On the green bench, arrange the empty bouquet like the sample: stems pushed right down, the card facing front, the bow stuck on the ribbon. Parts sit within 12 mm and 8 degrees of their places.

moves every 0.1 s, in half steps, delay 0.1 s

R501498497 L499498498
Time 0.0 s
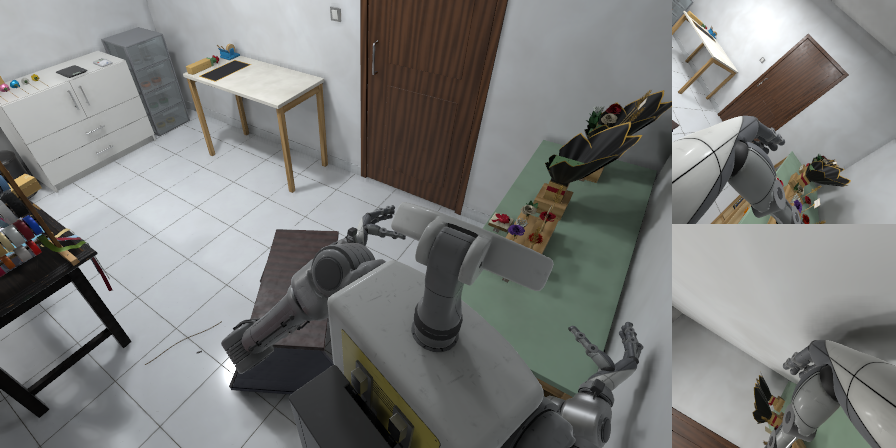C543 R647718385502491600600500498104t509490633i525612635m507613635r489613631e567752274 L535715481598506517517495402104t509510633i525388635m506387635r489387631e433728385

L492502502500496504500
L481508510502490512500
R498500496 L469516519502486521500
L459522525501480527500
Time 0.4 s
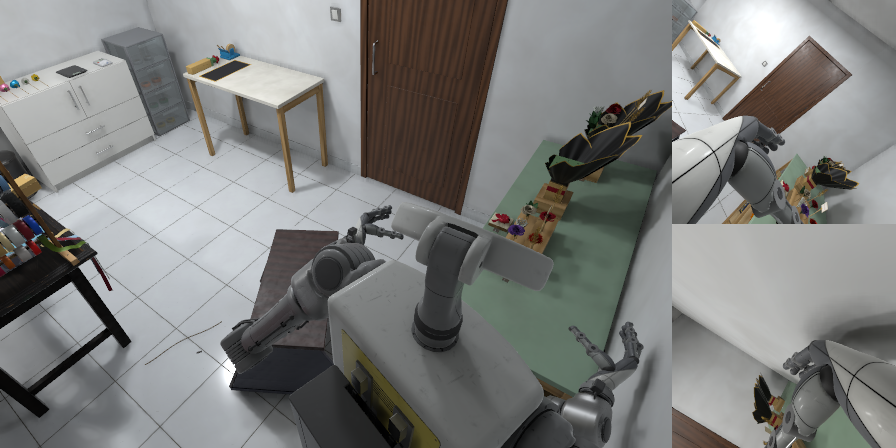C543 R647718385502491600600500498104t509490633i525612635m507613635r489613631e567752274 L533717483597511521522497402104t509510633i525388635m506387635r489387631e433728385

L452526528501478531500
L449528528499478532500
L447530524498478535500e474474514
L445530521497480536500
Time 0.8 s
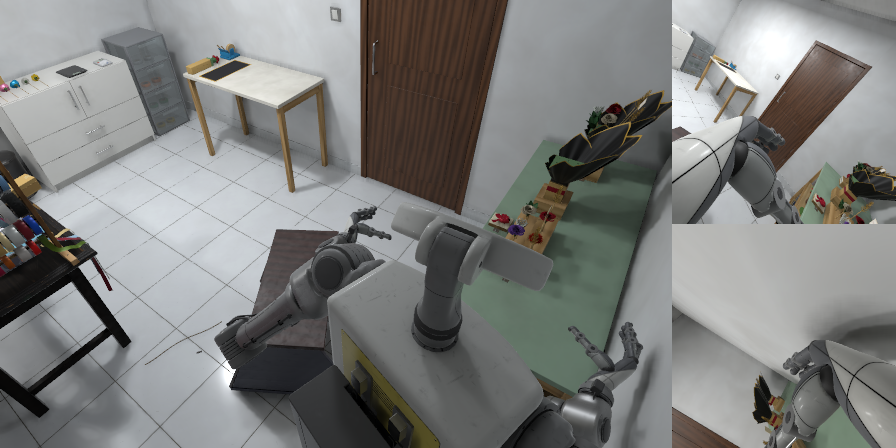C543 R647718385502491600600500498104t509490633i525612635m507613635r489613631e567752274 L523723490588532535536502407104t509510633i525388635m506387635r489387631e429725386

L442530515496482534500
L440532512493482533500
L440532507491482534500
L440532503488484536500
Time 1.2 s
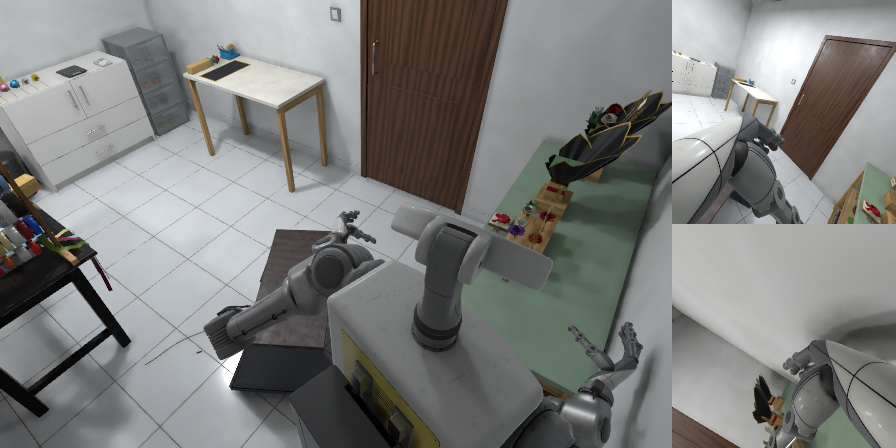C543 R647718385502491600600500498104t509490633i525612635m507613635r489613631e567752274 L510731494573553544546509412104t509510633i525388635m506387635r489387631e424718388

R501498497 L438532499488486536500e464450526
L437532493485488535500
L437532489482488535500
L438530481480490534500
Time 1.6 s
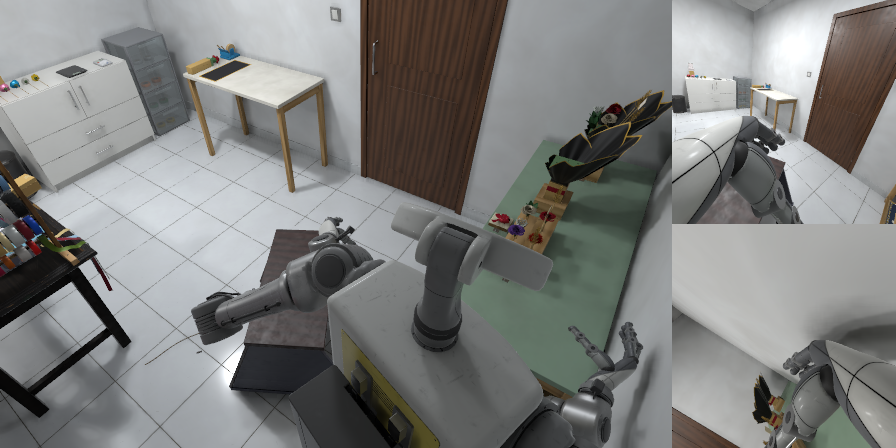C543 R647718385502491600600500498104t509490633i525612635m507613635r489613631e567752274 L496739494553573543552512416104t509510633i525388635m506387635r489387631e417709393

L439530476479492532500e473446521
L439528472477492533500e472442524
L439528467476494531500e477442524
L442526463473496530500e477444521
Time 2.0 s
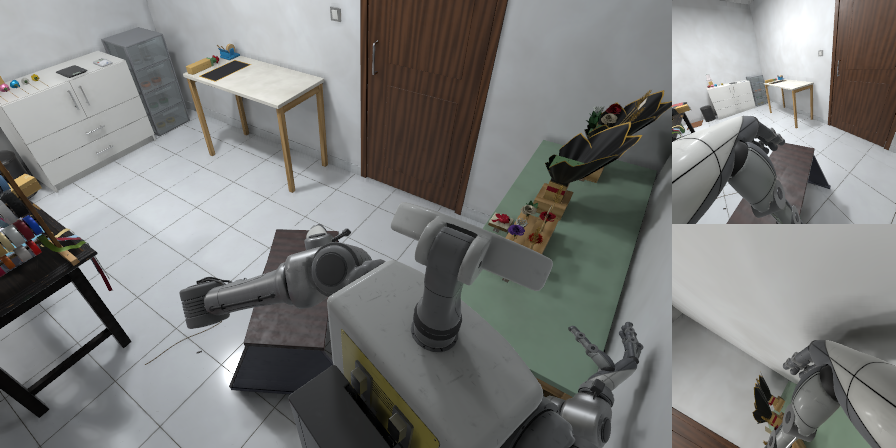C543 R647718385502491600600500498104t509490633i525612635m507613635r489613631e567752274 L483746489532589533554511417104t509510633i525388635m506387635r489387631e411699396

L444524460472496529500e481448519
L444522455470498528500e484446520
L446520450469498526500e484446518
L450518445468500524500e489470501
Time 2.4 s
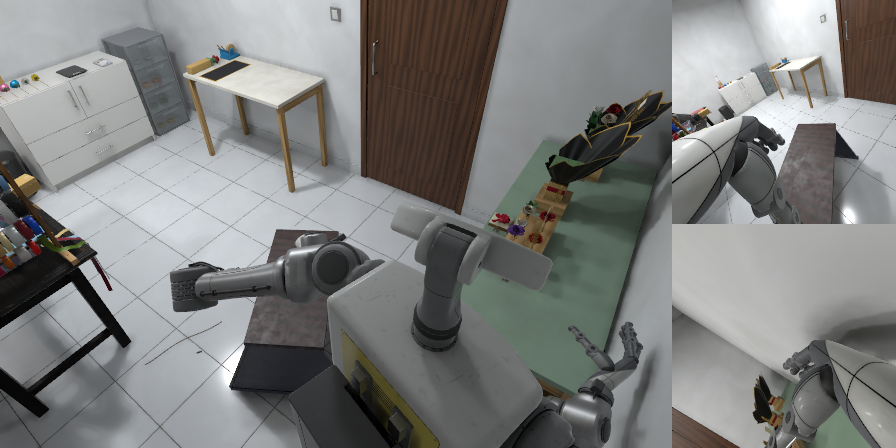C543 R647718385502491600600500498104t509490633i525612635m507613635r489613631e567752274 L470752480514598515555505416104t509510633i525388635m506387635r489387631e407688400

L453516443467502523500e497500481
L455514442466502521500e503520471
L462508450471502518500e504524470
L472508461477502512500e506528474
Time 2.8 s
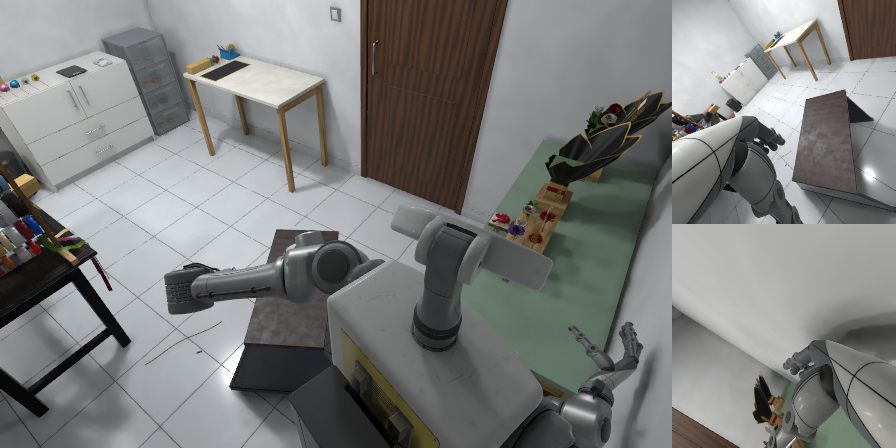C543 R647718385502491600600500498104t509490633i525612635m507613635r489613631e567752274 L460755467499600492554494416104t509510633i525388635m506387635r489387631e406685397

L485504476486500508500e507524483
L496502488
hold
hold
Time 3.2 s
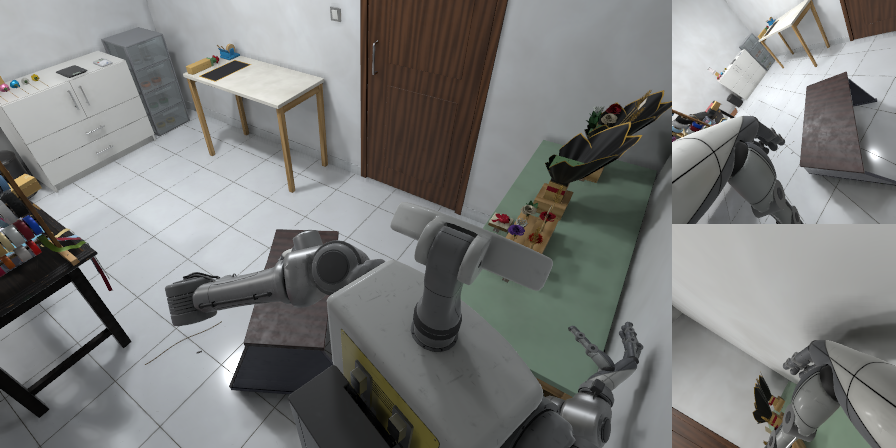C543 R647718385502491600600500498104t509490633i525612635m507613635r489613631e567751274 L457756463494598483554489417104t509510633i525388635m506387635r489387631e407690392

hold
hold
hold
L501496497
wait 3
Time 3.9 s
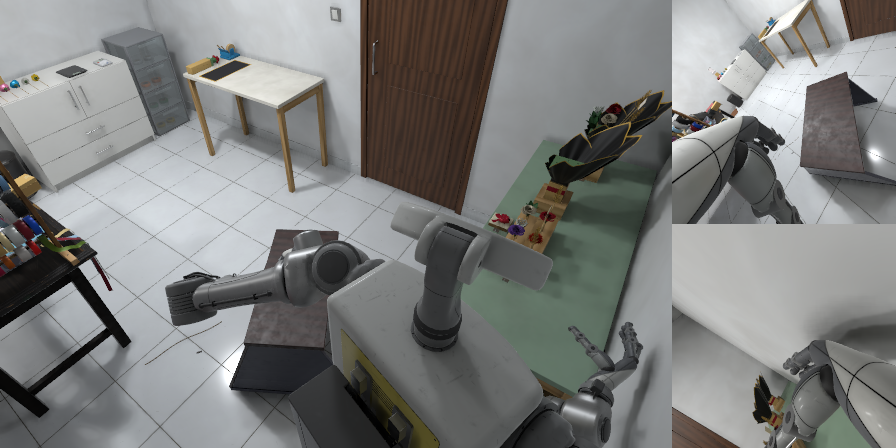C543 R647718385502491600600500498104t509490633i525612635m507613635r489613631e567751274 L457756463494598483554489417104t509510633i525388635m507387635r489387631e407690393

B500501501
B499504502
B498509505
B497515507
B496520510
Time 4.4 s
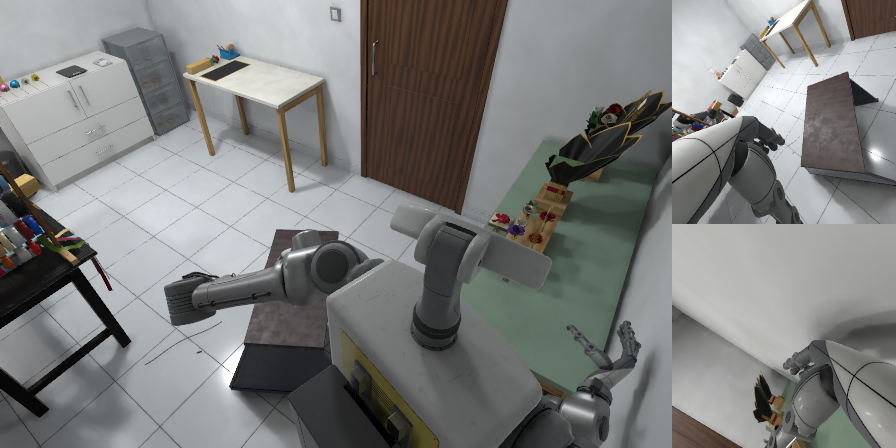C543 R646718386501491600600500499104t509490633i525612635m507613635r489613631e566751275 L455756463494598483555489417104t509510633i525388635m507387635r489387631e405690393

B495524512
L497500499 B494529515
B494533517
B493537519
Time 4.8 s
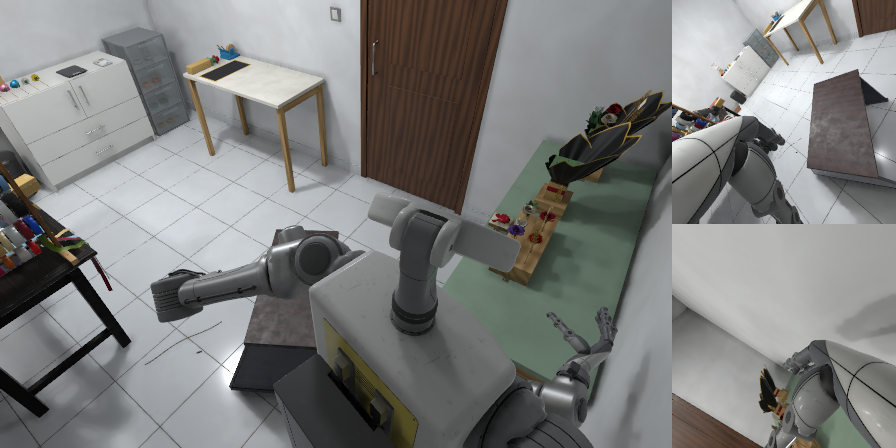C543 R636718397498491600600500502104t509490633i525612635m507613635r489613631e560751283 L443756468495598483558489419104t509510633i525388635m507387635r489387631e396690396

B492541521
B490546523
B490550525
B489553527
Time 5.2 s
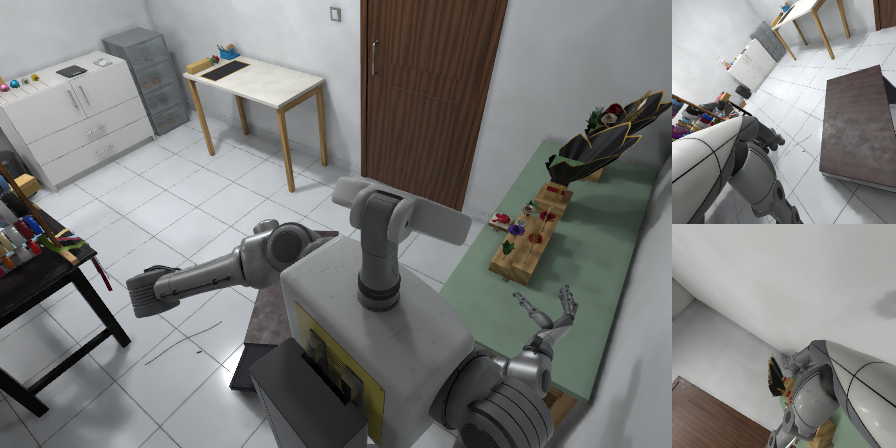C543 R620718415492491599600500508104t509490633i525612635m507613635r489613631e550751297 L423756474496598483562489422104t509510633i525388635m507387635r489387631e379690399

B488556529
B487558531
B487561532
B486564533
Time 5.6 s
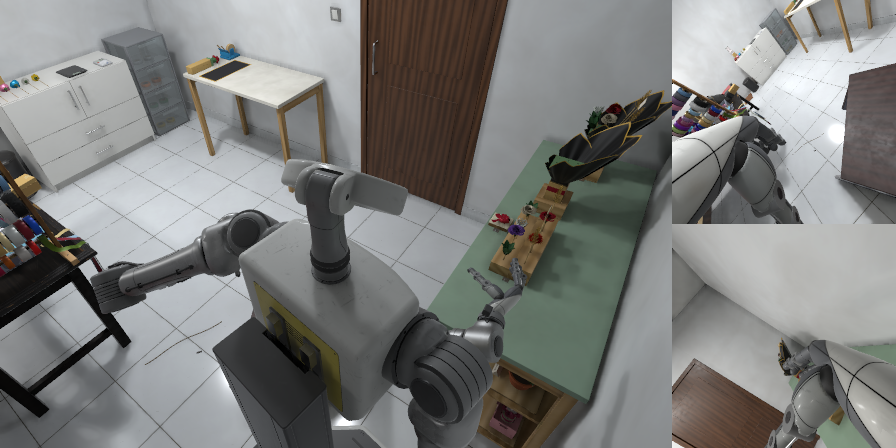C543 R594718438484491598599500516104t509490633i525612635m507613635r489613631e535751315 L394756481497598483568489428104t509510633i525388635m507387635r489387631e357690403

B486567534
B485568535
B485569536
B484570536
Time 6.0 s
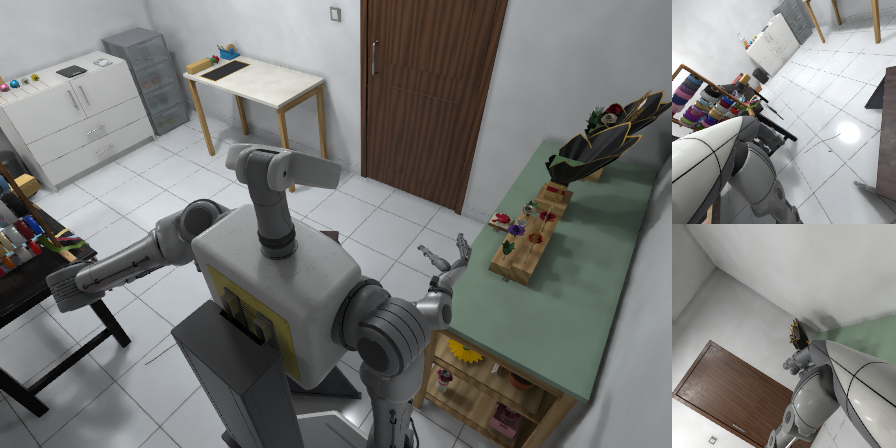C543 R562718463475491596597500525104t509490633i525612635m507613635r489613631e516751334 L358756486499598482575489435104t509510633i525388635m507387635r489387631e329690405

B484572537
B484572537
B485572537
B485572537
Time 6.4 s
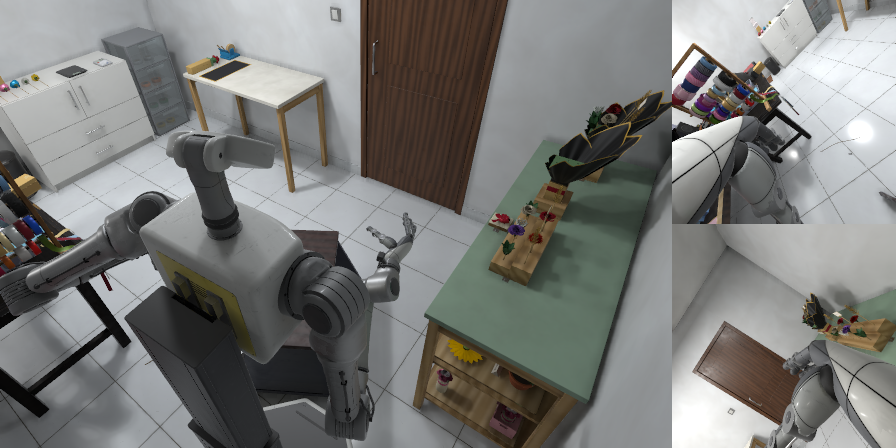C543 R525718486465491593594500535104t509490633i525612635m507613635r489613631e492751353 L320756488501598482581489443104t509510633i525388635m506387635r489387631e299690404

B484571537
B484570536
B485569536
B485568535
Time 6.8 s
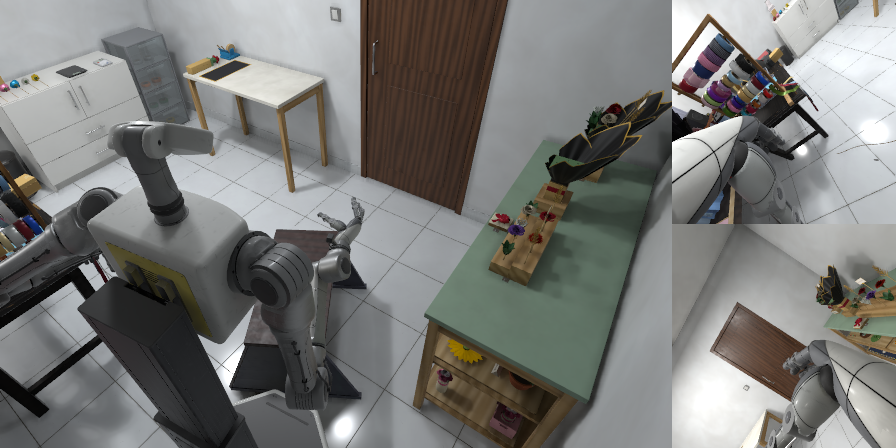C543 R486718505455491589589500545104t509490633i525612635m507613635r489613631e467751370 L281756486503598482587489452104t509510633i525388635m507387635r489387631e270690400

B485566534
B486564532
B487562532
B488558530
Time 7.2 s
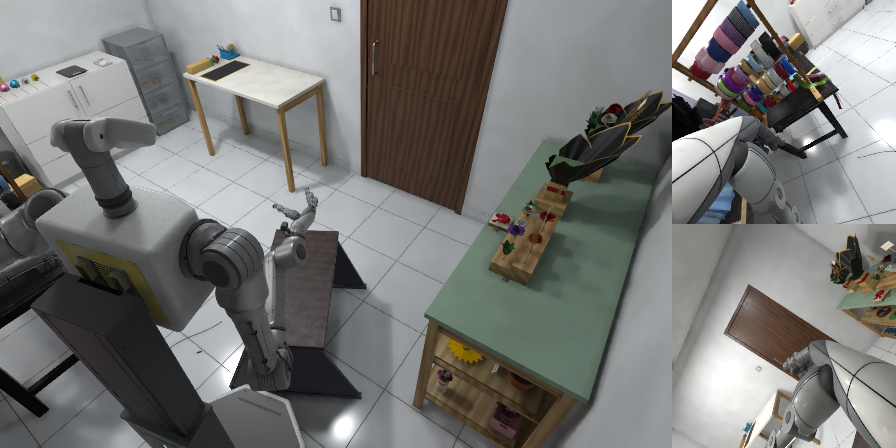C543 R447718519447491584585500553104t509490633i525612635m507613635r489613631e442751382 L246756480504598483591489460104t509510633i525388635m506387635r489387631e242690393

B489555529
B489552527
B490549525
B490545523
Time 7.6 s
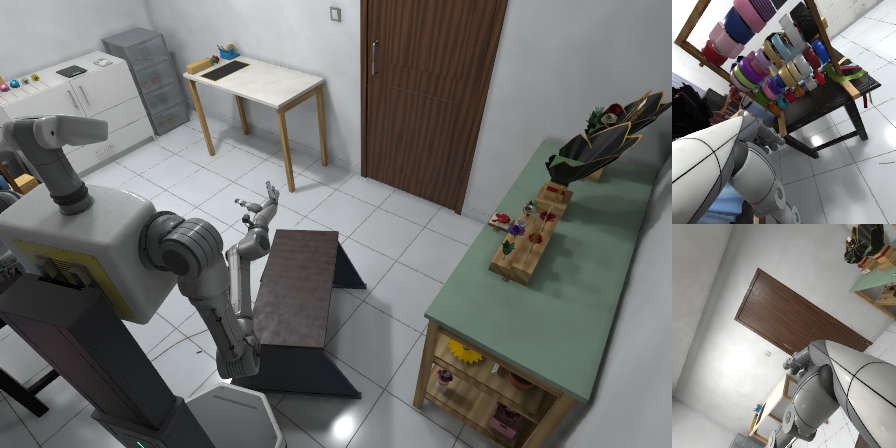C543 R414718528440491580580500560104t509490633i525612635m507613635r489613631e420751391 L216756472506598483594489468104t509510633i525388635m506387635r489387631e220690385

B492541521
B492537519
B494533517
B494528514
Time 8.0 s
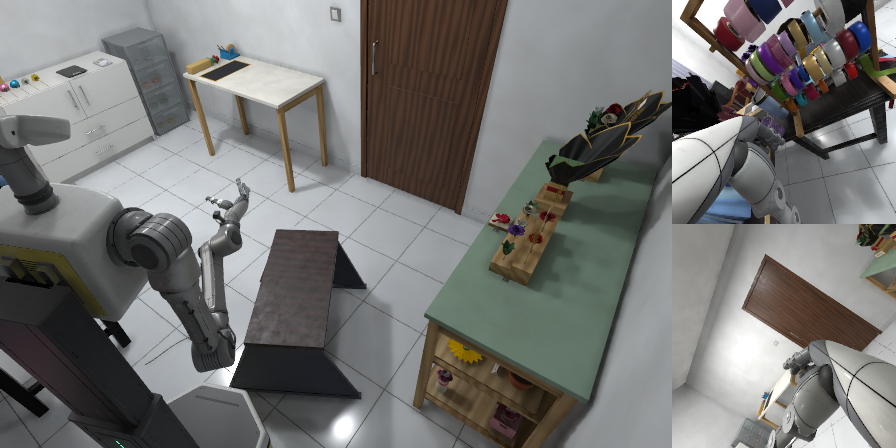C543 R388717533435491576576500565104t509490633i525612635m507613635r489613631e403751397 L195756464507598484596489474104t509510633i525388635m507387635r489387631e204690379

B496523512
B496518510
B497514507
B498509504
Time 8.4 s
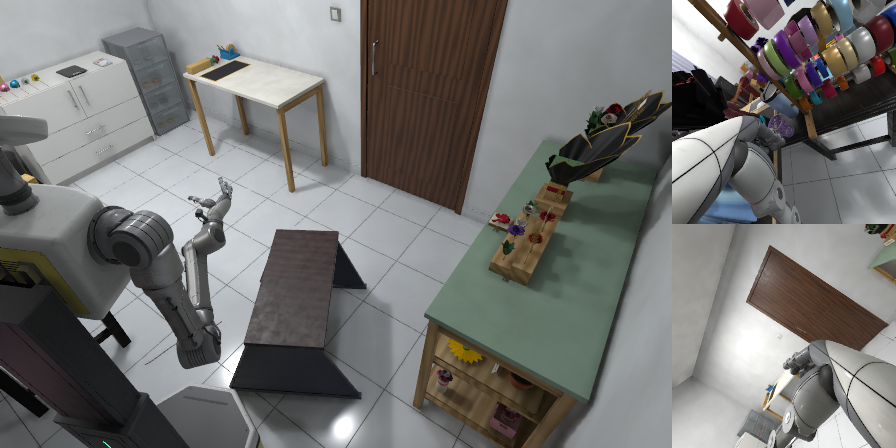C543 R373718535433491573574500568104t509490633i525612635m507613635r489613631e393751399 L182756460507598484597489477104t509510633i525388635m506387635r489387631e195690374

hold
hold
hold
hold
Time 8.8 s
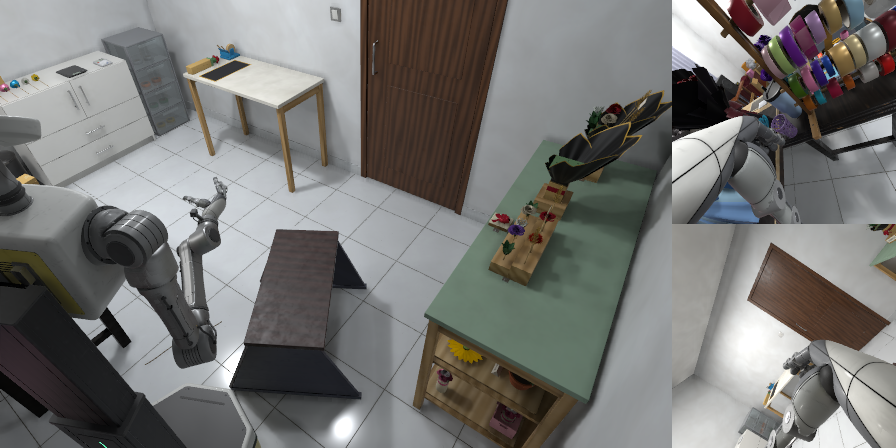C543 R370718535432491573573500568104t509490633i525612635m507613635r489613631e390751400 L180756458508598484597489478104t509510633i525388635m507387635r489387631e193690373

hold
hold
hold
Rr500493501
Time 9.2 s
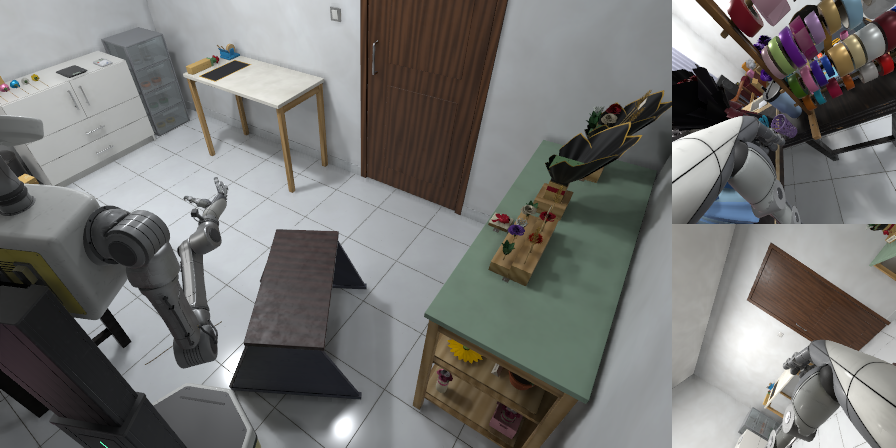C543 R370718535432491573573500568104t509490633i525612635m507613635r489613631e390751400 L180756459507598484597489478104t509510633i525388635m507387635r489387631e193690373

Rr499465497
Ri501500500r500436470
Rr500443450
Rr503473448
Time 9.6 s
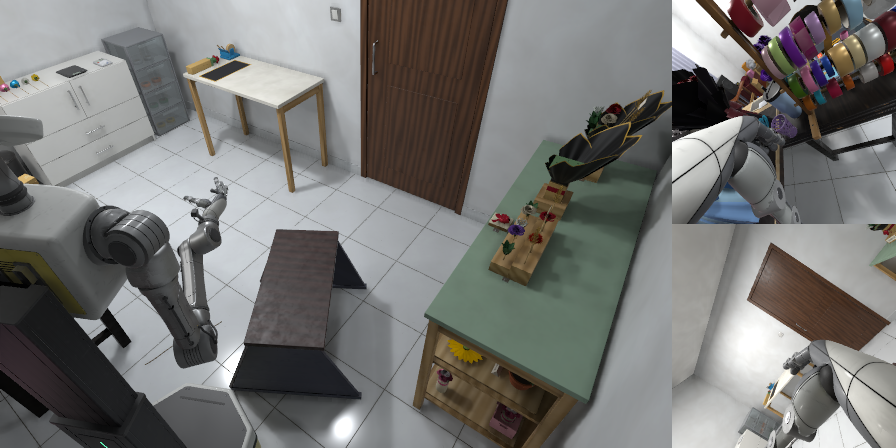C543 R371718535432491573573500568104t509490633i525612635m507613635r486570624e390751400 L180756459507598484597489478104t509510633i525388635m507387635r489387631e193690373

hold
Rr500501490
Rr500500497
R507500501496500497500t501505501i500496501m500497500 L511498508504500498500
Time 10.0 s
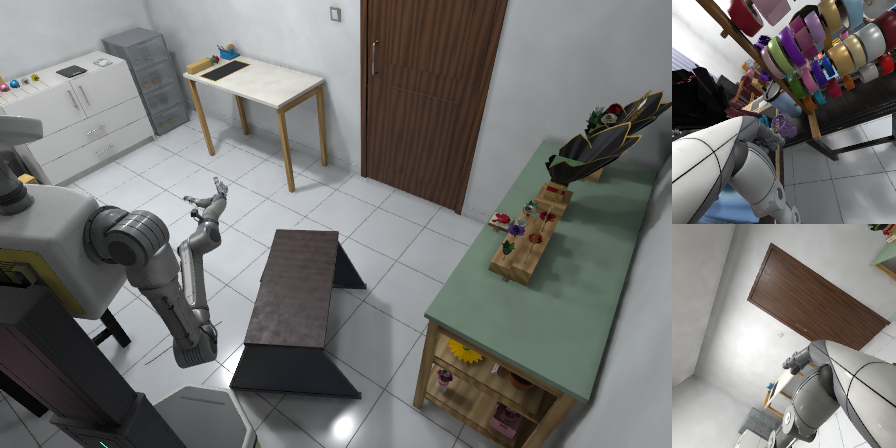C543 R370718535432491573573500568104t509490633i526612635m507613635r489543573e390751400 L180756459507598484597489478104t509510633i525388635m507387635r489387631e193690373

R517500507491502491500t501508501i500493501m500493500 L525502525512502493500
R527500513483502482500t502510500i500491500m500491500 L544508547520504487500
R535500518478502476500t502510500i500491499m500490500 L558514566527504483500
R539502522474502473500t502510500i500491499m500490500 L565514574532502480500e524554514
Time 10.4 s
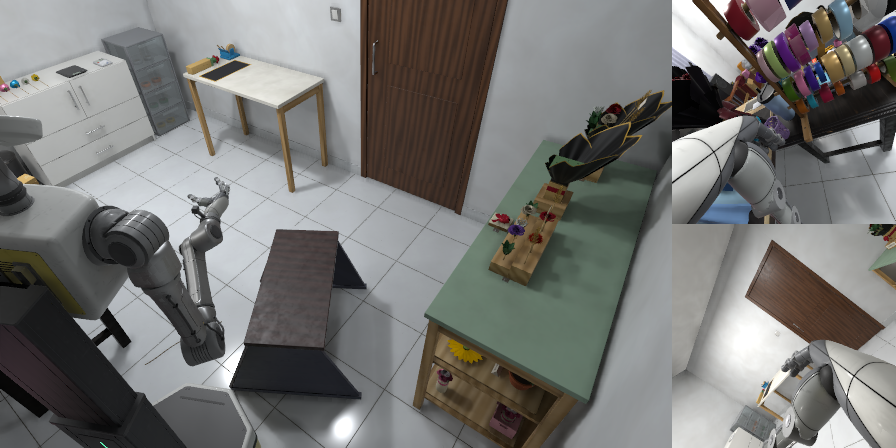C543 R373718536432500574574500568090t510498634i526604636m506606635r489543571e398751402 L184757464512599491596486476104t509510633i525388635m507387635r489387631e194694374

R542504523473504471500t502510500i500490500m500489500 L567512573536502478500e530554509
R539504522472504470500t502510500i500490500m500489500 L564508568535502477500e533552507
R539502522472504470500t502510500i500489500m500489500 L562504564535500477500e539554504
R537502523472502470500t502510500i500490500m500490500 L561500558535498477500
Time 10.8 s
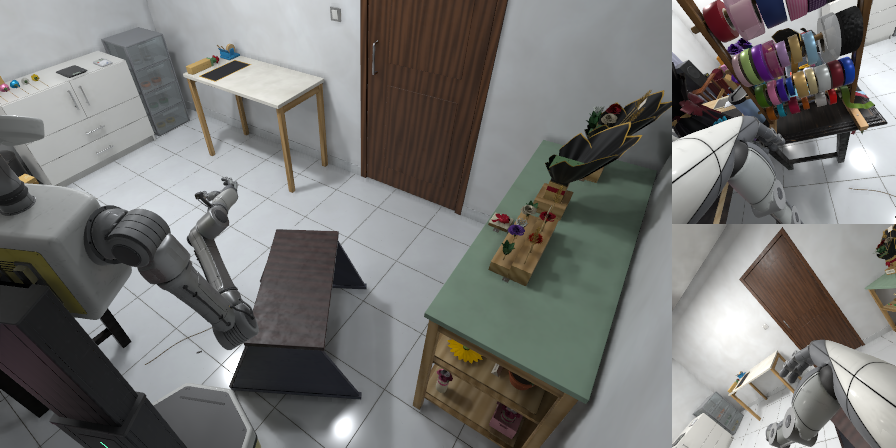C543 R381720541437527573575497566064t512511634i526591635m506592635r489543571e420745413 L198760480526596513593479470104t509510633i525388635m507387635r489387631e200705377

R537502523472502470500t501508500i500495500m500495500 L559498550533496477500
R537502523470504471500t500502500i500495500m500495500 L555494543532494476500
R539502522470504471500t500502500i500496500m500496500e557450572 L551490536531494474500
R537504523472504470500t500506499m500496499r500500499e551448570 L548490531531492474500
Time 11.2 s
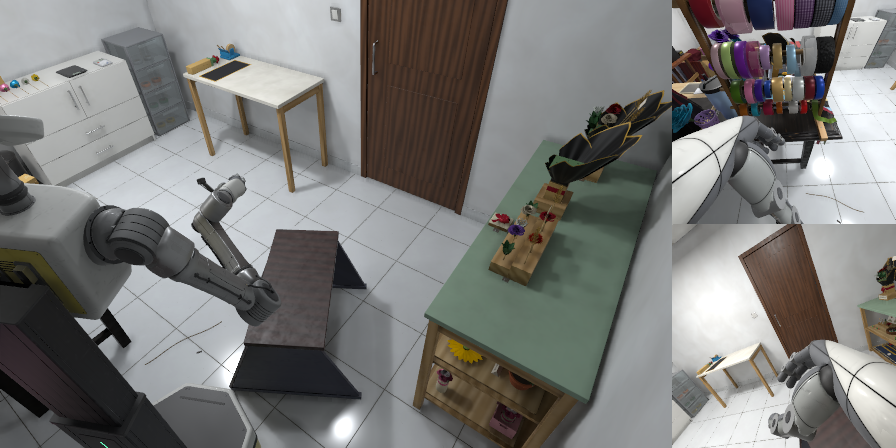C543 R389722546447553566575494565045t514521634i526582635m506582635r489543571e434736426 L210759492540585535590472467104t509510633i525388635m507387635r489387631e209715377

R536504524472504470500t500499500i500499500m500499500r500501500 L547488529530492472500
R536502524472504470500t500501500i500499500m500499500 L548486526530492472500
R536504524472502470500t500510498i499494499m500494499r500500499 L549484528530492472500
R536504524473502471500t500500501i500500501m500499500r500499500 L552484529528492471500
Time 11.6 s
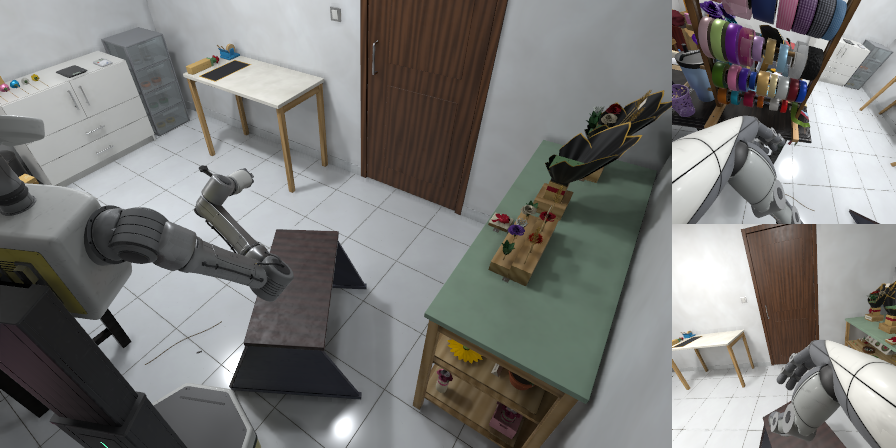C543 R397724551462574555576491565040t514522634i526578635m506579635r489544571e442726440 L221756500552567554585463464104t509510633i525388635m507387635r489387631e221723375

R534504525473504471500t499497501i500502501 L556482531527494470500
R530504522475504475500i500503500r500500501 L559480534527496470500e549528507
R523502517480502479500 L564476538527498470500
R514502509488502486500 L568472541527500470500e533524519
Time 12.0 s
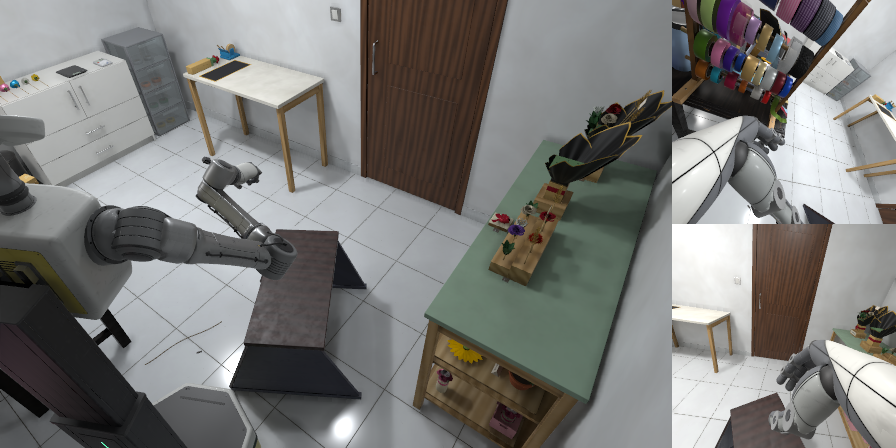C543 R405726556479589540575488565039t514523634i525578636m506578635r489543571e445718452 L232752508560543567579453459104t509510633i525388635m507387635r489387631e233730376

R505498502494500494500m500501500 L573468542527504470500e519522522
R501498497 L576464543527506470500e507520526
R500498496500500500500 L577460542527506470500e505522531
L569462540524506473500e506522533
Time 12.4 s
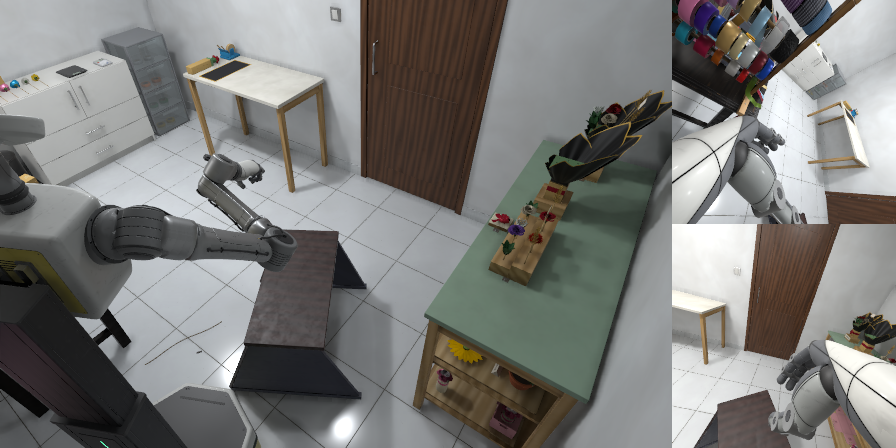C543 R407727557485592535574487566040t514523634i525578635m506579635r489543572e445715456 L247744517568516572567446449104t509510633i525388635m506387635r489387631e238734380

R499498498 L554470532519504481500e503518530
L536480519511504487500e496510522
L517490507506502494500e494504510
Le497502504
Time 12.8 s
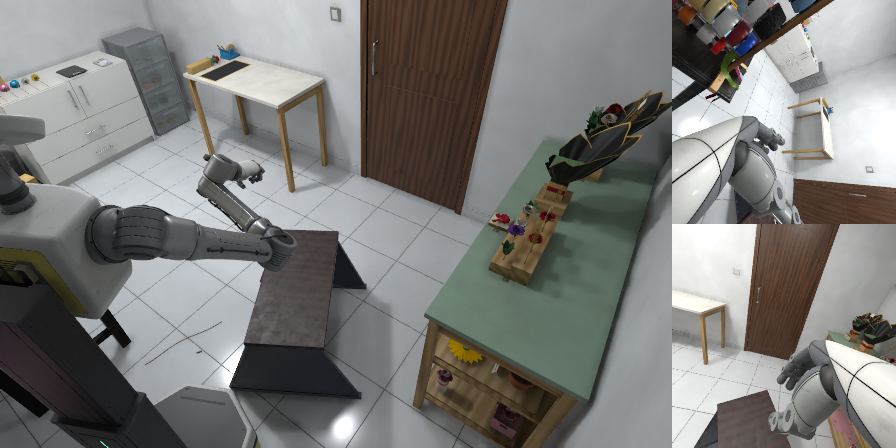C543 R407727557485592535574487566040t514522634i525578635m506579635r489543572e445715456 L259737524571497570557445439104t509510633i525388635m507387635r489387631e239738386

hold
hold
hold
hold
L496502497
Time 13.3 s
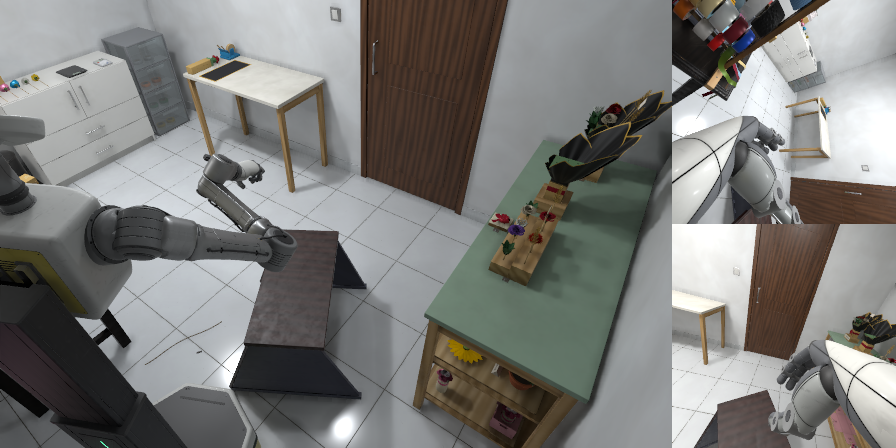C543 R407727557485592535574487566040t514522634i525578635m506579635r489543572e445715456 L260737525571495570557445439104t509510633i525388635m506387635r489387631e238738386

hold
hold
hold
hold
B500501497
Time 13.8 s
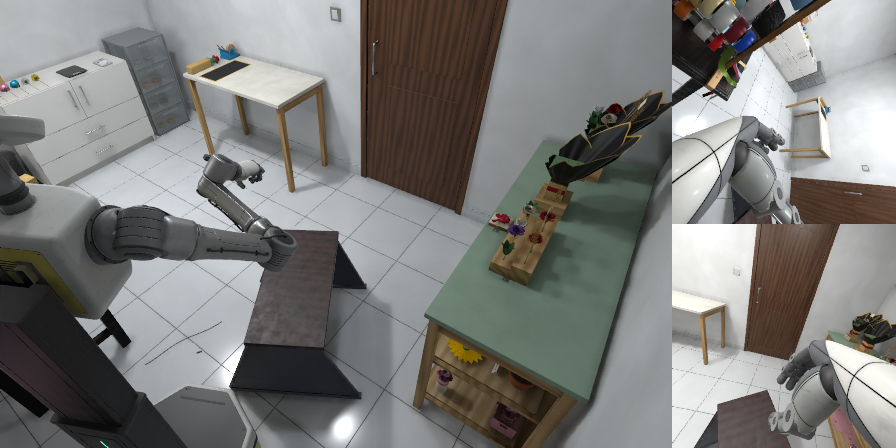C543 R407727557485592535574487566040t514522634i525578635m506579635r489543572e445715456 L259737524571495570557445439104t509510633i525388635m506387635r489387631e238738386

B500505492
B499509484
B499513476
B499517468
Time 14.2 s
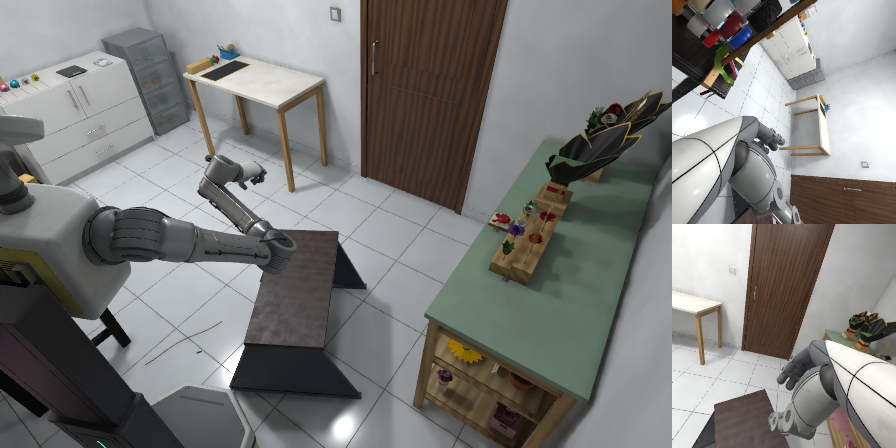C543 R410727555486592535576488563040t514522634i525578635m506579635r489543572e444715453 L261737526573496568555445437104t509510633i525388635m507387635r489387631e236738388

B499522461
B498526455
B498529448
B498532442
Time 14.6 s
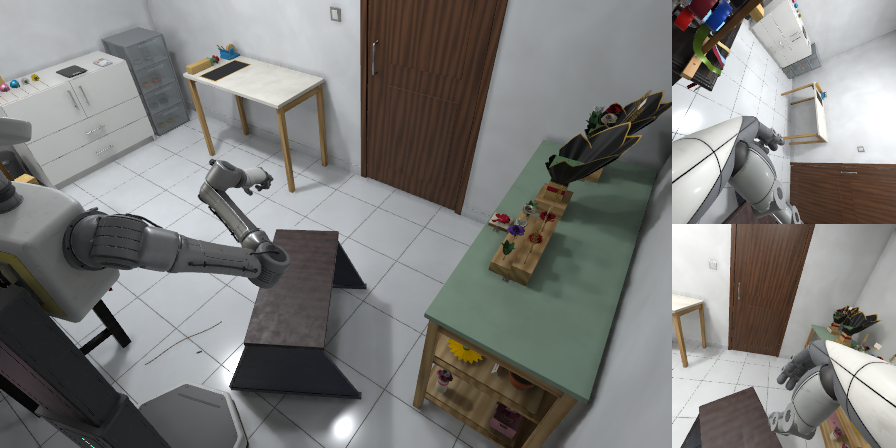C543 R417727545490592537583487554040t514522634i525578635m506579635r489543572e440715441 L266737534581496559548445431104t509510633i525388635m507387635r489387631e227738398

B499535436
L497500499 B499538431
B499541426
B498543422
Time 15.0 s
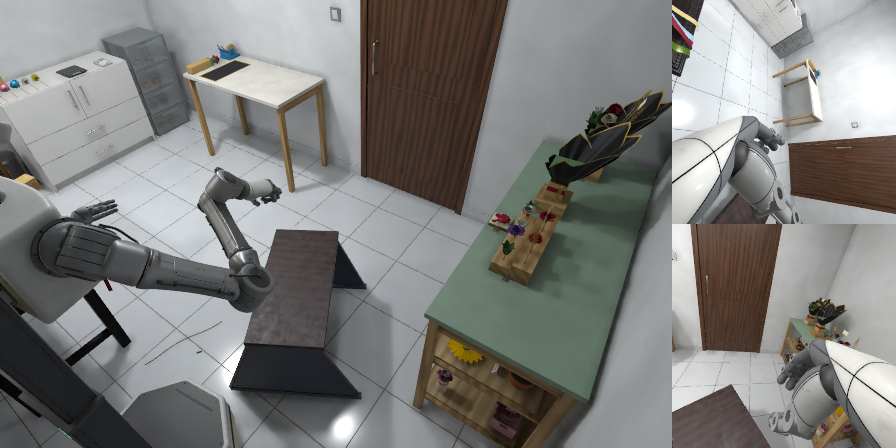C543 R427727527497592538592487538040t514522634i525578635m506579635r489543572e431715421 L277737544590495543534445423104t509510633i525388635m506387635r489387631e213738417

B498545419
B499547416
B499548414
B499549411
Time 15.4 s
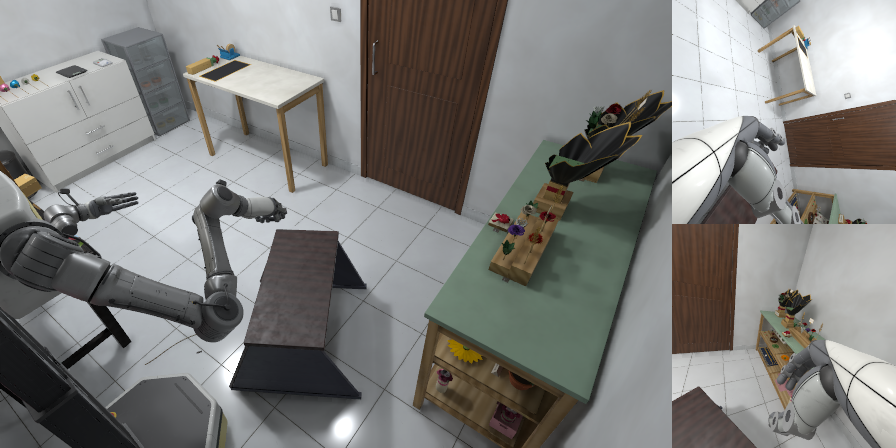C543 R434727502506592538598487515040t514522634i525578635m506579635r489543572e414715399 L291737553598495521515445418104t509510633i525388635m506387635r489387631e201738444

B499549411
B499550410
B499550410
B499549411
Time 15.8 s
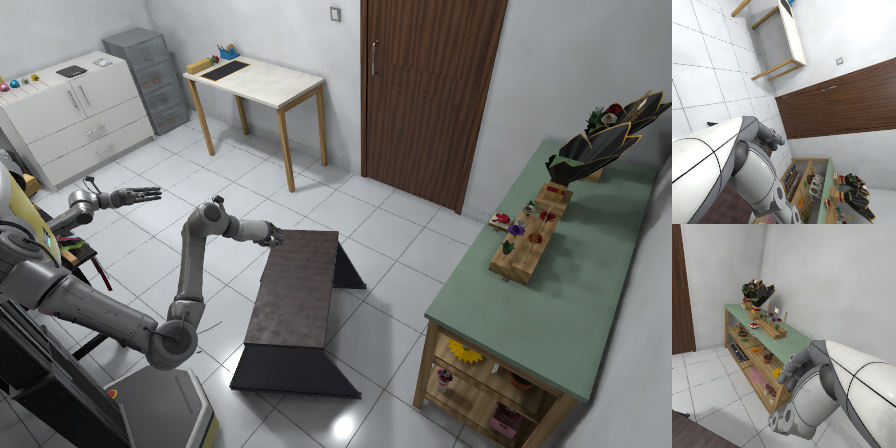C543 R435727474515592535599487490040t514522634i525578635m506579635r489543572e390715379 L310738560600495496494445417104t509510633i525388635m506387635r489387631e195738477

B499548414
B499547416
B499545418
B499543422
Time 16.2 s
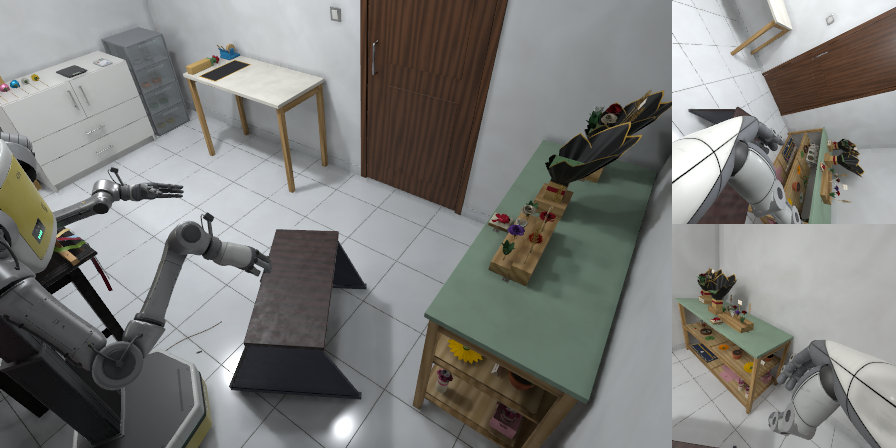C543 R429727448523592530593487467040t514522634i525578635m506579635r489543572e362715367 L329738561596495472474445421104t509510633i525388635m507387635r489387631e197738509

B499541427
B499539431
B499535436
B498532442
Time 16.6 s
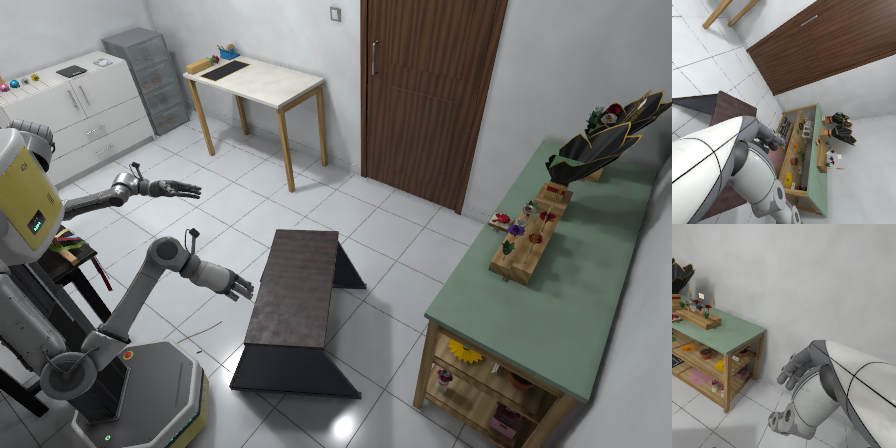C543 R420727428529592525585487448040t514522634i525578635m506579635r489543572e337715362 L345738559588495453458445428104t509510633i525388635m507387635r489387631e206738536

B498528448
B499525454
B499521462
R499500498 B499517469
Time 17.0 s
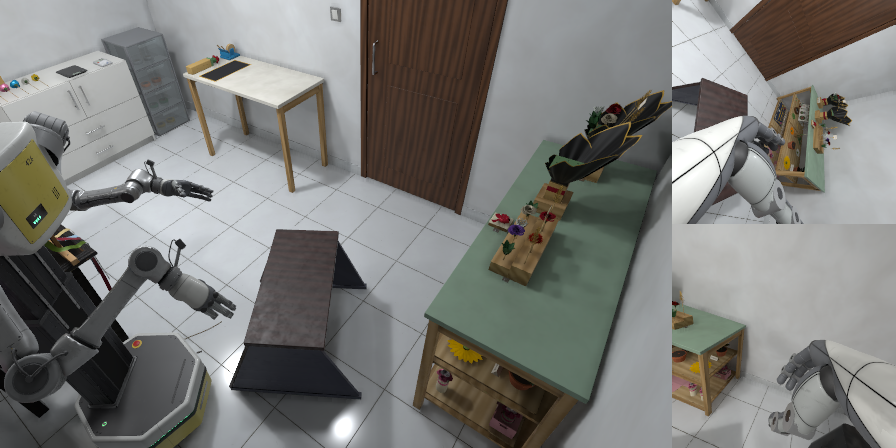C543 R411727414532592520576487436040t514522634i525578635m506579635r489543572e318715361 L356738555580495440448445434104t509510633i525388635m507387635r489387631e215738553

B499513476
B499509484
B499505492
hold
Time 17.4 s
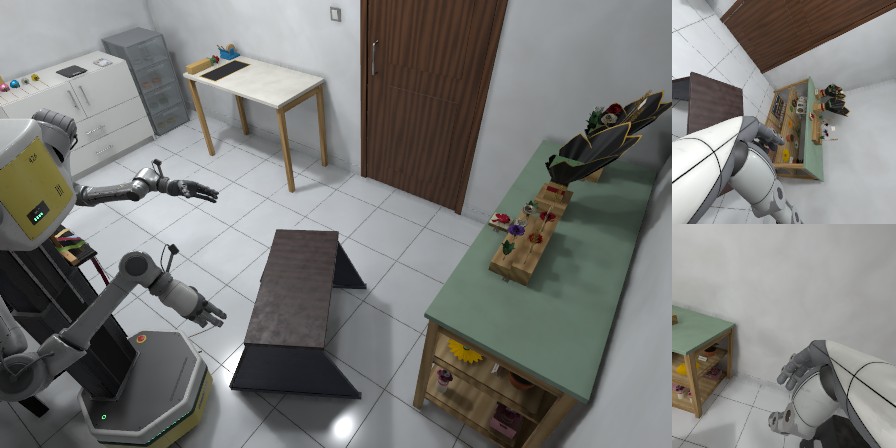C543 R407727410534592518572487432040t514522634i525578635m506579635r489543572e309716362 L360738554576495436444445438104t509510633i525388635m506387635r489387631e220738561

hold
hold
hold
hold
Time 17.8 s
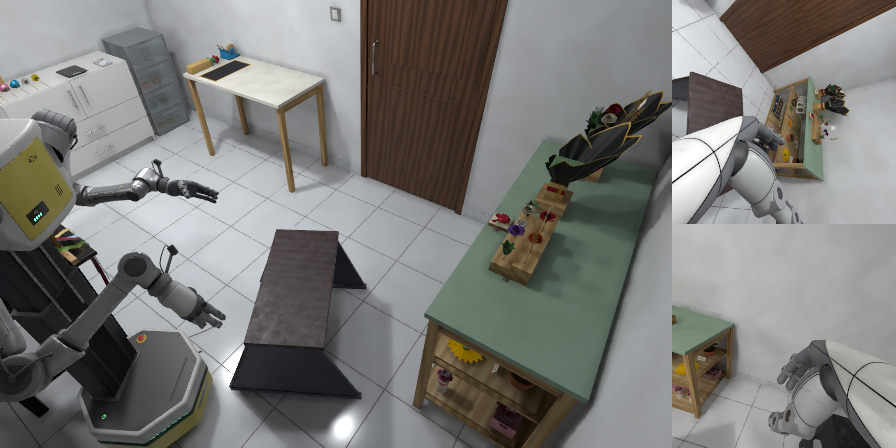C543 R407727409534592518572487432040t514522634i525578635m506579635r489543572e309716362 L360738553576495436444445438104t509510633i525388635m507387635r489387631e220738562

hold
B500502500
B501509498
B503518496
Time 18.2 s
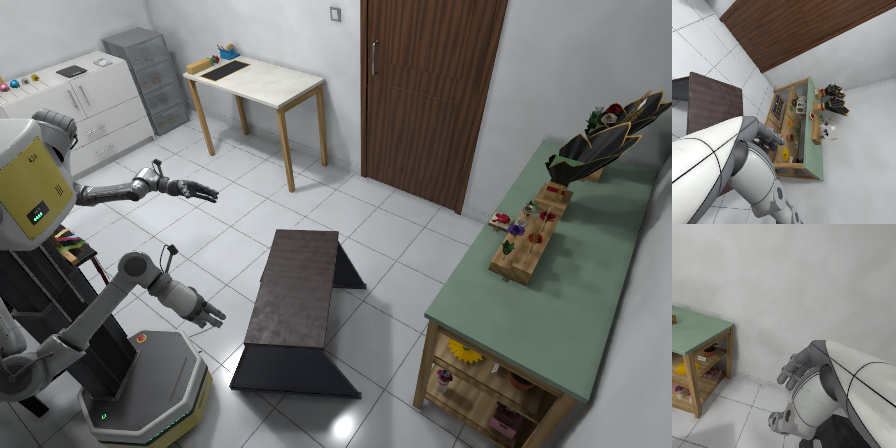C543 R406727409534592518572487432040t514522634i525578635m506579635r489543572e309716362 L360737553576495436444445438104t509510633i525388635m506387635r489387631e220738562

B505528494
B506536493
B507545492
B508552490
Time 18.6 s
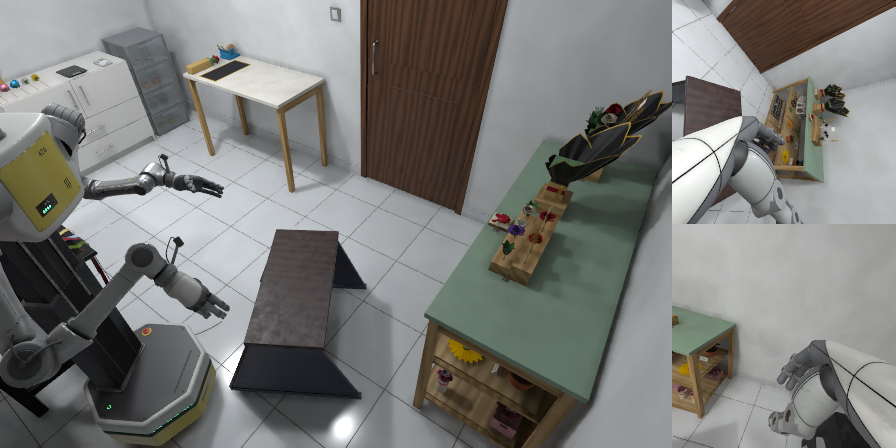C543 R408727418534592518571487431040t514522634i525578635m506579635r489543572e310716372 L365738563575496434443445439104t509510633i525388635m506387635r489387631e224738572

B509558489
B510563488
B511568487
B511571486
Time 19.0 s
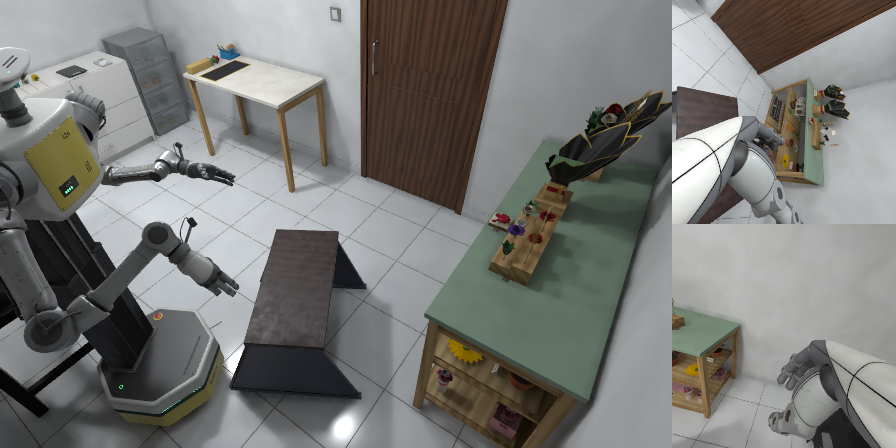C543 R412727437534592517569487428040t514522634i525578635m506579635r489543572e312716392 L373737583573495432441445440104t509510633i525388635m506387635r489387631e232738595

B511573486
B512573486
B512573486
B512571486
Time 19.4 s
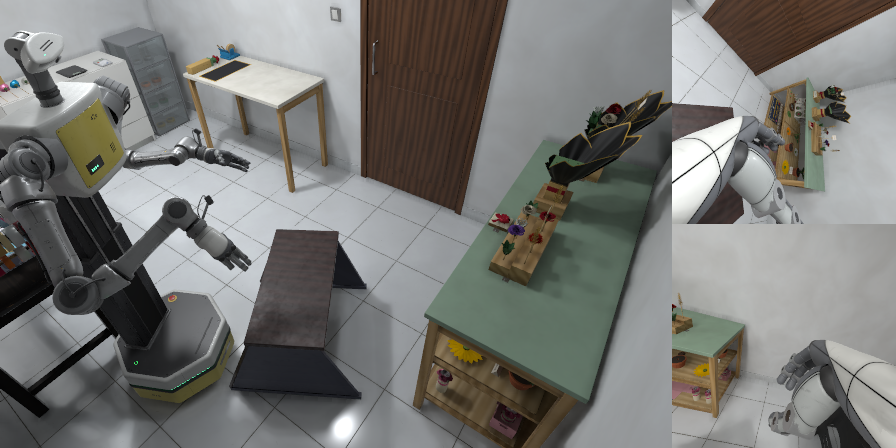C543 R417727460535592515566487426040t514522634i525578635m506579635r489543572e315716419 L384738608570495429439445443104t509510633i525388635m507387635r489387631e244738625

B511569487
B510564487
B509559488
B508553490
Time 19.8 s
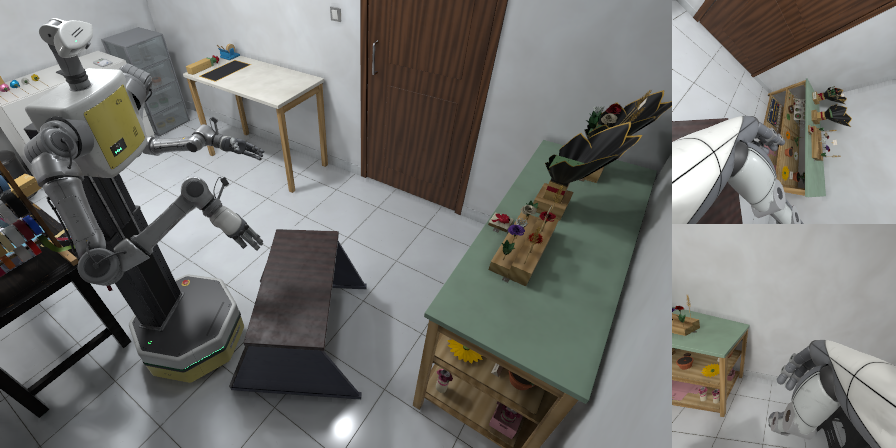C543 R423727481536592514563487423040t514522634i525578635m506579635r489543572e320716444 L396738630567495426437445445104t509510633i525388635m507387635r489387631e257738653

B507545492
B506537493
B505529494
B503520496
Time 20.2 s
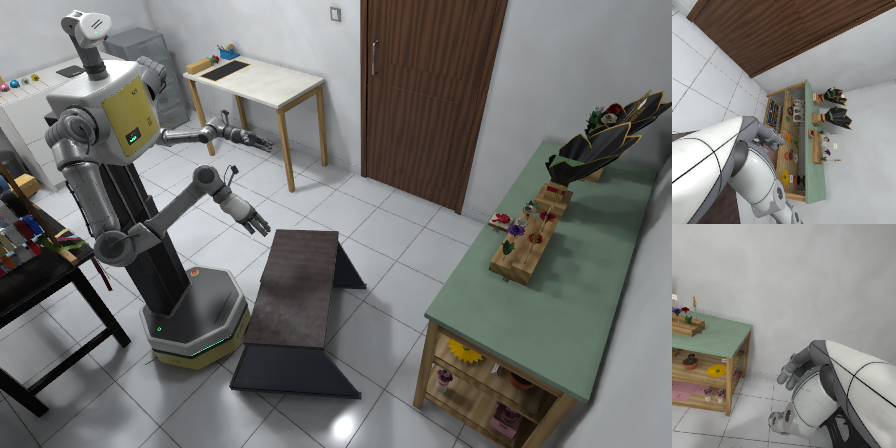C543 R428727494536592513561487422040t514522634i525578635m506579635r489543572e323716461 L404738644566495425435445447104t509510633i525388635m507387635r489387631e266738671

B501510498
hold
hold
hold
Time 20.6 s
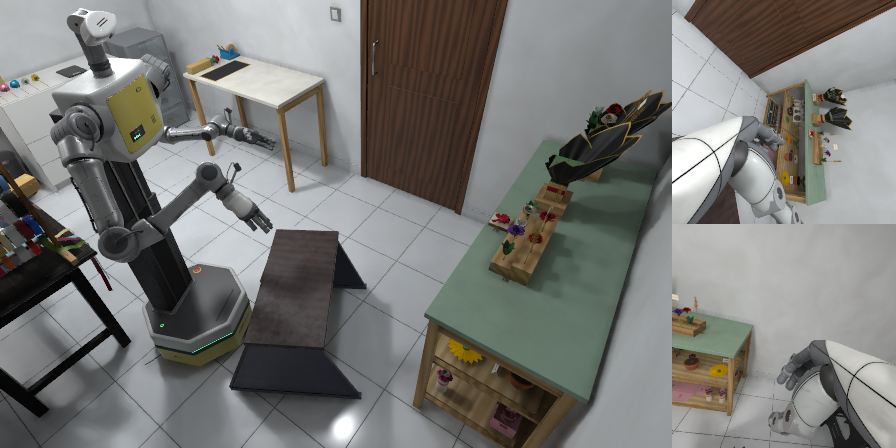C543 R428727497536592513560487421040t514522634i525578635m506579635r489543572e324715465 L405738646565495424435445447104t509510633i525388635m506387635r489387631e268738676

hold
hold
hold
hold
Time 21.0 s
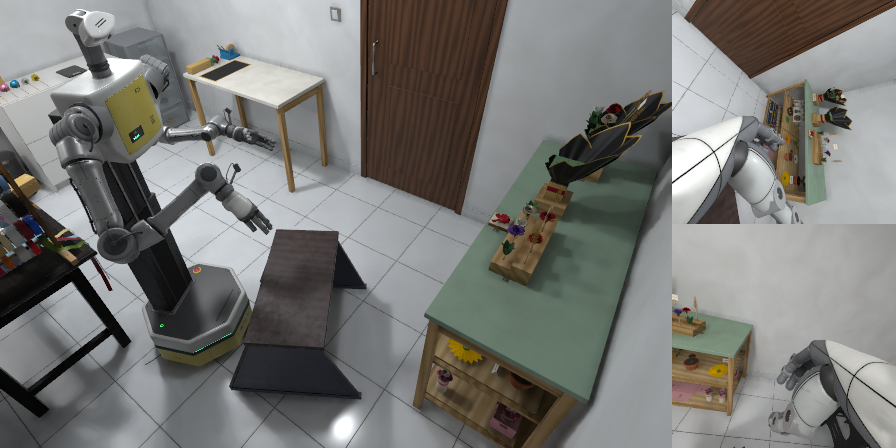C543 R428727496536592513561487421040t514522634i525578635m506579635r489543572e324716465 L405738646565495424435445447104t509510633i525388635m506387635r489387631e268738676

hold
hold
hold
hold
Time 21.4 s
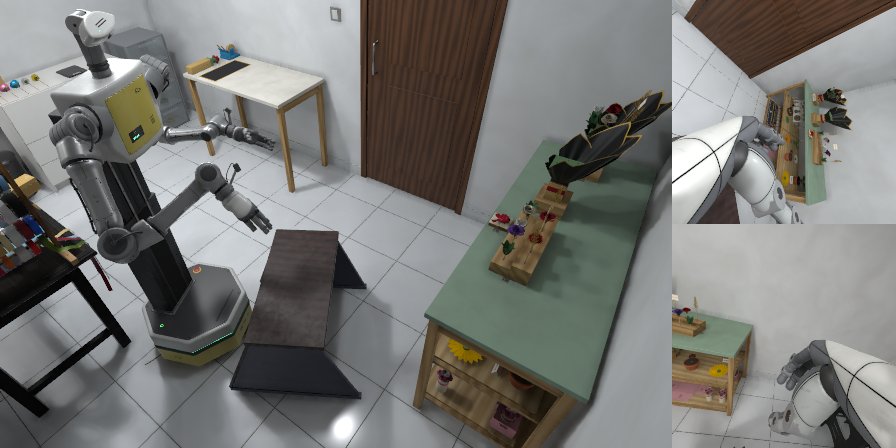C543 R428727496536592513561487421040t514522634i525578635m506579635r489543572e324716465 L405738646565495424435445447104t509510633i525388635m507387635r489387631e268738676

B498503499
B494509497
B490516495
B486523492
B483529490
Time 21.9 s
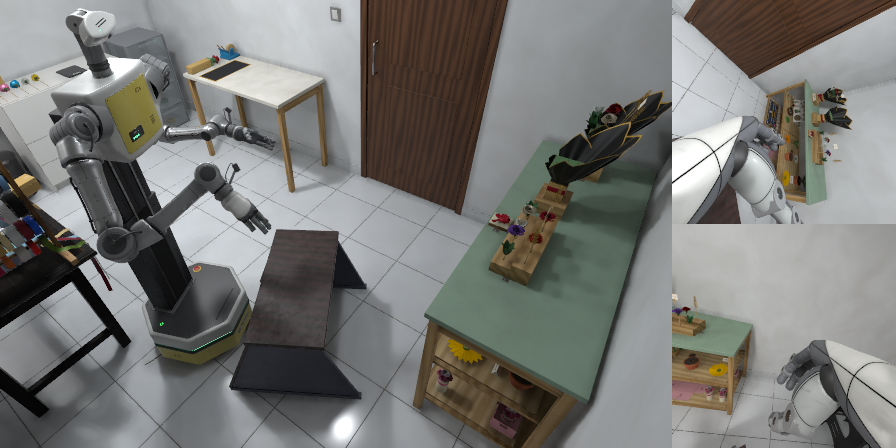C543 R426728498536592513560488421040t514522634i525578635m506579635r489543572e322716469 L405737648565496424435445447104t509510633i525388635m506387635r489387631e267738680

B479535489
B476540487
B473545485
B470549483
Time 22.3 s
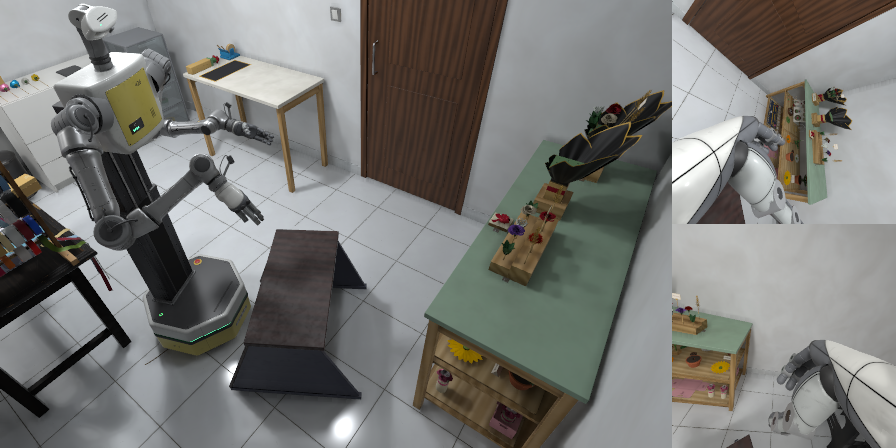C543 R419727510536592512558487419040t514522634i525578635m506579635r489543572e314716483 L401738660562496422433445450104t509510633i525388635m506387635r489387631e265738696

B468554482
B466558481
B464561480
B462563479
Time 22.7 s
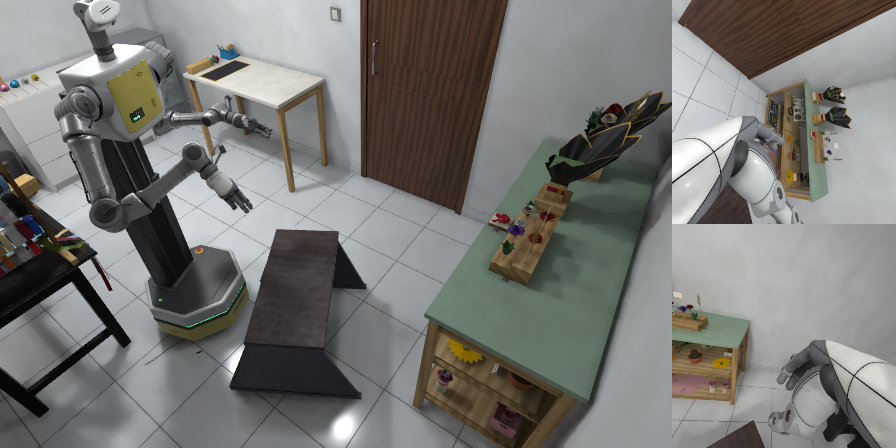C543 R407727526537592510553487416040t514522634i525578635m506579635r489543572e301716505 L397737677558495419431445453104t509510633i525388635m507387635r489387631e263738720

B461564479
B461566478
B461567478
B461566478
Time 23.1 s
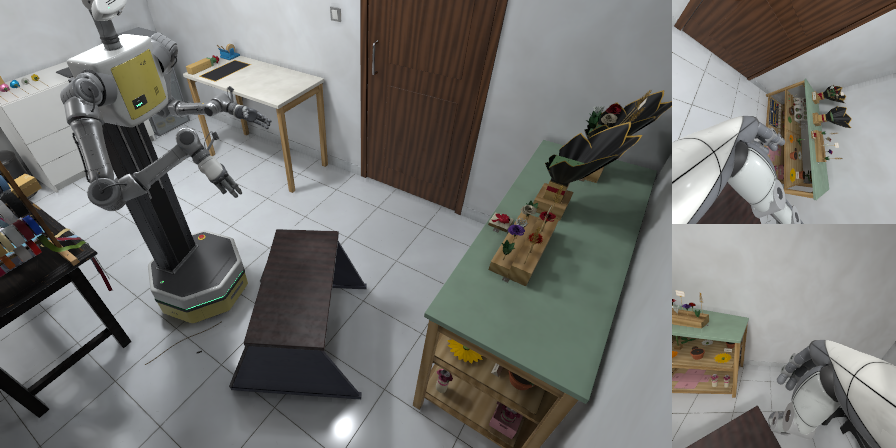C543 R394727548538592507548487413040t514522634i525578635m506579635r489543572e287716533 L393737700553495416428445457104t509510633i525388635m506387635r489387631e262738750

B461565478
B462564479
B463562480
B465559480
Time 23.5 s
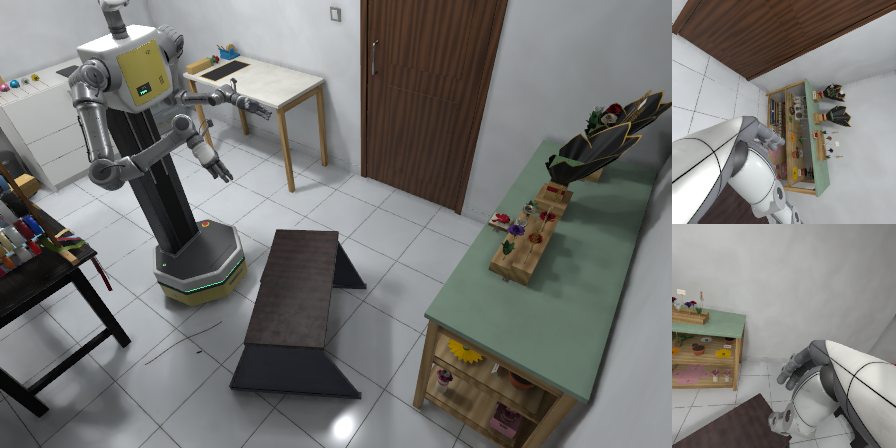C543 R382727572538592505543487410040t514522634i525578635m506579635r489543572e274716563 L391738723548495412425445462104t509510633i525388635m507387635r489387631e264738781

B467555481
B470551483
B472546485
B475542486
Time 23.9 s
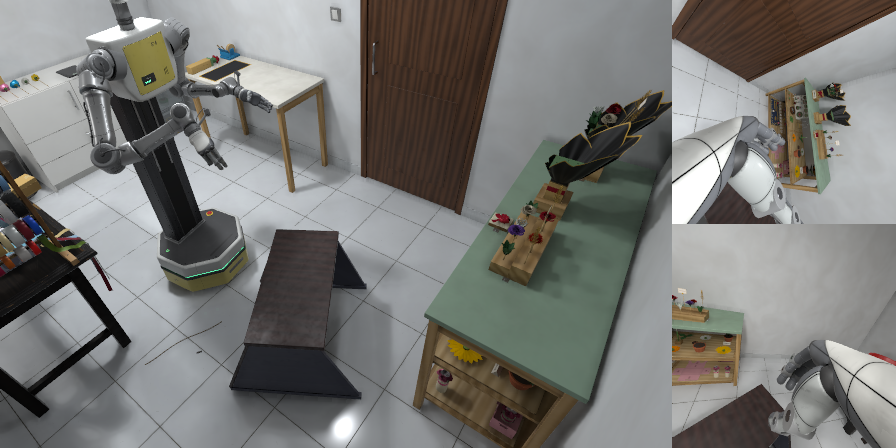C543 R373727592538592503538487408040t514522634i525578635m506579635r489543572e265716589 L390738742543495410424445466104t509510633i525388635m507387635r489387631e266738807

B478536488
B481531490
B485524492
B489518494
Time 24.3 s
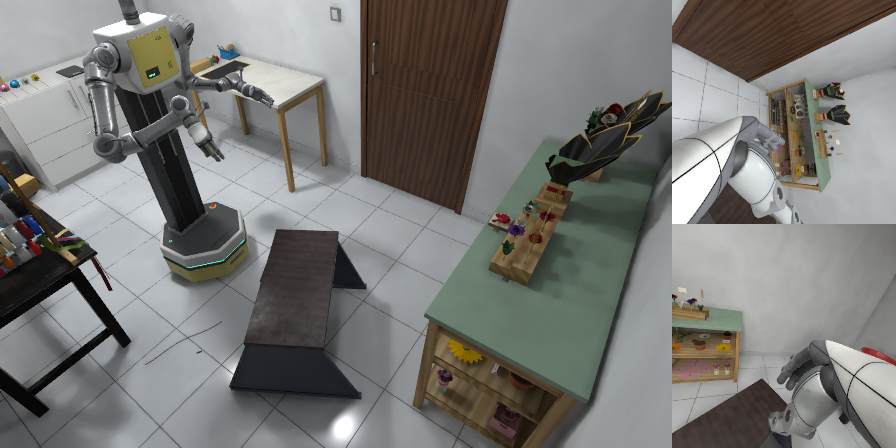C543 R368727606538592501535487407040t514522634i525578635m506579635r489543572e259716607 L390738756540495408422445469104t509510633i525388635m507387635r489387631e268738825

B493512496
hold
hold
hold
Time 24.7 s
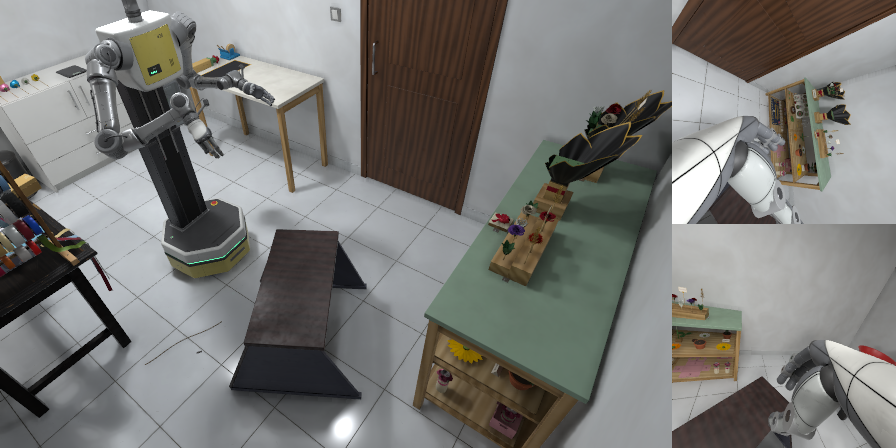C543 R366727611538592501533487407040t514522634i525578635m506579635r489543572e258716613 L390738760539495408422445470104t509510633i525388635m507387635r489387631e269738831

hold
hold
hold
hold
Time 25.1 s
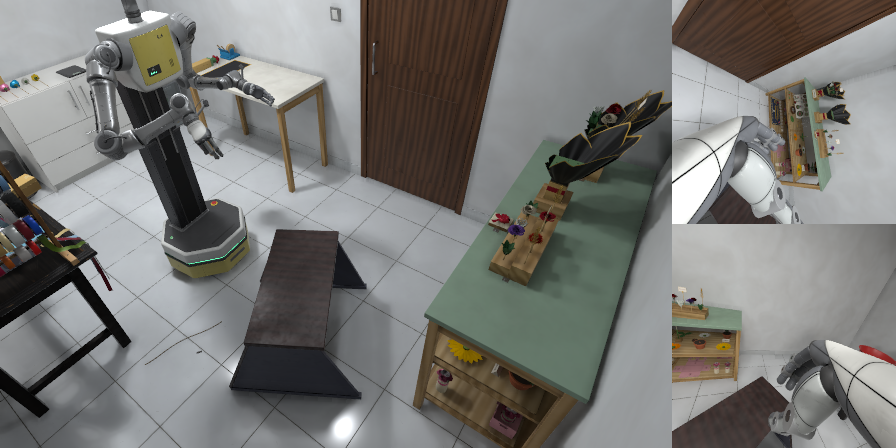C543 R366727610538592501533487407040t514522634i525578635m506579635r489543572e258716613 L390738759539496408422445470104t509510633i525388635m506387635r489387631e269738831

hold
hold
hold
B502502500
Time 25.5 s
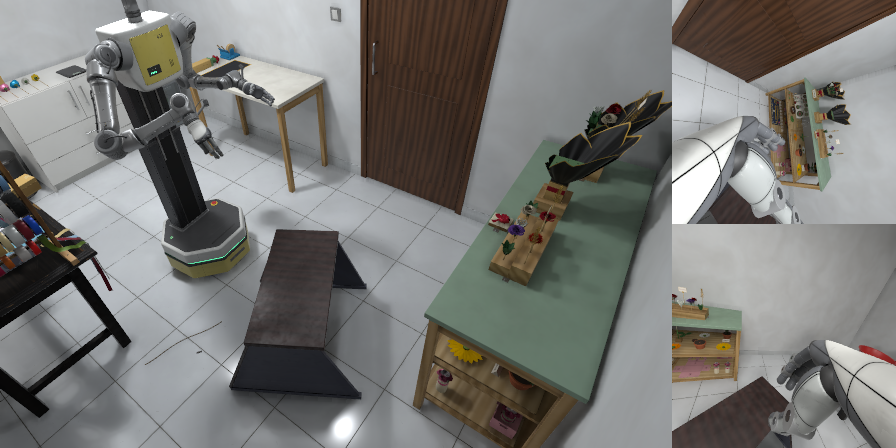C543 R366727611538592501533487407040t514522634i525578635m506579635r489543572e258716613 L390738760539495408422445470104t509510633i525388635m506387635r489387631e269738831

B505506499
B510511497
B515515496
B520520495
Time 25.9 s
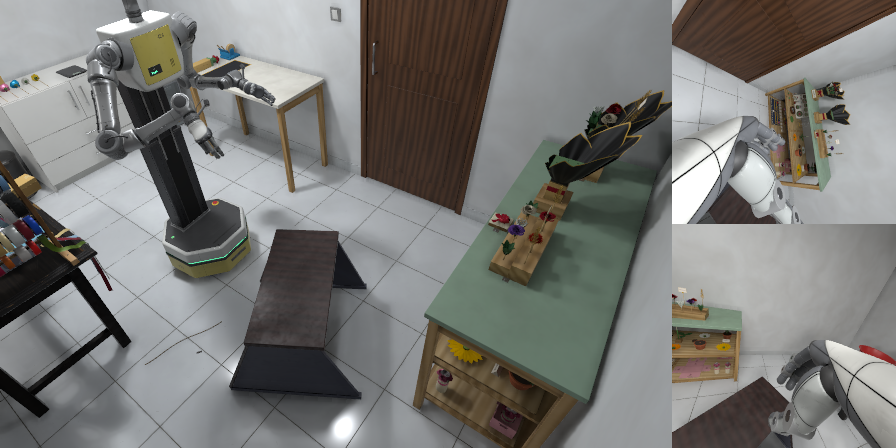C543 R367727611538592501533487406040t514522634i525578635m506579635r489543572e260716614 L392737760539495408422445470104t509510633i525388635m506387635r489387631e272738831

B524525494
B528529492
B531533491
B535537491
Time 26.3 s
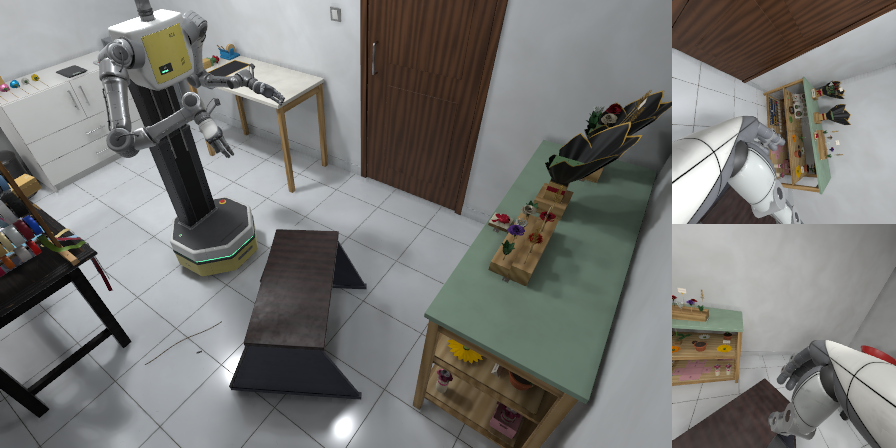C543 R379727612538592500531487406040t514522634i525578635m506579635r489543572e271716617 L406738761537496407421445471104t509510633i525388635m507387635r489387631e287738834

B539541490
B542543489
B545546488
B547549488
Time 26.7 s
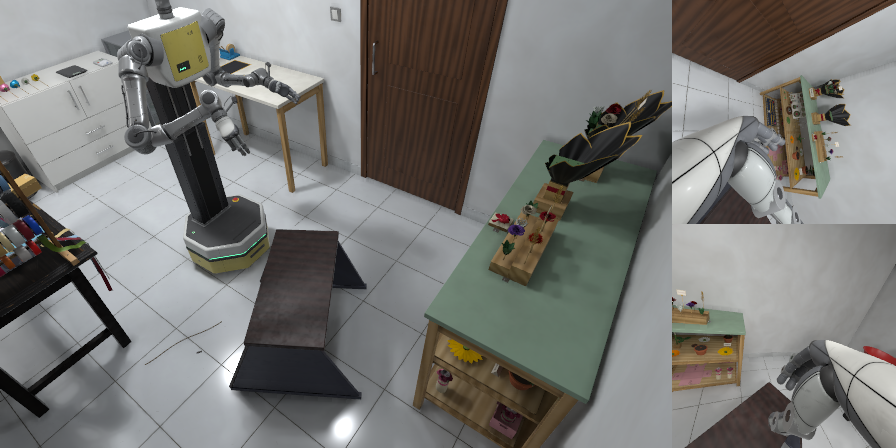C543 R396727614538592499529487405040t514522634i525578635m506579635r489543572e288715622 L428737762534495406421445474104t509510633i525388635m507387635r489387631e311738839

B550551487
B551553486
B553554486
B554556486
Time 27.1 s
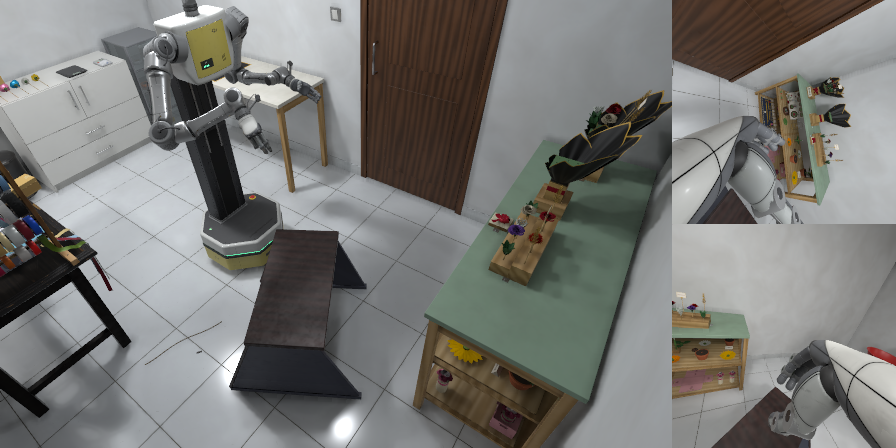C543 R419727616538592498525487404040t514522634i525578635m506579635r489543572e312716628 L456738763531495405420445477104t509510633i525388635m506387635r489387631e342738844

B554556486
B554556486
B554556486
B554556486
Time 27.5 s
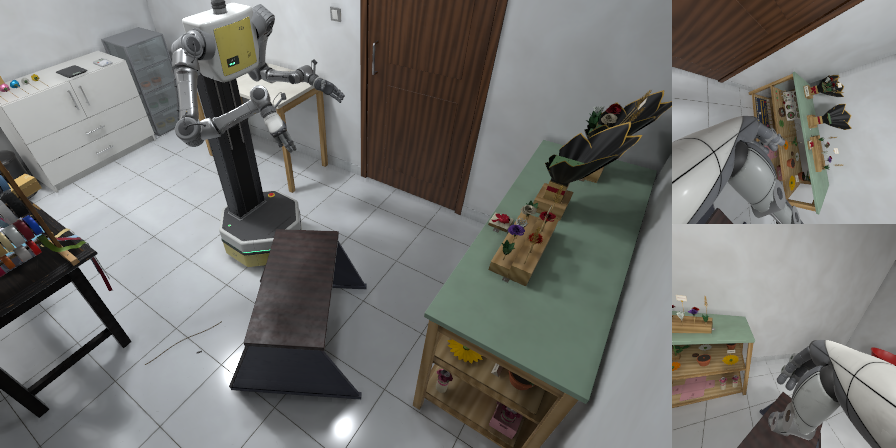C543 R445727618538592496521487403040t514522634i525578635m506579635r489543572e338716633 L488738763527495404419445480104t509510633i525388635m507387635r489387631e376738848

B553555486
B552553486
B550551487
B548549487
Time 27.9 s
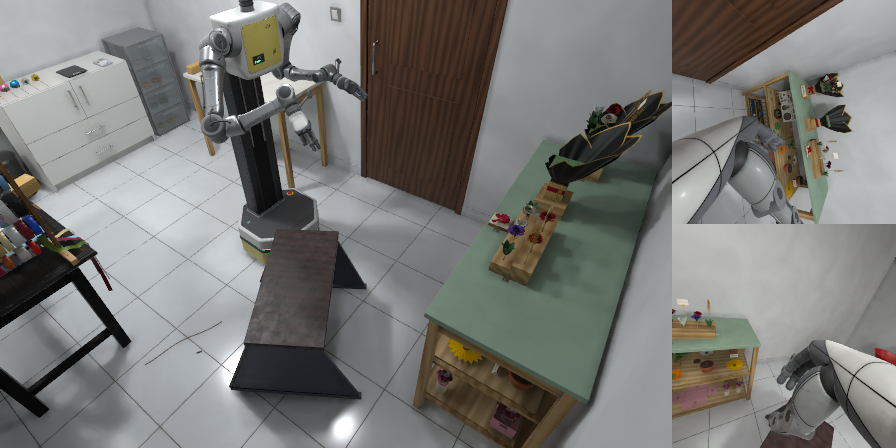C543 R470727618538592495517487402040t514522634i525578635m506579635r489543572e363716638 L518738761523495403418445483104t509510633i525388635m507387635r489387631e411738851

B545546488
B542543489
B538540490
B535537491
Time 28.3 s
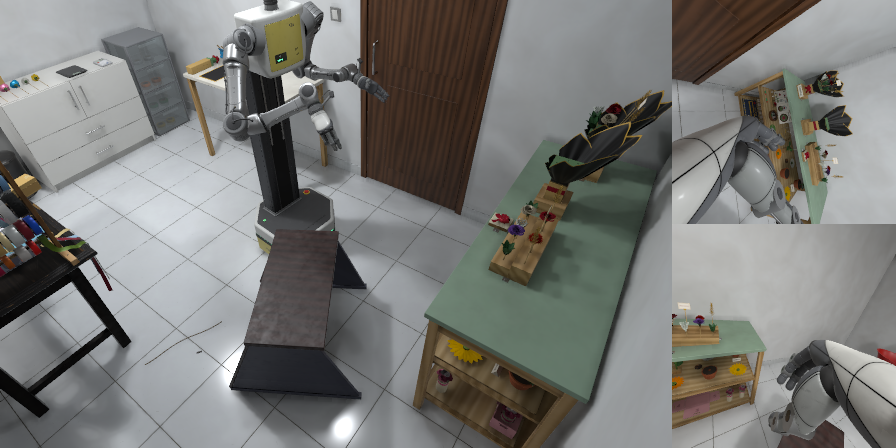C543 R492727617538592493514487402040t514522634i525578635m506579635r489543572e385716641 L545738758520495402418445486104t509510633i525388635m507387635r489387631e440738852

B532534491
B528529492
B524525494
B520520495
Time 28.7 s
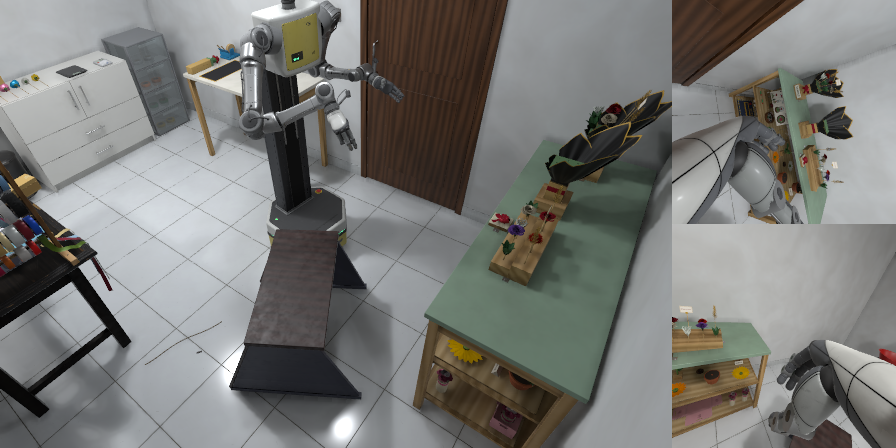C543 R507727616537592492512487401040t514522634i525578635m506579635r489543572e401716642 L564738756517495402417445488104t509510633i525388635m507387635r489387631e461738852

B515516496
B510511497
B506507499
hold
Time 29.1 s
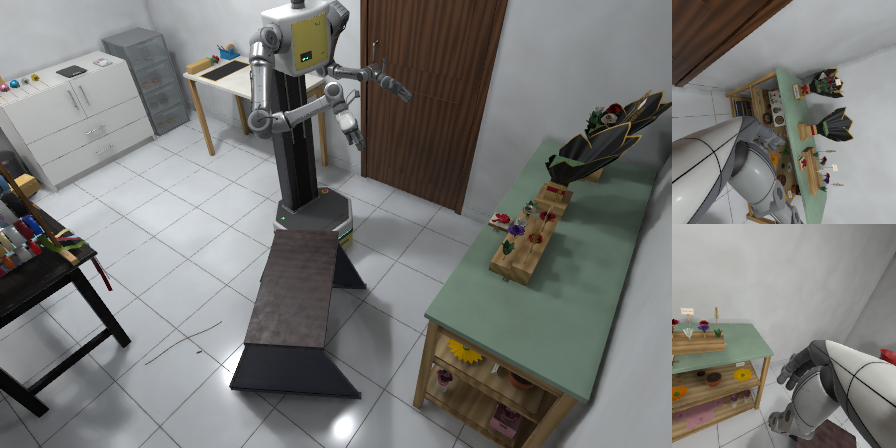C543 R515727615537592492510487401040t514522634i525578635m506579635r489543572e409716643 L573738755516495401417445489104t509510633i525388635m507387635r489387631e472738853

hold
hold
B501501500
B505503500
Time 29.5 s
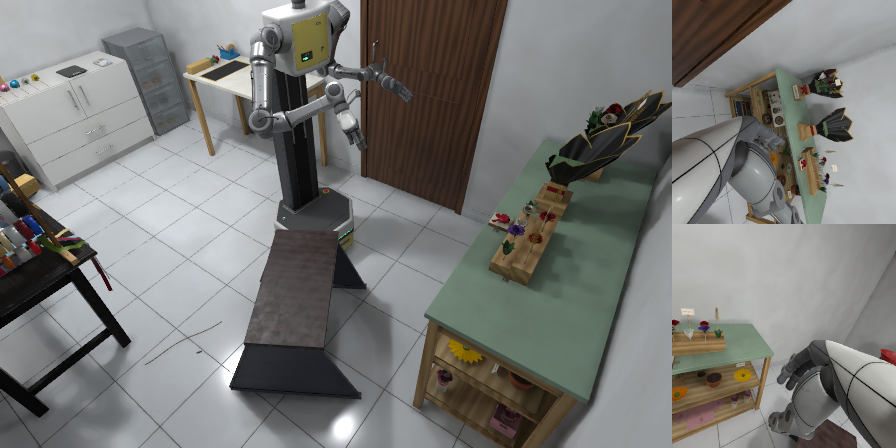C543 R515727615537592492510487401040t514522634i525578635m506579635r489543572e410716643 L573737755516495401417445489104t509510633i525388635m506387635r489387631e473738852

B510506500
B516510500
B521513500
B526517499
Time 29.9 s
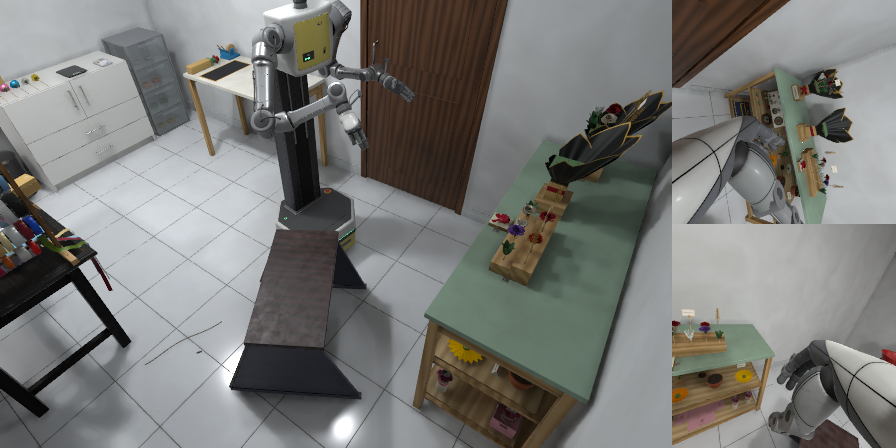C543 R518727614538592492510487401040t514522634i525578635m506579635r489543572e414715642 L577737754516495401417445489104t509510633i525388635m506387635r489387631e477738851

B531520499
B537523499
B542525500
B546528500
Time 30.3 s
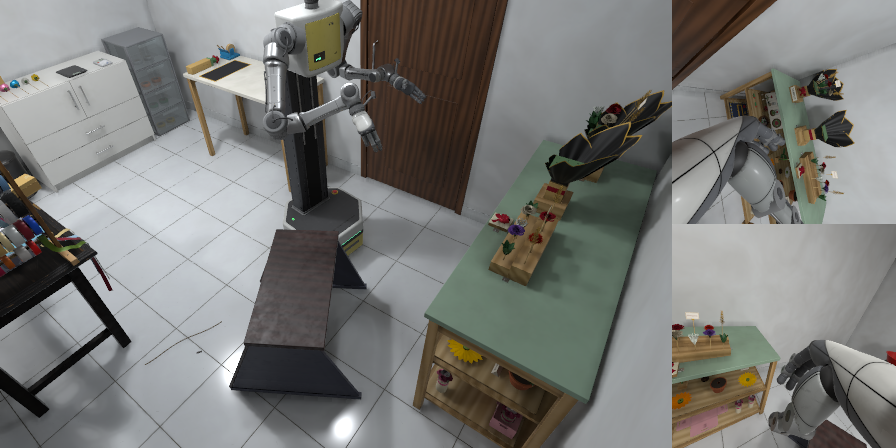C543 R533727611538592492510487401040t514522634i525578635m506579635r489543572e428715639 L591737750516495401417445489104t509510633i525388635m506387635r489387631e491738848

B549531499
B554534499
B557535499
B559537500
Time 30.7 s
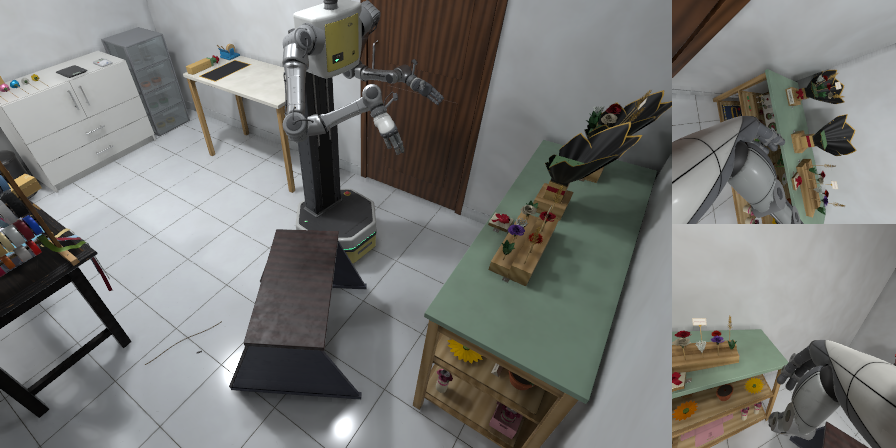C543 R555727605537592492510487401040t514522634i525578635m506579635r489543572e451716634 L614737744516496401417445489104t509510633i525388635m506387635r489387631e514738842

B561539499
B563540499
B565540499
B566541499
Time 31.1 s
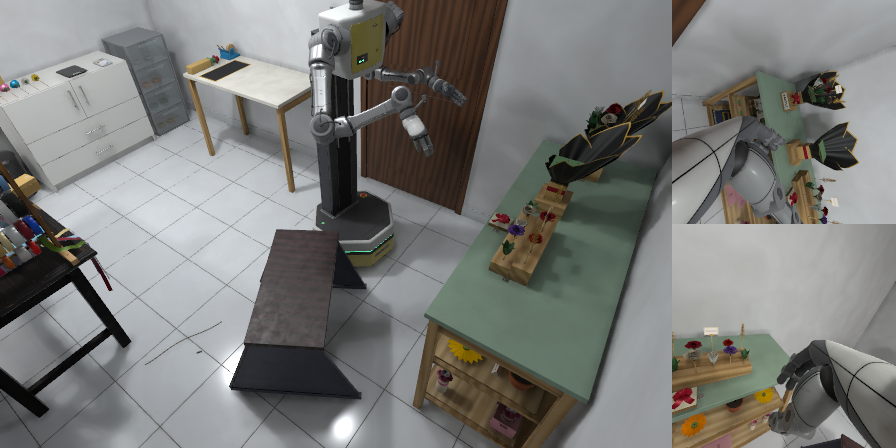C543 R584727598537592492510487401040t514522634i525578635m506579635r489543572e479716627 L643738738516495401417445489104t509510633i525388635m507387635r489387631e543738836

B567541499
B567541499
B566541499
B565541499
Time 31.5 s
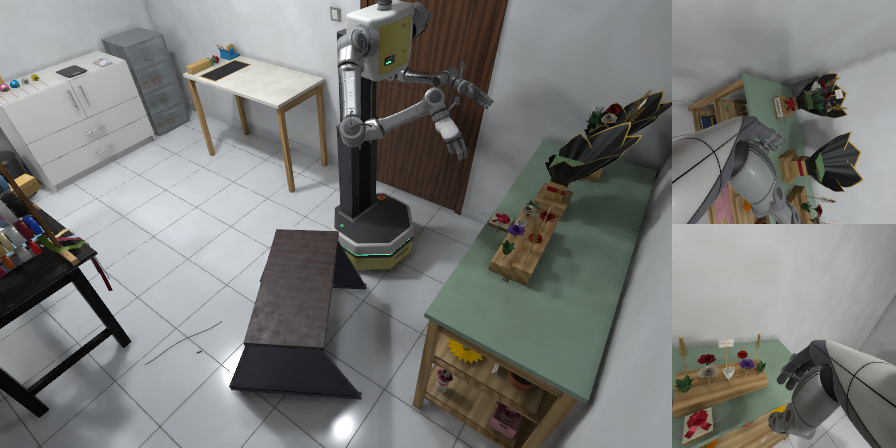C543 R614727591537592492510487401040t514522634i525578635m506579635r489543572e510716619 L674738730515495401417445490104t509510633i525388635m507387635r489387631e574738828

B563540499
B560538500
B558536499
B555534499
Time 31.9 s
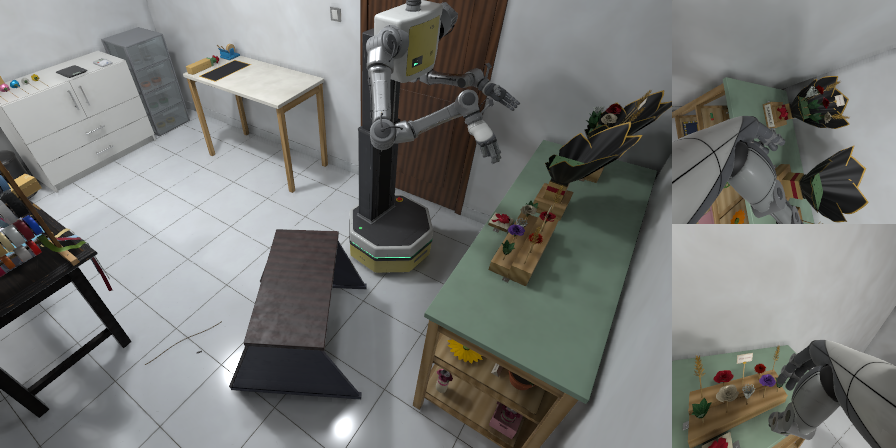C543 R644727583537592492509487401040t514522634i525578635m506579635r489543572e539716612 L704738722515495401417445490104t509510633i525388635m507387635r489387631e604738821

B553533499
B549531500
B544527500
B539524499
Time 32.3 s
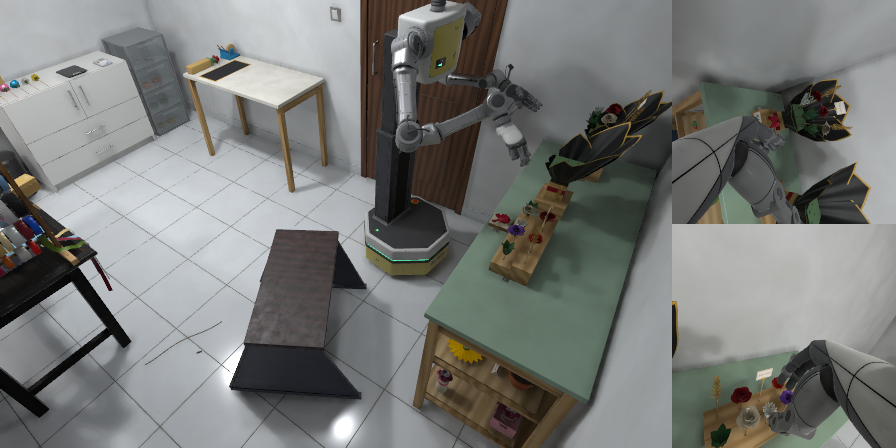C543 R668727577537592492509487401040t514522634i525578635m506579635r489543572e564716606 L729738716515495401417445490104t509510633i525388635m506387635r489387631e629738815

B535522499
B530519499
B525515500
B519512500
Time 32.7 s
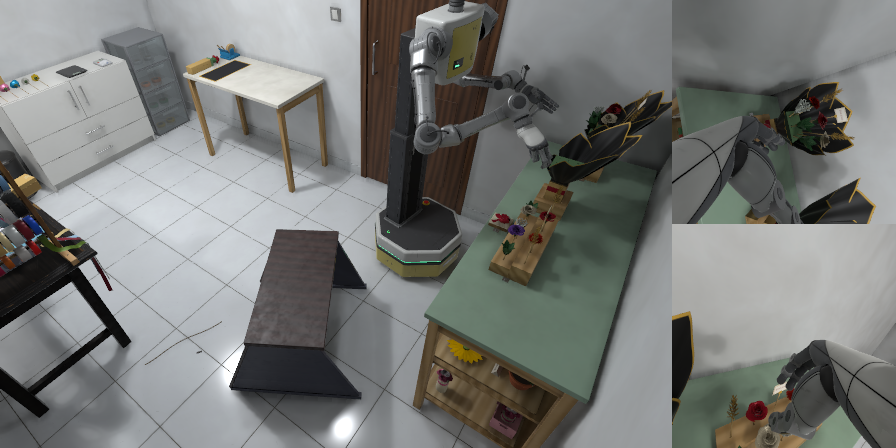C543 R685727573537592491509487401040t514522634i525578635m506579635r489543572e580716602 L746738711515495401417445490104t509510633i525388635m507387635r489387631e646737811

B514509500
B508505500
hold
hold
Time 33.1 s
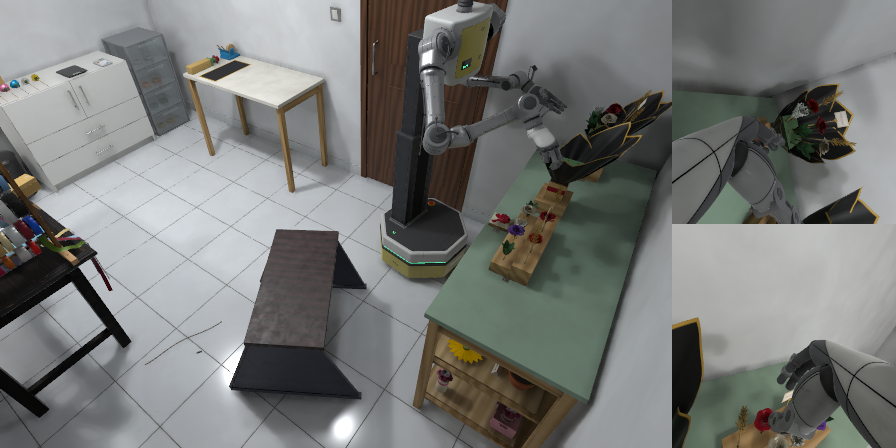C543 R692727571537592492509487401040t514522634i525578635m506579635r489543572e587716600 L753738710515495401417445490104t509510633i525388635m507387635r489387631e653737809

hold
hold
hold
hold
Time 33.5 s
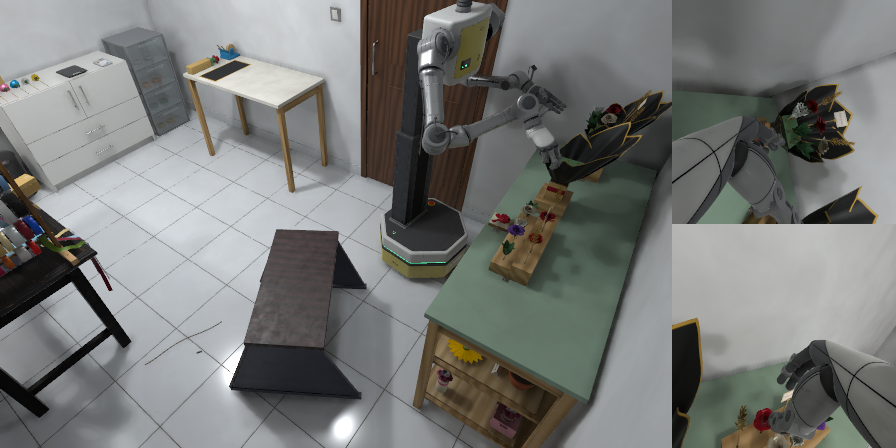C543 R691727571537592491509487401040t514522634i525578635m506579635r489543572e587716600 L752737710515495401417445490104t509510633i525388635m506387635r489387631e653738809

hold
hold
hold
hold
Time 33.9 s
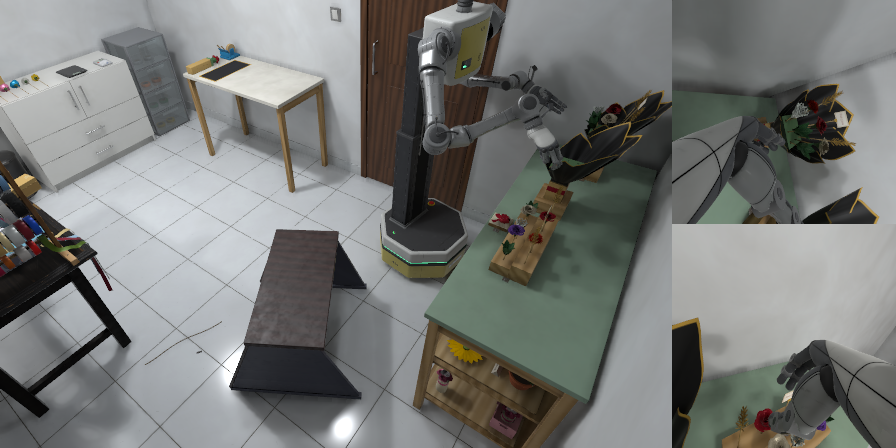C543 R692727571537592492509487401040t514522634i525578635m506579635r489543572e587716600 L753738709515495401417445490104t509510633i525388635m507387635r489387631e653738809

R512506498498492501500t500502500m500499500
R527518495499482503500t500503499
R542528493499474503500t501508499i500497500m500497500r500500499
R550536491499470503500t500501500i500498500m500499500r501500500
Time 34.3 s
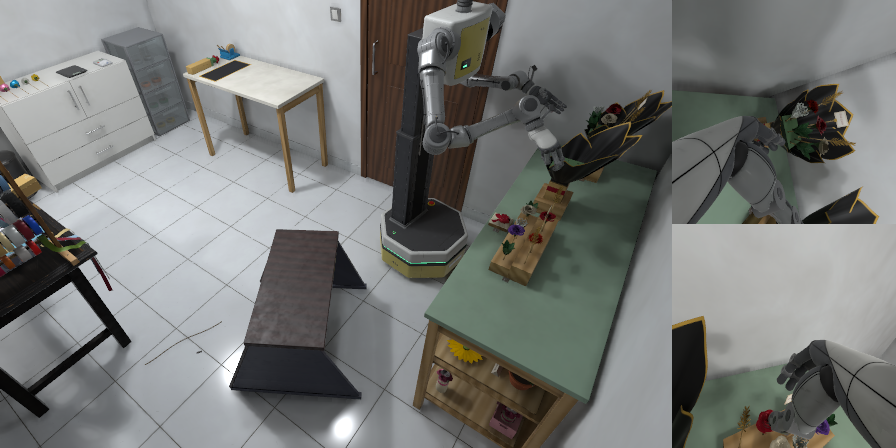C543 R694729570537593493515487402038t514524634i525578635m506578635r489543572e588715600 L752738710515495401417445490104t509510633i525388635m507387635r489387631e653738808

R553546489497466504500t500504500m500498500r500500499
R552558490497466504500t499497500m501500500r500500501
R537570493498476501500e512506505
R521582498498486501500m500501500e506518515
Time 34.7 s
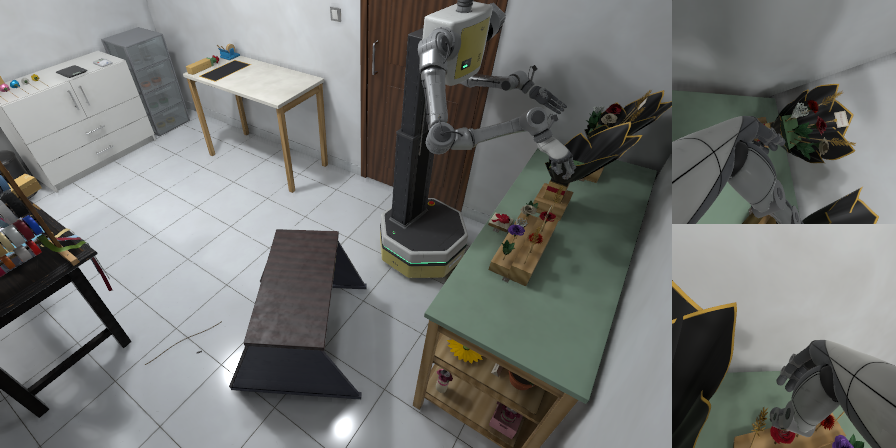C543 R705739568534594500536487408032t515528634i525576635m507576635r489543571e591714599 L753738709515495401417445490104t509510633i525388635m506387635r489387631e653738808

R505580502e502526520
R500572504r500500499
R499562503
R498554501
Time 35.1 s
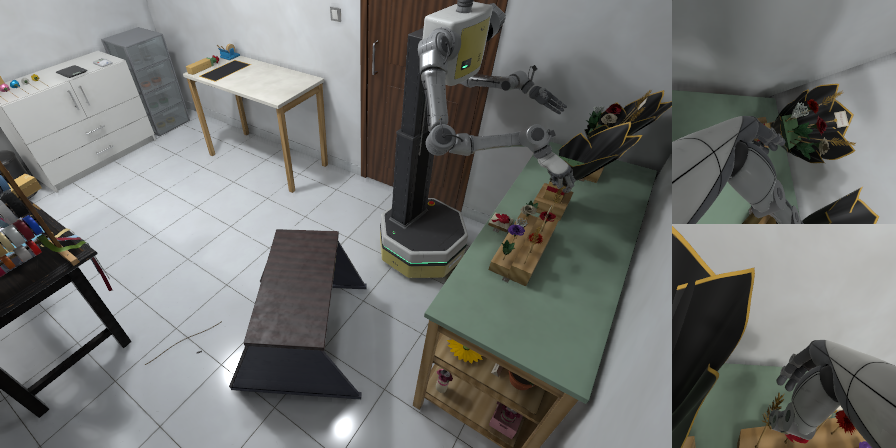C543 R708754568533594502542487410036t514525634i525576635m507577635r489543572e592718602 L752738709515495401417445490104t509510633i525388635m506387635r489387631e653738809

R499546503
R498538501
R498522501
hold
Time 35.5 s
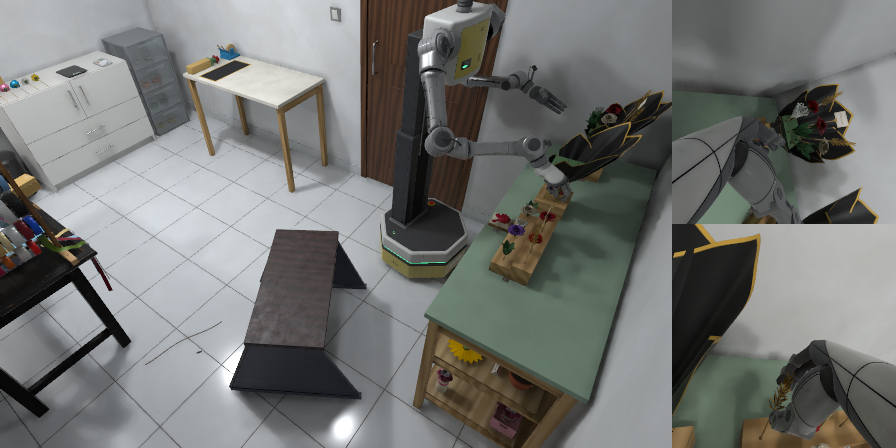C543 R708765568533594502542487410036t514525634i525576635m507577635r489543571e592722606 L753738710515495401417445490104t509510633i525388635m506387635r489387631e653738809

R499498503
hold
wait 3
R496496502
hold
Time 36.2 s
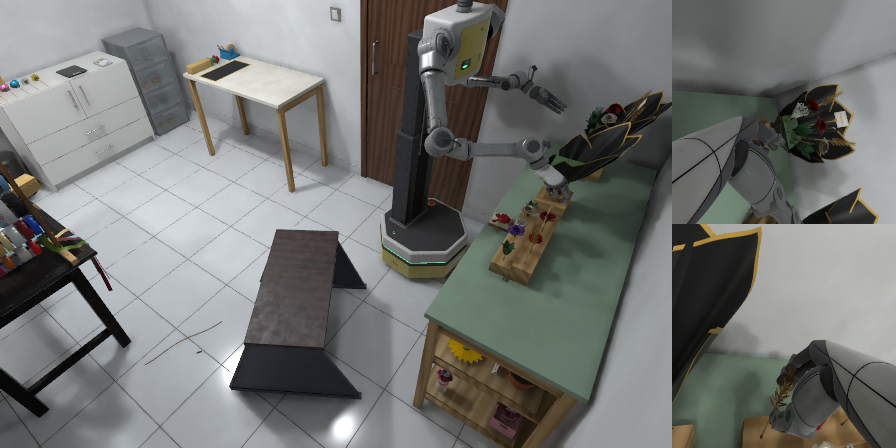C543 R708766568534594502542487410036t514525634i525576635m507577635r489543571e593723607 L753738710515495401417445490104t509510633i525388635m507387635r489387631e653738809

hold
R499498503
hold
Ri500501500
R500500500t500506499i500497499m500497499
Rt500501500i500499500m500499500
R498500501t500503501i500496501m500496501
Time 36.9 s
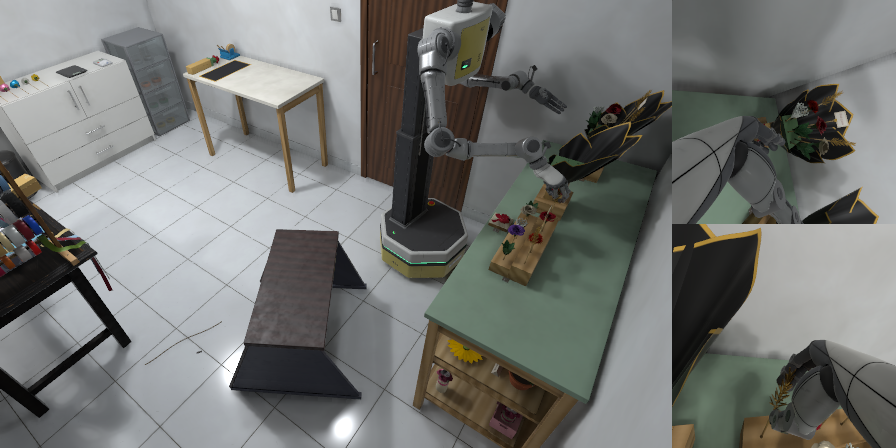C543 R708766568534594502542486410034t515526634i525576635m507576635r489543571e592723607 L753738710515495401417445490104t509510633i525388635m507387635r489387631e653738809

Rt501504501i500494501m500494501
Rt501508500i500491500m500491500
Rt502510500m500494500
Rt501504500i500494500m500494500
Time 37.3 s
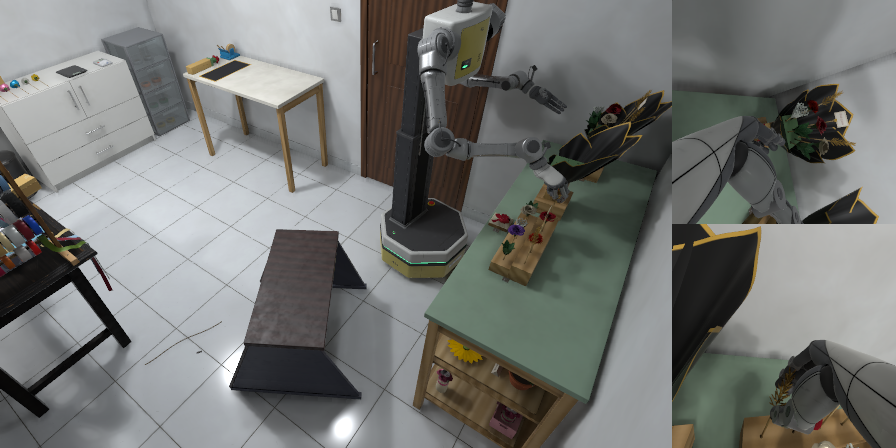C543 R708766568534594502542486410021t515532634i525569636m507569636r489543571e592723607 L753738710515495401417445490104t509510633i525388635m506387635r489387631e653738809

Rt500503499i500497499m500498499
Rt502517493i499490496m500491495r500500498
Rt504531487i498485494m499486493r500500497
Rt504536483i497482493m499484492r500500497
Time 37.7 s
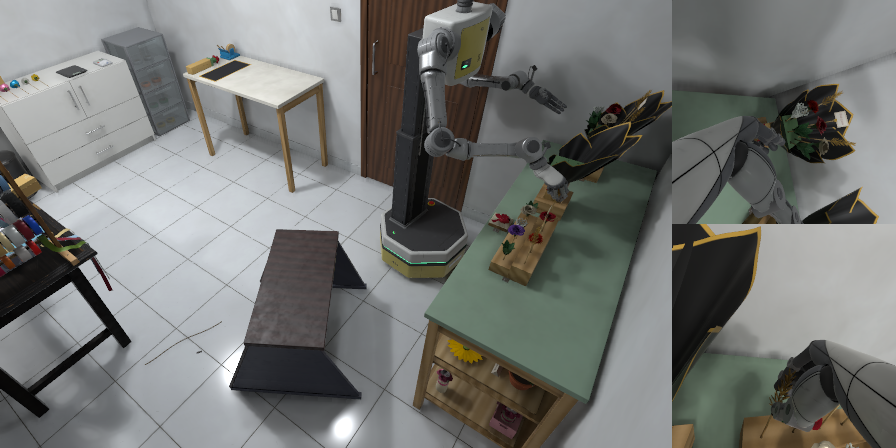C543 R708766568534594502542487410014t516535634i526565635m507565635r489543570e592723607 L753738710515495401417445490104t509510633i525388635m507387635r489387631e653738809

R499484503t504536483m499483492r500500497
R499458503t504535483i496482493m499482491r500500497e499480482
R498426501t504534483r500500497
R498400501t503532485i497483493m499483492r500501497
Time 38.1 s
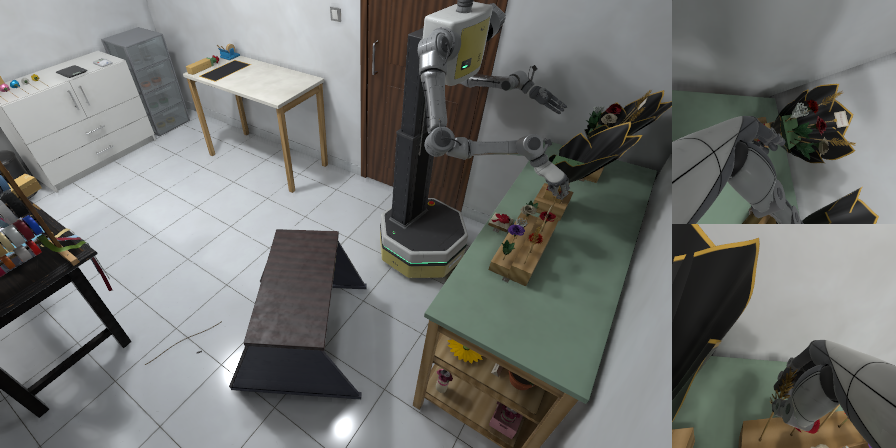C543 R708761568534594501542486410009t517539633i525564635m506564634r489543566e592722605 L753738709515495401417445490104t509510633i525388635m507387635r489387631e653738809

R498388505t503530486i498484494m500485493r500501497
R500384509t502528488i498486495m500486494r500501497e509452461
R502388520502500504500t502526489i497487495m500487494e516450462
R501392536499500507500t502524490i497488495m499488494r500501498e526452468
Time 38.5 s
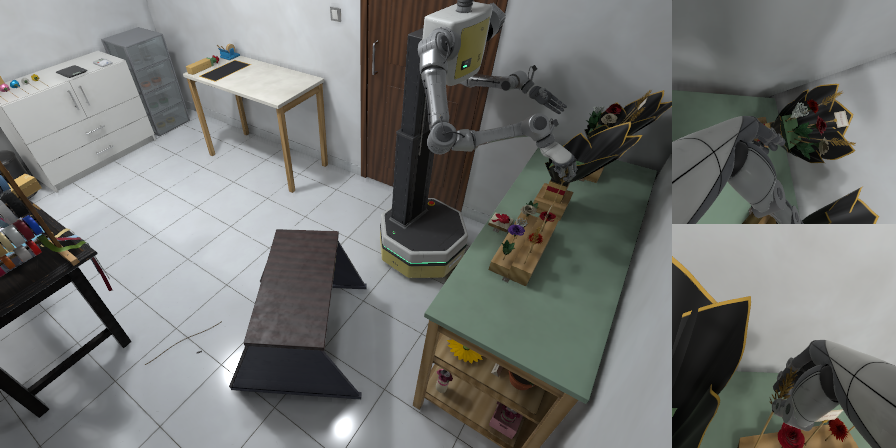C543 R708739569534594501542486410009t517538633i526563635m507564635r489545562e592714599 L752738710515495401417445490104t509510633i525388635m507387635r489387631e653738809

R503398555499498510500t501522491i497489496m499489495
R505408572499498512500t501521492i498490496m499490495r500502499
R509418584499500514500t501520492
R510426590498500517500t501520492
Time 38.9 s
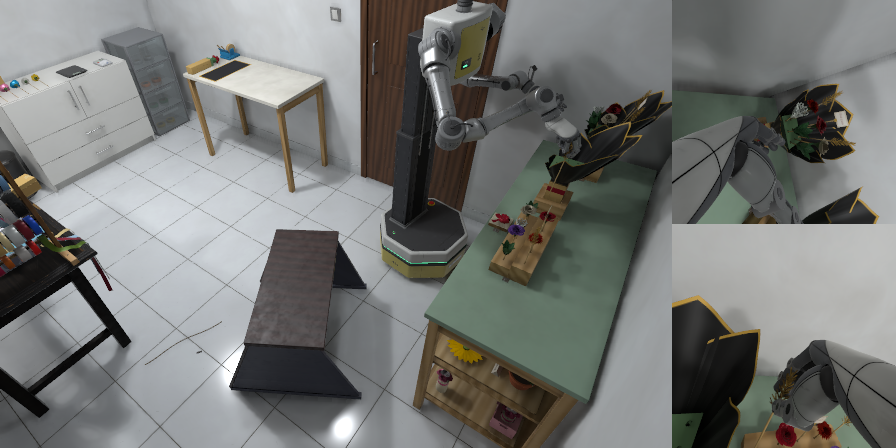C543 R708719580528596501543488410010t517538633i526563635m507564635r489546560e598706594 L752738709515495401417445490104t509510633i525388635m507387635r489387631e653737809

R519434594498500517500t501521492e590466494
R533444598501500518500t501523491i498489496
R550456596501500518500t501524491i497488496m500489495e619464515
R567468594498500517500t501524491e619440513
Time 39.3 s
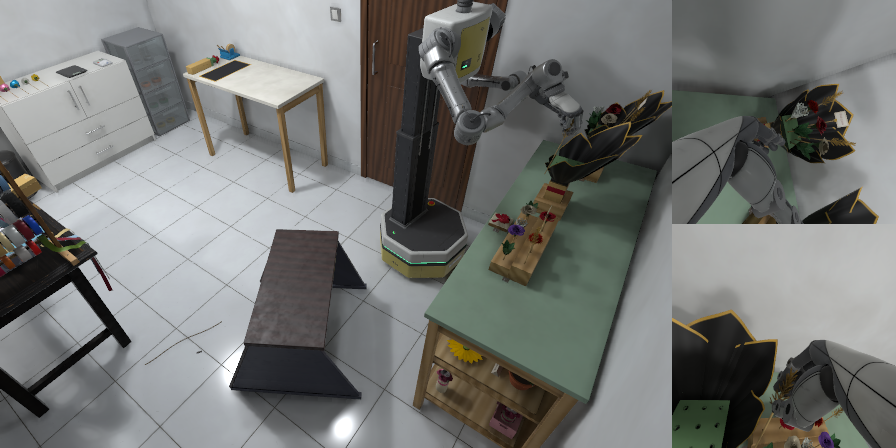C543 R712707599517599499544492410010t517538633i526563635m507564634r489547560e615700593 L752738709515495401417445490104t509510633i525388635m506387635r489387631e653738808

R579480587497500515500t501524491m499489495e610414506
R586490579499500514500t501523491e604398507
R592498569500500513500t501522491i498489495m499490495e601396518
R598502556499500512500t500521492i498489496e599396531
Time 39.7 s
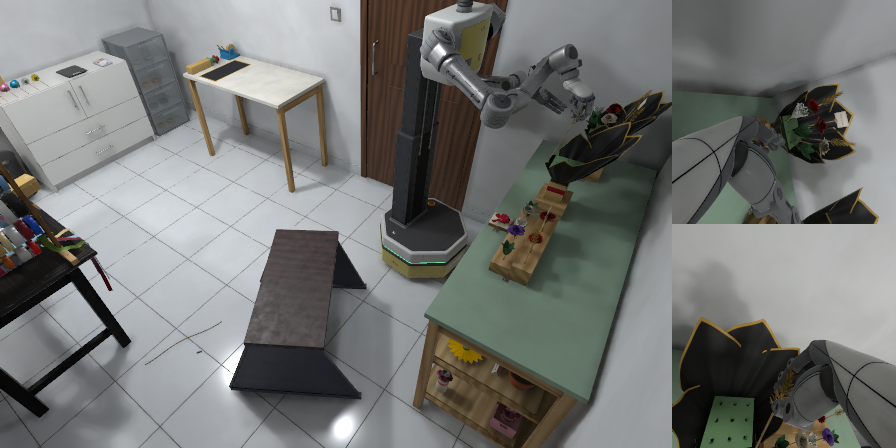C543 R728704616506600497544495410010t517538633i525564635m506563634r489547560e638685596 L753738710515495401417445490104t509510633i525388635m506387635r489387631e653738808

R603504540499500512500t500521492m500491496e594402543
R607508522500500509500t500522492m500490496e593428559
R611510504500498509500t500522491e585454570
R609512487499498507500t500522491
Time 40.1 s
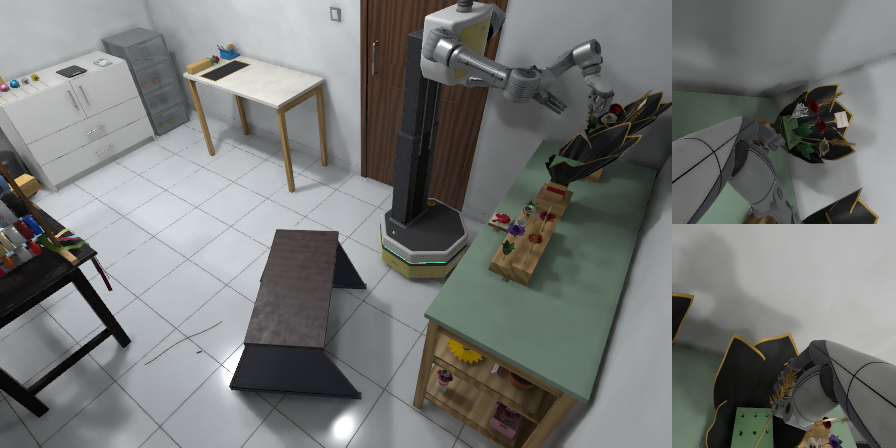C543 R750706623497600497544498410010t517538634i525564635m506564635r489547560e658665605 L753738710515495401417445490104t509510633i525388635m506387635r489387631e653738808

R592510477498500505500t500521492
R568508479499500503500t500521492
R540506485t500521492
R514502492499498498500t499521492
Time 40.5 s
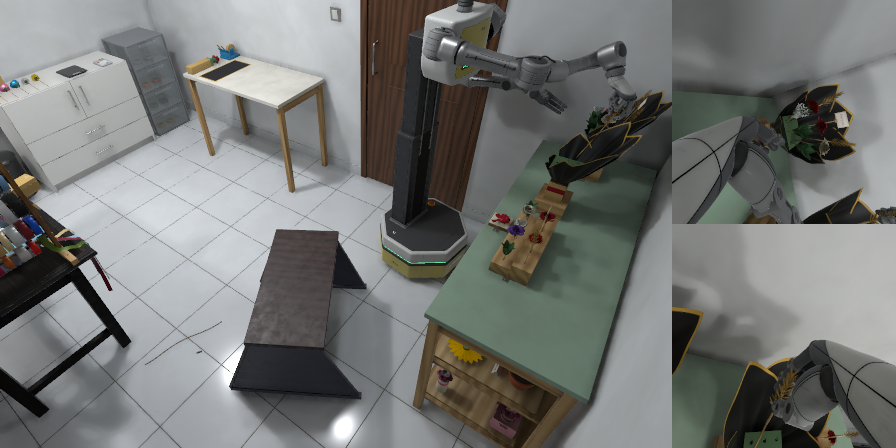C543 R767708620491599496544501410010t517538633i525564635m506564635r489547560e672661620 L753738710515495401417445490104t509510633i525388635m506387635r489387631e653738808

Rt499521492i499489496
Rt499521492
Rt499520492m500491495
Rt499520492
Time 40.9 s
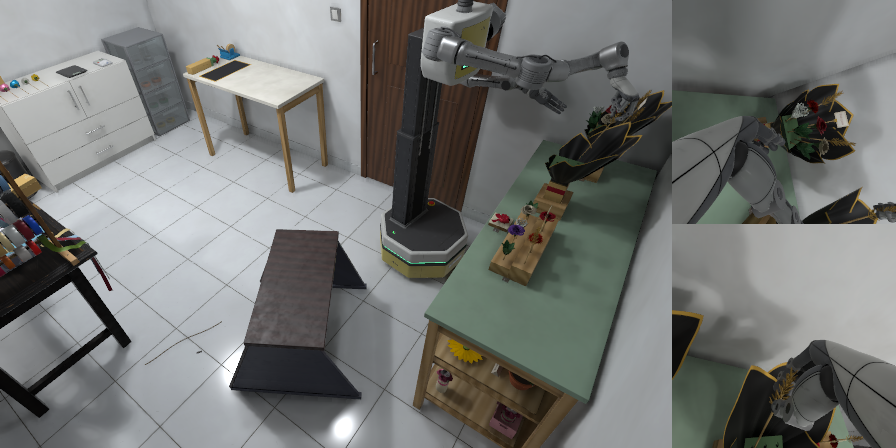C543 R768708619491600496545500411010t517538633i526564635m507564635r489547560e673661622 L753738710515495401417445490104t509510633i525388635m506387635r489387631e653738808

Rt499520492
R496500500t499521492m499490496
R496500500t499522491i497489495
Rt499522491m499489495
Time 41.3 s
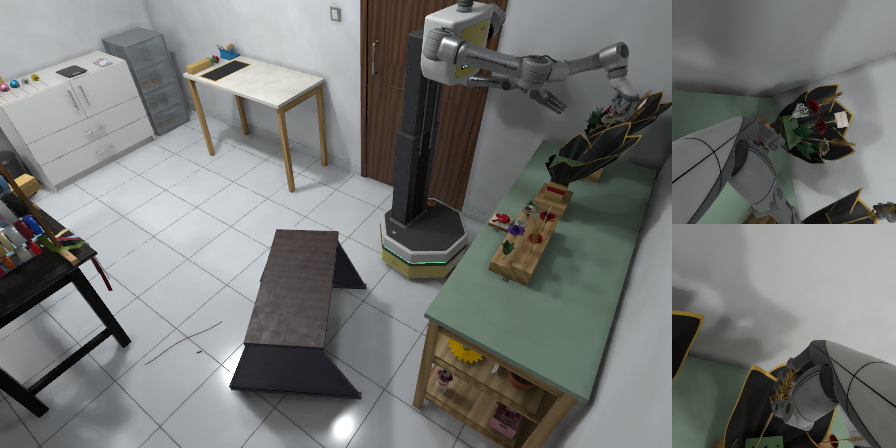C543 R768709619491600496545500411010t517538633i526564635m506564635r489547560e673661622 L753738710515495401417445490104t509510633i525388635m506387635r489387631e653738809

Rt499522491
Rt499524490i498487495
R497500499t499526489i498486495m500488494
R502504499t499526489
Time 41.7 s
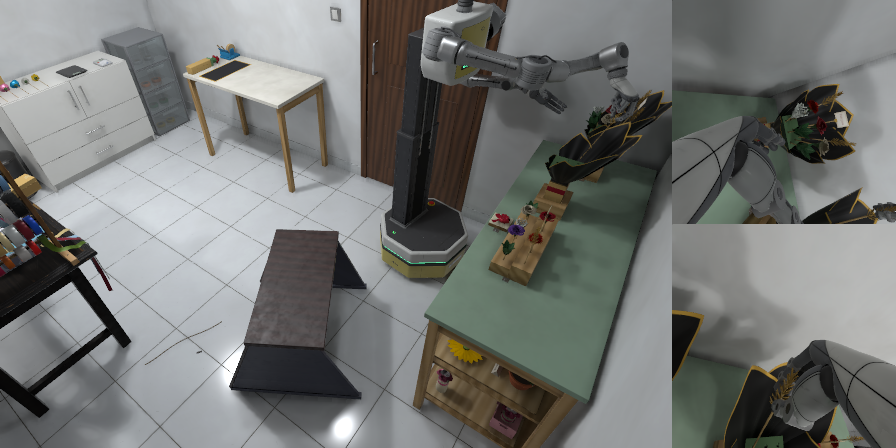C543 R768709619492600496545500411009t517538633i525564634m506564635r489547560e673661622 L753738710515495401417445490104t509510633i525388635m507387635r489387631e653738809

R505508497498500501500t499526489
R505510497t499526489
R504512498496498500500t499525489i498487495
R497514499t499524490
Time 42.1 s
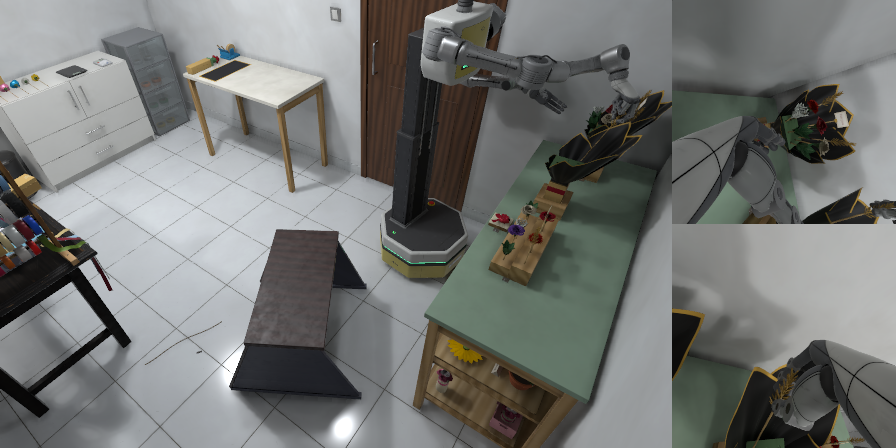C543 R770711618491599495545500411009t517538633i526563635m506564635r489547560e675662624 L753738710515495401417445490104t509510633i525388635m507387635r489387631e653738809

R493514499t498523491i497488496m500489495
R487516498t498523491
R486516499t498523491
R488512499t498522491m499490495
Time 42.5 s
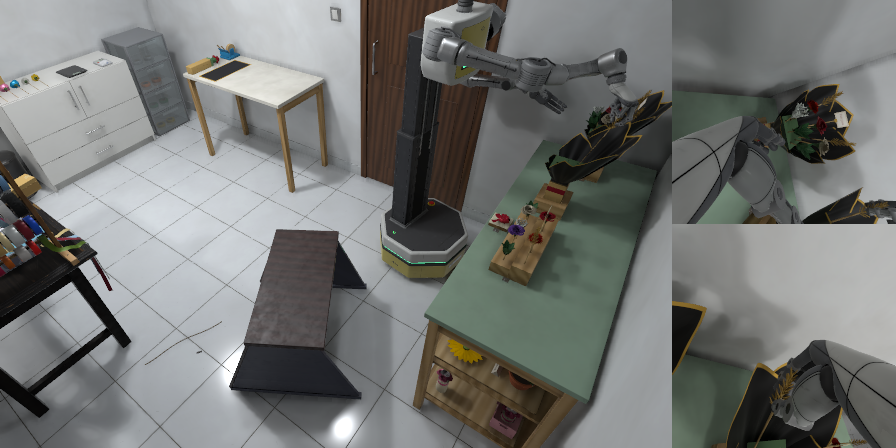C543 R769714618491599493545498411010t517538633i525564635m507564635r489547560e674664624 L753738710515495401417445490104t509510633i525388635m506387635r489387631e653738808

Rt498521492i498488496
Rt498521492i498489496m499490496
Rt498520492
Rt497520492m500491496
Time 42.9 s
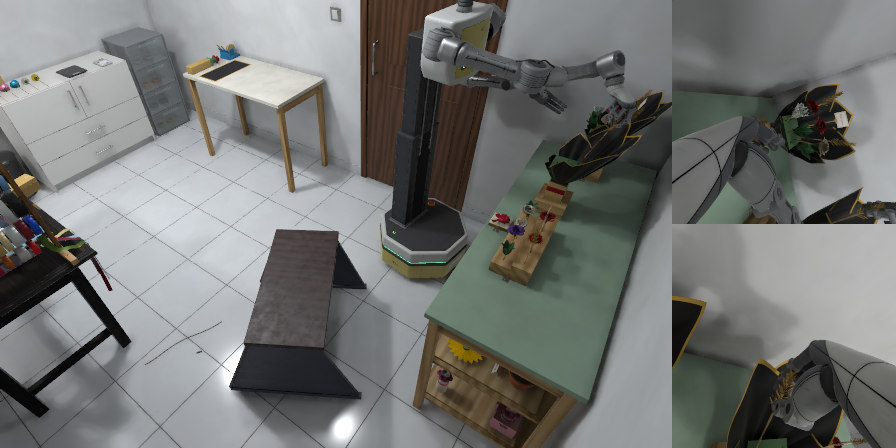C543 R769716618491599493546498411010t517538633i525564635m506564635r489547560e673665623 L753738710515495401417445490104t509510633i525388635m507387635r489387631e653738809

Rt497520493
R495496498t497520492
Rt497520492
R496496500t497520492
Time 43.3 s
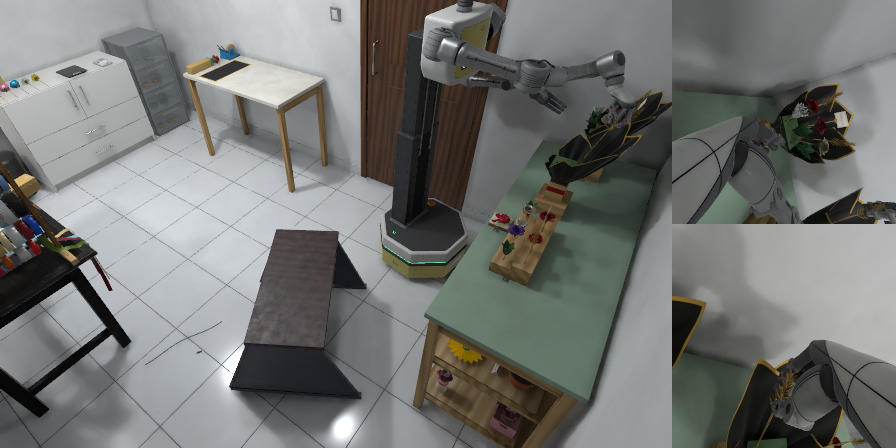C543 R768715618491599493546498411010t516538633i525564635m507564635r489547560e673665623 L753738710515495401417445490104t509510633i525388635m507387635r489387631e653738809

R496496500t497521492
Rt497522491
Rt497522491i498488495
R491506500t497522491
R487520500t497522491m499490495
R481530499t497523491
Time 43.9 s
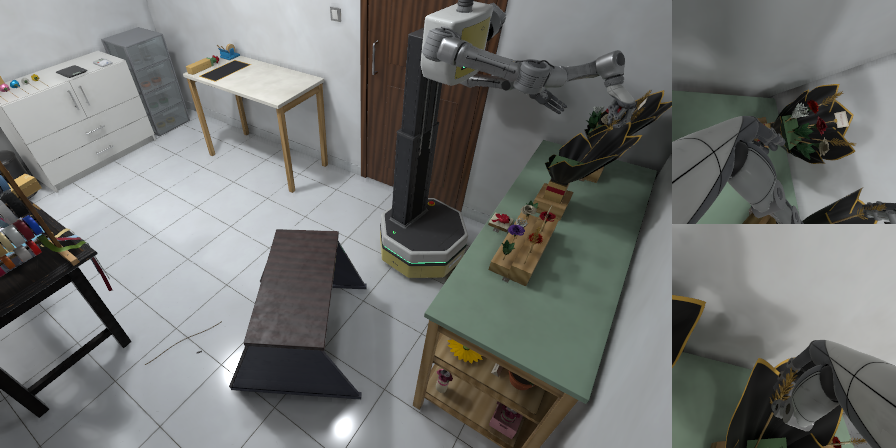C543 R768716618491599493546498411010t517538633i525563635m507563635r489547560e673665622 L753738710515495401417445490104t509510633i525388635m507387635r489387631e653738809

R479534500t497524490e490516490
R479534500t497525490i498488495m500489495
R480530502t497524490
R485520501t498513496i499494498m500494498
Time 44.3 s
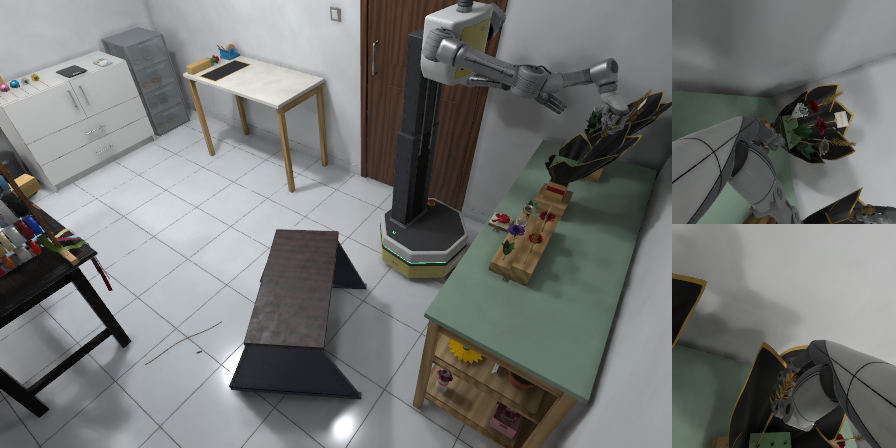C543 R765724618491599493545498411010t517538633i526563635m507563634r489547560e671669620 L753738710515495401417445490104t509510633i525388635m506387635r489387631e653738809

Rt500501500i499500500m499500500
Rt500499500i500501500
Rm500501500
Rt500500499i500500499
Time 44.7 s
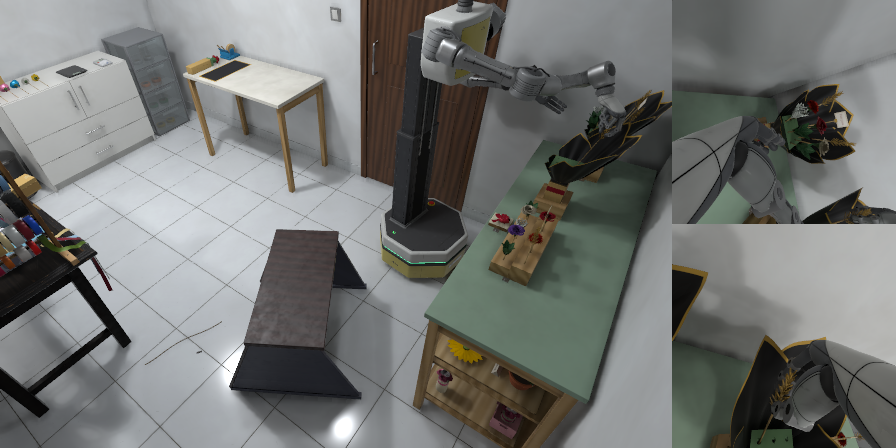C543 R764725618491599493546498411013t516535634i526565635m506565635r489547560e670671619 L753738710515495401417445490104t509510633i525388635m507387635r489387631e653738809

Rt500500499i499501500m500501500
R496500500t499496500i499505500m500505500
Rt499494500i499507500m500508500r500498505
Rt499493501i500506500m500508500
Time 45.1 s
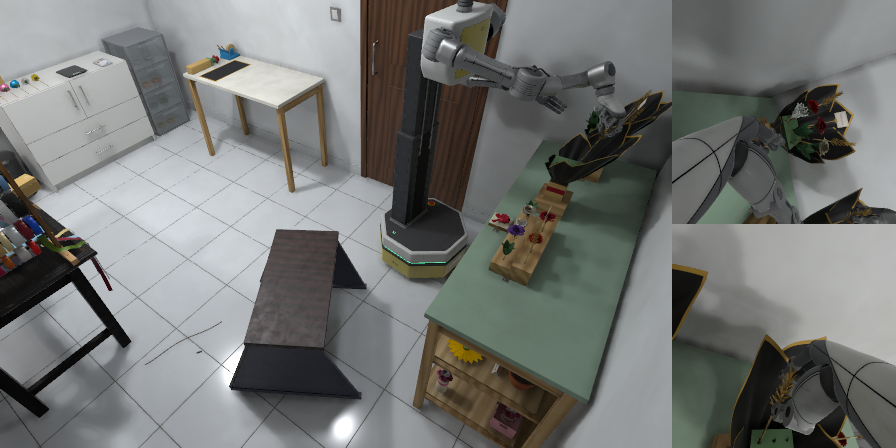C543 R763726618491599493545498411020t516533633i525569635m506568635r489547560e670671619 L753738710515495401417445490104t509510633i525388635m506387635r489387631e653738809

Rt499497501i501503501m500503501r500499506
Ri501500501r500499506
Ri500499500m500499500r500499505
hold
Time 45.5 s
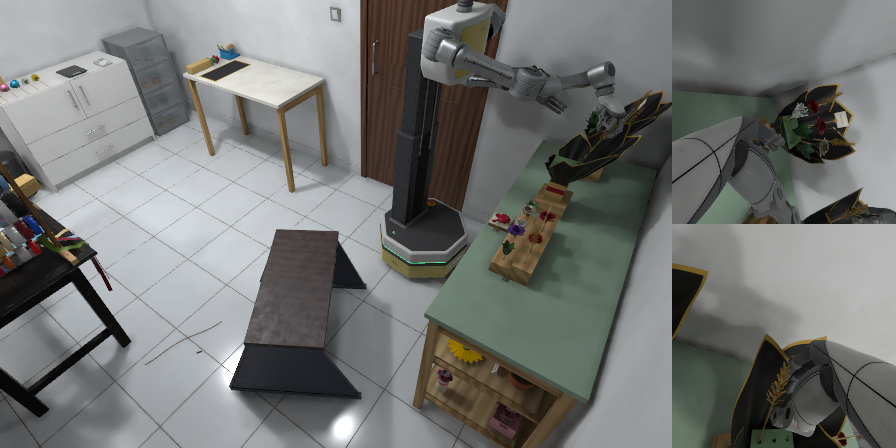C543 R763726618491599493546498411029t515528634i526573636m507573636r489544569e669671619 L753738710515495401417445490104t509510633i525388635m506387635r489387631e653738809

Rr500499502
hold
R503484501
R514460501
R527432504
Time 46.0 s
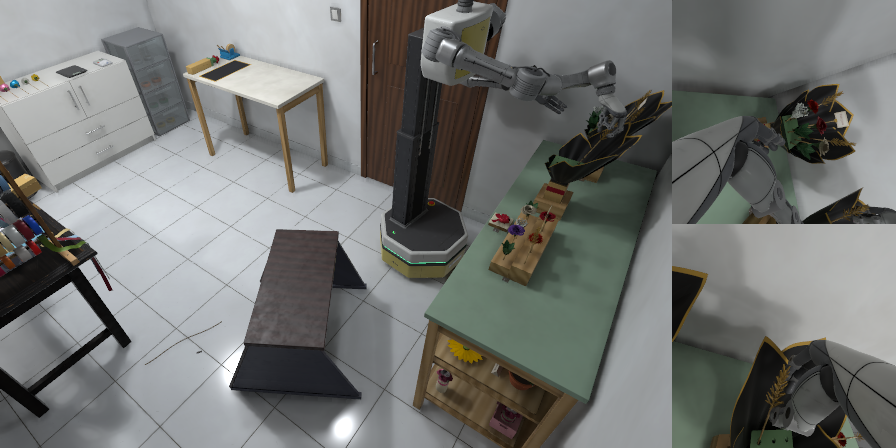C543 R764724618491599493545498411028t515528634i525572635m506573635r489543571e670671619 L753738710515495401417445490104t509510633i525388635m506387635r489387631e653738809

R535410506
R513414495500498500500t501503500i500497500m500497500e516446509
R470436478496492502500t501507498m500497499r500500499
R425470459495490503500t500501500i500499500m500499500r500501500
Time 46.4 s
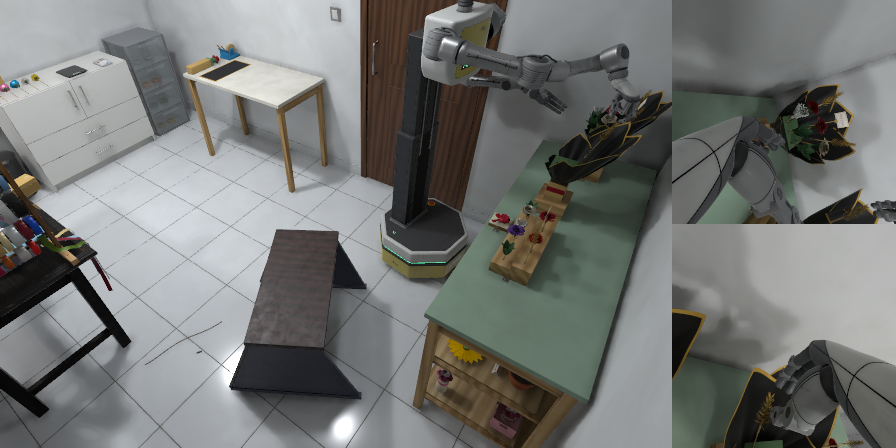C543 R769708618491599493546498411025t515530634i525571635m506571635r489543571e674661623 L753738710515495401417445490104t509510633i525388635m507387635r489387631e653738809

R401496451495488503500t500502500i500499500m500499500
R393512449495488503500t500509498i499495499m500496499r500500498e413512411
R392516452496488505500t499500500i500499500m501500500r500499500
R395516457496488505500m500501501r500500501
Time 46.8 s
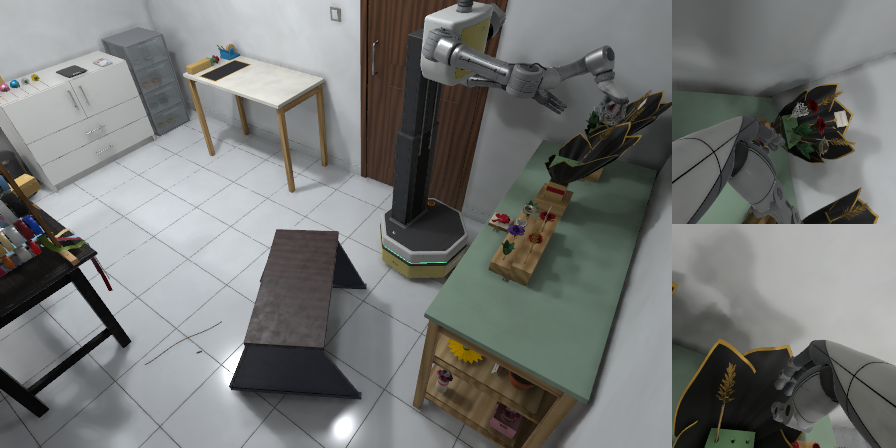C543 R750707608490599488554495416015t516537633i525567635m507568634r489544570e660661605 L752737709515495401417445490104t509510633i525388635m507387635r489387631e653738808

R393518458496488505500
R393518453494488506500i500501500e401504440
R391520450494488506500
R395522448496488505500
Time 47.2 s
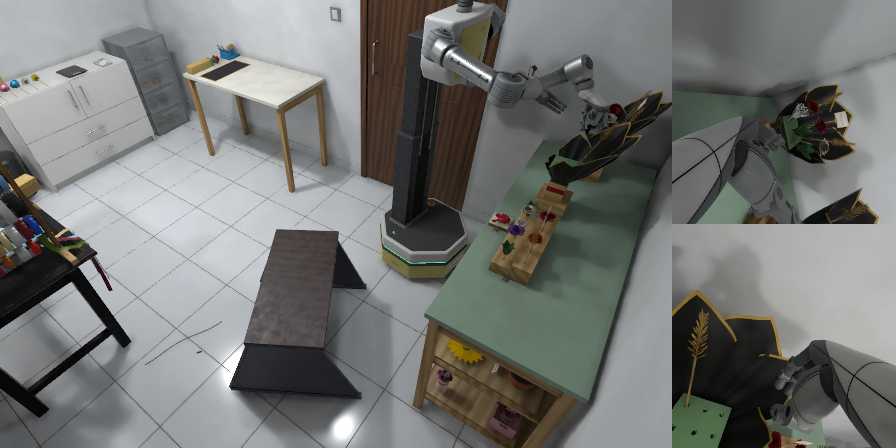C543 R730711598489598482561493421021t516532634i525569635m507570636r489544572e640663591 L753738710515495401417445490104t509510633i525388635m506387635r489387631e653738809

R399526443496488505500
R408532436494486506500e396502468
R417536431494488506500e403500475
R428540425496488505500e409506483
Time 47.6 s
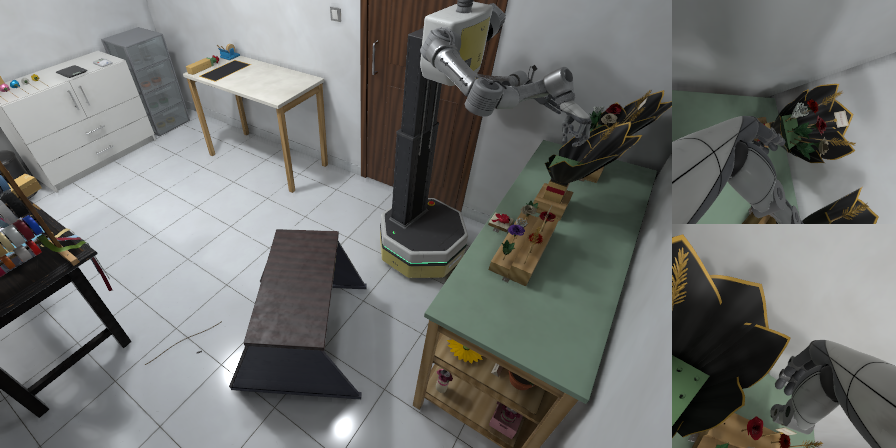C543 R711716585488597477569491428022t516532634i525569635m506570636r489544572e618664582 L752738710515495401417445490104t509510633i525388635m507387635r489387631e653738809

R437548421496488505500e419510489
R447552415495488503500e428510493
R452554412495490503500e439510497
R457554412495490503500
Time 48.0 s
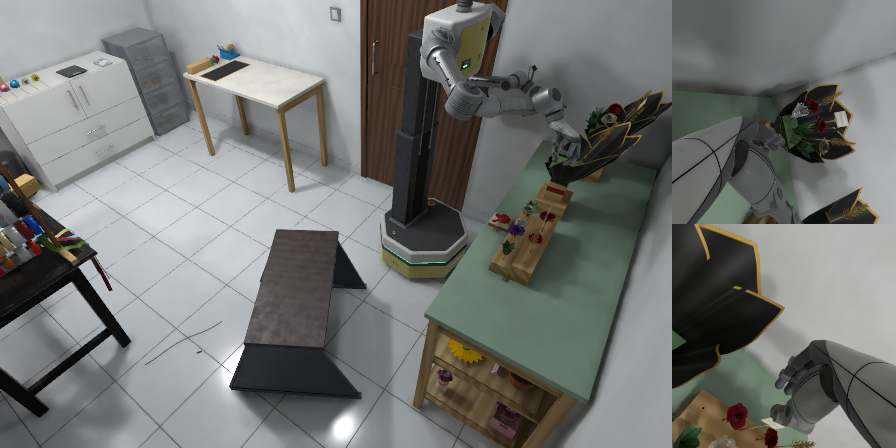C543 R699726568488596473575491434022t515532634i525569635m506570636r489544572e601666580 L752738710515495401417445490104t509510633i525388635m506387635r489387631e653738809

R459554411495490503500
R460556413494490501500
R461558414494490501500
R467570427496492500500e481528506
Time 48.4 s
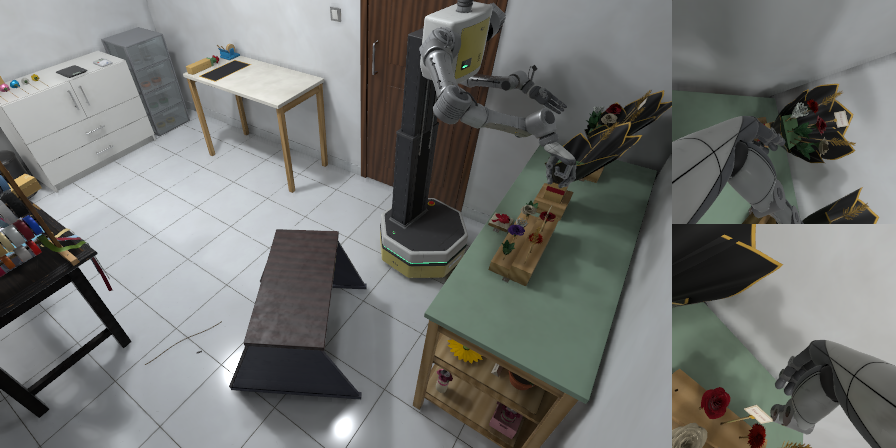C543 R691738550487594469579491440022t515532634i525569635m506570636r489544572e591669580 L753738709515495401417445490104t509510633i525388635m506387635r489387631e653738809

R477582449498494501500
R488586474497496499500
R495578491497498499500
R501566502
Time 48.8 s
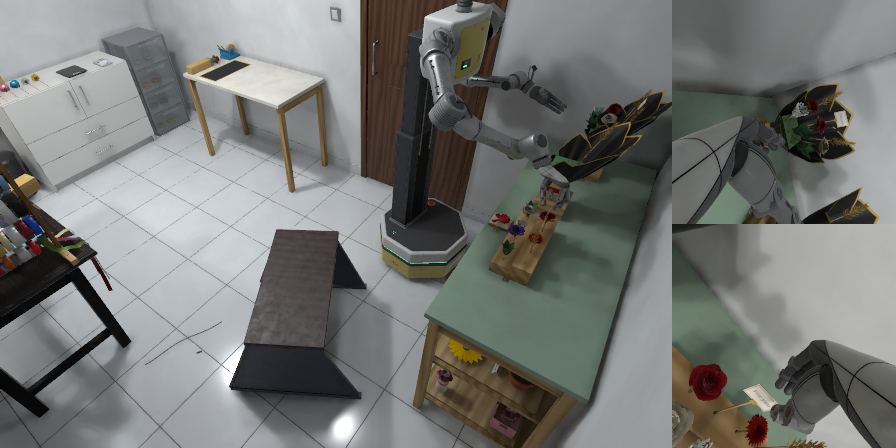C543 R687755540488594467582491443022t515532634i525569635m506570636r489544572e589676581 L752738709515496401417445490104t509510633i525388635m507387635r489387631e653738809

R500552504
R500534504
R500514504
hold
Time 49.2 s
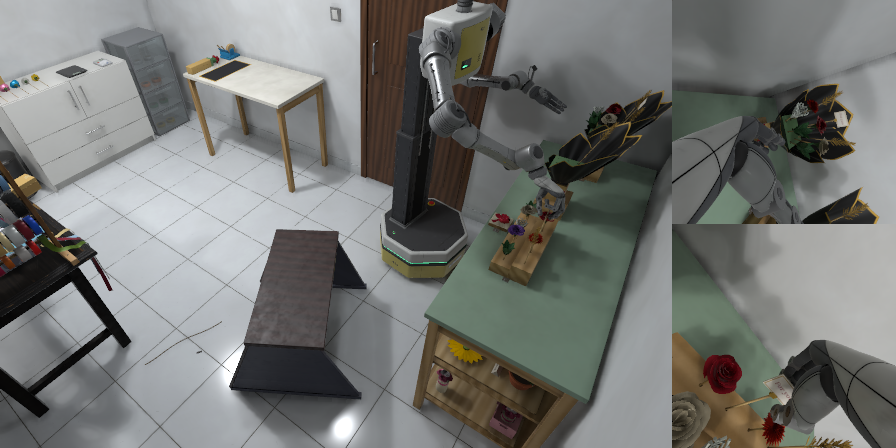C543 R687764540488594467582490443022t515532634i525569635m506570636r489544572e591684583 L752738709515495401417445490104t509510633i525388635m507387635r489387631e653738809

R499498503
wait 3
R504498503
hold
R502496504
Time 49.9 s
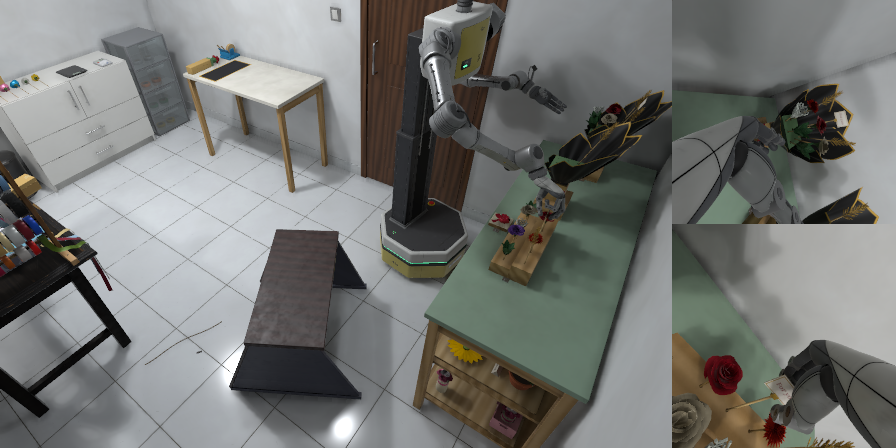C543 R687765540488594467582490443022t515532634i525569635m506570636r489544572e591685584 L752738709515495401417445490104t509510633i525388635m507387635r489387631e653738809

hold
hold
R500498500t500501500i500499500m500498500
R501500497t500502500r500500499e508494498
Rt500507499i500498500m500497499r500500498
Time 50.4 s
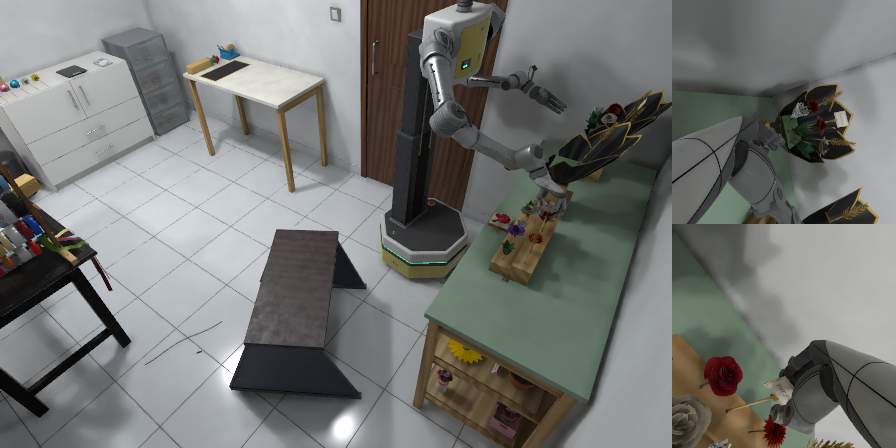C543 R687765540488594467582490443021t516532634i525569635m506570636r489544572e591685584 L752737709515495401417445490104t509510633i525388635m507387635r489387631e653738809

R500498500t500502500m500497500r500499500
Rt500503500i500496500m500495500r500500501
Rt500502501i500496500r500500501
Ri500496500m500495500
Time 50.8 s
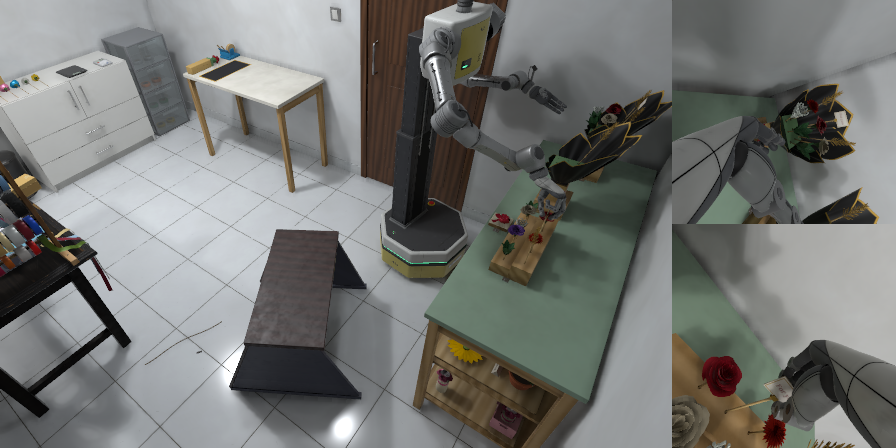C543 R687765539488594467582490443014t516536634i525566635m506565635r489543571e592684583 L753738709515495401417445490104t509510633i525388635m507387635r489387631e653738809

Rt501504500i500496500m500495500
Rt501505500i500496500m500495500
Rt501505500i500495500m500495500
Rt501504500i500495500m500496500
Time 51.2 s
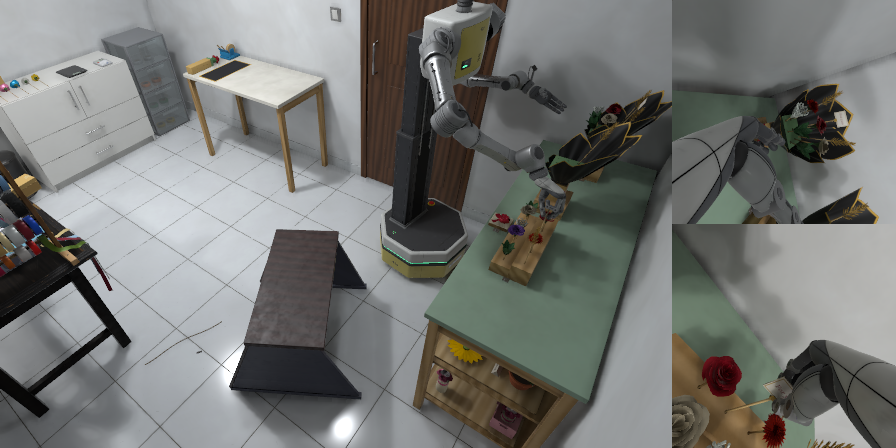C543 R687765539488594467582490443003t517540634i525561635m506559635r489543572e592684583 L752738709515495401417445490104t509510633i525388635m506387635r489387631e653738809

Rt500501500i500498500m500499500
Rt501506498i500499499m500498498r500500499
Rt501511496i499497498m500496497r500500497
Rt501513495i499495498m500494497r500500497
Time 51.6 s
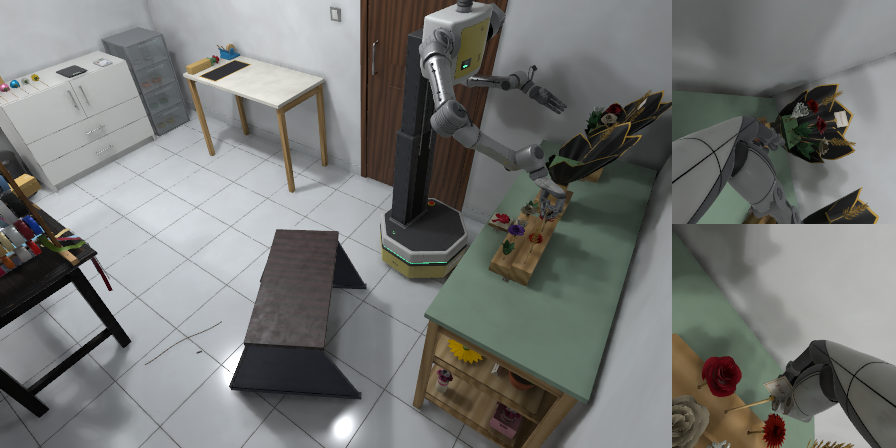C543 R687765539488593467582490443000t517542635i526559636m507557636r489543571e592684583 L752738709515495401417445490104t509510633i525388635m506387635r489387631e653738809

R499492503t501511496r500500497
R499468503t501511496i499494498r500500497
R499438503t501511496r500500497
R498410501t501511496r500500497
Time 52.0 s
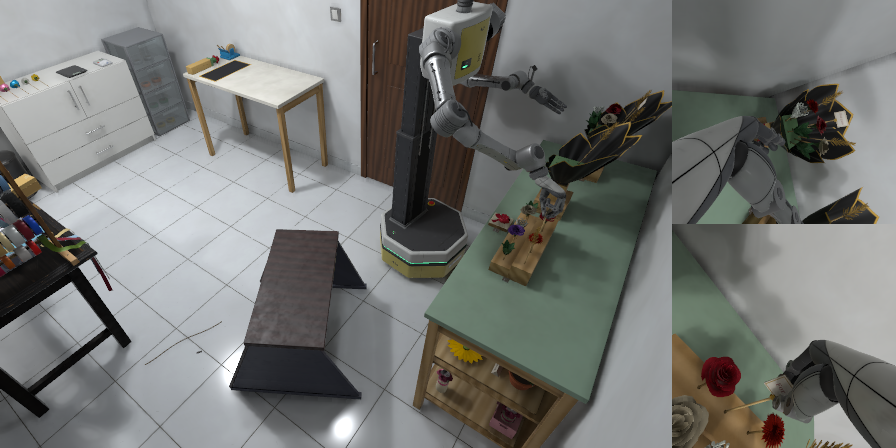C543 R687763539488593467582490443000t517543634i526559635m507557635r489544567e592683583 L753738709515495401417445490104t509510633i525388635m506387635r489387631e653738809

R499390503e489430483
R501382506t501511496r500501497e491422484
R505380513501500502500
R508386527
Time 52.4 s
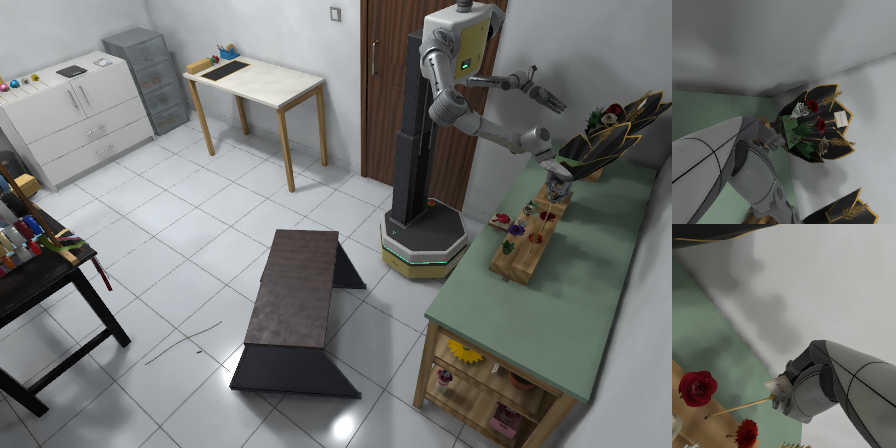C543 R687742539489593466582490443000t517543634i526559635m507557635r489544564e588670580 L752737709515495401417445490104t509510633i525388635m507387635r489387631e653738809

R513390541502500504500t501511496r500501498
R521402559503500505500
R526416577505502504500e528448496
R531434590506502506500t501511496r499501499
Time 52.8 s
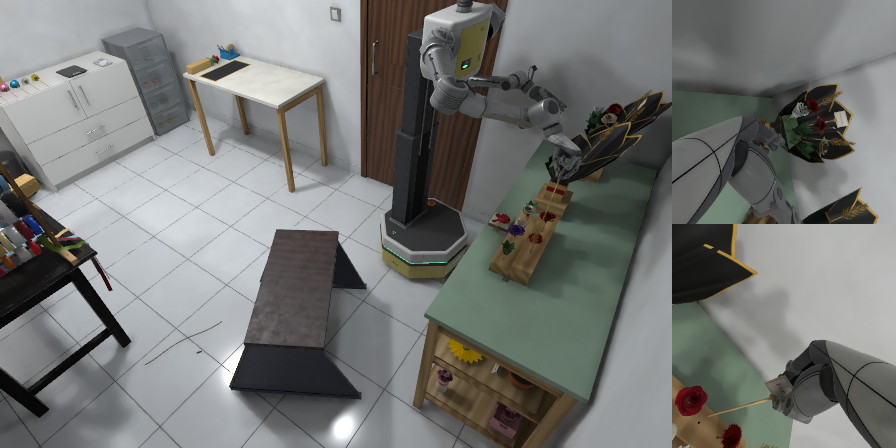C543 R690721547487594467582492443000t517543634i526559635m507557635r489545561e588658579 L752737709515495401417445490104t509510633i525388635m506387635r489387631e653738809

R534448597504502507500
R537462603504500507500
R538468604506500506500
R536470605506500506500
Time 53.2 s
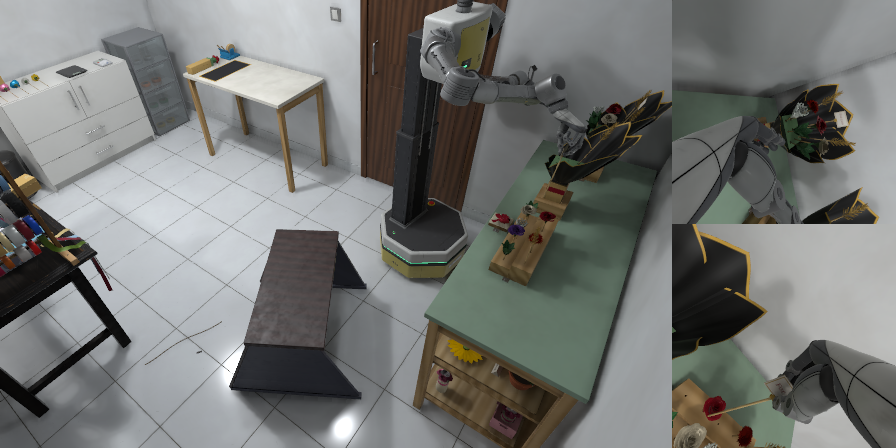C543 R696710566483594470582496442000t517543634i526558635m507557635r488546560e596652578 L753738709515495401417445490104t509510633i525388635m507387635r489387631e653738808

R537472607507502508500e580482509
R544474603505502509500e591480512
R554476600505502509500e599484519
R569482590507500508500e606492527
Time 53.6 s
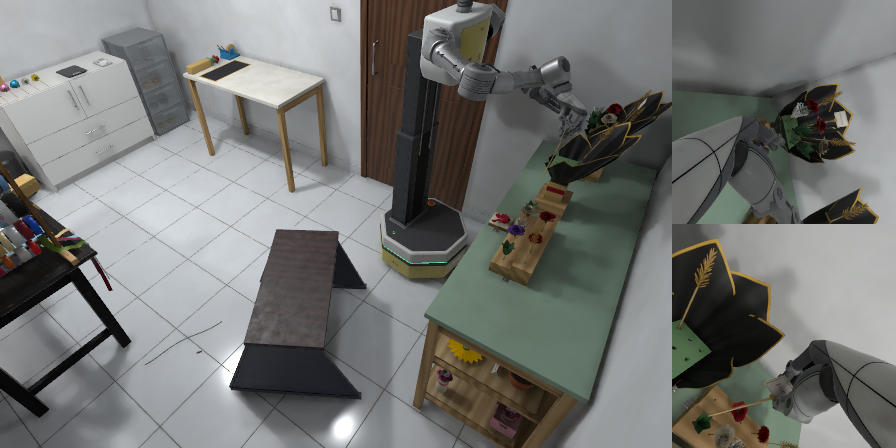C543 R704705587479594473581502442000t517543634i526558635m507557635r488546560e611649580 L752737709515495401417445490104t509510633i525388635m507387635r489387631e653738808

R582488581507500510500e615494536
R593492568507502510500e615494545
R602498554507502510500
R608502528507502508500
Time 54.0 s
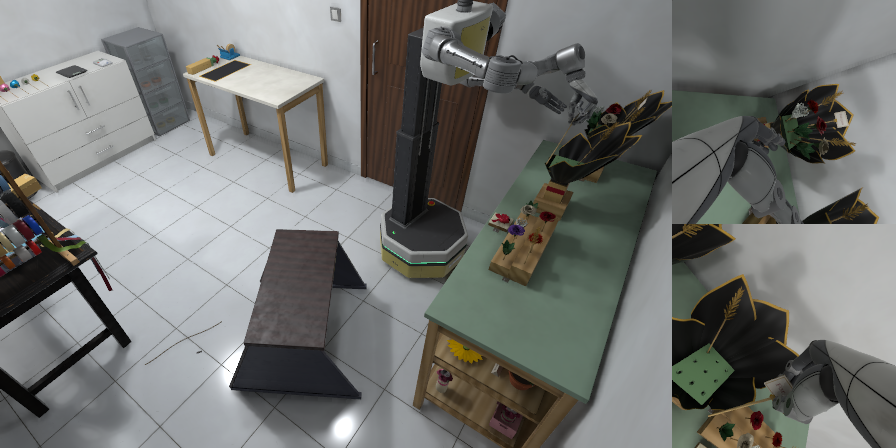C543 R720702603472593478580510441000t517543634i526558635m507557635r488546560e634647587 L753738710515495401417445490104t509510633i525388635m506387635r489387631e653737808

R612504501507500508500
R606508472506500506500
R597510457505500504500
R573508454503500501500
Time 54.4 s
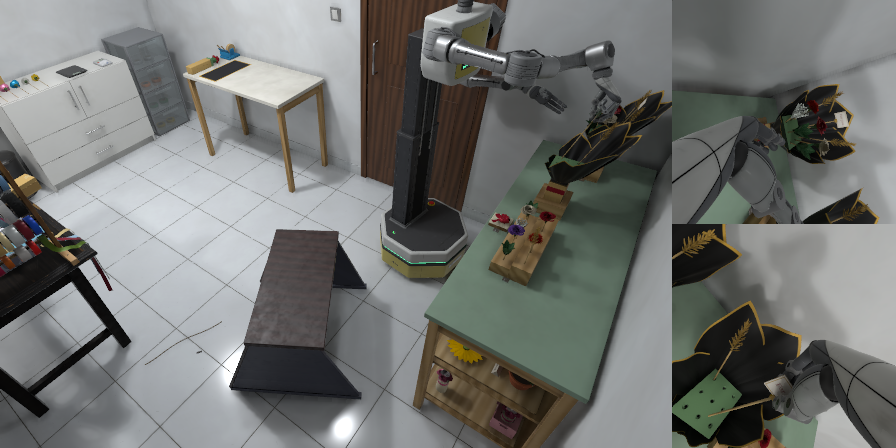C543 R742703606465592483578520441000t517543634i526558635m507557635r488546560e655648600 L753738710515495401417445490104t509510633i525388635m507387635r489387631e653738808

R551506463502500499500
R523502479
hold
R494498494
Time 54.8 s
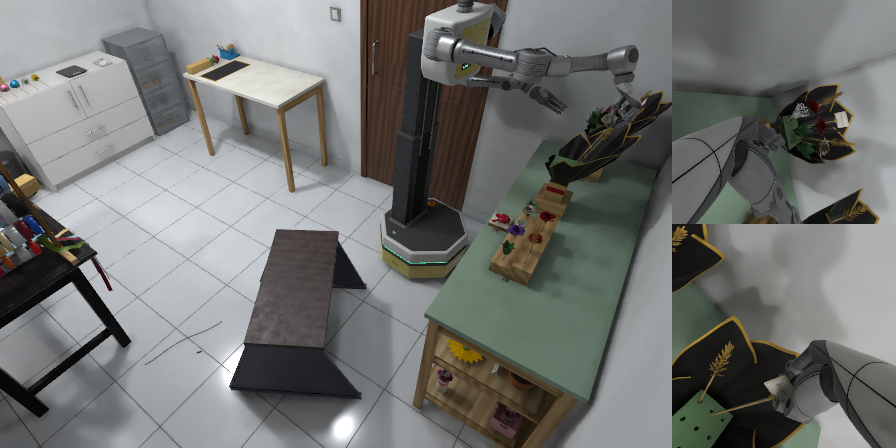C543 R755705600462592486578523441000t517543634i526558635m507557635r488546560e664650609 L753738710515495401417445490104t509510633i525388635m507387635r489387631e653738809

Re503494501
R496498497
hold
hold
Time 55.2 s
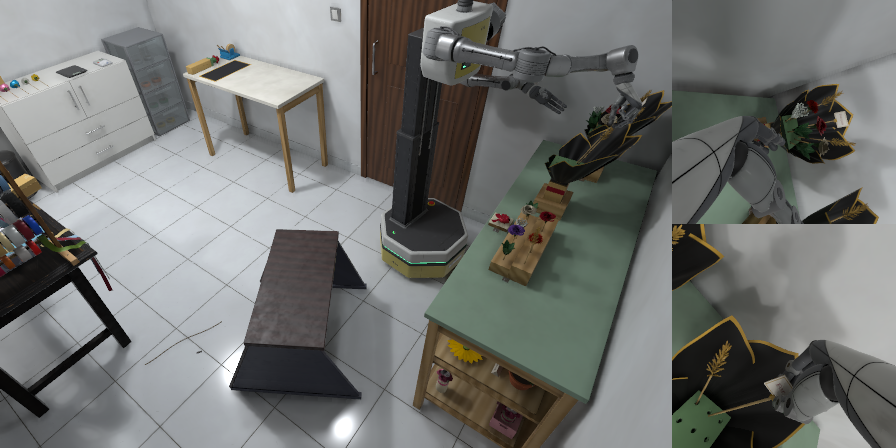C543 R754705599463592485578521441000t517543634i526558635m507557635r488546560e664649609 L753737710515495401417445490104t509510633i525388635m507387635r489387631e653737809

hold
R495498498
hold
R495498498
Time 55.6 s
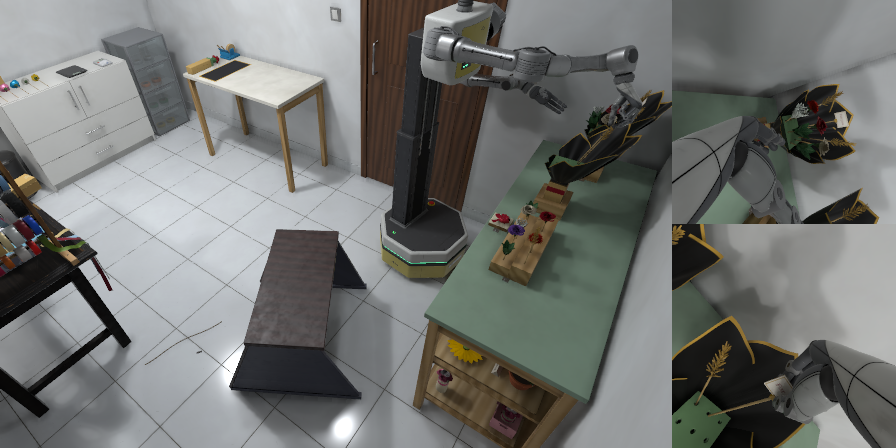C543 R754705599464592485578521441000t517543634i526558635m507557635r488546560e664649609 L753738710515495401417445490104t509510633i525388635m507387635r489387631e653737809

hold
R496498500
hold
R499500498
R503506494499500503500
R508510493
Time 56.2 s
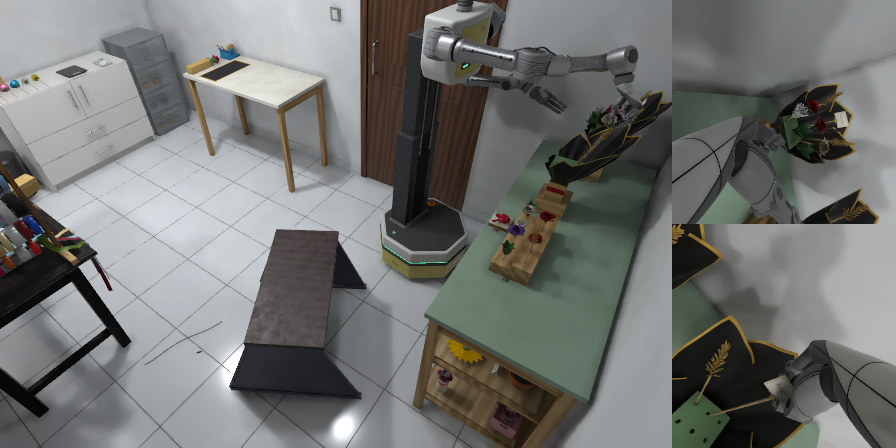C543 R754705598464592485578521441000t517543634i526558635m507557635r488546560e664649609 L753738710515495401417445490104t509510633i525388635m507387635r489387631e653737809

R508512493
R503512496
R496514500500498500500
R492516502
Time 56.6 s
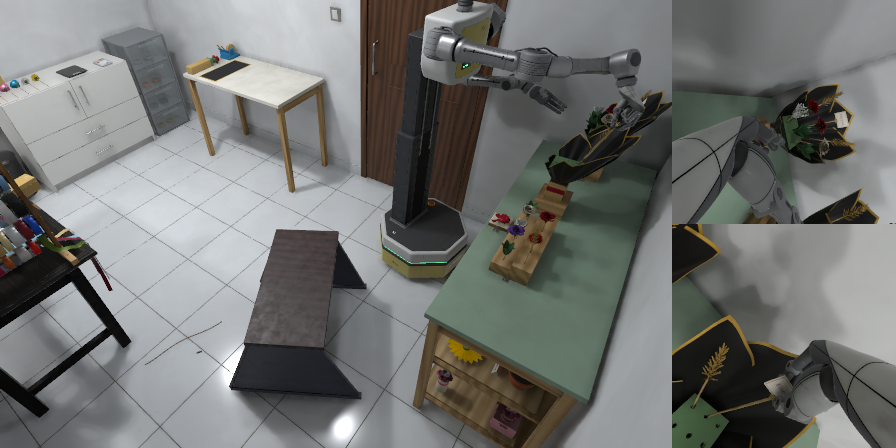C543 R756708597462591485578522441000t517543634i526558635m507557635r488546560e666651611 L753738710515495401417445490104t509510633i525388635m507387635r489387631e653737809

R488518504
R490516503
R495508503
hold
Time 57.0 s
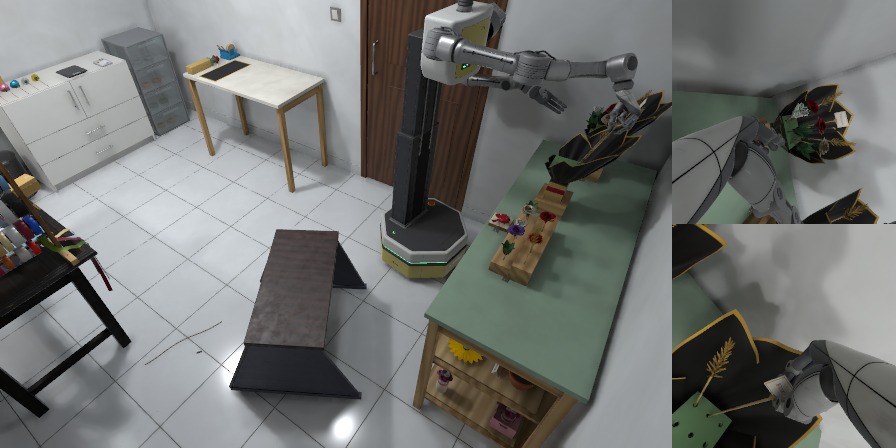C543 R755712598462591484578522442000t517543634i526558635m507557635r488546560e665653610 L753738710515495401417445490104t509510633i525388635m507387635r489387631e653737809

R496498502
hold
R494504501
R490518503
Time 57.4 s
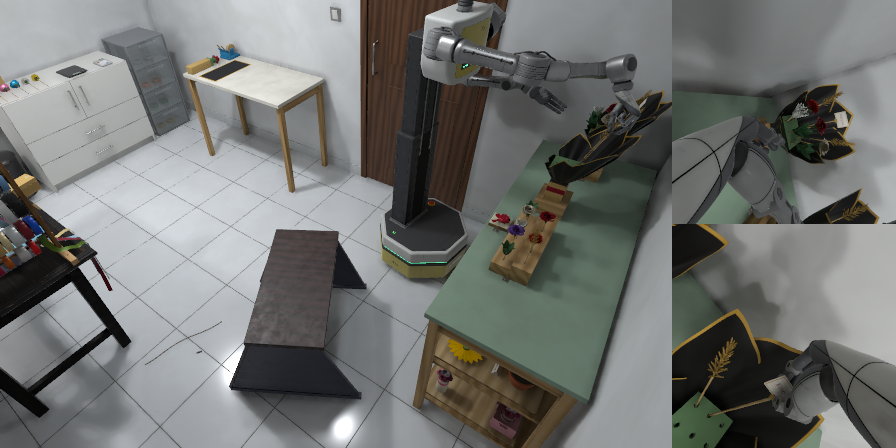C543 R755712598462591484578523442000t517543634i526558635m507557635r488546560e665653610 L753738710515495401417445490104t509510633i525388635m507387635r489387631e653737809

R488530507
R486534508
R486532508
R488528507
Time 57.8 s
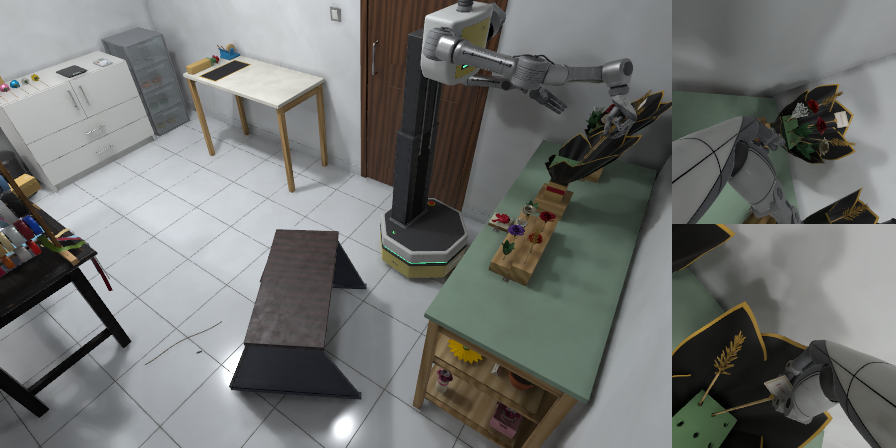C543 R754717599462591484578522442000t517543634i526558635m507557635r488546560e664656609 L753738710515495401417445490104t509510633i525388635m507387635r489387631e653737809

R491520505t501505499i499497499m499497499
Rt500499500i500499500m500499500
Ri500501500m500501500
hold
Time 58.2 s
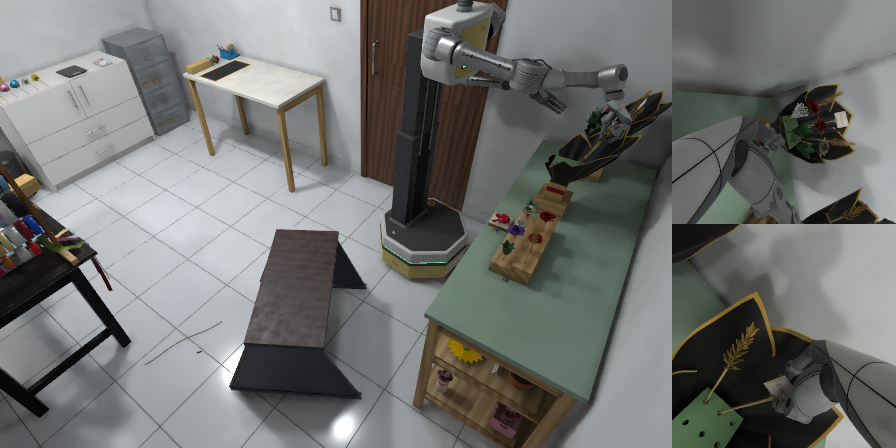C543 R753722600462591484578523442000t517542634i526559635m507557636r488546560e663659609 L753738710515495401417445490104t509510633i525388635m507387635r489387631e653737809

R496498500t500500499i500502500m500502500
Rt500499500i500502500
Rt499495500i500505500m500505500r500500501
Rt499493500i500506500m500508500r500498505
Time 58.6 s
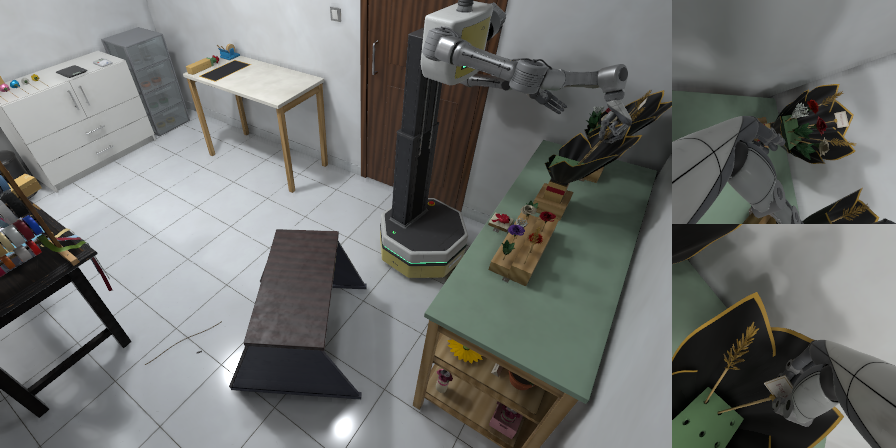C543 R753722600462591484578523442003t517541634i526561635m507559636r488546560e663659609 L753738710515495401417445490104t509510633i525388635m507387635r489387631e653737809

Rt499495500i500505500r501497507
Rr501498507
Rr500499506
Rr500500504
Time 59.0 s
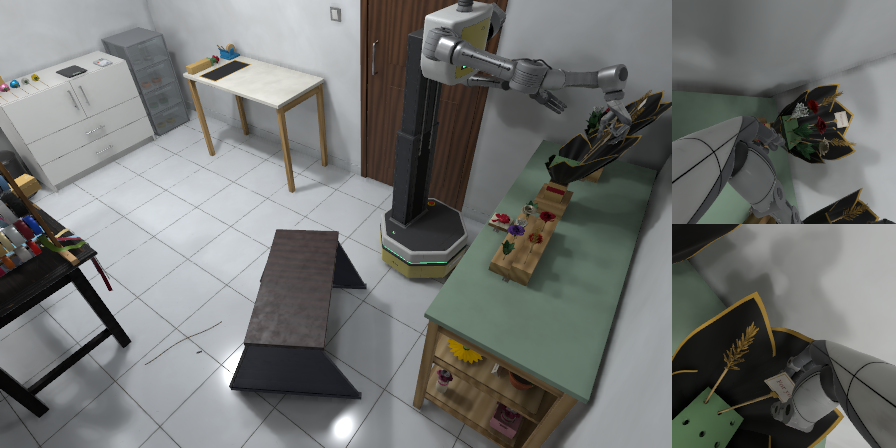C543 R753722600462591484578523442016t516534634i526567635m507567636r489543567e663659609 L753738710515495401417445490104t509510633i525388635m507387635r489387631e653737809

hold
hold
R504470495t500497500i500503500m500503500
R508442489499502498500t500498500i500502500m500502499e508466507
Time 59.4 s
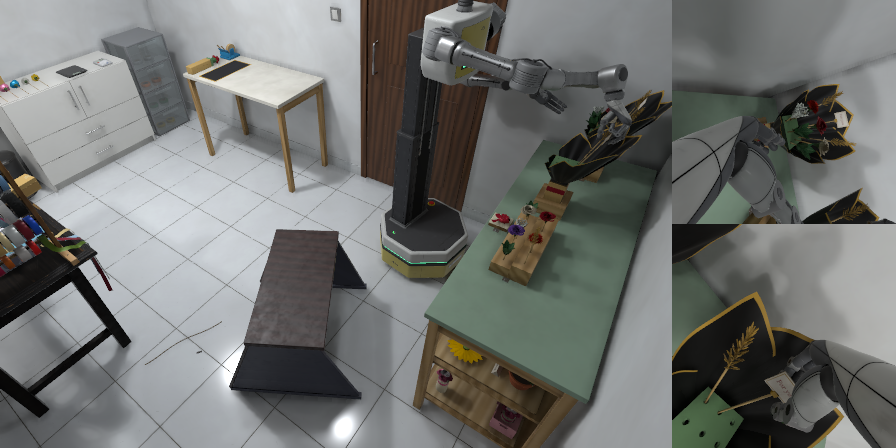C543 R753722600462591484578523442017t516534634i526567635m507567636r489543571e663659609 L753738710515495401417445490104t509510633i525388635m507387635r489387631e653737809

R497422481499508494500t499496500i500505500m500505500e496454493
R472424474501514488500t499493500i500507500m500507500
R437454472501520481500t499493500i500507500m500507500
R409492474501526477500
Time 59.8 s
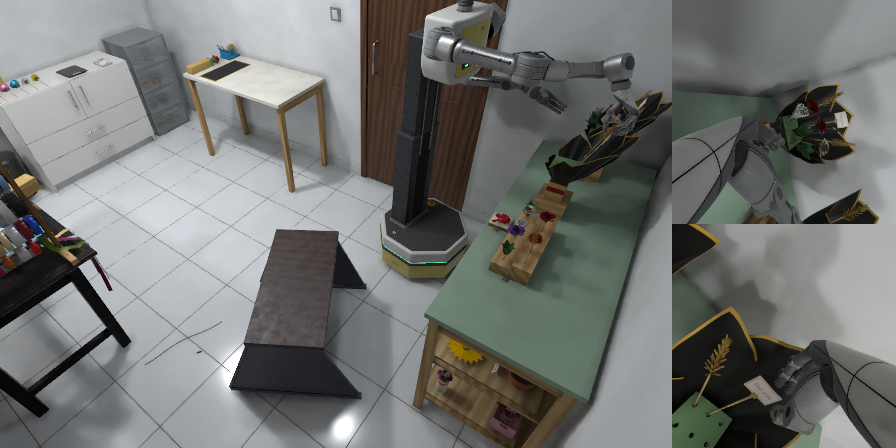C543 R753709597465593486576519438027t515529634i526573635m507573635r489543571e661651606 L753738710515495401417445490104t509510633i525388635m507387635r489387631e653737809

R395518477502530474500
R394520480501532472500e394526434
R395522482502530474500
R396522481500530475500
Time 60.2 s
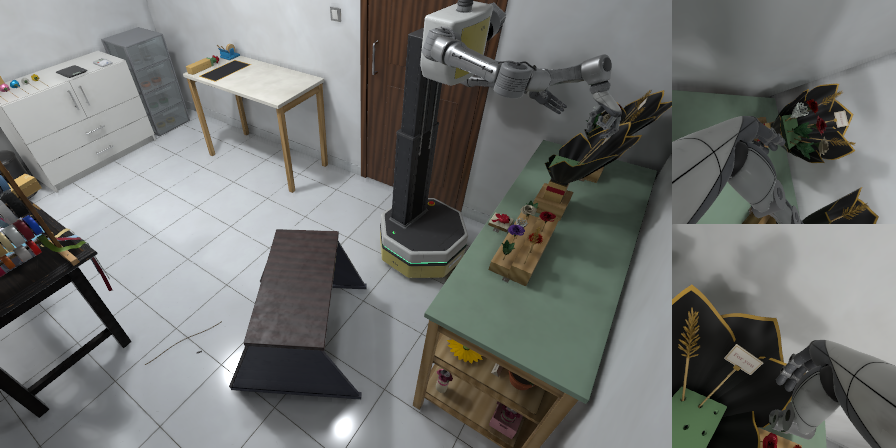C543 R734710592481598491565506424036t514525634i526577635m507577635r489543571e641655591 L752738709515495401417445490104t509510633i525388635m507387635r489387631e653737809

R396524472502530474500
R395528461502530474500e387534468
R397530444501530477500e389528476
R402532432500526479500e388524483
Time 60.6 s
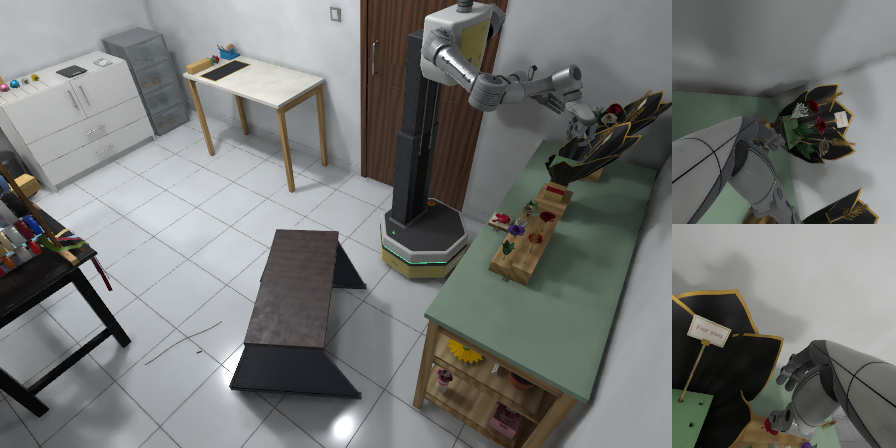C543 R715714586499600494548496412036t514525634i526577635m507577635r489543571e618661582 L753738710515495401417445490104t509510633i525388635m507387635r489387631e653738809

R414532421501522481500e392522490
R426532413500518484500e410518497
R436530407501516486500e419514501
R439528404501514488500e427510503
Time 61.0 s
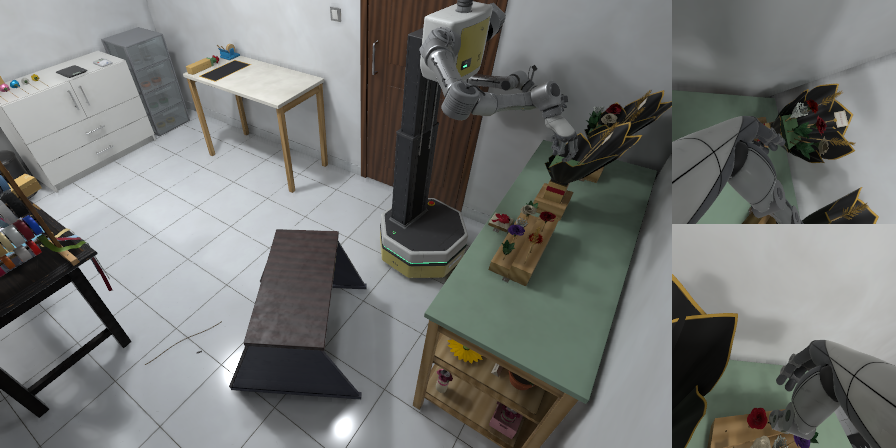C543 R698721570512599494532491406036t514525634i526577635m507577635r489543571e596665579 L752737709515495401417445490104t509510633i525388635m506387635r489387631e653737809

R440528403501514488500e437506505
R440528403498514488500e447508506
R440528403498514488500e452514508
R441528404500514487500e455510509
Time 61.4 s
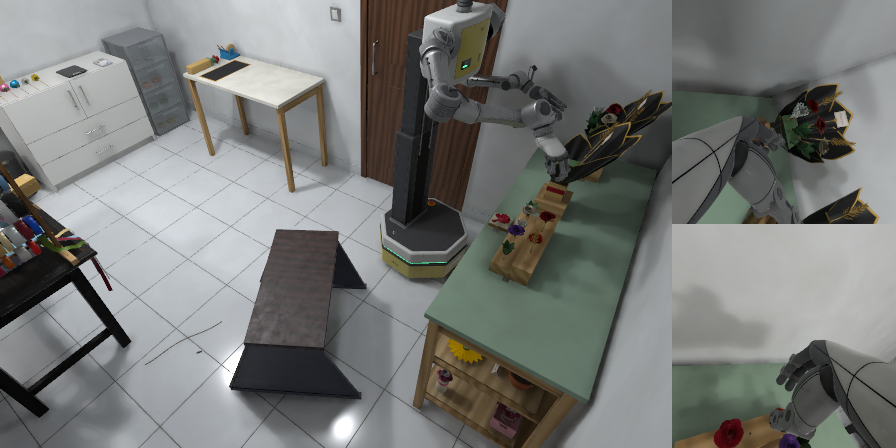C543 R686727549519598493522489403036t514525634i526577635m507577635r489543571e582667580 L752738709515495401417445490104t509510633i525388635m507387635r489387631e653738809

R440528403500514487500
R442528402500514487500
R443530403498514488500
R445532407498514488500e486524508
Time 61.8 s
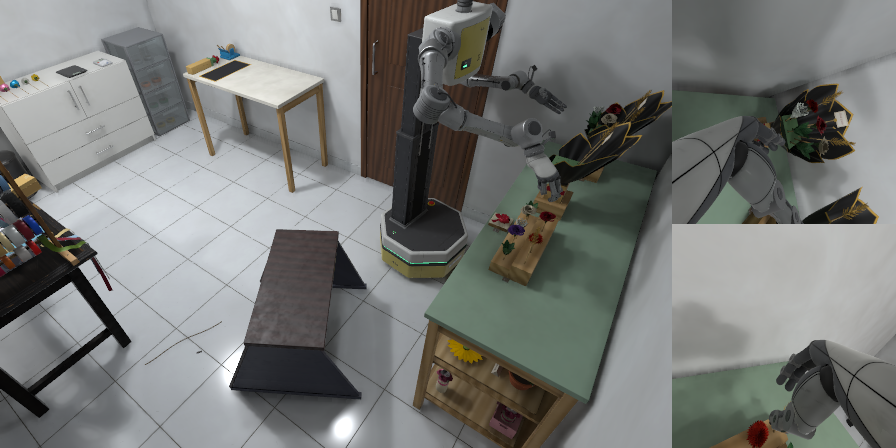C543 R675733529527596492512488401036t514525634i526577635m507577635r489543571e573669582 L752737709515495401417445490104t509510633i525388635m506387635r489387631e653738809

R453552421499512489500e498532508
R463570440500510491500e510544506
R481586469e520556507
R493586490
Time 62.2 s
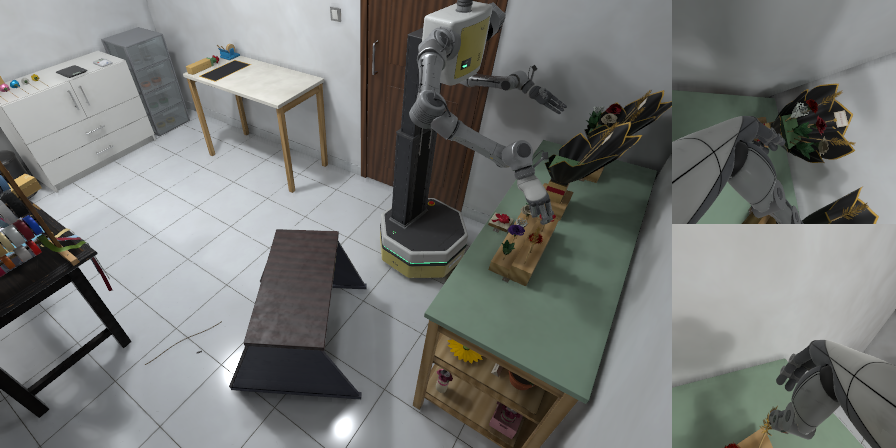C543 R665744511533594489503488401036t514525634i526577635m507577635r489543571e572675583 L752737709515496401417445490104t509510633i525388635m506387635r489387631e653737809

R502576504497502499500
R501566506
R503552505
R502542504
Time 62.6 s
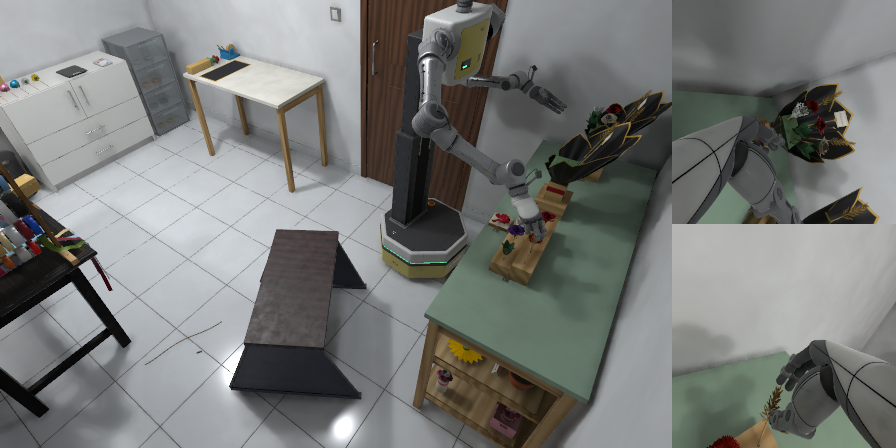C543 R664760510534593489501487401036t514525634i526577635m507577635r489543571e576686585 L752737709515496401417445490104t509510633i525388635m507387635r489387631e653738809

R500526504
hold
hold
hold
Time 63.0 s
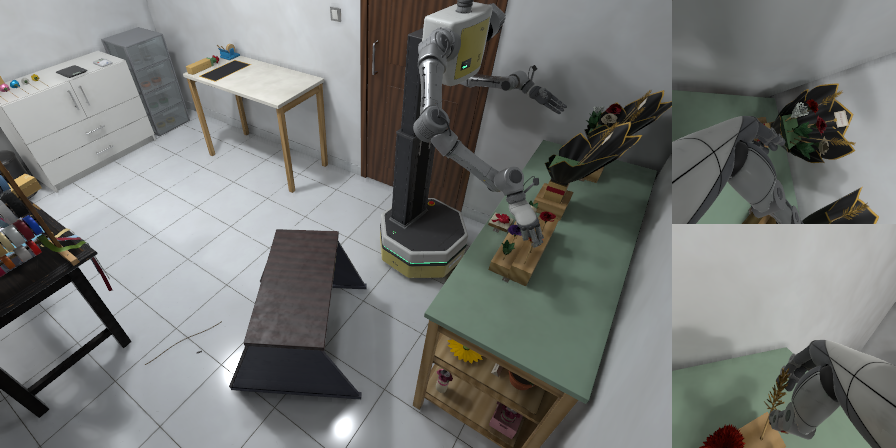C543 R664766510534593488501487401036t514525634i526577635m507577635r489543571e577691587 L752738709515496401417445490104t509510633i525388635m506387635r489387631e653738809

hold
hold
R502496504
R505496504
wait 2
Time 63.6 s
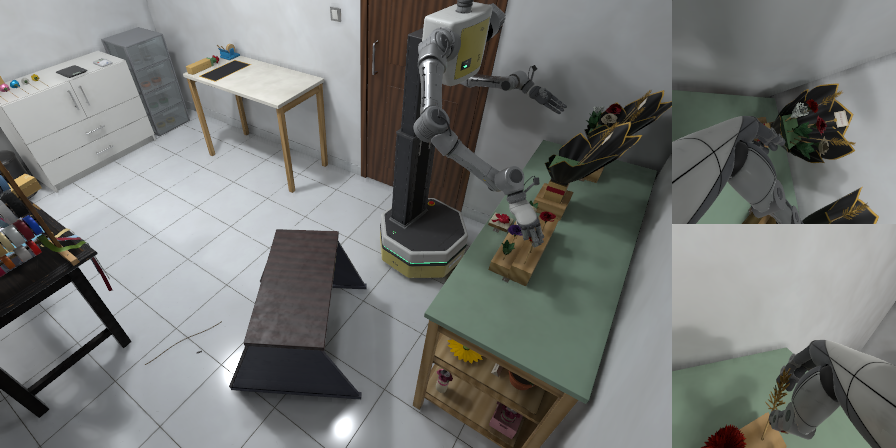C543 R665766510534593488501487401036t514525634i526577635m507577635r489543571e578691587 L752737709515495401417445490104t509510633i525388635m507387635r489387631e653738809

hold
R501496502t500502500i500498500m500498500
R503498501t501507499i499497499m500497499
R503498501t500502500i500499500m500499500
Rt500503500i500497500m500497500
Rt501505501i500494501m500494501
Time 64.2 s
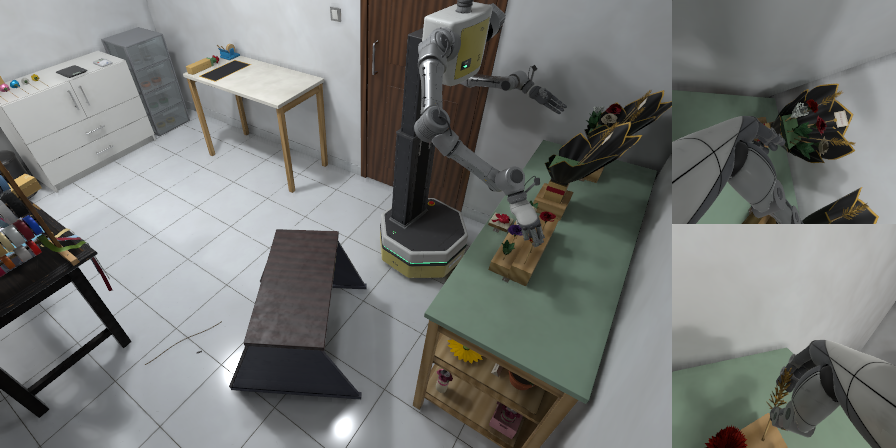C543 R665766510534593488501487401030t515529634i525575635m507575635r489543571e578691587 L752737709515495401417445490104t509510633i525388635m506387635r489387631e653738809

Rt501509500i500491500m500491500
Ri500492500m500493500
Rt501515495i499493498m499493497r500500499
Rt503529488i498487495m499488494r500500497
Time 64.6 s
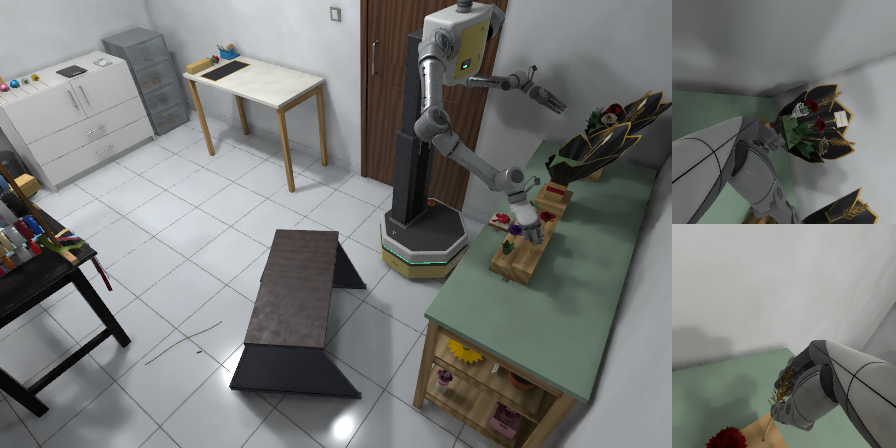C543 R665766510534593488501487401018t516533635i526568636m507567636r489543571e578691587 L752737709515495401417445490104t509510633i525388635m507387635r489387631e653738809

R499492503t505538481i497483492m499483491
R499468503t504535483i497482493m499484492r500500497e495476491
R499438503t504535483i497481493m499482492r500500497e486456487
R499408503t503534484i497481493r500500497e480438484
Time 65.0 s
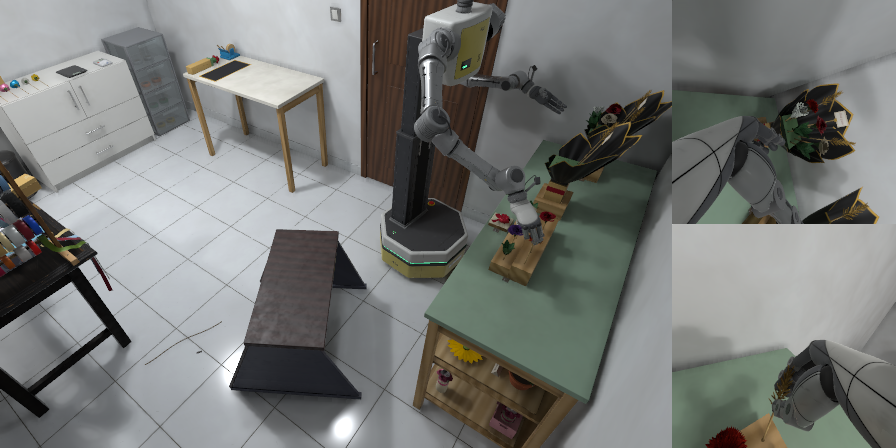C543 R665764510534593488501487401011t517539633i525566635m507566634r489543568e578690586 L752738709515496401417445490104t509510633i525388635m506387635r489387631e653738809

R500390504t503534484r500501497e479428482
R502380508t503530486i498486494m498486493r500501497
R505380513t503531486i498485494r500501497
R512384526503500501500t502529487i498486495m498487494r500501497
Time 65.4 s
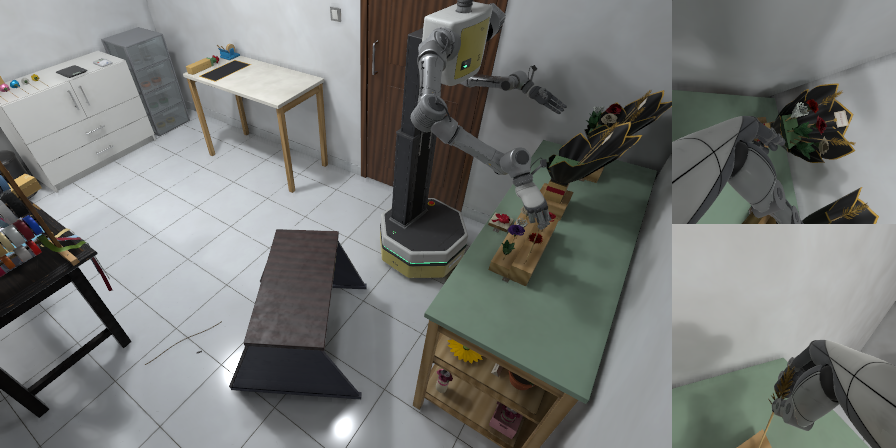C543 R665744510534593488501487401010t517538633i525564635m508564634r489544564e573676583 L752738709515495401417445490104t509510633i525388635m507387635r489387631e653738809

R517392541t502528488
R526406561505498502500t502527488i498487495m499488494r500501499e495444496
R533424573507498501500t501527489r500501499e502452495
R539442586507500501500t501526489
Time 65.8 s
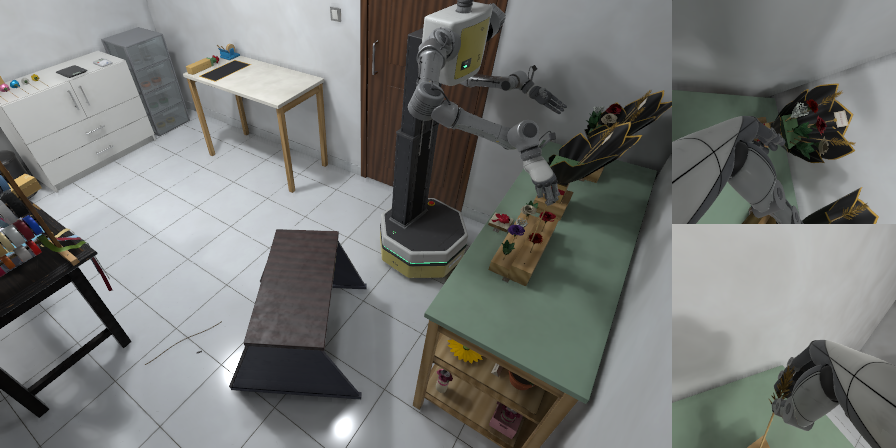C543 R668723517534593489501488401010t517538633i526565635m506564634r489545561e569664582 L752737709515495401417445490104t509510633i525388635m507387635r489387631e653738808

R541462594507500501500t501526489m500489495
R546470598508500502500t501526489i498488495
R547478600508500502500t501526489
R547480600508500502500t501527488e535496493
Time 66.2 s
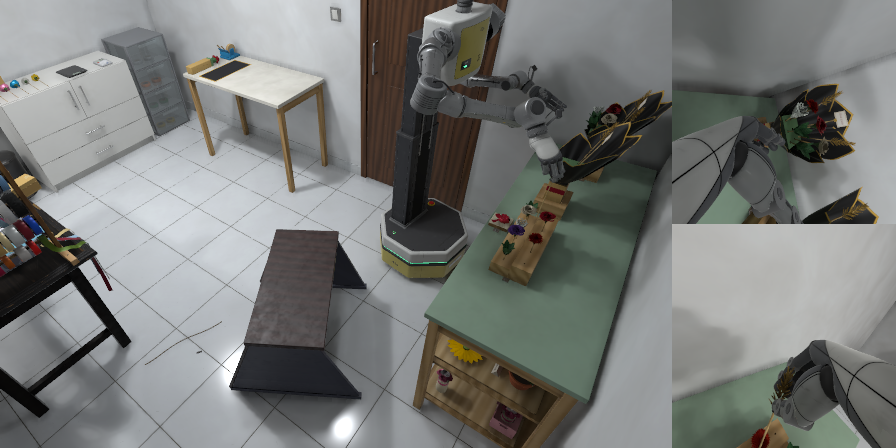C543 R676714535534594493501493400010t517538633i526564635m506564634r489546560e571660581 L752737709515495401417445490104t509510633i525388635m507387635r489387631e653738808

R545480601507498501500t501527488i497487495m500488495e541494492
R545480601507498501500t501528487
R545482601508500502500t501528487i498486495m499488494
R547480600508500502500t501528488
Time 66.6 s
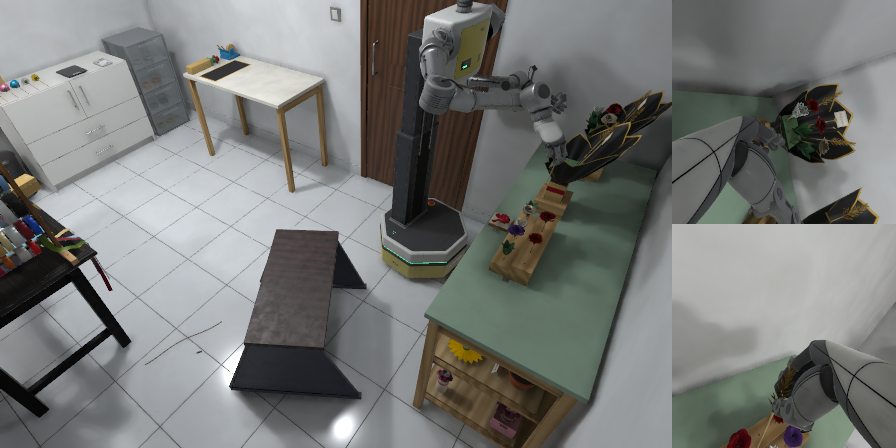C543 R685710555533594498501497400010t517538633i525565634m507565634r489546560e578659580 L752738709515495401417445490104t509510633i525388635m506387635r489387631e653738808

R546482598508500502500t501528488m499487494
R546482598507500501500t500528488e566500496
R546484598509500500500t500528488
R553484590510500501500t500527488m499488494
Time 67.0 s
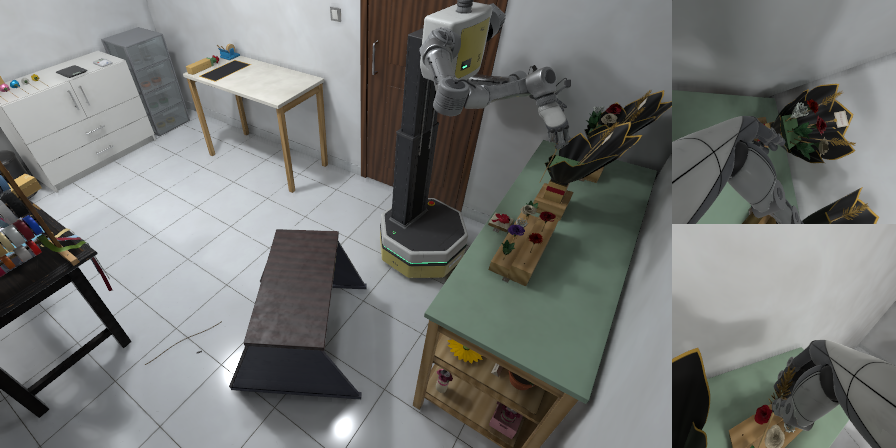C543 R694706575532595502501502400010t517538633i526565634m507564634r489546560e591661579 L753738709515495401417445490104t509510633i525388635m507387635r489387631e653738808

R562488578513500502500t499524490i498488496m499490495
R577494558517500502500t498518493i498492497m500493497r500501500
R591502537521498505500t499521492i498490497m500491497e593502516
R600508505522498504500t499524490i498488496m500490496e589498518
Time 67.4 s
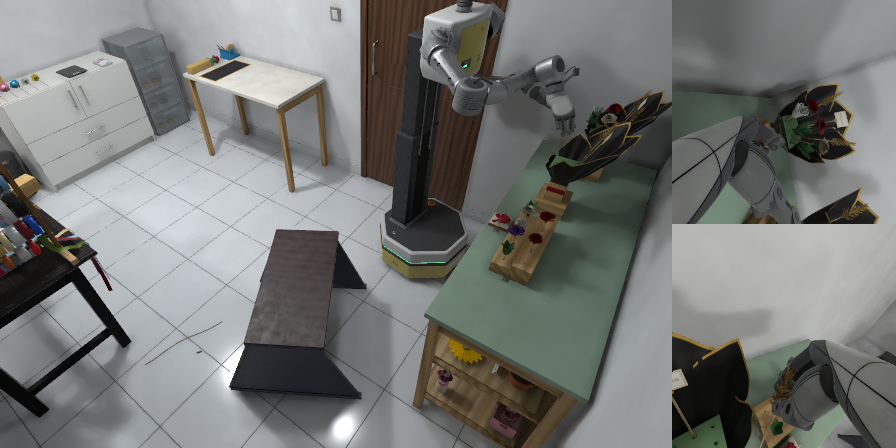C543 R707704591531594510500511401011t517538633i526565635m506564634r489546560e608662580 L752738710515495401417445490104t509510633i525388635m506387635r489387631e653738808

R601510473519500501500t500528488i498486495m499488494
R590514444516502500500t500528488
R579512428513500500500t500529488i497485494m499486494
R558510435508500498500t500529487
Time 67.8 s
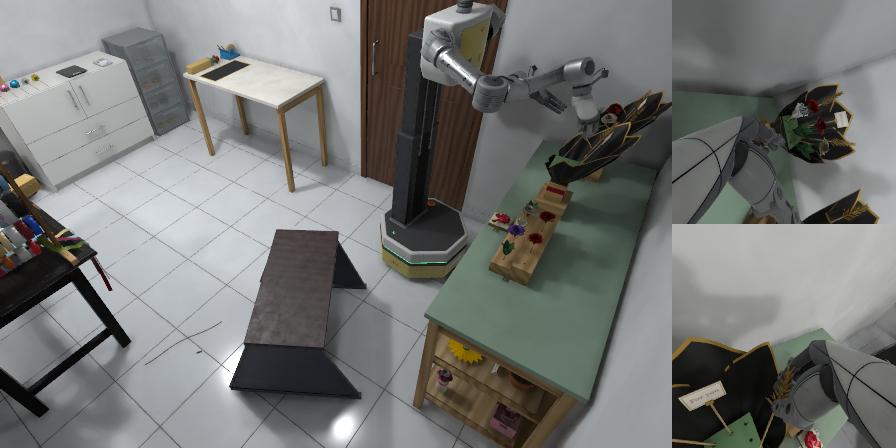C543 R727707588528593524500525403010t517538633i526565635m506564634r489547560e625662584 L753738710515495401417445490104t509510633i525388635m507387635r489387631e653738808

R539508450504500498500t500529487
R517504473t499529488
R503500489t499528488m500488494
Rt498525490i498487495m500489495
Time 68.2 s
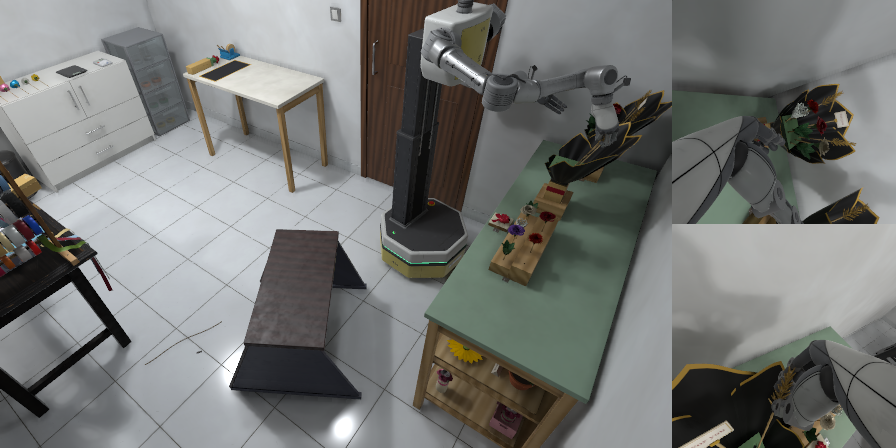C543 R737709578527592529500530405010t517538633i525564635m506564634r489547560e633663587 L753738710515495401417445490104t509510633i525388635m506387635r489387631e653738809

Rt497518493i499491497m500492497
Rt497518493m500493497
Rt497518493
R497500499t497518494
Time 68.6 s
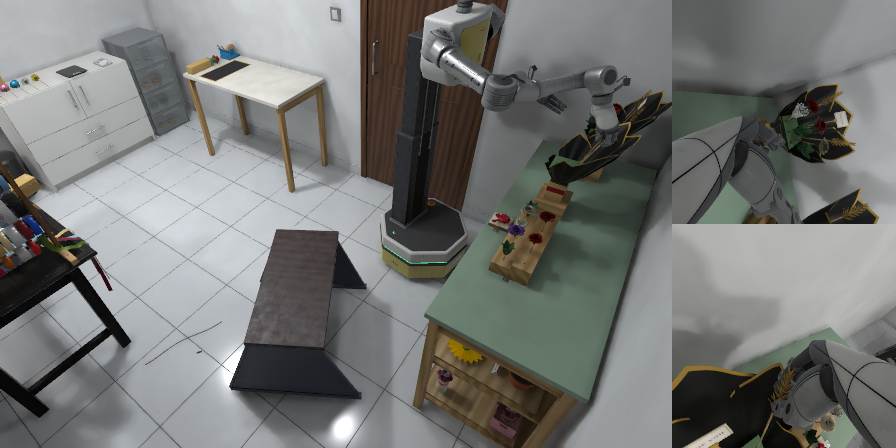C543 R737709578528592528500529404011t516537633i526564635m507564635r489547560e633663587 L753738710515495401417445490104t509510633i525388635m507387635r489387631e653738809

R496500497t497520493m499492497
R495500498t497521493i498490497
Rt497521492
Rt497520493
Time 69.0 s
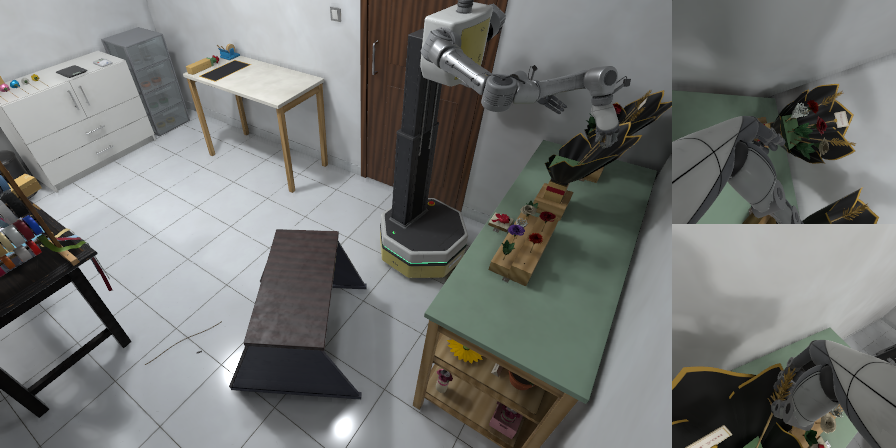C543 R737709578528592528500529404011t516537634i526565635m507564635r489547560e632663587 L753738710515495401417445490104t509510633i525388635m507387635r489387631e653738809

Rt496519493
R502500499t496518494i499491497
R507504496502500504500t496518494e515494508
R511510494t496518493m500493497e521494509
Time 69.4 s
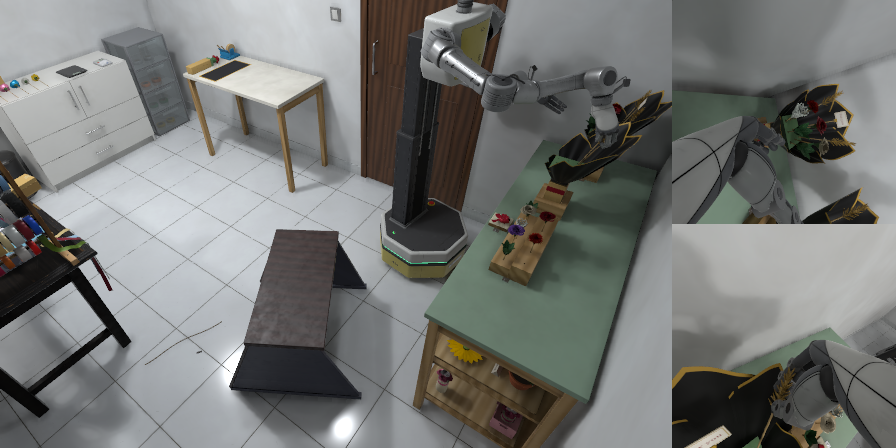C543 R737709577528592528500529404011t516537634i526565635m507564635r489547560e632663587 L753738710515495401417445490104t509510633i525388635m507387635r489387631e653738809

R511510494502498504500t496518493i498492497
R506512499t496518493
R502510504501500502500t496518494
R498514508t496519493i499491497
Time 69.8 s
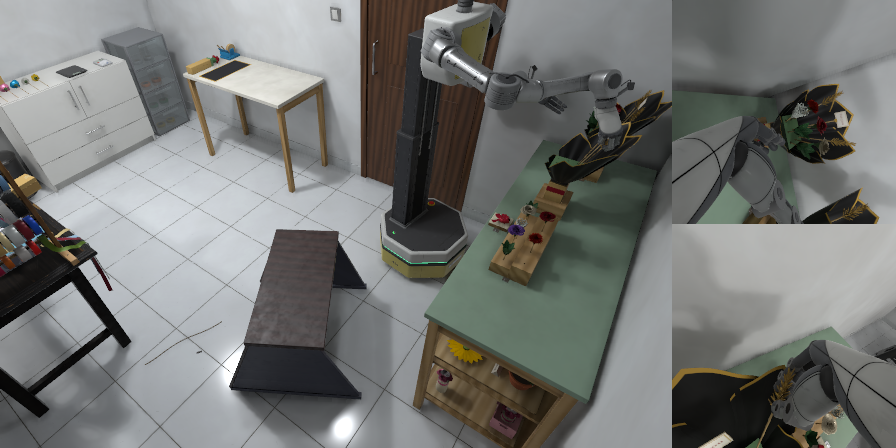C543 R739712576525592530501531405012t516537634i525565635m507564635r489547560e636663589 L753738710515495401417445490104t509510633i525388635m507387635r489387631e653738809

R494516510t496520493m499492497
R494516510t496520493
R497508506t496520493
Rt496519493
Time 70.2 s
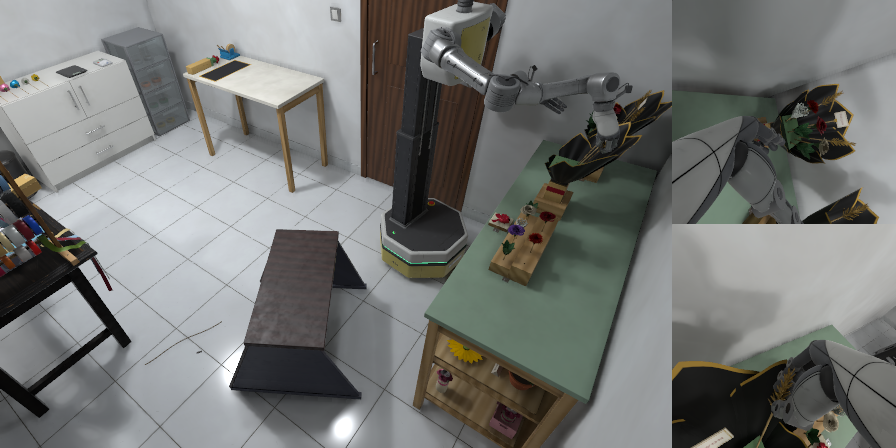C543 R739715578525592530500531405011t516537634i526564635m507564635r489547560e636665589 L753738710515495401417445490104t509510633i525388635m507387635r489387631e653738809

Rt496519493
Rt496519493
Rt495519493
Rt495519493
R496498502t495519493
Rt495519493
Rt495519493
Rt495519493
Rt495519493
Rt495519493
R497510506t495519493
R496524514t495519493
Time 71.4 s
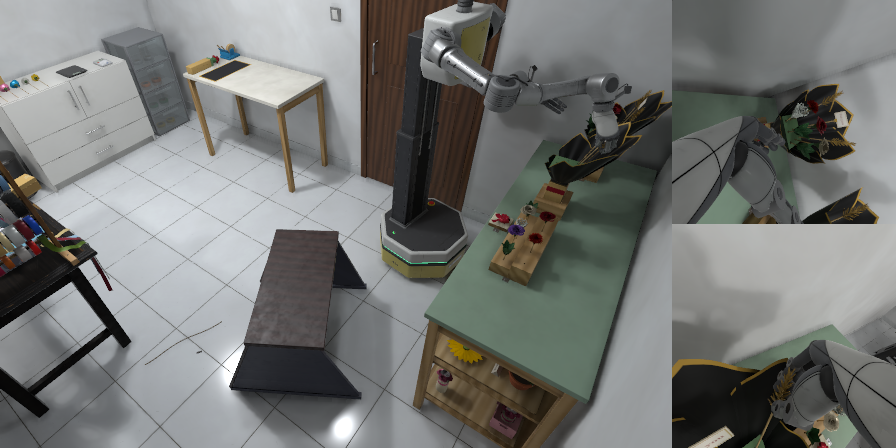C543 R739716578525592530500531405011t516537634i526564635m507564635r489547560e636665589 L753738710515495401417445490104t509510633i525388635m506387635r489387631e653738809

R494534519t495519493
R495536521t495519493
R496532518t495519493
R496528514t496515495i498493498m500494497
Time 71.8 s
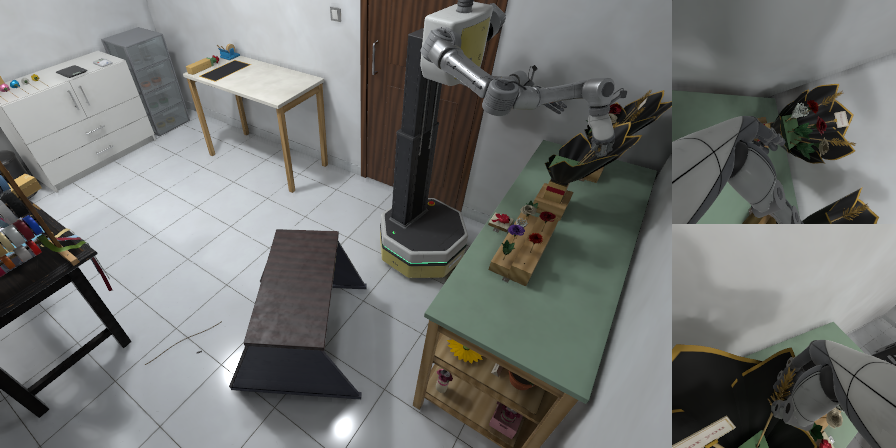C543 R738722581525592530500531405011t516537634i526564635m507564635r489547560e635669590 L753738710515495401417445490104t509510633i525388635m506387635r489387631e653738809

R496514509t498506498i499497499m500498499
R496506505t500499500i501500500m500501500
Ri500501500
Ri500501500m500501500
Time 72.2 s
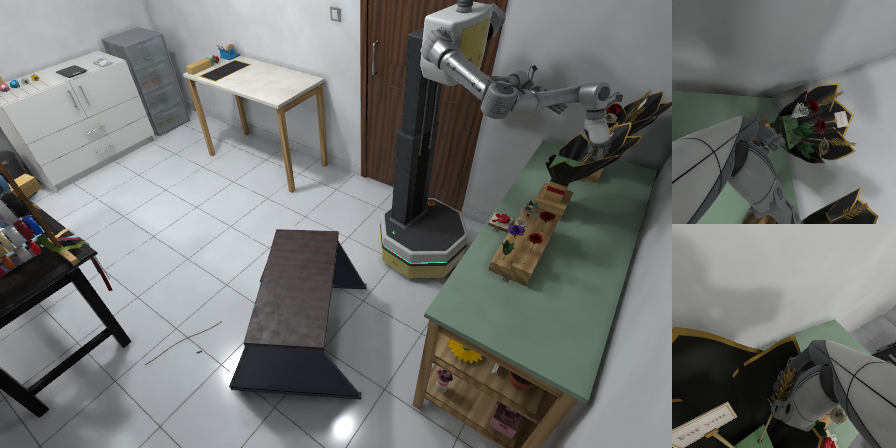C543 R738726583525592530500531405014t516535634i526565635m507565635r489547560e635672590 L753738710515495401417445490104t509510633i525388635m506387635r489387631e653738809

Rt500500499i500501500m500501500
Rt500498500i500502500m500503500
Rt499494500i500506500m500507500r500499503
Ri499506500m500508500r500499505
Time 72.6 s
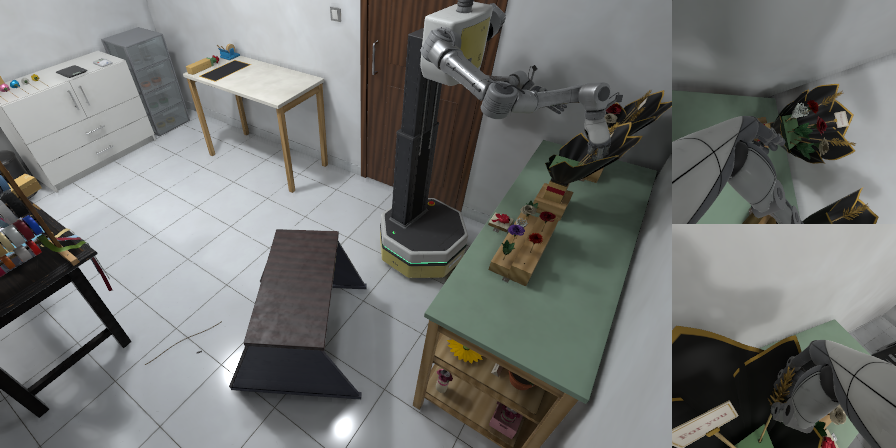C543 R738726583525592530500531405017t516534634i526568635m507567635r489547560e635672590 L753738710515495401417445490104t509510633i525388635m506387635r489387631e653738809

Ri499503500m500507500r500499506
Rm499504500r500499506
Rr500498505
Rr500498504
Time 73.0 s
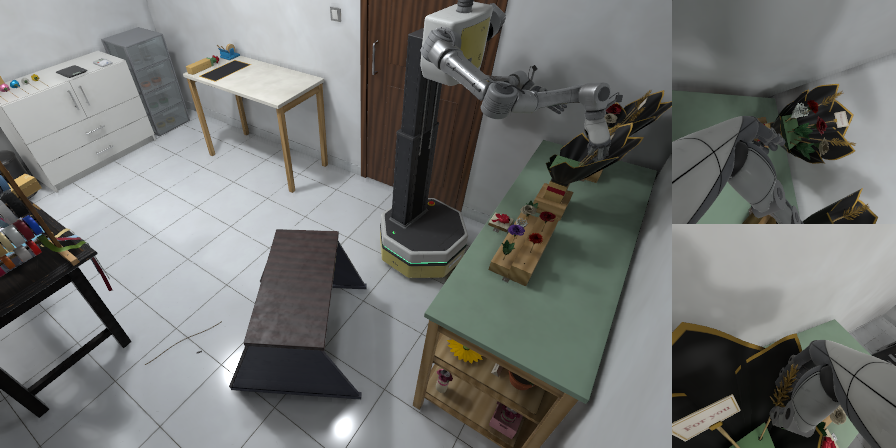C543 R738726583525592530500531405029t515529634i525573635m507575635r489545567e635672590 L753738710515495401417445490104t509510633i525388635m506387635r489387631e653738809

Rm500499500
hold
Rm500498500
hold
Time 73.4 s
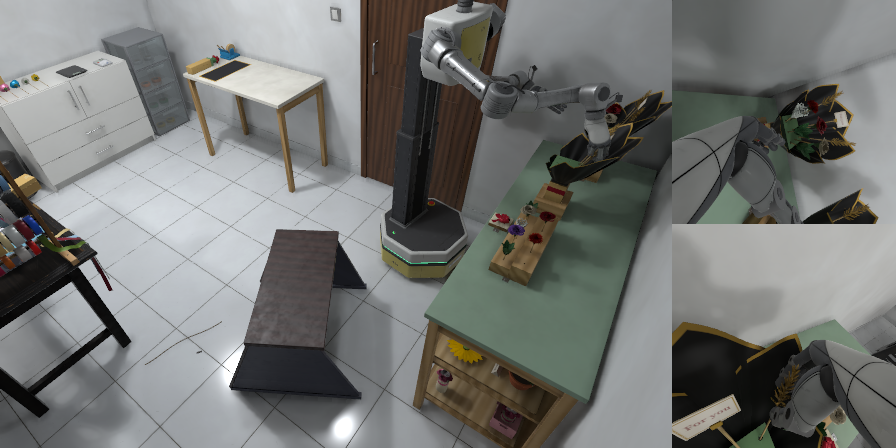C543 R738726583525592530500531405029t515529634i525572635m506575635r489543571e635672590 L753738710515495401417445490104t509510633i525388635m507387635r489387631e653738809

Rm501498500
hold
Rm500499500
hold
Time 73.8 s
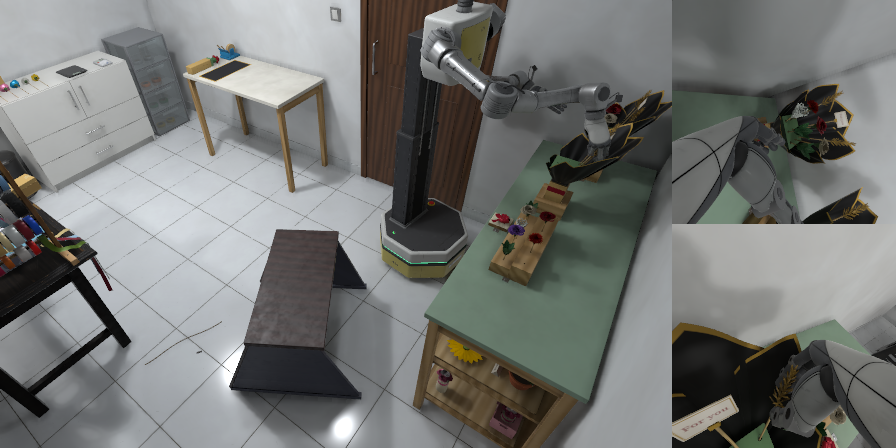C543 R738726583525592530500531405028t515529634i525572635m507573635r489543571e635672590 L753738710515495401417445490104t509510633i525388635m506387635r489387631e653738809

hold
R499472489t499496500i500504500m500505500
R501446477i500505500e507464496
R501416463e506450494
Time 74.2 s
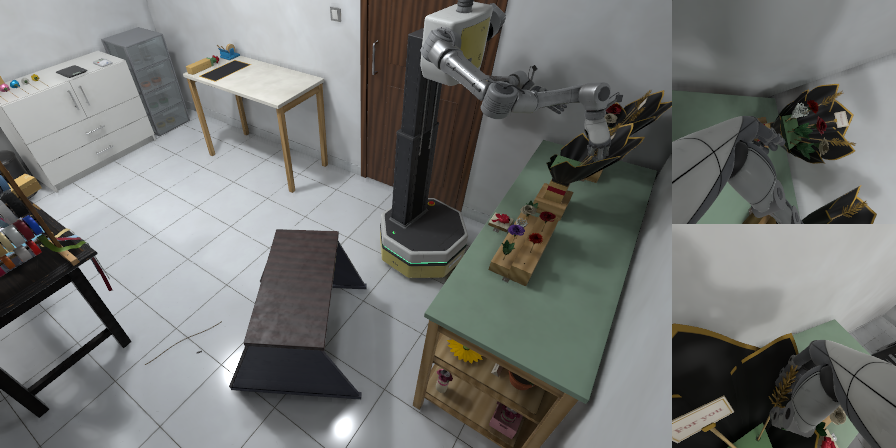C543 R738725582525592530500531405030t515528634i525573635m507574635r489543571e635671590 L753738710515495401417445490104t509510633i525388635m506387635r489387631e653738809

R493408463499498498500e500446491
R464430483491498496500t499496500i500504500m500504500
R426466506483498493500t499493500i500507500m500507500
R400504525479496491500t498490500i500509500m500509500
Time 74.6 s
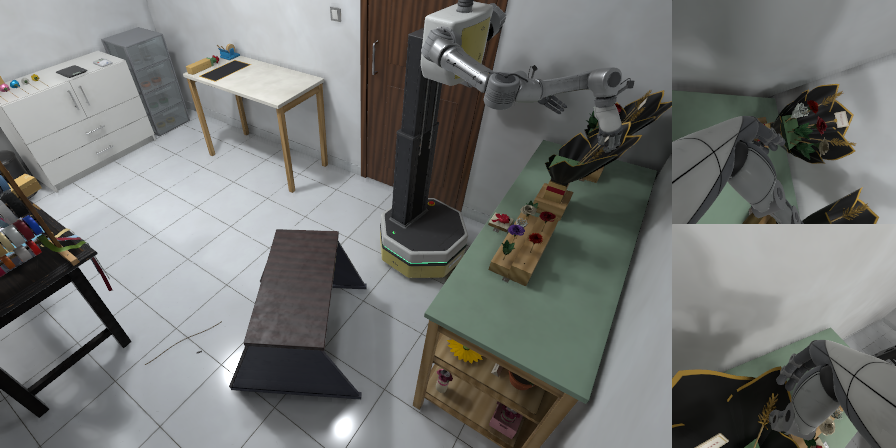C543 R737709576526592528501529404038t514524634i525578635m507578635r489543571e632661587 L753738710515495401417445490104t509510633i525388635m507387635r489387631e653737809

R389526530478496489500t498490500i500509500m500509500
R392544522479496491500
R399556507480496493500e398532487
R410564481483496493500e403528493
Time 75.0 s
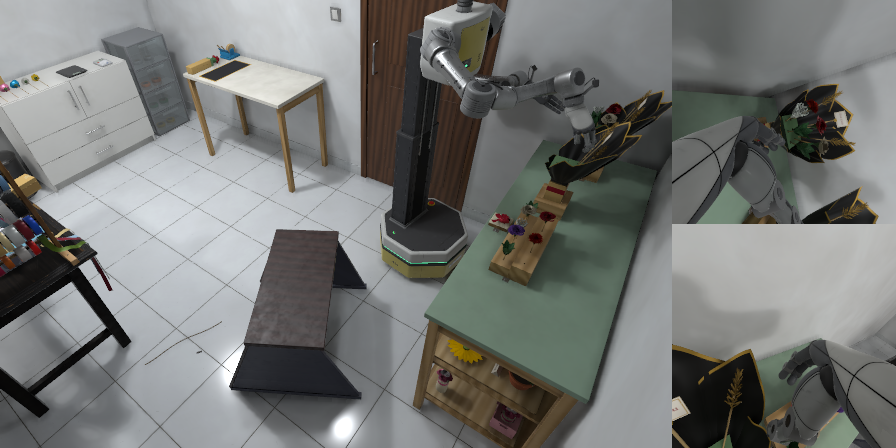C543 R716712579532594514505513401061t512512634i525589635m507589635r489543571e611666581 L752737710515495401417445490104t509510633i525388635m507387635r489387631e653737809

R419568460485496494500e409530499
R432568441488498495500e422528503
R443566428491498496500
R451564422492500498500
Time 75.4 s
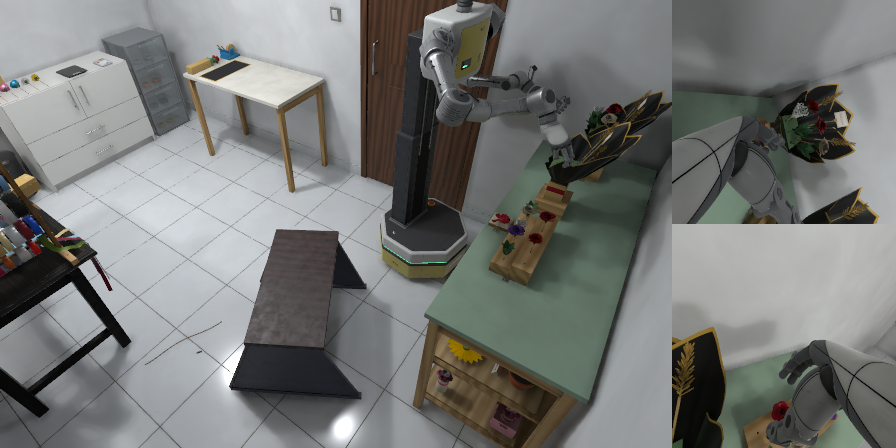C543 R700726571536593504507502400062t512511634i525590635m507590635r489543571e592672580 L753738710515495401417445490104t509510633i525388635m506387635r489387631e653738809

R454564420494500497500
R456564419494500497500
R456564419492498498500e471522509
R456564419491498496500e473522510
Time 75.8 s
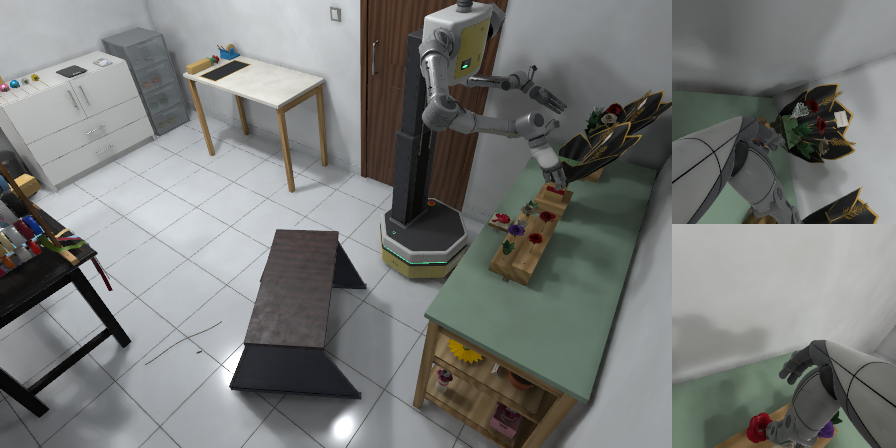C543 R691739554538593500508497400062t512511634i525590635m507590635r489543571e582677582 L752738709515495401417445490104t509510633i525388635m507387635r489387631e653738809

R456564419491500496500e479528511
R454564420494500497500e486536512
R457564421494500497500e491538514
R462572430493500495500e501546515
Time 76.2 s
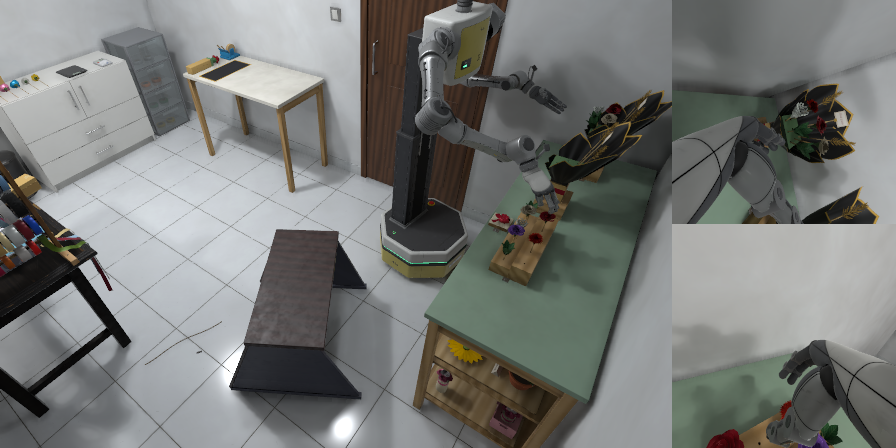C543 R682753537539592496509492401062t512511634i525590635m507590635r489543571e577682584 L752738709515496401417445490104t509510633i525388635m506387635r489387631e653738809

R469580442494500497500
R481584465
R491580484
R499568498
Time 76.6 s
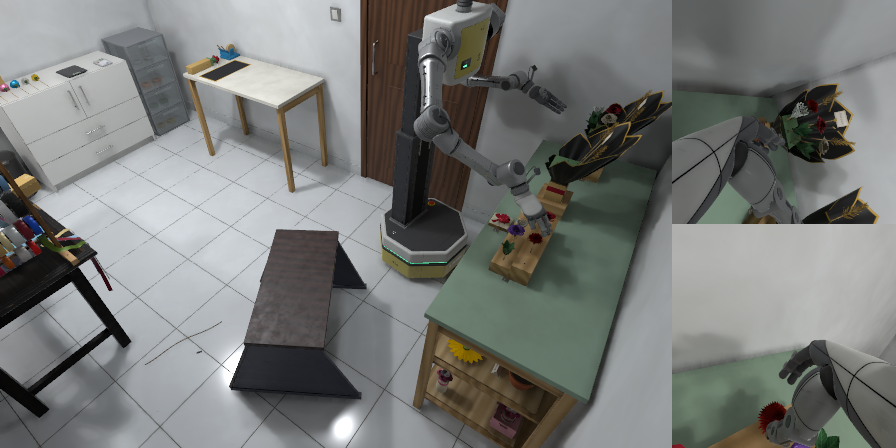C543 R676769524541591494510489401062t512511634i525590635m507590635r489543571e578692587 L752737709515496401417445490104t509510633i525388635m506387635r489387631e653737809

R502550504497502499500
R502524504
hold
hold
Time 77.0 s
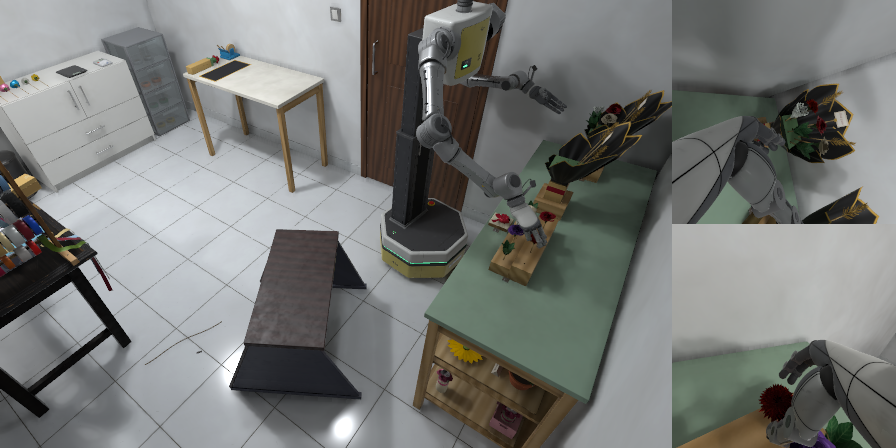C543 R676780524541591493509488401062t512511634i525590635m507590635r489543571e582701591 L752738709515496401417445490104t509510633i525388635m507387635r489387631e653737809

hold
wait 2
R504496503
hold
hold
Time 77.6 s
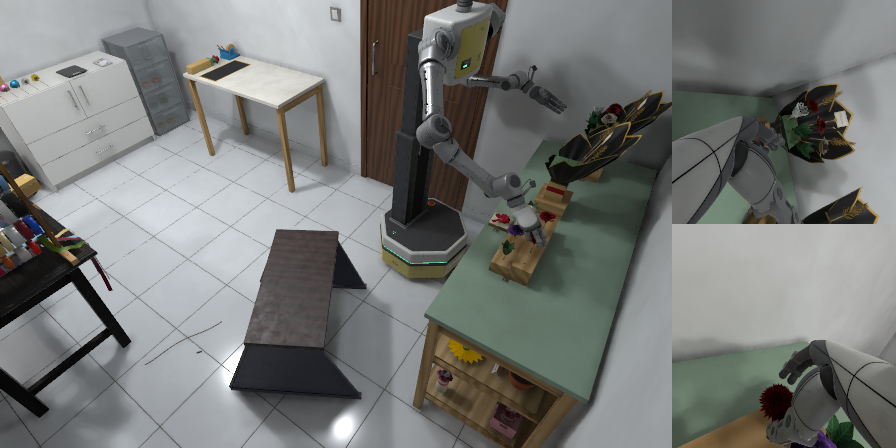C543 R676780524541591492509487401062t512511634i525590635m507590635r489543571e582701591 L752738709515495401417445490104t509510633i525388635m507387635r489387631e653737808

hold
Rt501505500i500497500m500497500
Rt501509500i500493500m500493500
Rt502511500i500490500m500490500
Rt501504500i500495500m500495500
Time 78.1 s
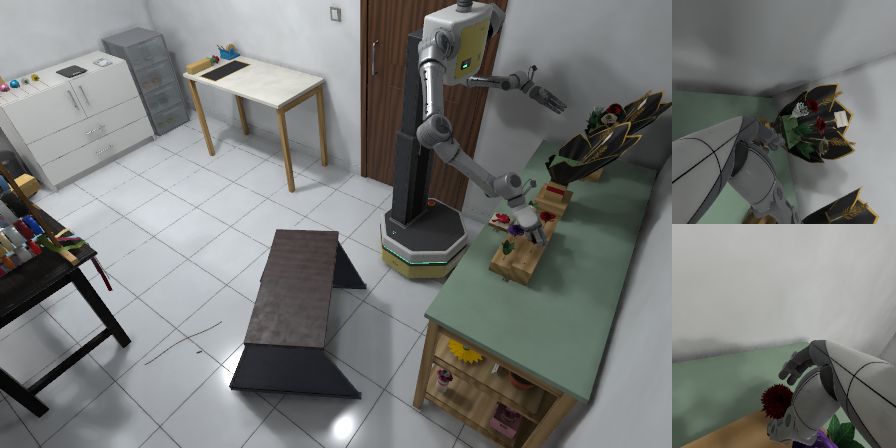C543 R676780524541591492509487401055t513516634i525587635m507587635r489543571e582701591 L752737709515495401417445490104t509510633i525388635m507387635r489387631e653737809

Rt500498500i500495500m500495500
Rt500507499
Rt502524495i499489498m500491497r500500498
Rt504539489i498484496m499485495r500500497
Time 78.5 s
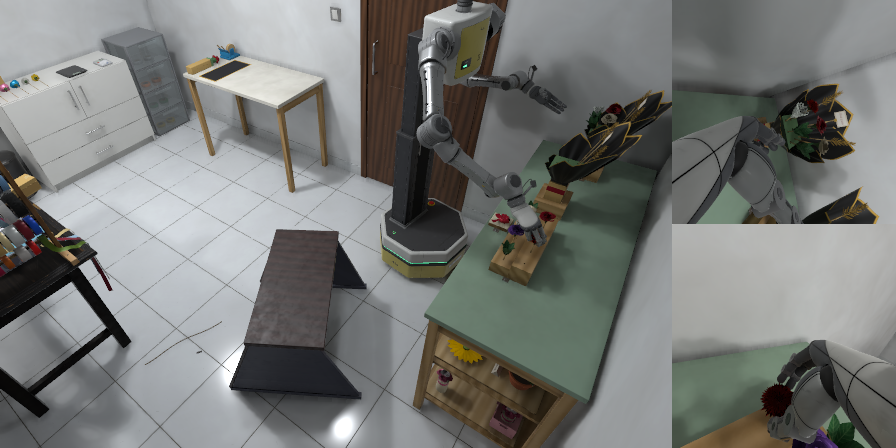C543 R676780524541591492509487401047t513517634i526580636m507579635r489543571e582701591 L752738709515495401417445490104t509510633i525388635m506387635r489387631e653737808

R499484503t504538488i498482495m499484494r500500497e498486492
R501456502t503536489i498481496m500483495r500500497e490466482
R501426502t502530491i499483496m500485495r500500497e481450478
R499404503t501523494i499487498m500489497r500500497e475434475
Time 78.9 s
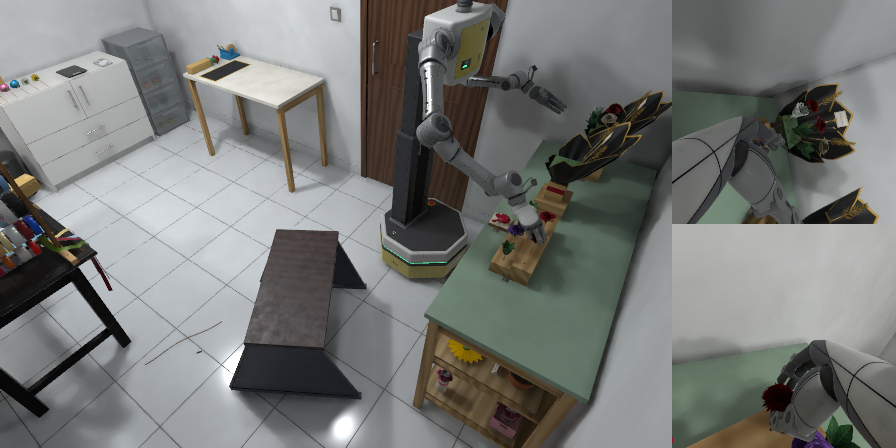C543 R676777524541591492509487401037t514525633i525578635m507577634r489544567e581698590 L752738709515495401417445490104t509510633i525388635m506387635r489387631e653738809

R498390505t500516496i500493498m499494498r500501497e474424473
R501386511t499510498i500496499m500497499r500501497e476422477
R508390527t499506499i500499500m500499500r500501497e479430482
R517400548498500501500t498503499i500500501m500500501e486442487
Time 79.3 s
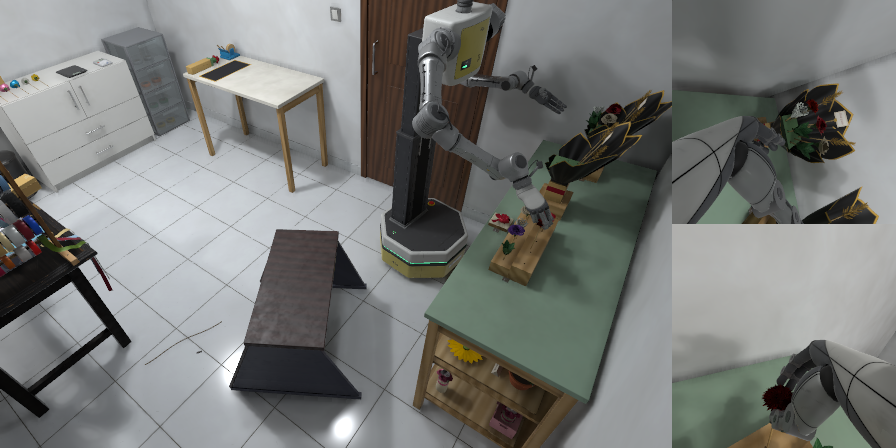C543 R676756525541591492509487401034t515526633i525575634m507576634r489544563e575684585 L752737709515495401417445490104t509510633i525388635m507387635r489387631e653738809

R524416569t498501500i501501501m500500501r500502499e493456490
R530434586497498504500t498499500m500501500r500501501
R534452600497498504500t498501500i500498499m500498499r500500502
R536460604496500505500t498501500r500499503
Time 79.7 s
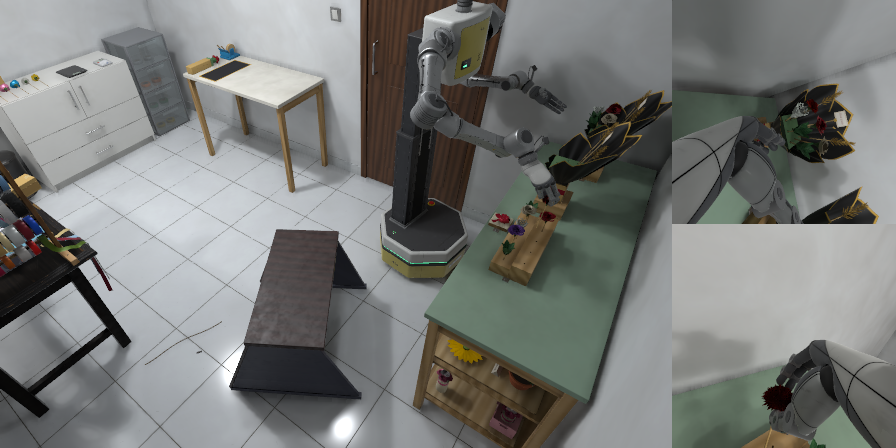C543 R680739537540591490509486401037t514525634i526577636m507577635r489546561e573674583 L752738709515495401417445490104t509510633i525388635m507387635r489387631e653738808

R536464605496500505500t499501500i500498500m500498500r500499504e533502494
R537466607t499502500e542502493
R537466607497500504500t499503499r500499502e549506494
R537466607496500505500t499503500e557516496
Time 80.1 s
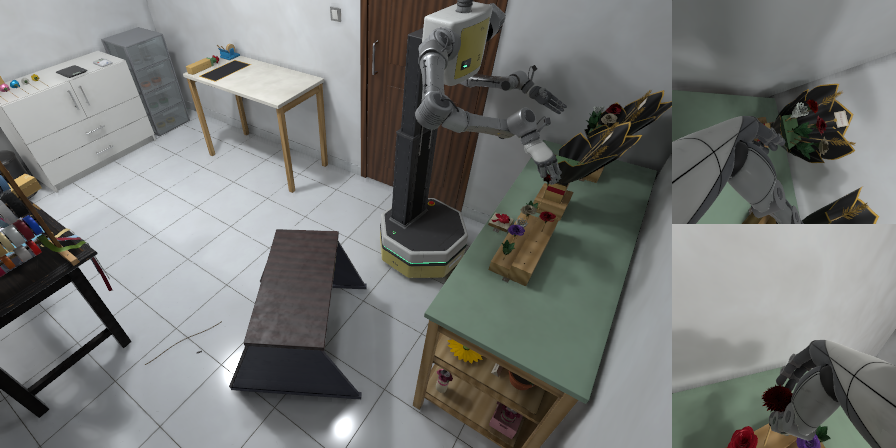C543 R687731557538592487509483402037t514523634i526576635m507576635r489545566e578675582 L752738709515495401417445490104t509510633i525388635m506387635r489387631e653738808

R537466607t499502500r500500501e564516497
R537468607497498504500t499502500i500499500r500500501e572516499
R539468606496498505500t499502500r500500502e583516503
R540468608496500505500t499501500e592520507
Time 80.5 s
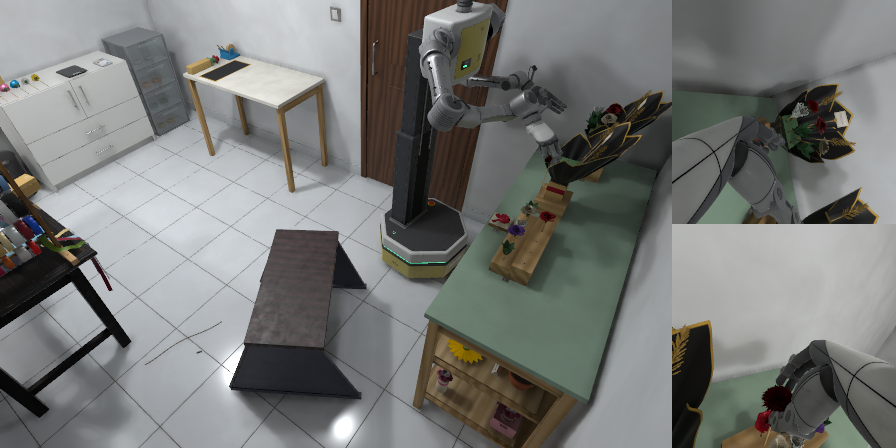C543 R694725578536592485510480402037t514523634i526576636m507576635r489544567e590677581 L752738709515495401417445490104t509510633i525388635m507387635r489387631e653738808

R544470606495500503500e605518514
R552476604496500505500e613520521
R559480600496500505500r500499501e621520530
R566484596494500506500e626516539
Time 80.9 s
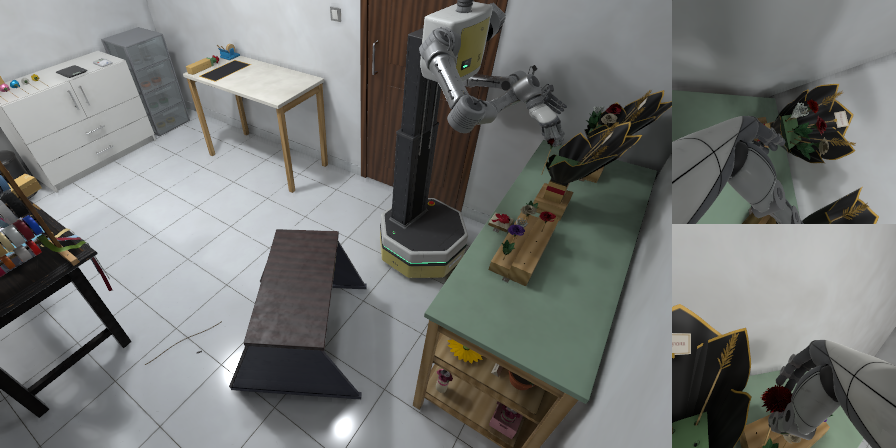C543 R702719599534592482510477403038t514522635i526576636m507576635r489544569e610681584 L753738709515495401417445490104t509510633i525388635m507387635r489387631e653738808

R570490592494500506500r500500501e630478539
R575494589494500506500e636430538
R580496580492500507500e631418545
R586498572492500507500e621440560
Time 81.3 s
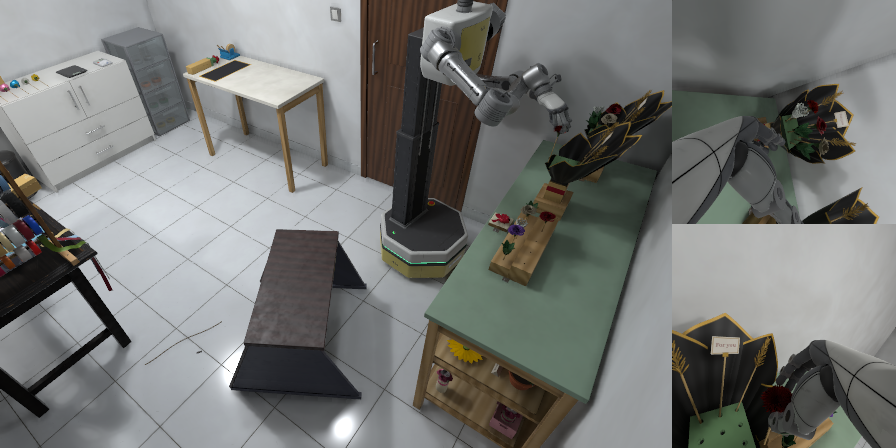C543 R716717617530593477511473404038t514522635i526576636m507576635r489544570e636677592 L753738710515495401417445490104t509510633i525388635m507387635r489387631e653738808

R591502560492500507500e606468570
R595506546492500507500e588488571
R586508529494498506500e571494564
R566508512495498503500e548496547
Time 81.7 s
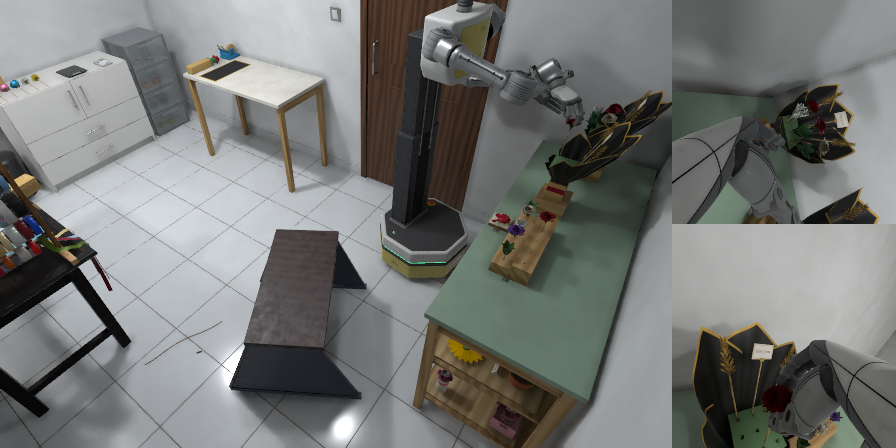C543 R735718630525592471512468406038t514522635i526576636m507576635r489544570e659668606 L753738710515495401417445490104t509510633i525388635m506387635r489387631e653738808

R539504504496498502500
R513500500
hold
hold
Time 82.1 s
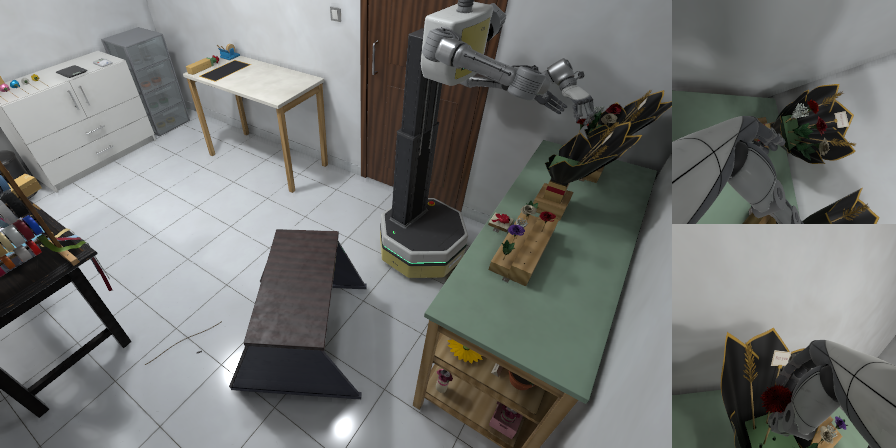C543 R745719632523592469513465407038t514522635i526576636m507576635r489544570e666668613 L753738710515495401417445490104t509510633i525388635m506387635r489387631e653738808

hold
hold
hold
R495500498
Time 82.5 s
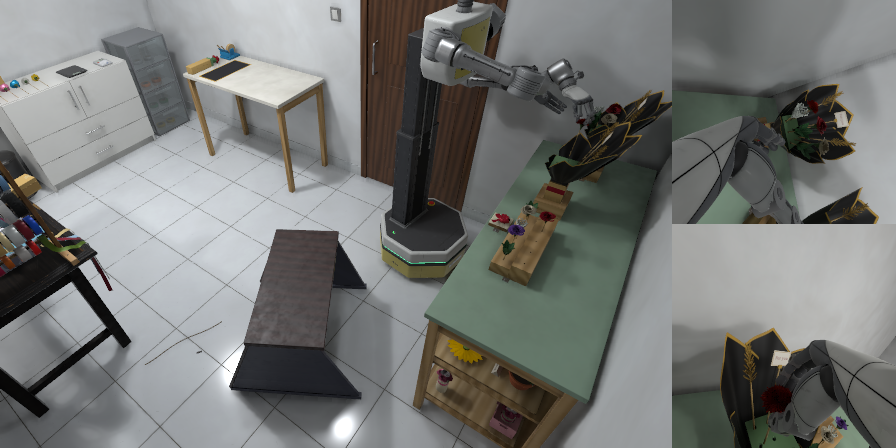C543 R745719632523592469514465407038t514522635i526576636m507576635r489544570e665668613 L753738710515495401417445490104t509510633i525388635m507387635r489387631e653738809

hold
hold
hold
hold
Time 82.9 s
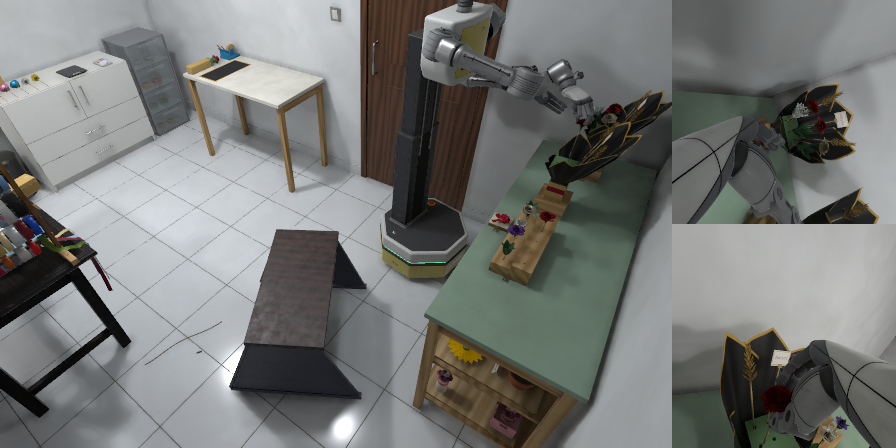C543 R745719631523592469514465407038t514522635i526576636m507576635r489544570e665668612 L753738710515495401417445490104t509510633i525388635m507387635r489387631e653738809

R504502498
R510506497501502502500
R509510495
R507512496501500502500
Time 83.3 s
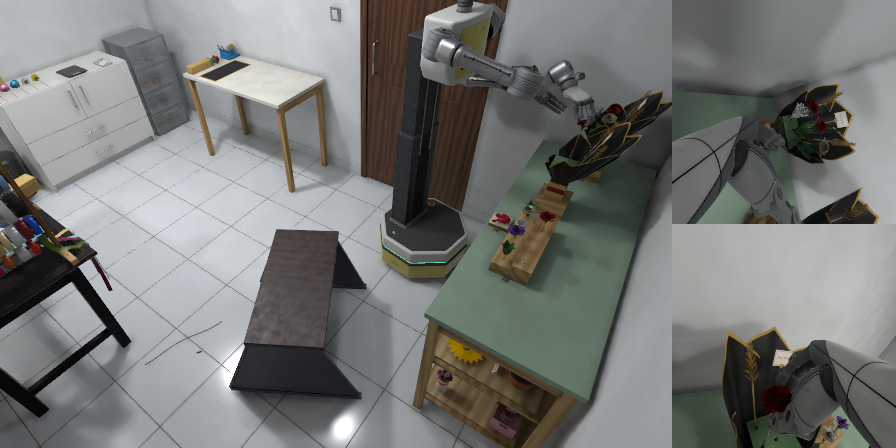C543 R747721631522592469513466407038t514522635i526576636m507576635r489544570e666668613 L753738710515495401417445490104t509510633i525388635m506387635r489387631e653738809

R499514494
R494516494500500500500
R492520493
R493520495
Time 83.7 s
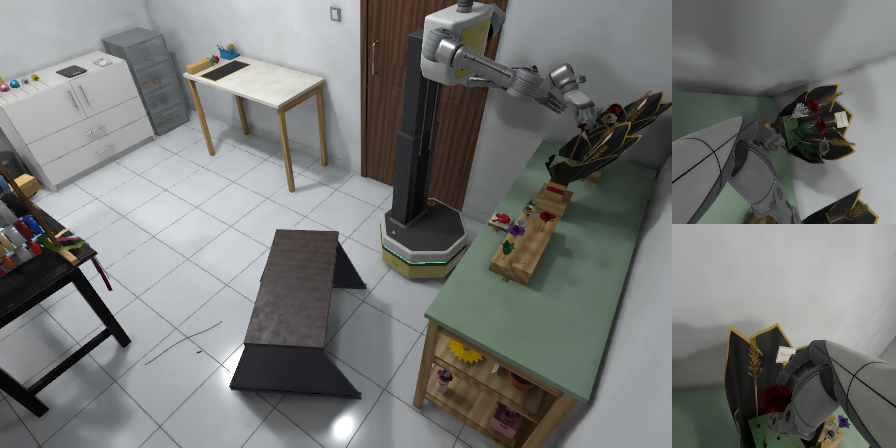C543 R747724630522593469513466407038t514522635i526576636m507576635r489544570e666670614 L753738710515495401417445490104t509510633i525388635m506387635r489387631e653738808

R494512497
R496504500
hold
hold
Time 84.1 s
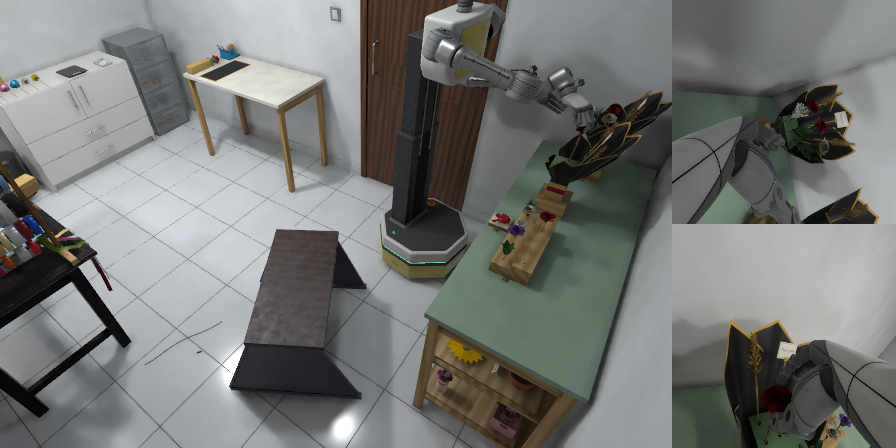C543 R747727629522593469513466407038t514522635i526576636m507576635r489544570e665672613 L753738710515495401417445490104t509510633i525388635m507387635r489387631e653738809

hold
hold
R495496498
hold
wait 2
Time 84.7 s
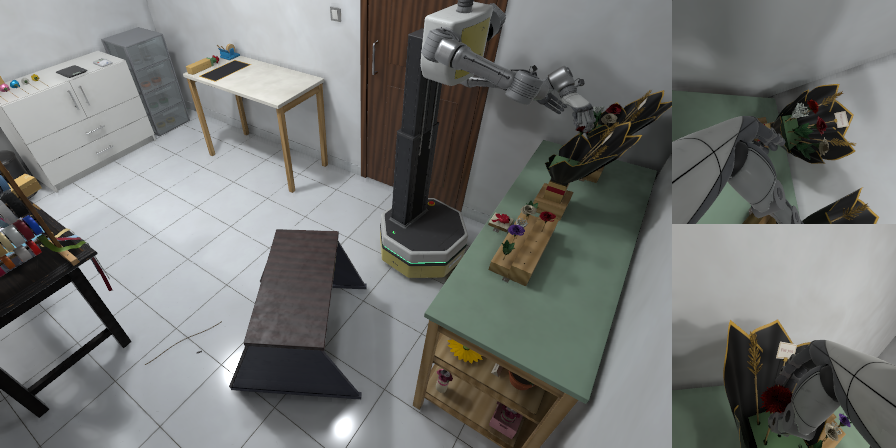C543 R746726629522593469513466407038t514522635i526576636m507576635r489544570e665672613 L753738710515495401417445490104t509510633i525388635m507387635r489387631e653738809

hold
R494512497e500500500
R492524493
R488532491
R488534491
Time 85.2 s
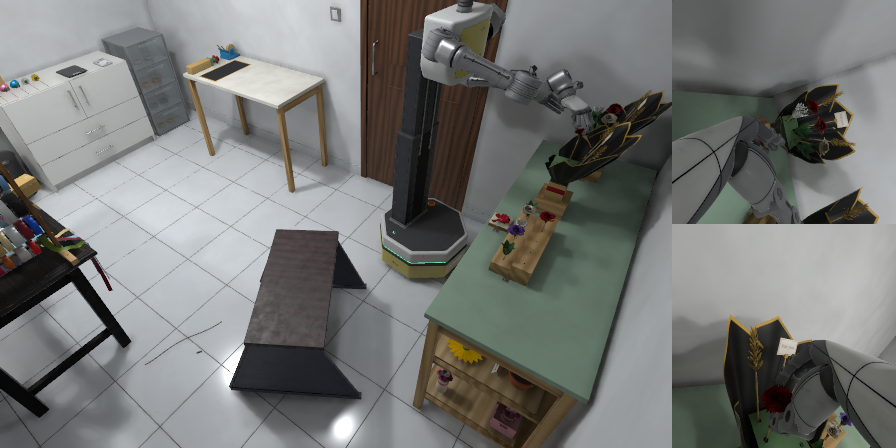C543 R746730628522593469513466407039t514522635i526576636m507576635r489544570e665672613 L753738710515495401417445490104t509510633i525388635m507387635r489387631e653738809

R488530491500500500500
R489526492i499500500m500499500
Rt500501500i499500500m500499500
R496504500t500499500i501500500m500501500
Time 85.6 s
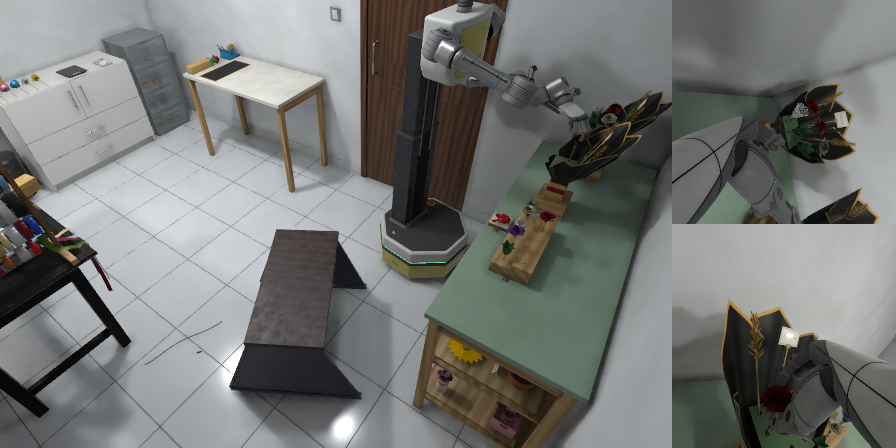C543 R744736627521593469513466407039t514522635i526576636m507576635r489544570e663676612 L753738710515495401417445490104t509510633i525388635m507387635r489387631e653738809

Ri501500500
Rt500499500i500501500m500501500
Rt500499500i500502500m500502500
Rt499497500i500503500m500503500
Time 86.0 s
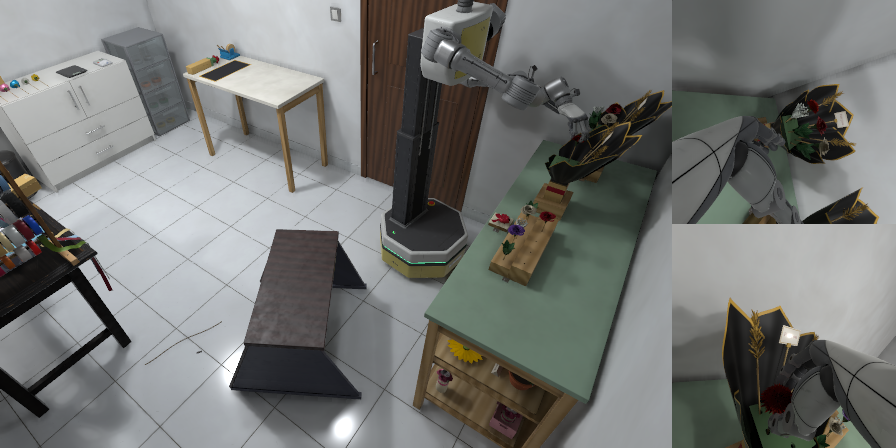C543 R744736627522593469513466407041t514520635i526577636m507578635r489544570e663677613 L753738710515495401417445490104t509510633i525388635m506387635r489387631e653738809

Rt499495500i500508500m500507500
Rm500507500r500500501
hold
Rt500500499
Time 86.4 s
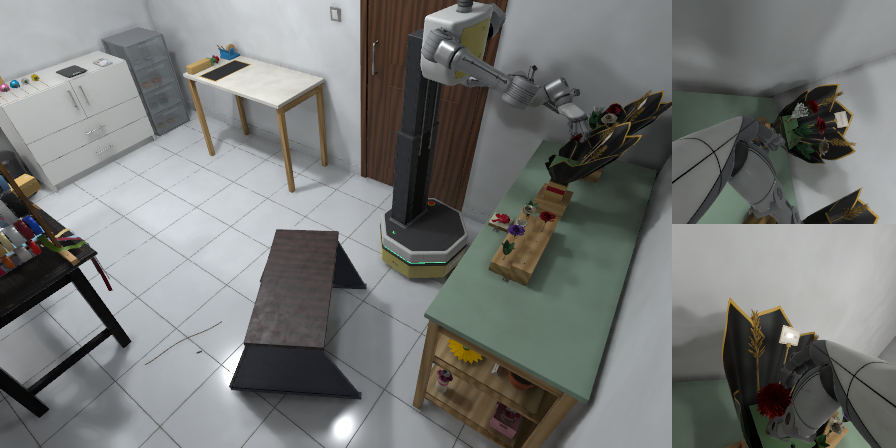C543 R744736627522593469513466407054t513515635i526585636m507585635r489544570e663677612 L753738710515495401417445490104t509510633i525388635m506387635r489387631e653738808

Ri499500500
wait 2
R502470508t500499500i500502500m500501500e508480502
R503444510t500498500m500502500e508466498
R483436489504500498500t499496500i500504500m500504500e486464474
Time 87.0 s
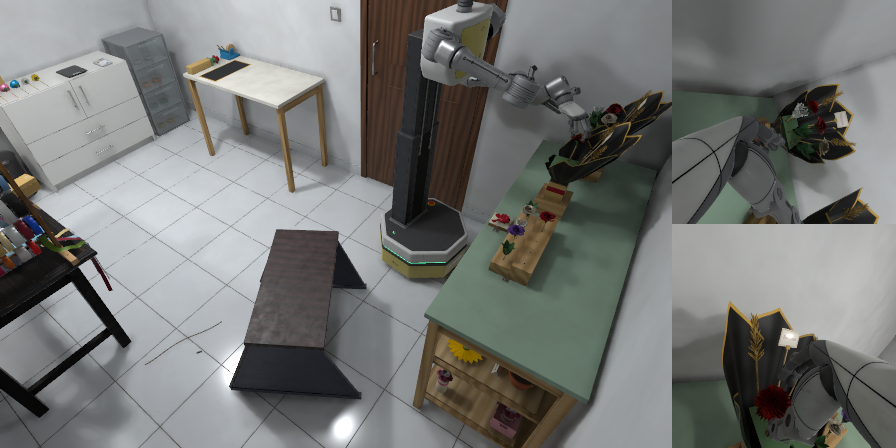C543 R745733627522593469513466407055t513515634i525586636m507586635r489544571e663676613 L753738710515495401417445490104t509510633i525388635m507387635r489387631e653738809

R455452458505500497500e455474447
R432476430508500493500e426482426
R420500416508500493500e408492422
R416514411508500493500e399500427
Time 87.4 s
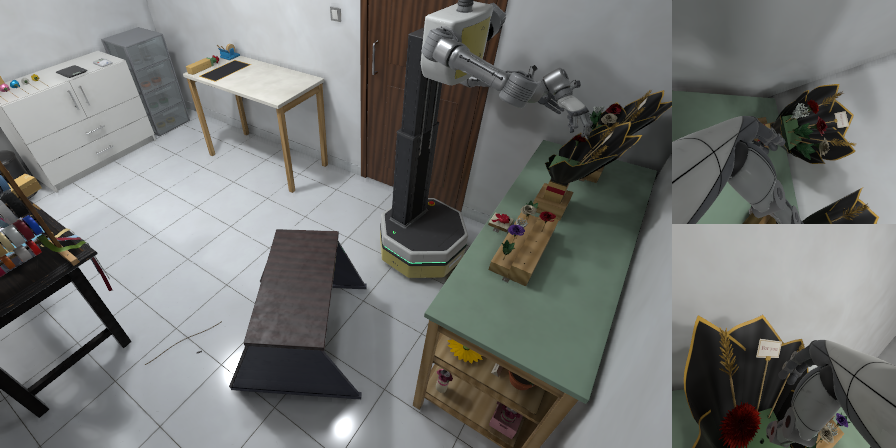C543 R736725618525593473513469406062t512512634i525590636m507590635r489544571e655669603 L753738710515495401417445490104t509510633i525388635m507387635r489387631e653738809

R415516414508500493500e394500434
R418520415508500493500e392500443
R419520414508500493500e389498451
R425528411509502495500e391498459
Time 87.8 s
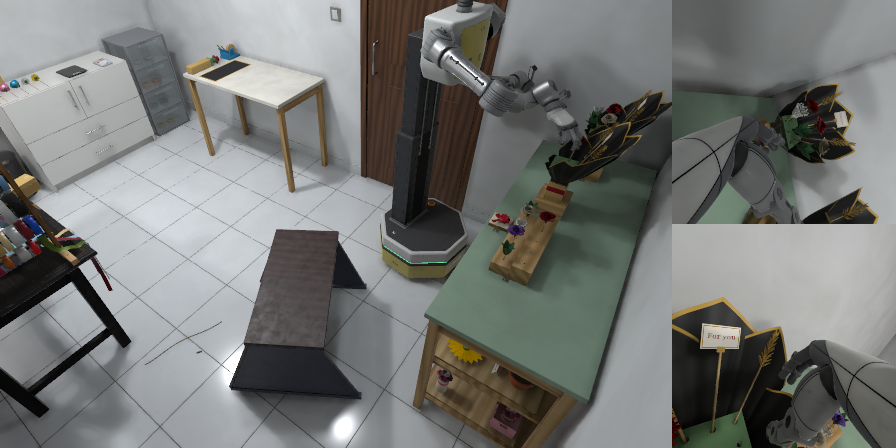C543 R720729600529593478512474404062t512512634i525590636m507590635r489544571e634669589 L753738710515495401417445490104t509510633i525388635m507387635r489387631e653738809

R429536411509500495500e397502469
R439546408508500493500e406506478
R446554409508500493500e415514487
R457564412508500493500e433518493
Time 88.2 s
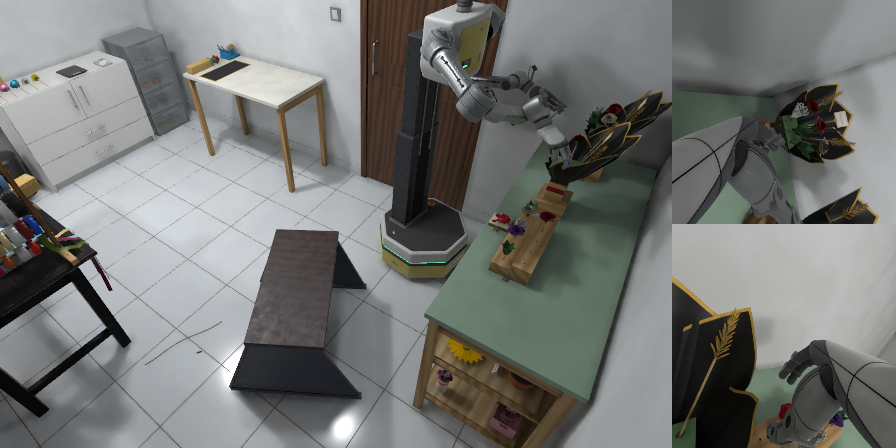C543 R707737582532593484511480403062t512512634i525590636m507590635r489544571e612669582 L752738710515495401417445490104t509510633i525388635m506387635r489387631e653738809

R465570414506500494500e447524499
R470576416505500493500e462528502
R473578417505500493500
R478584426506500494500
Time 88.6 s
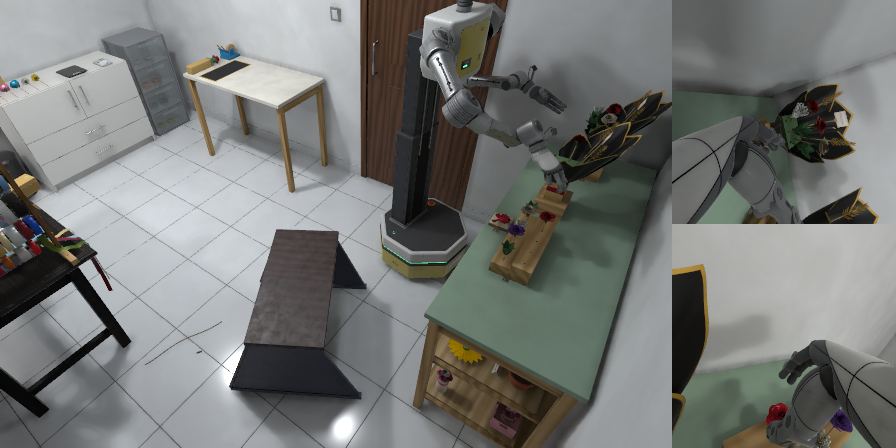C543 R700752564536593489510484402062t512512634i525590636m507590635r489544571e601674581 L753738710515495401417445490104t509510633i525388635m507387635r489387631e653737809

R483588439504500495500
R489590463503500496500e507556517
R496586484e515556519
R501572497e519550519
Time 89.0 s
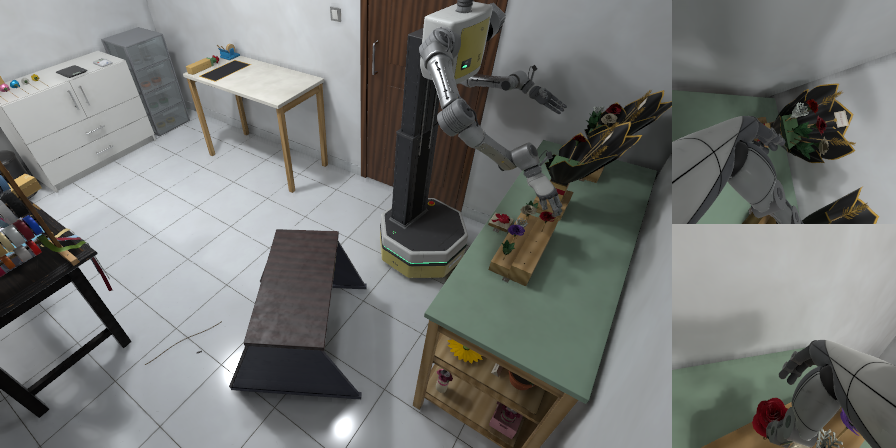C543 R697771553538592492510487401062t512512634i525590636m507590635r489544571e598683583 L752737709515496401417445490104t509510633i525388635m507387635r489387631e653738809

R502552504499502498500e516540516
R500526504
hold
hold
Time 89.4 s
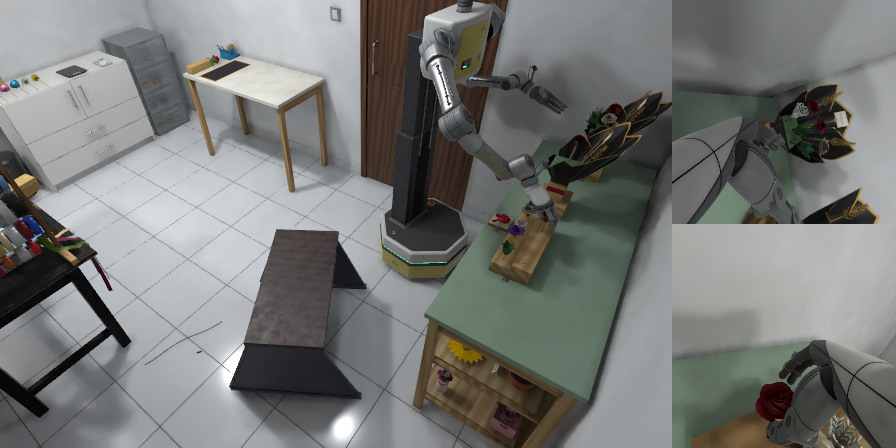C543 R697780553539592492509487401062t512512634i525590636m507590635r489544571e600691586 L753738709515495401417445490104t509510633i525388635m506387635r489387631e653738809

R499498503
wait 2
R501498502
R502498504
R502498504
hold
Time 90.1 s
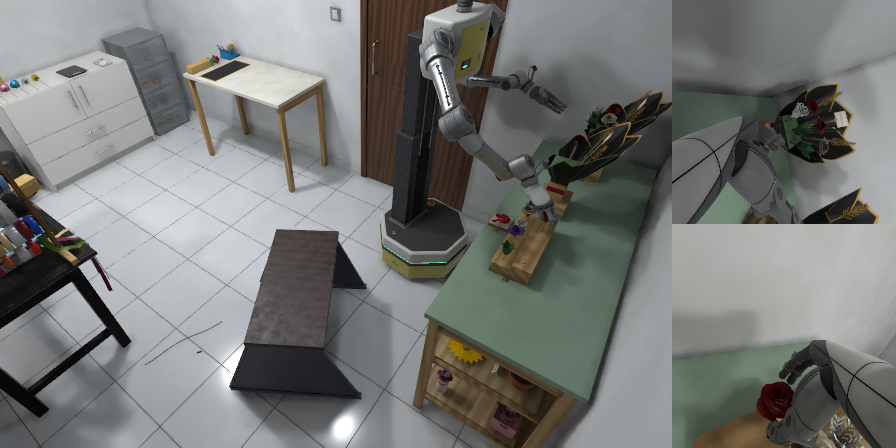C543 R698780553539592492509487401062t512512634i525590636m507590635r489544571e601691586 L753738709515495401417445490104t509510633i525388635m506387635r489387631e653738809

hold
Rt500503500i500499500m500498500
Rt501506500i500495500m500495500
Rt501509500i500492499m500492500
Rt501505500i500490500
Rt500499500i500495500m500495500
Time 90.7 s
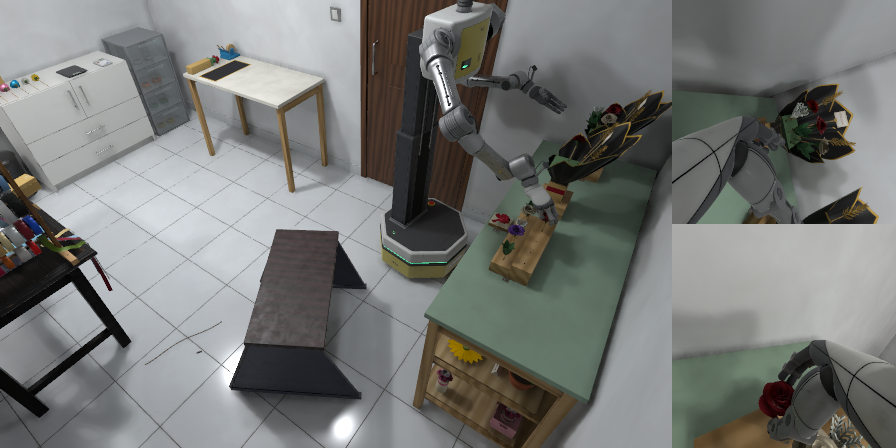C543 R698780553539592492509487401052t513517634i525585636m507585635r489544571e601691586 L752738709515495401417445490104t509510633i525388635m507387635r489387631e653738809

Rt500499500i500501500m500498500
Rt501515498i499494499m499494498r500500499
Rt503532493i499485497m499487496r500500497
R499494503t504541487i498479495m499481494
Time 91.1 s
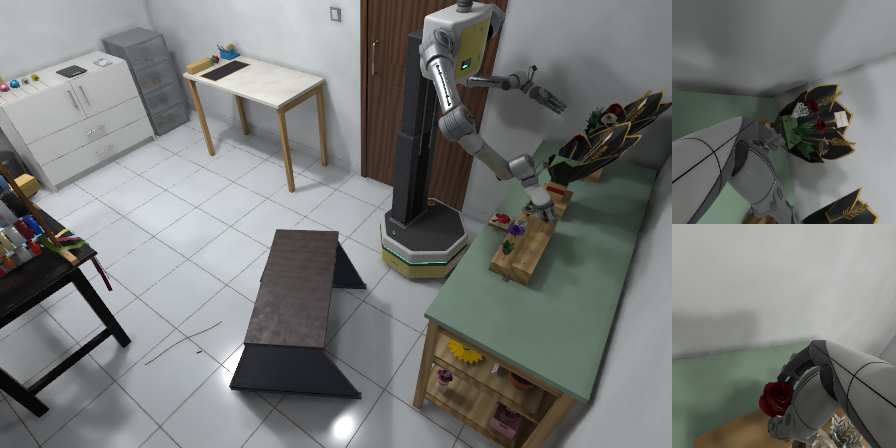C543 R698780553539592492509487401046t513519634i525581635m507580635r489544571e601691586 L753738709515495401417445490104t509510633i525388635m507387635r489387631e653738809

R498472501t503537488m500483494r500500497
R500444500t503534489r500500497
R498416501t502527493i499485497m500486496r500500497e484444479
R499396503t500520496i500489498m500491498r500500497e485430476
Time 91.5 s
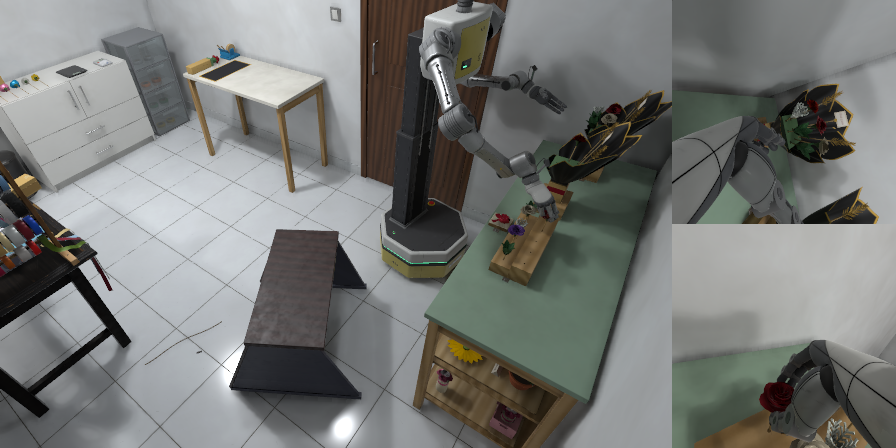C543 R698775553539592492509487401036t514524633i525577635m507577634r489544567e599688585 L753738709515495401417445490104t509510633i525388635m506387635r489387631e653738809

R499390507t499514497i500494499m500494499r500501497e486426478
R500390513t499508498i500497499m499497499r500501497e488426482
R502394529t498504499i500498500m499498500r500501497
R502400546t498501500i500499500m499500500r500501498
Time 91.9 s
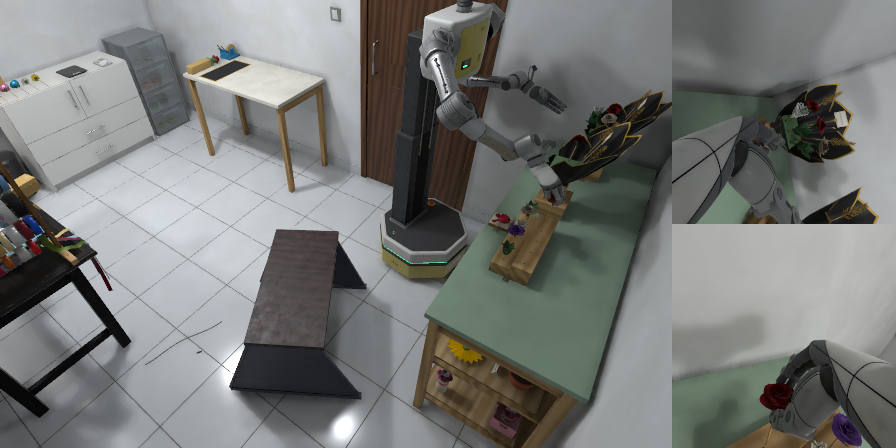C543 R698754554539592491509487401034t515526633i525576635m507576635r489545563e596674581 L752738709515495401417445490104t509510633i525388635m506387635r489387631e653738809

R502412567t497500500i500500501r500501500
R503422580t498502500i500498500m500498500r500500502e504464495
R504434591t498502500i500498500r500499503e519468497
R505442597t499502500r500499504e524474498
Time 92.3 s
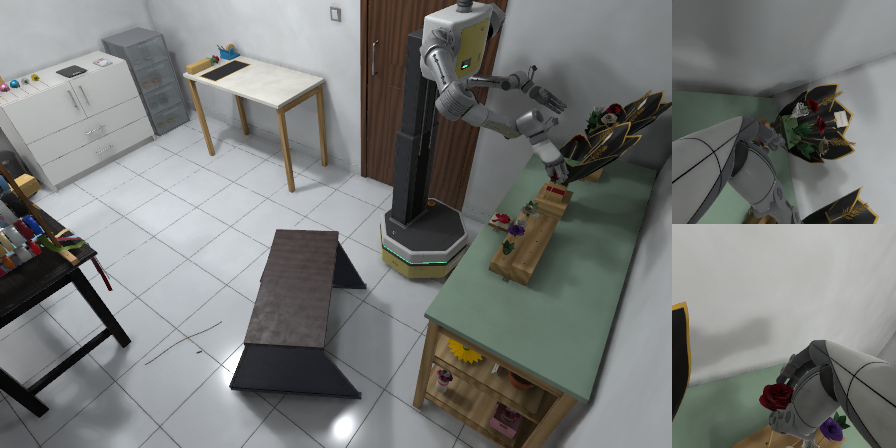C543 R698736565539592491509487401036t514524634i525576636m506576635r489546562e594664579 L752738709515495401417445490104t509510633i525388635m507387635r489387631e653738809

R506446599t499502500i500499500m500499500r500499504e531480499
R507446601t499501500
R514450602t499501500r500499502
R523454601t499501500r500500502
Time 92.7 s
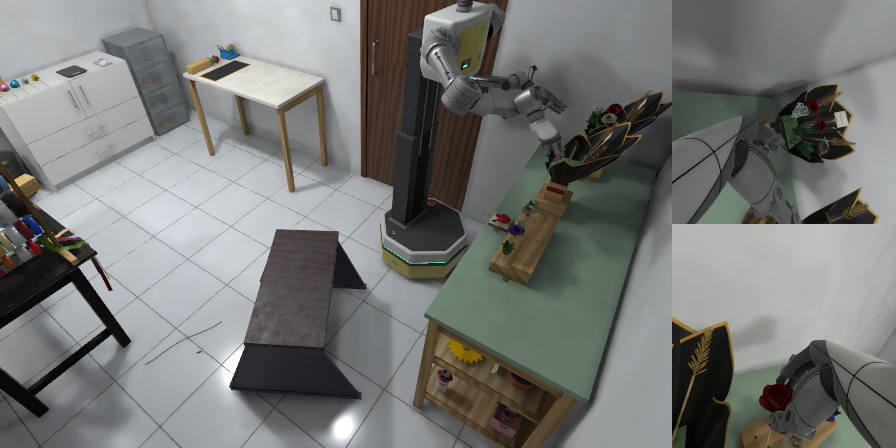C543 R698725584539592491509487401037t514523634i526576636m507576635r489544566e599660579 L753738709515495401417445490104t509510633i525388635m507387635r489387631e653738808

R539464597r500500502e585498511
R555472593i500500499e604502519
R572484584r500500501e613508528
R583492573e612512535
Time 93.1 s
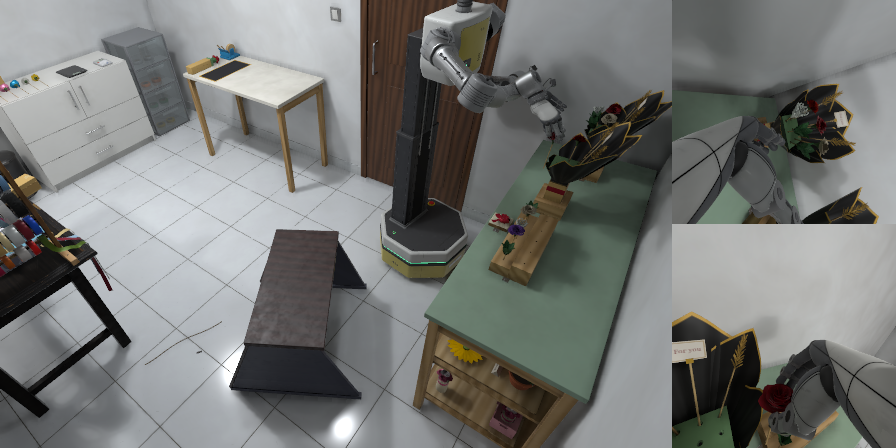C543 R705717604539592491509487401038t514522634i526576635m507575635r489544569e615660581 L752738709515495401417445490104t509510633i525388635m506387635r489387631e653738808

R592500548i500500501m501500500r500500501e602508538
R592502523e583504535
R573504501
R550504491
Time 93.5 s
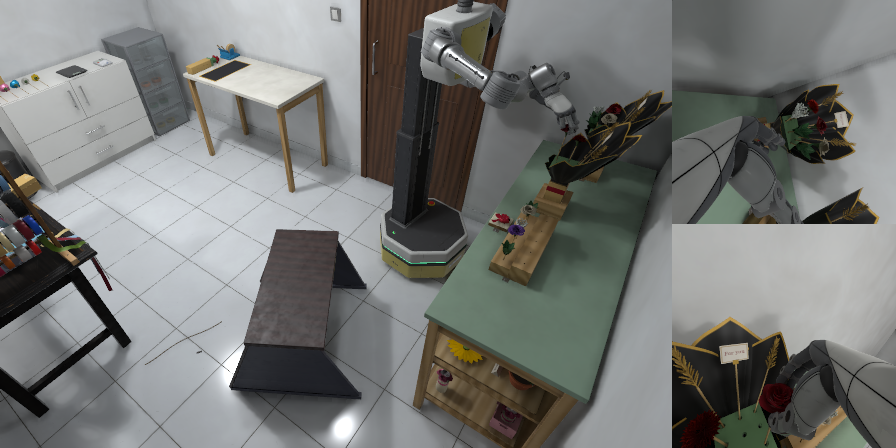C543 R724717614538592491509487401038t514522634i526577636m507576635r489544570e635662588 L753738710515495401417445490104t509510633i525388635m507387635r489387631e653738808

R524502489m499500500
hold
hold
Rm500499500
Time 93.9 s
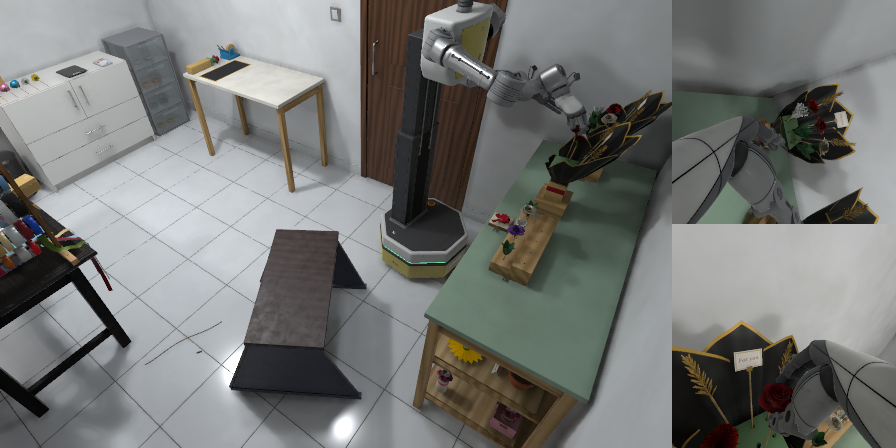C543 R731718613538592492509487401039t514522635i526577636m507576635r489544570e639662591 L753738710515495401417445490104t509510633i525388635m507387635r489387631e653738809

hold
hold
hold
R495498498
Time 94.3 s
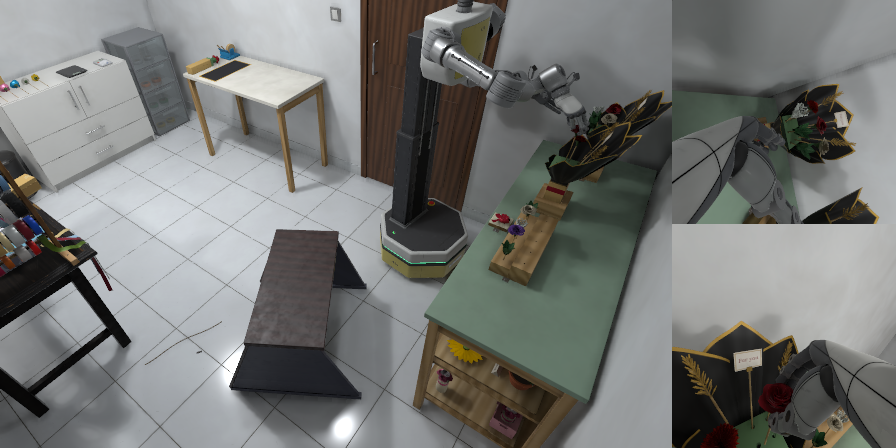C543 R731718613539592492509487401039t514522635i526577636m507576636r489544570e639662590 L753738710515495401417445490104t509510633i525388635m507387635r489387631e653738809

hold
hold
hold
R504502500
R511506499502500499500
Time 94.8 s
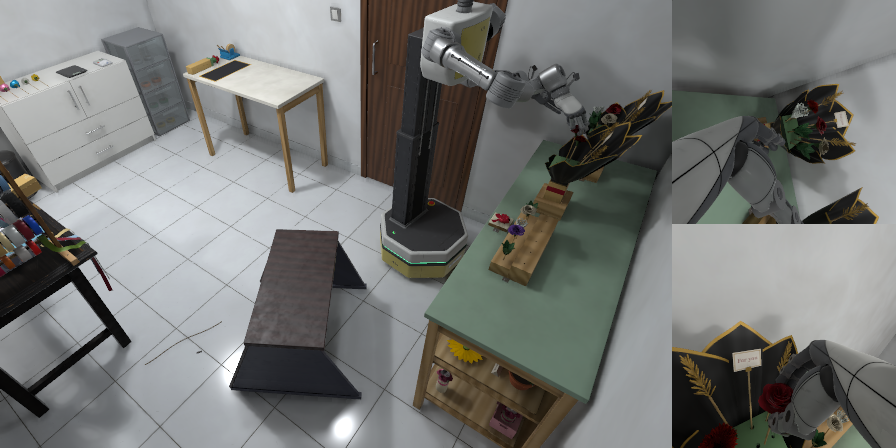C543 R731717613539592492509487401039t514522635i526577636m507576636r489544570e639662590 L753738710515495401417445490104t509510633i525388635m507387635r489387631e653738809

R511510499
R509512500502500499500
R504516500
R498520501
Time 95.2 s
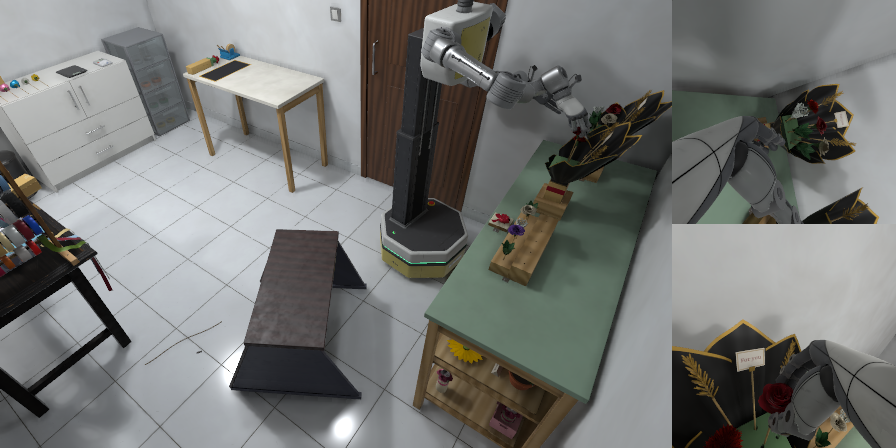C543 R733720612539592492509488401039t514522635i526577636m507576636r489544570e640664591 L753738710515495401417445490104t509510633i525388635m506387635r489387631e653738809

R496522500e501508502
R496520500
R498512501
hold
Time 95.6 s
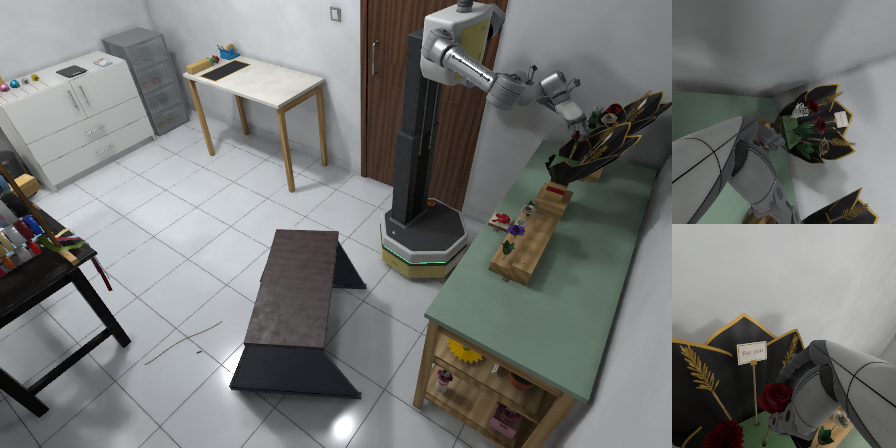C543 R734724612539592493509488401039t514522635i526577636m507576636r489544570e640666592 L753738710515495401417445490104t509510633i525388635m506387635r489387631e653738809

hold
hold
R496518500
R497538499
R498548501
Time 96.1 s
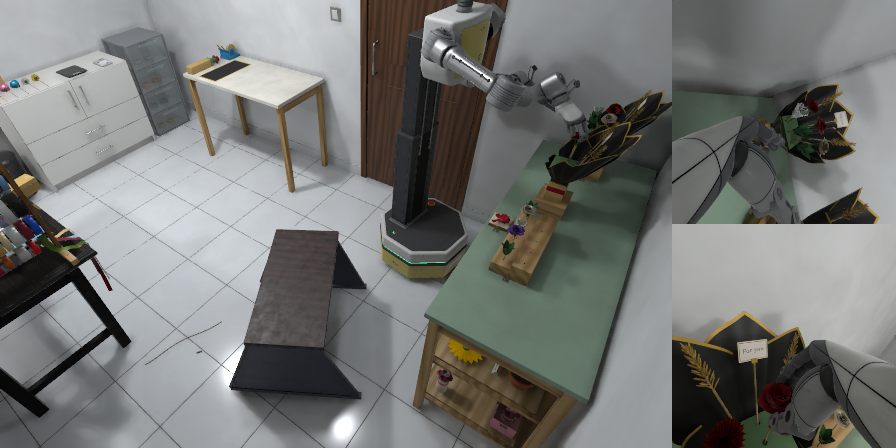C543 R734726612539592493509488401039t514522635i526577636m507576636r489544570e640667592 L753738710515495401417445490104t509510633i525388635m507387635r489387631e653738809

R498538501
R496524502t500501500m500499500e502510504
Rt500499500i500501500m500501500
hold
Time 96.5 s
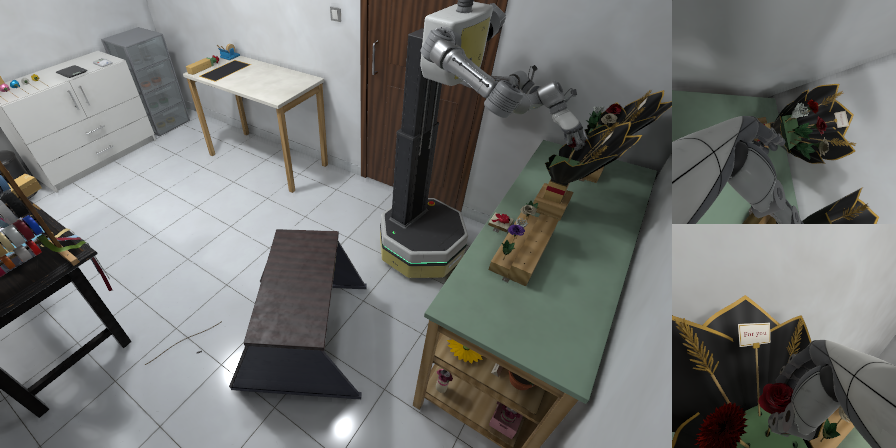C543 R734735612539592493509488401039t514521635i526577636m507576636r489544570e640672593 L753738710515495401417445490104t509510633i525388635m507387635r489387631e653738809

Rt500499500i500501500m500502500
Rt500499500i500502500
Rt499497500i500503500m500503500
Rt499494500i500507500m500507500
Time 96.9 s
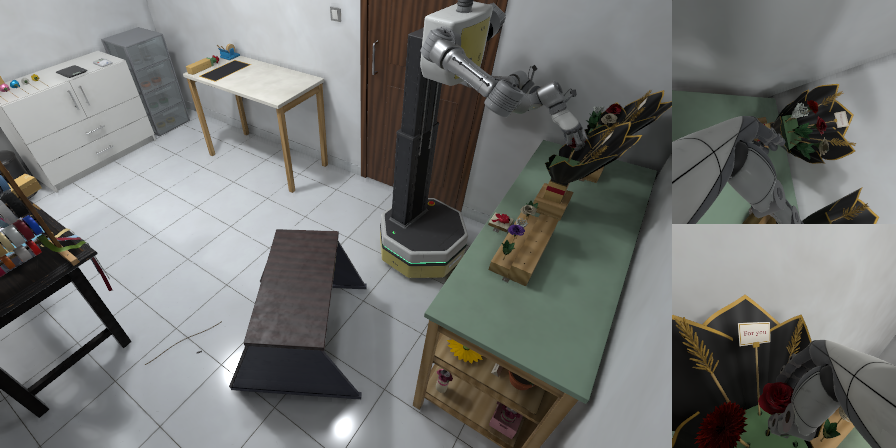C543 R734734612539592493509488401043t513520635i526579636m507578636r489544570e641672593 L753738710515495401417445490104t509510633i525388635m507387635r489387631e653738809

Ri500507500m500507500r500500501
Rt500498499i500504499
hold
Rt500501500
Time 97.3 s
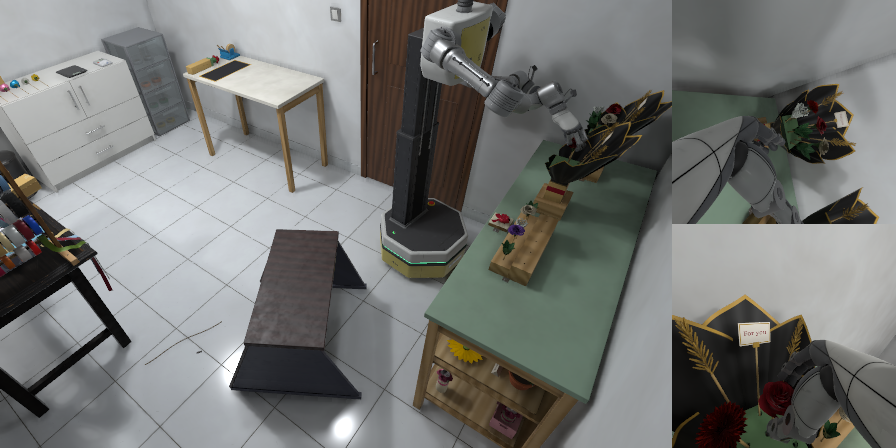C543 R734734612539592493509488401055t513515634i526586635m507586636r489544571e641672593 L753738710515495401417445490104t509510633i525388635m507387635r489387631e653738809

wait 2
R498472501t500498500i500503501m500502500
R493446499i500502500
R470436487t499496500i500503500m500504500
R440452473e449464469
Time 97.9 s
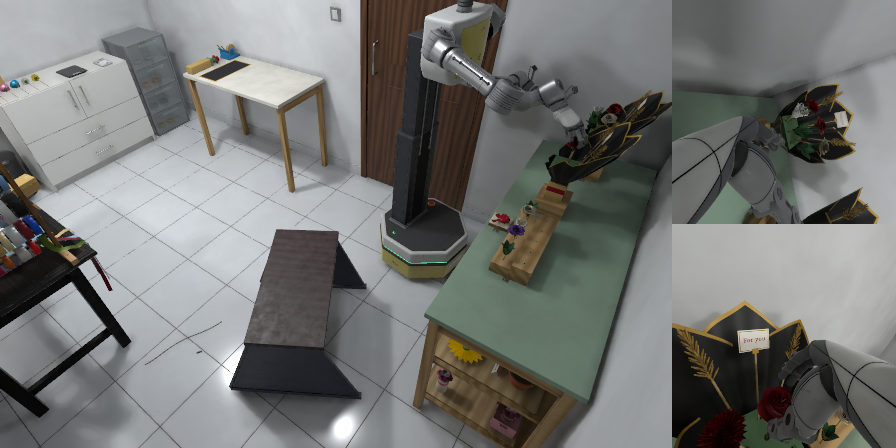C543 R733729612539592492509488401057t513514634i526588636m507587636r489544571e640669592 L753738710515495401417445490104t509510633i525388635m507387635r489387631e653738809

R416482459e424472461
R405510454501500502500
R400530450
R405536447499500503500e402508474
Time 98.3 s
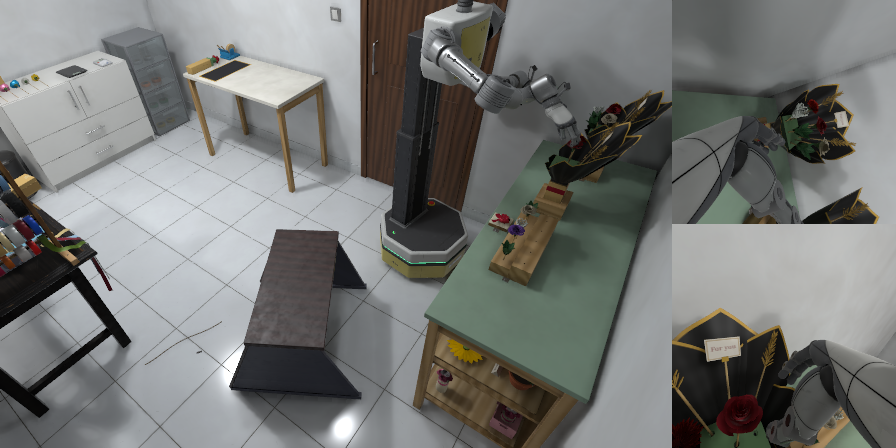C543 R719725605539592493509488401062t512512634i526590635m507590636r489544571e626665585 L753738710515495401417445490104t509510633i525388635m506387635r489387631e653738809

R410544444e405508481
R418548442e408510486
R426556438e416510491
R437562434
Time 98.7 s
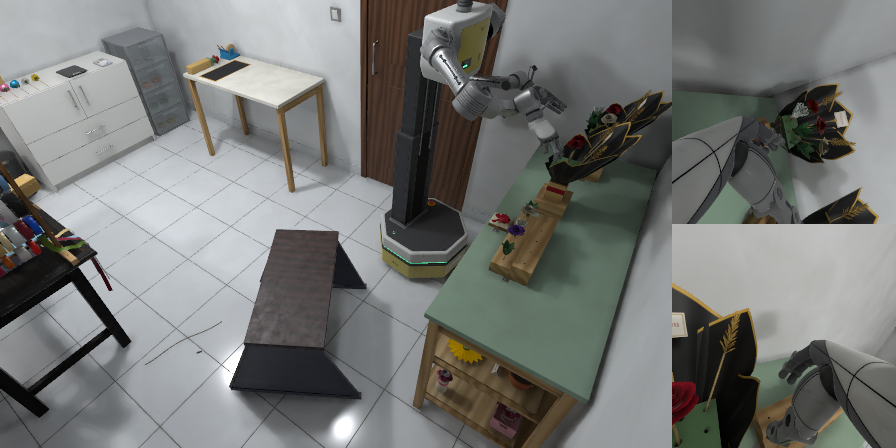C543 R701734593538592492509488401062t512511634i526590635m507590636r489544571e606667580 L753738710515495401417445490104t509510633i525388635m506387635r489387631e653738809

R446568429498500501500
R452572428e449520503
R459574429
R463576431
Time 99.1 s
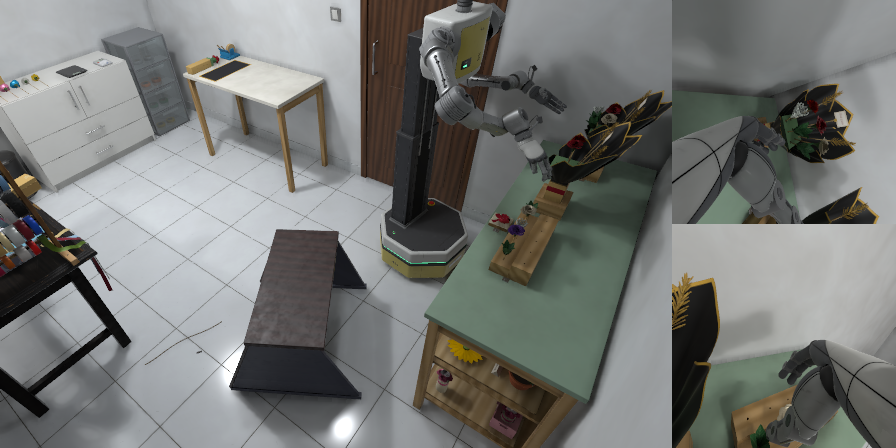C543 R690748578537592492510487401062t512511634i526590635m507590636r489544571e593670580 L752738709515495401417445490104t509510633i525388635m507387635r489387631e653738809

R468584440e480538509
R474588453e494542510
R485588472
R494582489
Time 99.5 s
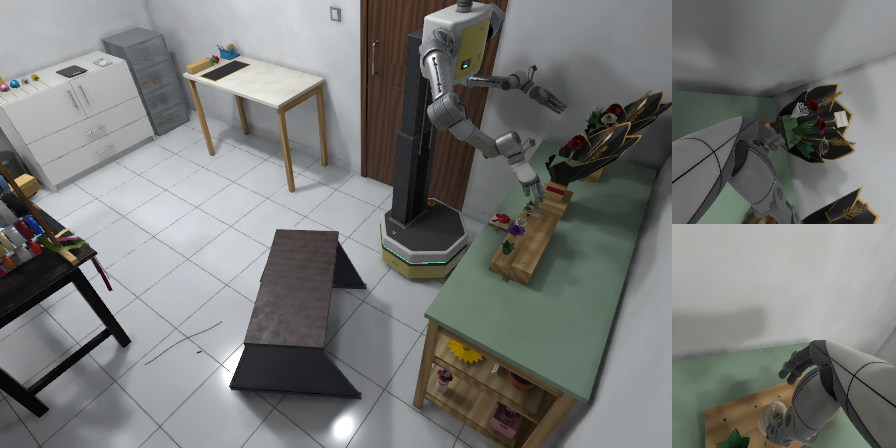C543 R683765566537593492510487401062t512511634i526590635m507590636r489544571e588677581 L752737709515495401417445490104t509510633i525388635m507387635r489387631e653738809

R497566499
R499546503e515532510
R499524503e512514505
Re510506501
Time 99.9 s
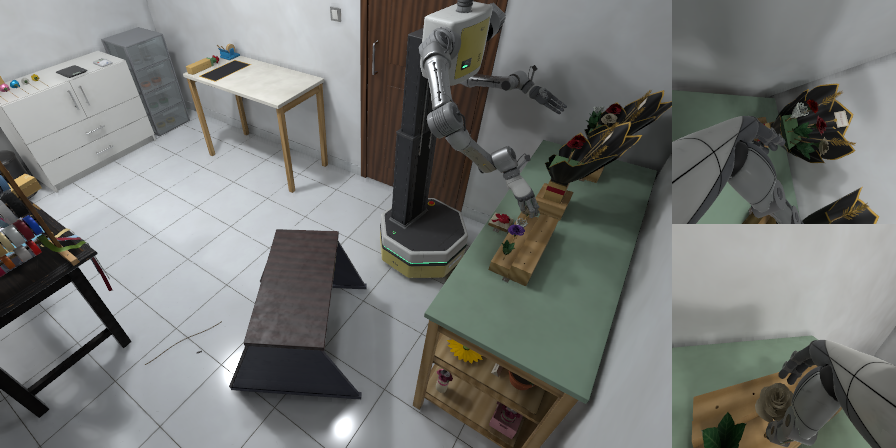C543 R682779564537592492510487401062t512511634i526590635m507590636r489544571e589686584 L752738709515496401417445490104t509510633i525388635m507387635r489387631e653738808

hold
hold
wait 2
R501496502
R502496504
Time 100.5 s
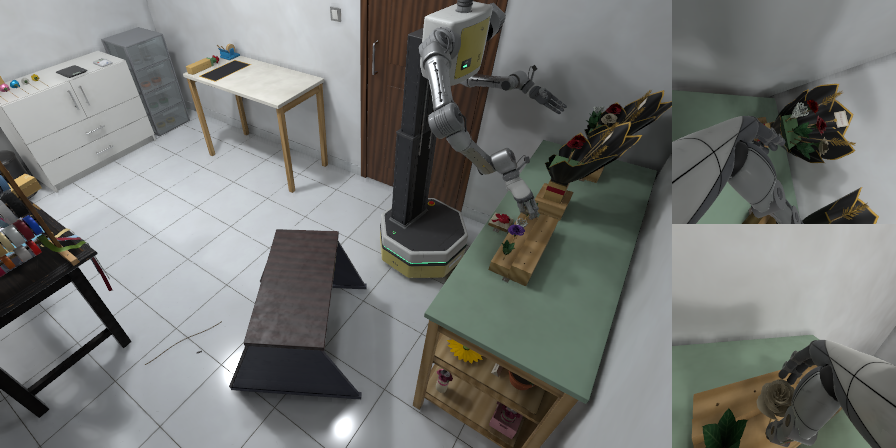C543 R682780564537592492509487401062t512511634i526590635m507590636r489544571e590687584 L752738709515495401417445490104t509510633i525388635m506387635r489387631e653738808

hold
hold
hold
Rt501504500i500496500m500496500
Rt501507500i500493500m500492500
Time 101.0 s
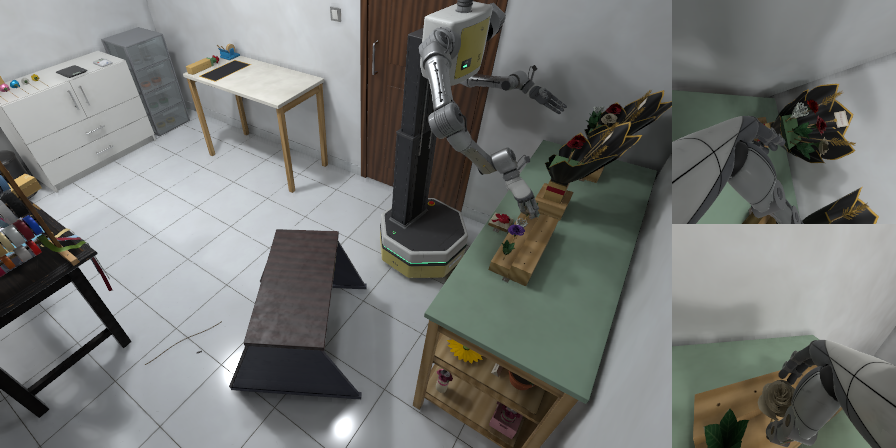C543 R683780564537592492510487401062t512512634i526590635m507590636r489544571e590687584 L752738709515495401417445490104t509510633i525388635m507387635r489387631e653738808

Rt502510500i500490500m500490500
Rt501505500i500495500m500494500
Rt500499500m500495500
Rt501514498i499493499m500493498r500500499
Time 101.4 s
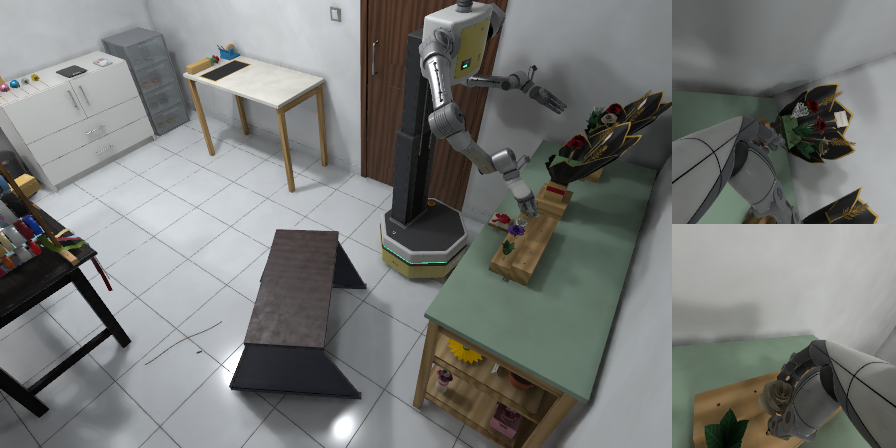C543 R683780564537592492510487401047t513518635i526582636m507581636r489544571e590687584 L752738709515495401417445490104t509510633i525388635m507387635r489387631e653738808

Rt503530492i498485497m500487495r500500497
Rt504540487i498481495m499483493
R499484503t503534490i498483496m499485495r500500497
R499460503t502530491i498482496m500484495r500500497
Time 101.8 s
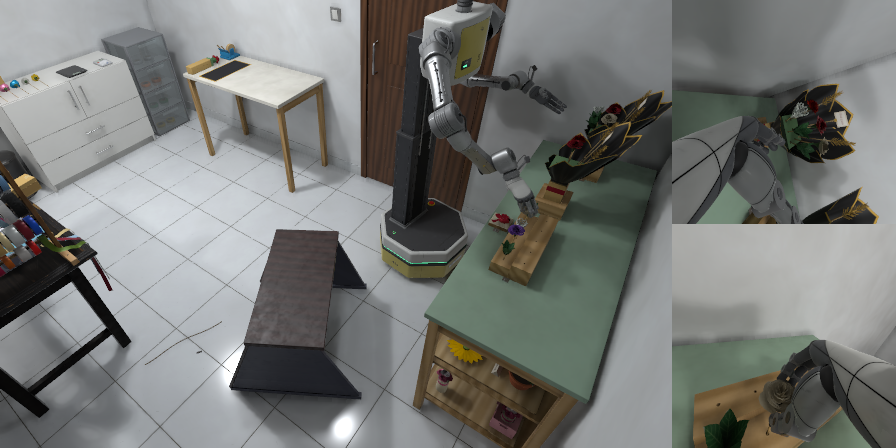C543 R683780564537592492510487401039t514523634i526579635m506578635r489544568e590687584 L752738709515495401417445490104t509510633i525388635m506387635r489387631e653738808

R500430500t501525493i498485497m500487496r500500497
R501406502t500518496i499489499m500490498r500501497e486438483
R501394506t499510498i500495499m500495499r500501497e486430483
R504392512t499507499i500497499m500497499r500501497e487426484
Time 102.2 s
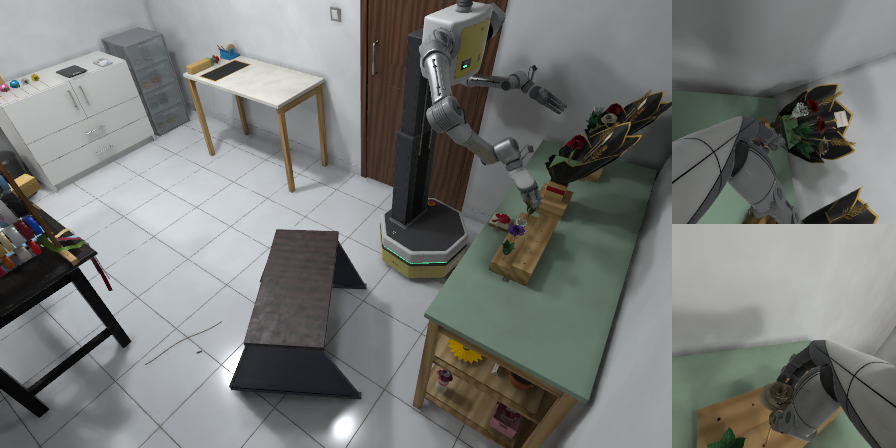C543 R683765564538592491509487401036t514524633i525577635m507576635r489545564e587679582 L752738709515495401417445490104t509510633i525388635m507387635r489387631e653738809

R507394521502500499500t499505499m500498499r500501497
R512398530504500498500t498504499i500499500
R517406541505500497500t498503500m500499500r500501500e499450494
R522412549505500497500t498505500i500498500m500497500r500500501e511454494
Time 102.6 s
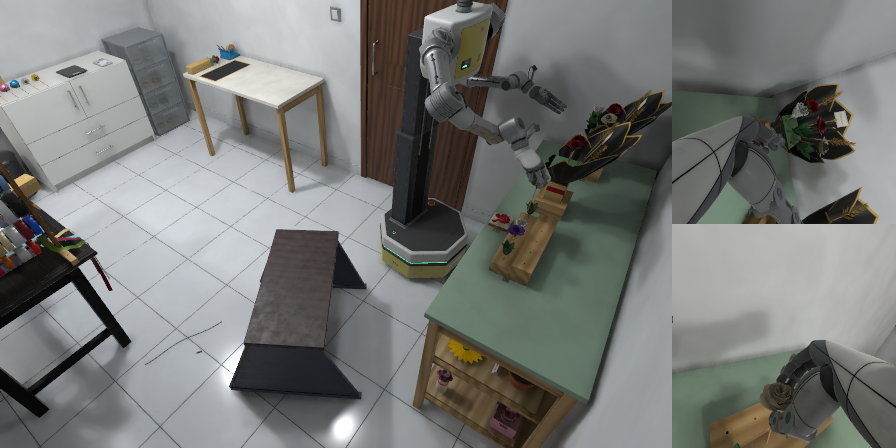C543 R685744568539592493509488401037t514523633i526577635m507576635r489546561e584666580 L752738709515495401417445490104t509510633i525388635m507387635r489387631e653738808

R525420559507500496500t498506499i500497500e518458495
R526430565507500496500t498506499
R531436570506500494500t498505499r500500501
R532440571508500493500t498503500i500498500r500499502
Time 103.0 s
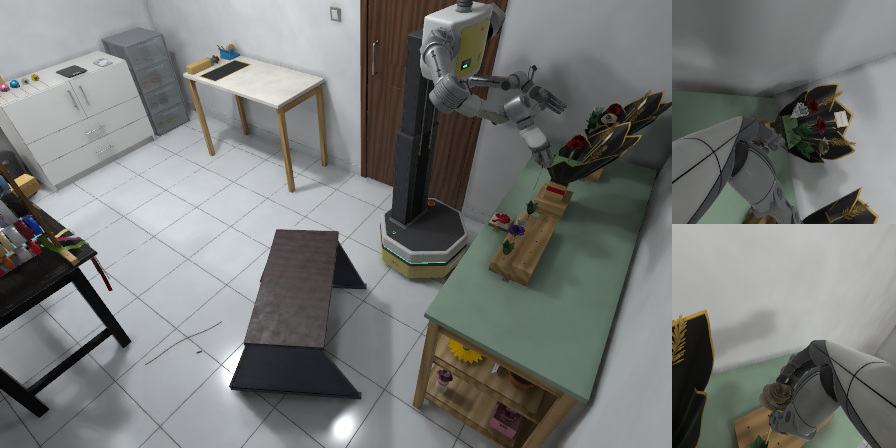C543 R690729580541591497509493401037t514524634i526576635m507576635r489546562e587658579 L752738709515495401417445490104t509510633i525388635m507387635r489387631e653738808

R536446571509498495500t498502500i500499500m500498500r500499503e543482500
R542454568511498494500t499502500r500499503e550484500
R552466563511500492500t499502500m500499500r500499503e557496501
R562482555513500491500t499502500r500499503e561510503
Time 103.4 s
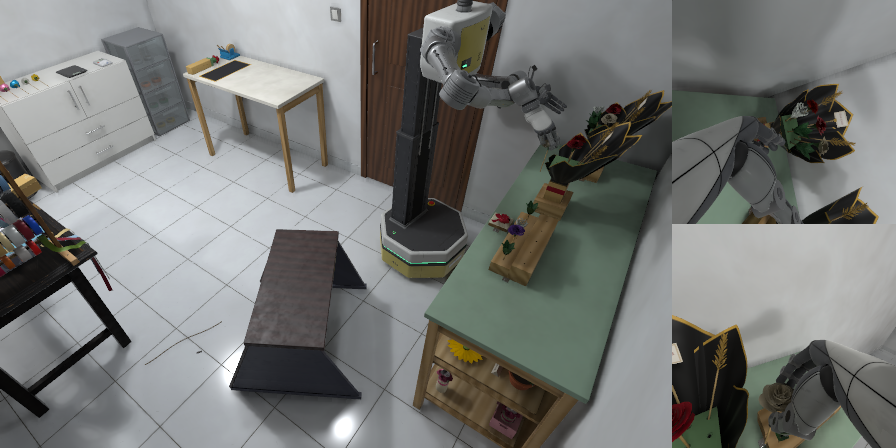C543 R698719595546589503509499400038t514522634i526576635m507576636r489545565e595655578 L752738709515495401417445490104t509510633i525388635m507387635r489387631e653737808

R569496531513500491500t499502500e557518505
R574506499514500488500t500502499r500500502e541516505
R563512473512500489500t500502499
R544510463510500493500t500502499r500500502
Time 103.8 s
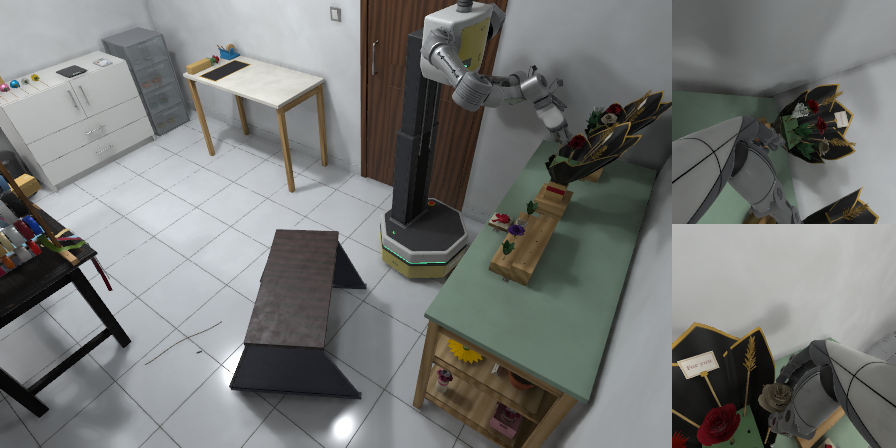C543 R713719599551585511509508401038t514522634i526576635m507576636r489544568e606658579 L753738710515495401417445490104t509510633i525388635m506387635r489387631e653738808

R521506468506500494500t500502500
Rt500502500
Rt500502500
Rt500502500
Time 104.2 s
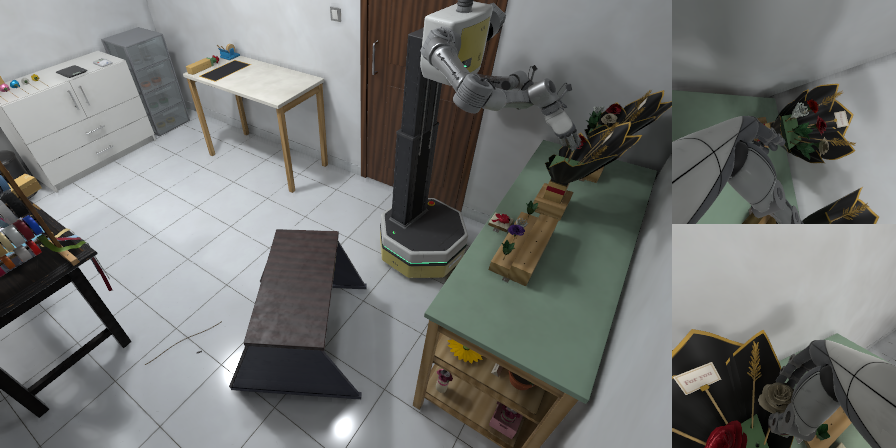C543 R717720594554583515509511401038t514521634i526576635m507576636r489544570e607659580 L753738709515495401417445490104t509510633i525388635m506387635r489387631e653738809

Rt500502500
R504500498499500498500t500502500
R510502497
R512506498498502496500
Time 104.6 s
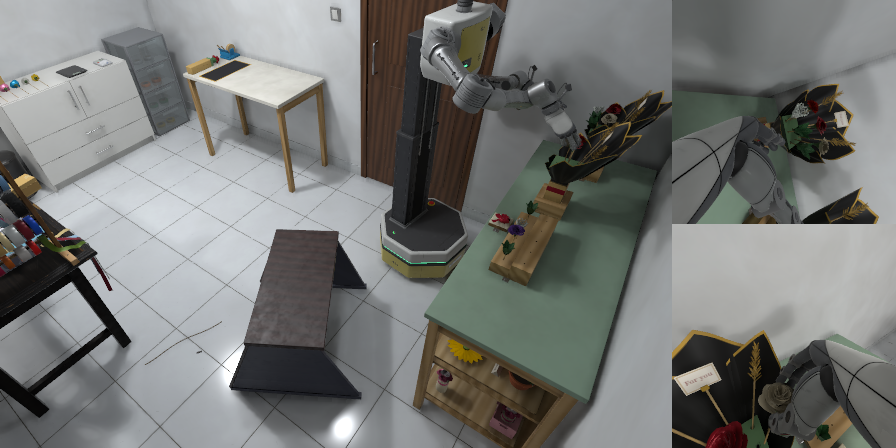C543 R718720594554583514509511401039t514521634i526576635m507576636r489544570e607660580 L753738710515495401417445490104t509510633i525388635m507387635r489387631e653738809

R513510500498502496500
R511516503
R507518505499500498500
R504522507
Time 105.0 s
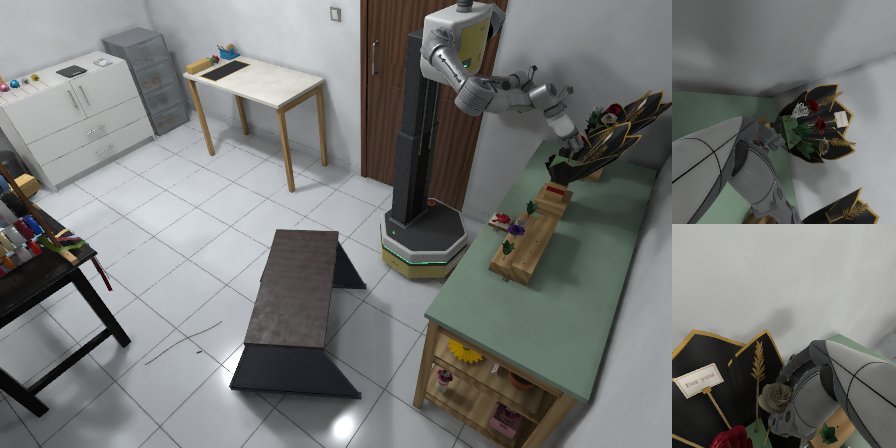C543 R721723594556582513509510401039t514521634i526576635m507576636r489544570e609662580 L753738710515495401417445490104t509510633i525388635m506387635r489387631e653738808

R502522508e511512503
R501516506
R500508504
hold
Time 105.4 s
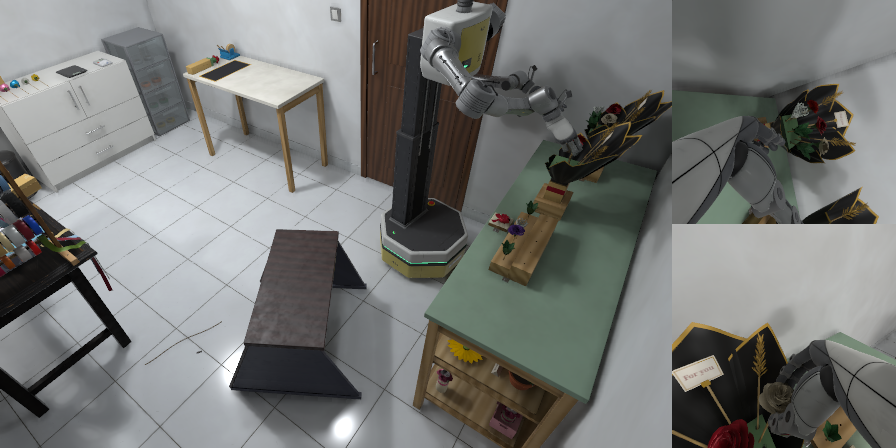C543 R721727595556582513509510401039t514521634i526576635m507576636r489544570e611665581 L753738710515495401417445490104t509510633i525388635m507387635r489387631e653738809

hold
hold
R494480497
R490462494
R480456497
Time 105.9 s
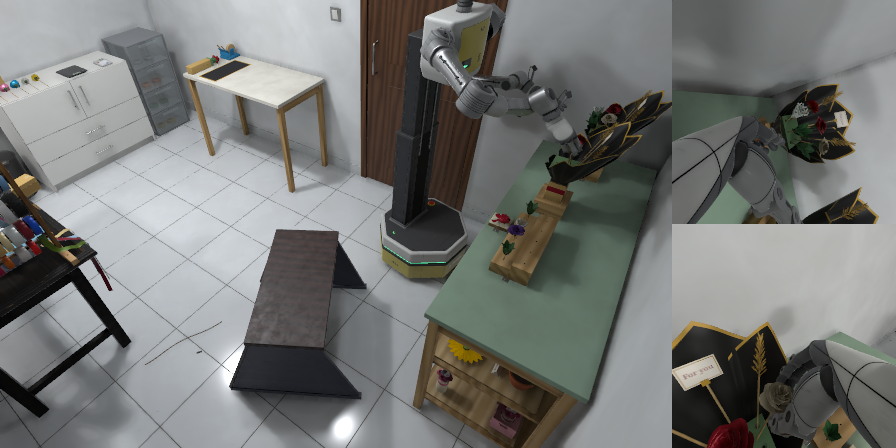C543 R721726595556582513509510401039t514521634i526576635m507576636r489544570e611665581 L753738710515495401417445490104t509510633i525388635m507387635r489387631e653738809

R474468503
R480482504
hold
hold
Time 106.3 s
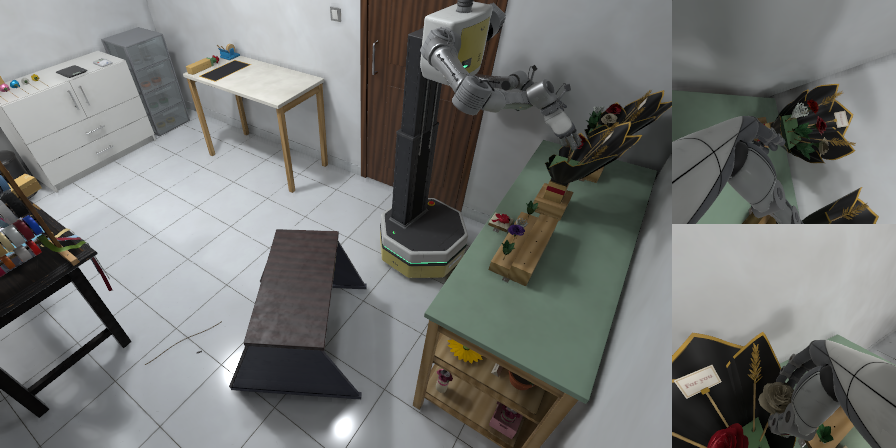C543 R717719594556582513509510401039t514521634i526576635m507576636r489544570e607661580 L752737710515495401417445490104t509510633i525388635m507387635r489387631e653738809

hold
hold
R504498500501498506500
R512500498501496511500
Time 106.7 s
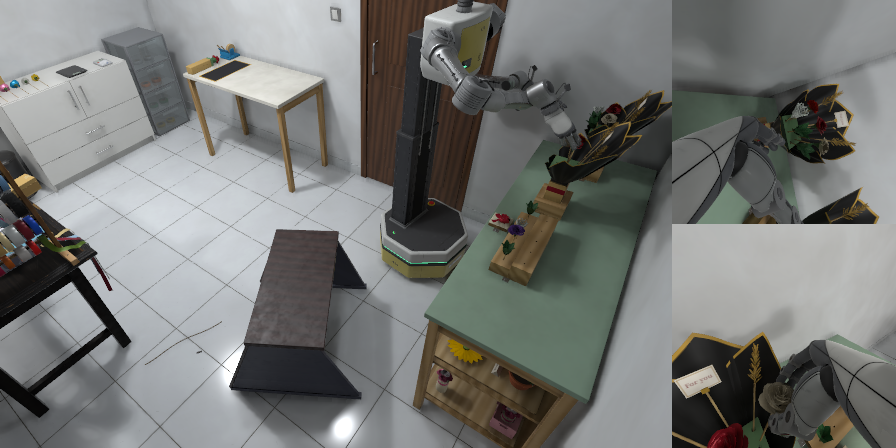C543 R718720594556582513509510401039t514521634i526576635m507576636r489544570e607661580 L753738709515495401417445490104t509510633i525388635m506387635r489387631e653738808

R518506499501496511500
R515514503501498511500e530490504
R510520506
R507522508
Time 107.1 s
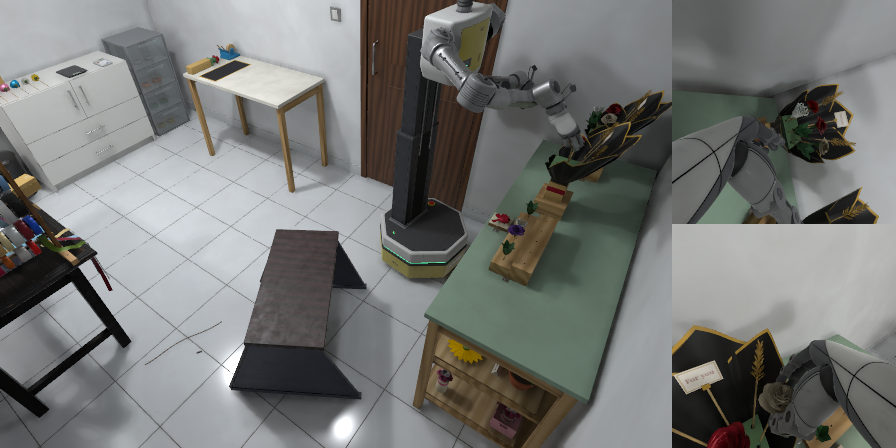C543 R720722594550585515510512401039t514521634i526576635m507576636r489544570e611659580 L753738710515495401417445490104t509510633i525388635m507387635r489387631e653738808

R502526508
R501522506
R501512506
hold
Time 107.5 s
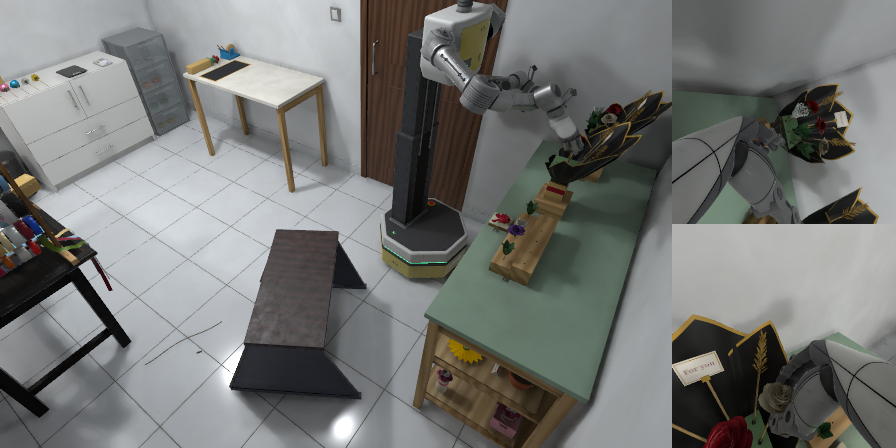C543 R722726595549586515510512401039t514521634i526576635m507576636r489544570e614662581 L753738710515495401417445490104t509510633i525388635m506387635r489387631e653738809

hold
hold
hold
hold
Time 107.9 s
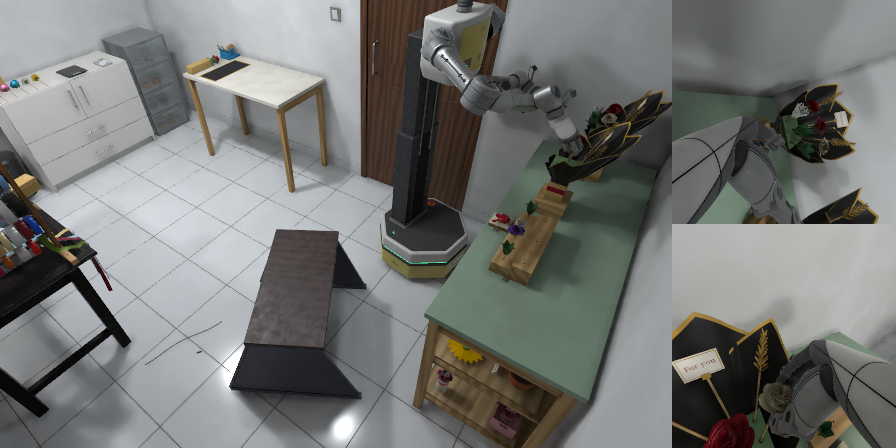C543 R722727595549586515510512401039t514521635i526576635m507576636r489544570e614662581 L753738710515495401417445490104t509510633i525388635m507387635r489387631e653738809

R500512504
R504526507
R506536511e515520506
R507534512e515520506
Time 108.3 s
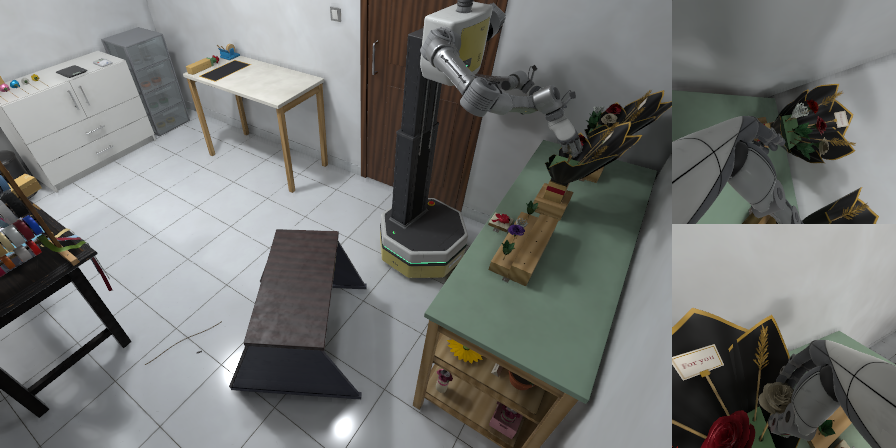C543 R722730596549586515510512401039t514521635i526576635m507576636r489544570e615665582 L753738710515495401417445490104t509510633i525388635m506387635r489387631e653738809

R504530512
R503524510i500499500
R501514506t500501500i499500500m500499500
Rt500499500i500501500m500501500
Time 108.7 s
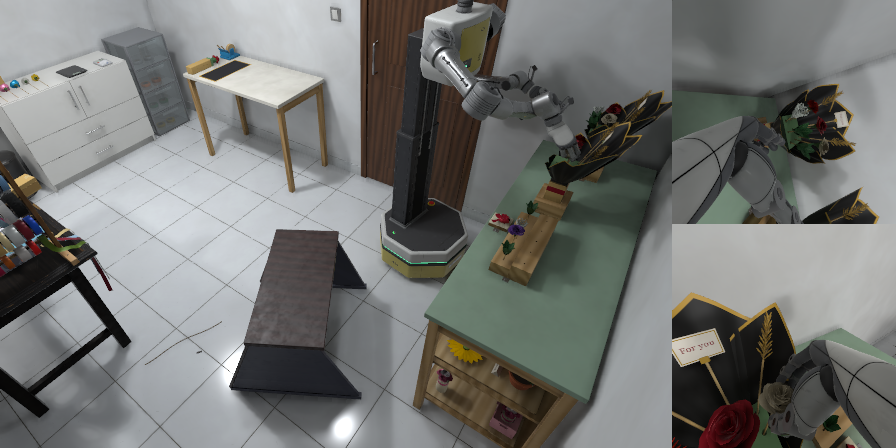C543 R724736598549586515510512401039t514521635i526576635m507576636r489544570e617669583 L753738710515495401417445490104t509510633i525388635m507387635r489387631e653738809

hold
Rt500499500i500501500m500501500
Rt500499500i500501500m500502500
Rt499497500i500503500m500503500
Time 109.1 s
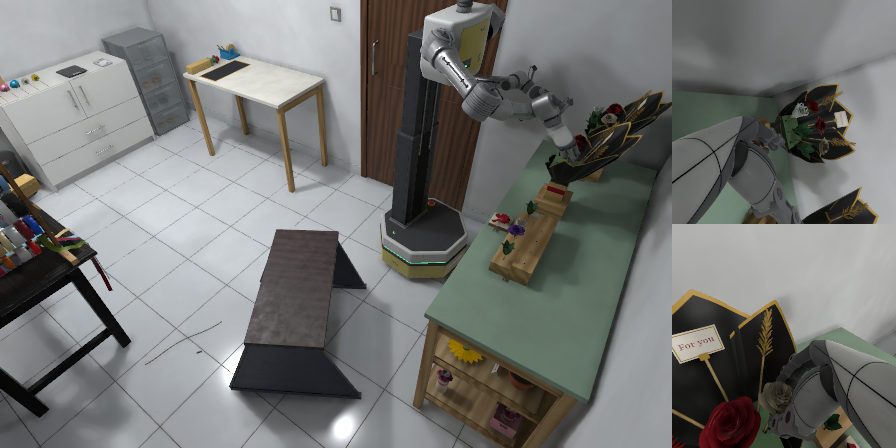C543 R724737598549586515510512401042t513519635i526578636m507577636r489544570e618669583 L753738710515495401417445490104t509510633i525388635m507387635r489387631e653738809

Rt499494500i500507500m500508500
Ri500507500m500508500r500500501
Rt500498500
Rt500501500m500501500r500500501
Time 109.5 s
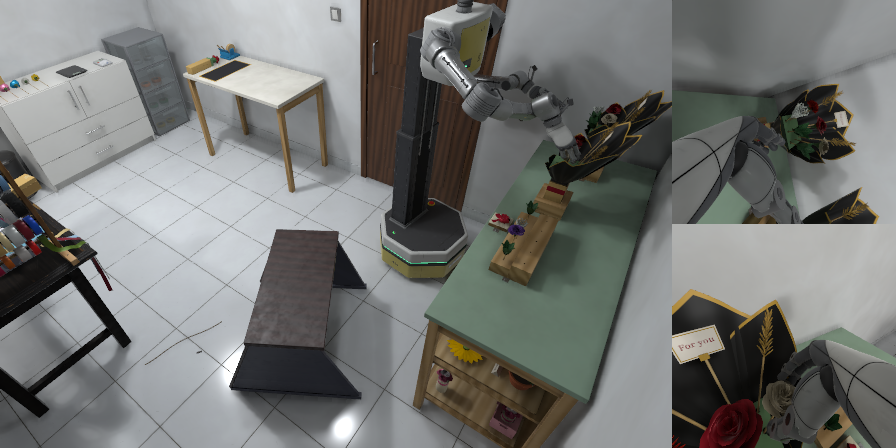C543 R724737598549586515510512401055t513514635i526585636m507586636r489544570e618669583 L753738710515495401417445490104t509510633i525388635m506387635r489387631e653738809

hold
hold
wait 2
R493472495t500501500
R483448486
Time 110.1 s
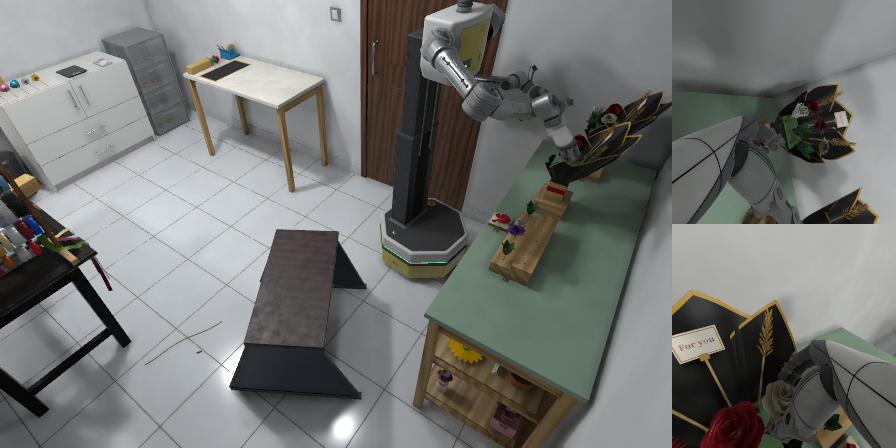C543 R724737598549586515510512401054t513515635i526586636m507586636r489544571e618669583 L753738710515495401417445490104t509510633i525388635m507387635r489387631e653738809

R459440483496498509500e473442487
R434454483491496521500e468438488
R416486484488496529500e470450491
R408522481487496534500e474472494
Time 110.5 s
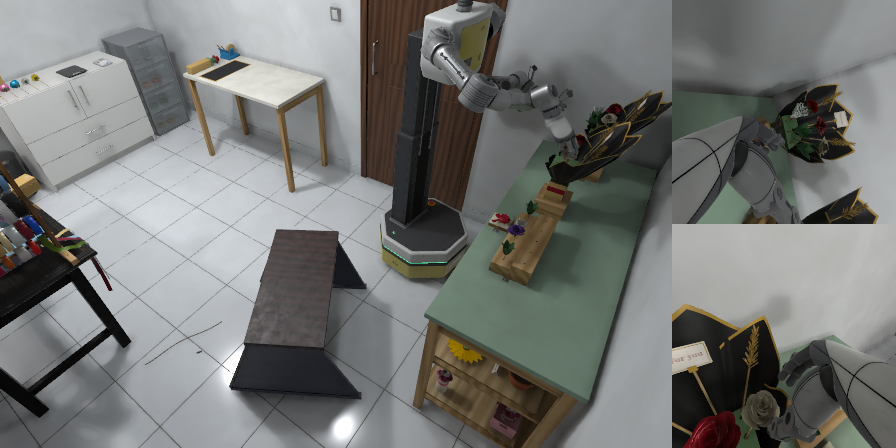C543 R714727594541590512511509401053t513516635i526586636m507586636r489544571e612660580 L753738710515495401417445490104t509510633i525388635m506387635r489387631e653737809

R411546473489496533500e475490495
R417556461488496529500e471500497
R428564446490498524500e469508497
R438566436493498520500
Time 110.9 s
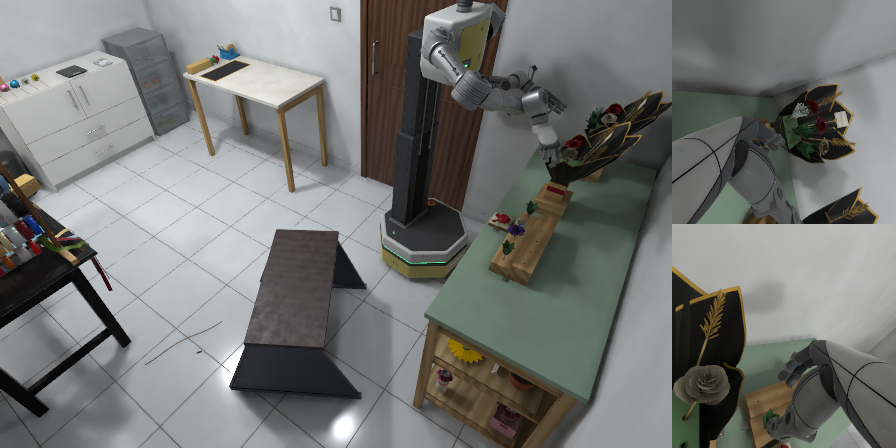C543 R696736587521598505512502401053t513516635i526586636m507586636r489544571e606656579 L753737710515495401417445490104t509510633i525388635m507387635r489387631e653738809

R446568429495498516500
R453564425495498512500
R455568424494500510500e478524501
R455568424494500510500e485520501
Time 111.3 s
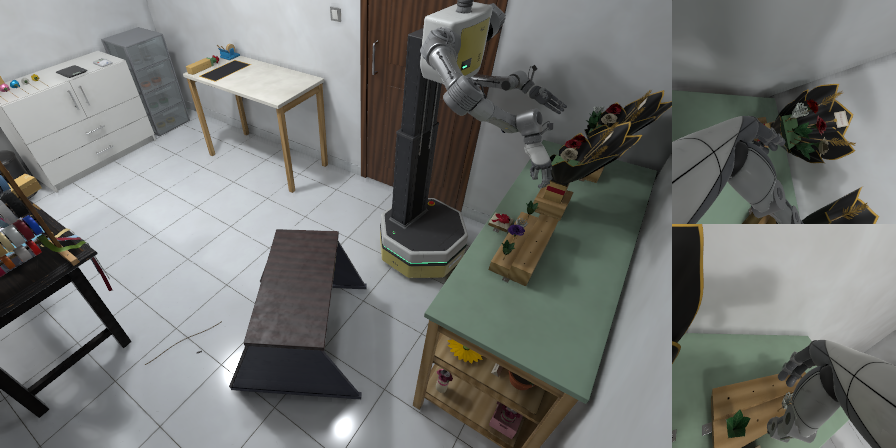C543 R686751572511599502514500401053t513516635i526586636m507586636r489544571e599660579 L753737709515495401417445490104t509510633i525388635m507387635r489387631e653738809

R455566424494498510500
R456568426494498510500
R462574434495500507500
R469580446495500507500e511546508
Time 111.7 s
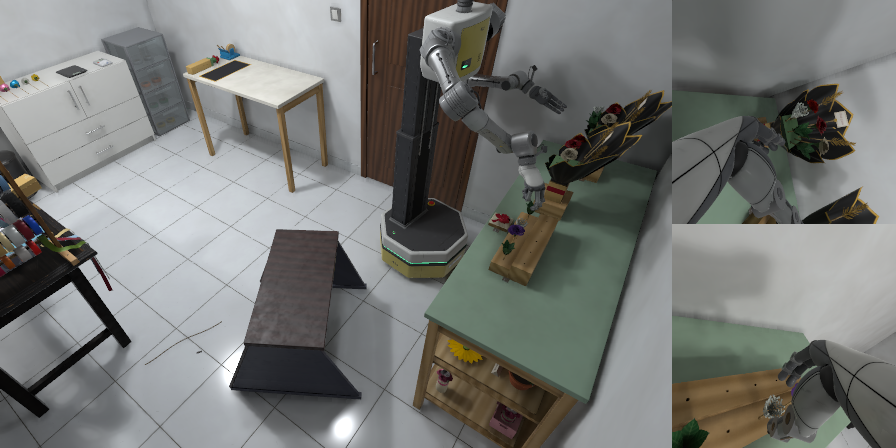C543 R677765556503600498515498401053t513516635i526586636m507586636r489544571e596666579 L752738709515495401417445490104t509510633i525388635m506387635r489387631e653738809

R480584468e519550510
R491580487
R497568499
R499550503
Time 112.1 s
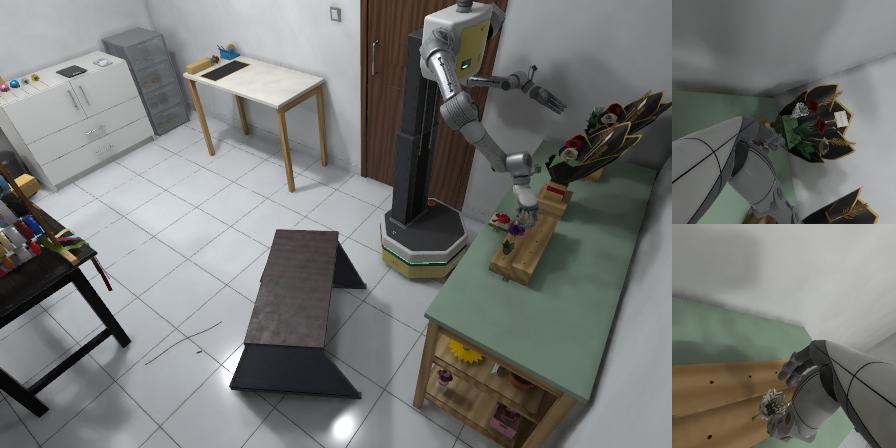C543 R673782549500600497515497401053t513516635i526586636m507586636r489544571e599676581 L753738709515496401417445490104t509510633i525388635m507387635r489387631e653738808

R499524503
R500508504
hold
hold
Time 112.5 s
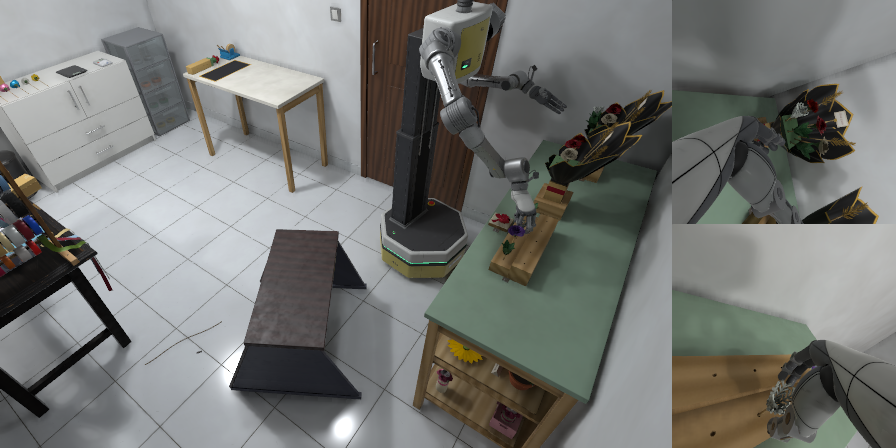C543 R673787549501600497515497401053t513516635i526586636m507586636r489544571e600681583 L752737709515495401417445490104t509510633i525388635m506387635r489387631e653738809

Rt500502500i500498500m500497500
R499496503t500504499m500497499
Rt501507499i500497500m500496499r500500498
Rt500503500m500497500r500500501
R499498503t501504500i500495500m500494500
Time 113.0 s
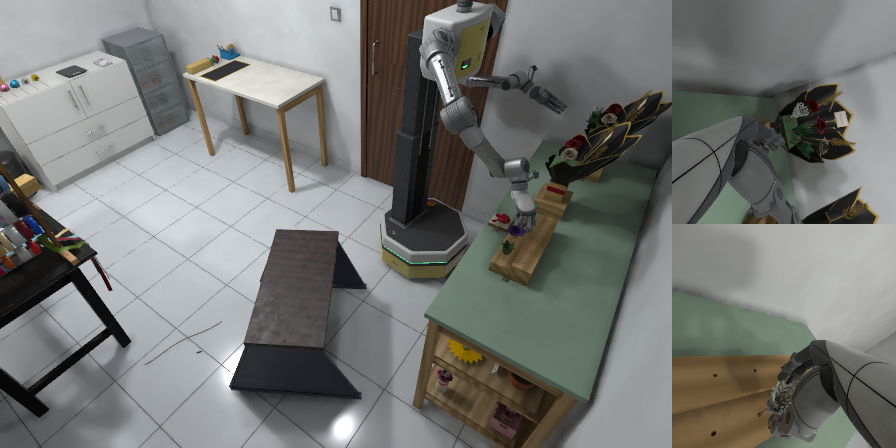C543 R673787550501600497515497401045t514521634i526583636m507582635r489544570e600681583 L752738709515495401417445490104t509510633i525388635m506387635r489387631e653738809

Rt501506500i500492500m500492500r500500501
Rt501509500i500490500m500490500
Rt501509500i500489500m500495500
Rt500503500i500494500m500495500
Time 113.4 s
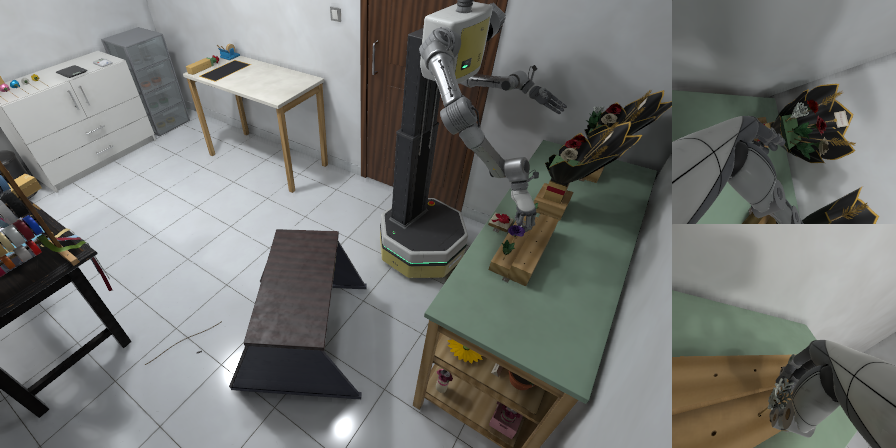C543 R673787550501600497515497401028t515528634i526573636m507572636r489544571e600681583 L752738709515495401417445490104t509510633i525388635m506387635r489387631e653738809

Rt500500499i500499499m500498499
Rt500504499i499499499m499497499r500500498
R499494503r500500497
R499472503r500500497
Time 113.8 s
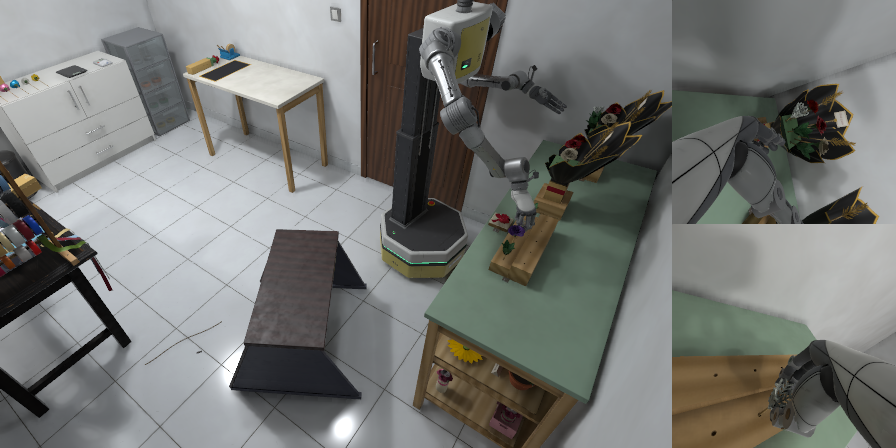C543 R673787550501600497515497401026t515529634i525570635m507571635r489544570e600681583 L752738709515495401417445490104t509510633i525388635m507387635r489387631e653738809

R499444503t500504499i500498499r500500497e492458489
R501414502t500504499r500501497e487438484
R500398504i500498500e482428484
R504390512t500504499m501497499e482426487
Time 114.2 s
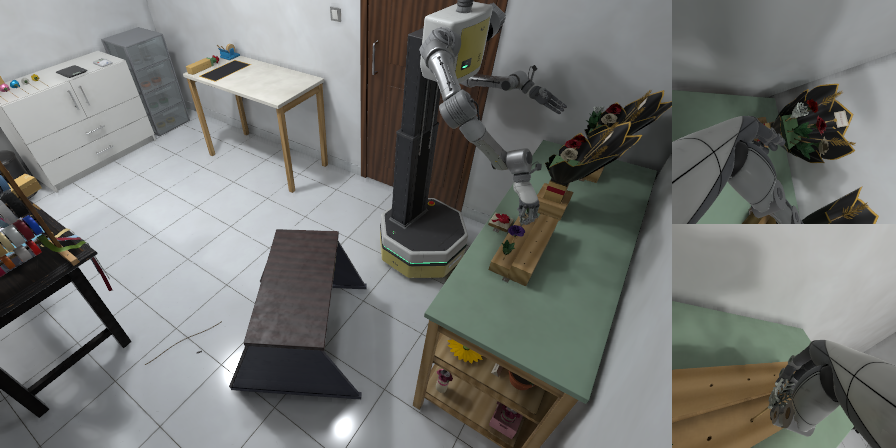C543 R673775550501600496515496401025t515530634i525570635m506571635r489544566e598674581 L752738709515495401417445490104t509510633i525388635m506387635r489387631e653738809

R510392522t500504499i500497500r500500499e488430491
R517396536t500505499m500497499e494438494
R525402550498500501500t500505499r500500499e507448496
R533416566t499505499e522458499
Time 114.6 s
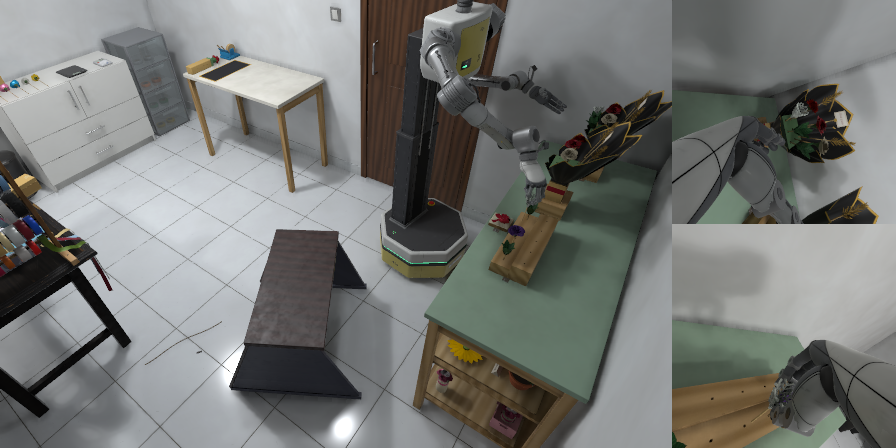C543 R676753555501600496515496401024t515530634i526570635m507570635r489545565e594660579 L752738709515495401417445490104t509510633i525388635m507387635r489387631e653738809

R539428577498500501500t499505499e537468496
R545440587498500501500t499505499r500500499e547476499
R547448591496500502500t499505499e556488504
R549452594t499505499e564490504
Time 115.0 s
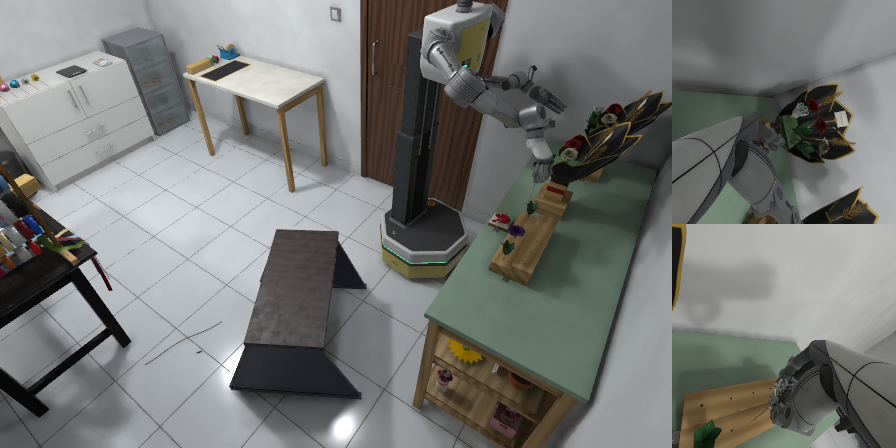C543 R684740570502600494514494401024t515530634i526569635m507570635r489545564e599653579 L752738709515495401417445490104t509510633i525388635m507387635r489387631e653738808

R549456594498500501500t499505499e572490511
R549456594497500499500t499505499e577488513
R549458594496502500500t499505499e581492515
R551462595493502499500t499505499i499497499e592496523
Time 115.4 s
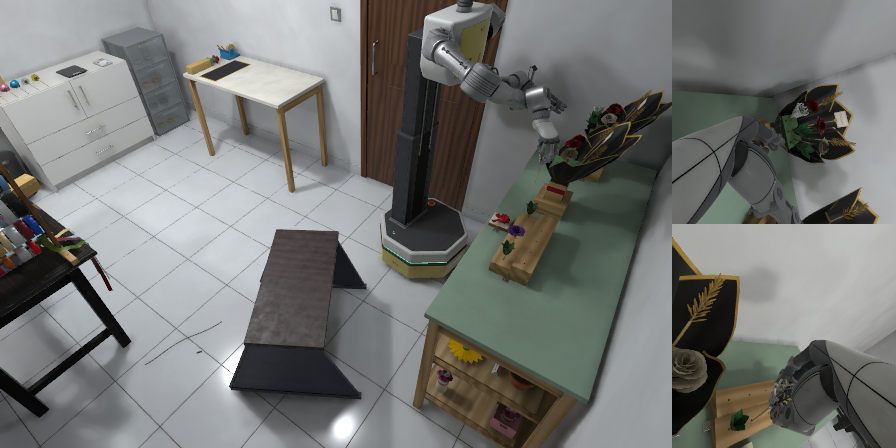C543 R693731588502600491514491401024t515530634i526569635m507570635r489545564e613650580 L753737709515495401417445490104t509510633i525388635m507387635r489387631e653738808

R554470596490502499500t499505499e598504529
R557478597488500499500t499505499e607506538
R559484596487502498500t499505499e610510547
R560488595485502497500t499505499e618496563
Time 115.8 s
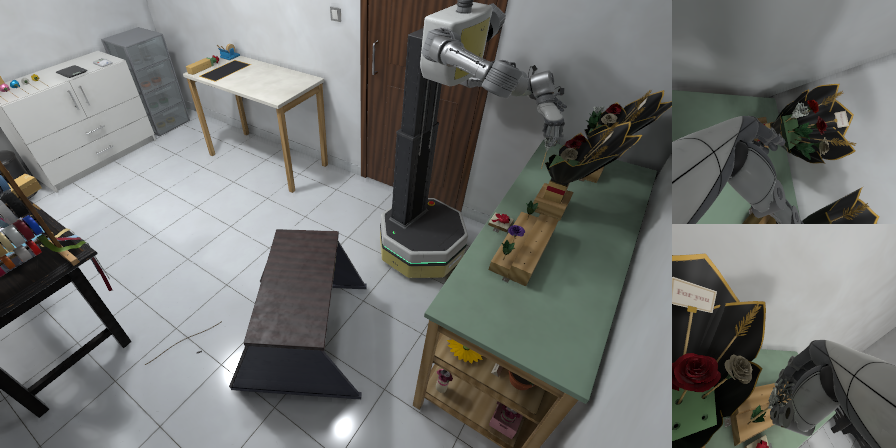C543 R705725607503599484513484402023t515530634i525569635m507570635r489545564e632651587 L753737710515495401417445490104t509510633i525388635m507387635r489387631e653738808

R560498595482502496500t499505499e629474583
R561502596480502497500t498505499e633452603
R560504595478504496500t498505499e631446625
R558510594478504496500t498505499e616470631
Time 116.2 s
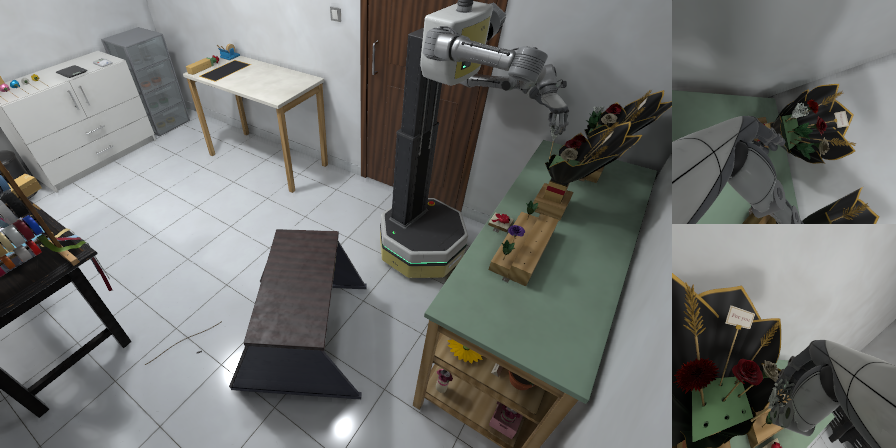C543 R718725626505596471510471405023t515530634i525569635m507570635r489545564e658646603 L753738710515495401417445490104t509510633i525388635m506387635r489387631e653737808

R554514587478504496500t498505499e593506618
R540516569482502496500t498505499m500498500e564524593
R526512547486502496500t498505499e543514572
R510506522t498505499e524504540
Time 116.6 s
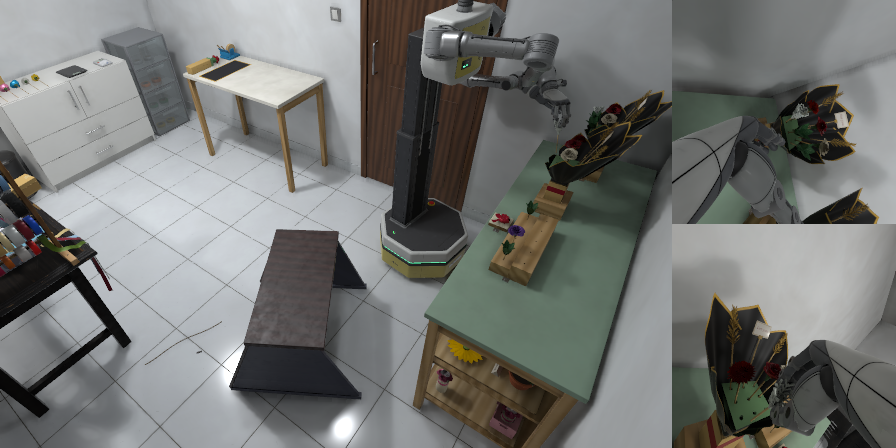C543 R728728642506590457507457410023t515530634i525569635m507570635r489545564e677645627 L753738710515495401417445490104t509510633i525388635m506387635r489387631e653738808

Rt498503500i500499500
Rt498503499r500500501
Rt498504499
Rt498505499i500497500
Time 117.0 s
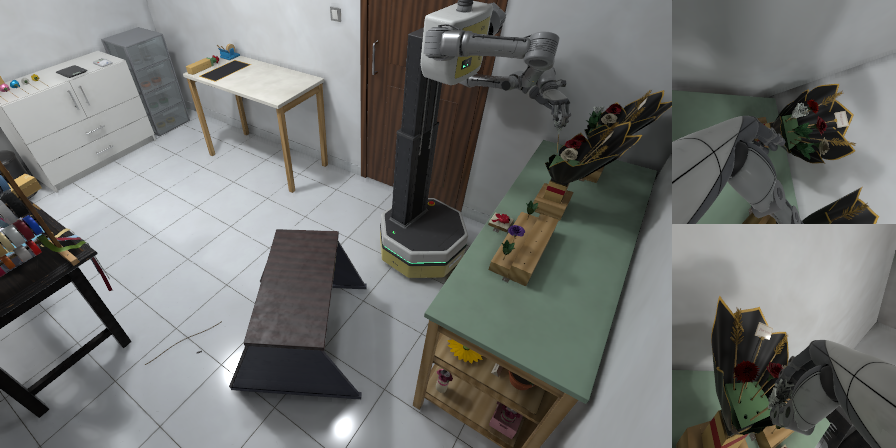C543 R729728644507589456506455411024t515530634i525569635m507570636r489545564e680645632 L753738710515495401417445490104t509510633i525388635m506387635r489387631e653737808

Rt498505499r500500501
Rt498505499
Rt498505499i500498499
Rt498505499
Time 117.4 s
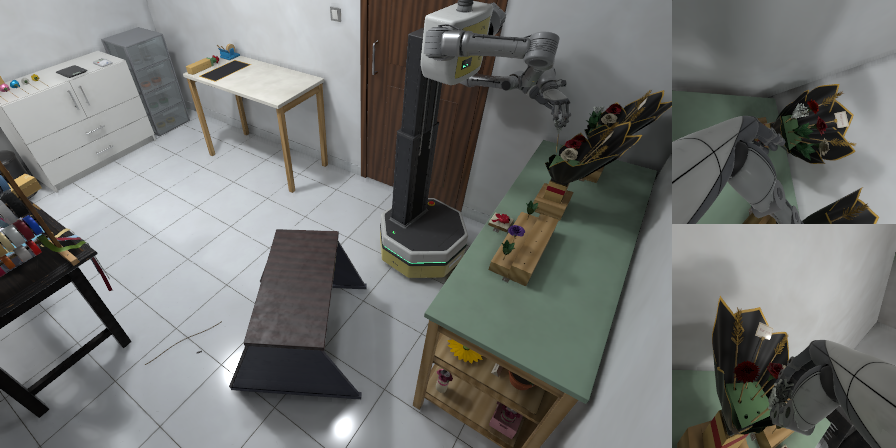C543 R729728644507589456507455411023t515530634i526569636m507570636r489545565e680645632 L753738710515495401417445490104t509510633i525388635m506387635r489387631e653737808

Rt498505499
Rt498504499m500497499
Rt498504499
R496500497499500498500t498505499
R498500492497498495500t498505499
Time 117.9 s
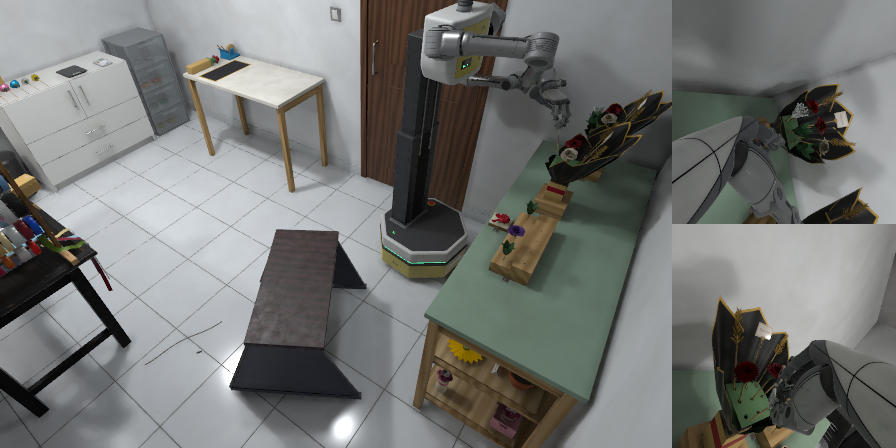C543 R729728644507589456506455411023t515530634i526569635m507569635r489545565e680645632 L753738710515495401417445490104t509510633i525388635m506387635r489387631e653737808

R500502487496496493500t498505499
R501508486498496492500t498505499
R501514486t498505499
R500518487t498505499
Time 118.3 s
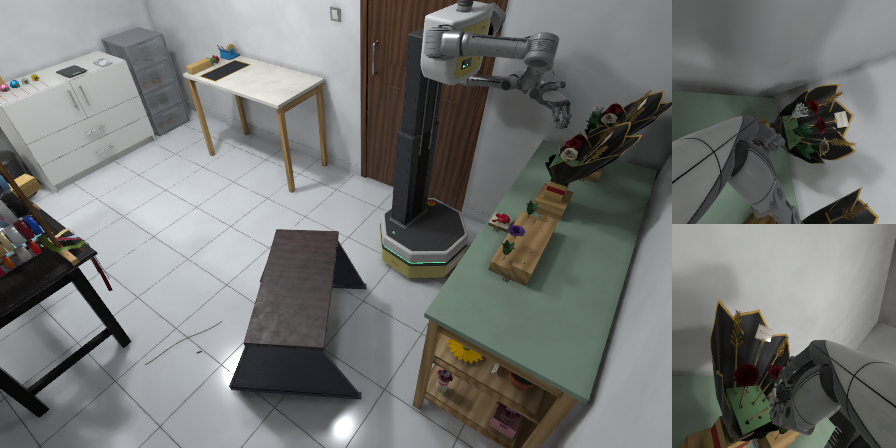C543 R730729641511588454506454412023t515530634i526569635m507569635r489545565e679646631 L753738710515495401417445490104t509510633i525388635m507387635r489387631e653737808

R498520488499500498500t498505499
R499522489t498505499
R498518492t498505499
Rt498505499
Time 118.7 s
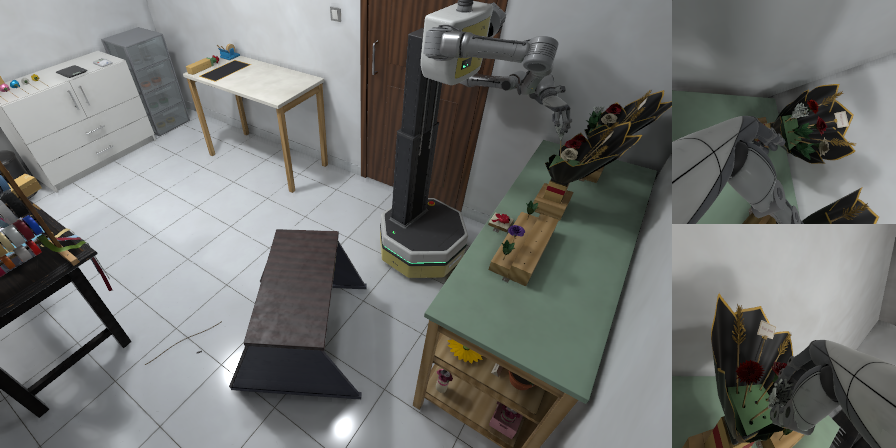C543 R730734639512588454506453412023t515530634i526569635m507569635r489545565e679649630 L753738710515495401417445490104t509510633i525388635m507387635r489387631e653737808

Rt498505499
Rt498505499
Rt498505499
R498506496t498505499
R500518491t498505499
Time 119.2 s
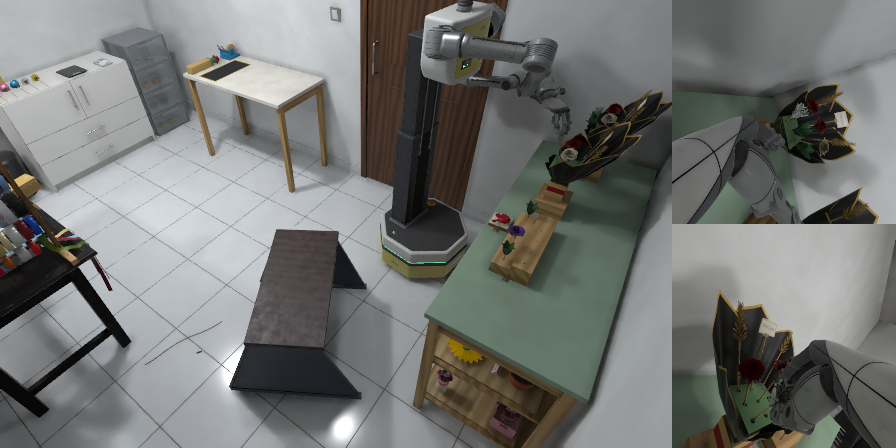C543 R730735638512588454506453412023t515530634i526569635m507569635r489545565e679650630 L753738710515495401417445490104t509510633i525388635m506387635r489387631e653737808

R499530485t498505499e501518502
R498534483t498505499e501522502
R499532485t498505499e502522504
R500528487t498505499
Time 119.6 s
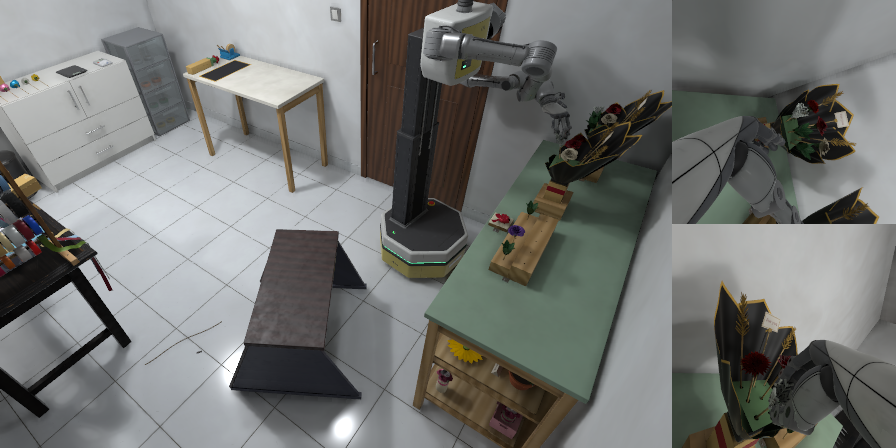C543 R731741636512588454506453412023t515530634i526569635m507569635r489545565e679653630 L753738710515495401417445490104t509510633i525388635m506387635r489387631e653738808

R497520490t499502500i500499500m500499500
Rt500499500i500499500m500499500
Ri500501500m500501500
Rm500502500
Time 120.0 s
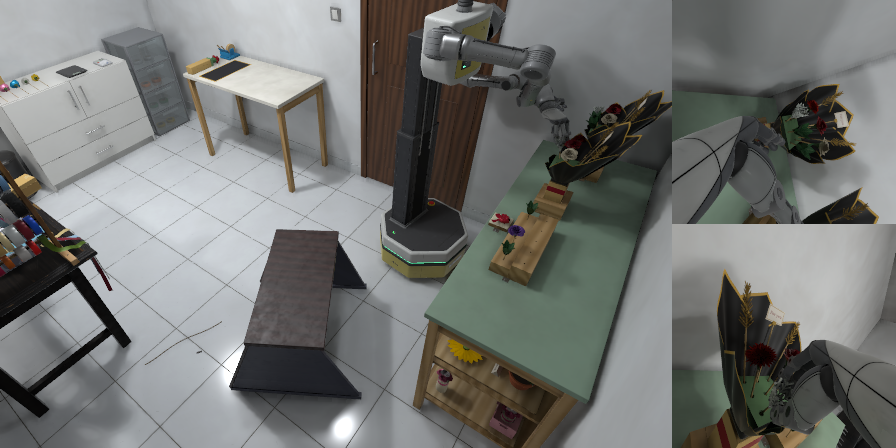C543 R731745634512588454506453412023t515530634i526569635m507569635r489545565e679656630 L753738710515495401417445490104t509510633i525388635m507387635r489387631e653738808

Rt500499500i500502500m500503500
Rt500498500i500502500
Rt499495500i500505500m500505500
Rt499493500i500509500m500508500r500499503
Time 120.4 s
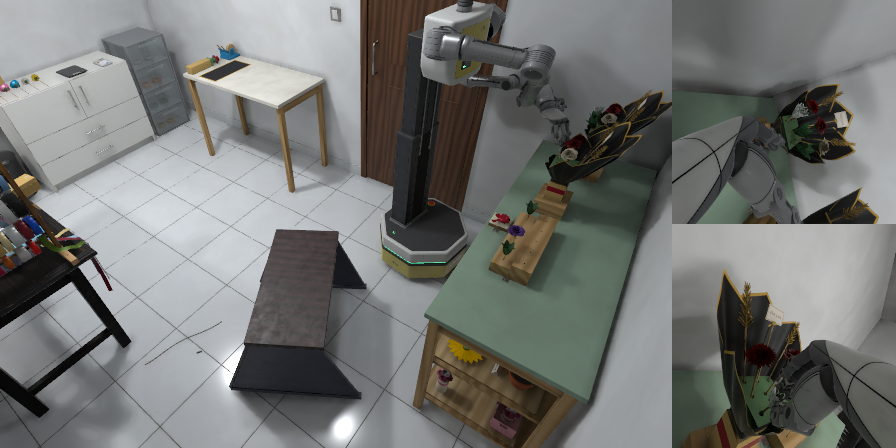C543 R731745634512588454506453412027t515528634i526571635m507572635r489545565e679656630 L753738710515495401417445490104t509510633i525388635m507387635r489387631e653738808

Rt499492500i500510500m500510500r500499504
Rr500499504
Rr500500503
hold
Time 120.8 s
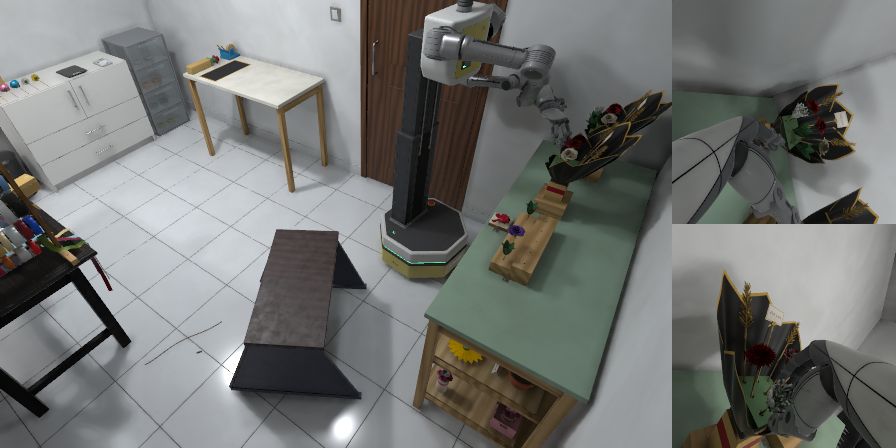C543 R731745634512588454506453412046t513520634i526581635m507582636r489544569e679656630 L753738710515495401417445490104t509510633i525388635m507387635r489387631e653738808

hold
Rr500500501
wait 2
R497476511t500498500i500502500m500502500
R492452518t500499500m500501500
R472436504504498498500t499496500i500505500m500504500
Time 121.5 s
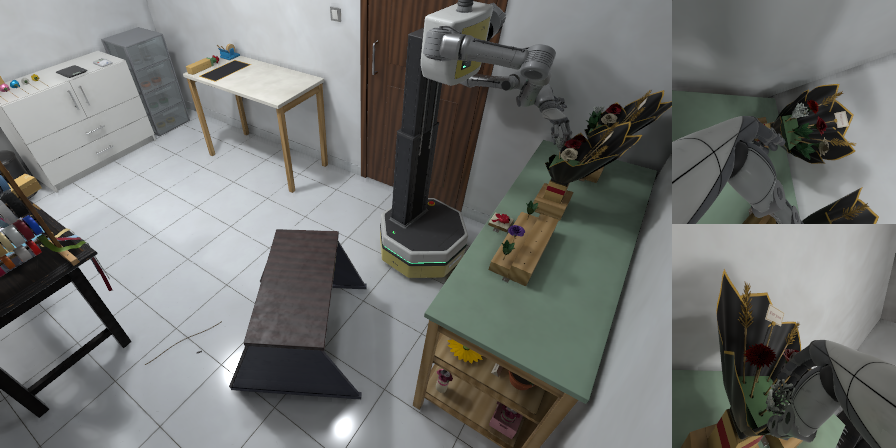C543 R731744634512588454506453412049t513518634i526583635m507583636r489544571e679655630 L753738710515495401417445490104t509510633i525388635m506387635r489387631e653738808

R450438479508498498500t499494500i500506500m500506500e470438448
R433458448512498498500e448444426
R426480426514498497500e436458414
R421496413514498497500e421468409
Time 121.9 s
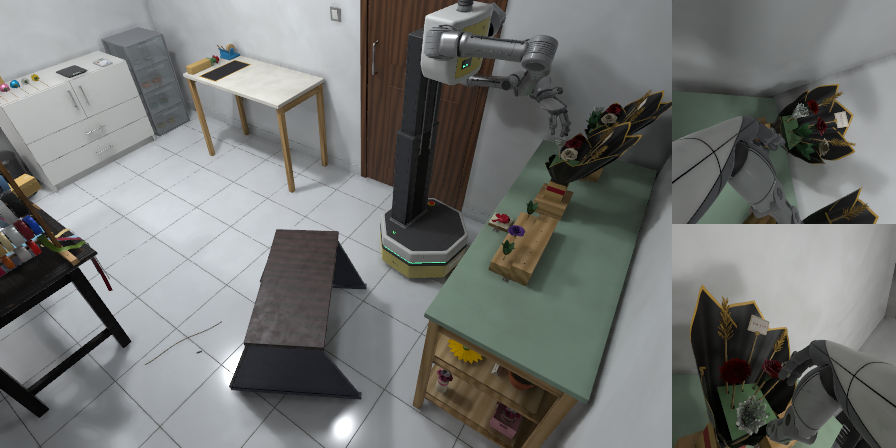C543 R723732632514590459507457410060t512513634i526589635m507589636r489544571e673644621 L753738710515495401417445490104t509510633i525388635m507387635r489387631e653737808

R423496412513498495500e415472414
R423500417513496495500e392504401
R426502417514496497500e364538392
R428518414514496497500e350564399
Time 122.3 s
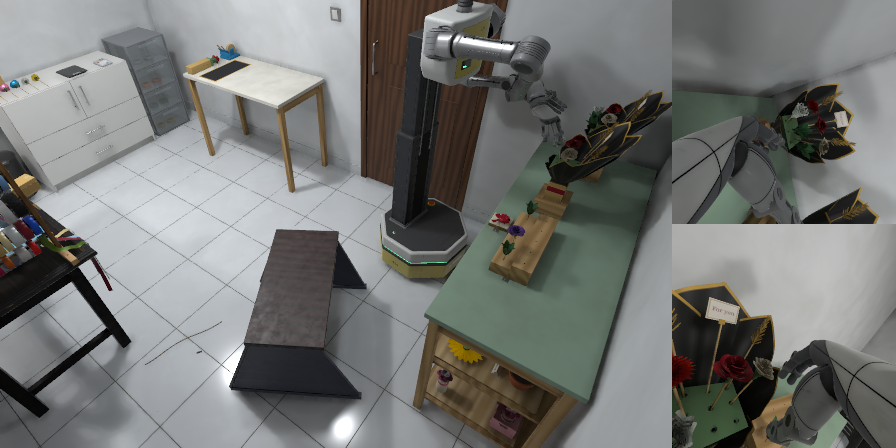C543 R709732614518593468508466406062t512512634i526589635m507590636r489544571e655640601 L753738710515495401417445490104t509510633i525388635m507387635r489387631e653737809

R434532411515498494500e349570418
R446550418515496494500e367574443
R459568424515496494500e384574463
R476584435513496495500e407586480
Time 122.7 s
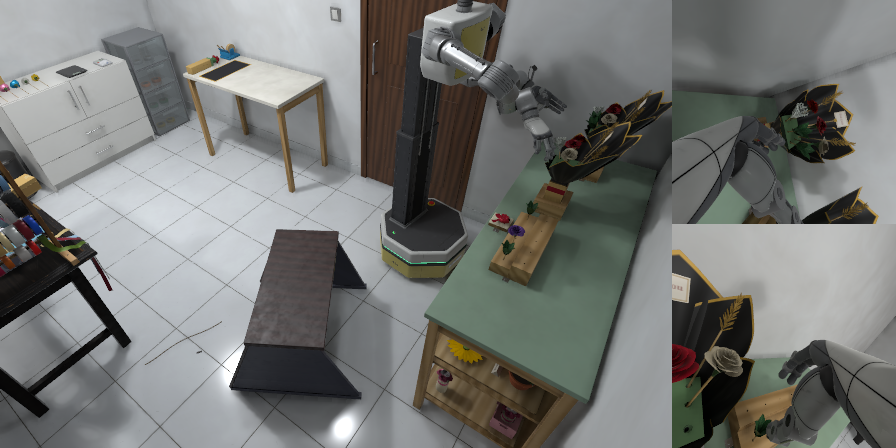C543 R696738597521596479509477403062t512512634i526589635m507590636r489544571e626652584 L752737709515495401417445490104t509510633i525388635m507387635r489387631e653737809

R488592445512496493500e437578493
R497598452511496494500e464566501
R501600456511498494500e482554505
R502602462511498494500e491558509
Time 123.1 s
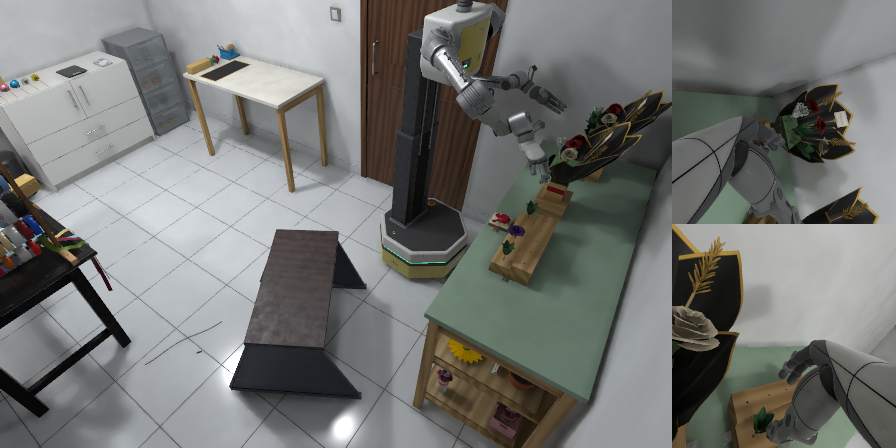C543 R693757585524596488512485402062t512512634i526589635m507590636r489544571e611667581 L752738710515495401417445490104t509510633i525388635m507387635r489387631e653737809

R502600470509498495500
R499594482505498497500e492578518
R501586493e494580523
R500570500e502564521
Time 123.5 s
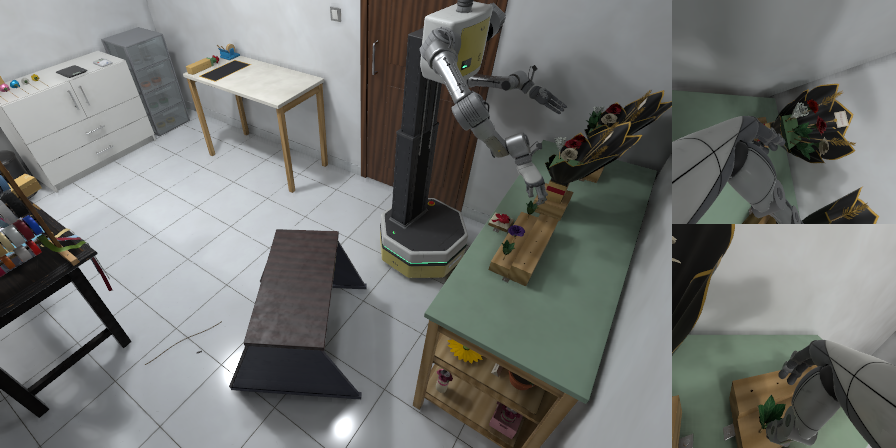C543 R693777579526596495513491401062t512512634i526589635m507590636r489544571e609680583 L753738709515495401417445490104t509510633i525388635m507387635r489387631e653738808

R502548504
R503526505
hold
hold
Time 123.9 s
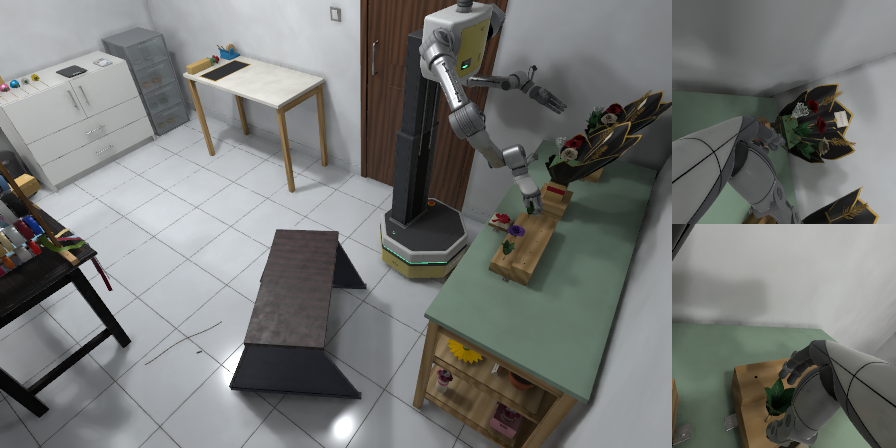C543 R693788578526596495513492401062t512512634i526589635m507590636r489544571e609689587 L753738709515495401417445490104t509510633i525388635m507387635r489387631e653738808

hold
hold
hold
R501498502
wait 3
Rt501504500i500496500m500496500
Rt501508500i500493500m500493500
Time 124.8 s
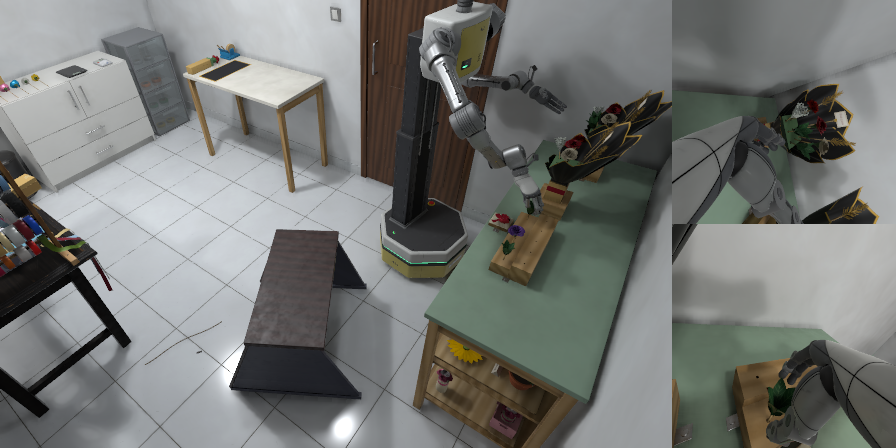C543 R694788579526596495513491401062t512512634i526589635m507590636r489544571e610689587 L753738710515495401417445490104t509510633i525388635m507387635r489387631e653738808

Rt502510500i500490500m500490500
Rt502511500i500490500m500490500
Rt500501500i499499500m500499500
Rt500504499i499498500m500499499r500500498
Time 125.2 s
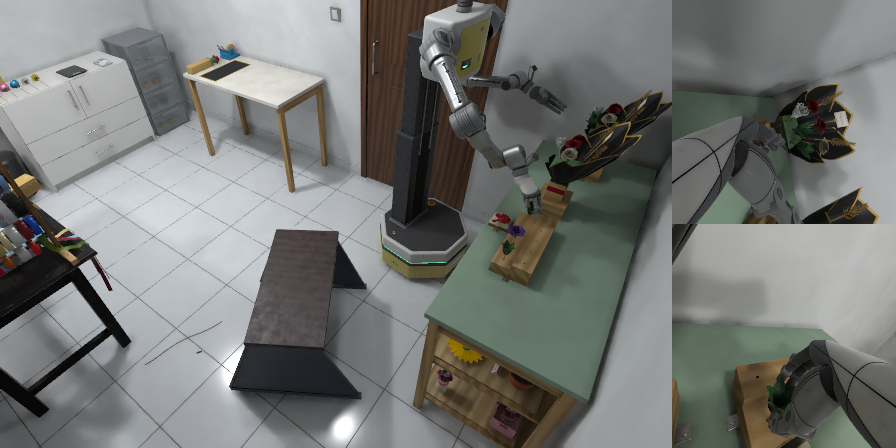C543 R694788579526596495513491401042t514521635i526579636m507579636r489544571e610689587 L753738710515495401417445490104t509510633i525388635m506387635r489387631e653738808

R498484501t500505499r500500497
R498460501t500506499i500496499m500496499r500500497
R500430500t500505499i500496499r500500497e492452481
R499408503t500505499r500500497e490436478
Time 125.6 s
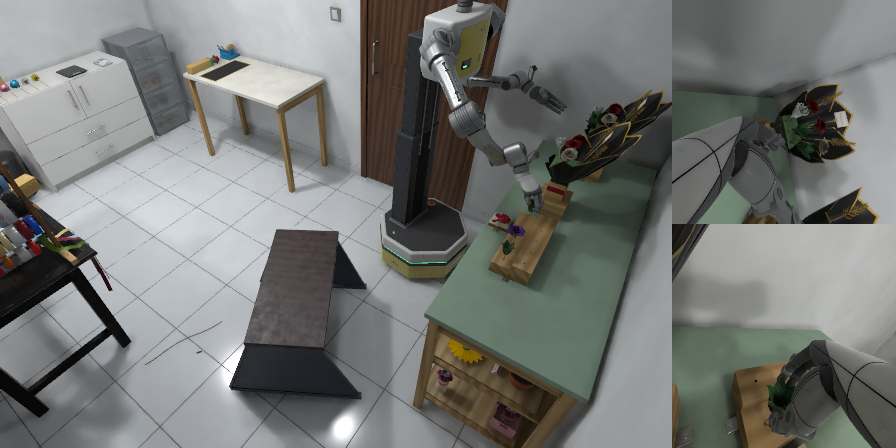C543 R694783578527596495513491401040t514522634i526579635m507579635r489544568e609688586 L753738709515495401417445490104t509510633i525388635m507387635r489387631e653738808

R499394503t500505499r500500497e488426477
R501390506t500505499r500501497e487426480
R502390512e487434484
R505394522500500500500e496436488
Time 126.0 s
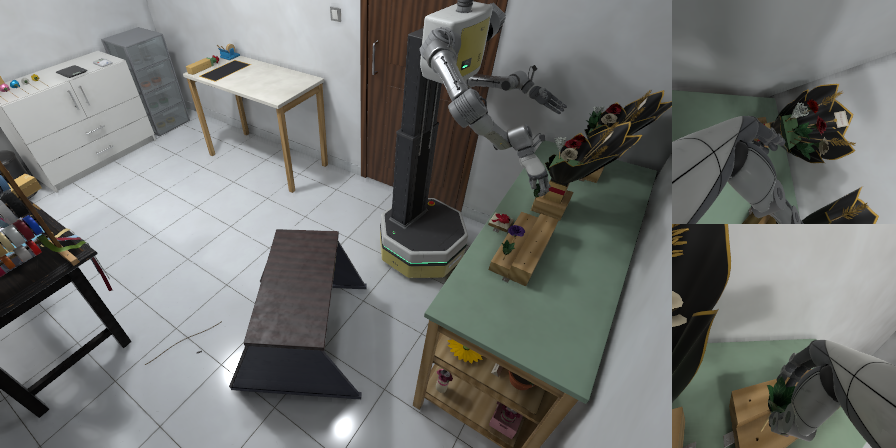C543 R694762579527596495513491401040t514523634i526579635m507578635r489544564e606674581 L752738710515495401417445490104t509510633i525388635m507387635r489387631e653738809

R507396535499500498500t500505500e502440492
R511402549499500498500t499505500e509450495
R512408560499500498500t499505500e520456498
R514412568496500497500t499505499i500497500m500497500e530462502
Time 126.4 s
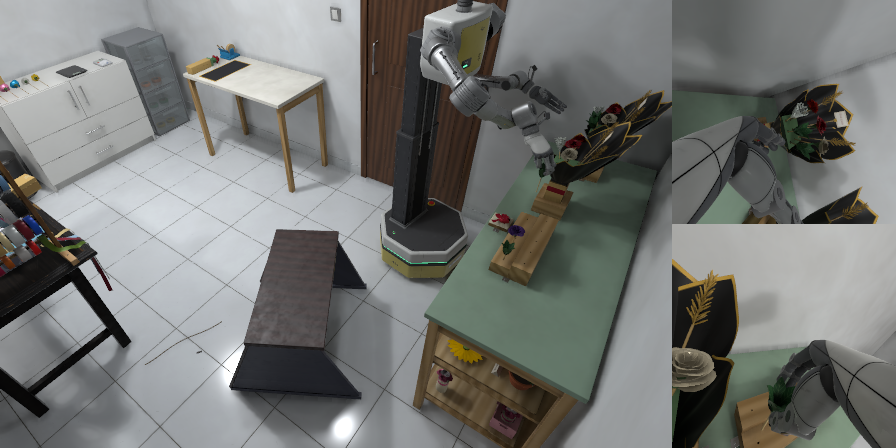C543 R696742587528596494512490401039t514523634i526578635m507578635r489545564e605662580 L753737709515495401417445490104t509510633i525388635m507387635r489387631e653737808

R520422575495500496500t499506499i500496500e541476505
R530434584493500492500t499506499e558490510
R540456590491500487500t499506499e580508518
R549476591486498483500t499506499e591530526
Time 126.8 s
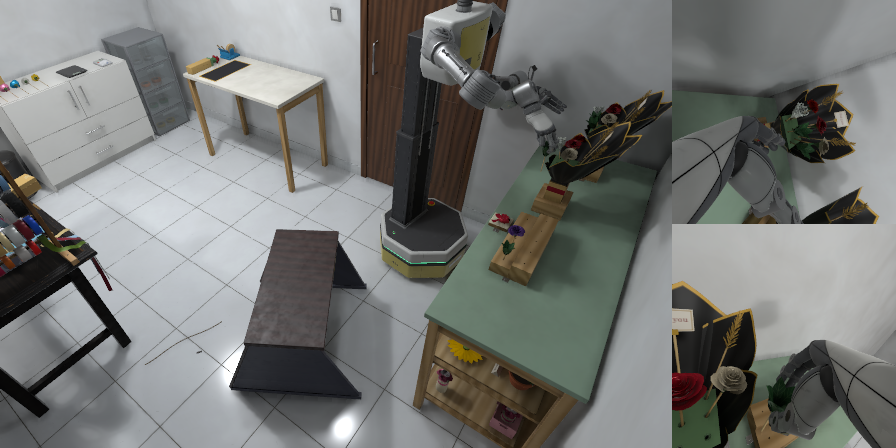C543 R700727602533594490512486402038t514523634i526578636m507578635r489545564e613656580 L752738710515495401417445490104t509510633i525388635m506387635r489387631e653737808

R554496591485498481500t499506499e599546535
R552510592484500479500t499506499e602558545
R544514581486500483500t499506499e588552545
R532512563490500485500t499506499e564542538
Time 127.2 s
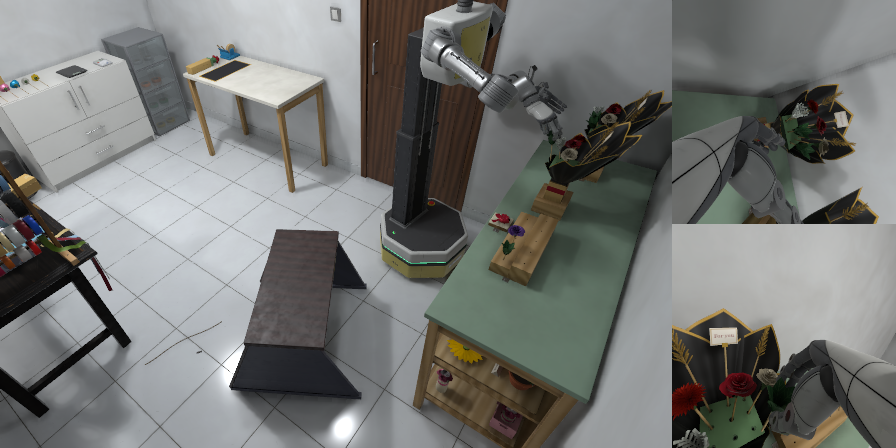C543 R712726620545587481509474404038t514523634i526577635m507577635r489545564e632664587 L753738710515495401417445490104t509510633i525388635m507387635r489387631e653738808

R518508538t499506499
R504504516498500496500t499506499
Rt499505499
Rt499505499
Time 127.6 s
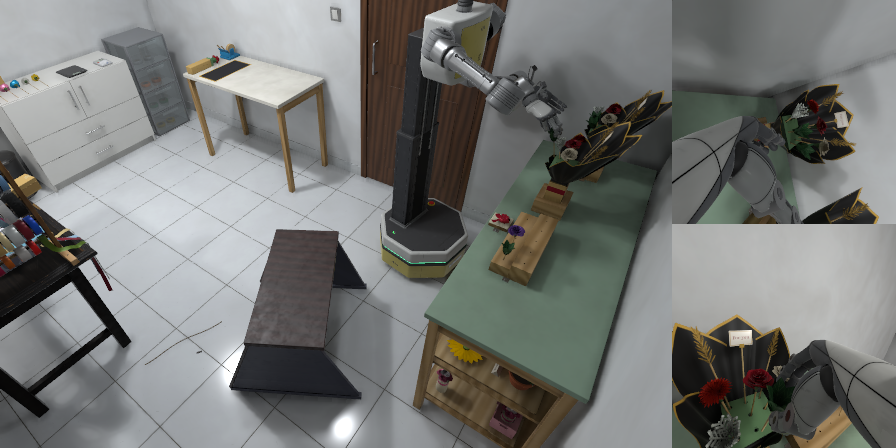C543 R715728626549584478508470405038t514523634i526577635m507577635r489545564e641670593 L753738710515495401417445490104t509510633i525388635m507387635r489387631e653737808

Rt499505499
Rt499505499
Rt499505499
Rt499505499
R496500500t499505499
Rt498505499
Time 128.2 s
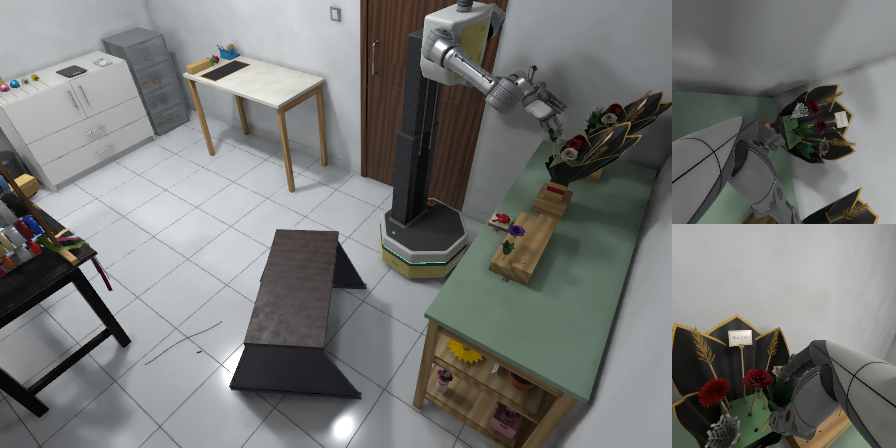C543 R715728626549584478508470405038t514523634i526577635m507577635r489545564e641670593 L753738710515495401417445490104t509510633i525388635m507387635r489387631e653738808

Rt498505499
Rt498505499
R500498500499500498500t498505499
R504498498t498505499
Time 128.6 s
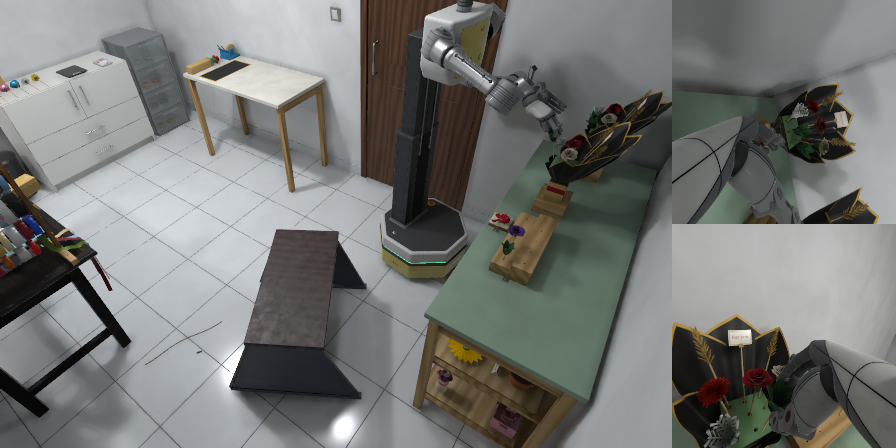C543 R715728626549584478508470405038t514523634i526577635m507577635r489545564e641670593 L753738710515495401417445490104t509510633i525388635m507387635r489387631e653738808

R507502496498498496500t498505499
R509506495498498496500t498505499
R508512493498500496500t498505499e494522501
R508516493t498505499e493532504
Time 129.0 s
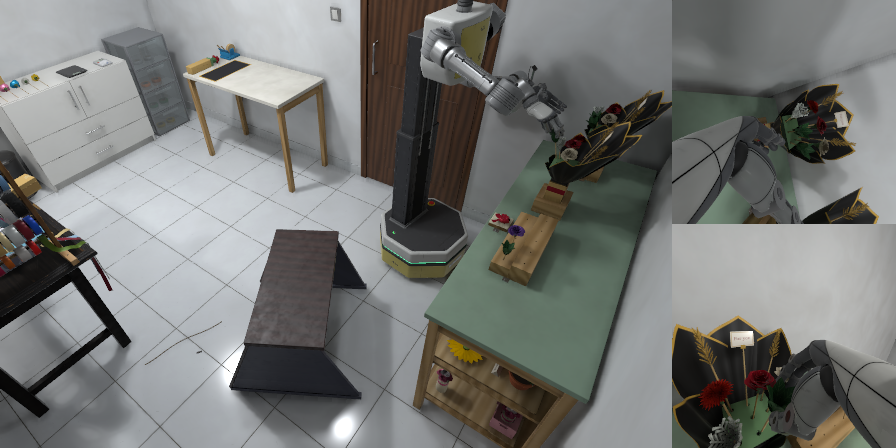C543 R717729625551583477508469405038t514523634i526577635m507577635r489545564e641671593 L753738710515495401417445490104t509510633i525388635m506387635r489387631e653738808

R504522495t498505499e491536505
R504522495t498505499e490532503
R504522498t498505499e488534504
R502512499t498505499e495518503
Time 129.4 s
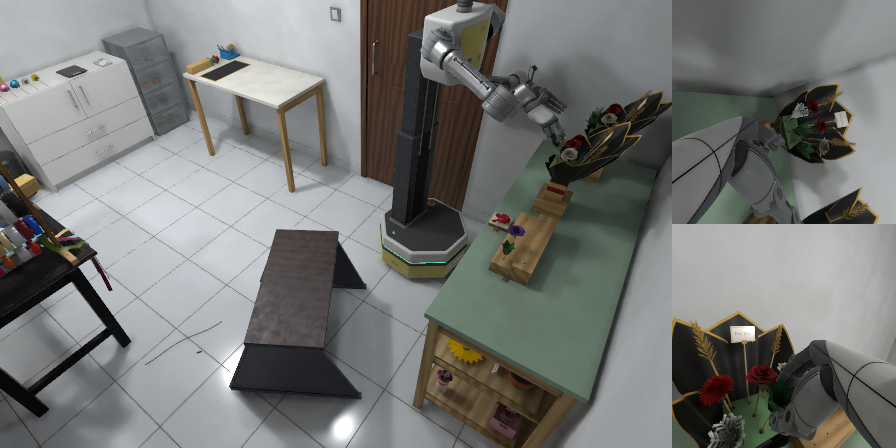C543 R719733624551583477508469405038t514523634i526577635m507577635r489545564e640677594 L753738710515495401417445490104t509510633i525388635m507387635r489387631e653738808

R498504501t498505499
Rt498505499
Rt498505499
R497500499t498505499
R501512497t498505499e490524503
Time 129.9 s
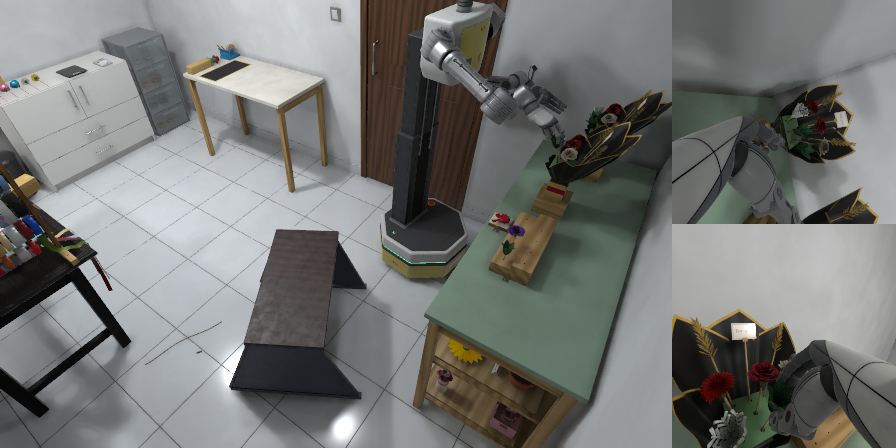C543 R719735624551583477508469405038t514523634i526577635m507577635r489545564e639680594 L753738710515495401417445490104t509510633i525388635m507387635r489387631e653738808

R504524495t498505499e483544507
R508534493t498505499e481554510
R507536492t498505499e479552511
R506532494t498505499e483546511
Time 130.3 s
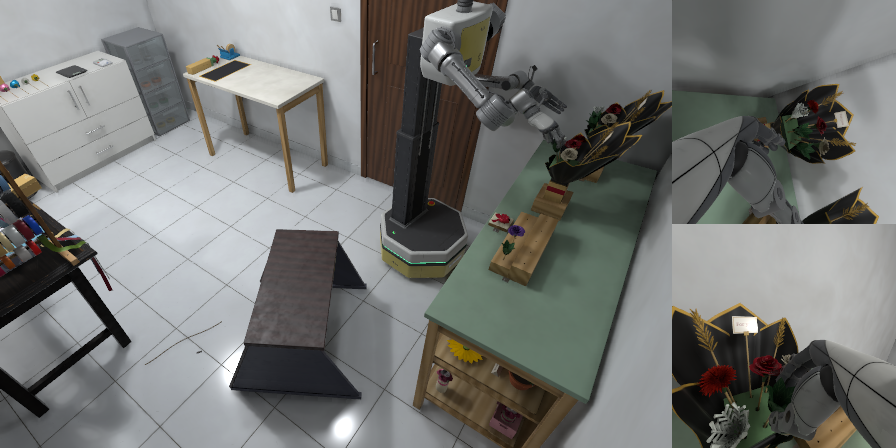C543 R721740623551583477508469405038t514523634i526577635m507577635r489545564e637687596 L753738710515495401417445490104t509510633i525388635m506387635r489387631e653738808

R505526497t498504499i500498499e487534509
R502514499t499501500i500499500m500499500
Rt500499500i500501500m500501500
hold
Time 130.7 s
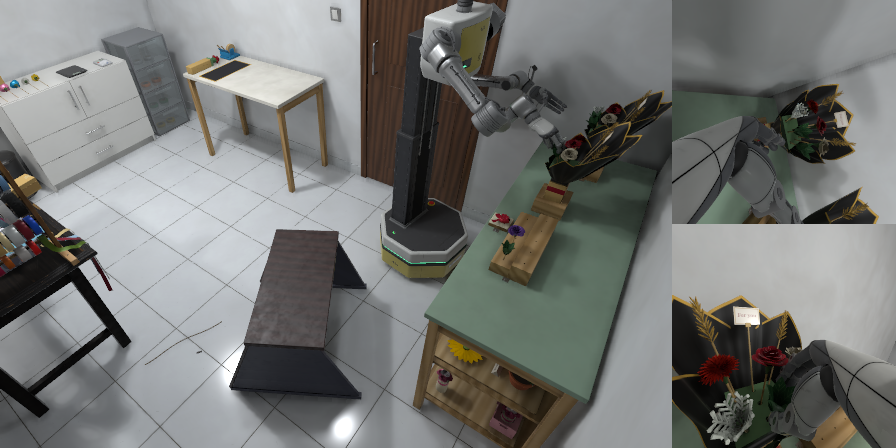C543 R722745622551583477508469405038t514523634i526577635m507577635r489545564e634694598 L753738710515495401417445490104t509510633i525388635m507387635r489387631e653738808

Rt500499500i500501500m500502500
Rt500499500i500502500m500502500
Rt500497500i500503500m500503500
Rt499494500i500507500m500507500r500499502
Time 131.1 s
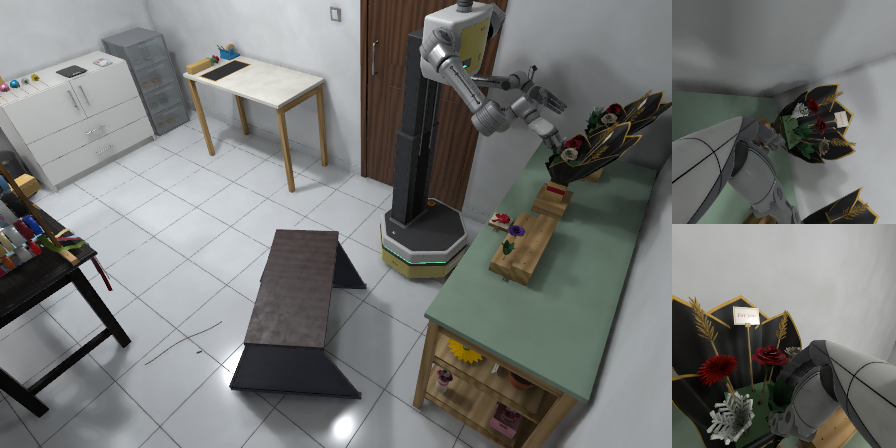C543 R722745622551583477508469405042t514521634i526579635m507579635r489545564e634694598 L753738710515495401417445490104t509510633i525388635m506387635r489387631e653738808

Rt499493500i500508500m500508500r500499505
Rr500499506
hold
Rr500500502
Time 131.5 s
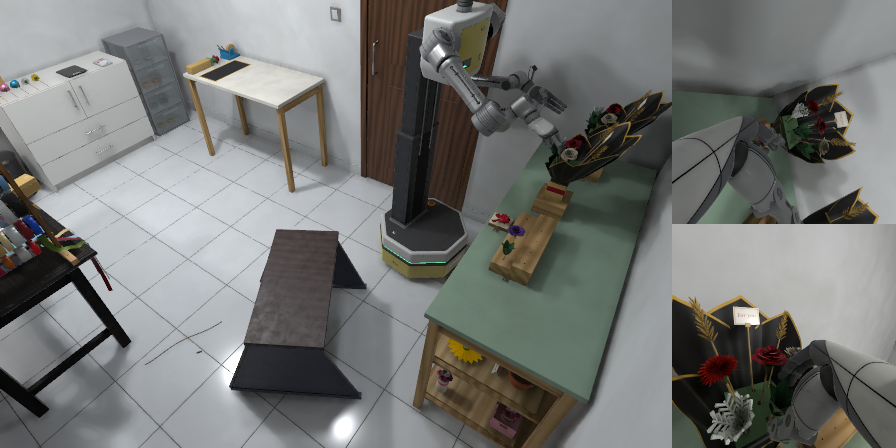C543 R722745622551583477508469405057t513514634i526587635m507588635r489543569e634694598 L753738710515495401417445490104t509510633i525388635m507387635r489387631e653738808

Rr500500501
Rr500500501
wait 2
R491474505t500498500i499502500m500502500
R481450506
R460436490504502503500m500502500e473468471
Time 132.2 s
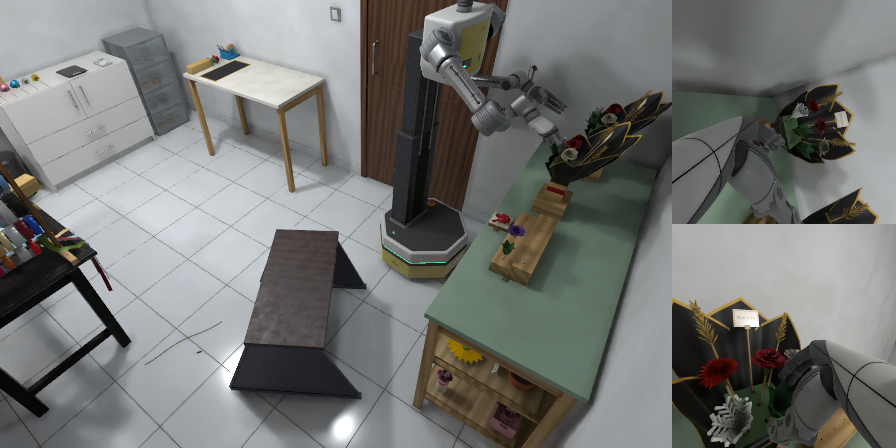C543 R721742622552583477508469405060t512513634i526589635m507589635r489543571e634694597 L753738710515495401417445490104t509510633i525388635m507387635r489387631e653738808

R441442466506502506500i500501500e450456459
R429460441507504510500e425454450
R423482425511504512500e411456453
R424498418511504512500e402458458
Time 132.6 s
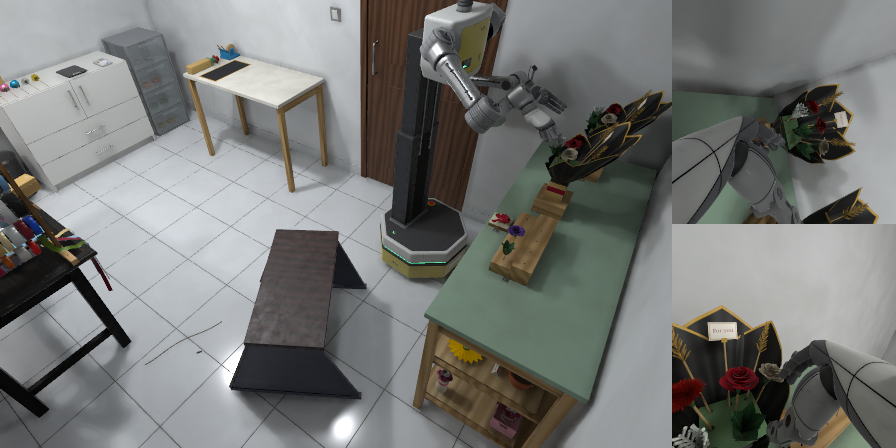C543 R710732614547586480507473404062t512512634i525590635m507590635r489543571e624686590 L753738710515495401417445490104t509510633i525388635m506387635r489387631e653737809

R425504416509504513500e400460466
R428512414508504511500e400466475
R434516415507504510500e405466481
R437524413507504508500e414468488
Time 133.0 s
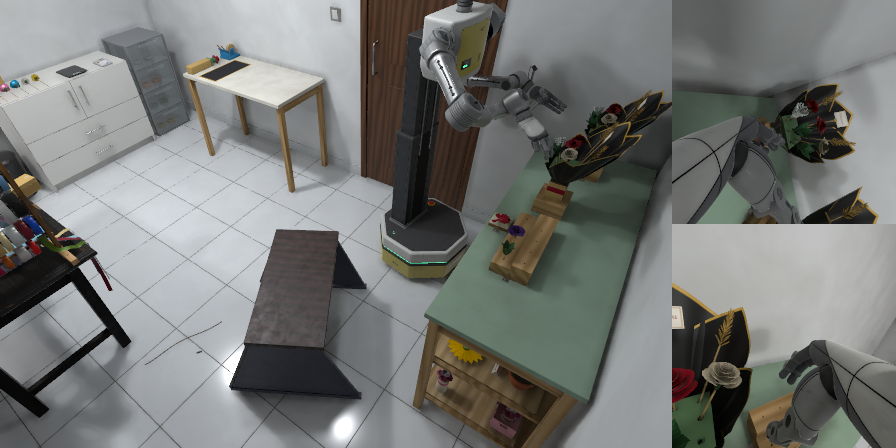C543 R695734597539591485507481402062t512512634i525590635m507590635r489543571e604678582 L753738710515495401417445490104t509510633i525388635m506387635r489387631e653738809

R439530412506504506500e419472494
R443538412503502505500e428478498
R446540413502502504500e435484501
R449544414502502504500e443490504
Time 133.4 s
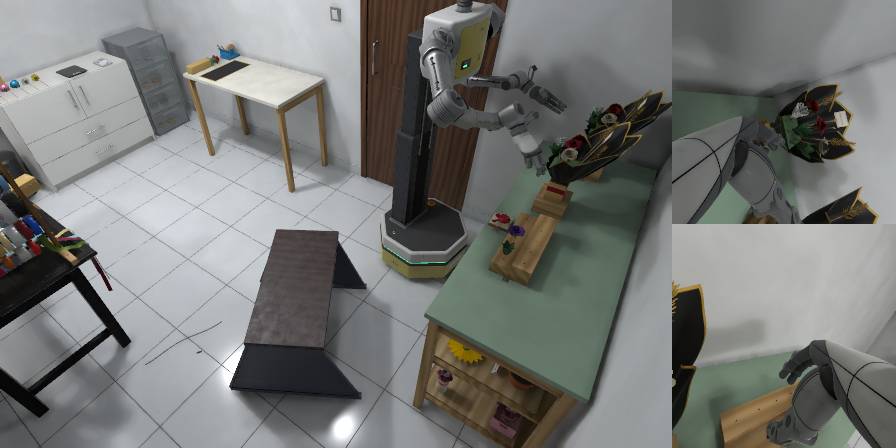C543 R683741578535593488506485401062t512512634i525590635m507590635r489543571e587672580 L752738710515495401417445490104t509510633i525388635m506387635r489387631e653738809

R449544414502502504500e453492505
R449544414502502504500e455494506
R450544416502502504500e464496506
R450544416502502504500e473500505
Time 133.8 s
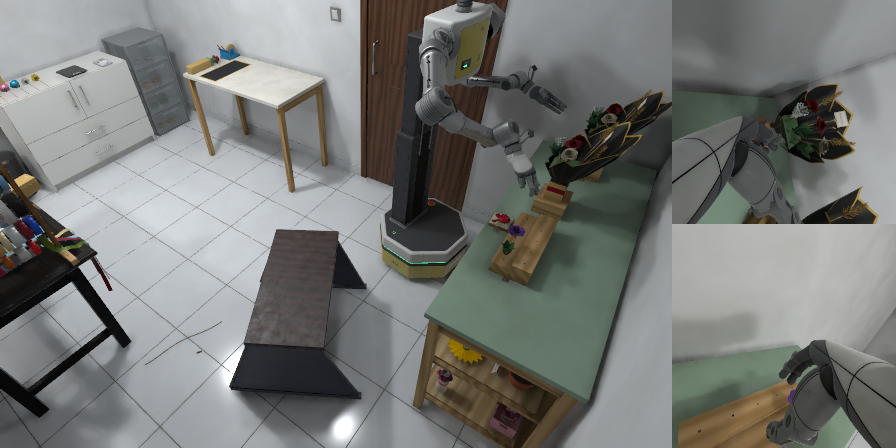C543 R673751560532594489505487401062t512512634i525590635m507590635r489543571e577670581 L752737709515495401417445490104t509510633i525388635m506387635r489387631e653738808

R450544416502502504500e478502505
R452544415502500504500e482506505
R452544415502500504500e487510505
R449544414502502504500e491512505
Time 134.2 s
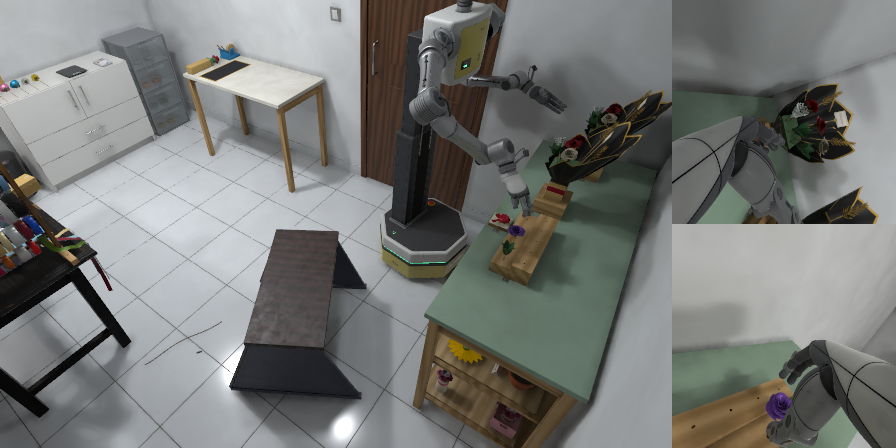C543 R663761542529595491505489401062t512512634i525590635m507590635r489543571e572671582 L752738709515496401417445490104t509510633i525388635m506387635r489387631e653738808

R450544416e500518504
R455552422501502502500
R461562432501502502500
R474572457501502502500
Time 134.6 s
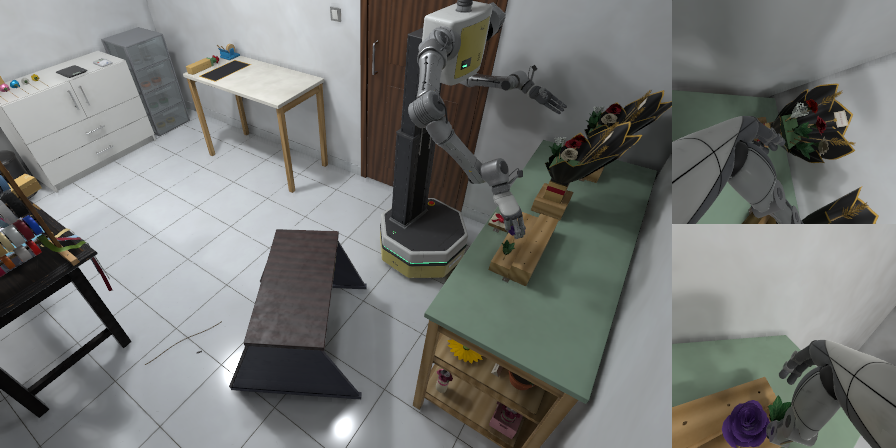C543 R654771525528596493505491400062t512512634i525590635m507590635r489543571e571674583 L752737709515496401417445490104t509510633i525388635m506387635r489387631e653737808

R487578480
R498568496
R501548502e521542509
R503522505
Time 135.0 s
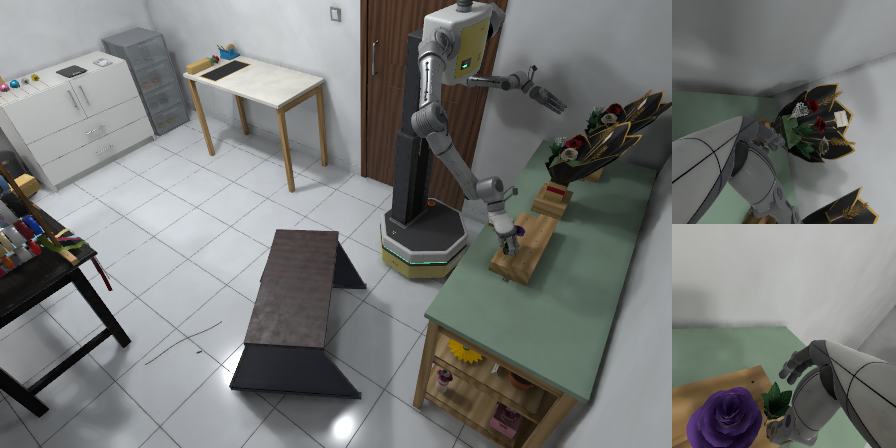C543 R651786520527596494504492400062t512512634i525590635m507590635r489543571e575686586 L752737709515496401417445490104t509510633i525388635m506387635r489387631e653737808

R501508506
hold
hold
hold
hold
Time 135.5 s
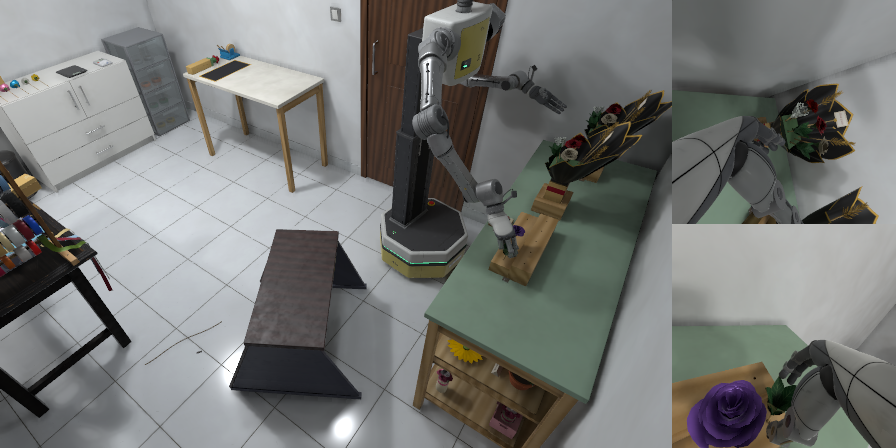C543 R651788520527596493504492400062t512512634i525590635m507590635r489543571e576689586 L752737709515495401417445490104t509510633i525388635m506387635r489387631e653738808

R502496504
hold
R502496504
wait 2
Rt500502500i500499500m500499500
Rt500506500i500497500m500497500r500500499
R500496504t500501500i500499500m500499500r500500501
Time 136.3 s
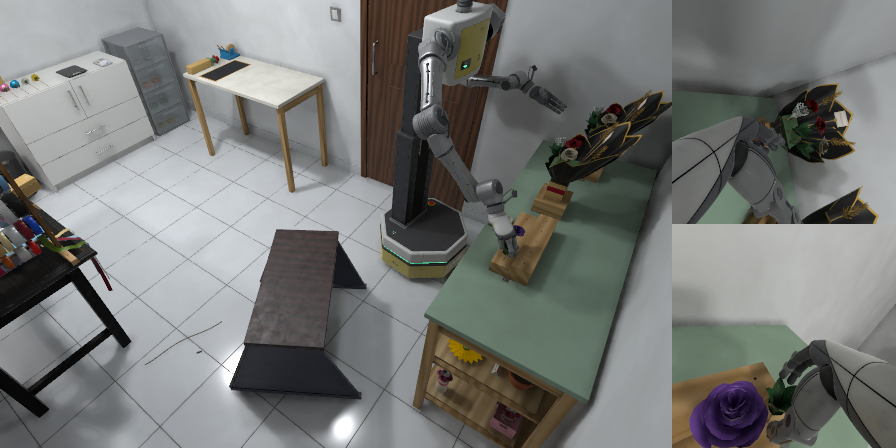C543 R651788521527596493504492400061t512513634i525590635m507590635r489543571e577689586 L752737709515495401417445490104t509510633i525388635m506387635r489387631e653738808

Rt500503500i500496500m500496500r500500501
Rt501505500i500494500m500493500
Rt501509500i500491500m500490500
Rt502510500i500490500m500490500
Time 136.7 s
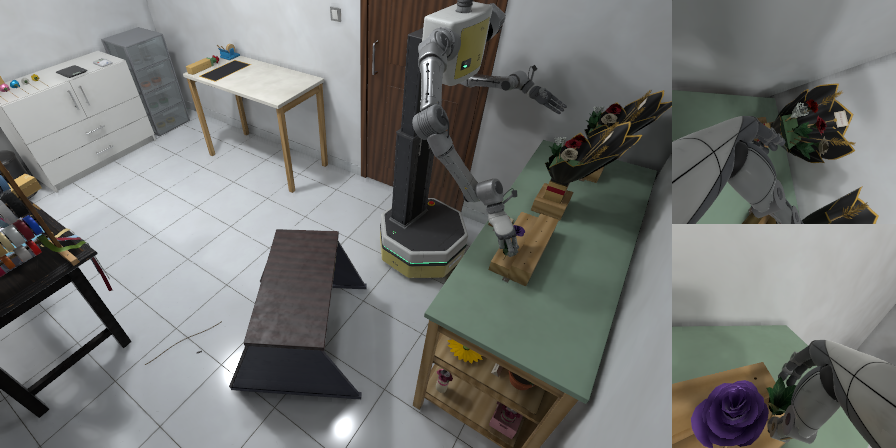C543 R651788521527596493504492400049t513518634i525584635m507583636r489543572e577688586 L752737709515495401417445490104t509510633i525388635m507387635r489387631e653738808

Rt500503500i500495500m500495500
Rt500500499i500499500m500499500
Rt500505499i500499500m500498499r500500498
R499482503t500506499r500500497
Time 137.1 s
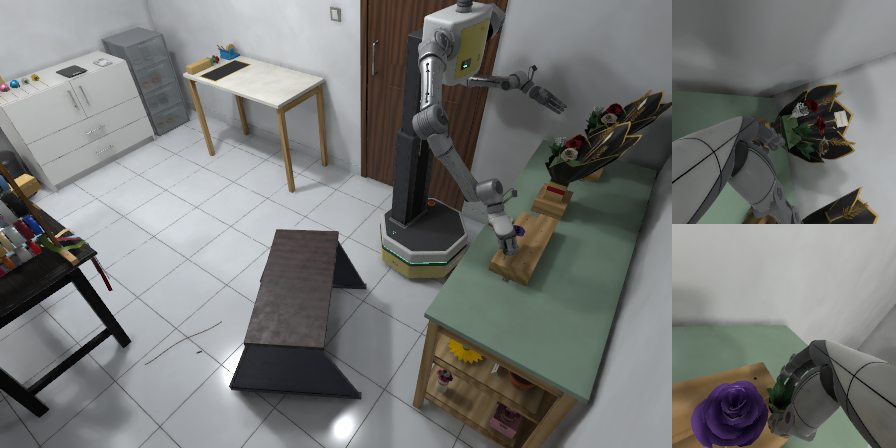C543 R651788521527596493504492400042t514521634i526579636m507578636r489543572e577688586 L752737709515495401417445490104t509510633i525388635m507387635r489387631e653738808

R499454503t501507499i500497499m500497499r500500497
R501422502t500506499m500496499r500500497
R502396504r500500497e477418483
R503384510t500505500r500500497e475408484
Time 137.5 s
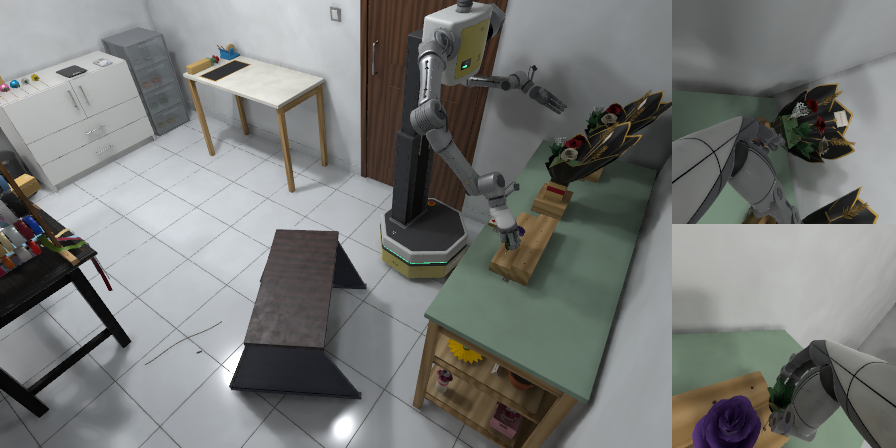C543 R651778521527596493504491400039t514523634i526578635m507578635r489544568e574682585 L752737709515495401417445490104t509510633i525388635m507387635r489387631e653738808

R507380517e475410488
R516386530t500506499r500501498e478420494
R526390543e485428497
R536402558502500499500e492442498
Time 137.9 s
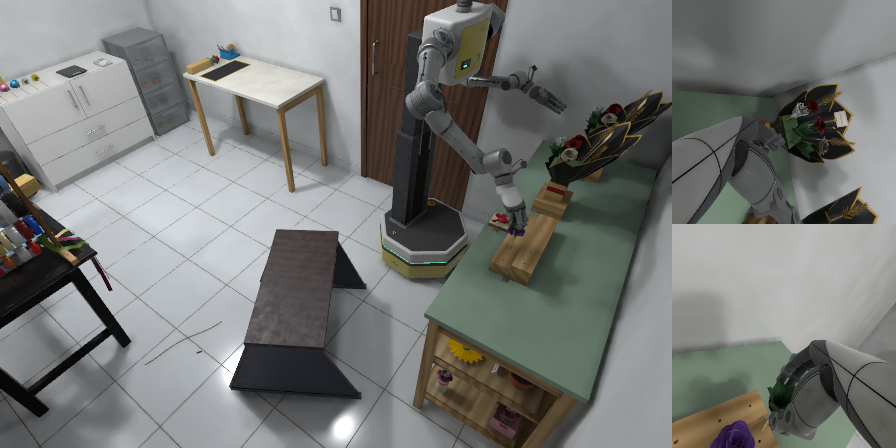C543 R653755525527596492504491400039t514523634i526578635m507577635r489544565e568665582 L752737709515495401417445490104t509510633i525388635m507387635r489387631e653738808

R543414572e497454499
R550432584502498499500e509470495
R556446590501498497500e519478494
R560462597
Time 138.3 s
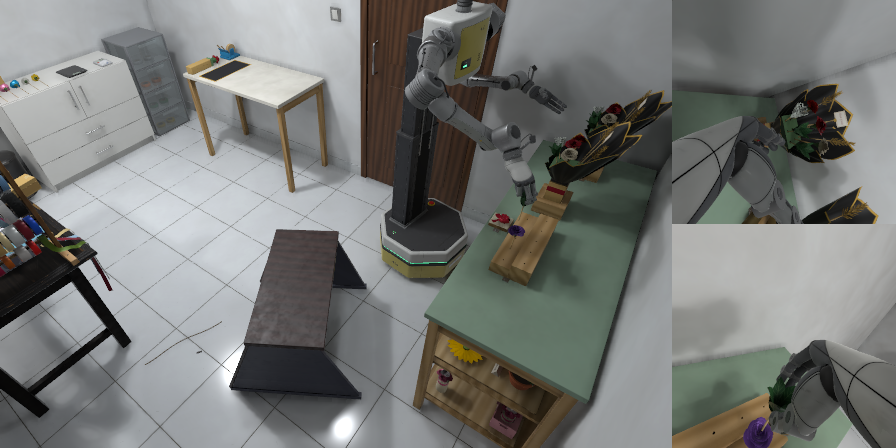C543 R662738539528596493504491400038t514523634i526578635m507577635r489544564e567655582 L752737709515495401417445490104t509510633i525388635m507387635r489387631e653738808

R561472601501500497500
R562478603
R562480603e560512488
R561478601501500497500e567510489
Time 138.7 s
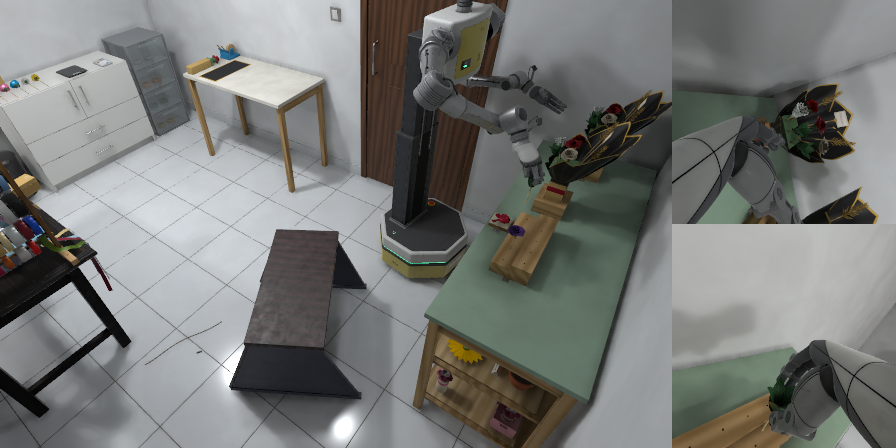C543 R674733559530595493503491400038t514523634i526578635m507577635r489544564e574655580 L752737709515495401417445490104t509510633i525388635m507387635r489387631e653738808

R561480601e570512491
R560480602501500497500e576514493
R560480602
R558482598502498495500
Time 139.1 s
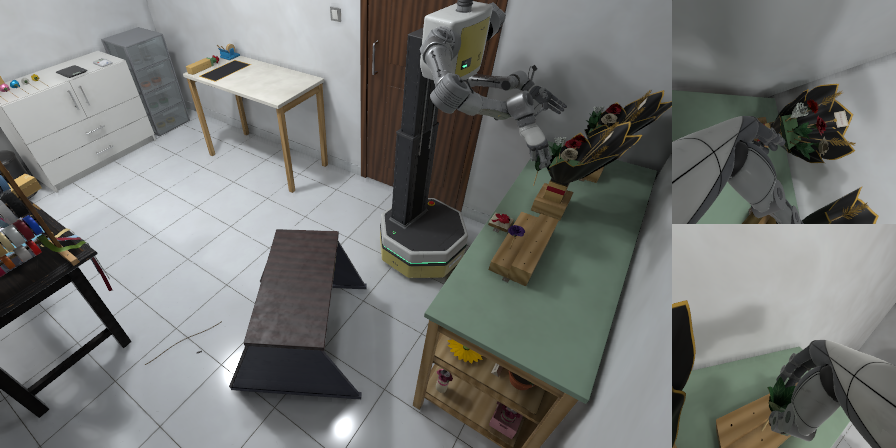C543 R686729579532595493503492400038t514524634i526578635m507577635r489544564e588658579 L752738709515495401417445490104t509510633i525388635m506387635r489387631e653737808

R557482597502498492500e577524504
R549490590505500484500e566530508
R542496582504500473500e546542509
R533506569504500466500e523564513
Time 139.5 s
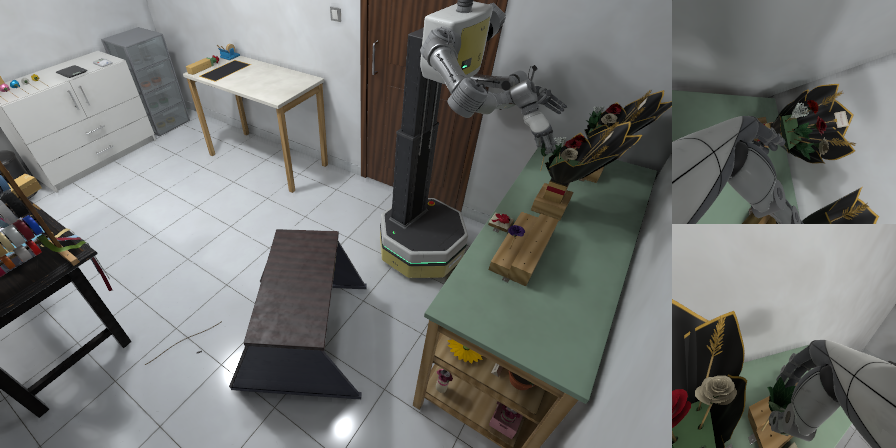C543 R697726598540592495503493400038t514524634i526578635m507577635r489544564e603663579 L753738710515495401417445490104t509510633i525388635m507387635r489387631e653738808

R522514554505500463500e494586515
R516516537506500465500e480588518
R510514527505500472500e477574517
R505510518502498483500e483546511
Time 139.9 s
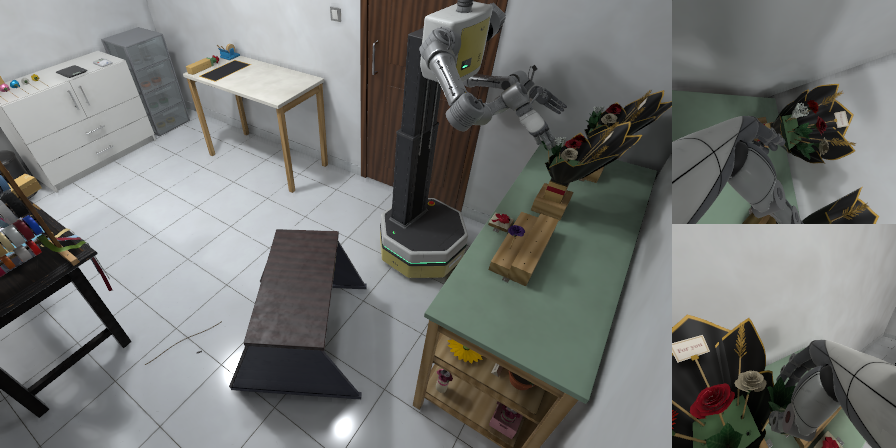C543 R703728608560580498501496400038t514524634i526578635m507577635r489544564e605678582 L753738710515495401417445490104t509510633i525388635m507387635r489387631e653738808

R502506508500498491500
hold
hold
hold
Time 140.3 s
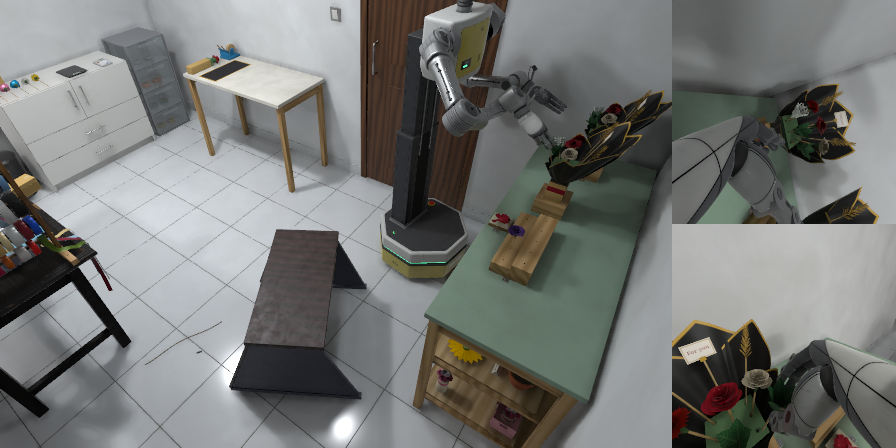C543 R704729610565576499502497400038t514524634i526578635m507577635r489544564e603684584 L753738710515495401417445490104t509510633i525388635m507387635r489387631e653738808

hold
R496498502
R496498500
R496498500
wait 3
R504500498
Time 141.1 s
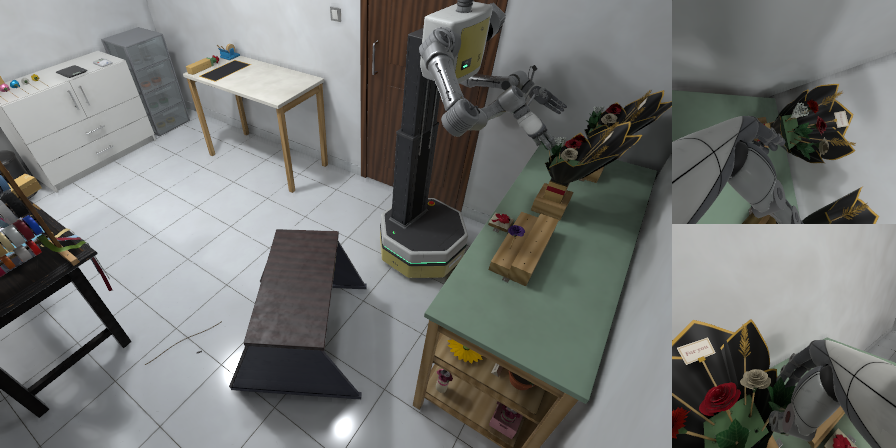C543 R704729610565576499502497400038t514524634i526578635m507577635r489544564e602684584 L753738710515495401417445490104t509510633i525388635m507387635r489387631e653738808

R509502495e501516506
R511506494e501526511
R512512496499502498500e502532512
R511518499e505532513
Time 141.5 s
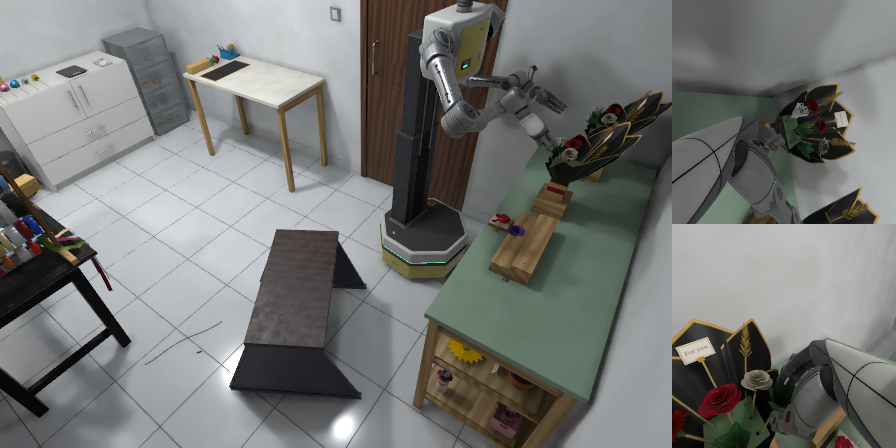C543 R706730608564576499502497400038t514524634i526578635m507577635r489544564e602687585 L753738710515495401417445490104t509510633i525388635m506387635r489387631e653738808

R511522503e503534514
R509522504e501534515
R509520504e503530514
R504512503e500520509
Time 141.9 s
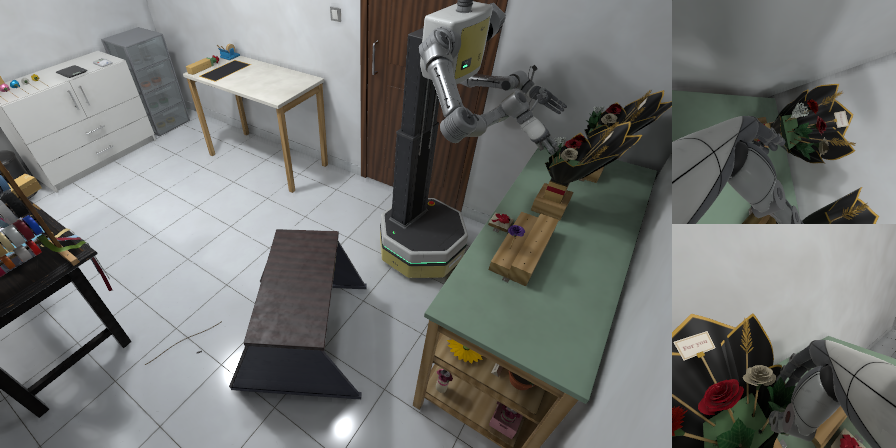C543 R708735609565576498501497400038t514524634i526578635m507577635r489544564e603693587 L753738710515495401417445490104t509510633i525388635m507387635r489387631e653738808

hold
R498498501
hold
R499502503
R505512502e501522511
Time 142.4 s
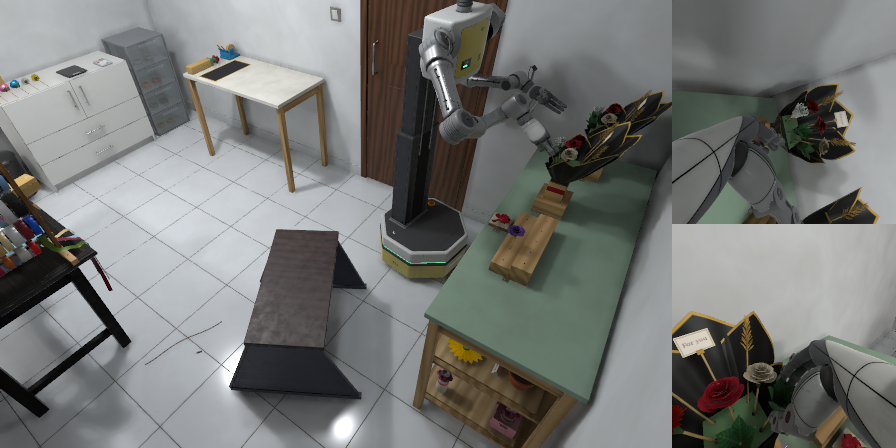C543 R709736609565576498501496400038t514524634i526578635m507577635r489544564e603696589 L753738710515495401417445490104t509510633i525388635m506387635r489387631e653738808

R513526502e501542522
R515534503e505540522
R516534505e510528518
R514532504e509526516
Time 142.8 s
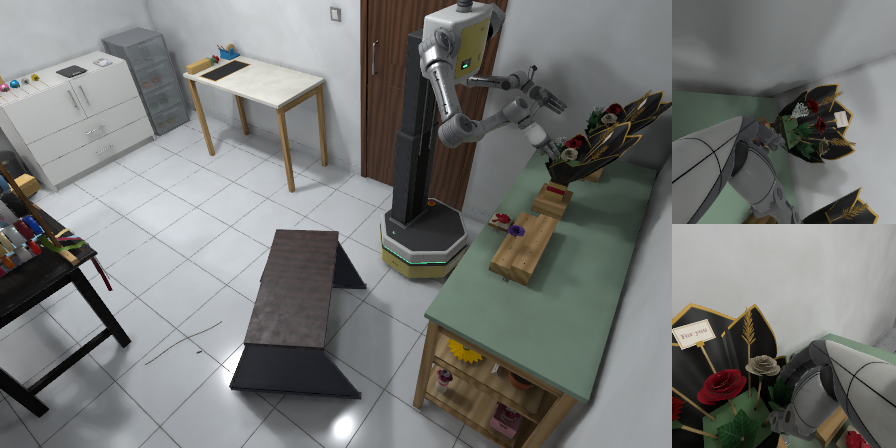C543 R711742609565576498501497400038t514524634i526578635m507577635r489544564e603702592 L753738710515495401417445490104t509510633i525388635m506387635r489387631e653738808

R511526503t500503500e505526518
R506516503t500501500i500499500m500499500e502520512
Rt500499500i500501500m500501500
hold
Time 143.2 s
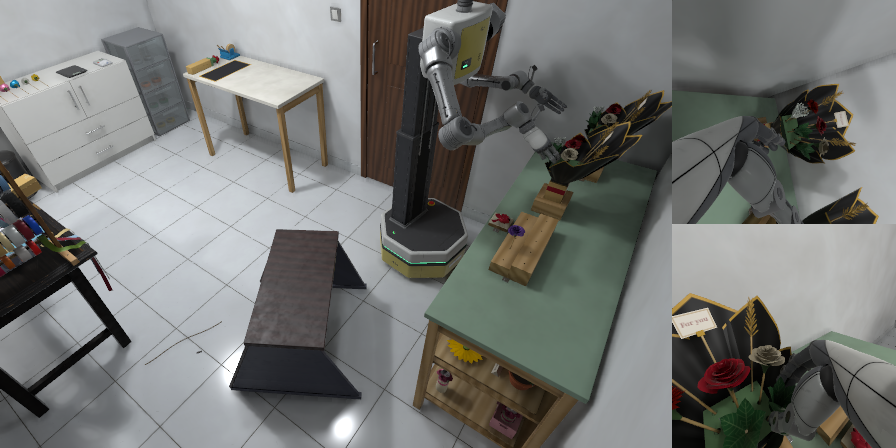C543 R714747609565576498501496400038t514523634i526577635m507577635r489544564e604707595 L753738710515495401417445490104t509510633i525388635m506387635r489387631e653738808

Rt500499500i500502500m500502500
Rt500499500i500502500m500502500
Rt500497500i500503500m500503500
Rt499494500i500507500m500508500r500500502
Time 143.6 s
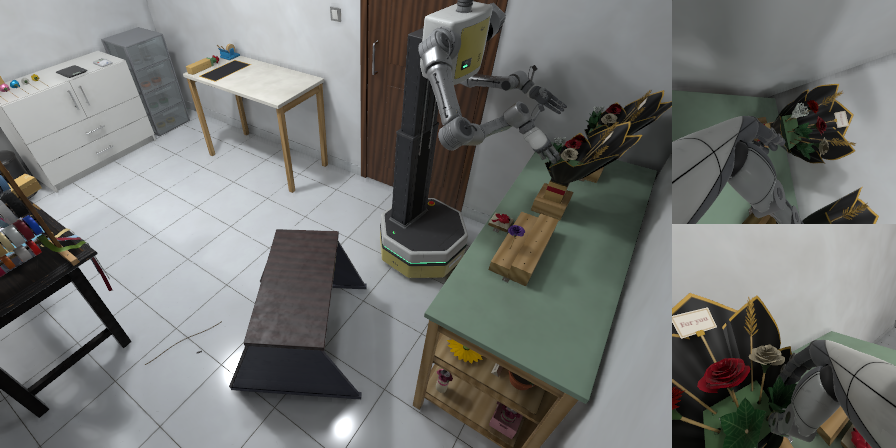C543 R714747609565576498501496400042t514522634i526580635m507579635r489544564e604707595 L753738710515495401417445490104t509510633i525388635m506387635r489387631e653738808

Rt499493500i500507500m500508500r500499504
Rr500499505
Rr500499504
Rr500500503
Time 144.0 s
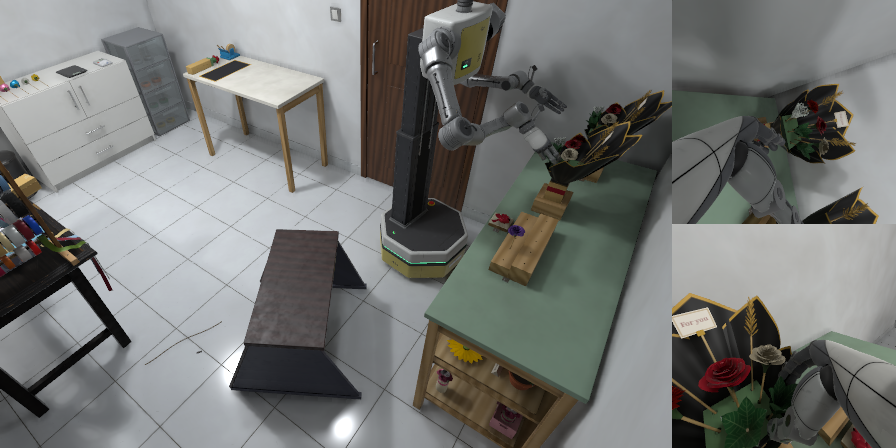C543 R714747609565576498501496400056t513515634i526587635m507587635r489543569e604707595 L753738710515495401417445490104t509510633i525388635m507387635r489387631e653738808

Rm499501500
hold
hold
Rm500501500
hold
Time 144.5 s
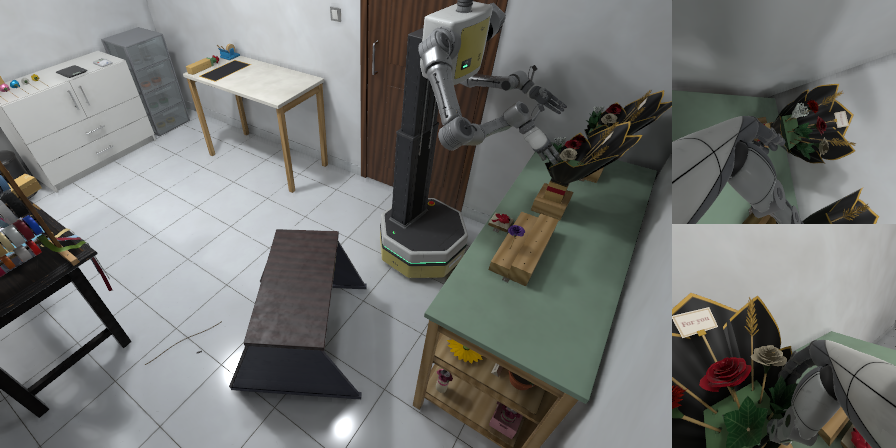C543 R714746609565576498501496400057t513514634i526587635m506588635r489544571e604707595 L753738710515495401417445490104t509510633i525388635m507387635r489387631e653738808

hold
hold
hold
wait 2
R487474498t500499500i500501500m500501500
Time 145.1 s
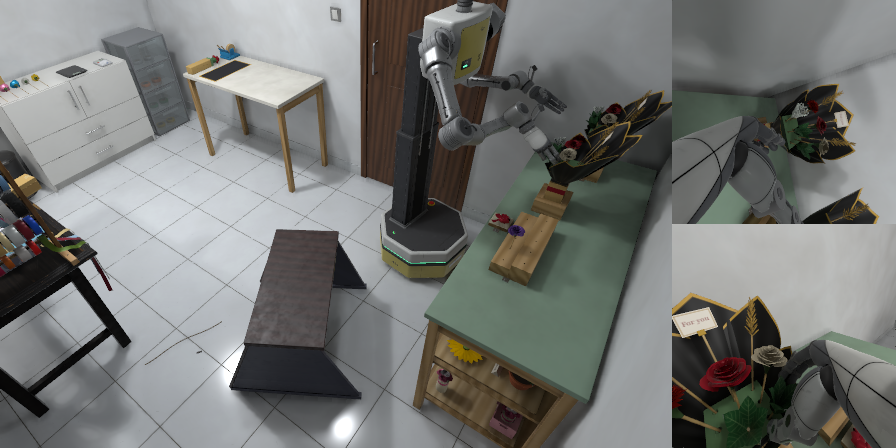C543 R714747609565576498501496400057t513514634i526587635m507588635r489544571e604707595 L753738710515495401417445490104t509510633i525388635m506387635r489387631e653738808

R473450496500498500500i500502500m500502500
R461438496496488502500t499496500i500504500m500504500e461456469
R456446494495476503500m500503500
R460464494493468504500
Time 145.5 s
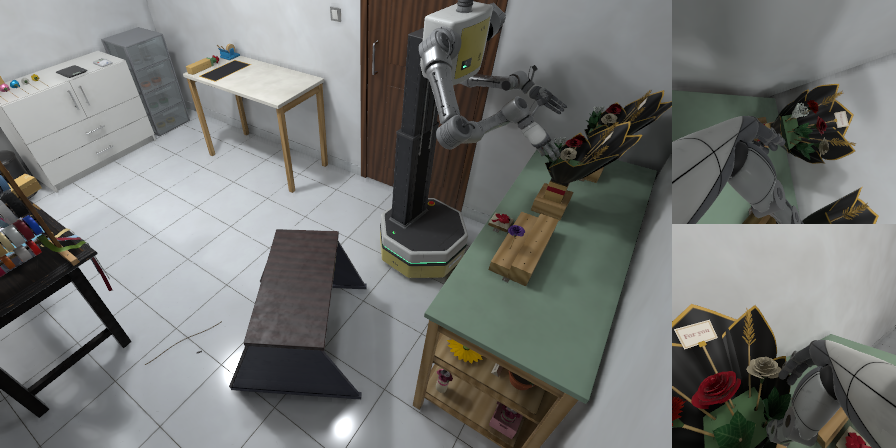C543 R710739609565576499504496400061t512513634i526589635m507590635r489544571e600703592 L753738710515495401417445490104t509510633i525388635m506387635r489387631e653738808

R465482494494464506500
R469492497492462507500
R469494497491462505500e438444481
R470494498493462504500e441442484
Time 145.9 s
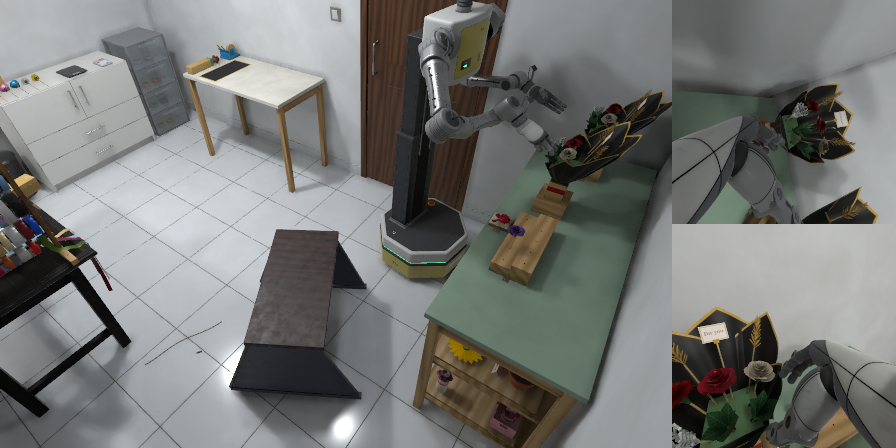C543 R702734608561579510528491404065t512510634i526591635m507592635r489544571e587692586 L752738709515495401417445490104t509510633i525388635m507387635r489387631e653738808

R470496498493462504500e446444488
R471494497493462504500
R471494497491462505500
R471494497493462504500
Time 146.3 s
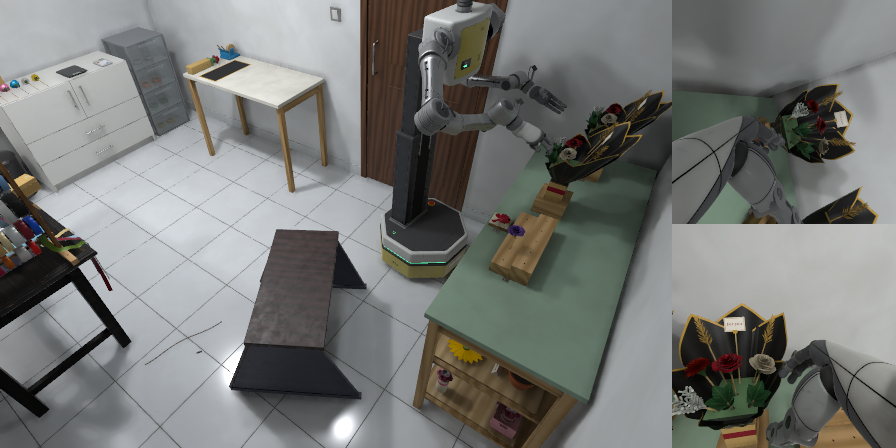C543 R696734608554581521552487416065t512510634i526591635m507592635r489544571e576681584 L752737709515495401417445490104t509510633i525388635m507387635r489387631e653738808

R471494497493462504500
R471494497494462506500
R472494499492462507500
R472494499491462505500
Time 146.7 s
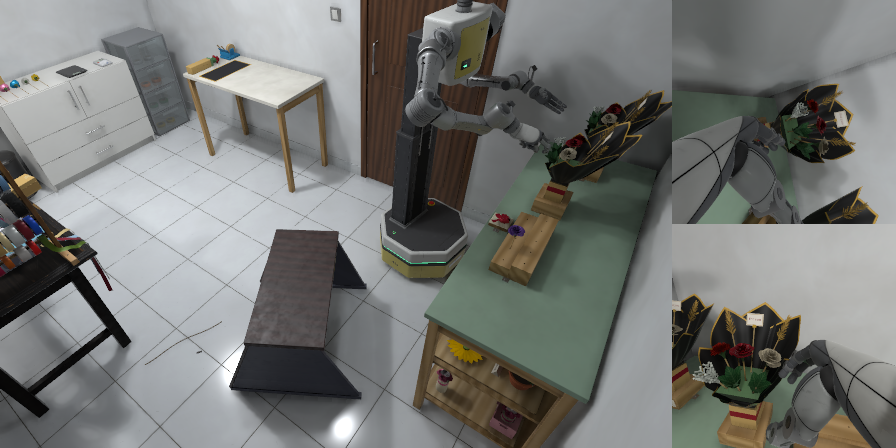C543 R690733607544585529573485433065t512510634i526591635m507592635r489544571e568671583 L752738709515495401417445490104t509510633i525388635m506387635r489387631e653738808

R472496499491462505500
R473498496493462504500
R475502495494462506500
R477514494494462506500
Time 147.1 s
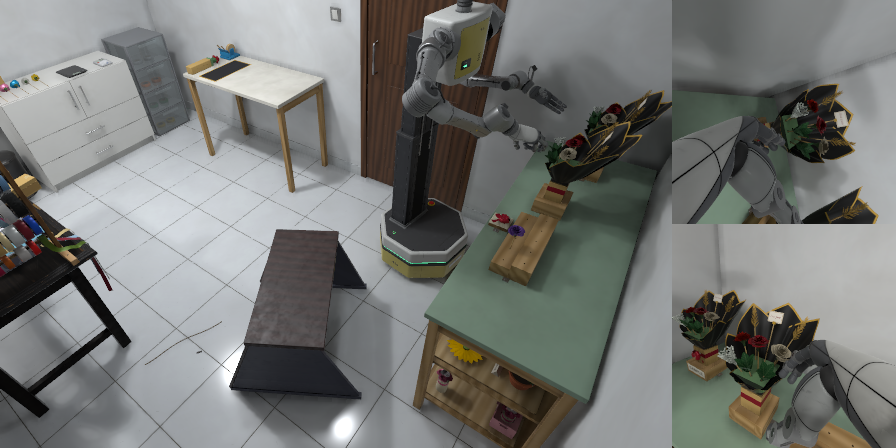C543 R684733606533588535589484456065t512510634i526591635m507592635r489544571e565661583 L752737709515495401417445490104t509510633i525388635m507387635r489387631e653738808

R478524489491464505500
R481538485491464505500
R483548482492462507500
R486562478492462507500
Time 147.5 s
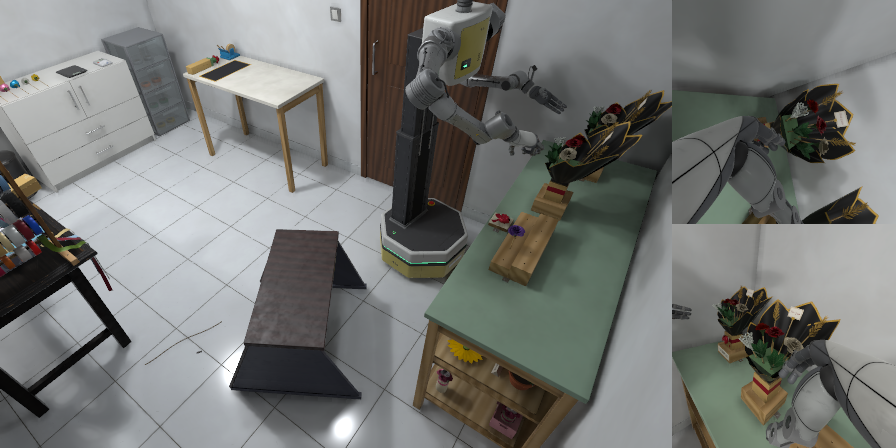C543 R679738604521591537597485482065t512510634i526591635m507592635r489544571e568655582 L752738709515495401417445490104t509510633i525388635m507387635r489387631e653738808

R489572476491464505500
R490582473491464505500e553536492
R489586472491462505500e558544494
R489588472492462507500e566548496
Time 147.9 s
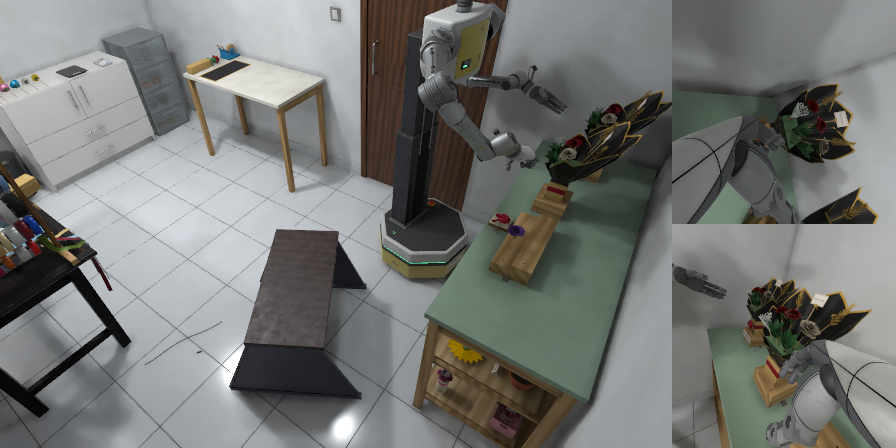C543 R676752599508593535599488509065t512510634i526591635m507592635r489544571e579657580 L752738709515495401417445490104t509510633i525388635m507387635r489387631e653738808

R490588473492462507500
R492588473489464506500
R490588473489464506500
R489588472489464506500
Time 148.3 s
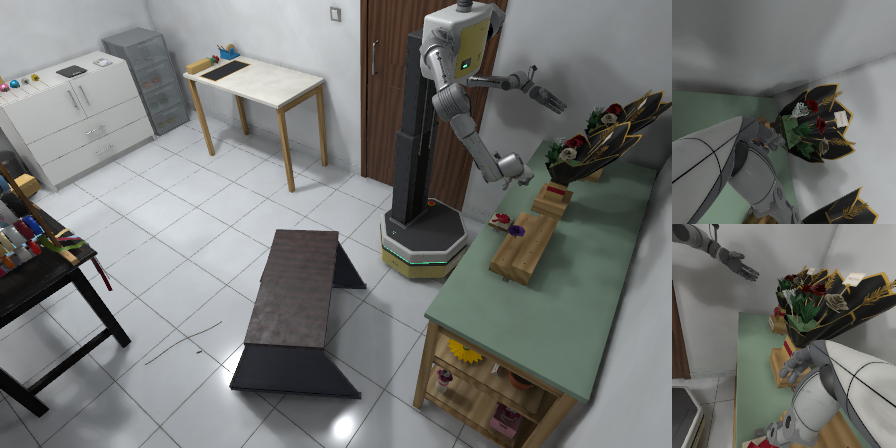C543 R673771592496595531593493536065t512510634i526591635m507592635r489544571e592668580 L752738709515496401417445490104t509510633i525388635m506387635r489387631e653737808

R490590473491464505500
R492594477493470504500
R493594483493478504500
R495580491495486503500
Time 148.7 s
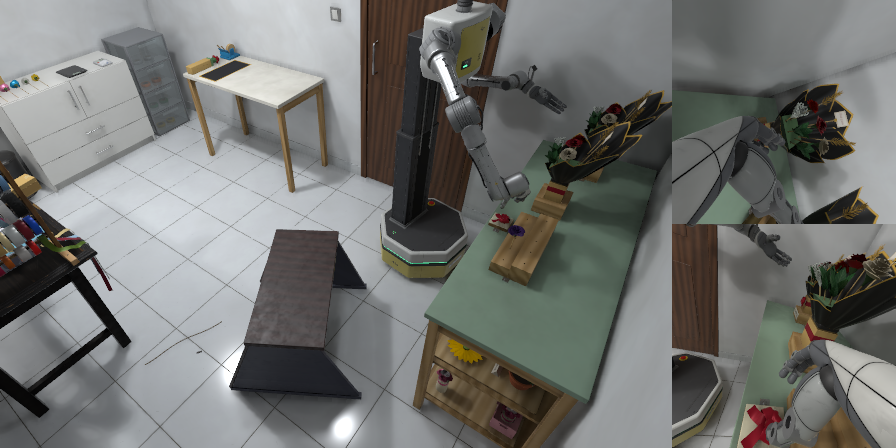C543 R671790586486596524582498558065t512510634i526591635m507592635r489544571e605683584 L752738709515496401417445490104t509510633i525388635m507387635r489387631e653737808

R499556498
R500528500
R498508501
R498498501
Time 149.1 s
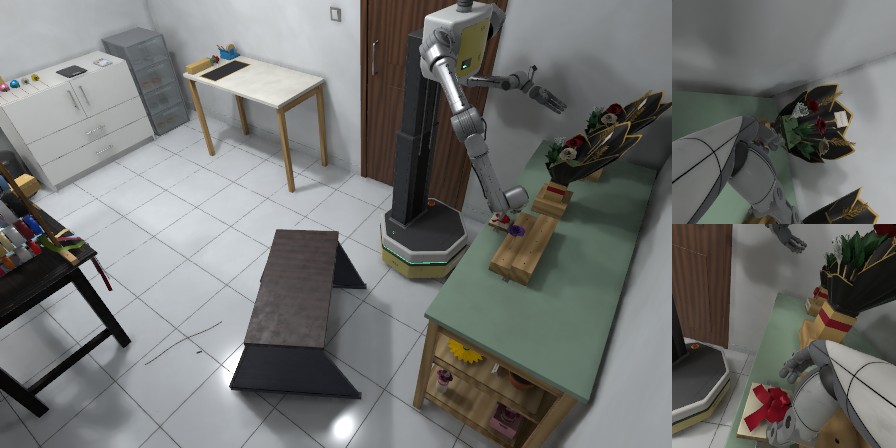C543 R671803585483596521578500563065t512510634i526591635m507592635r489544571e612695590 L753738709515495401417445490104t509510633i525388635m506387635r489387631e653737809

hold
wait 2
R501498502
hold
R501498502
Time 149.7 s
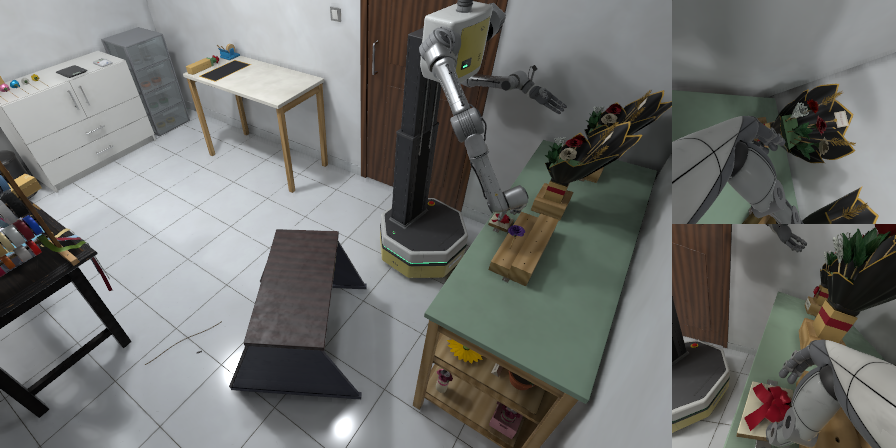C543 R671803585484596520578500562065t512510634i526591635m507592635r489544571e612695590 L753738709515495401417445490104t509510633i525388635m507387635r489387631e653737808

hold
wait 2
R502512504499498498500
R506528506499494498500
R506536506
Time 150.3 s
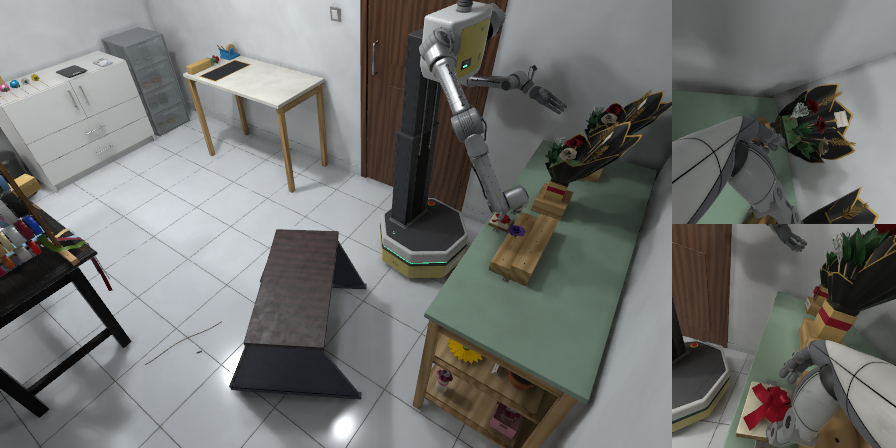C543 R671804585484597520578500563065t512510634i526591635m507592635r489544571e612696590 L752738709515495401417445490104t509510633i525388635m507387635r489387631e653737808

R502530504
R499516503
R499506503
hold
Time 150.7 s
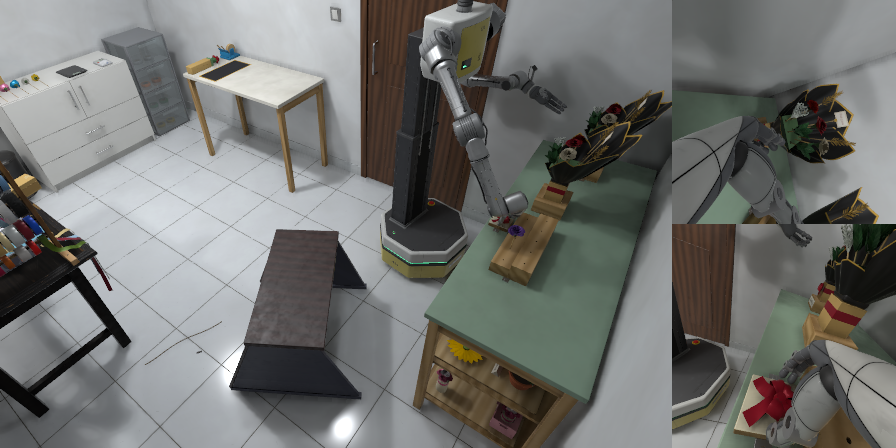C543 R672810585484597520576500565065t512510634i526591635m507592635r489544571e616704596 L753738709515495401417445490104t509510633i525388635m507387635r489387631e653737808

Rt500503500i500498500m500498500
Rt501506500i500494500m500495500
Rt501509500i500491500m500492500
Rt502510500i500490500m500490500
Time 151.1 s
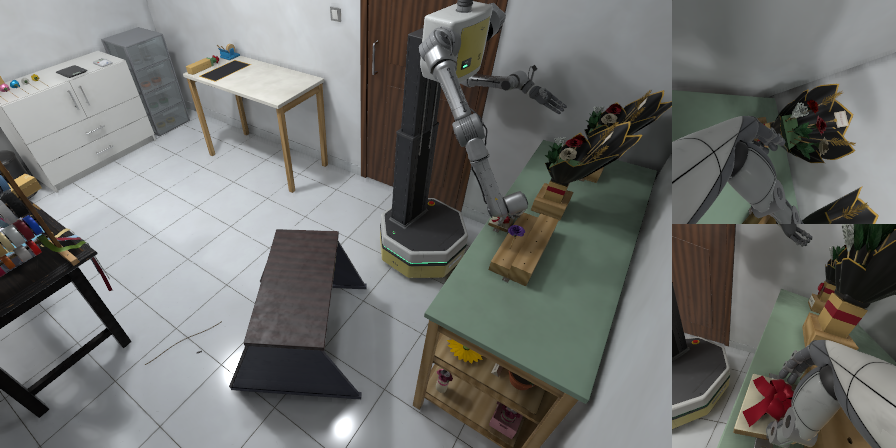C543 R672810585484597520576500564060t512513634i526589635m507590635r489544571e616704596 L752738710515495401417445490104t509510633i525388635m507387635r489387631e653737808

Rt501506500i500490500m500489500
Rt499500500i500501500m500500499
Rt500505499i499502500m500499499r500500499
Rt500511499i499499500m500498499r500500497
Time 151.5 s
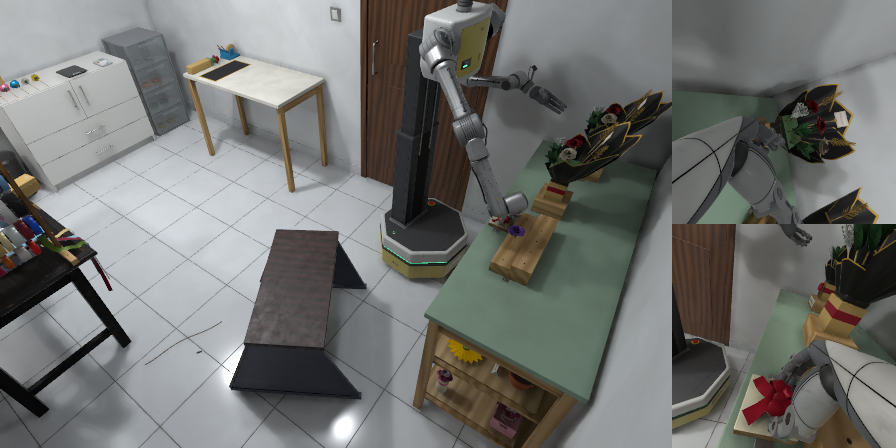C543 R672810585484597520576500564048t513517634i526579635m507582636r489544571e616704596 L753738710515495401417445490104t509510633i525388635m507387635r489387631e653737808

R497494504t500510498m500496499
R497476506494500494500t500510499i500494499m500492499r500500497
R496454509488500486500t500509499i500493499m500491499r500500497
R497434515483500477500t500509499r500500497
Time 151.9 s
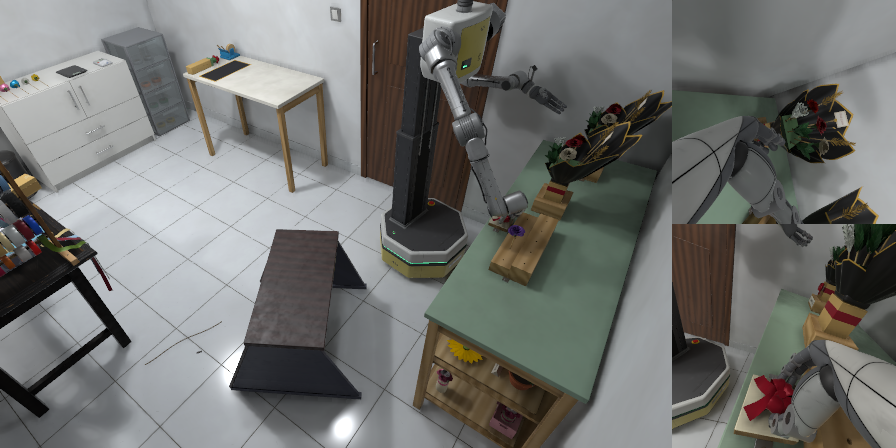C543 R672809586485597519576500564044t514521634i525580635m507583635r489544568e614701594 L753738709515495401417445490104t509510633i525388635m506387635r489387631e653737808

R502426524480500472500t500511498r500500497
R509436534478500468500t500512498m500493498r500501497
R516452542477500467500t500512498r500501497
R523472547480500468500t500511498i500496499
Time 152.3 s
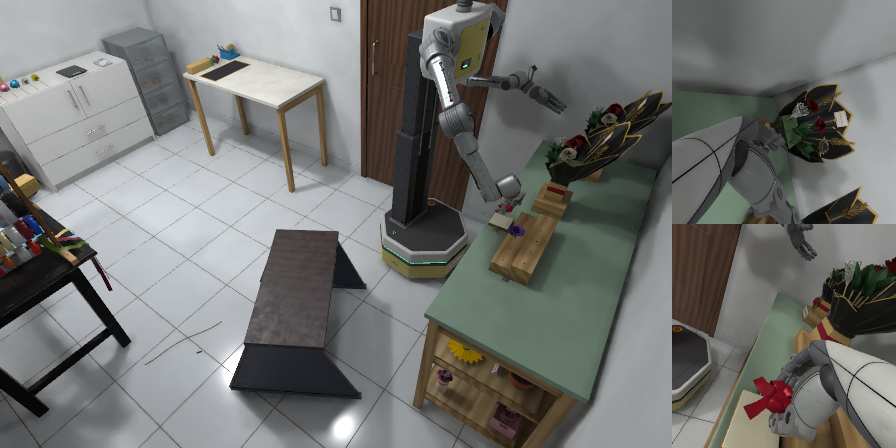C543 R674796589503600505576495565040t514522634i526577635m507580635r489544564e597687584 L752737709515495401417445490104t509510633i525388635m507387635r489387631e653737809

R527480549480500468500t500510499r500501498
R529486553478500468500t500510499m499493499
R528486551478500468500t499510499i499496500r500501499
R528488551477500467500t499510498i499496500m500493499r499501499
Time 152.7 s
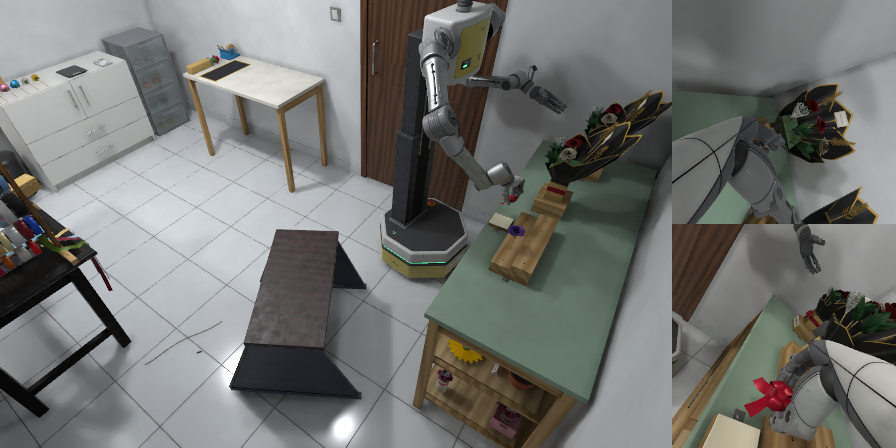C543 R680791598525596490574488566037t514524634i526576635m507579635r489545561e584691586 L753738709515495401417445490104t509510633i525388635m507387635r489387631e653737808

R528488551477500467500t499510498i499495500m500492499
R528490551477500467500t499511497i500495499
R529492550478500468500t499511498m500493498
R534496550478500468500t499511498
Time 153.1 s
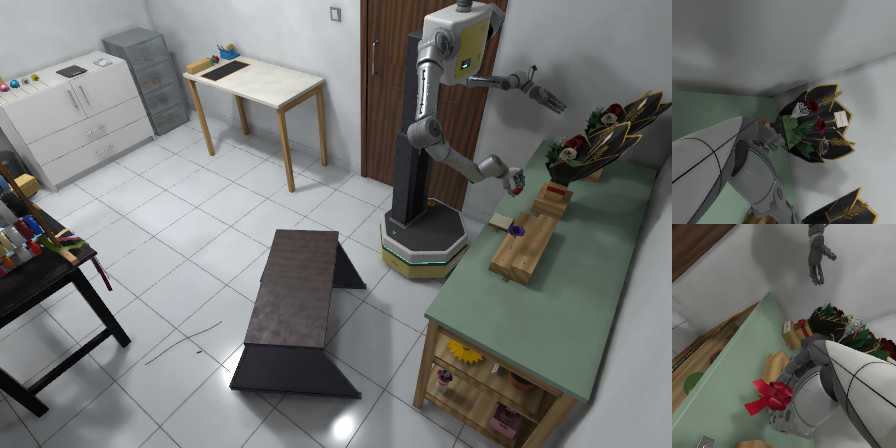C543 R686788607545586476571482569035t514525634i525574635m507578636r488546560e573706596 L752737710515495401417445490104t509510633i525388635m507387635r489387631e653737808

R537496548476500468500t499510498
R538500545476502468500t499510498
R538502545477502467500t499511498m500493499
R542506543477500467500t498511498
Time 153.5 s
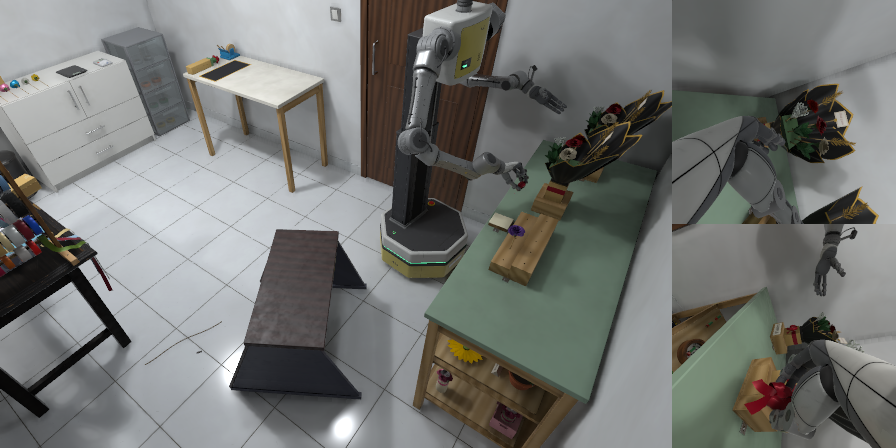C543 R694787616562569464566478572033t515526634i526573635m507577635r488546560e567727615 L752738709515496401417445490104t509510633i525388635m507387635r489387631e653738808

R542508541477500469500t498510498i500496500
R544508540477502469500t498510498m499493498
R547508536478502468500t498509498i500497500m499494498
R558508523479502470500t497507498i500499499m500495498
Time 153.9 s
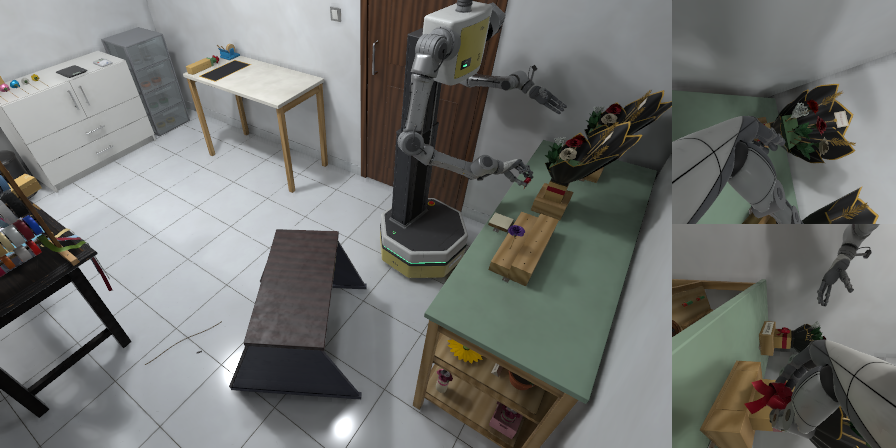C543 R704788623575548454561475575032t515527634i526573635m507576636r488546560e571745644 L752738710515495401417445490104t509510633i525388635m507387635r489387631e653738808

R566506505480502475500t497505499m500496499r501500501
R561502492486502483500t497504499i499500500m500497499r501500502
R548500483492500489500t497506499i500499500m500496499
R525498487t497509498i500498500m500495498
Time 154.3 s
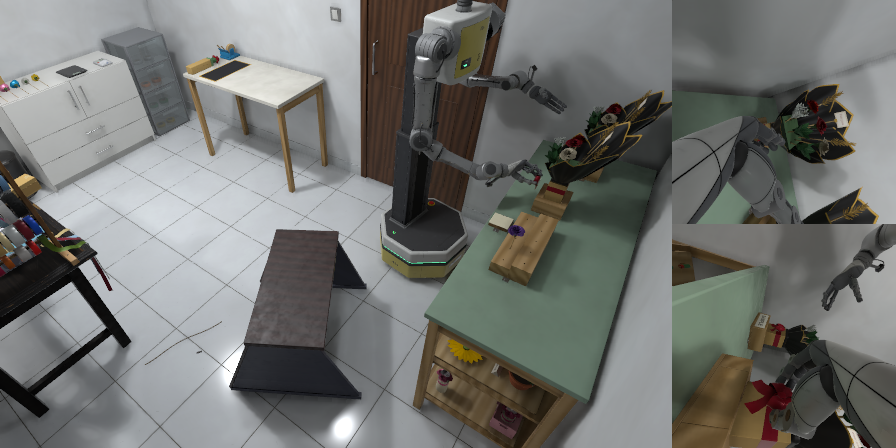C543 R716788625581527449557474578033t515526634i526573635m507576635r489546561e587751663 L753738710515495401417445490104t509510633i525388635m507387635r489387631e653738808

Rt497509498r500500499
Rt497509498i500497499m500494498
Rt497509498
R498498501t497509498
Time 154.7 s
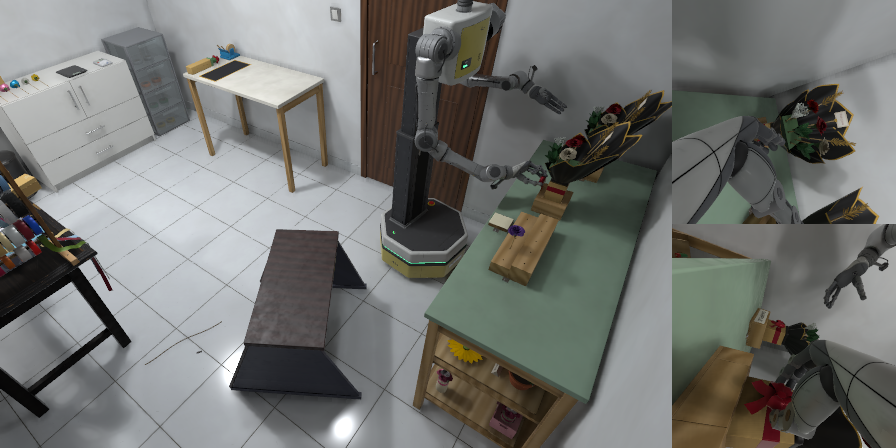C543 R720788624582525449557474578032t515526634i526573635m507576635r489546561e592751662 L753738710515495401417445490104t509510633i525388635m507387635r489387631e653738808

Rt497509498i499498500
Rt497510498
R497500499t497510498
Rt496509498
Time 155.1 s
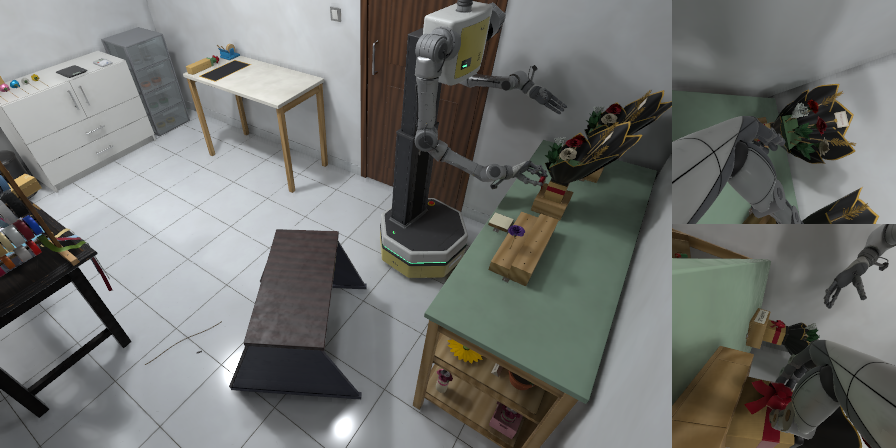C543 R720788624582525449557474578032t515526634i526573635m507576635r489546561e592751662 L753738710515495401417445490104t509510633i525388635m506387635r489387631e653738808

Rt496508498
Rt496507499
Rt496507499m499495499
R503498496t497506499i500499500
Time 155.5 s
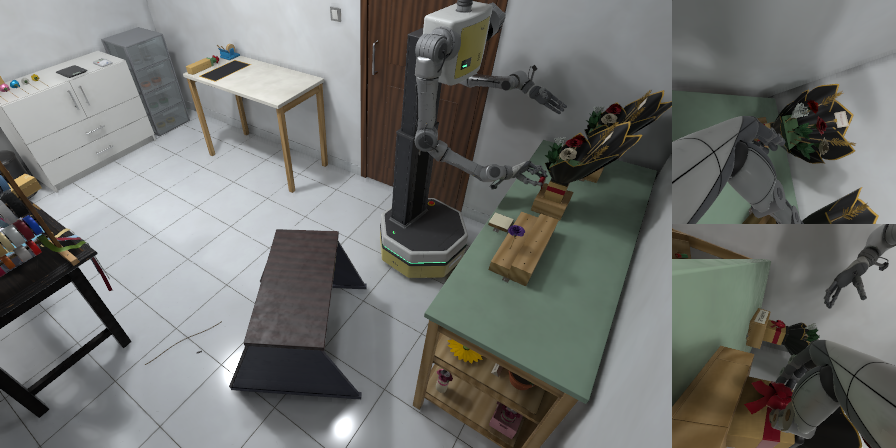C543 R720789624582525449557474578032t515526634i525573635m507576635r489546561e592751662 L753738710515495401417445490104t509510633i525388635m507387635r489387631e653738808

R511498492t497506499m500496500r500500501
R516498487t498504499i501500500m500497499r500499502
R516498487t498503499m500497499r500499503
R513496491t499502499m500498499r500499503
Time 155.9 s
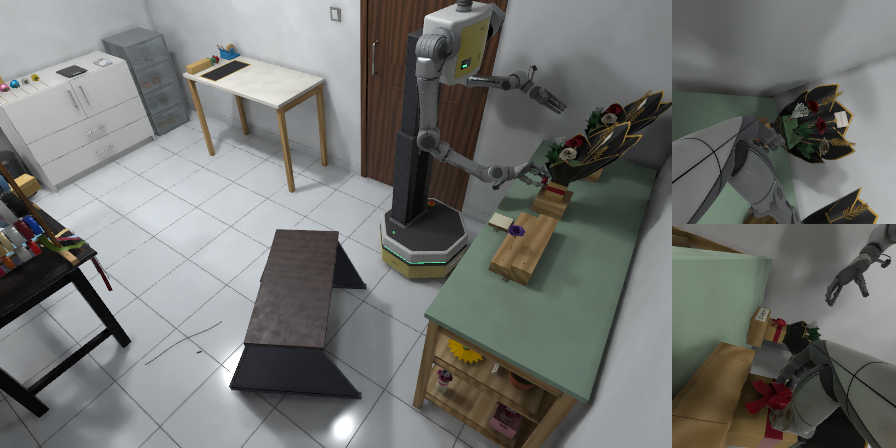C543 R722789621582525449557474578033t514525634i526573635m507576636r489546562e594751661 L753738710515495401417445490104t509510633i525388635m506387635r489387631e653738808

R508498493t499503499i499501500r500499503
R504498495t500502500m500499500r500500501
Rt500501500i500499500m500499500r500501498
Rt500500501i501500500m500500501
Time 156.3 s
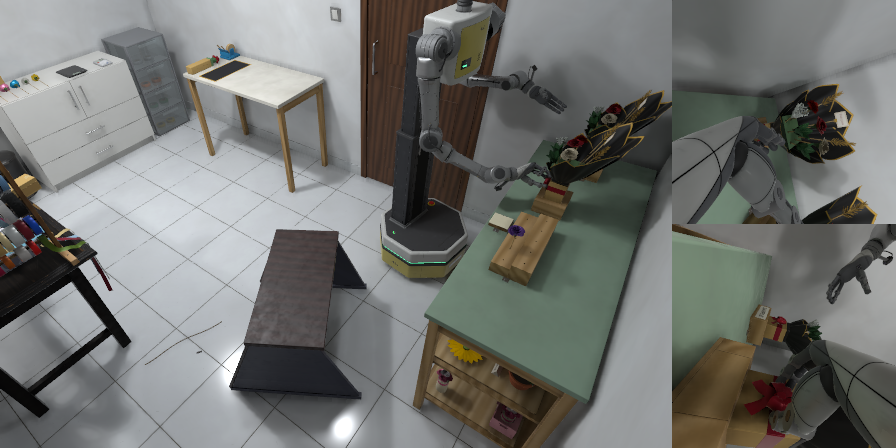C543 R724788620582525449557474578035t514524634i525574635m507577635r489545565e596750659 L753738710515495401417445490104t509510633i525388635m507387635r489387631e653738808

Rt500499500m500501500
Ri500501500
Rt500499500i500502500m500502500
Rt499496500i500505500m500505500
Rt499492499i500509500m500510500r500498504
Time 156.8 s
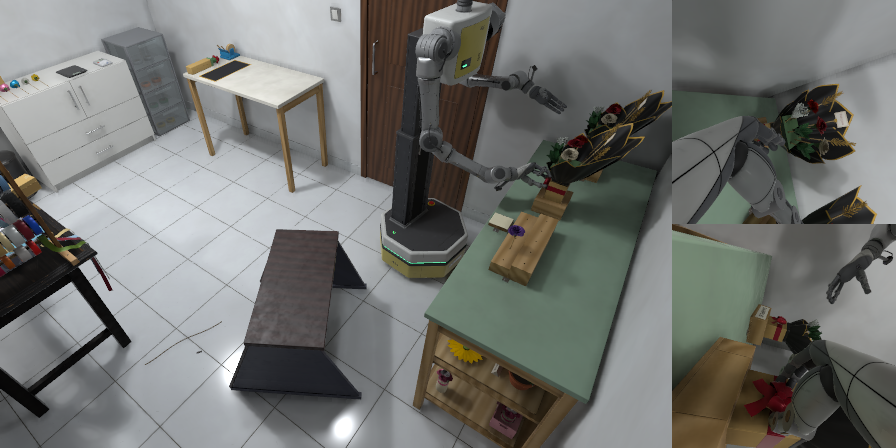C543 R724788620582525449557474578039t514522634i526576636m507579635r489546563e597750659 L753738710515495401417445490104t509510633i525388635m506387635r489387631e653738808

Rt499491499i499511500m500514500r500499505
Ri499509500m500513500r500499506
Rm500510500r500499504
Rr500499503
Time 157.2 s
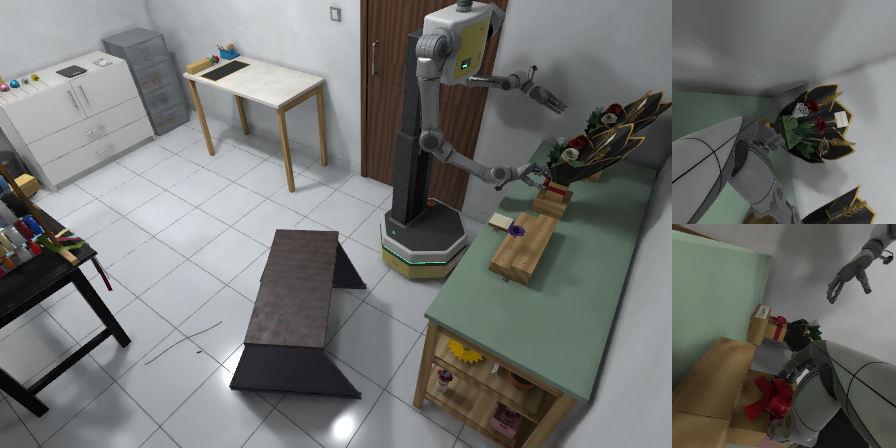C543 R724788620582525449557474578061t512513634i525588636m507593635r489544569e597750659 L753738710515495401417445490104t509510633i525388635m507387635r489387631e653738808

hold
Rm499500501
Rm499498501
Rm499497501
Rm500496500
R490498507m500496500
R472498520m500496500
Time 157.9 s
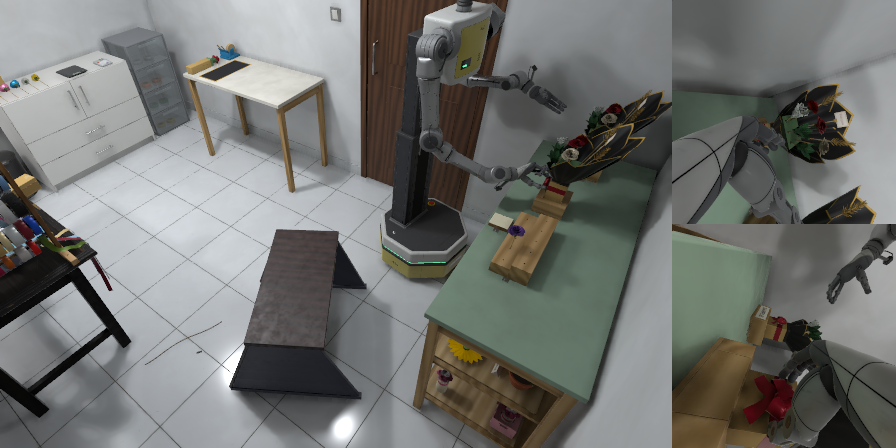C543 R724788620582525449556474578063t512512633i525589636m506594636r489543571e597750659 L753738710515495401417445490104t509510633i525388635m507387635r489387631e653738808

R445492528502500504500m500497500
R420482525507500508500
R408472511509500513500
R410466497513500516500
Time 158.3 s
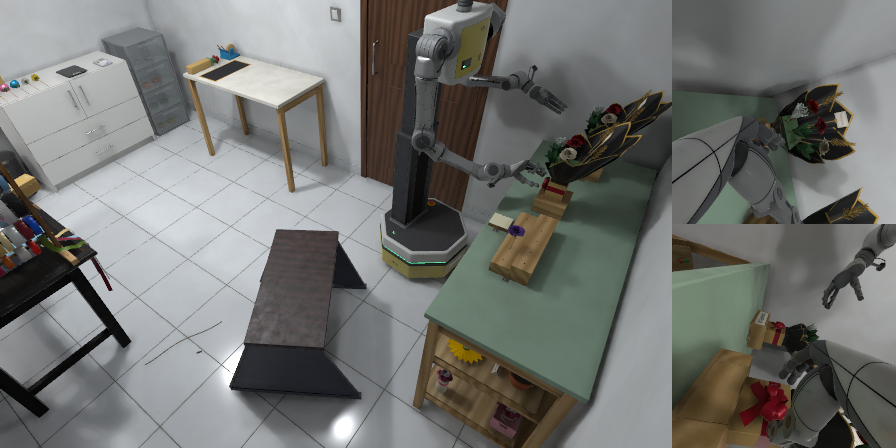C543 R715787624581528449558475578061t512512633i525589636m506590636r489543571e585751661 L753738710515495401417445490104t509510633i525388635m506387635r489387631e653738808

R422466490513500516500
R442474490511500512500
R466484496507500508500
R486492499
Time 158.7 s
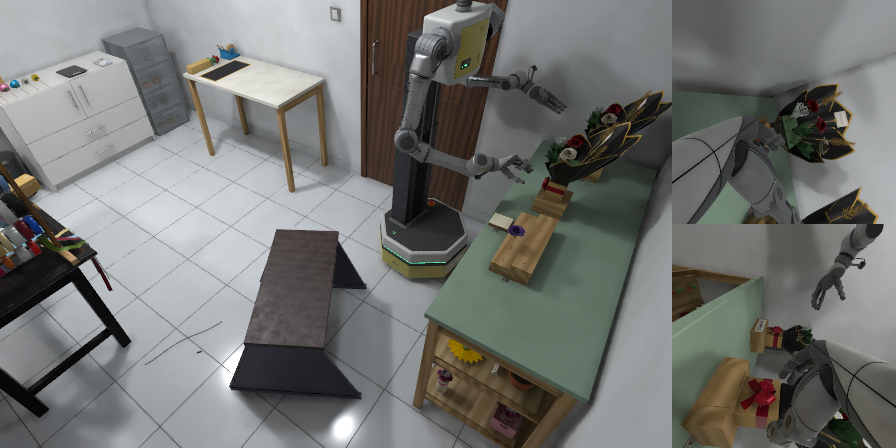C543 R699782623577541452561475575061t512512633i525589636m506589636r489543571e565745649 L752738709515495401417445490104t509510633i525388635m506387635r489387631e653738808

hold
hold
hold
R498498501
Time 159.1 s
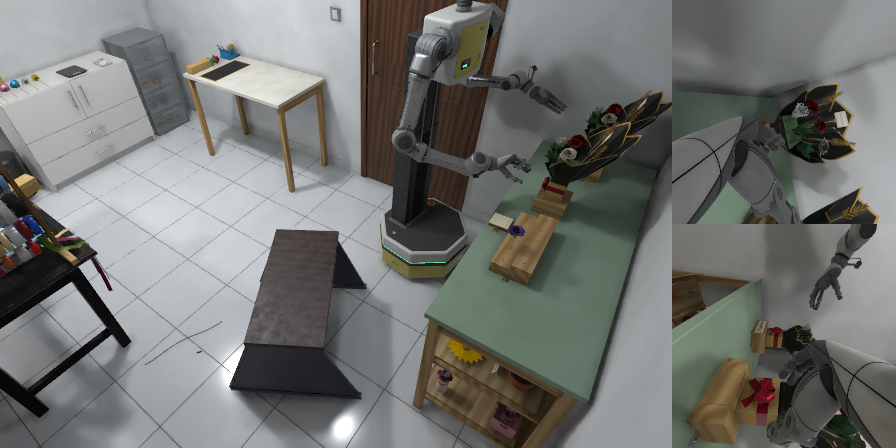C543 R697781623577543452561475575061t512512633i525589636m506589636r489543571e563744647 L753738710515495401417445490104t509510633i525388635m506387635r489387631e653738808

hold
hold
hold
hold
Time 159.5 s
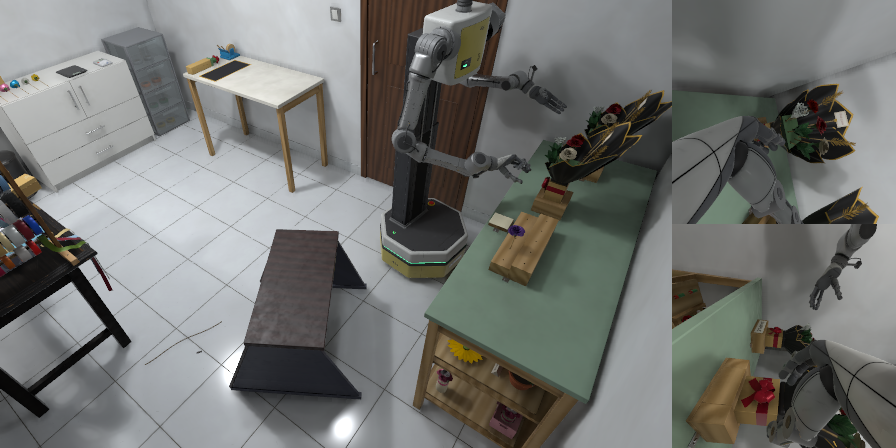C543 R697781623577543452561475575061t512512633i525589636m506589636r489543571e563744647 L753738709515495401417445490104t509510633i525388635m507387635r489387631e653738808

hold
hold
hold
hold
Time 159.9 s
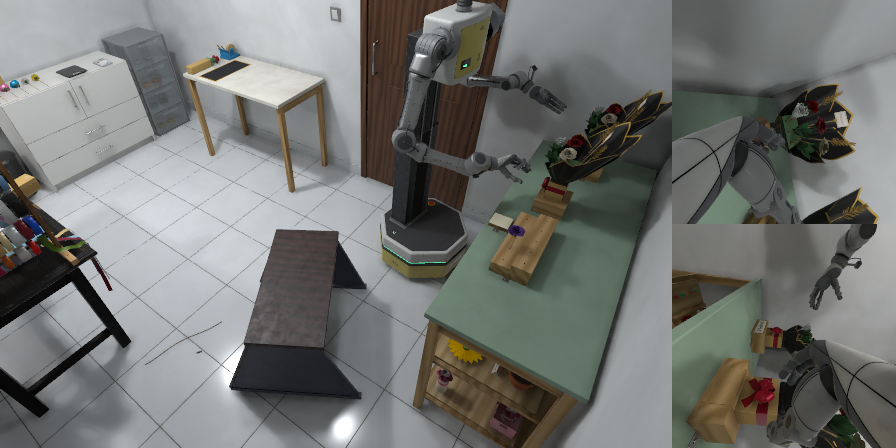C543 R697781623577543452561475575061t512512633i525589636m506589636r489543571e563744647 L753738710515495401417445490104t509510633i525388635m507387635r489387631e653738808

done
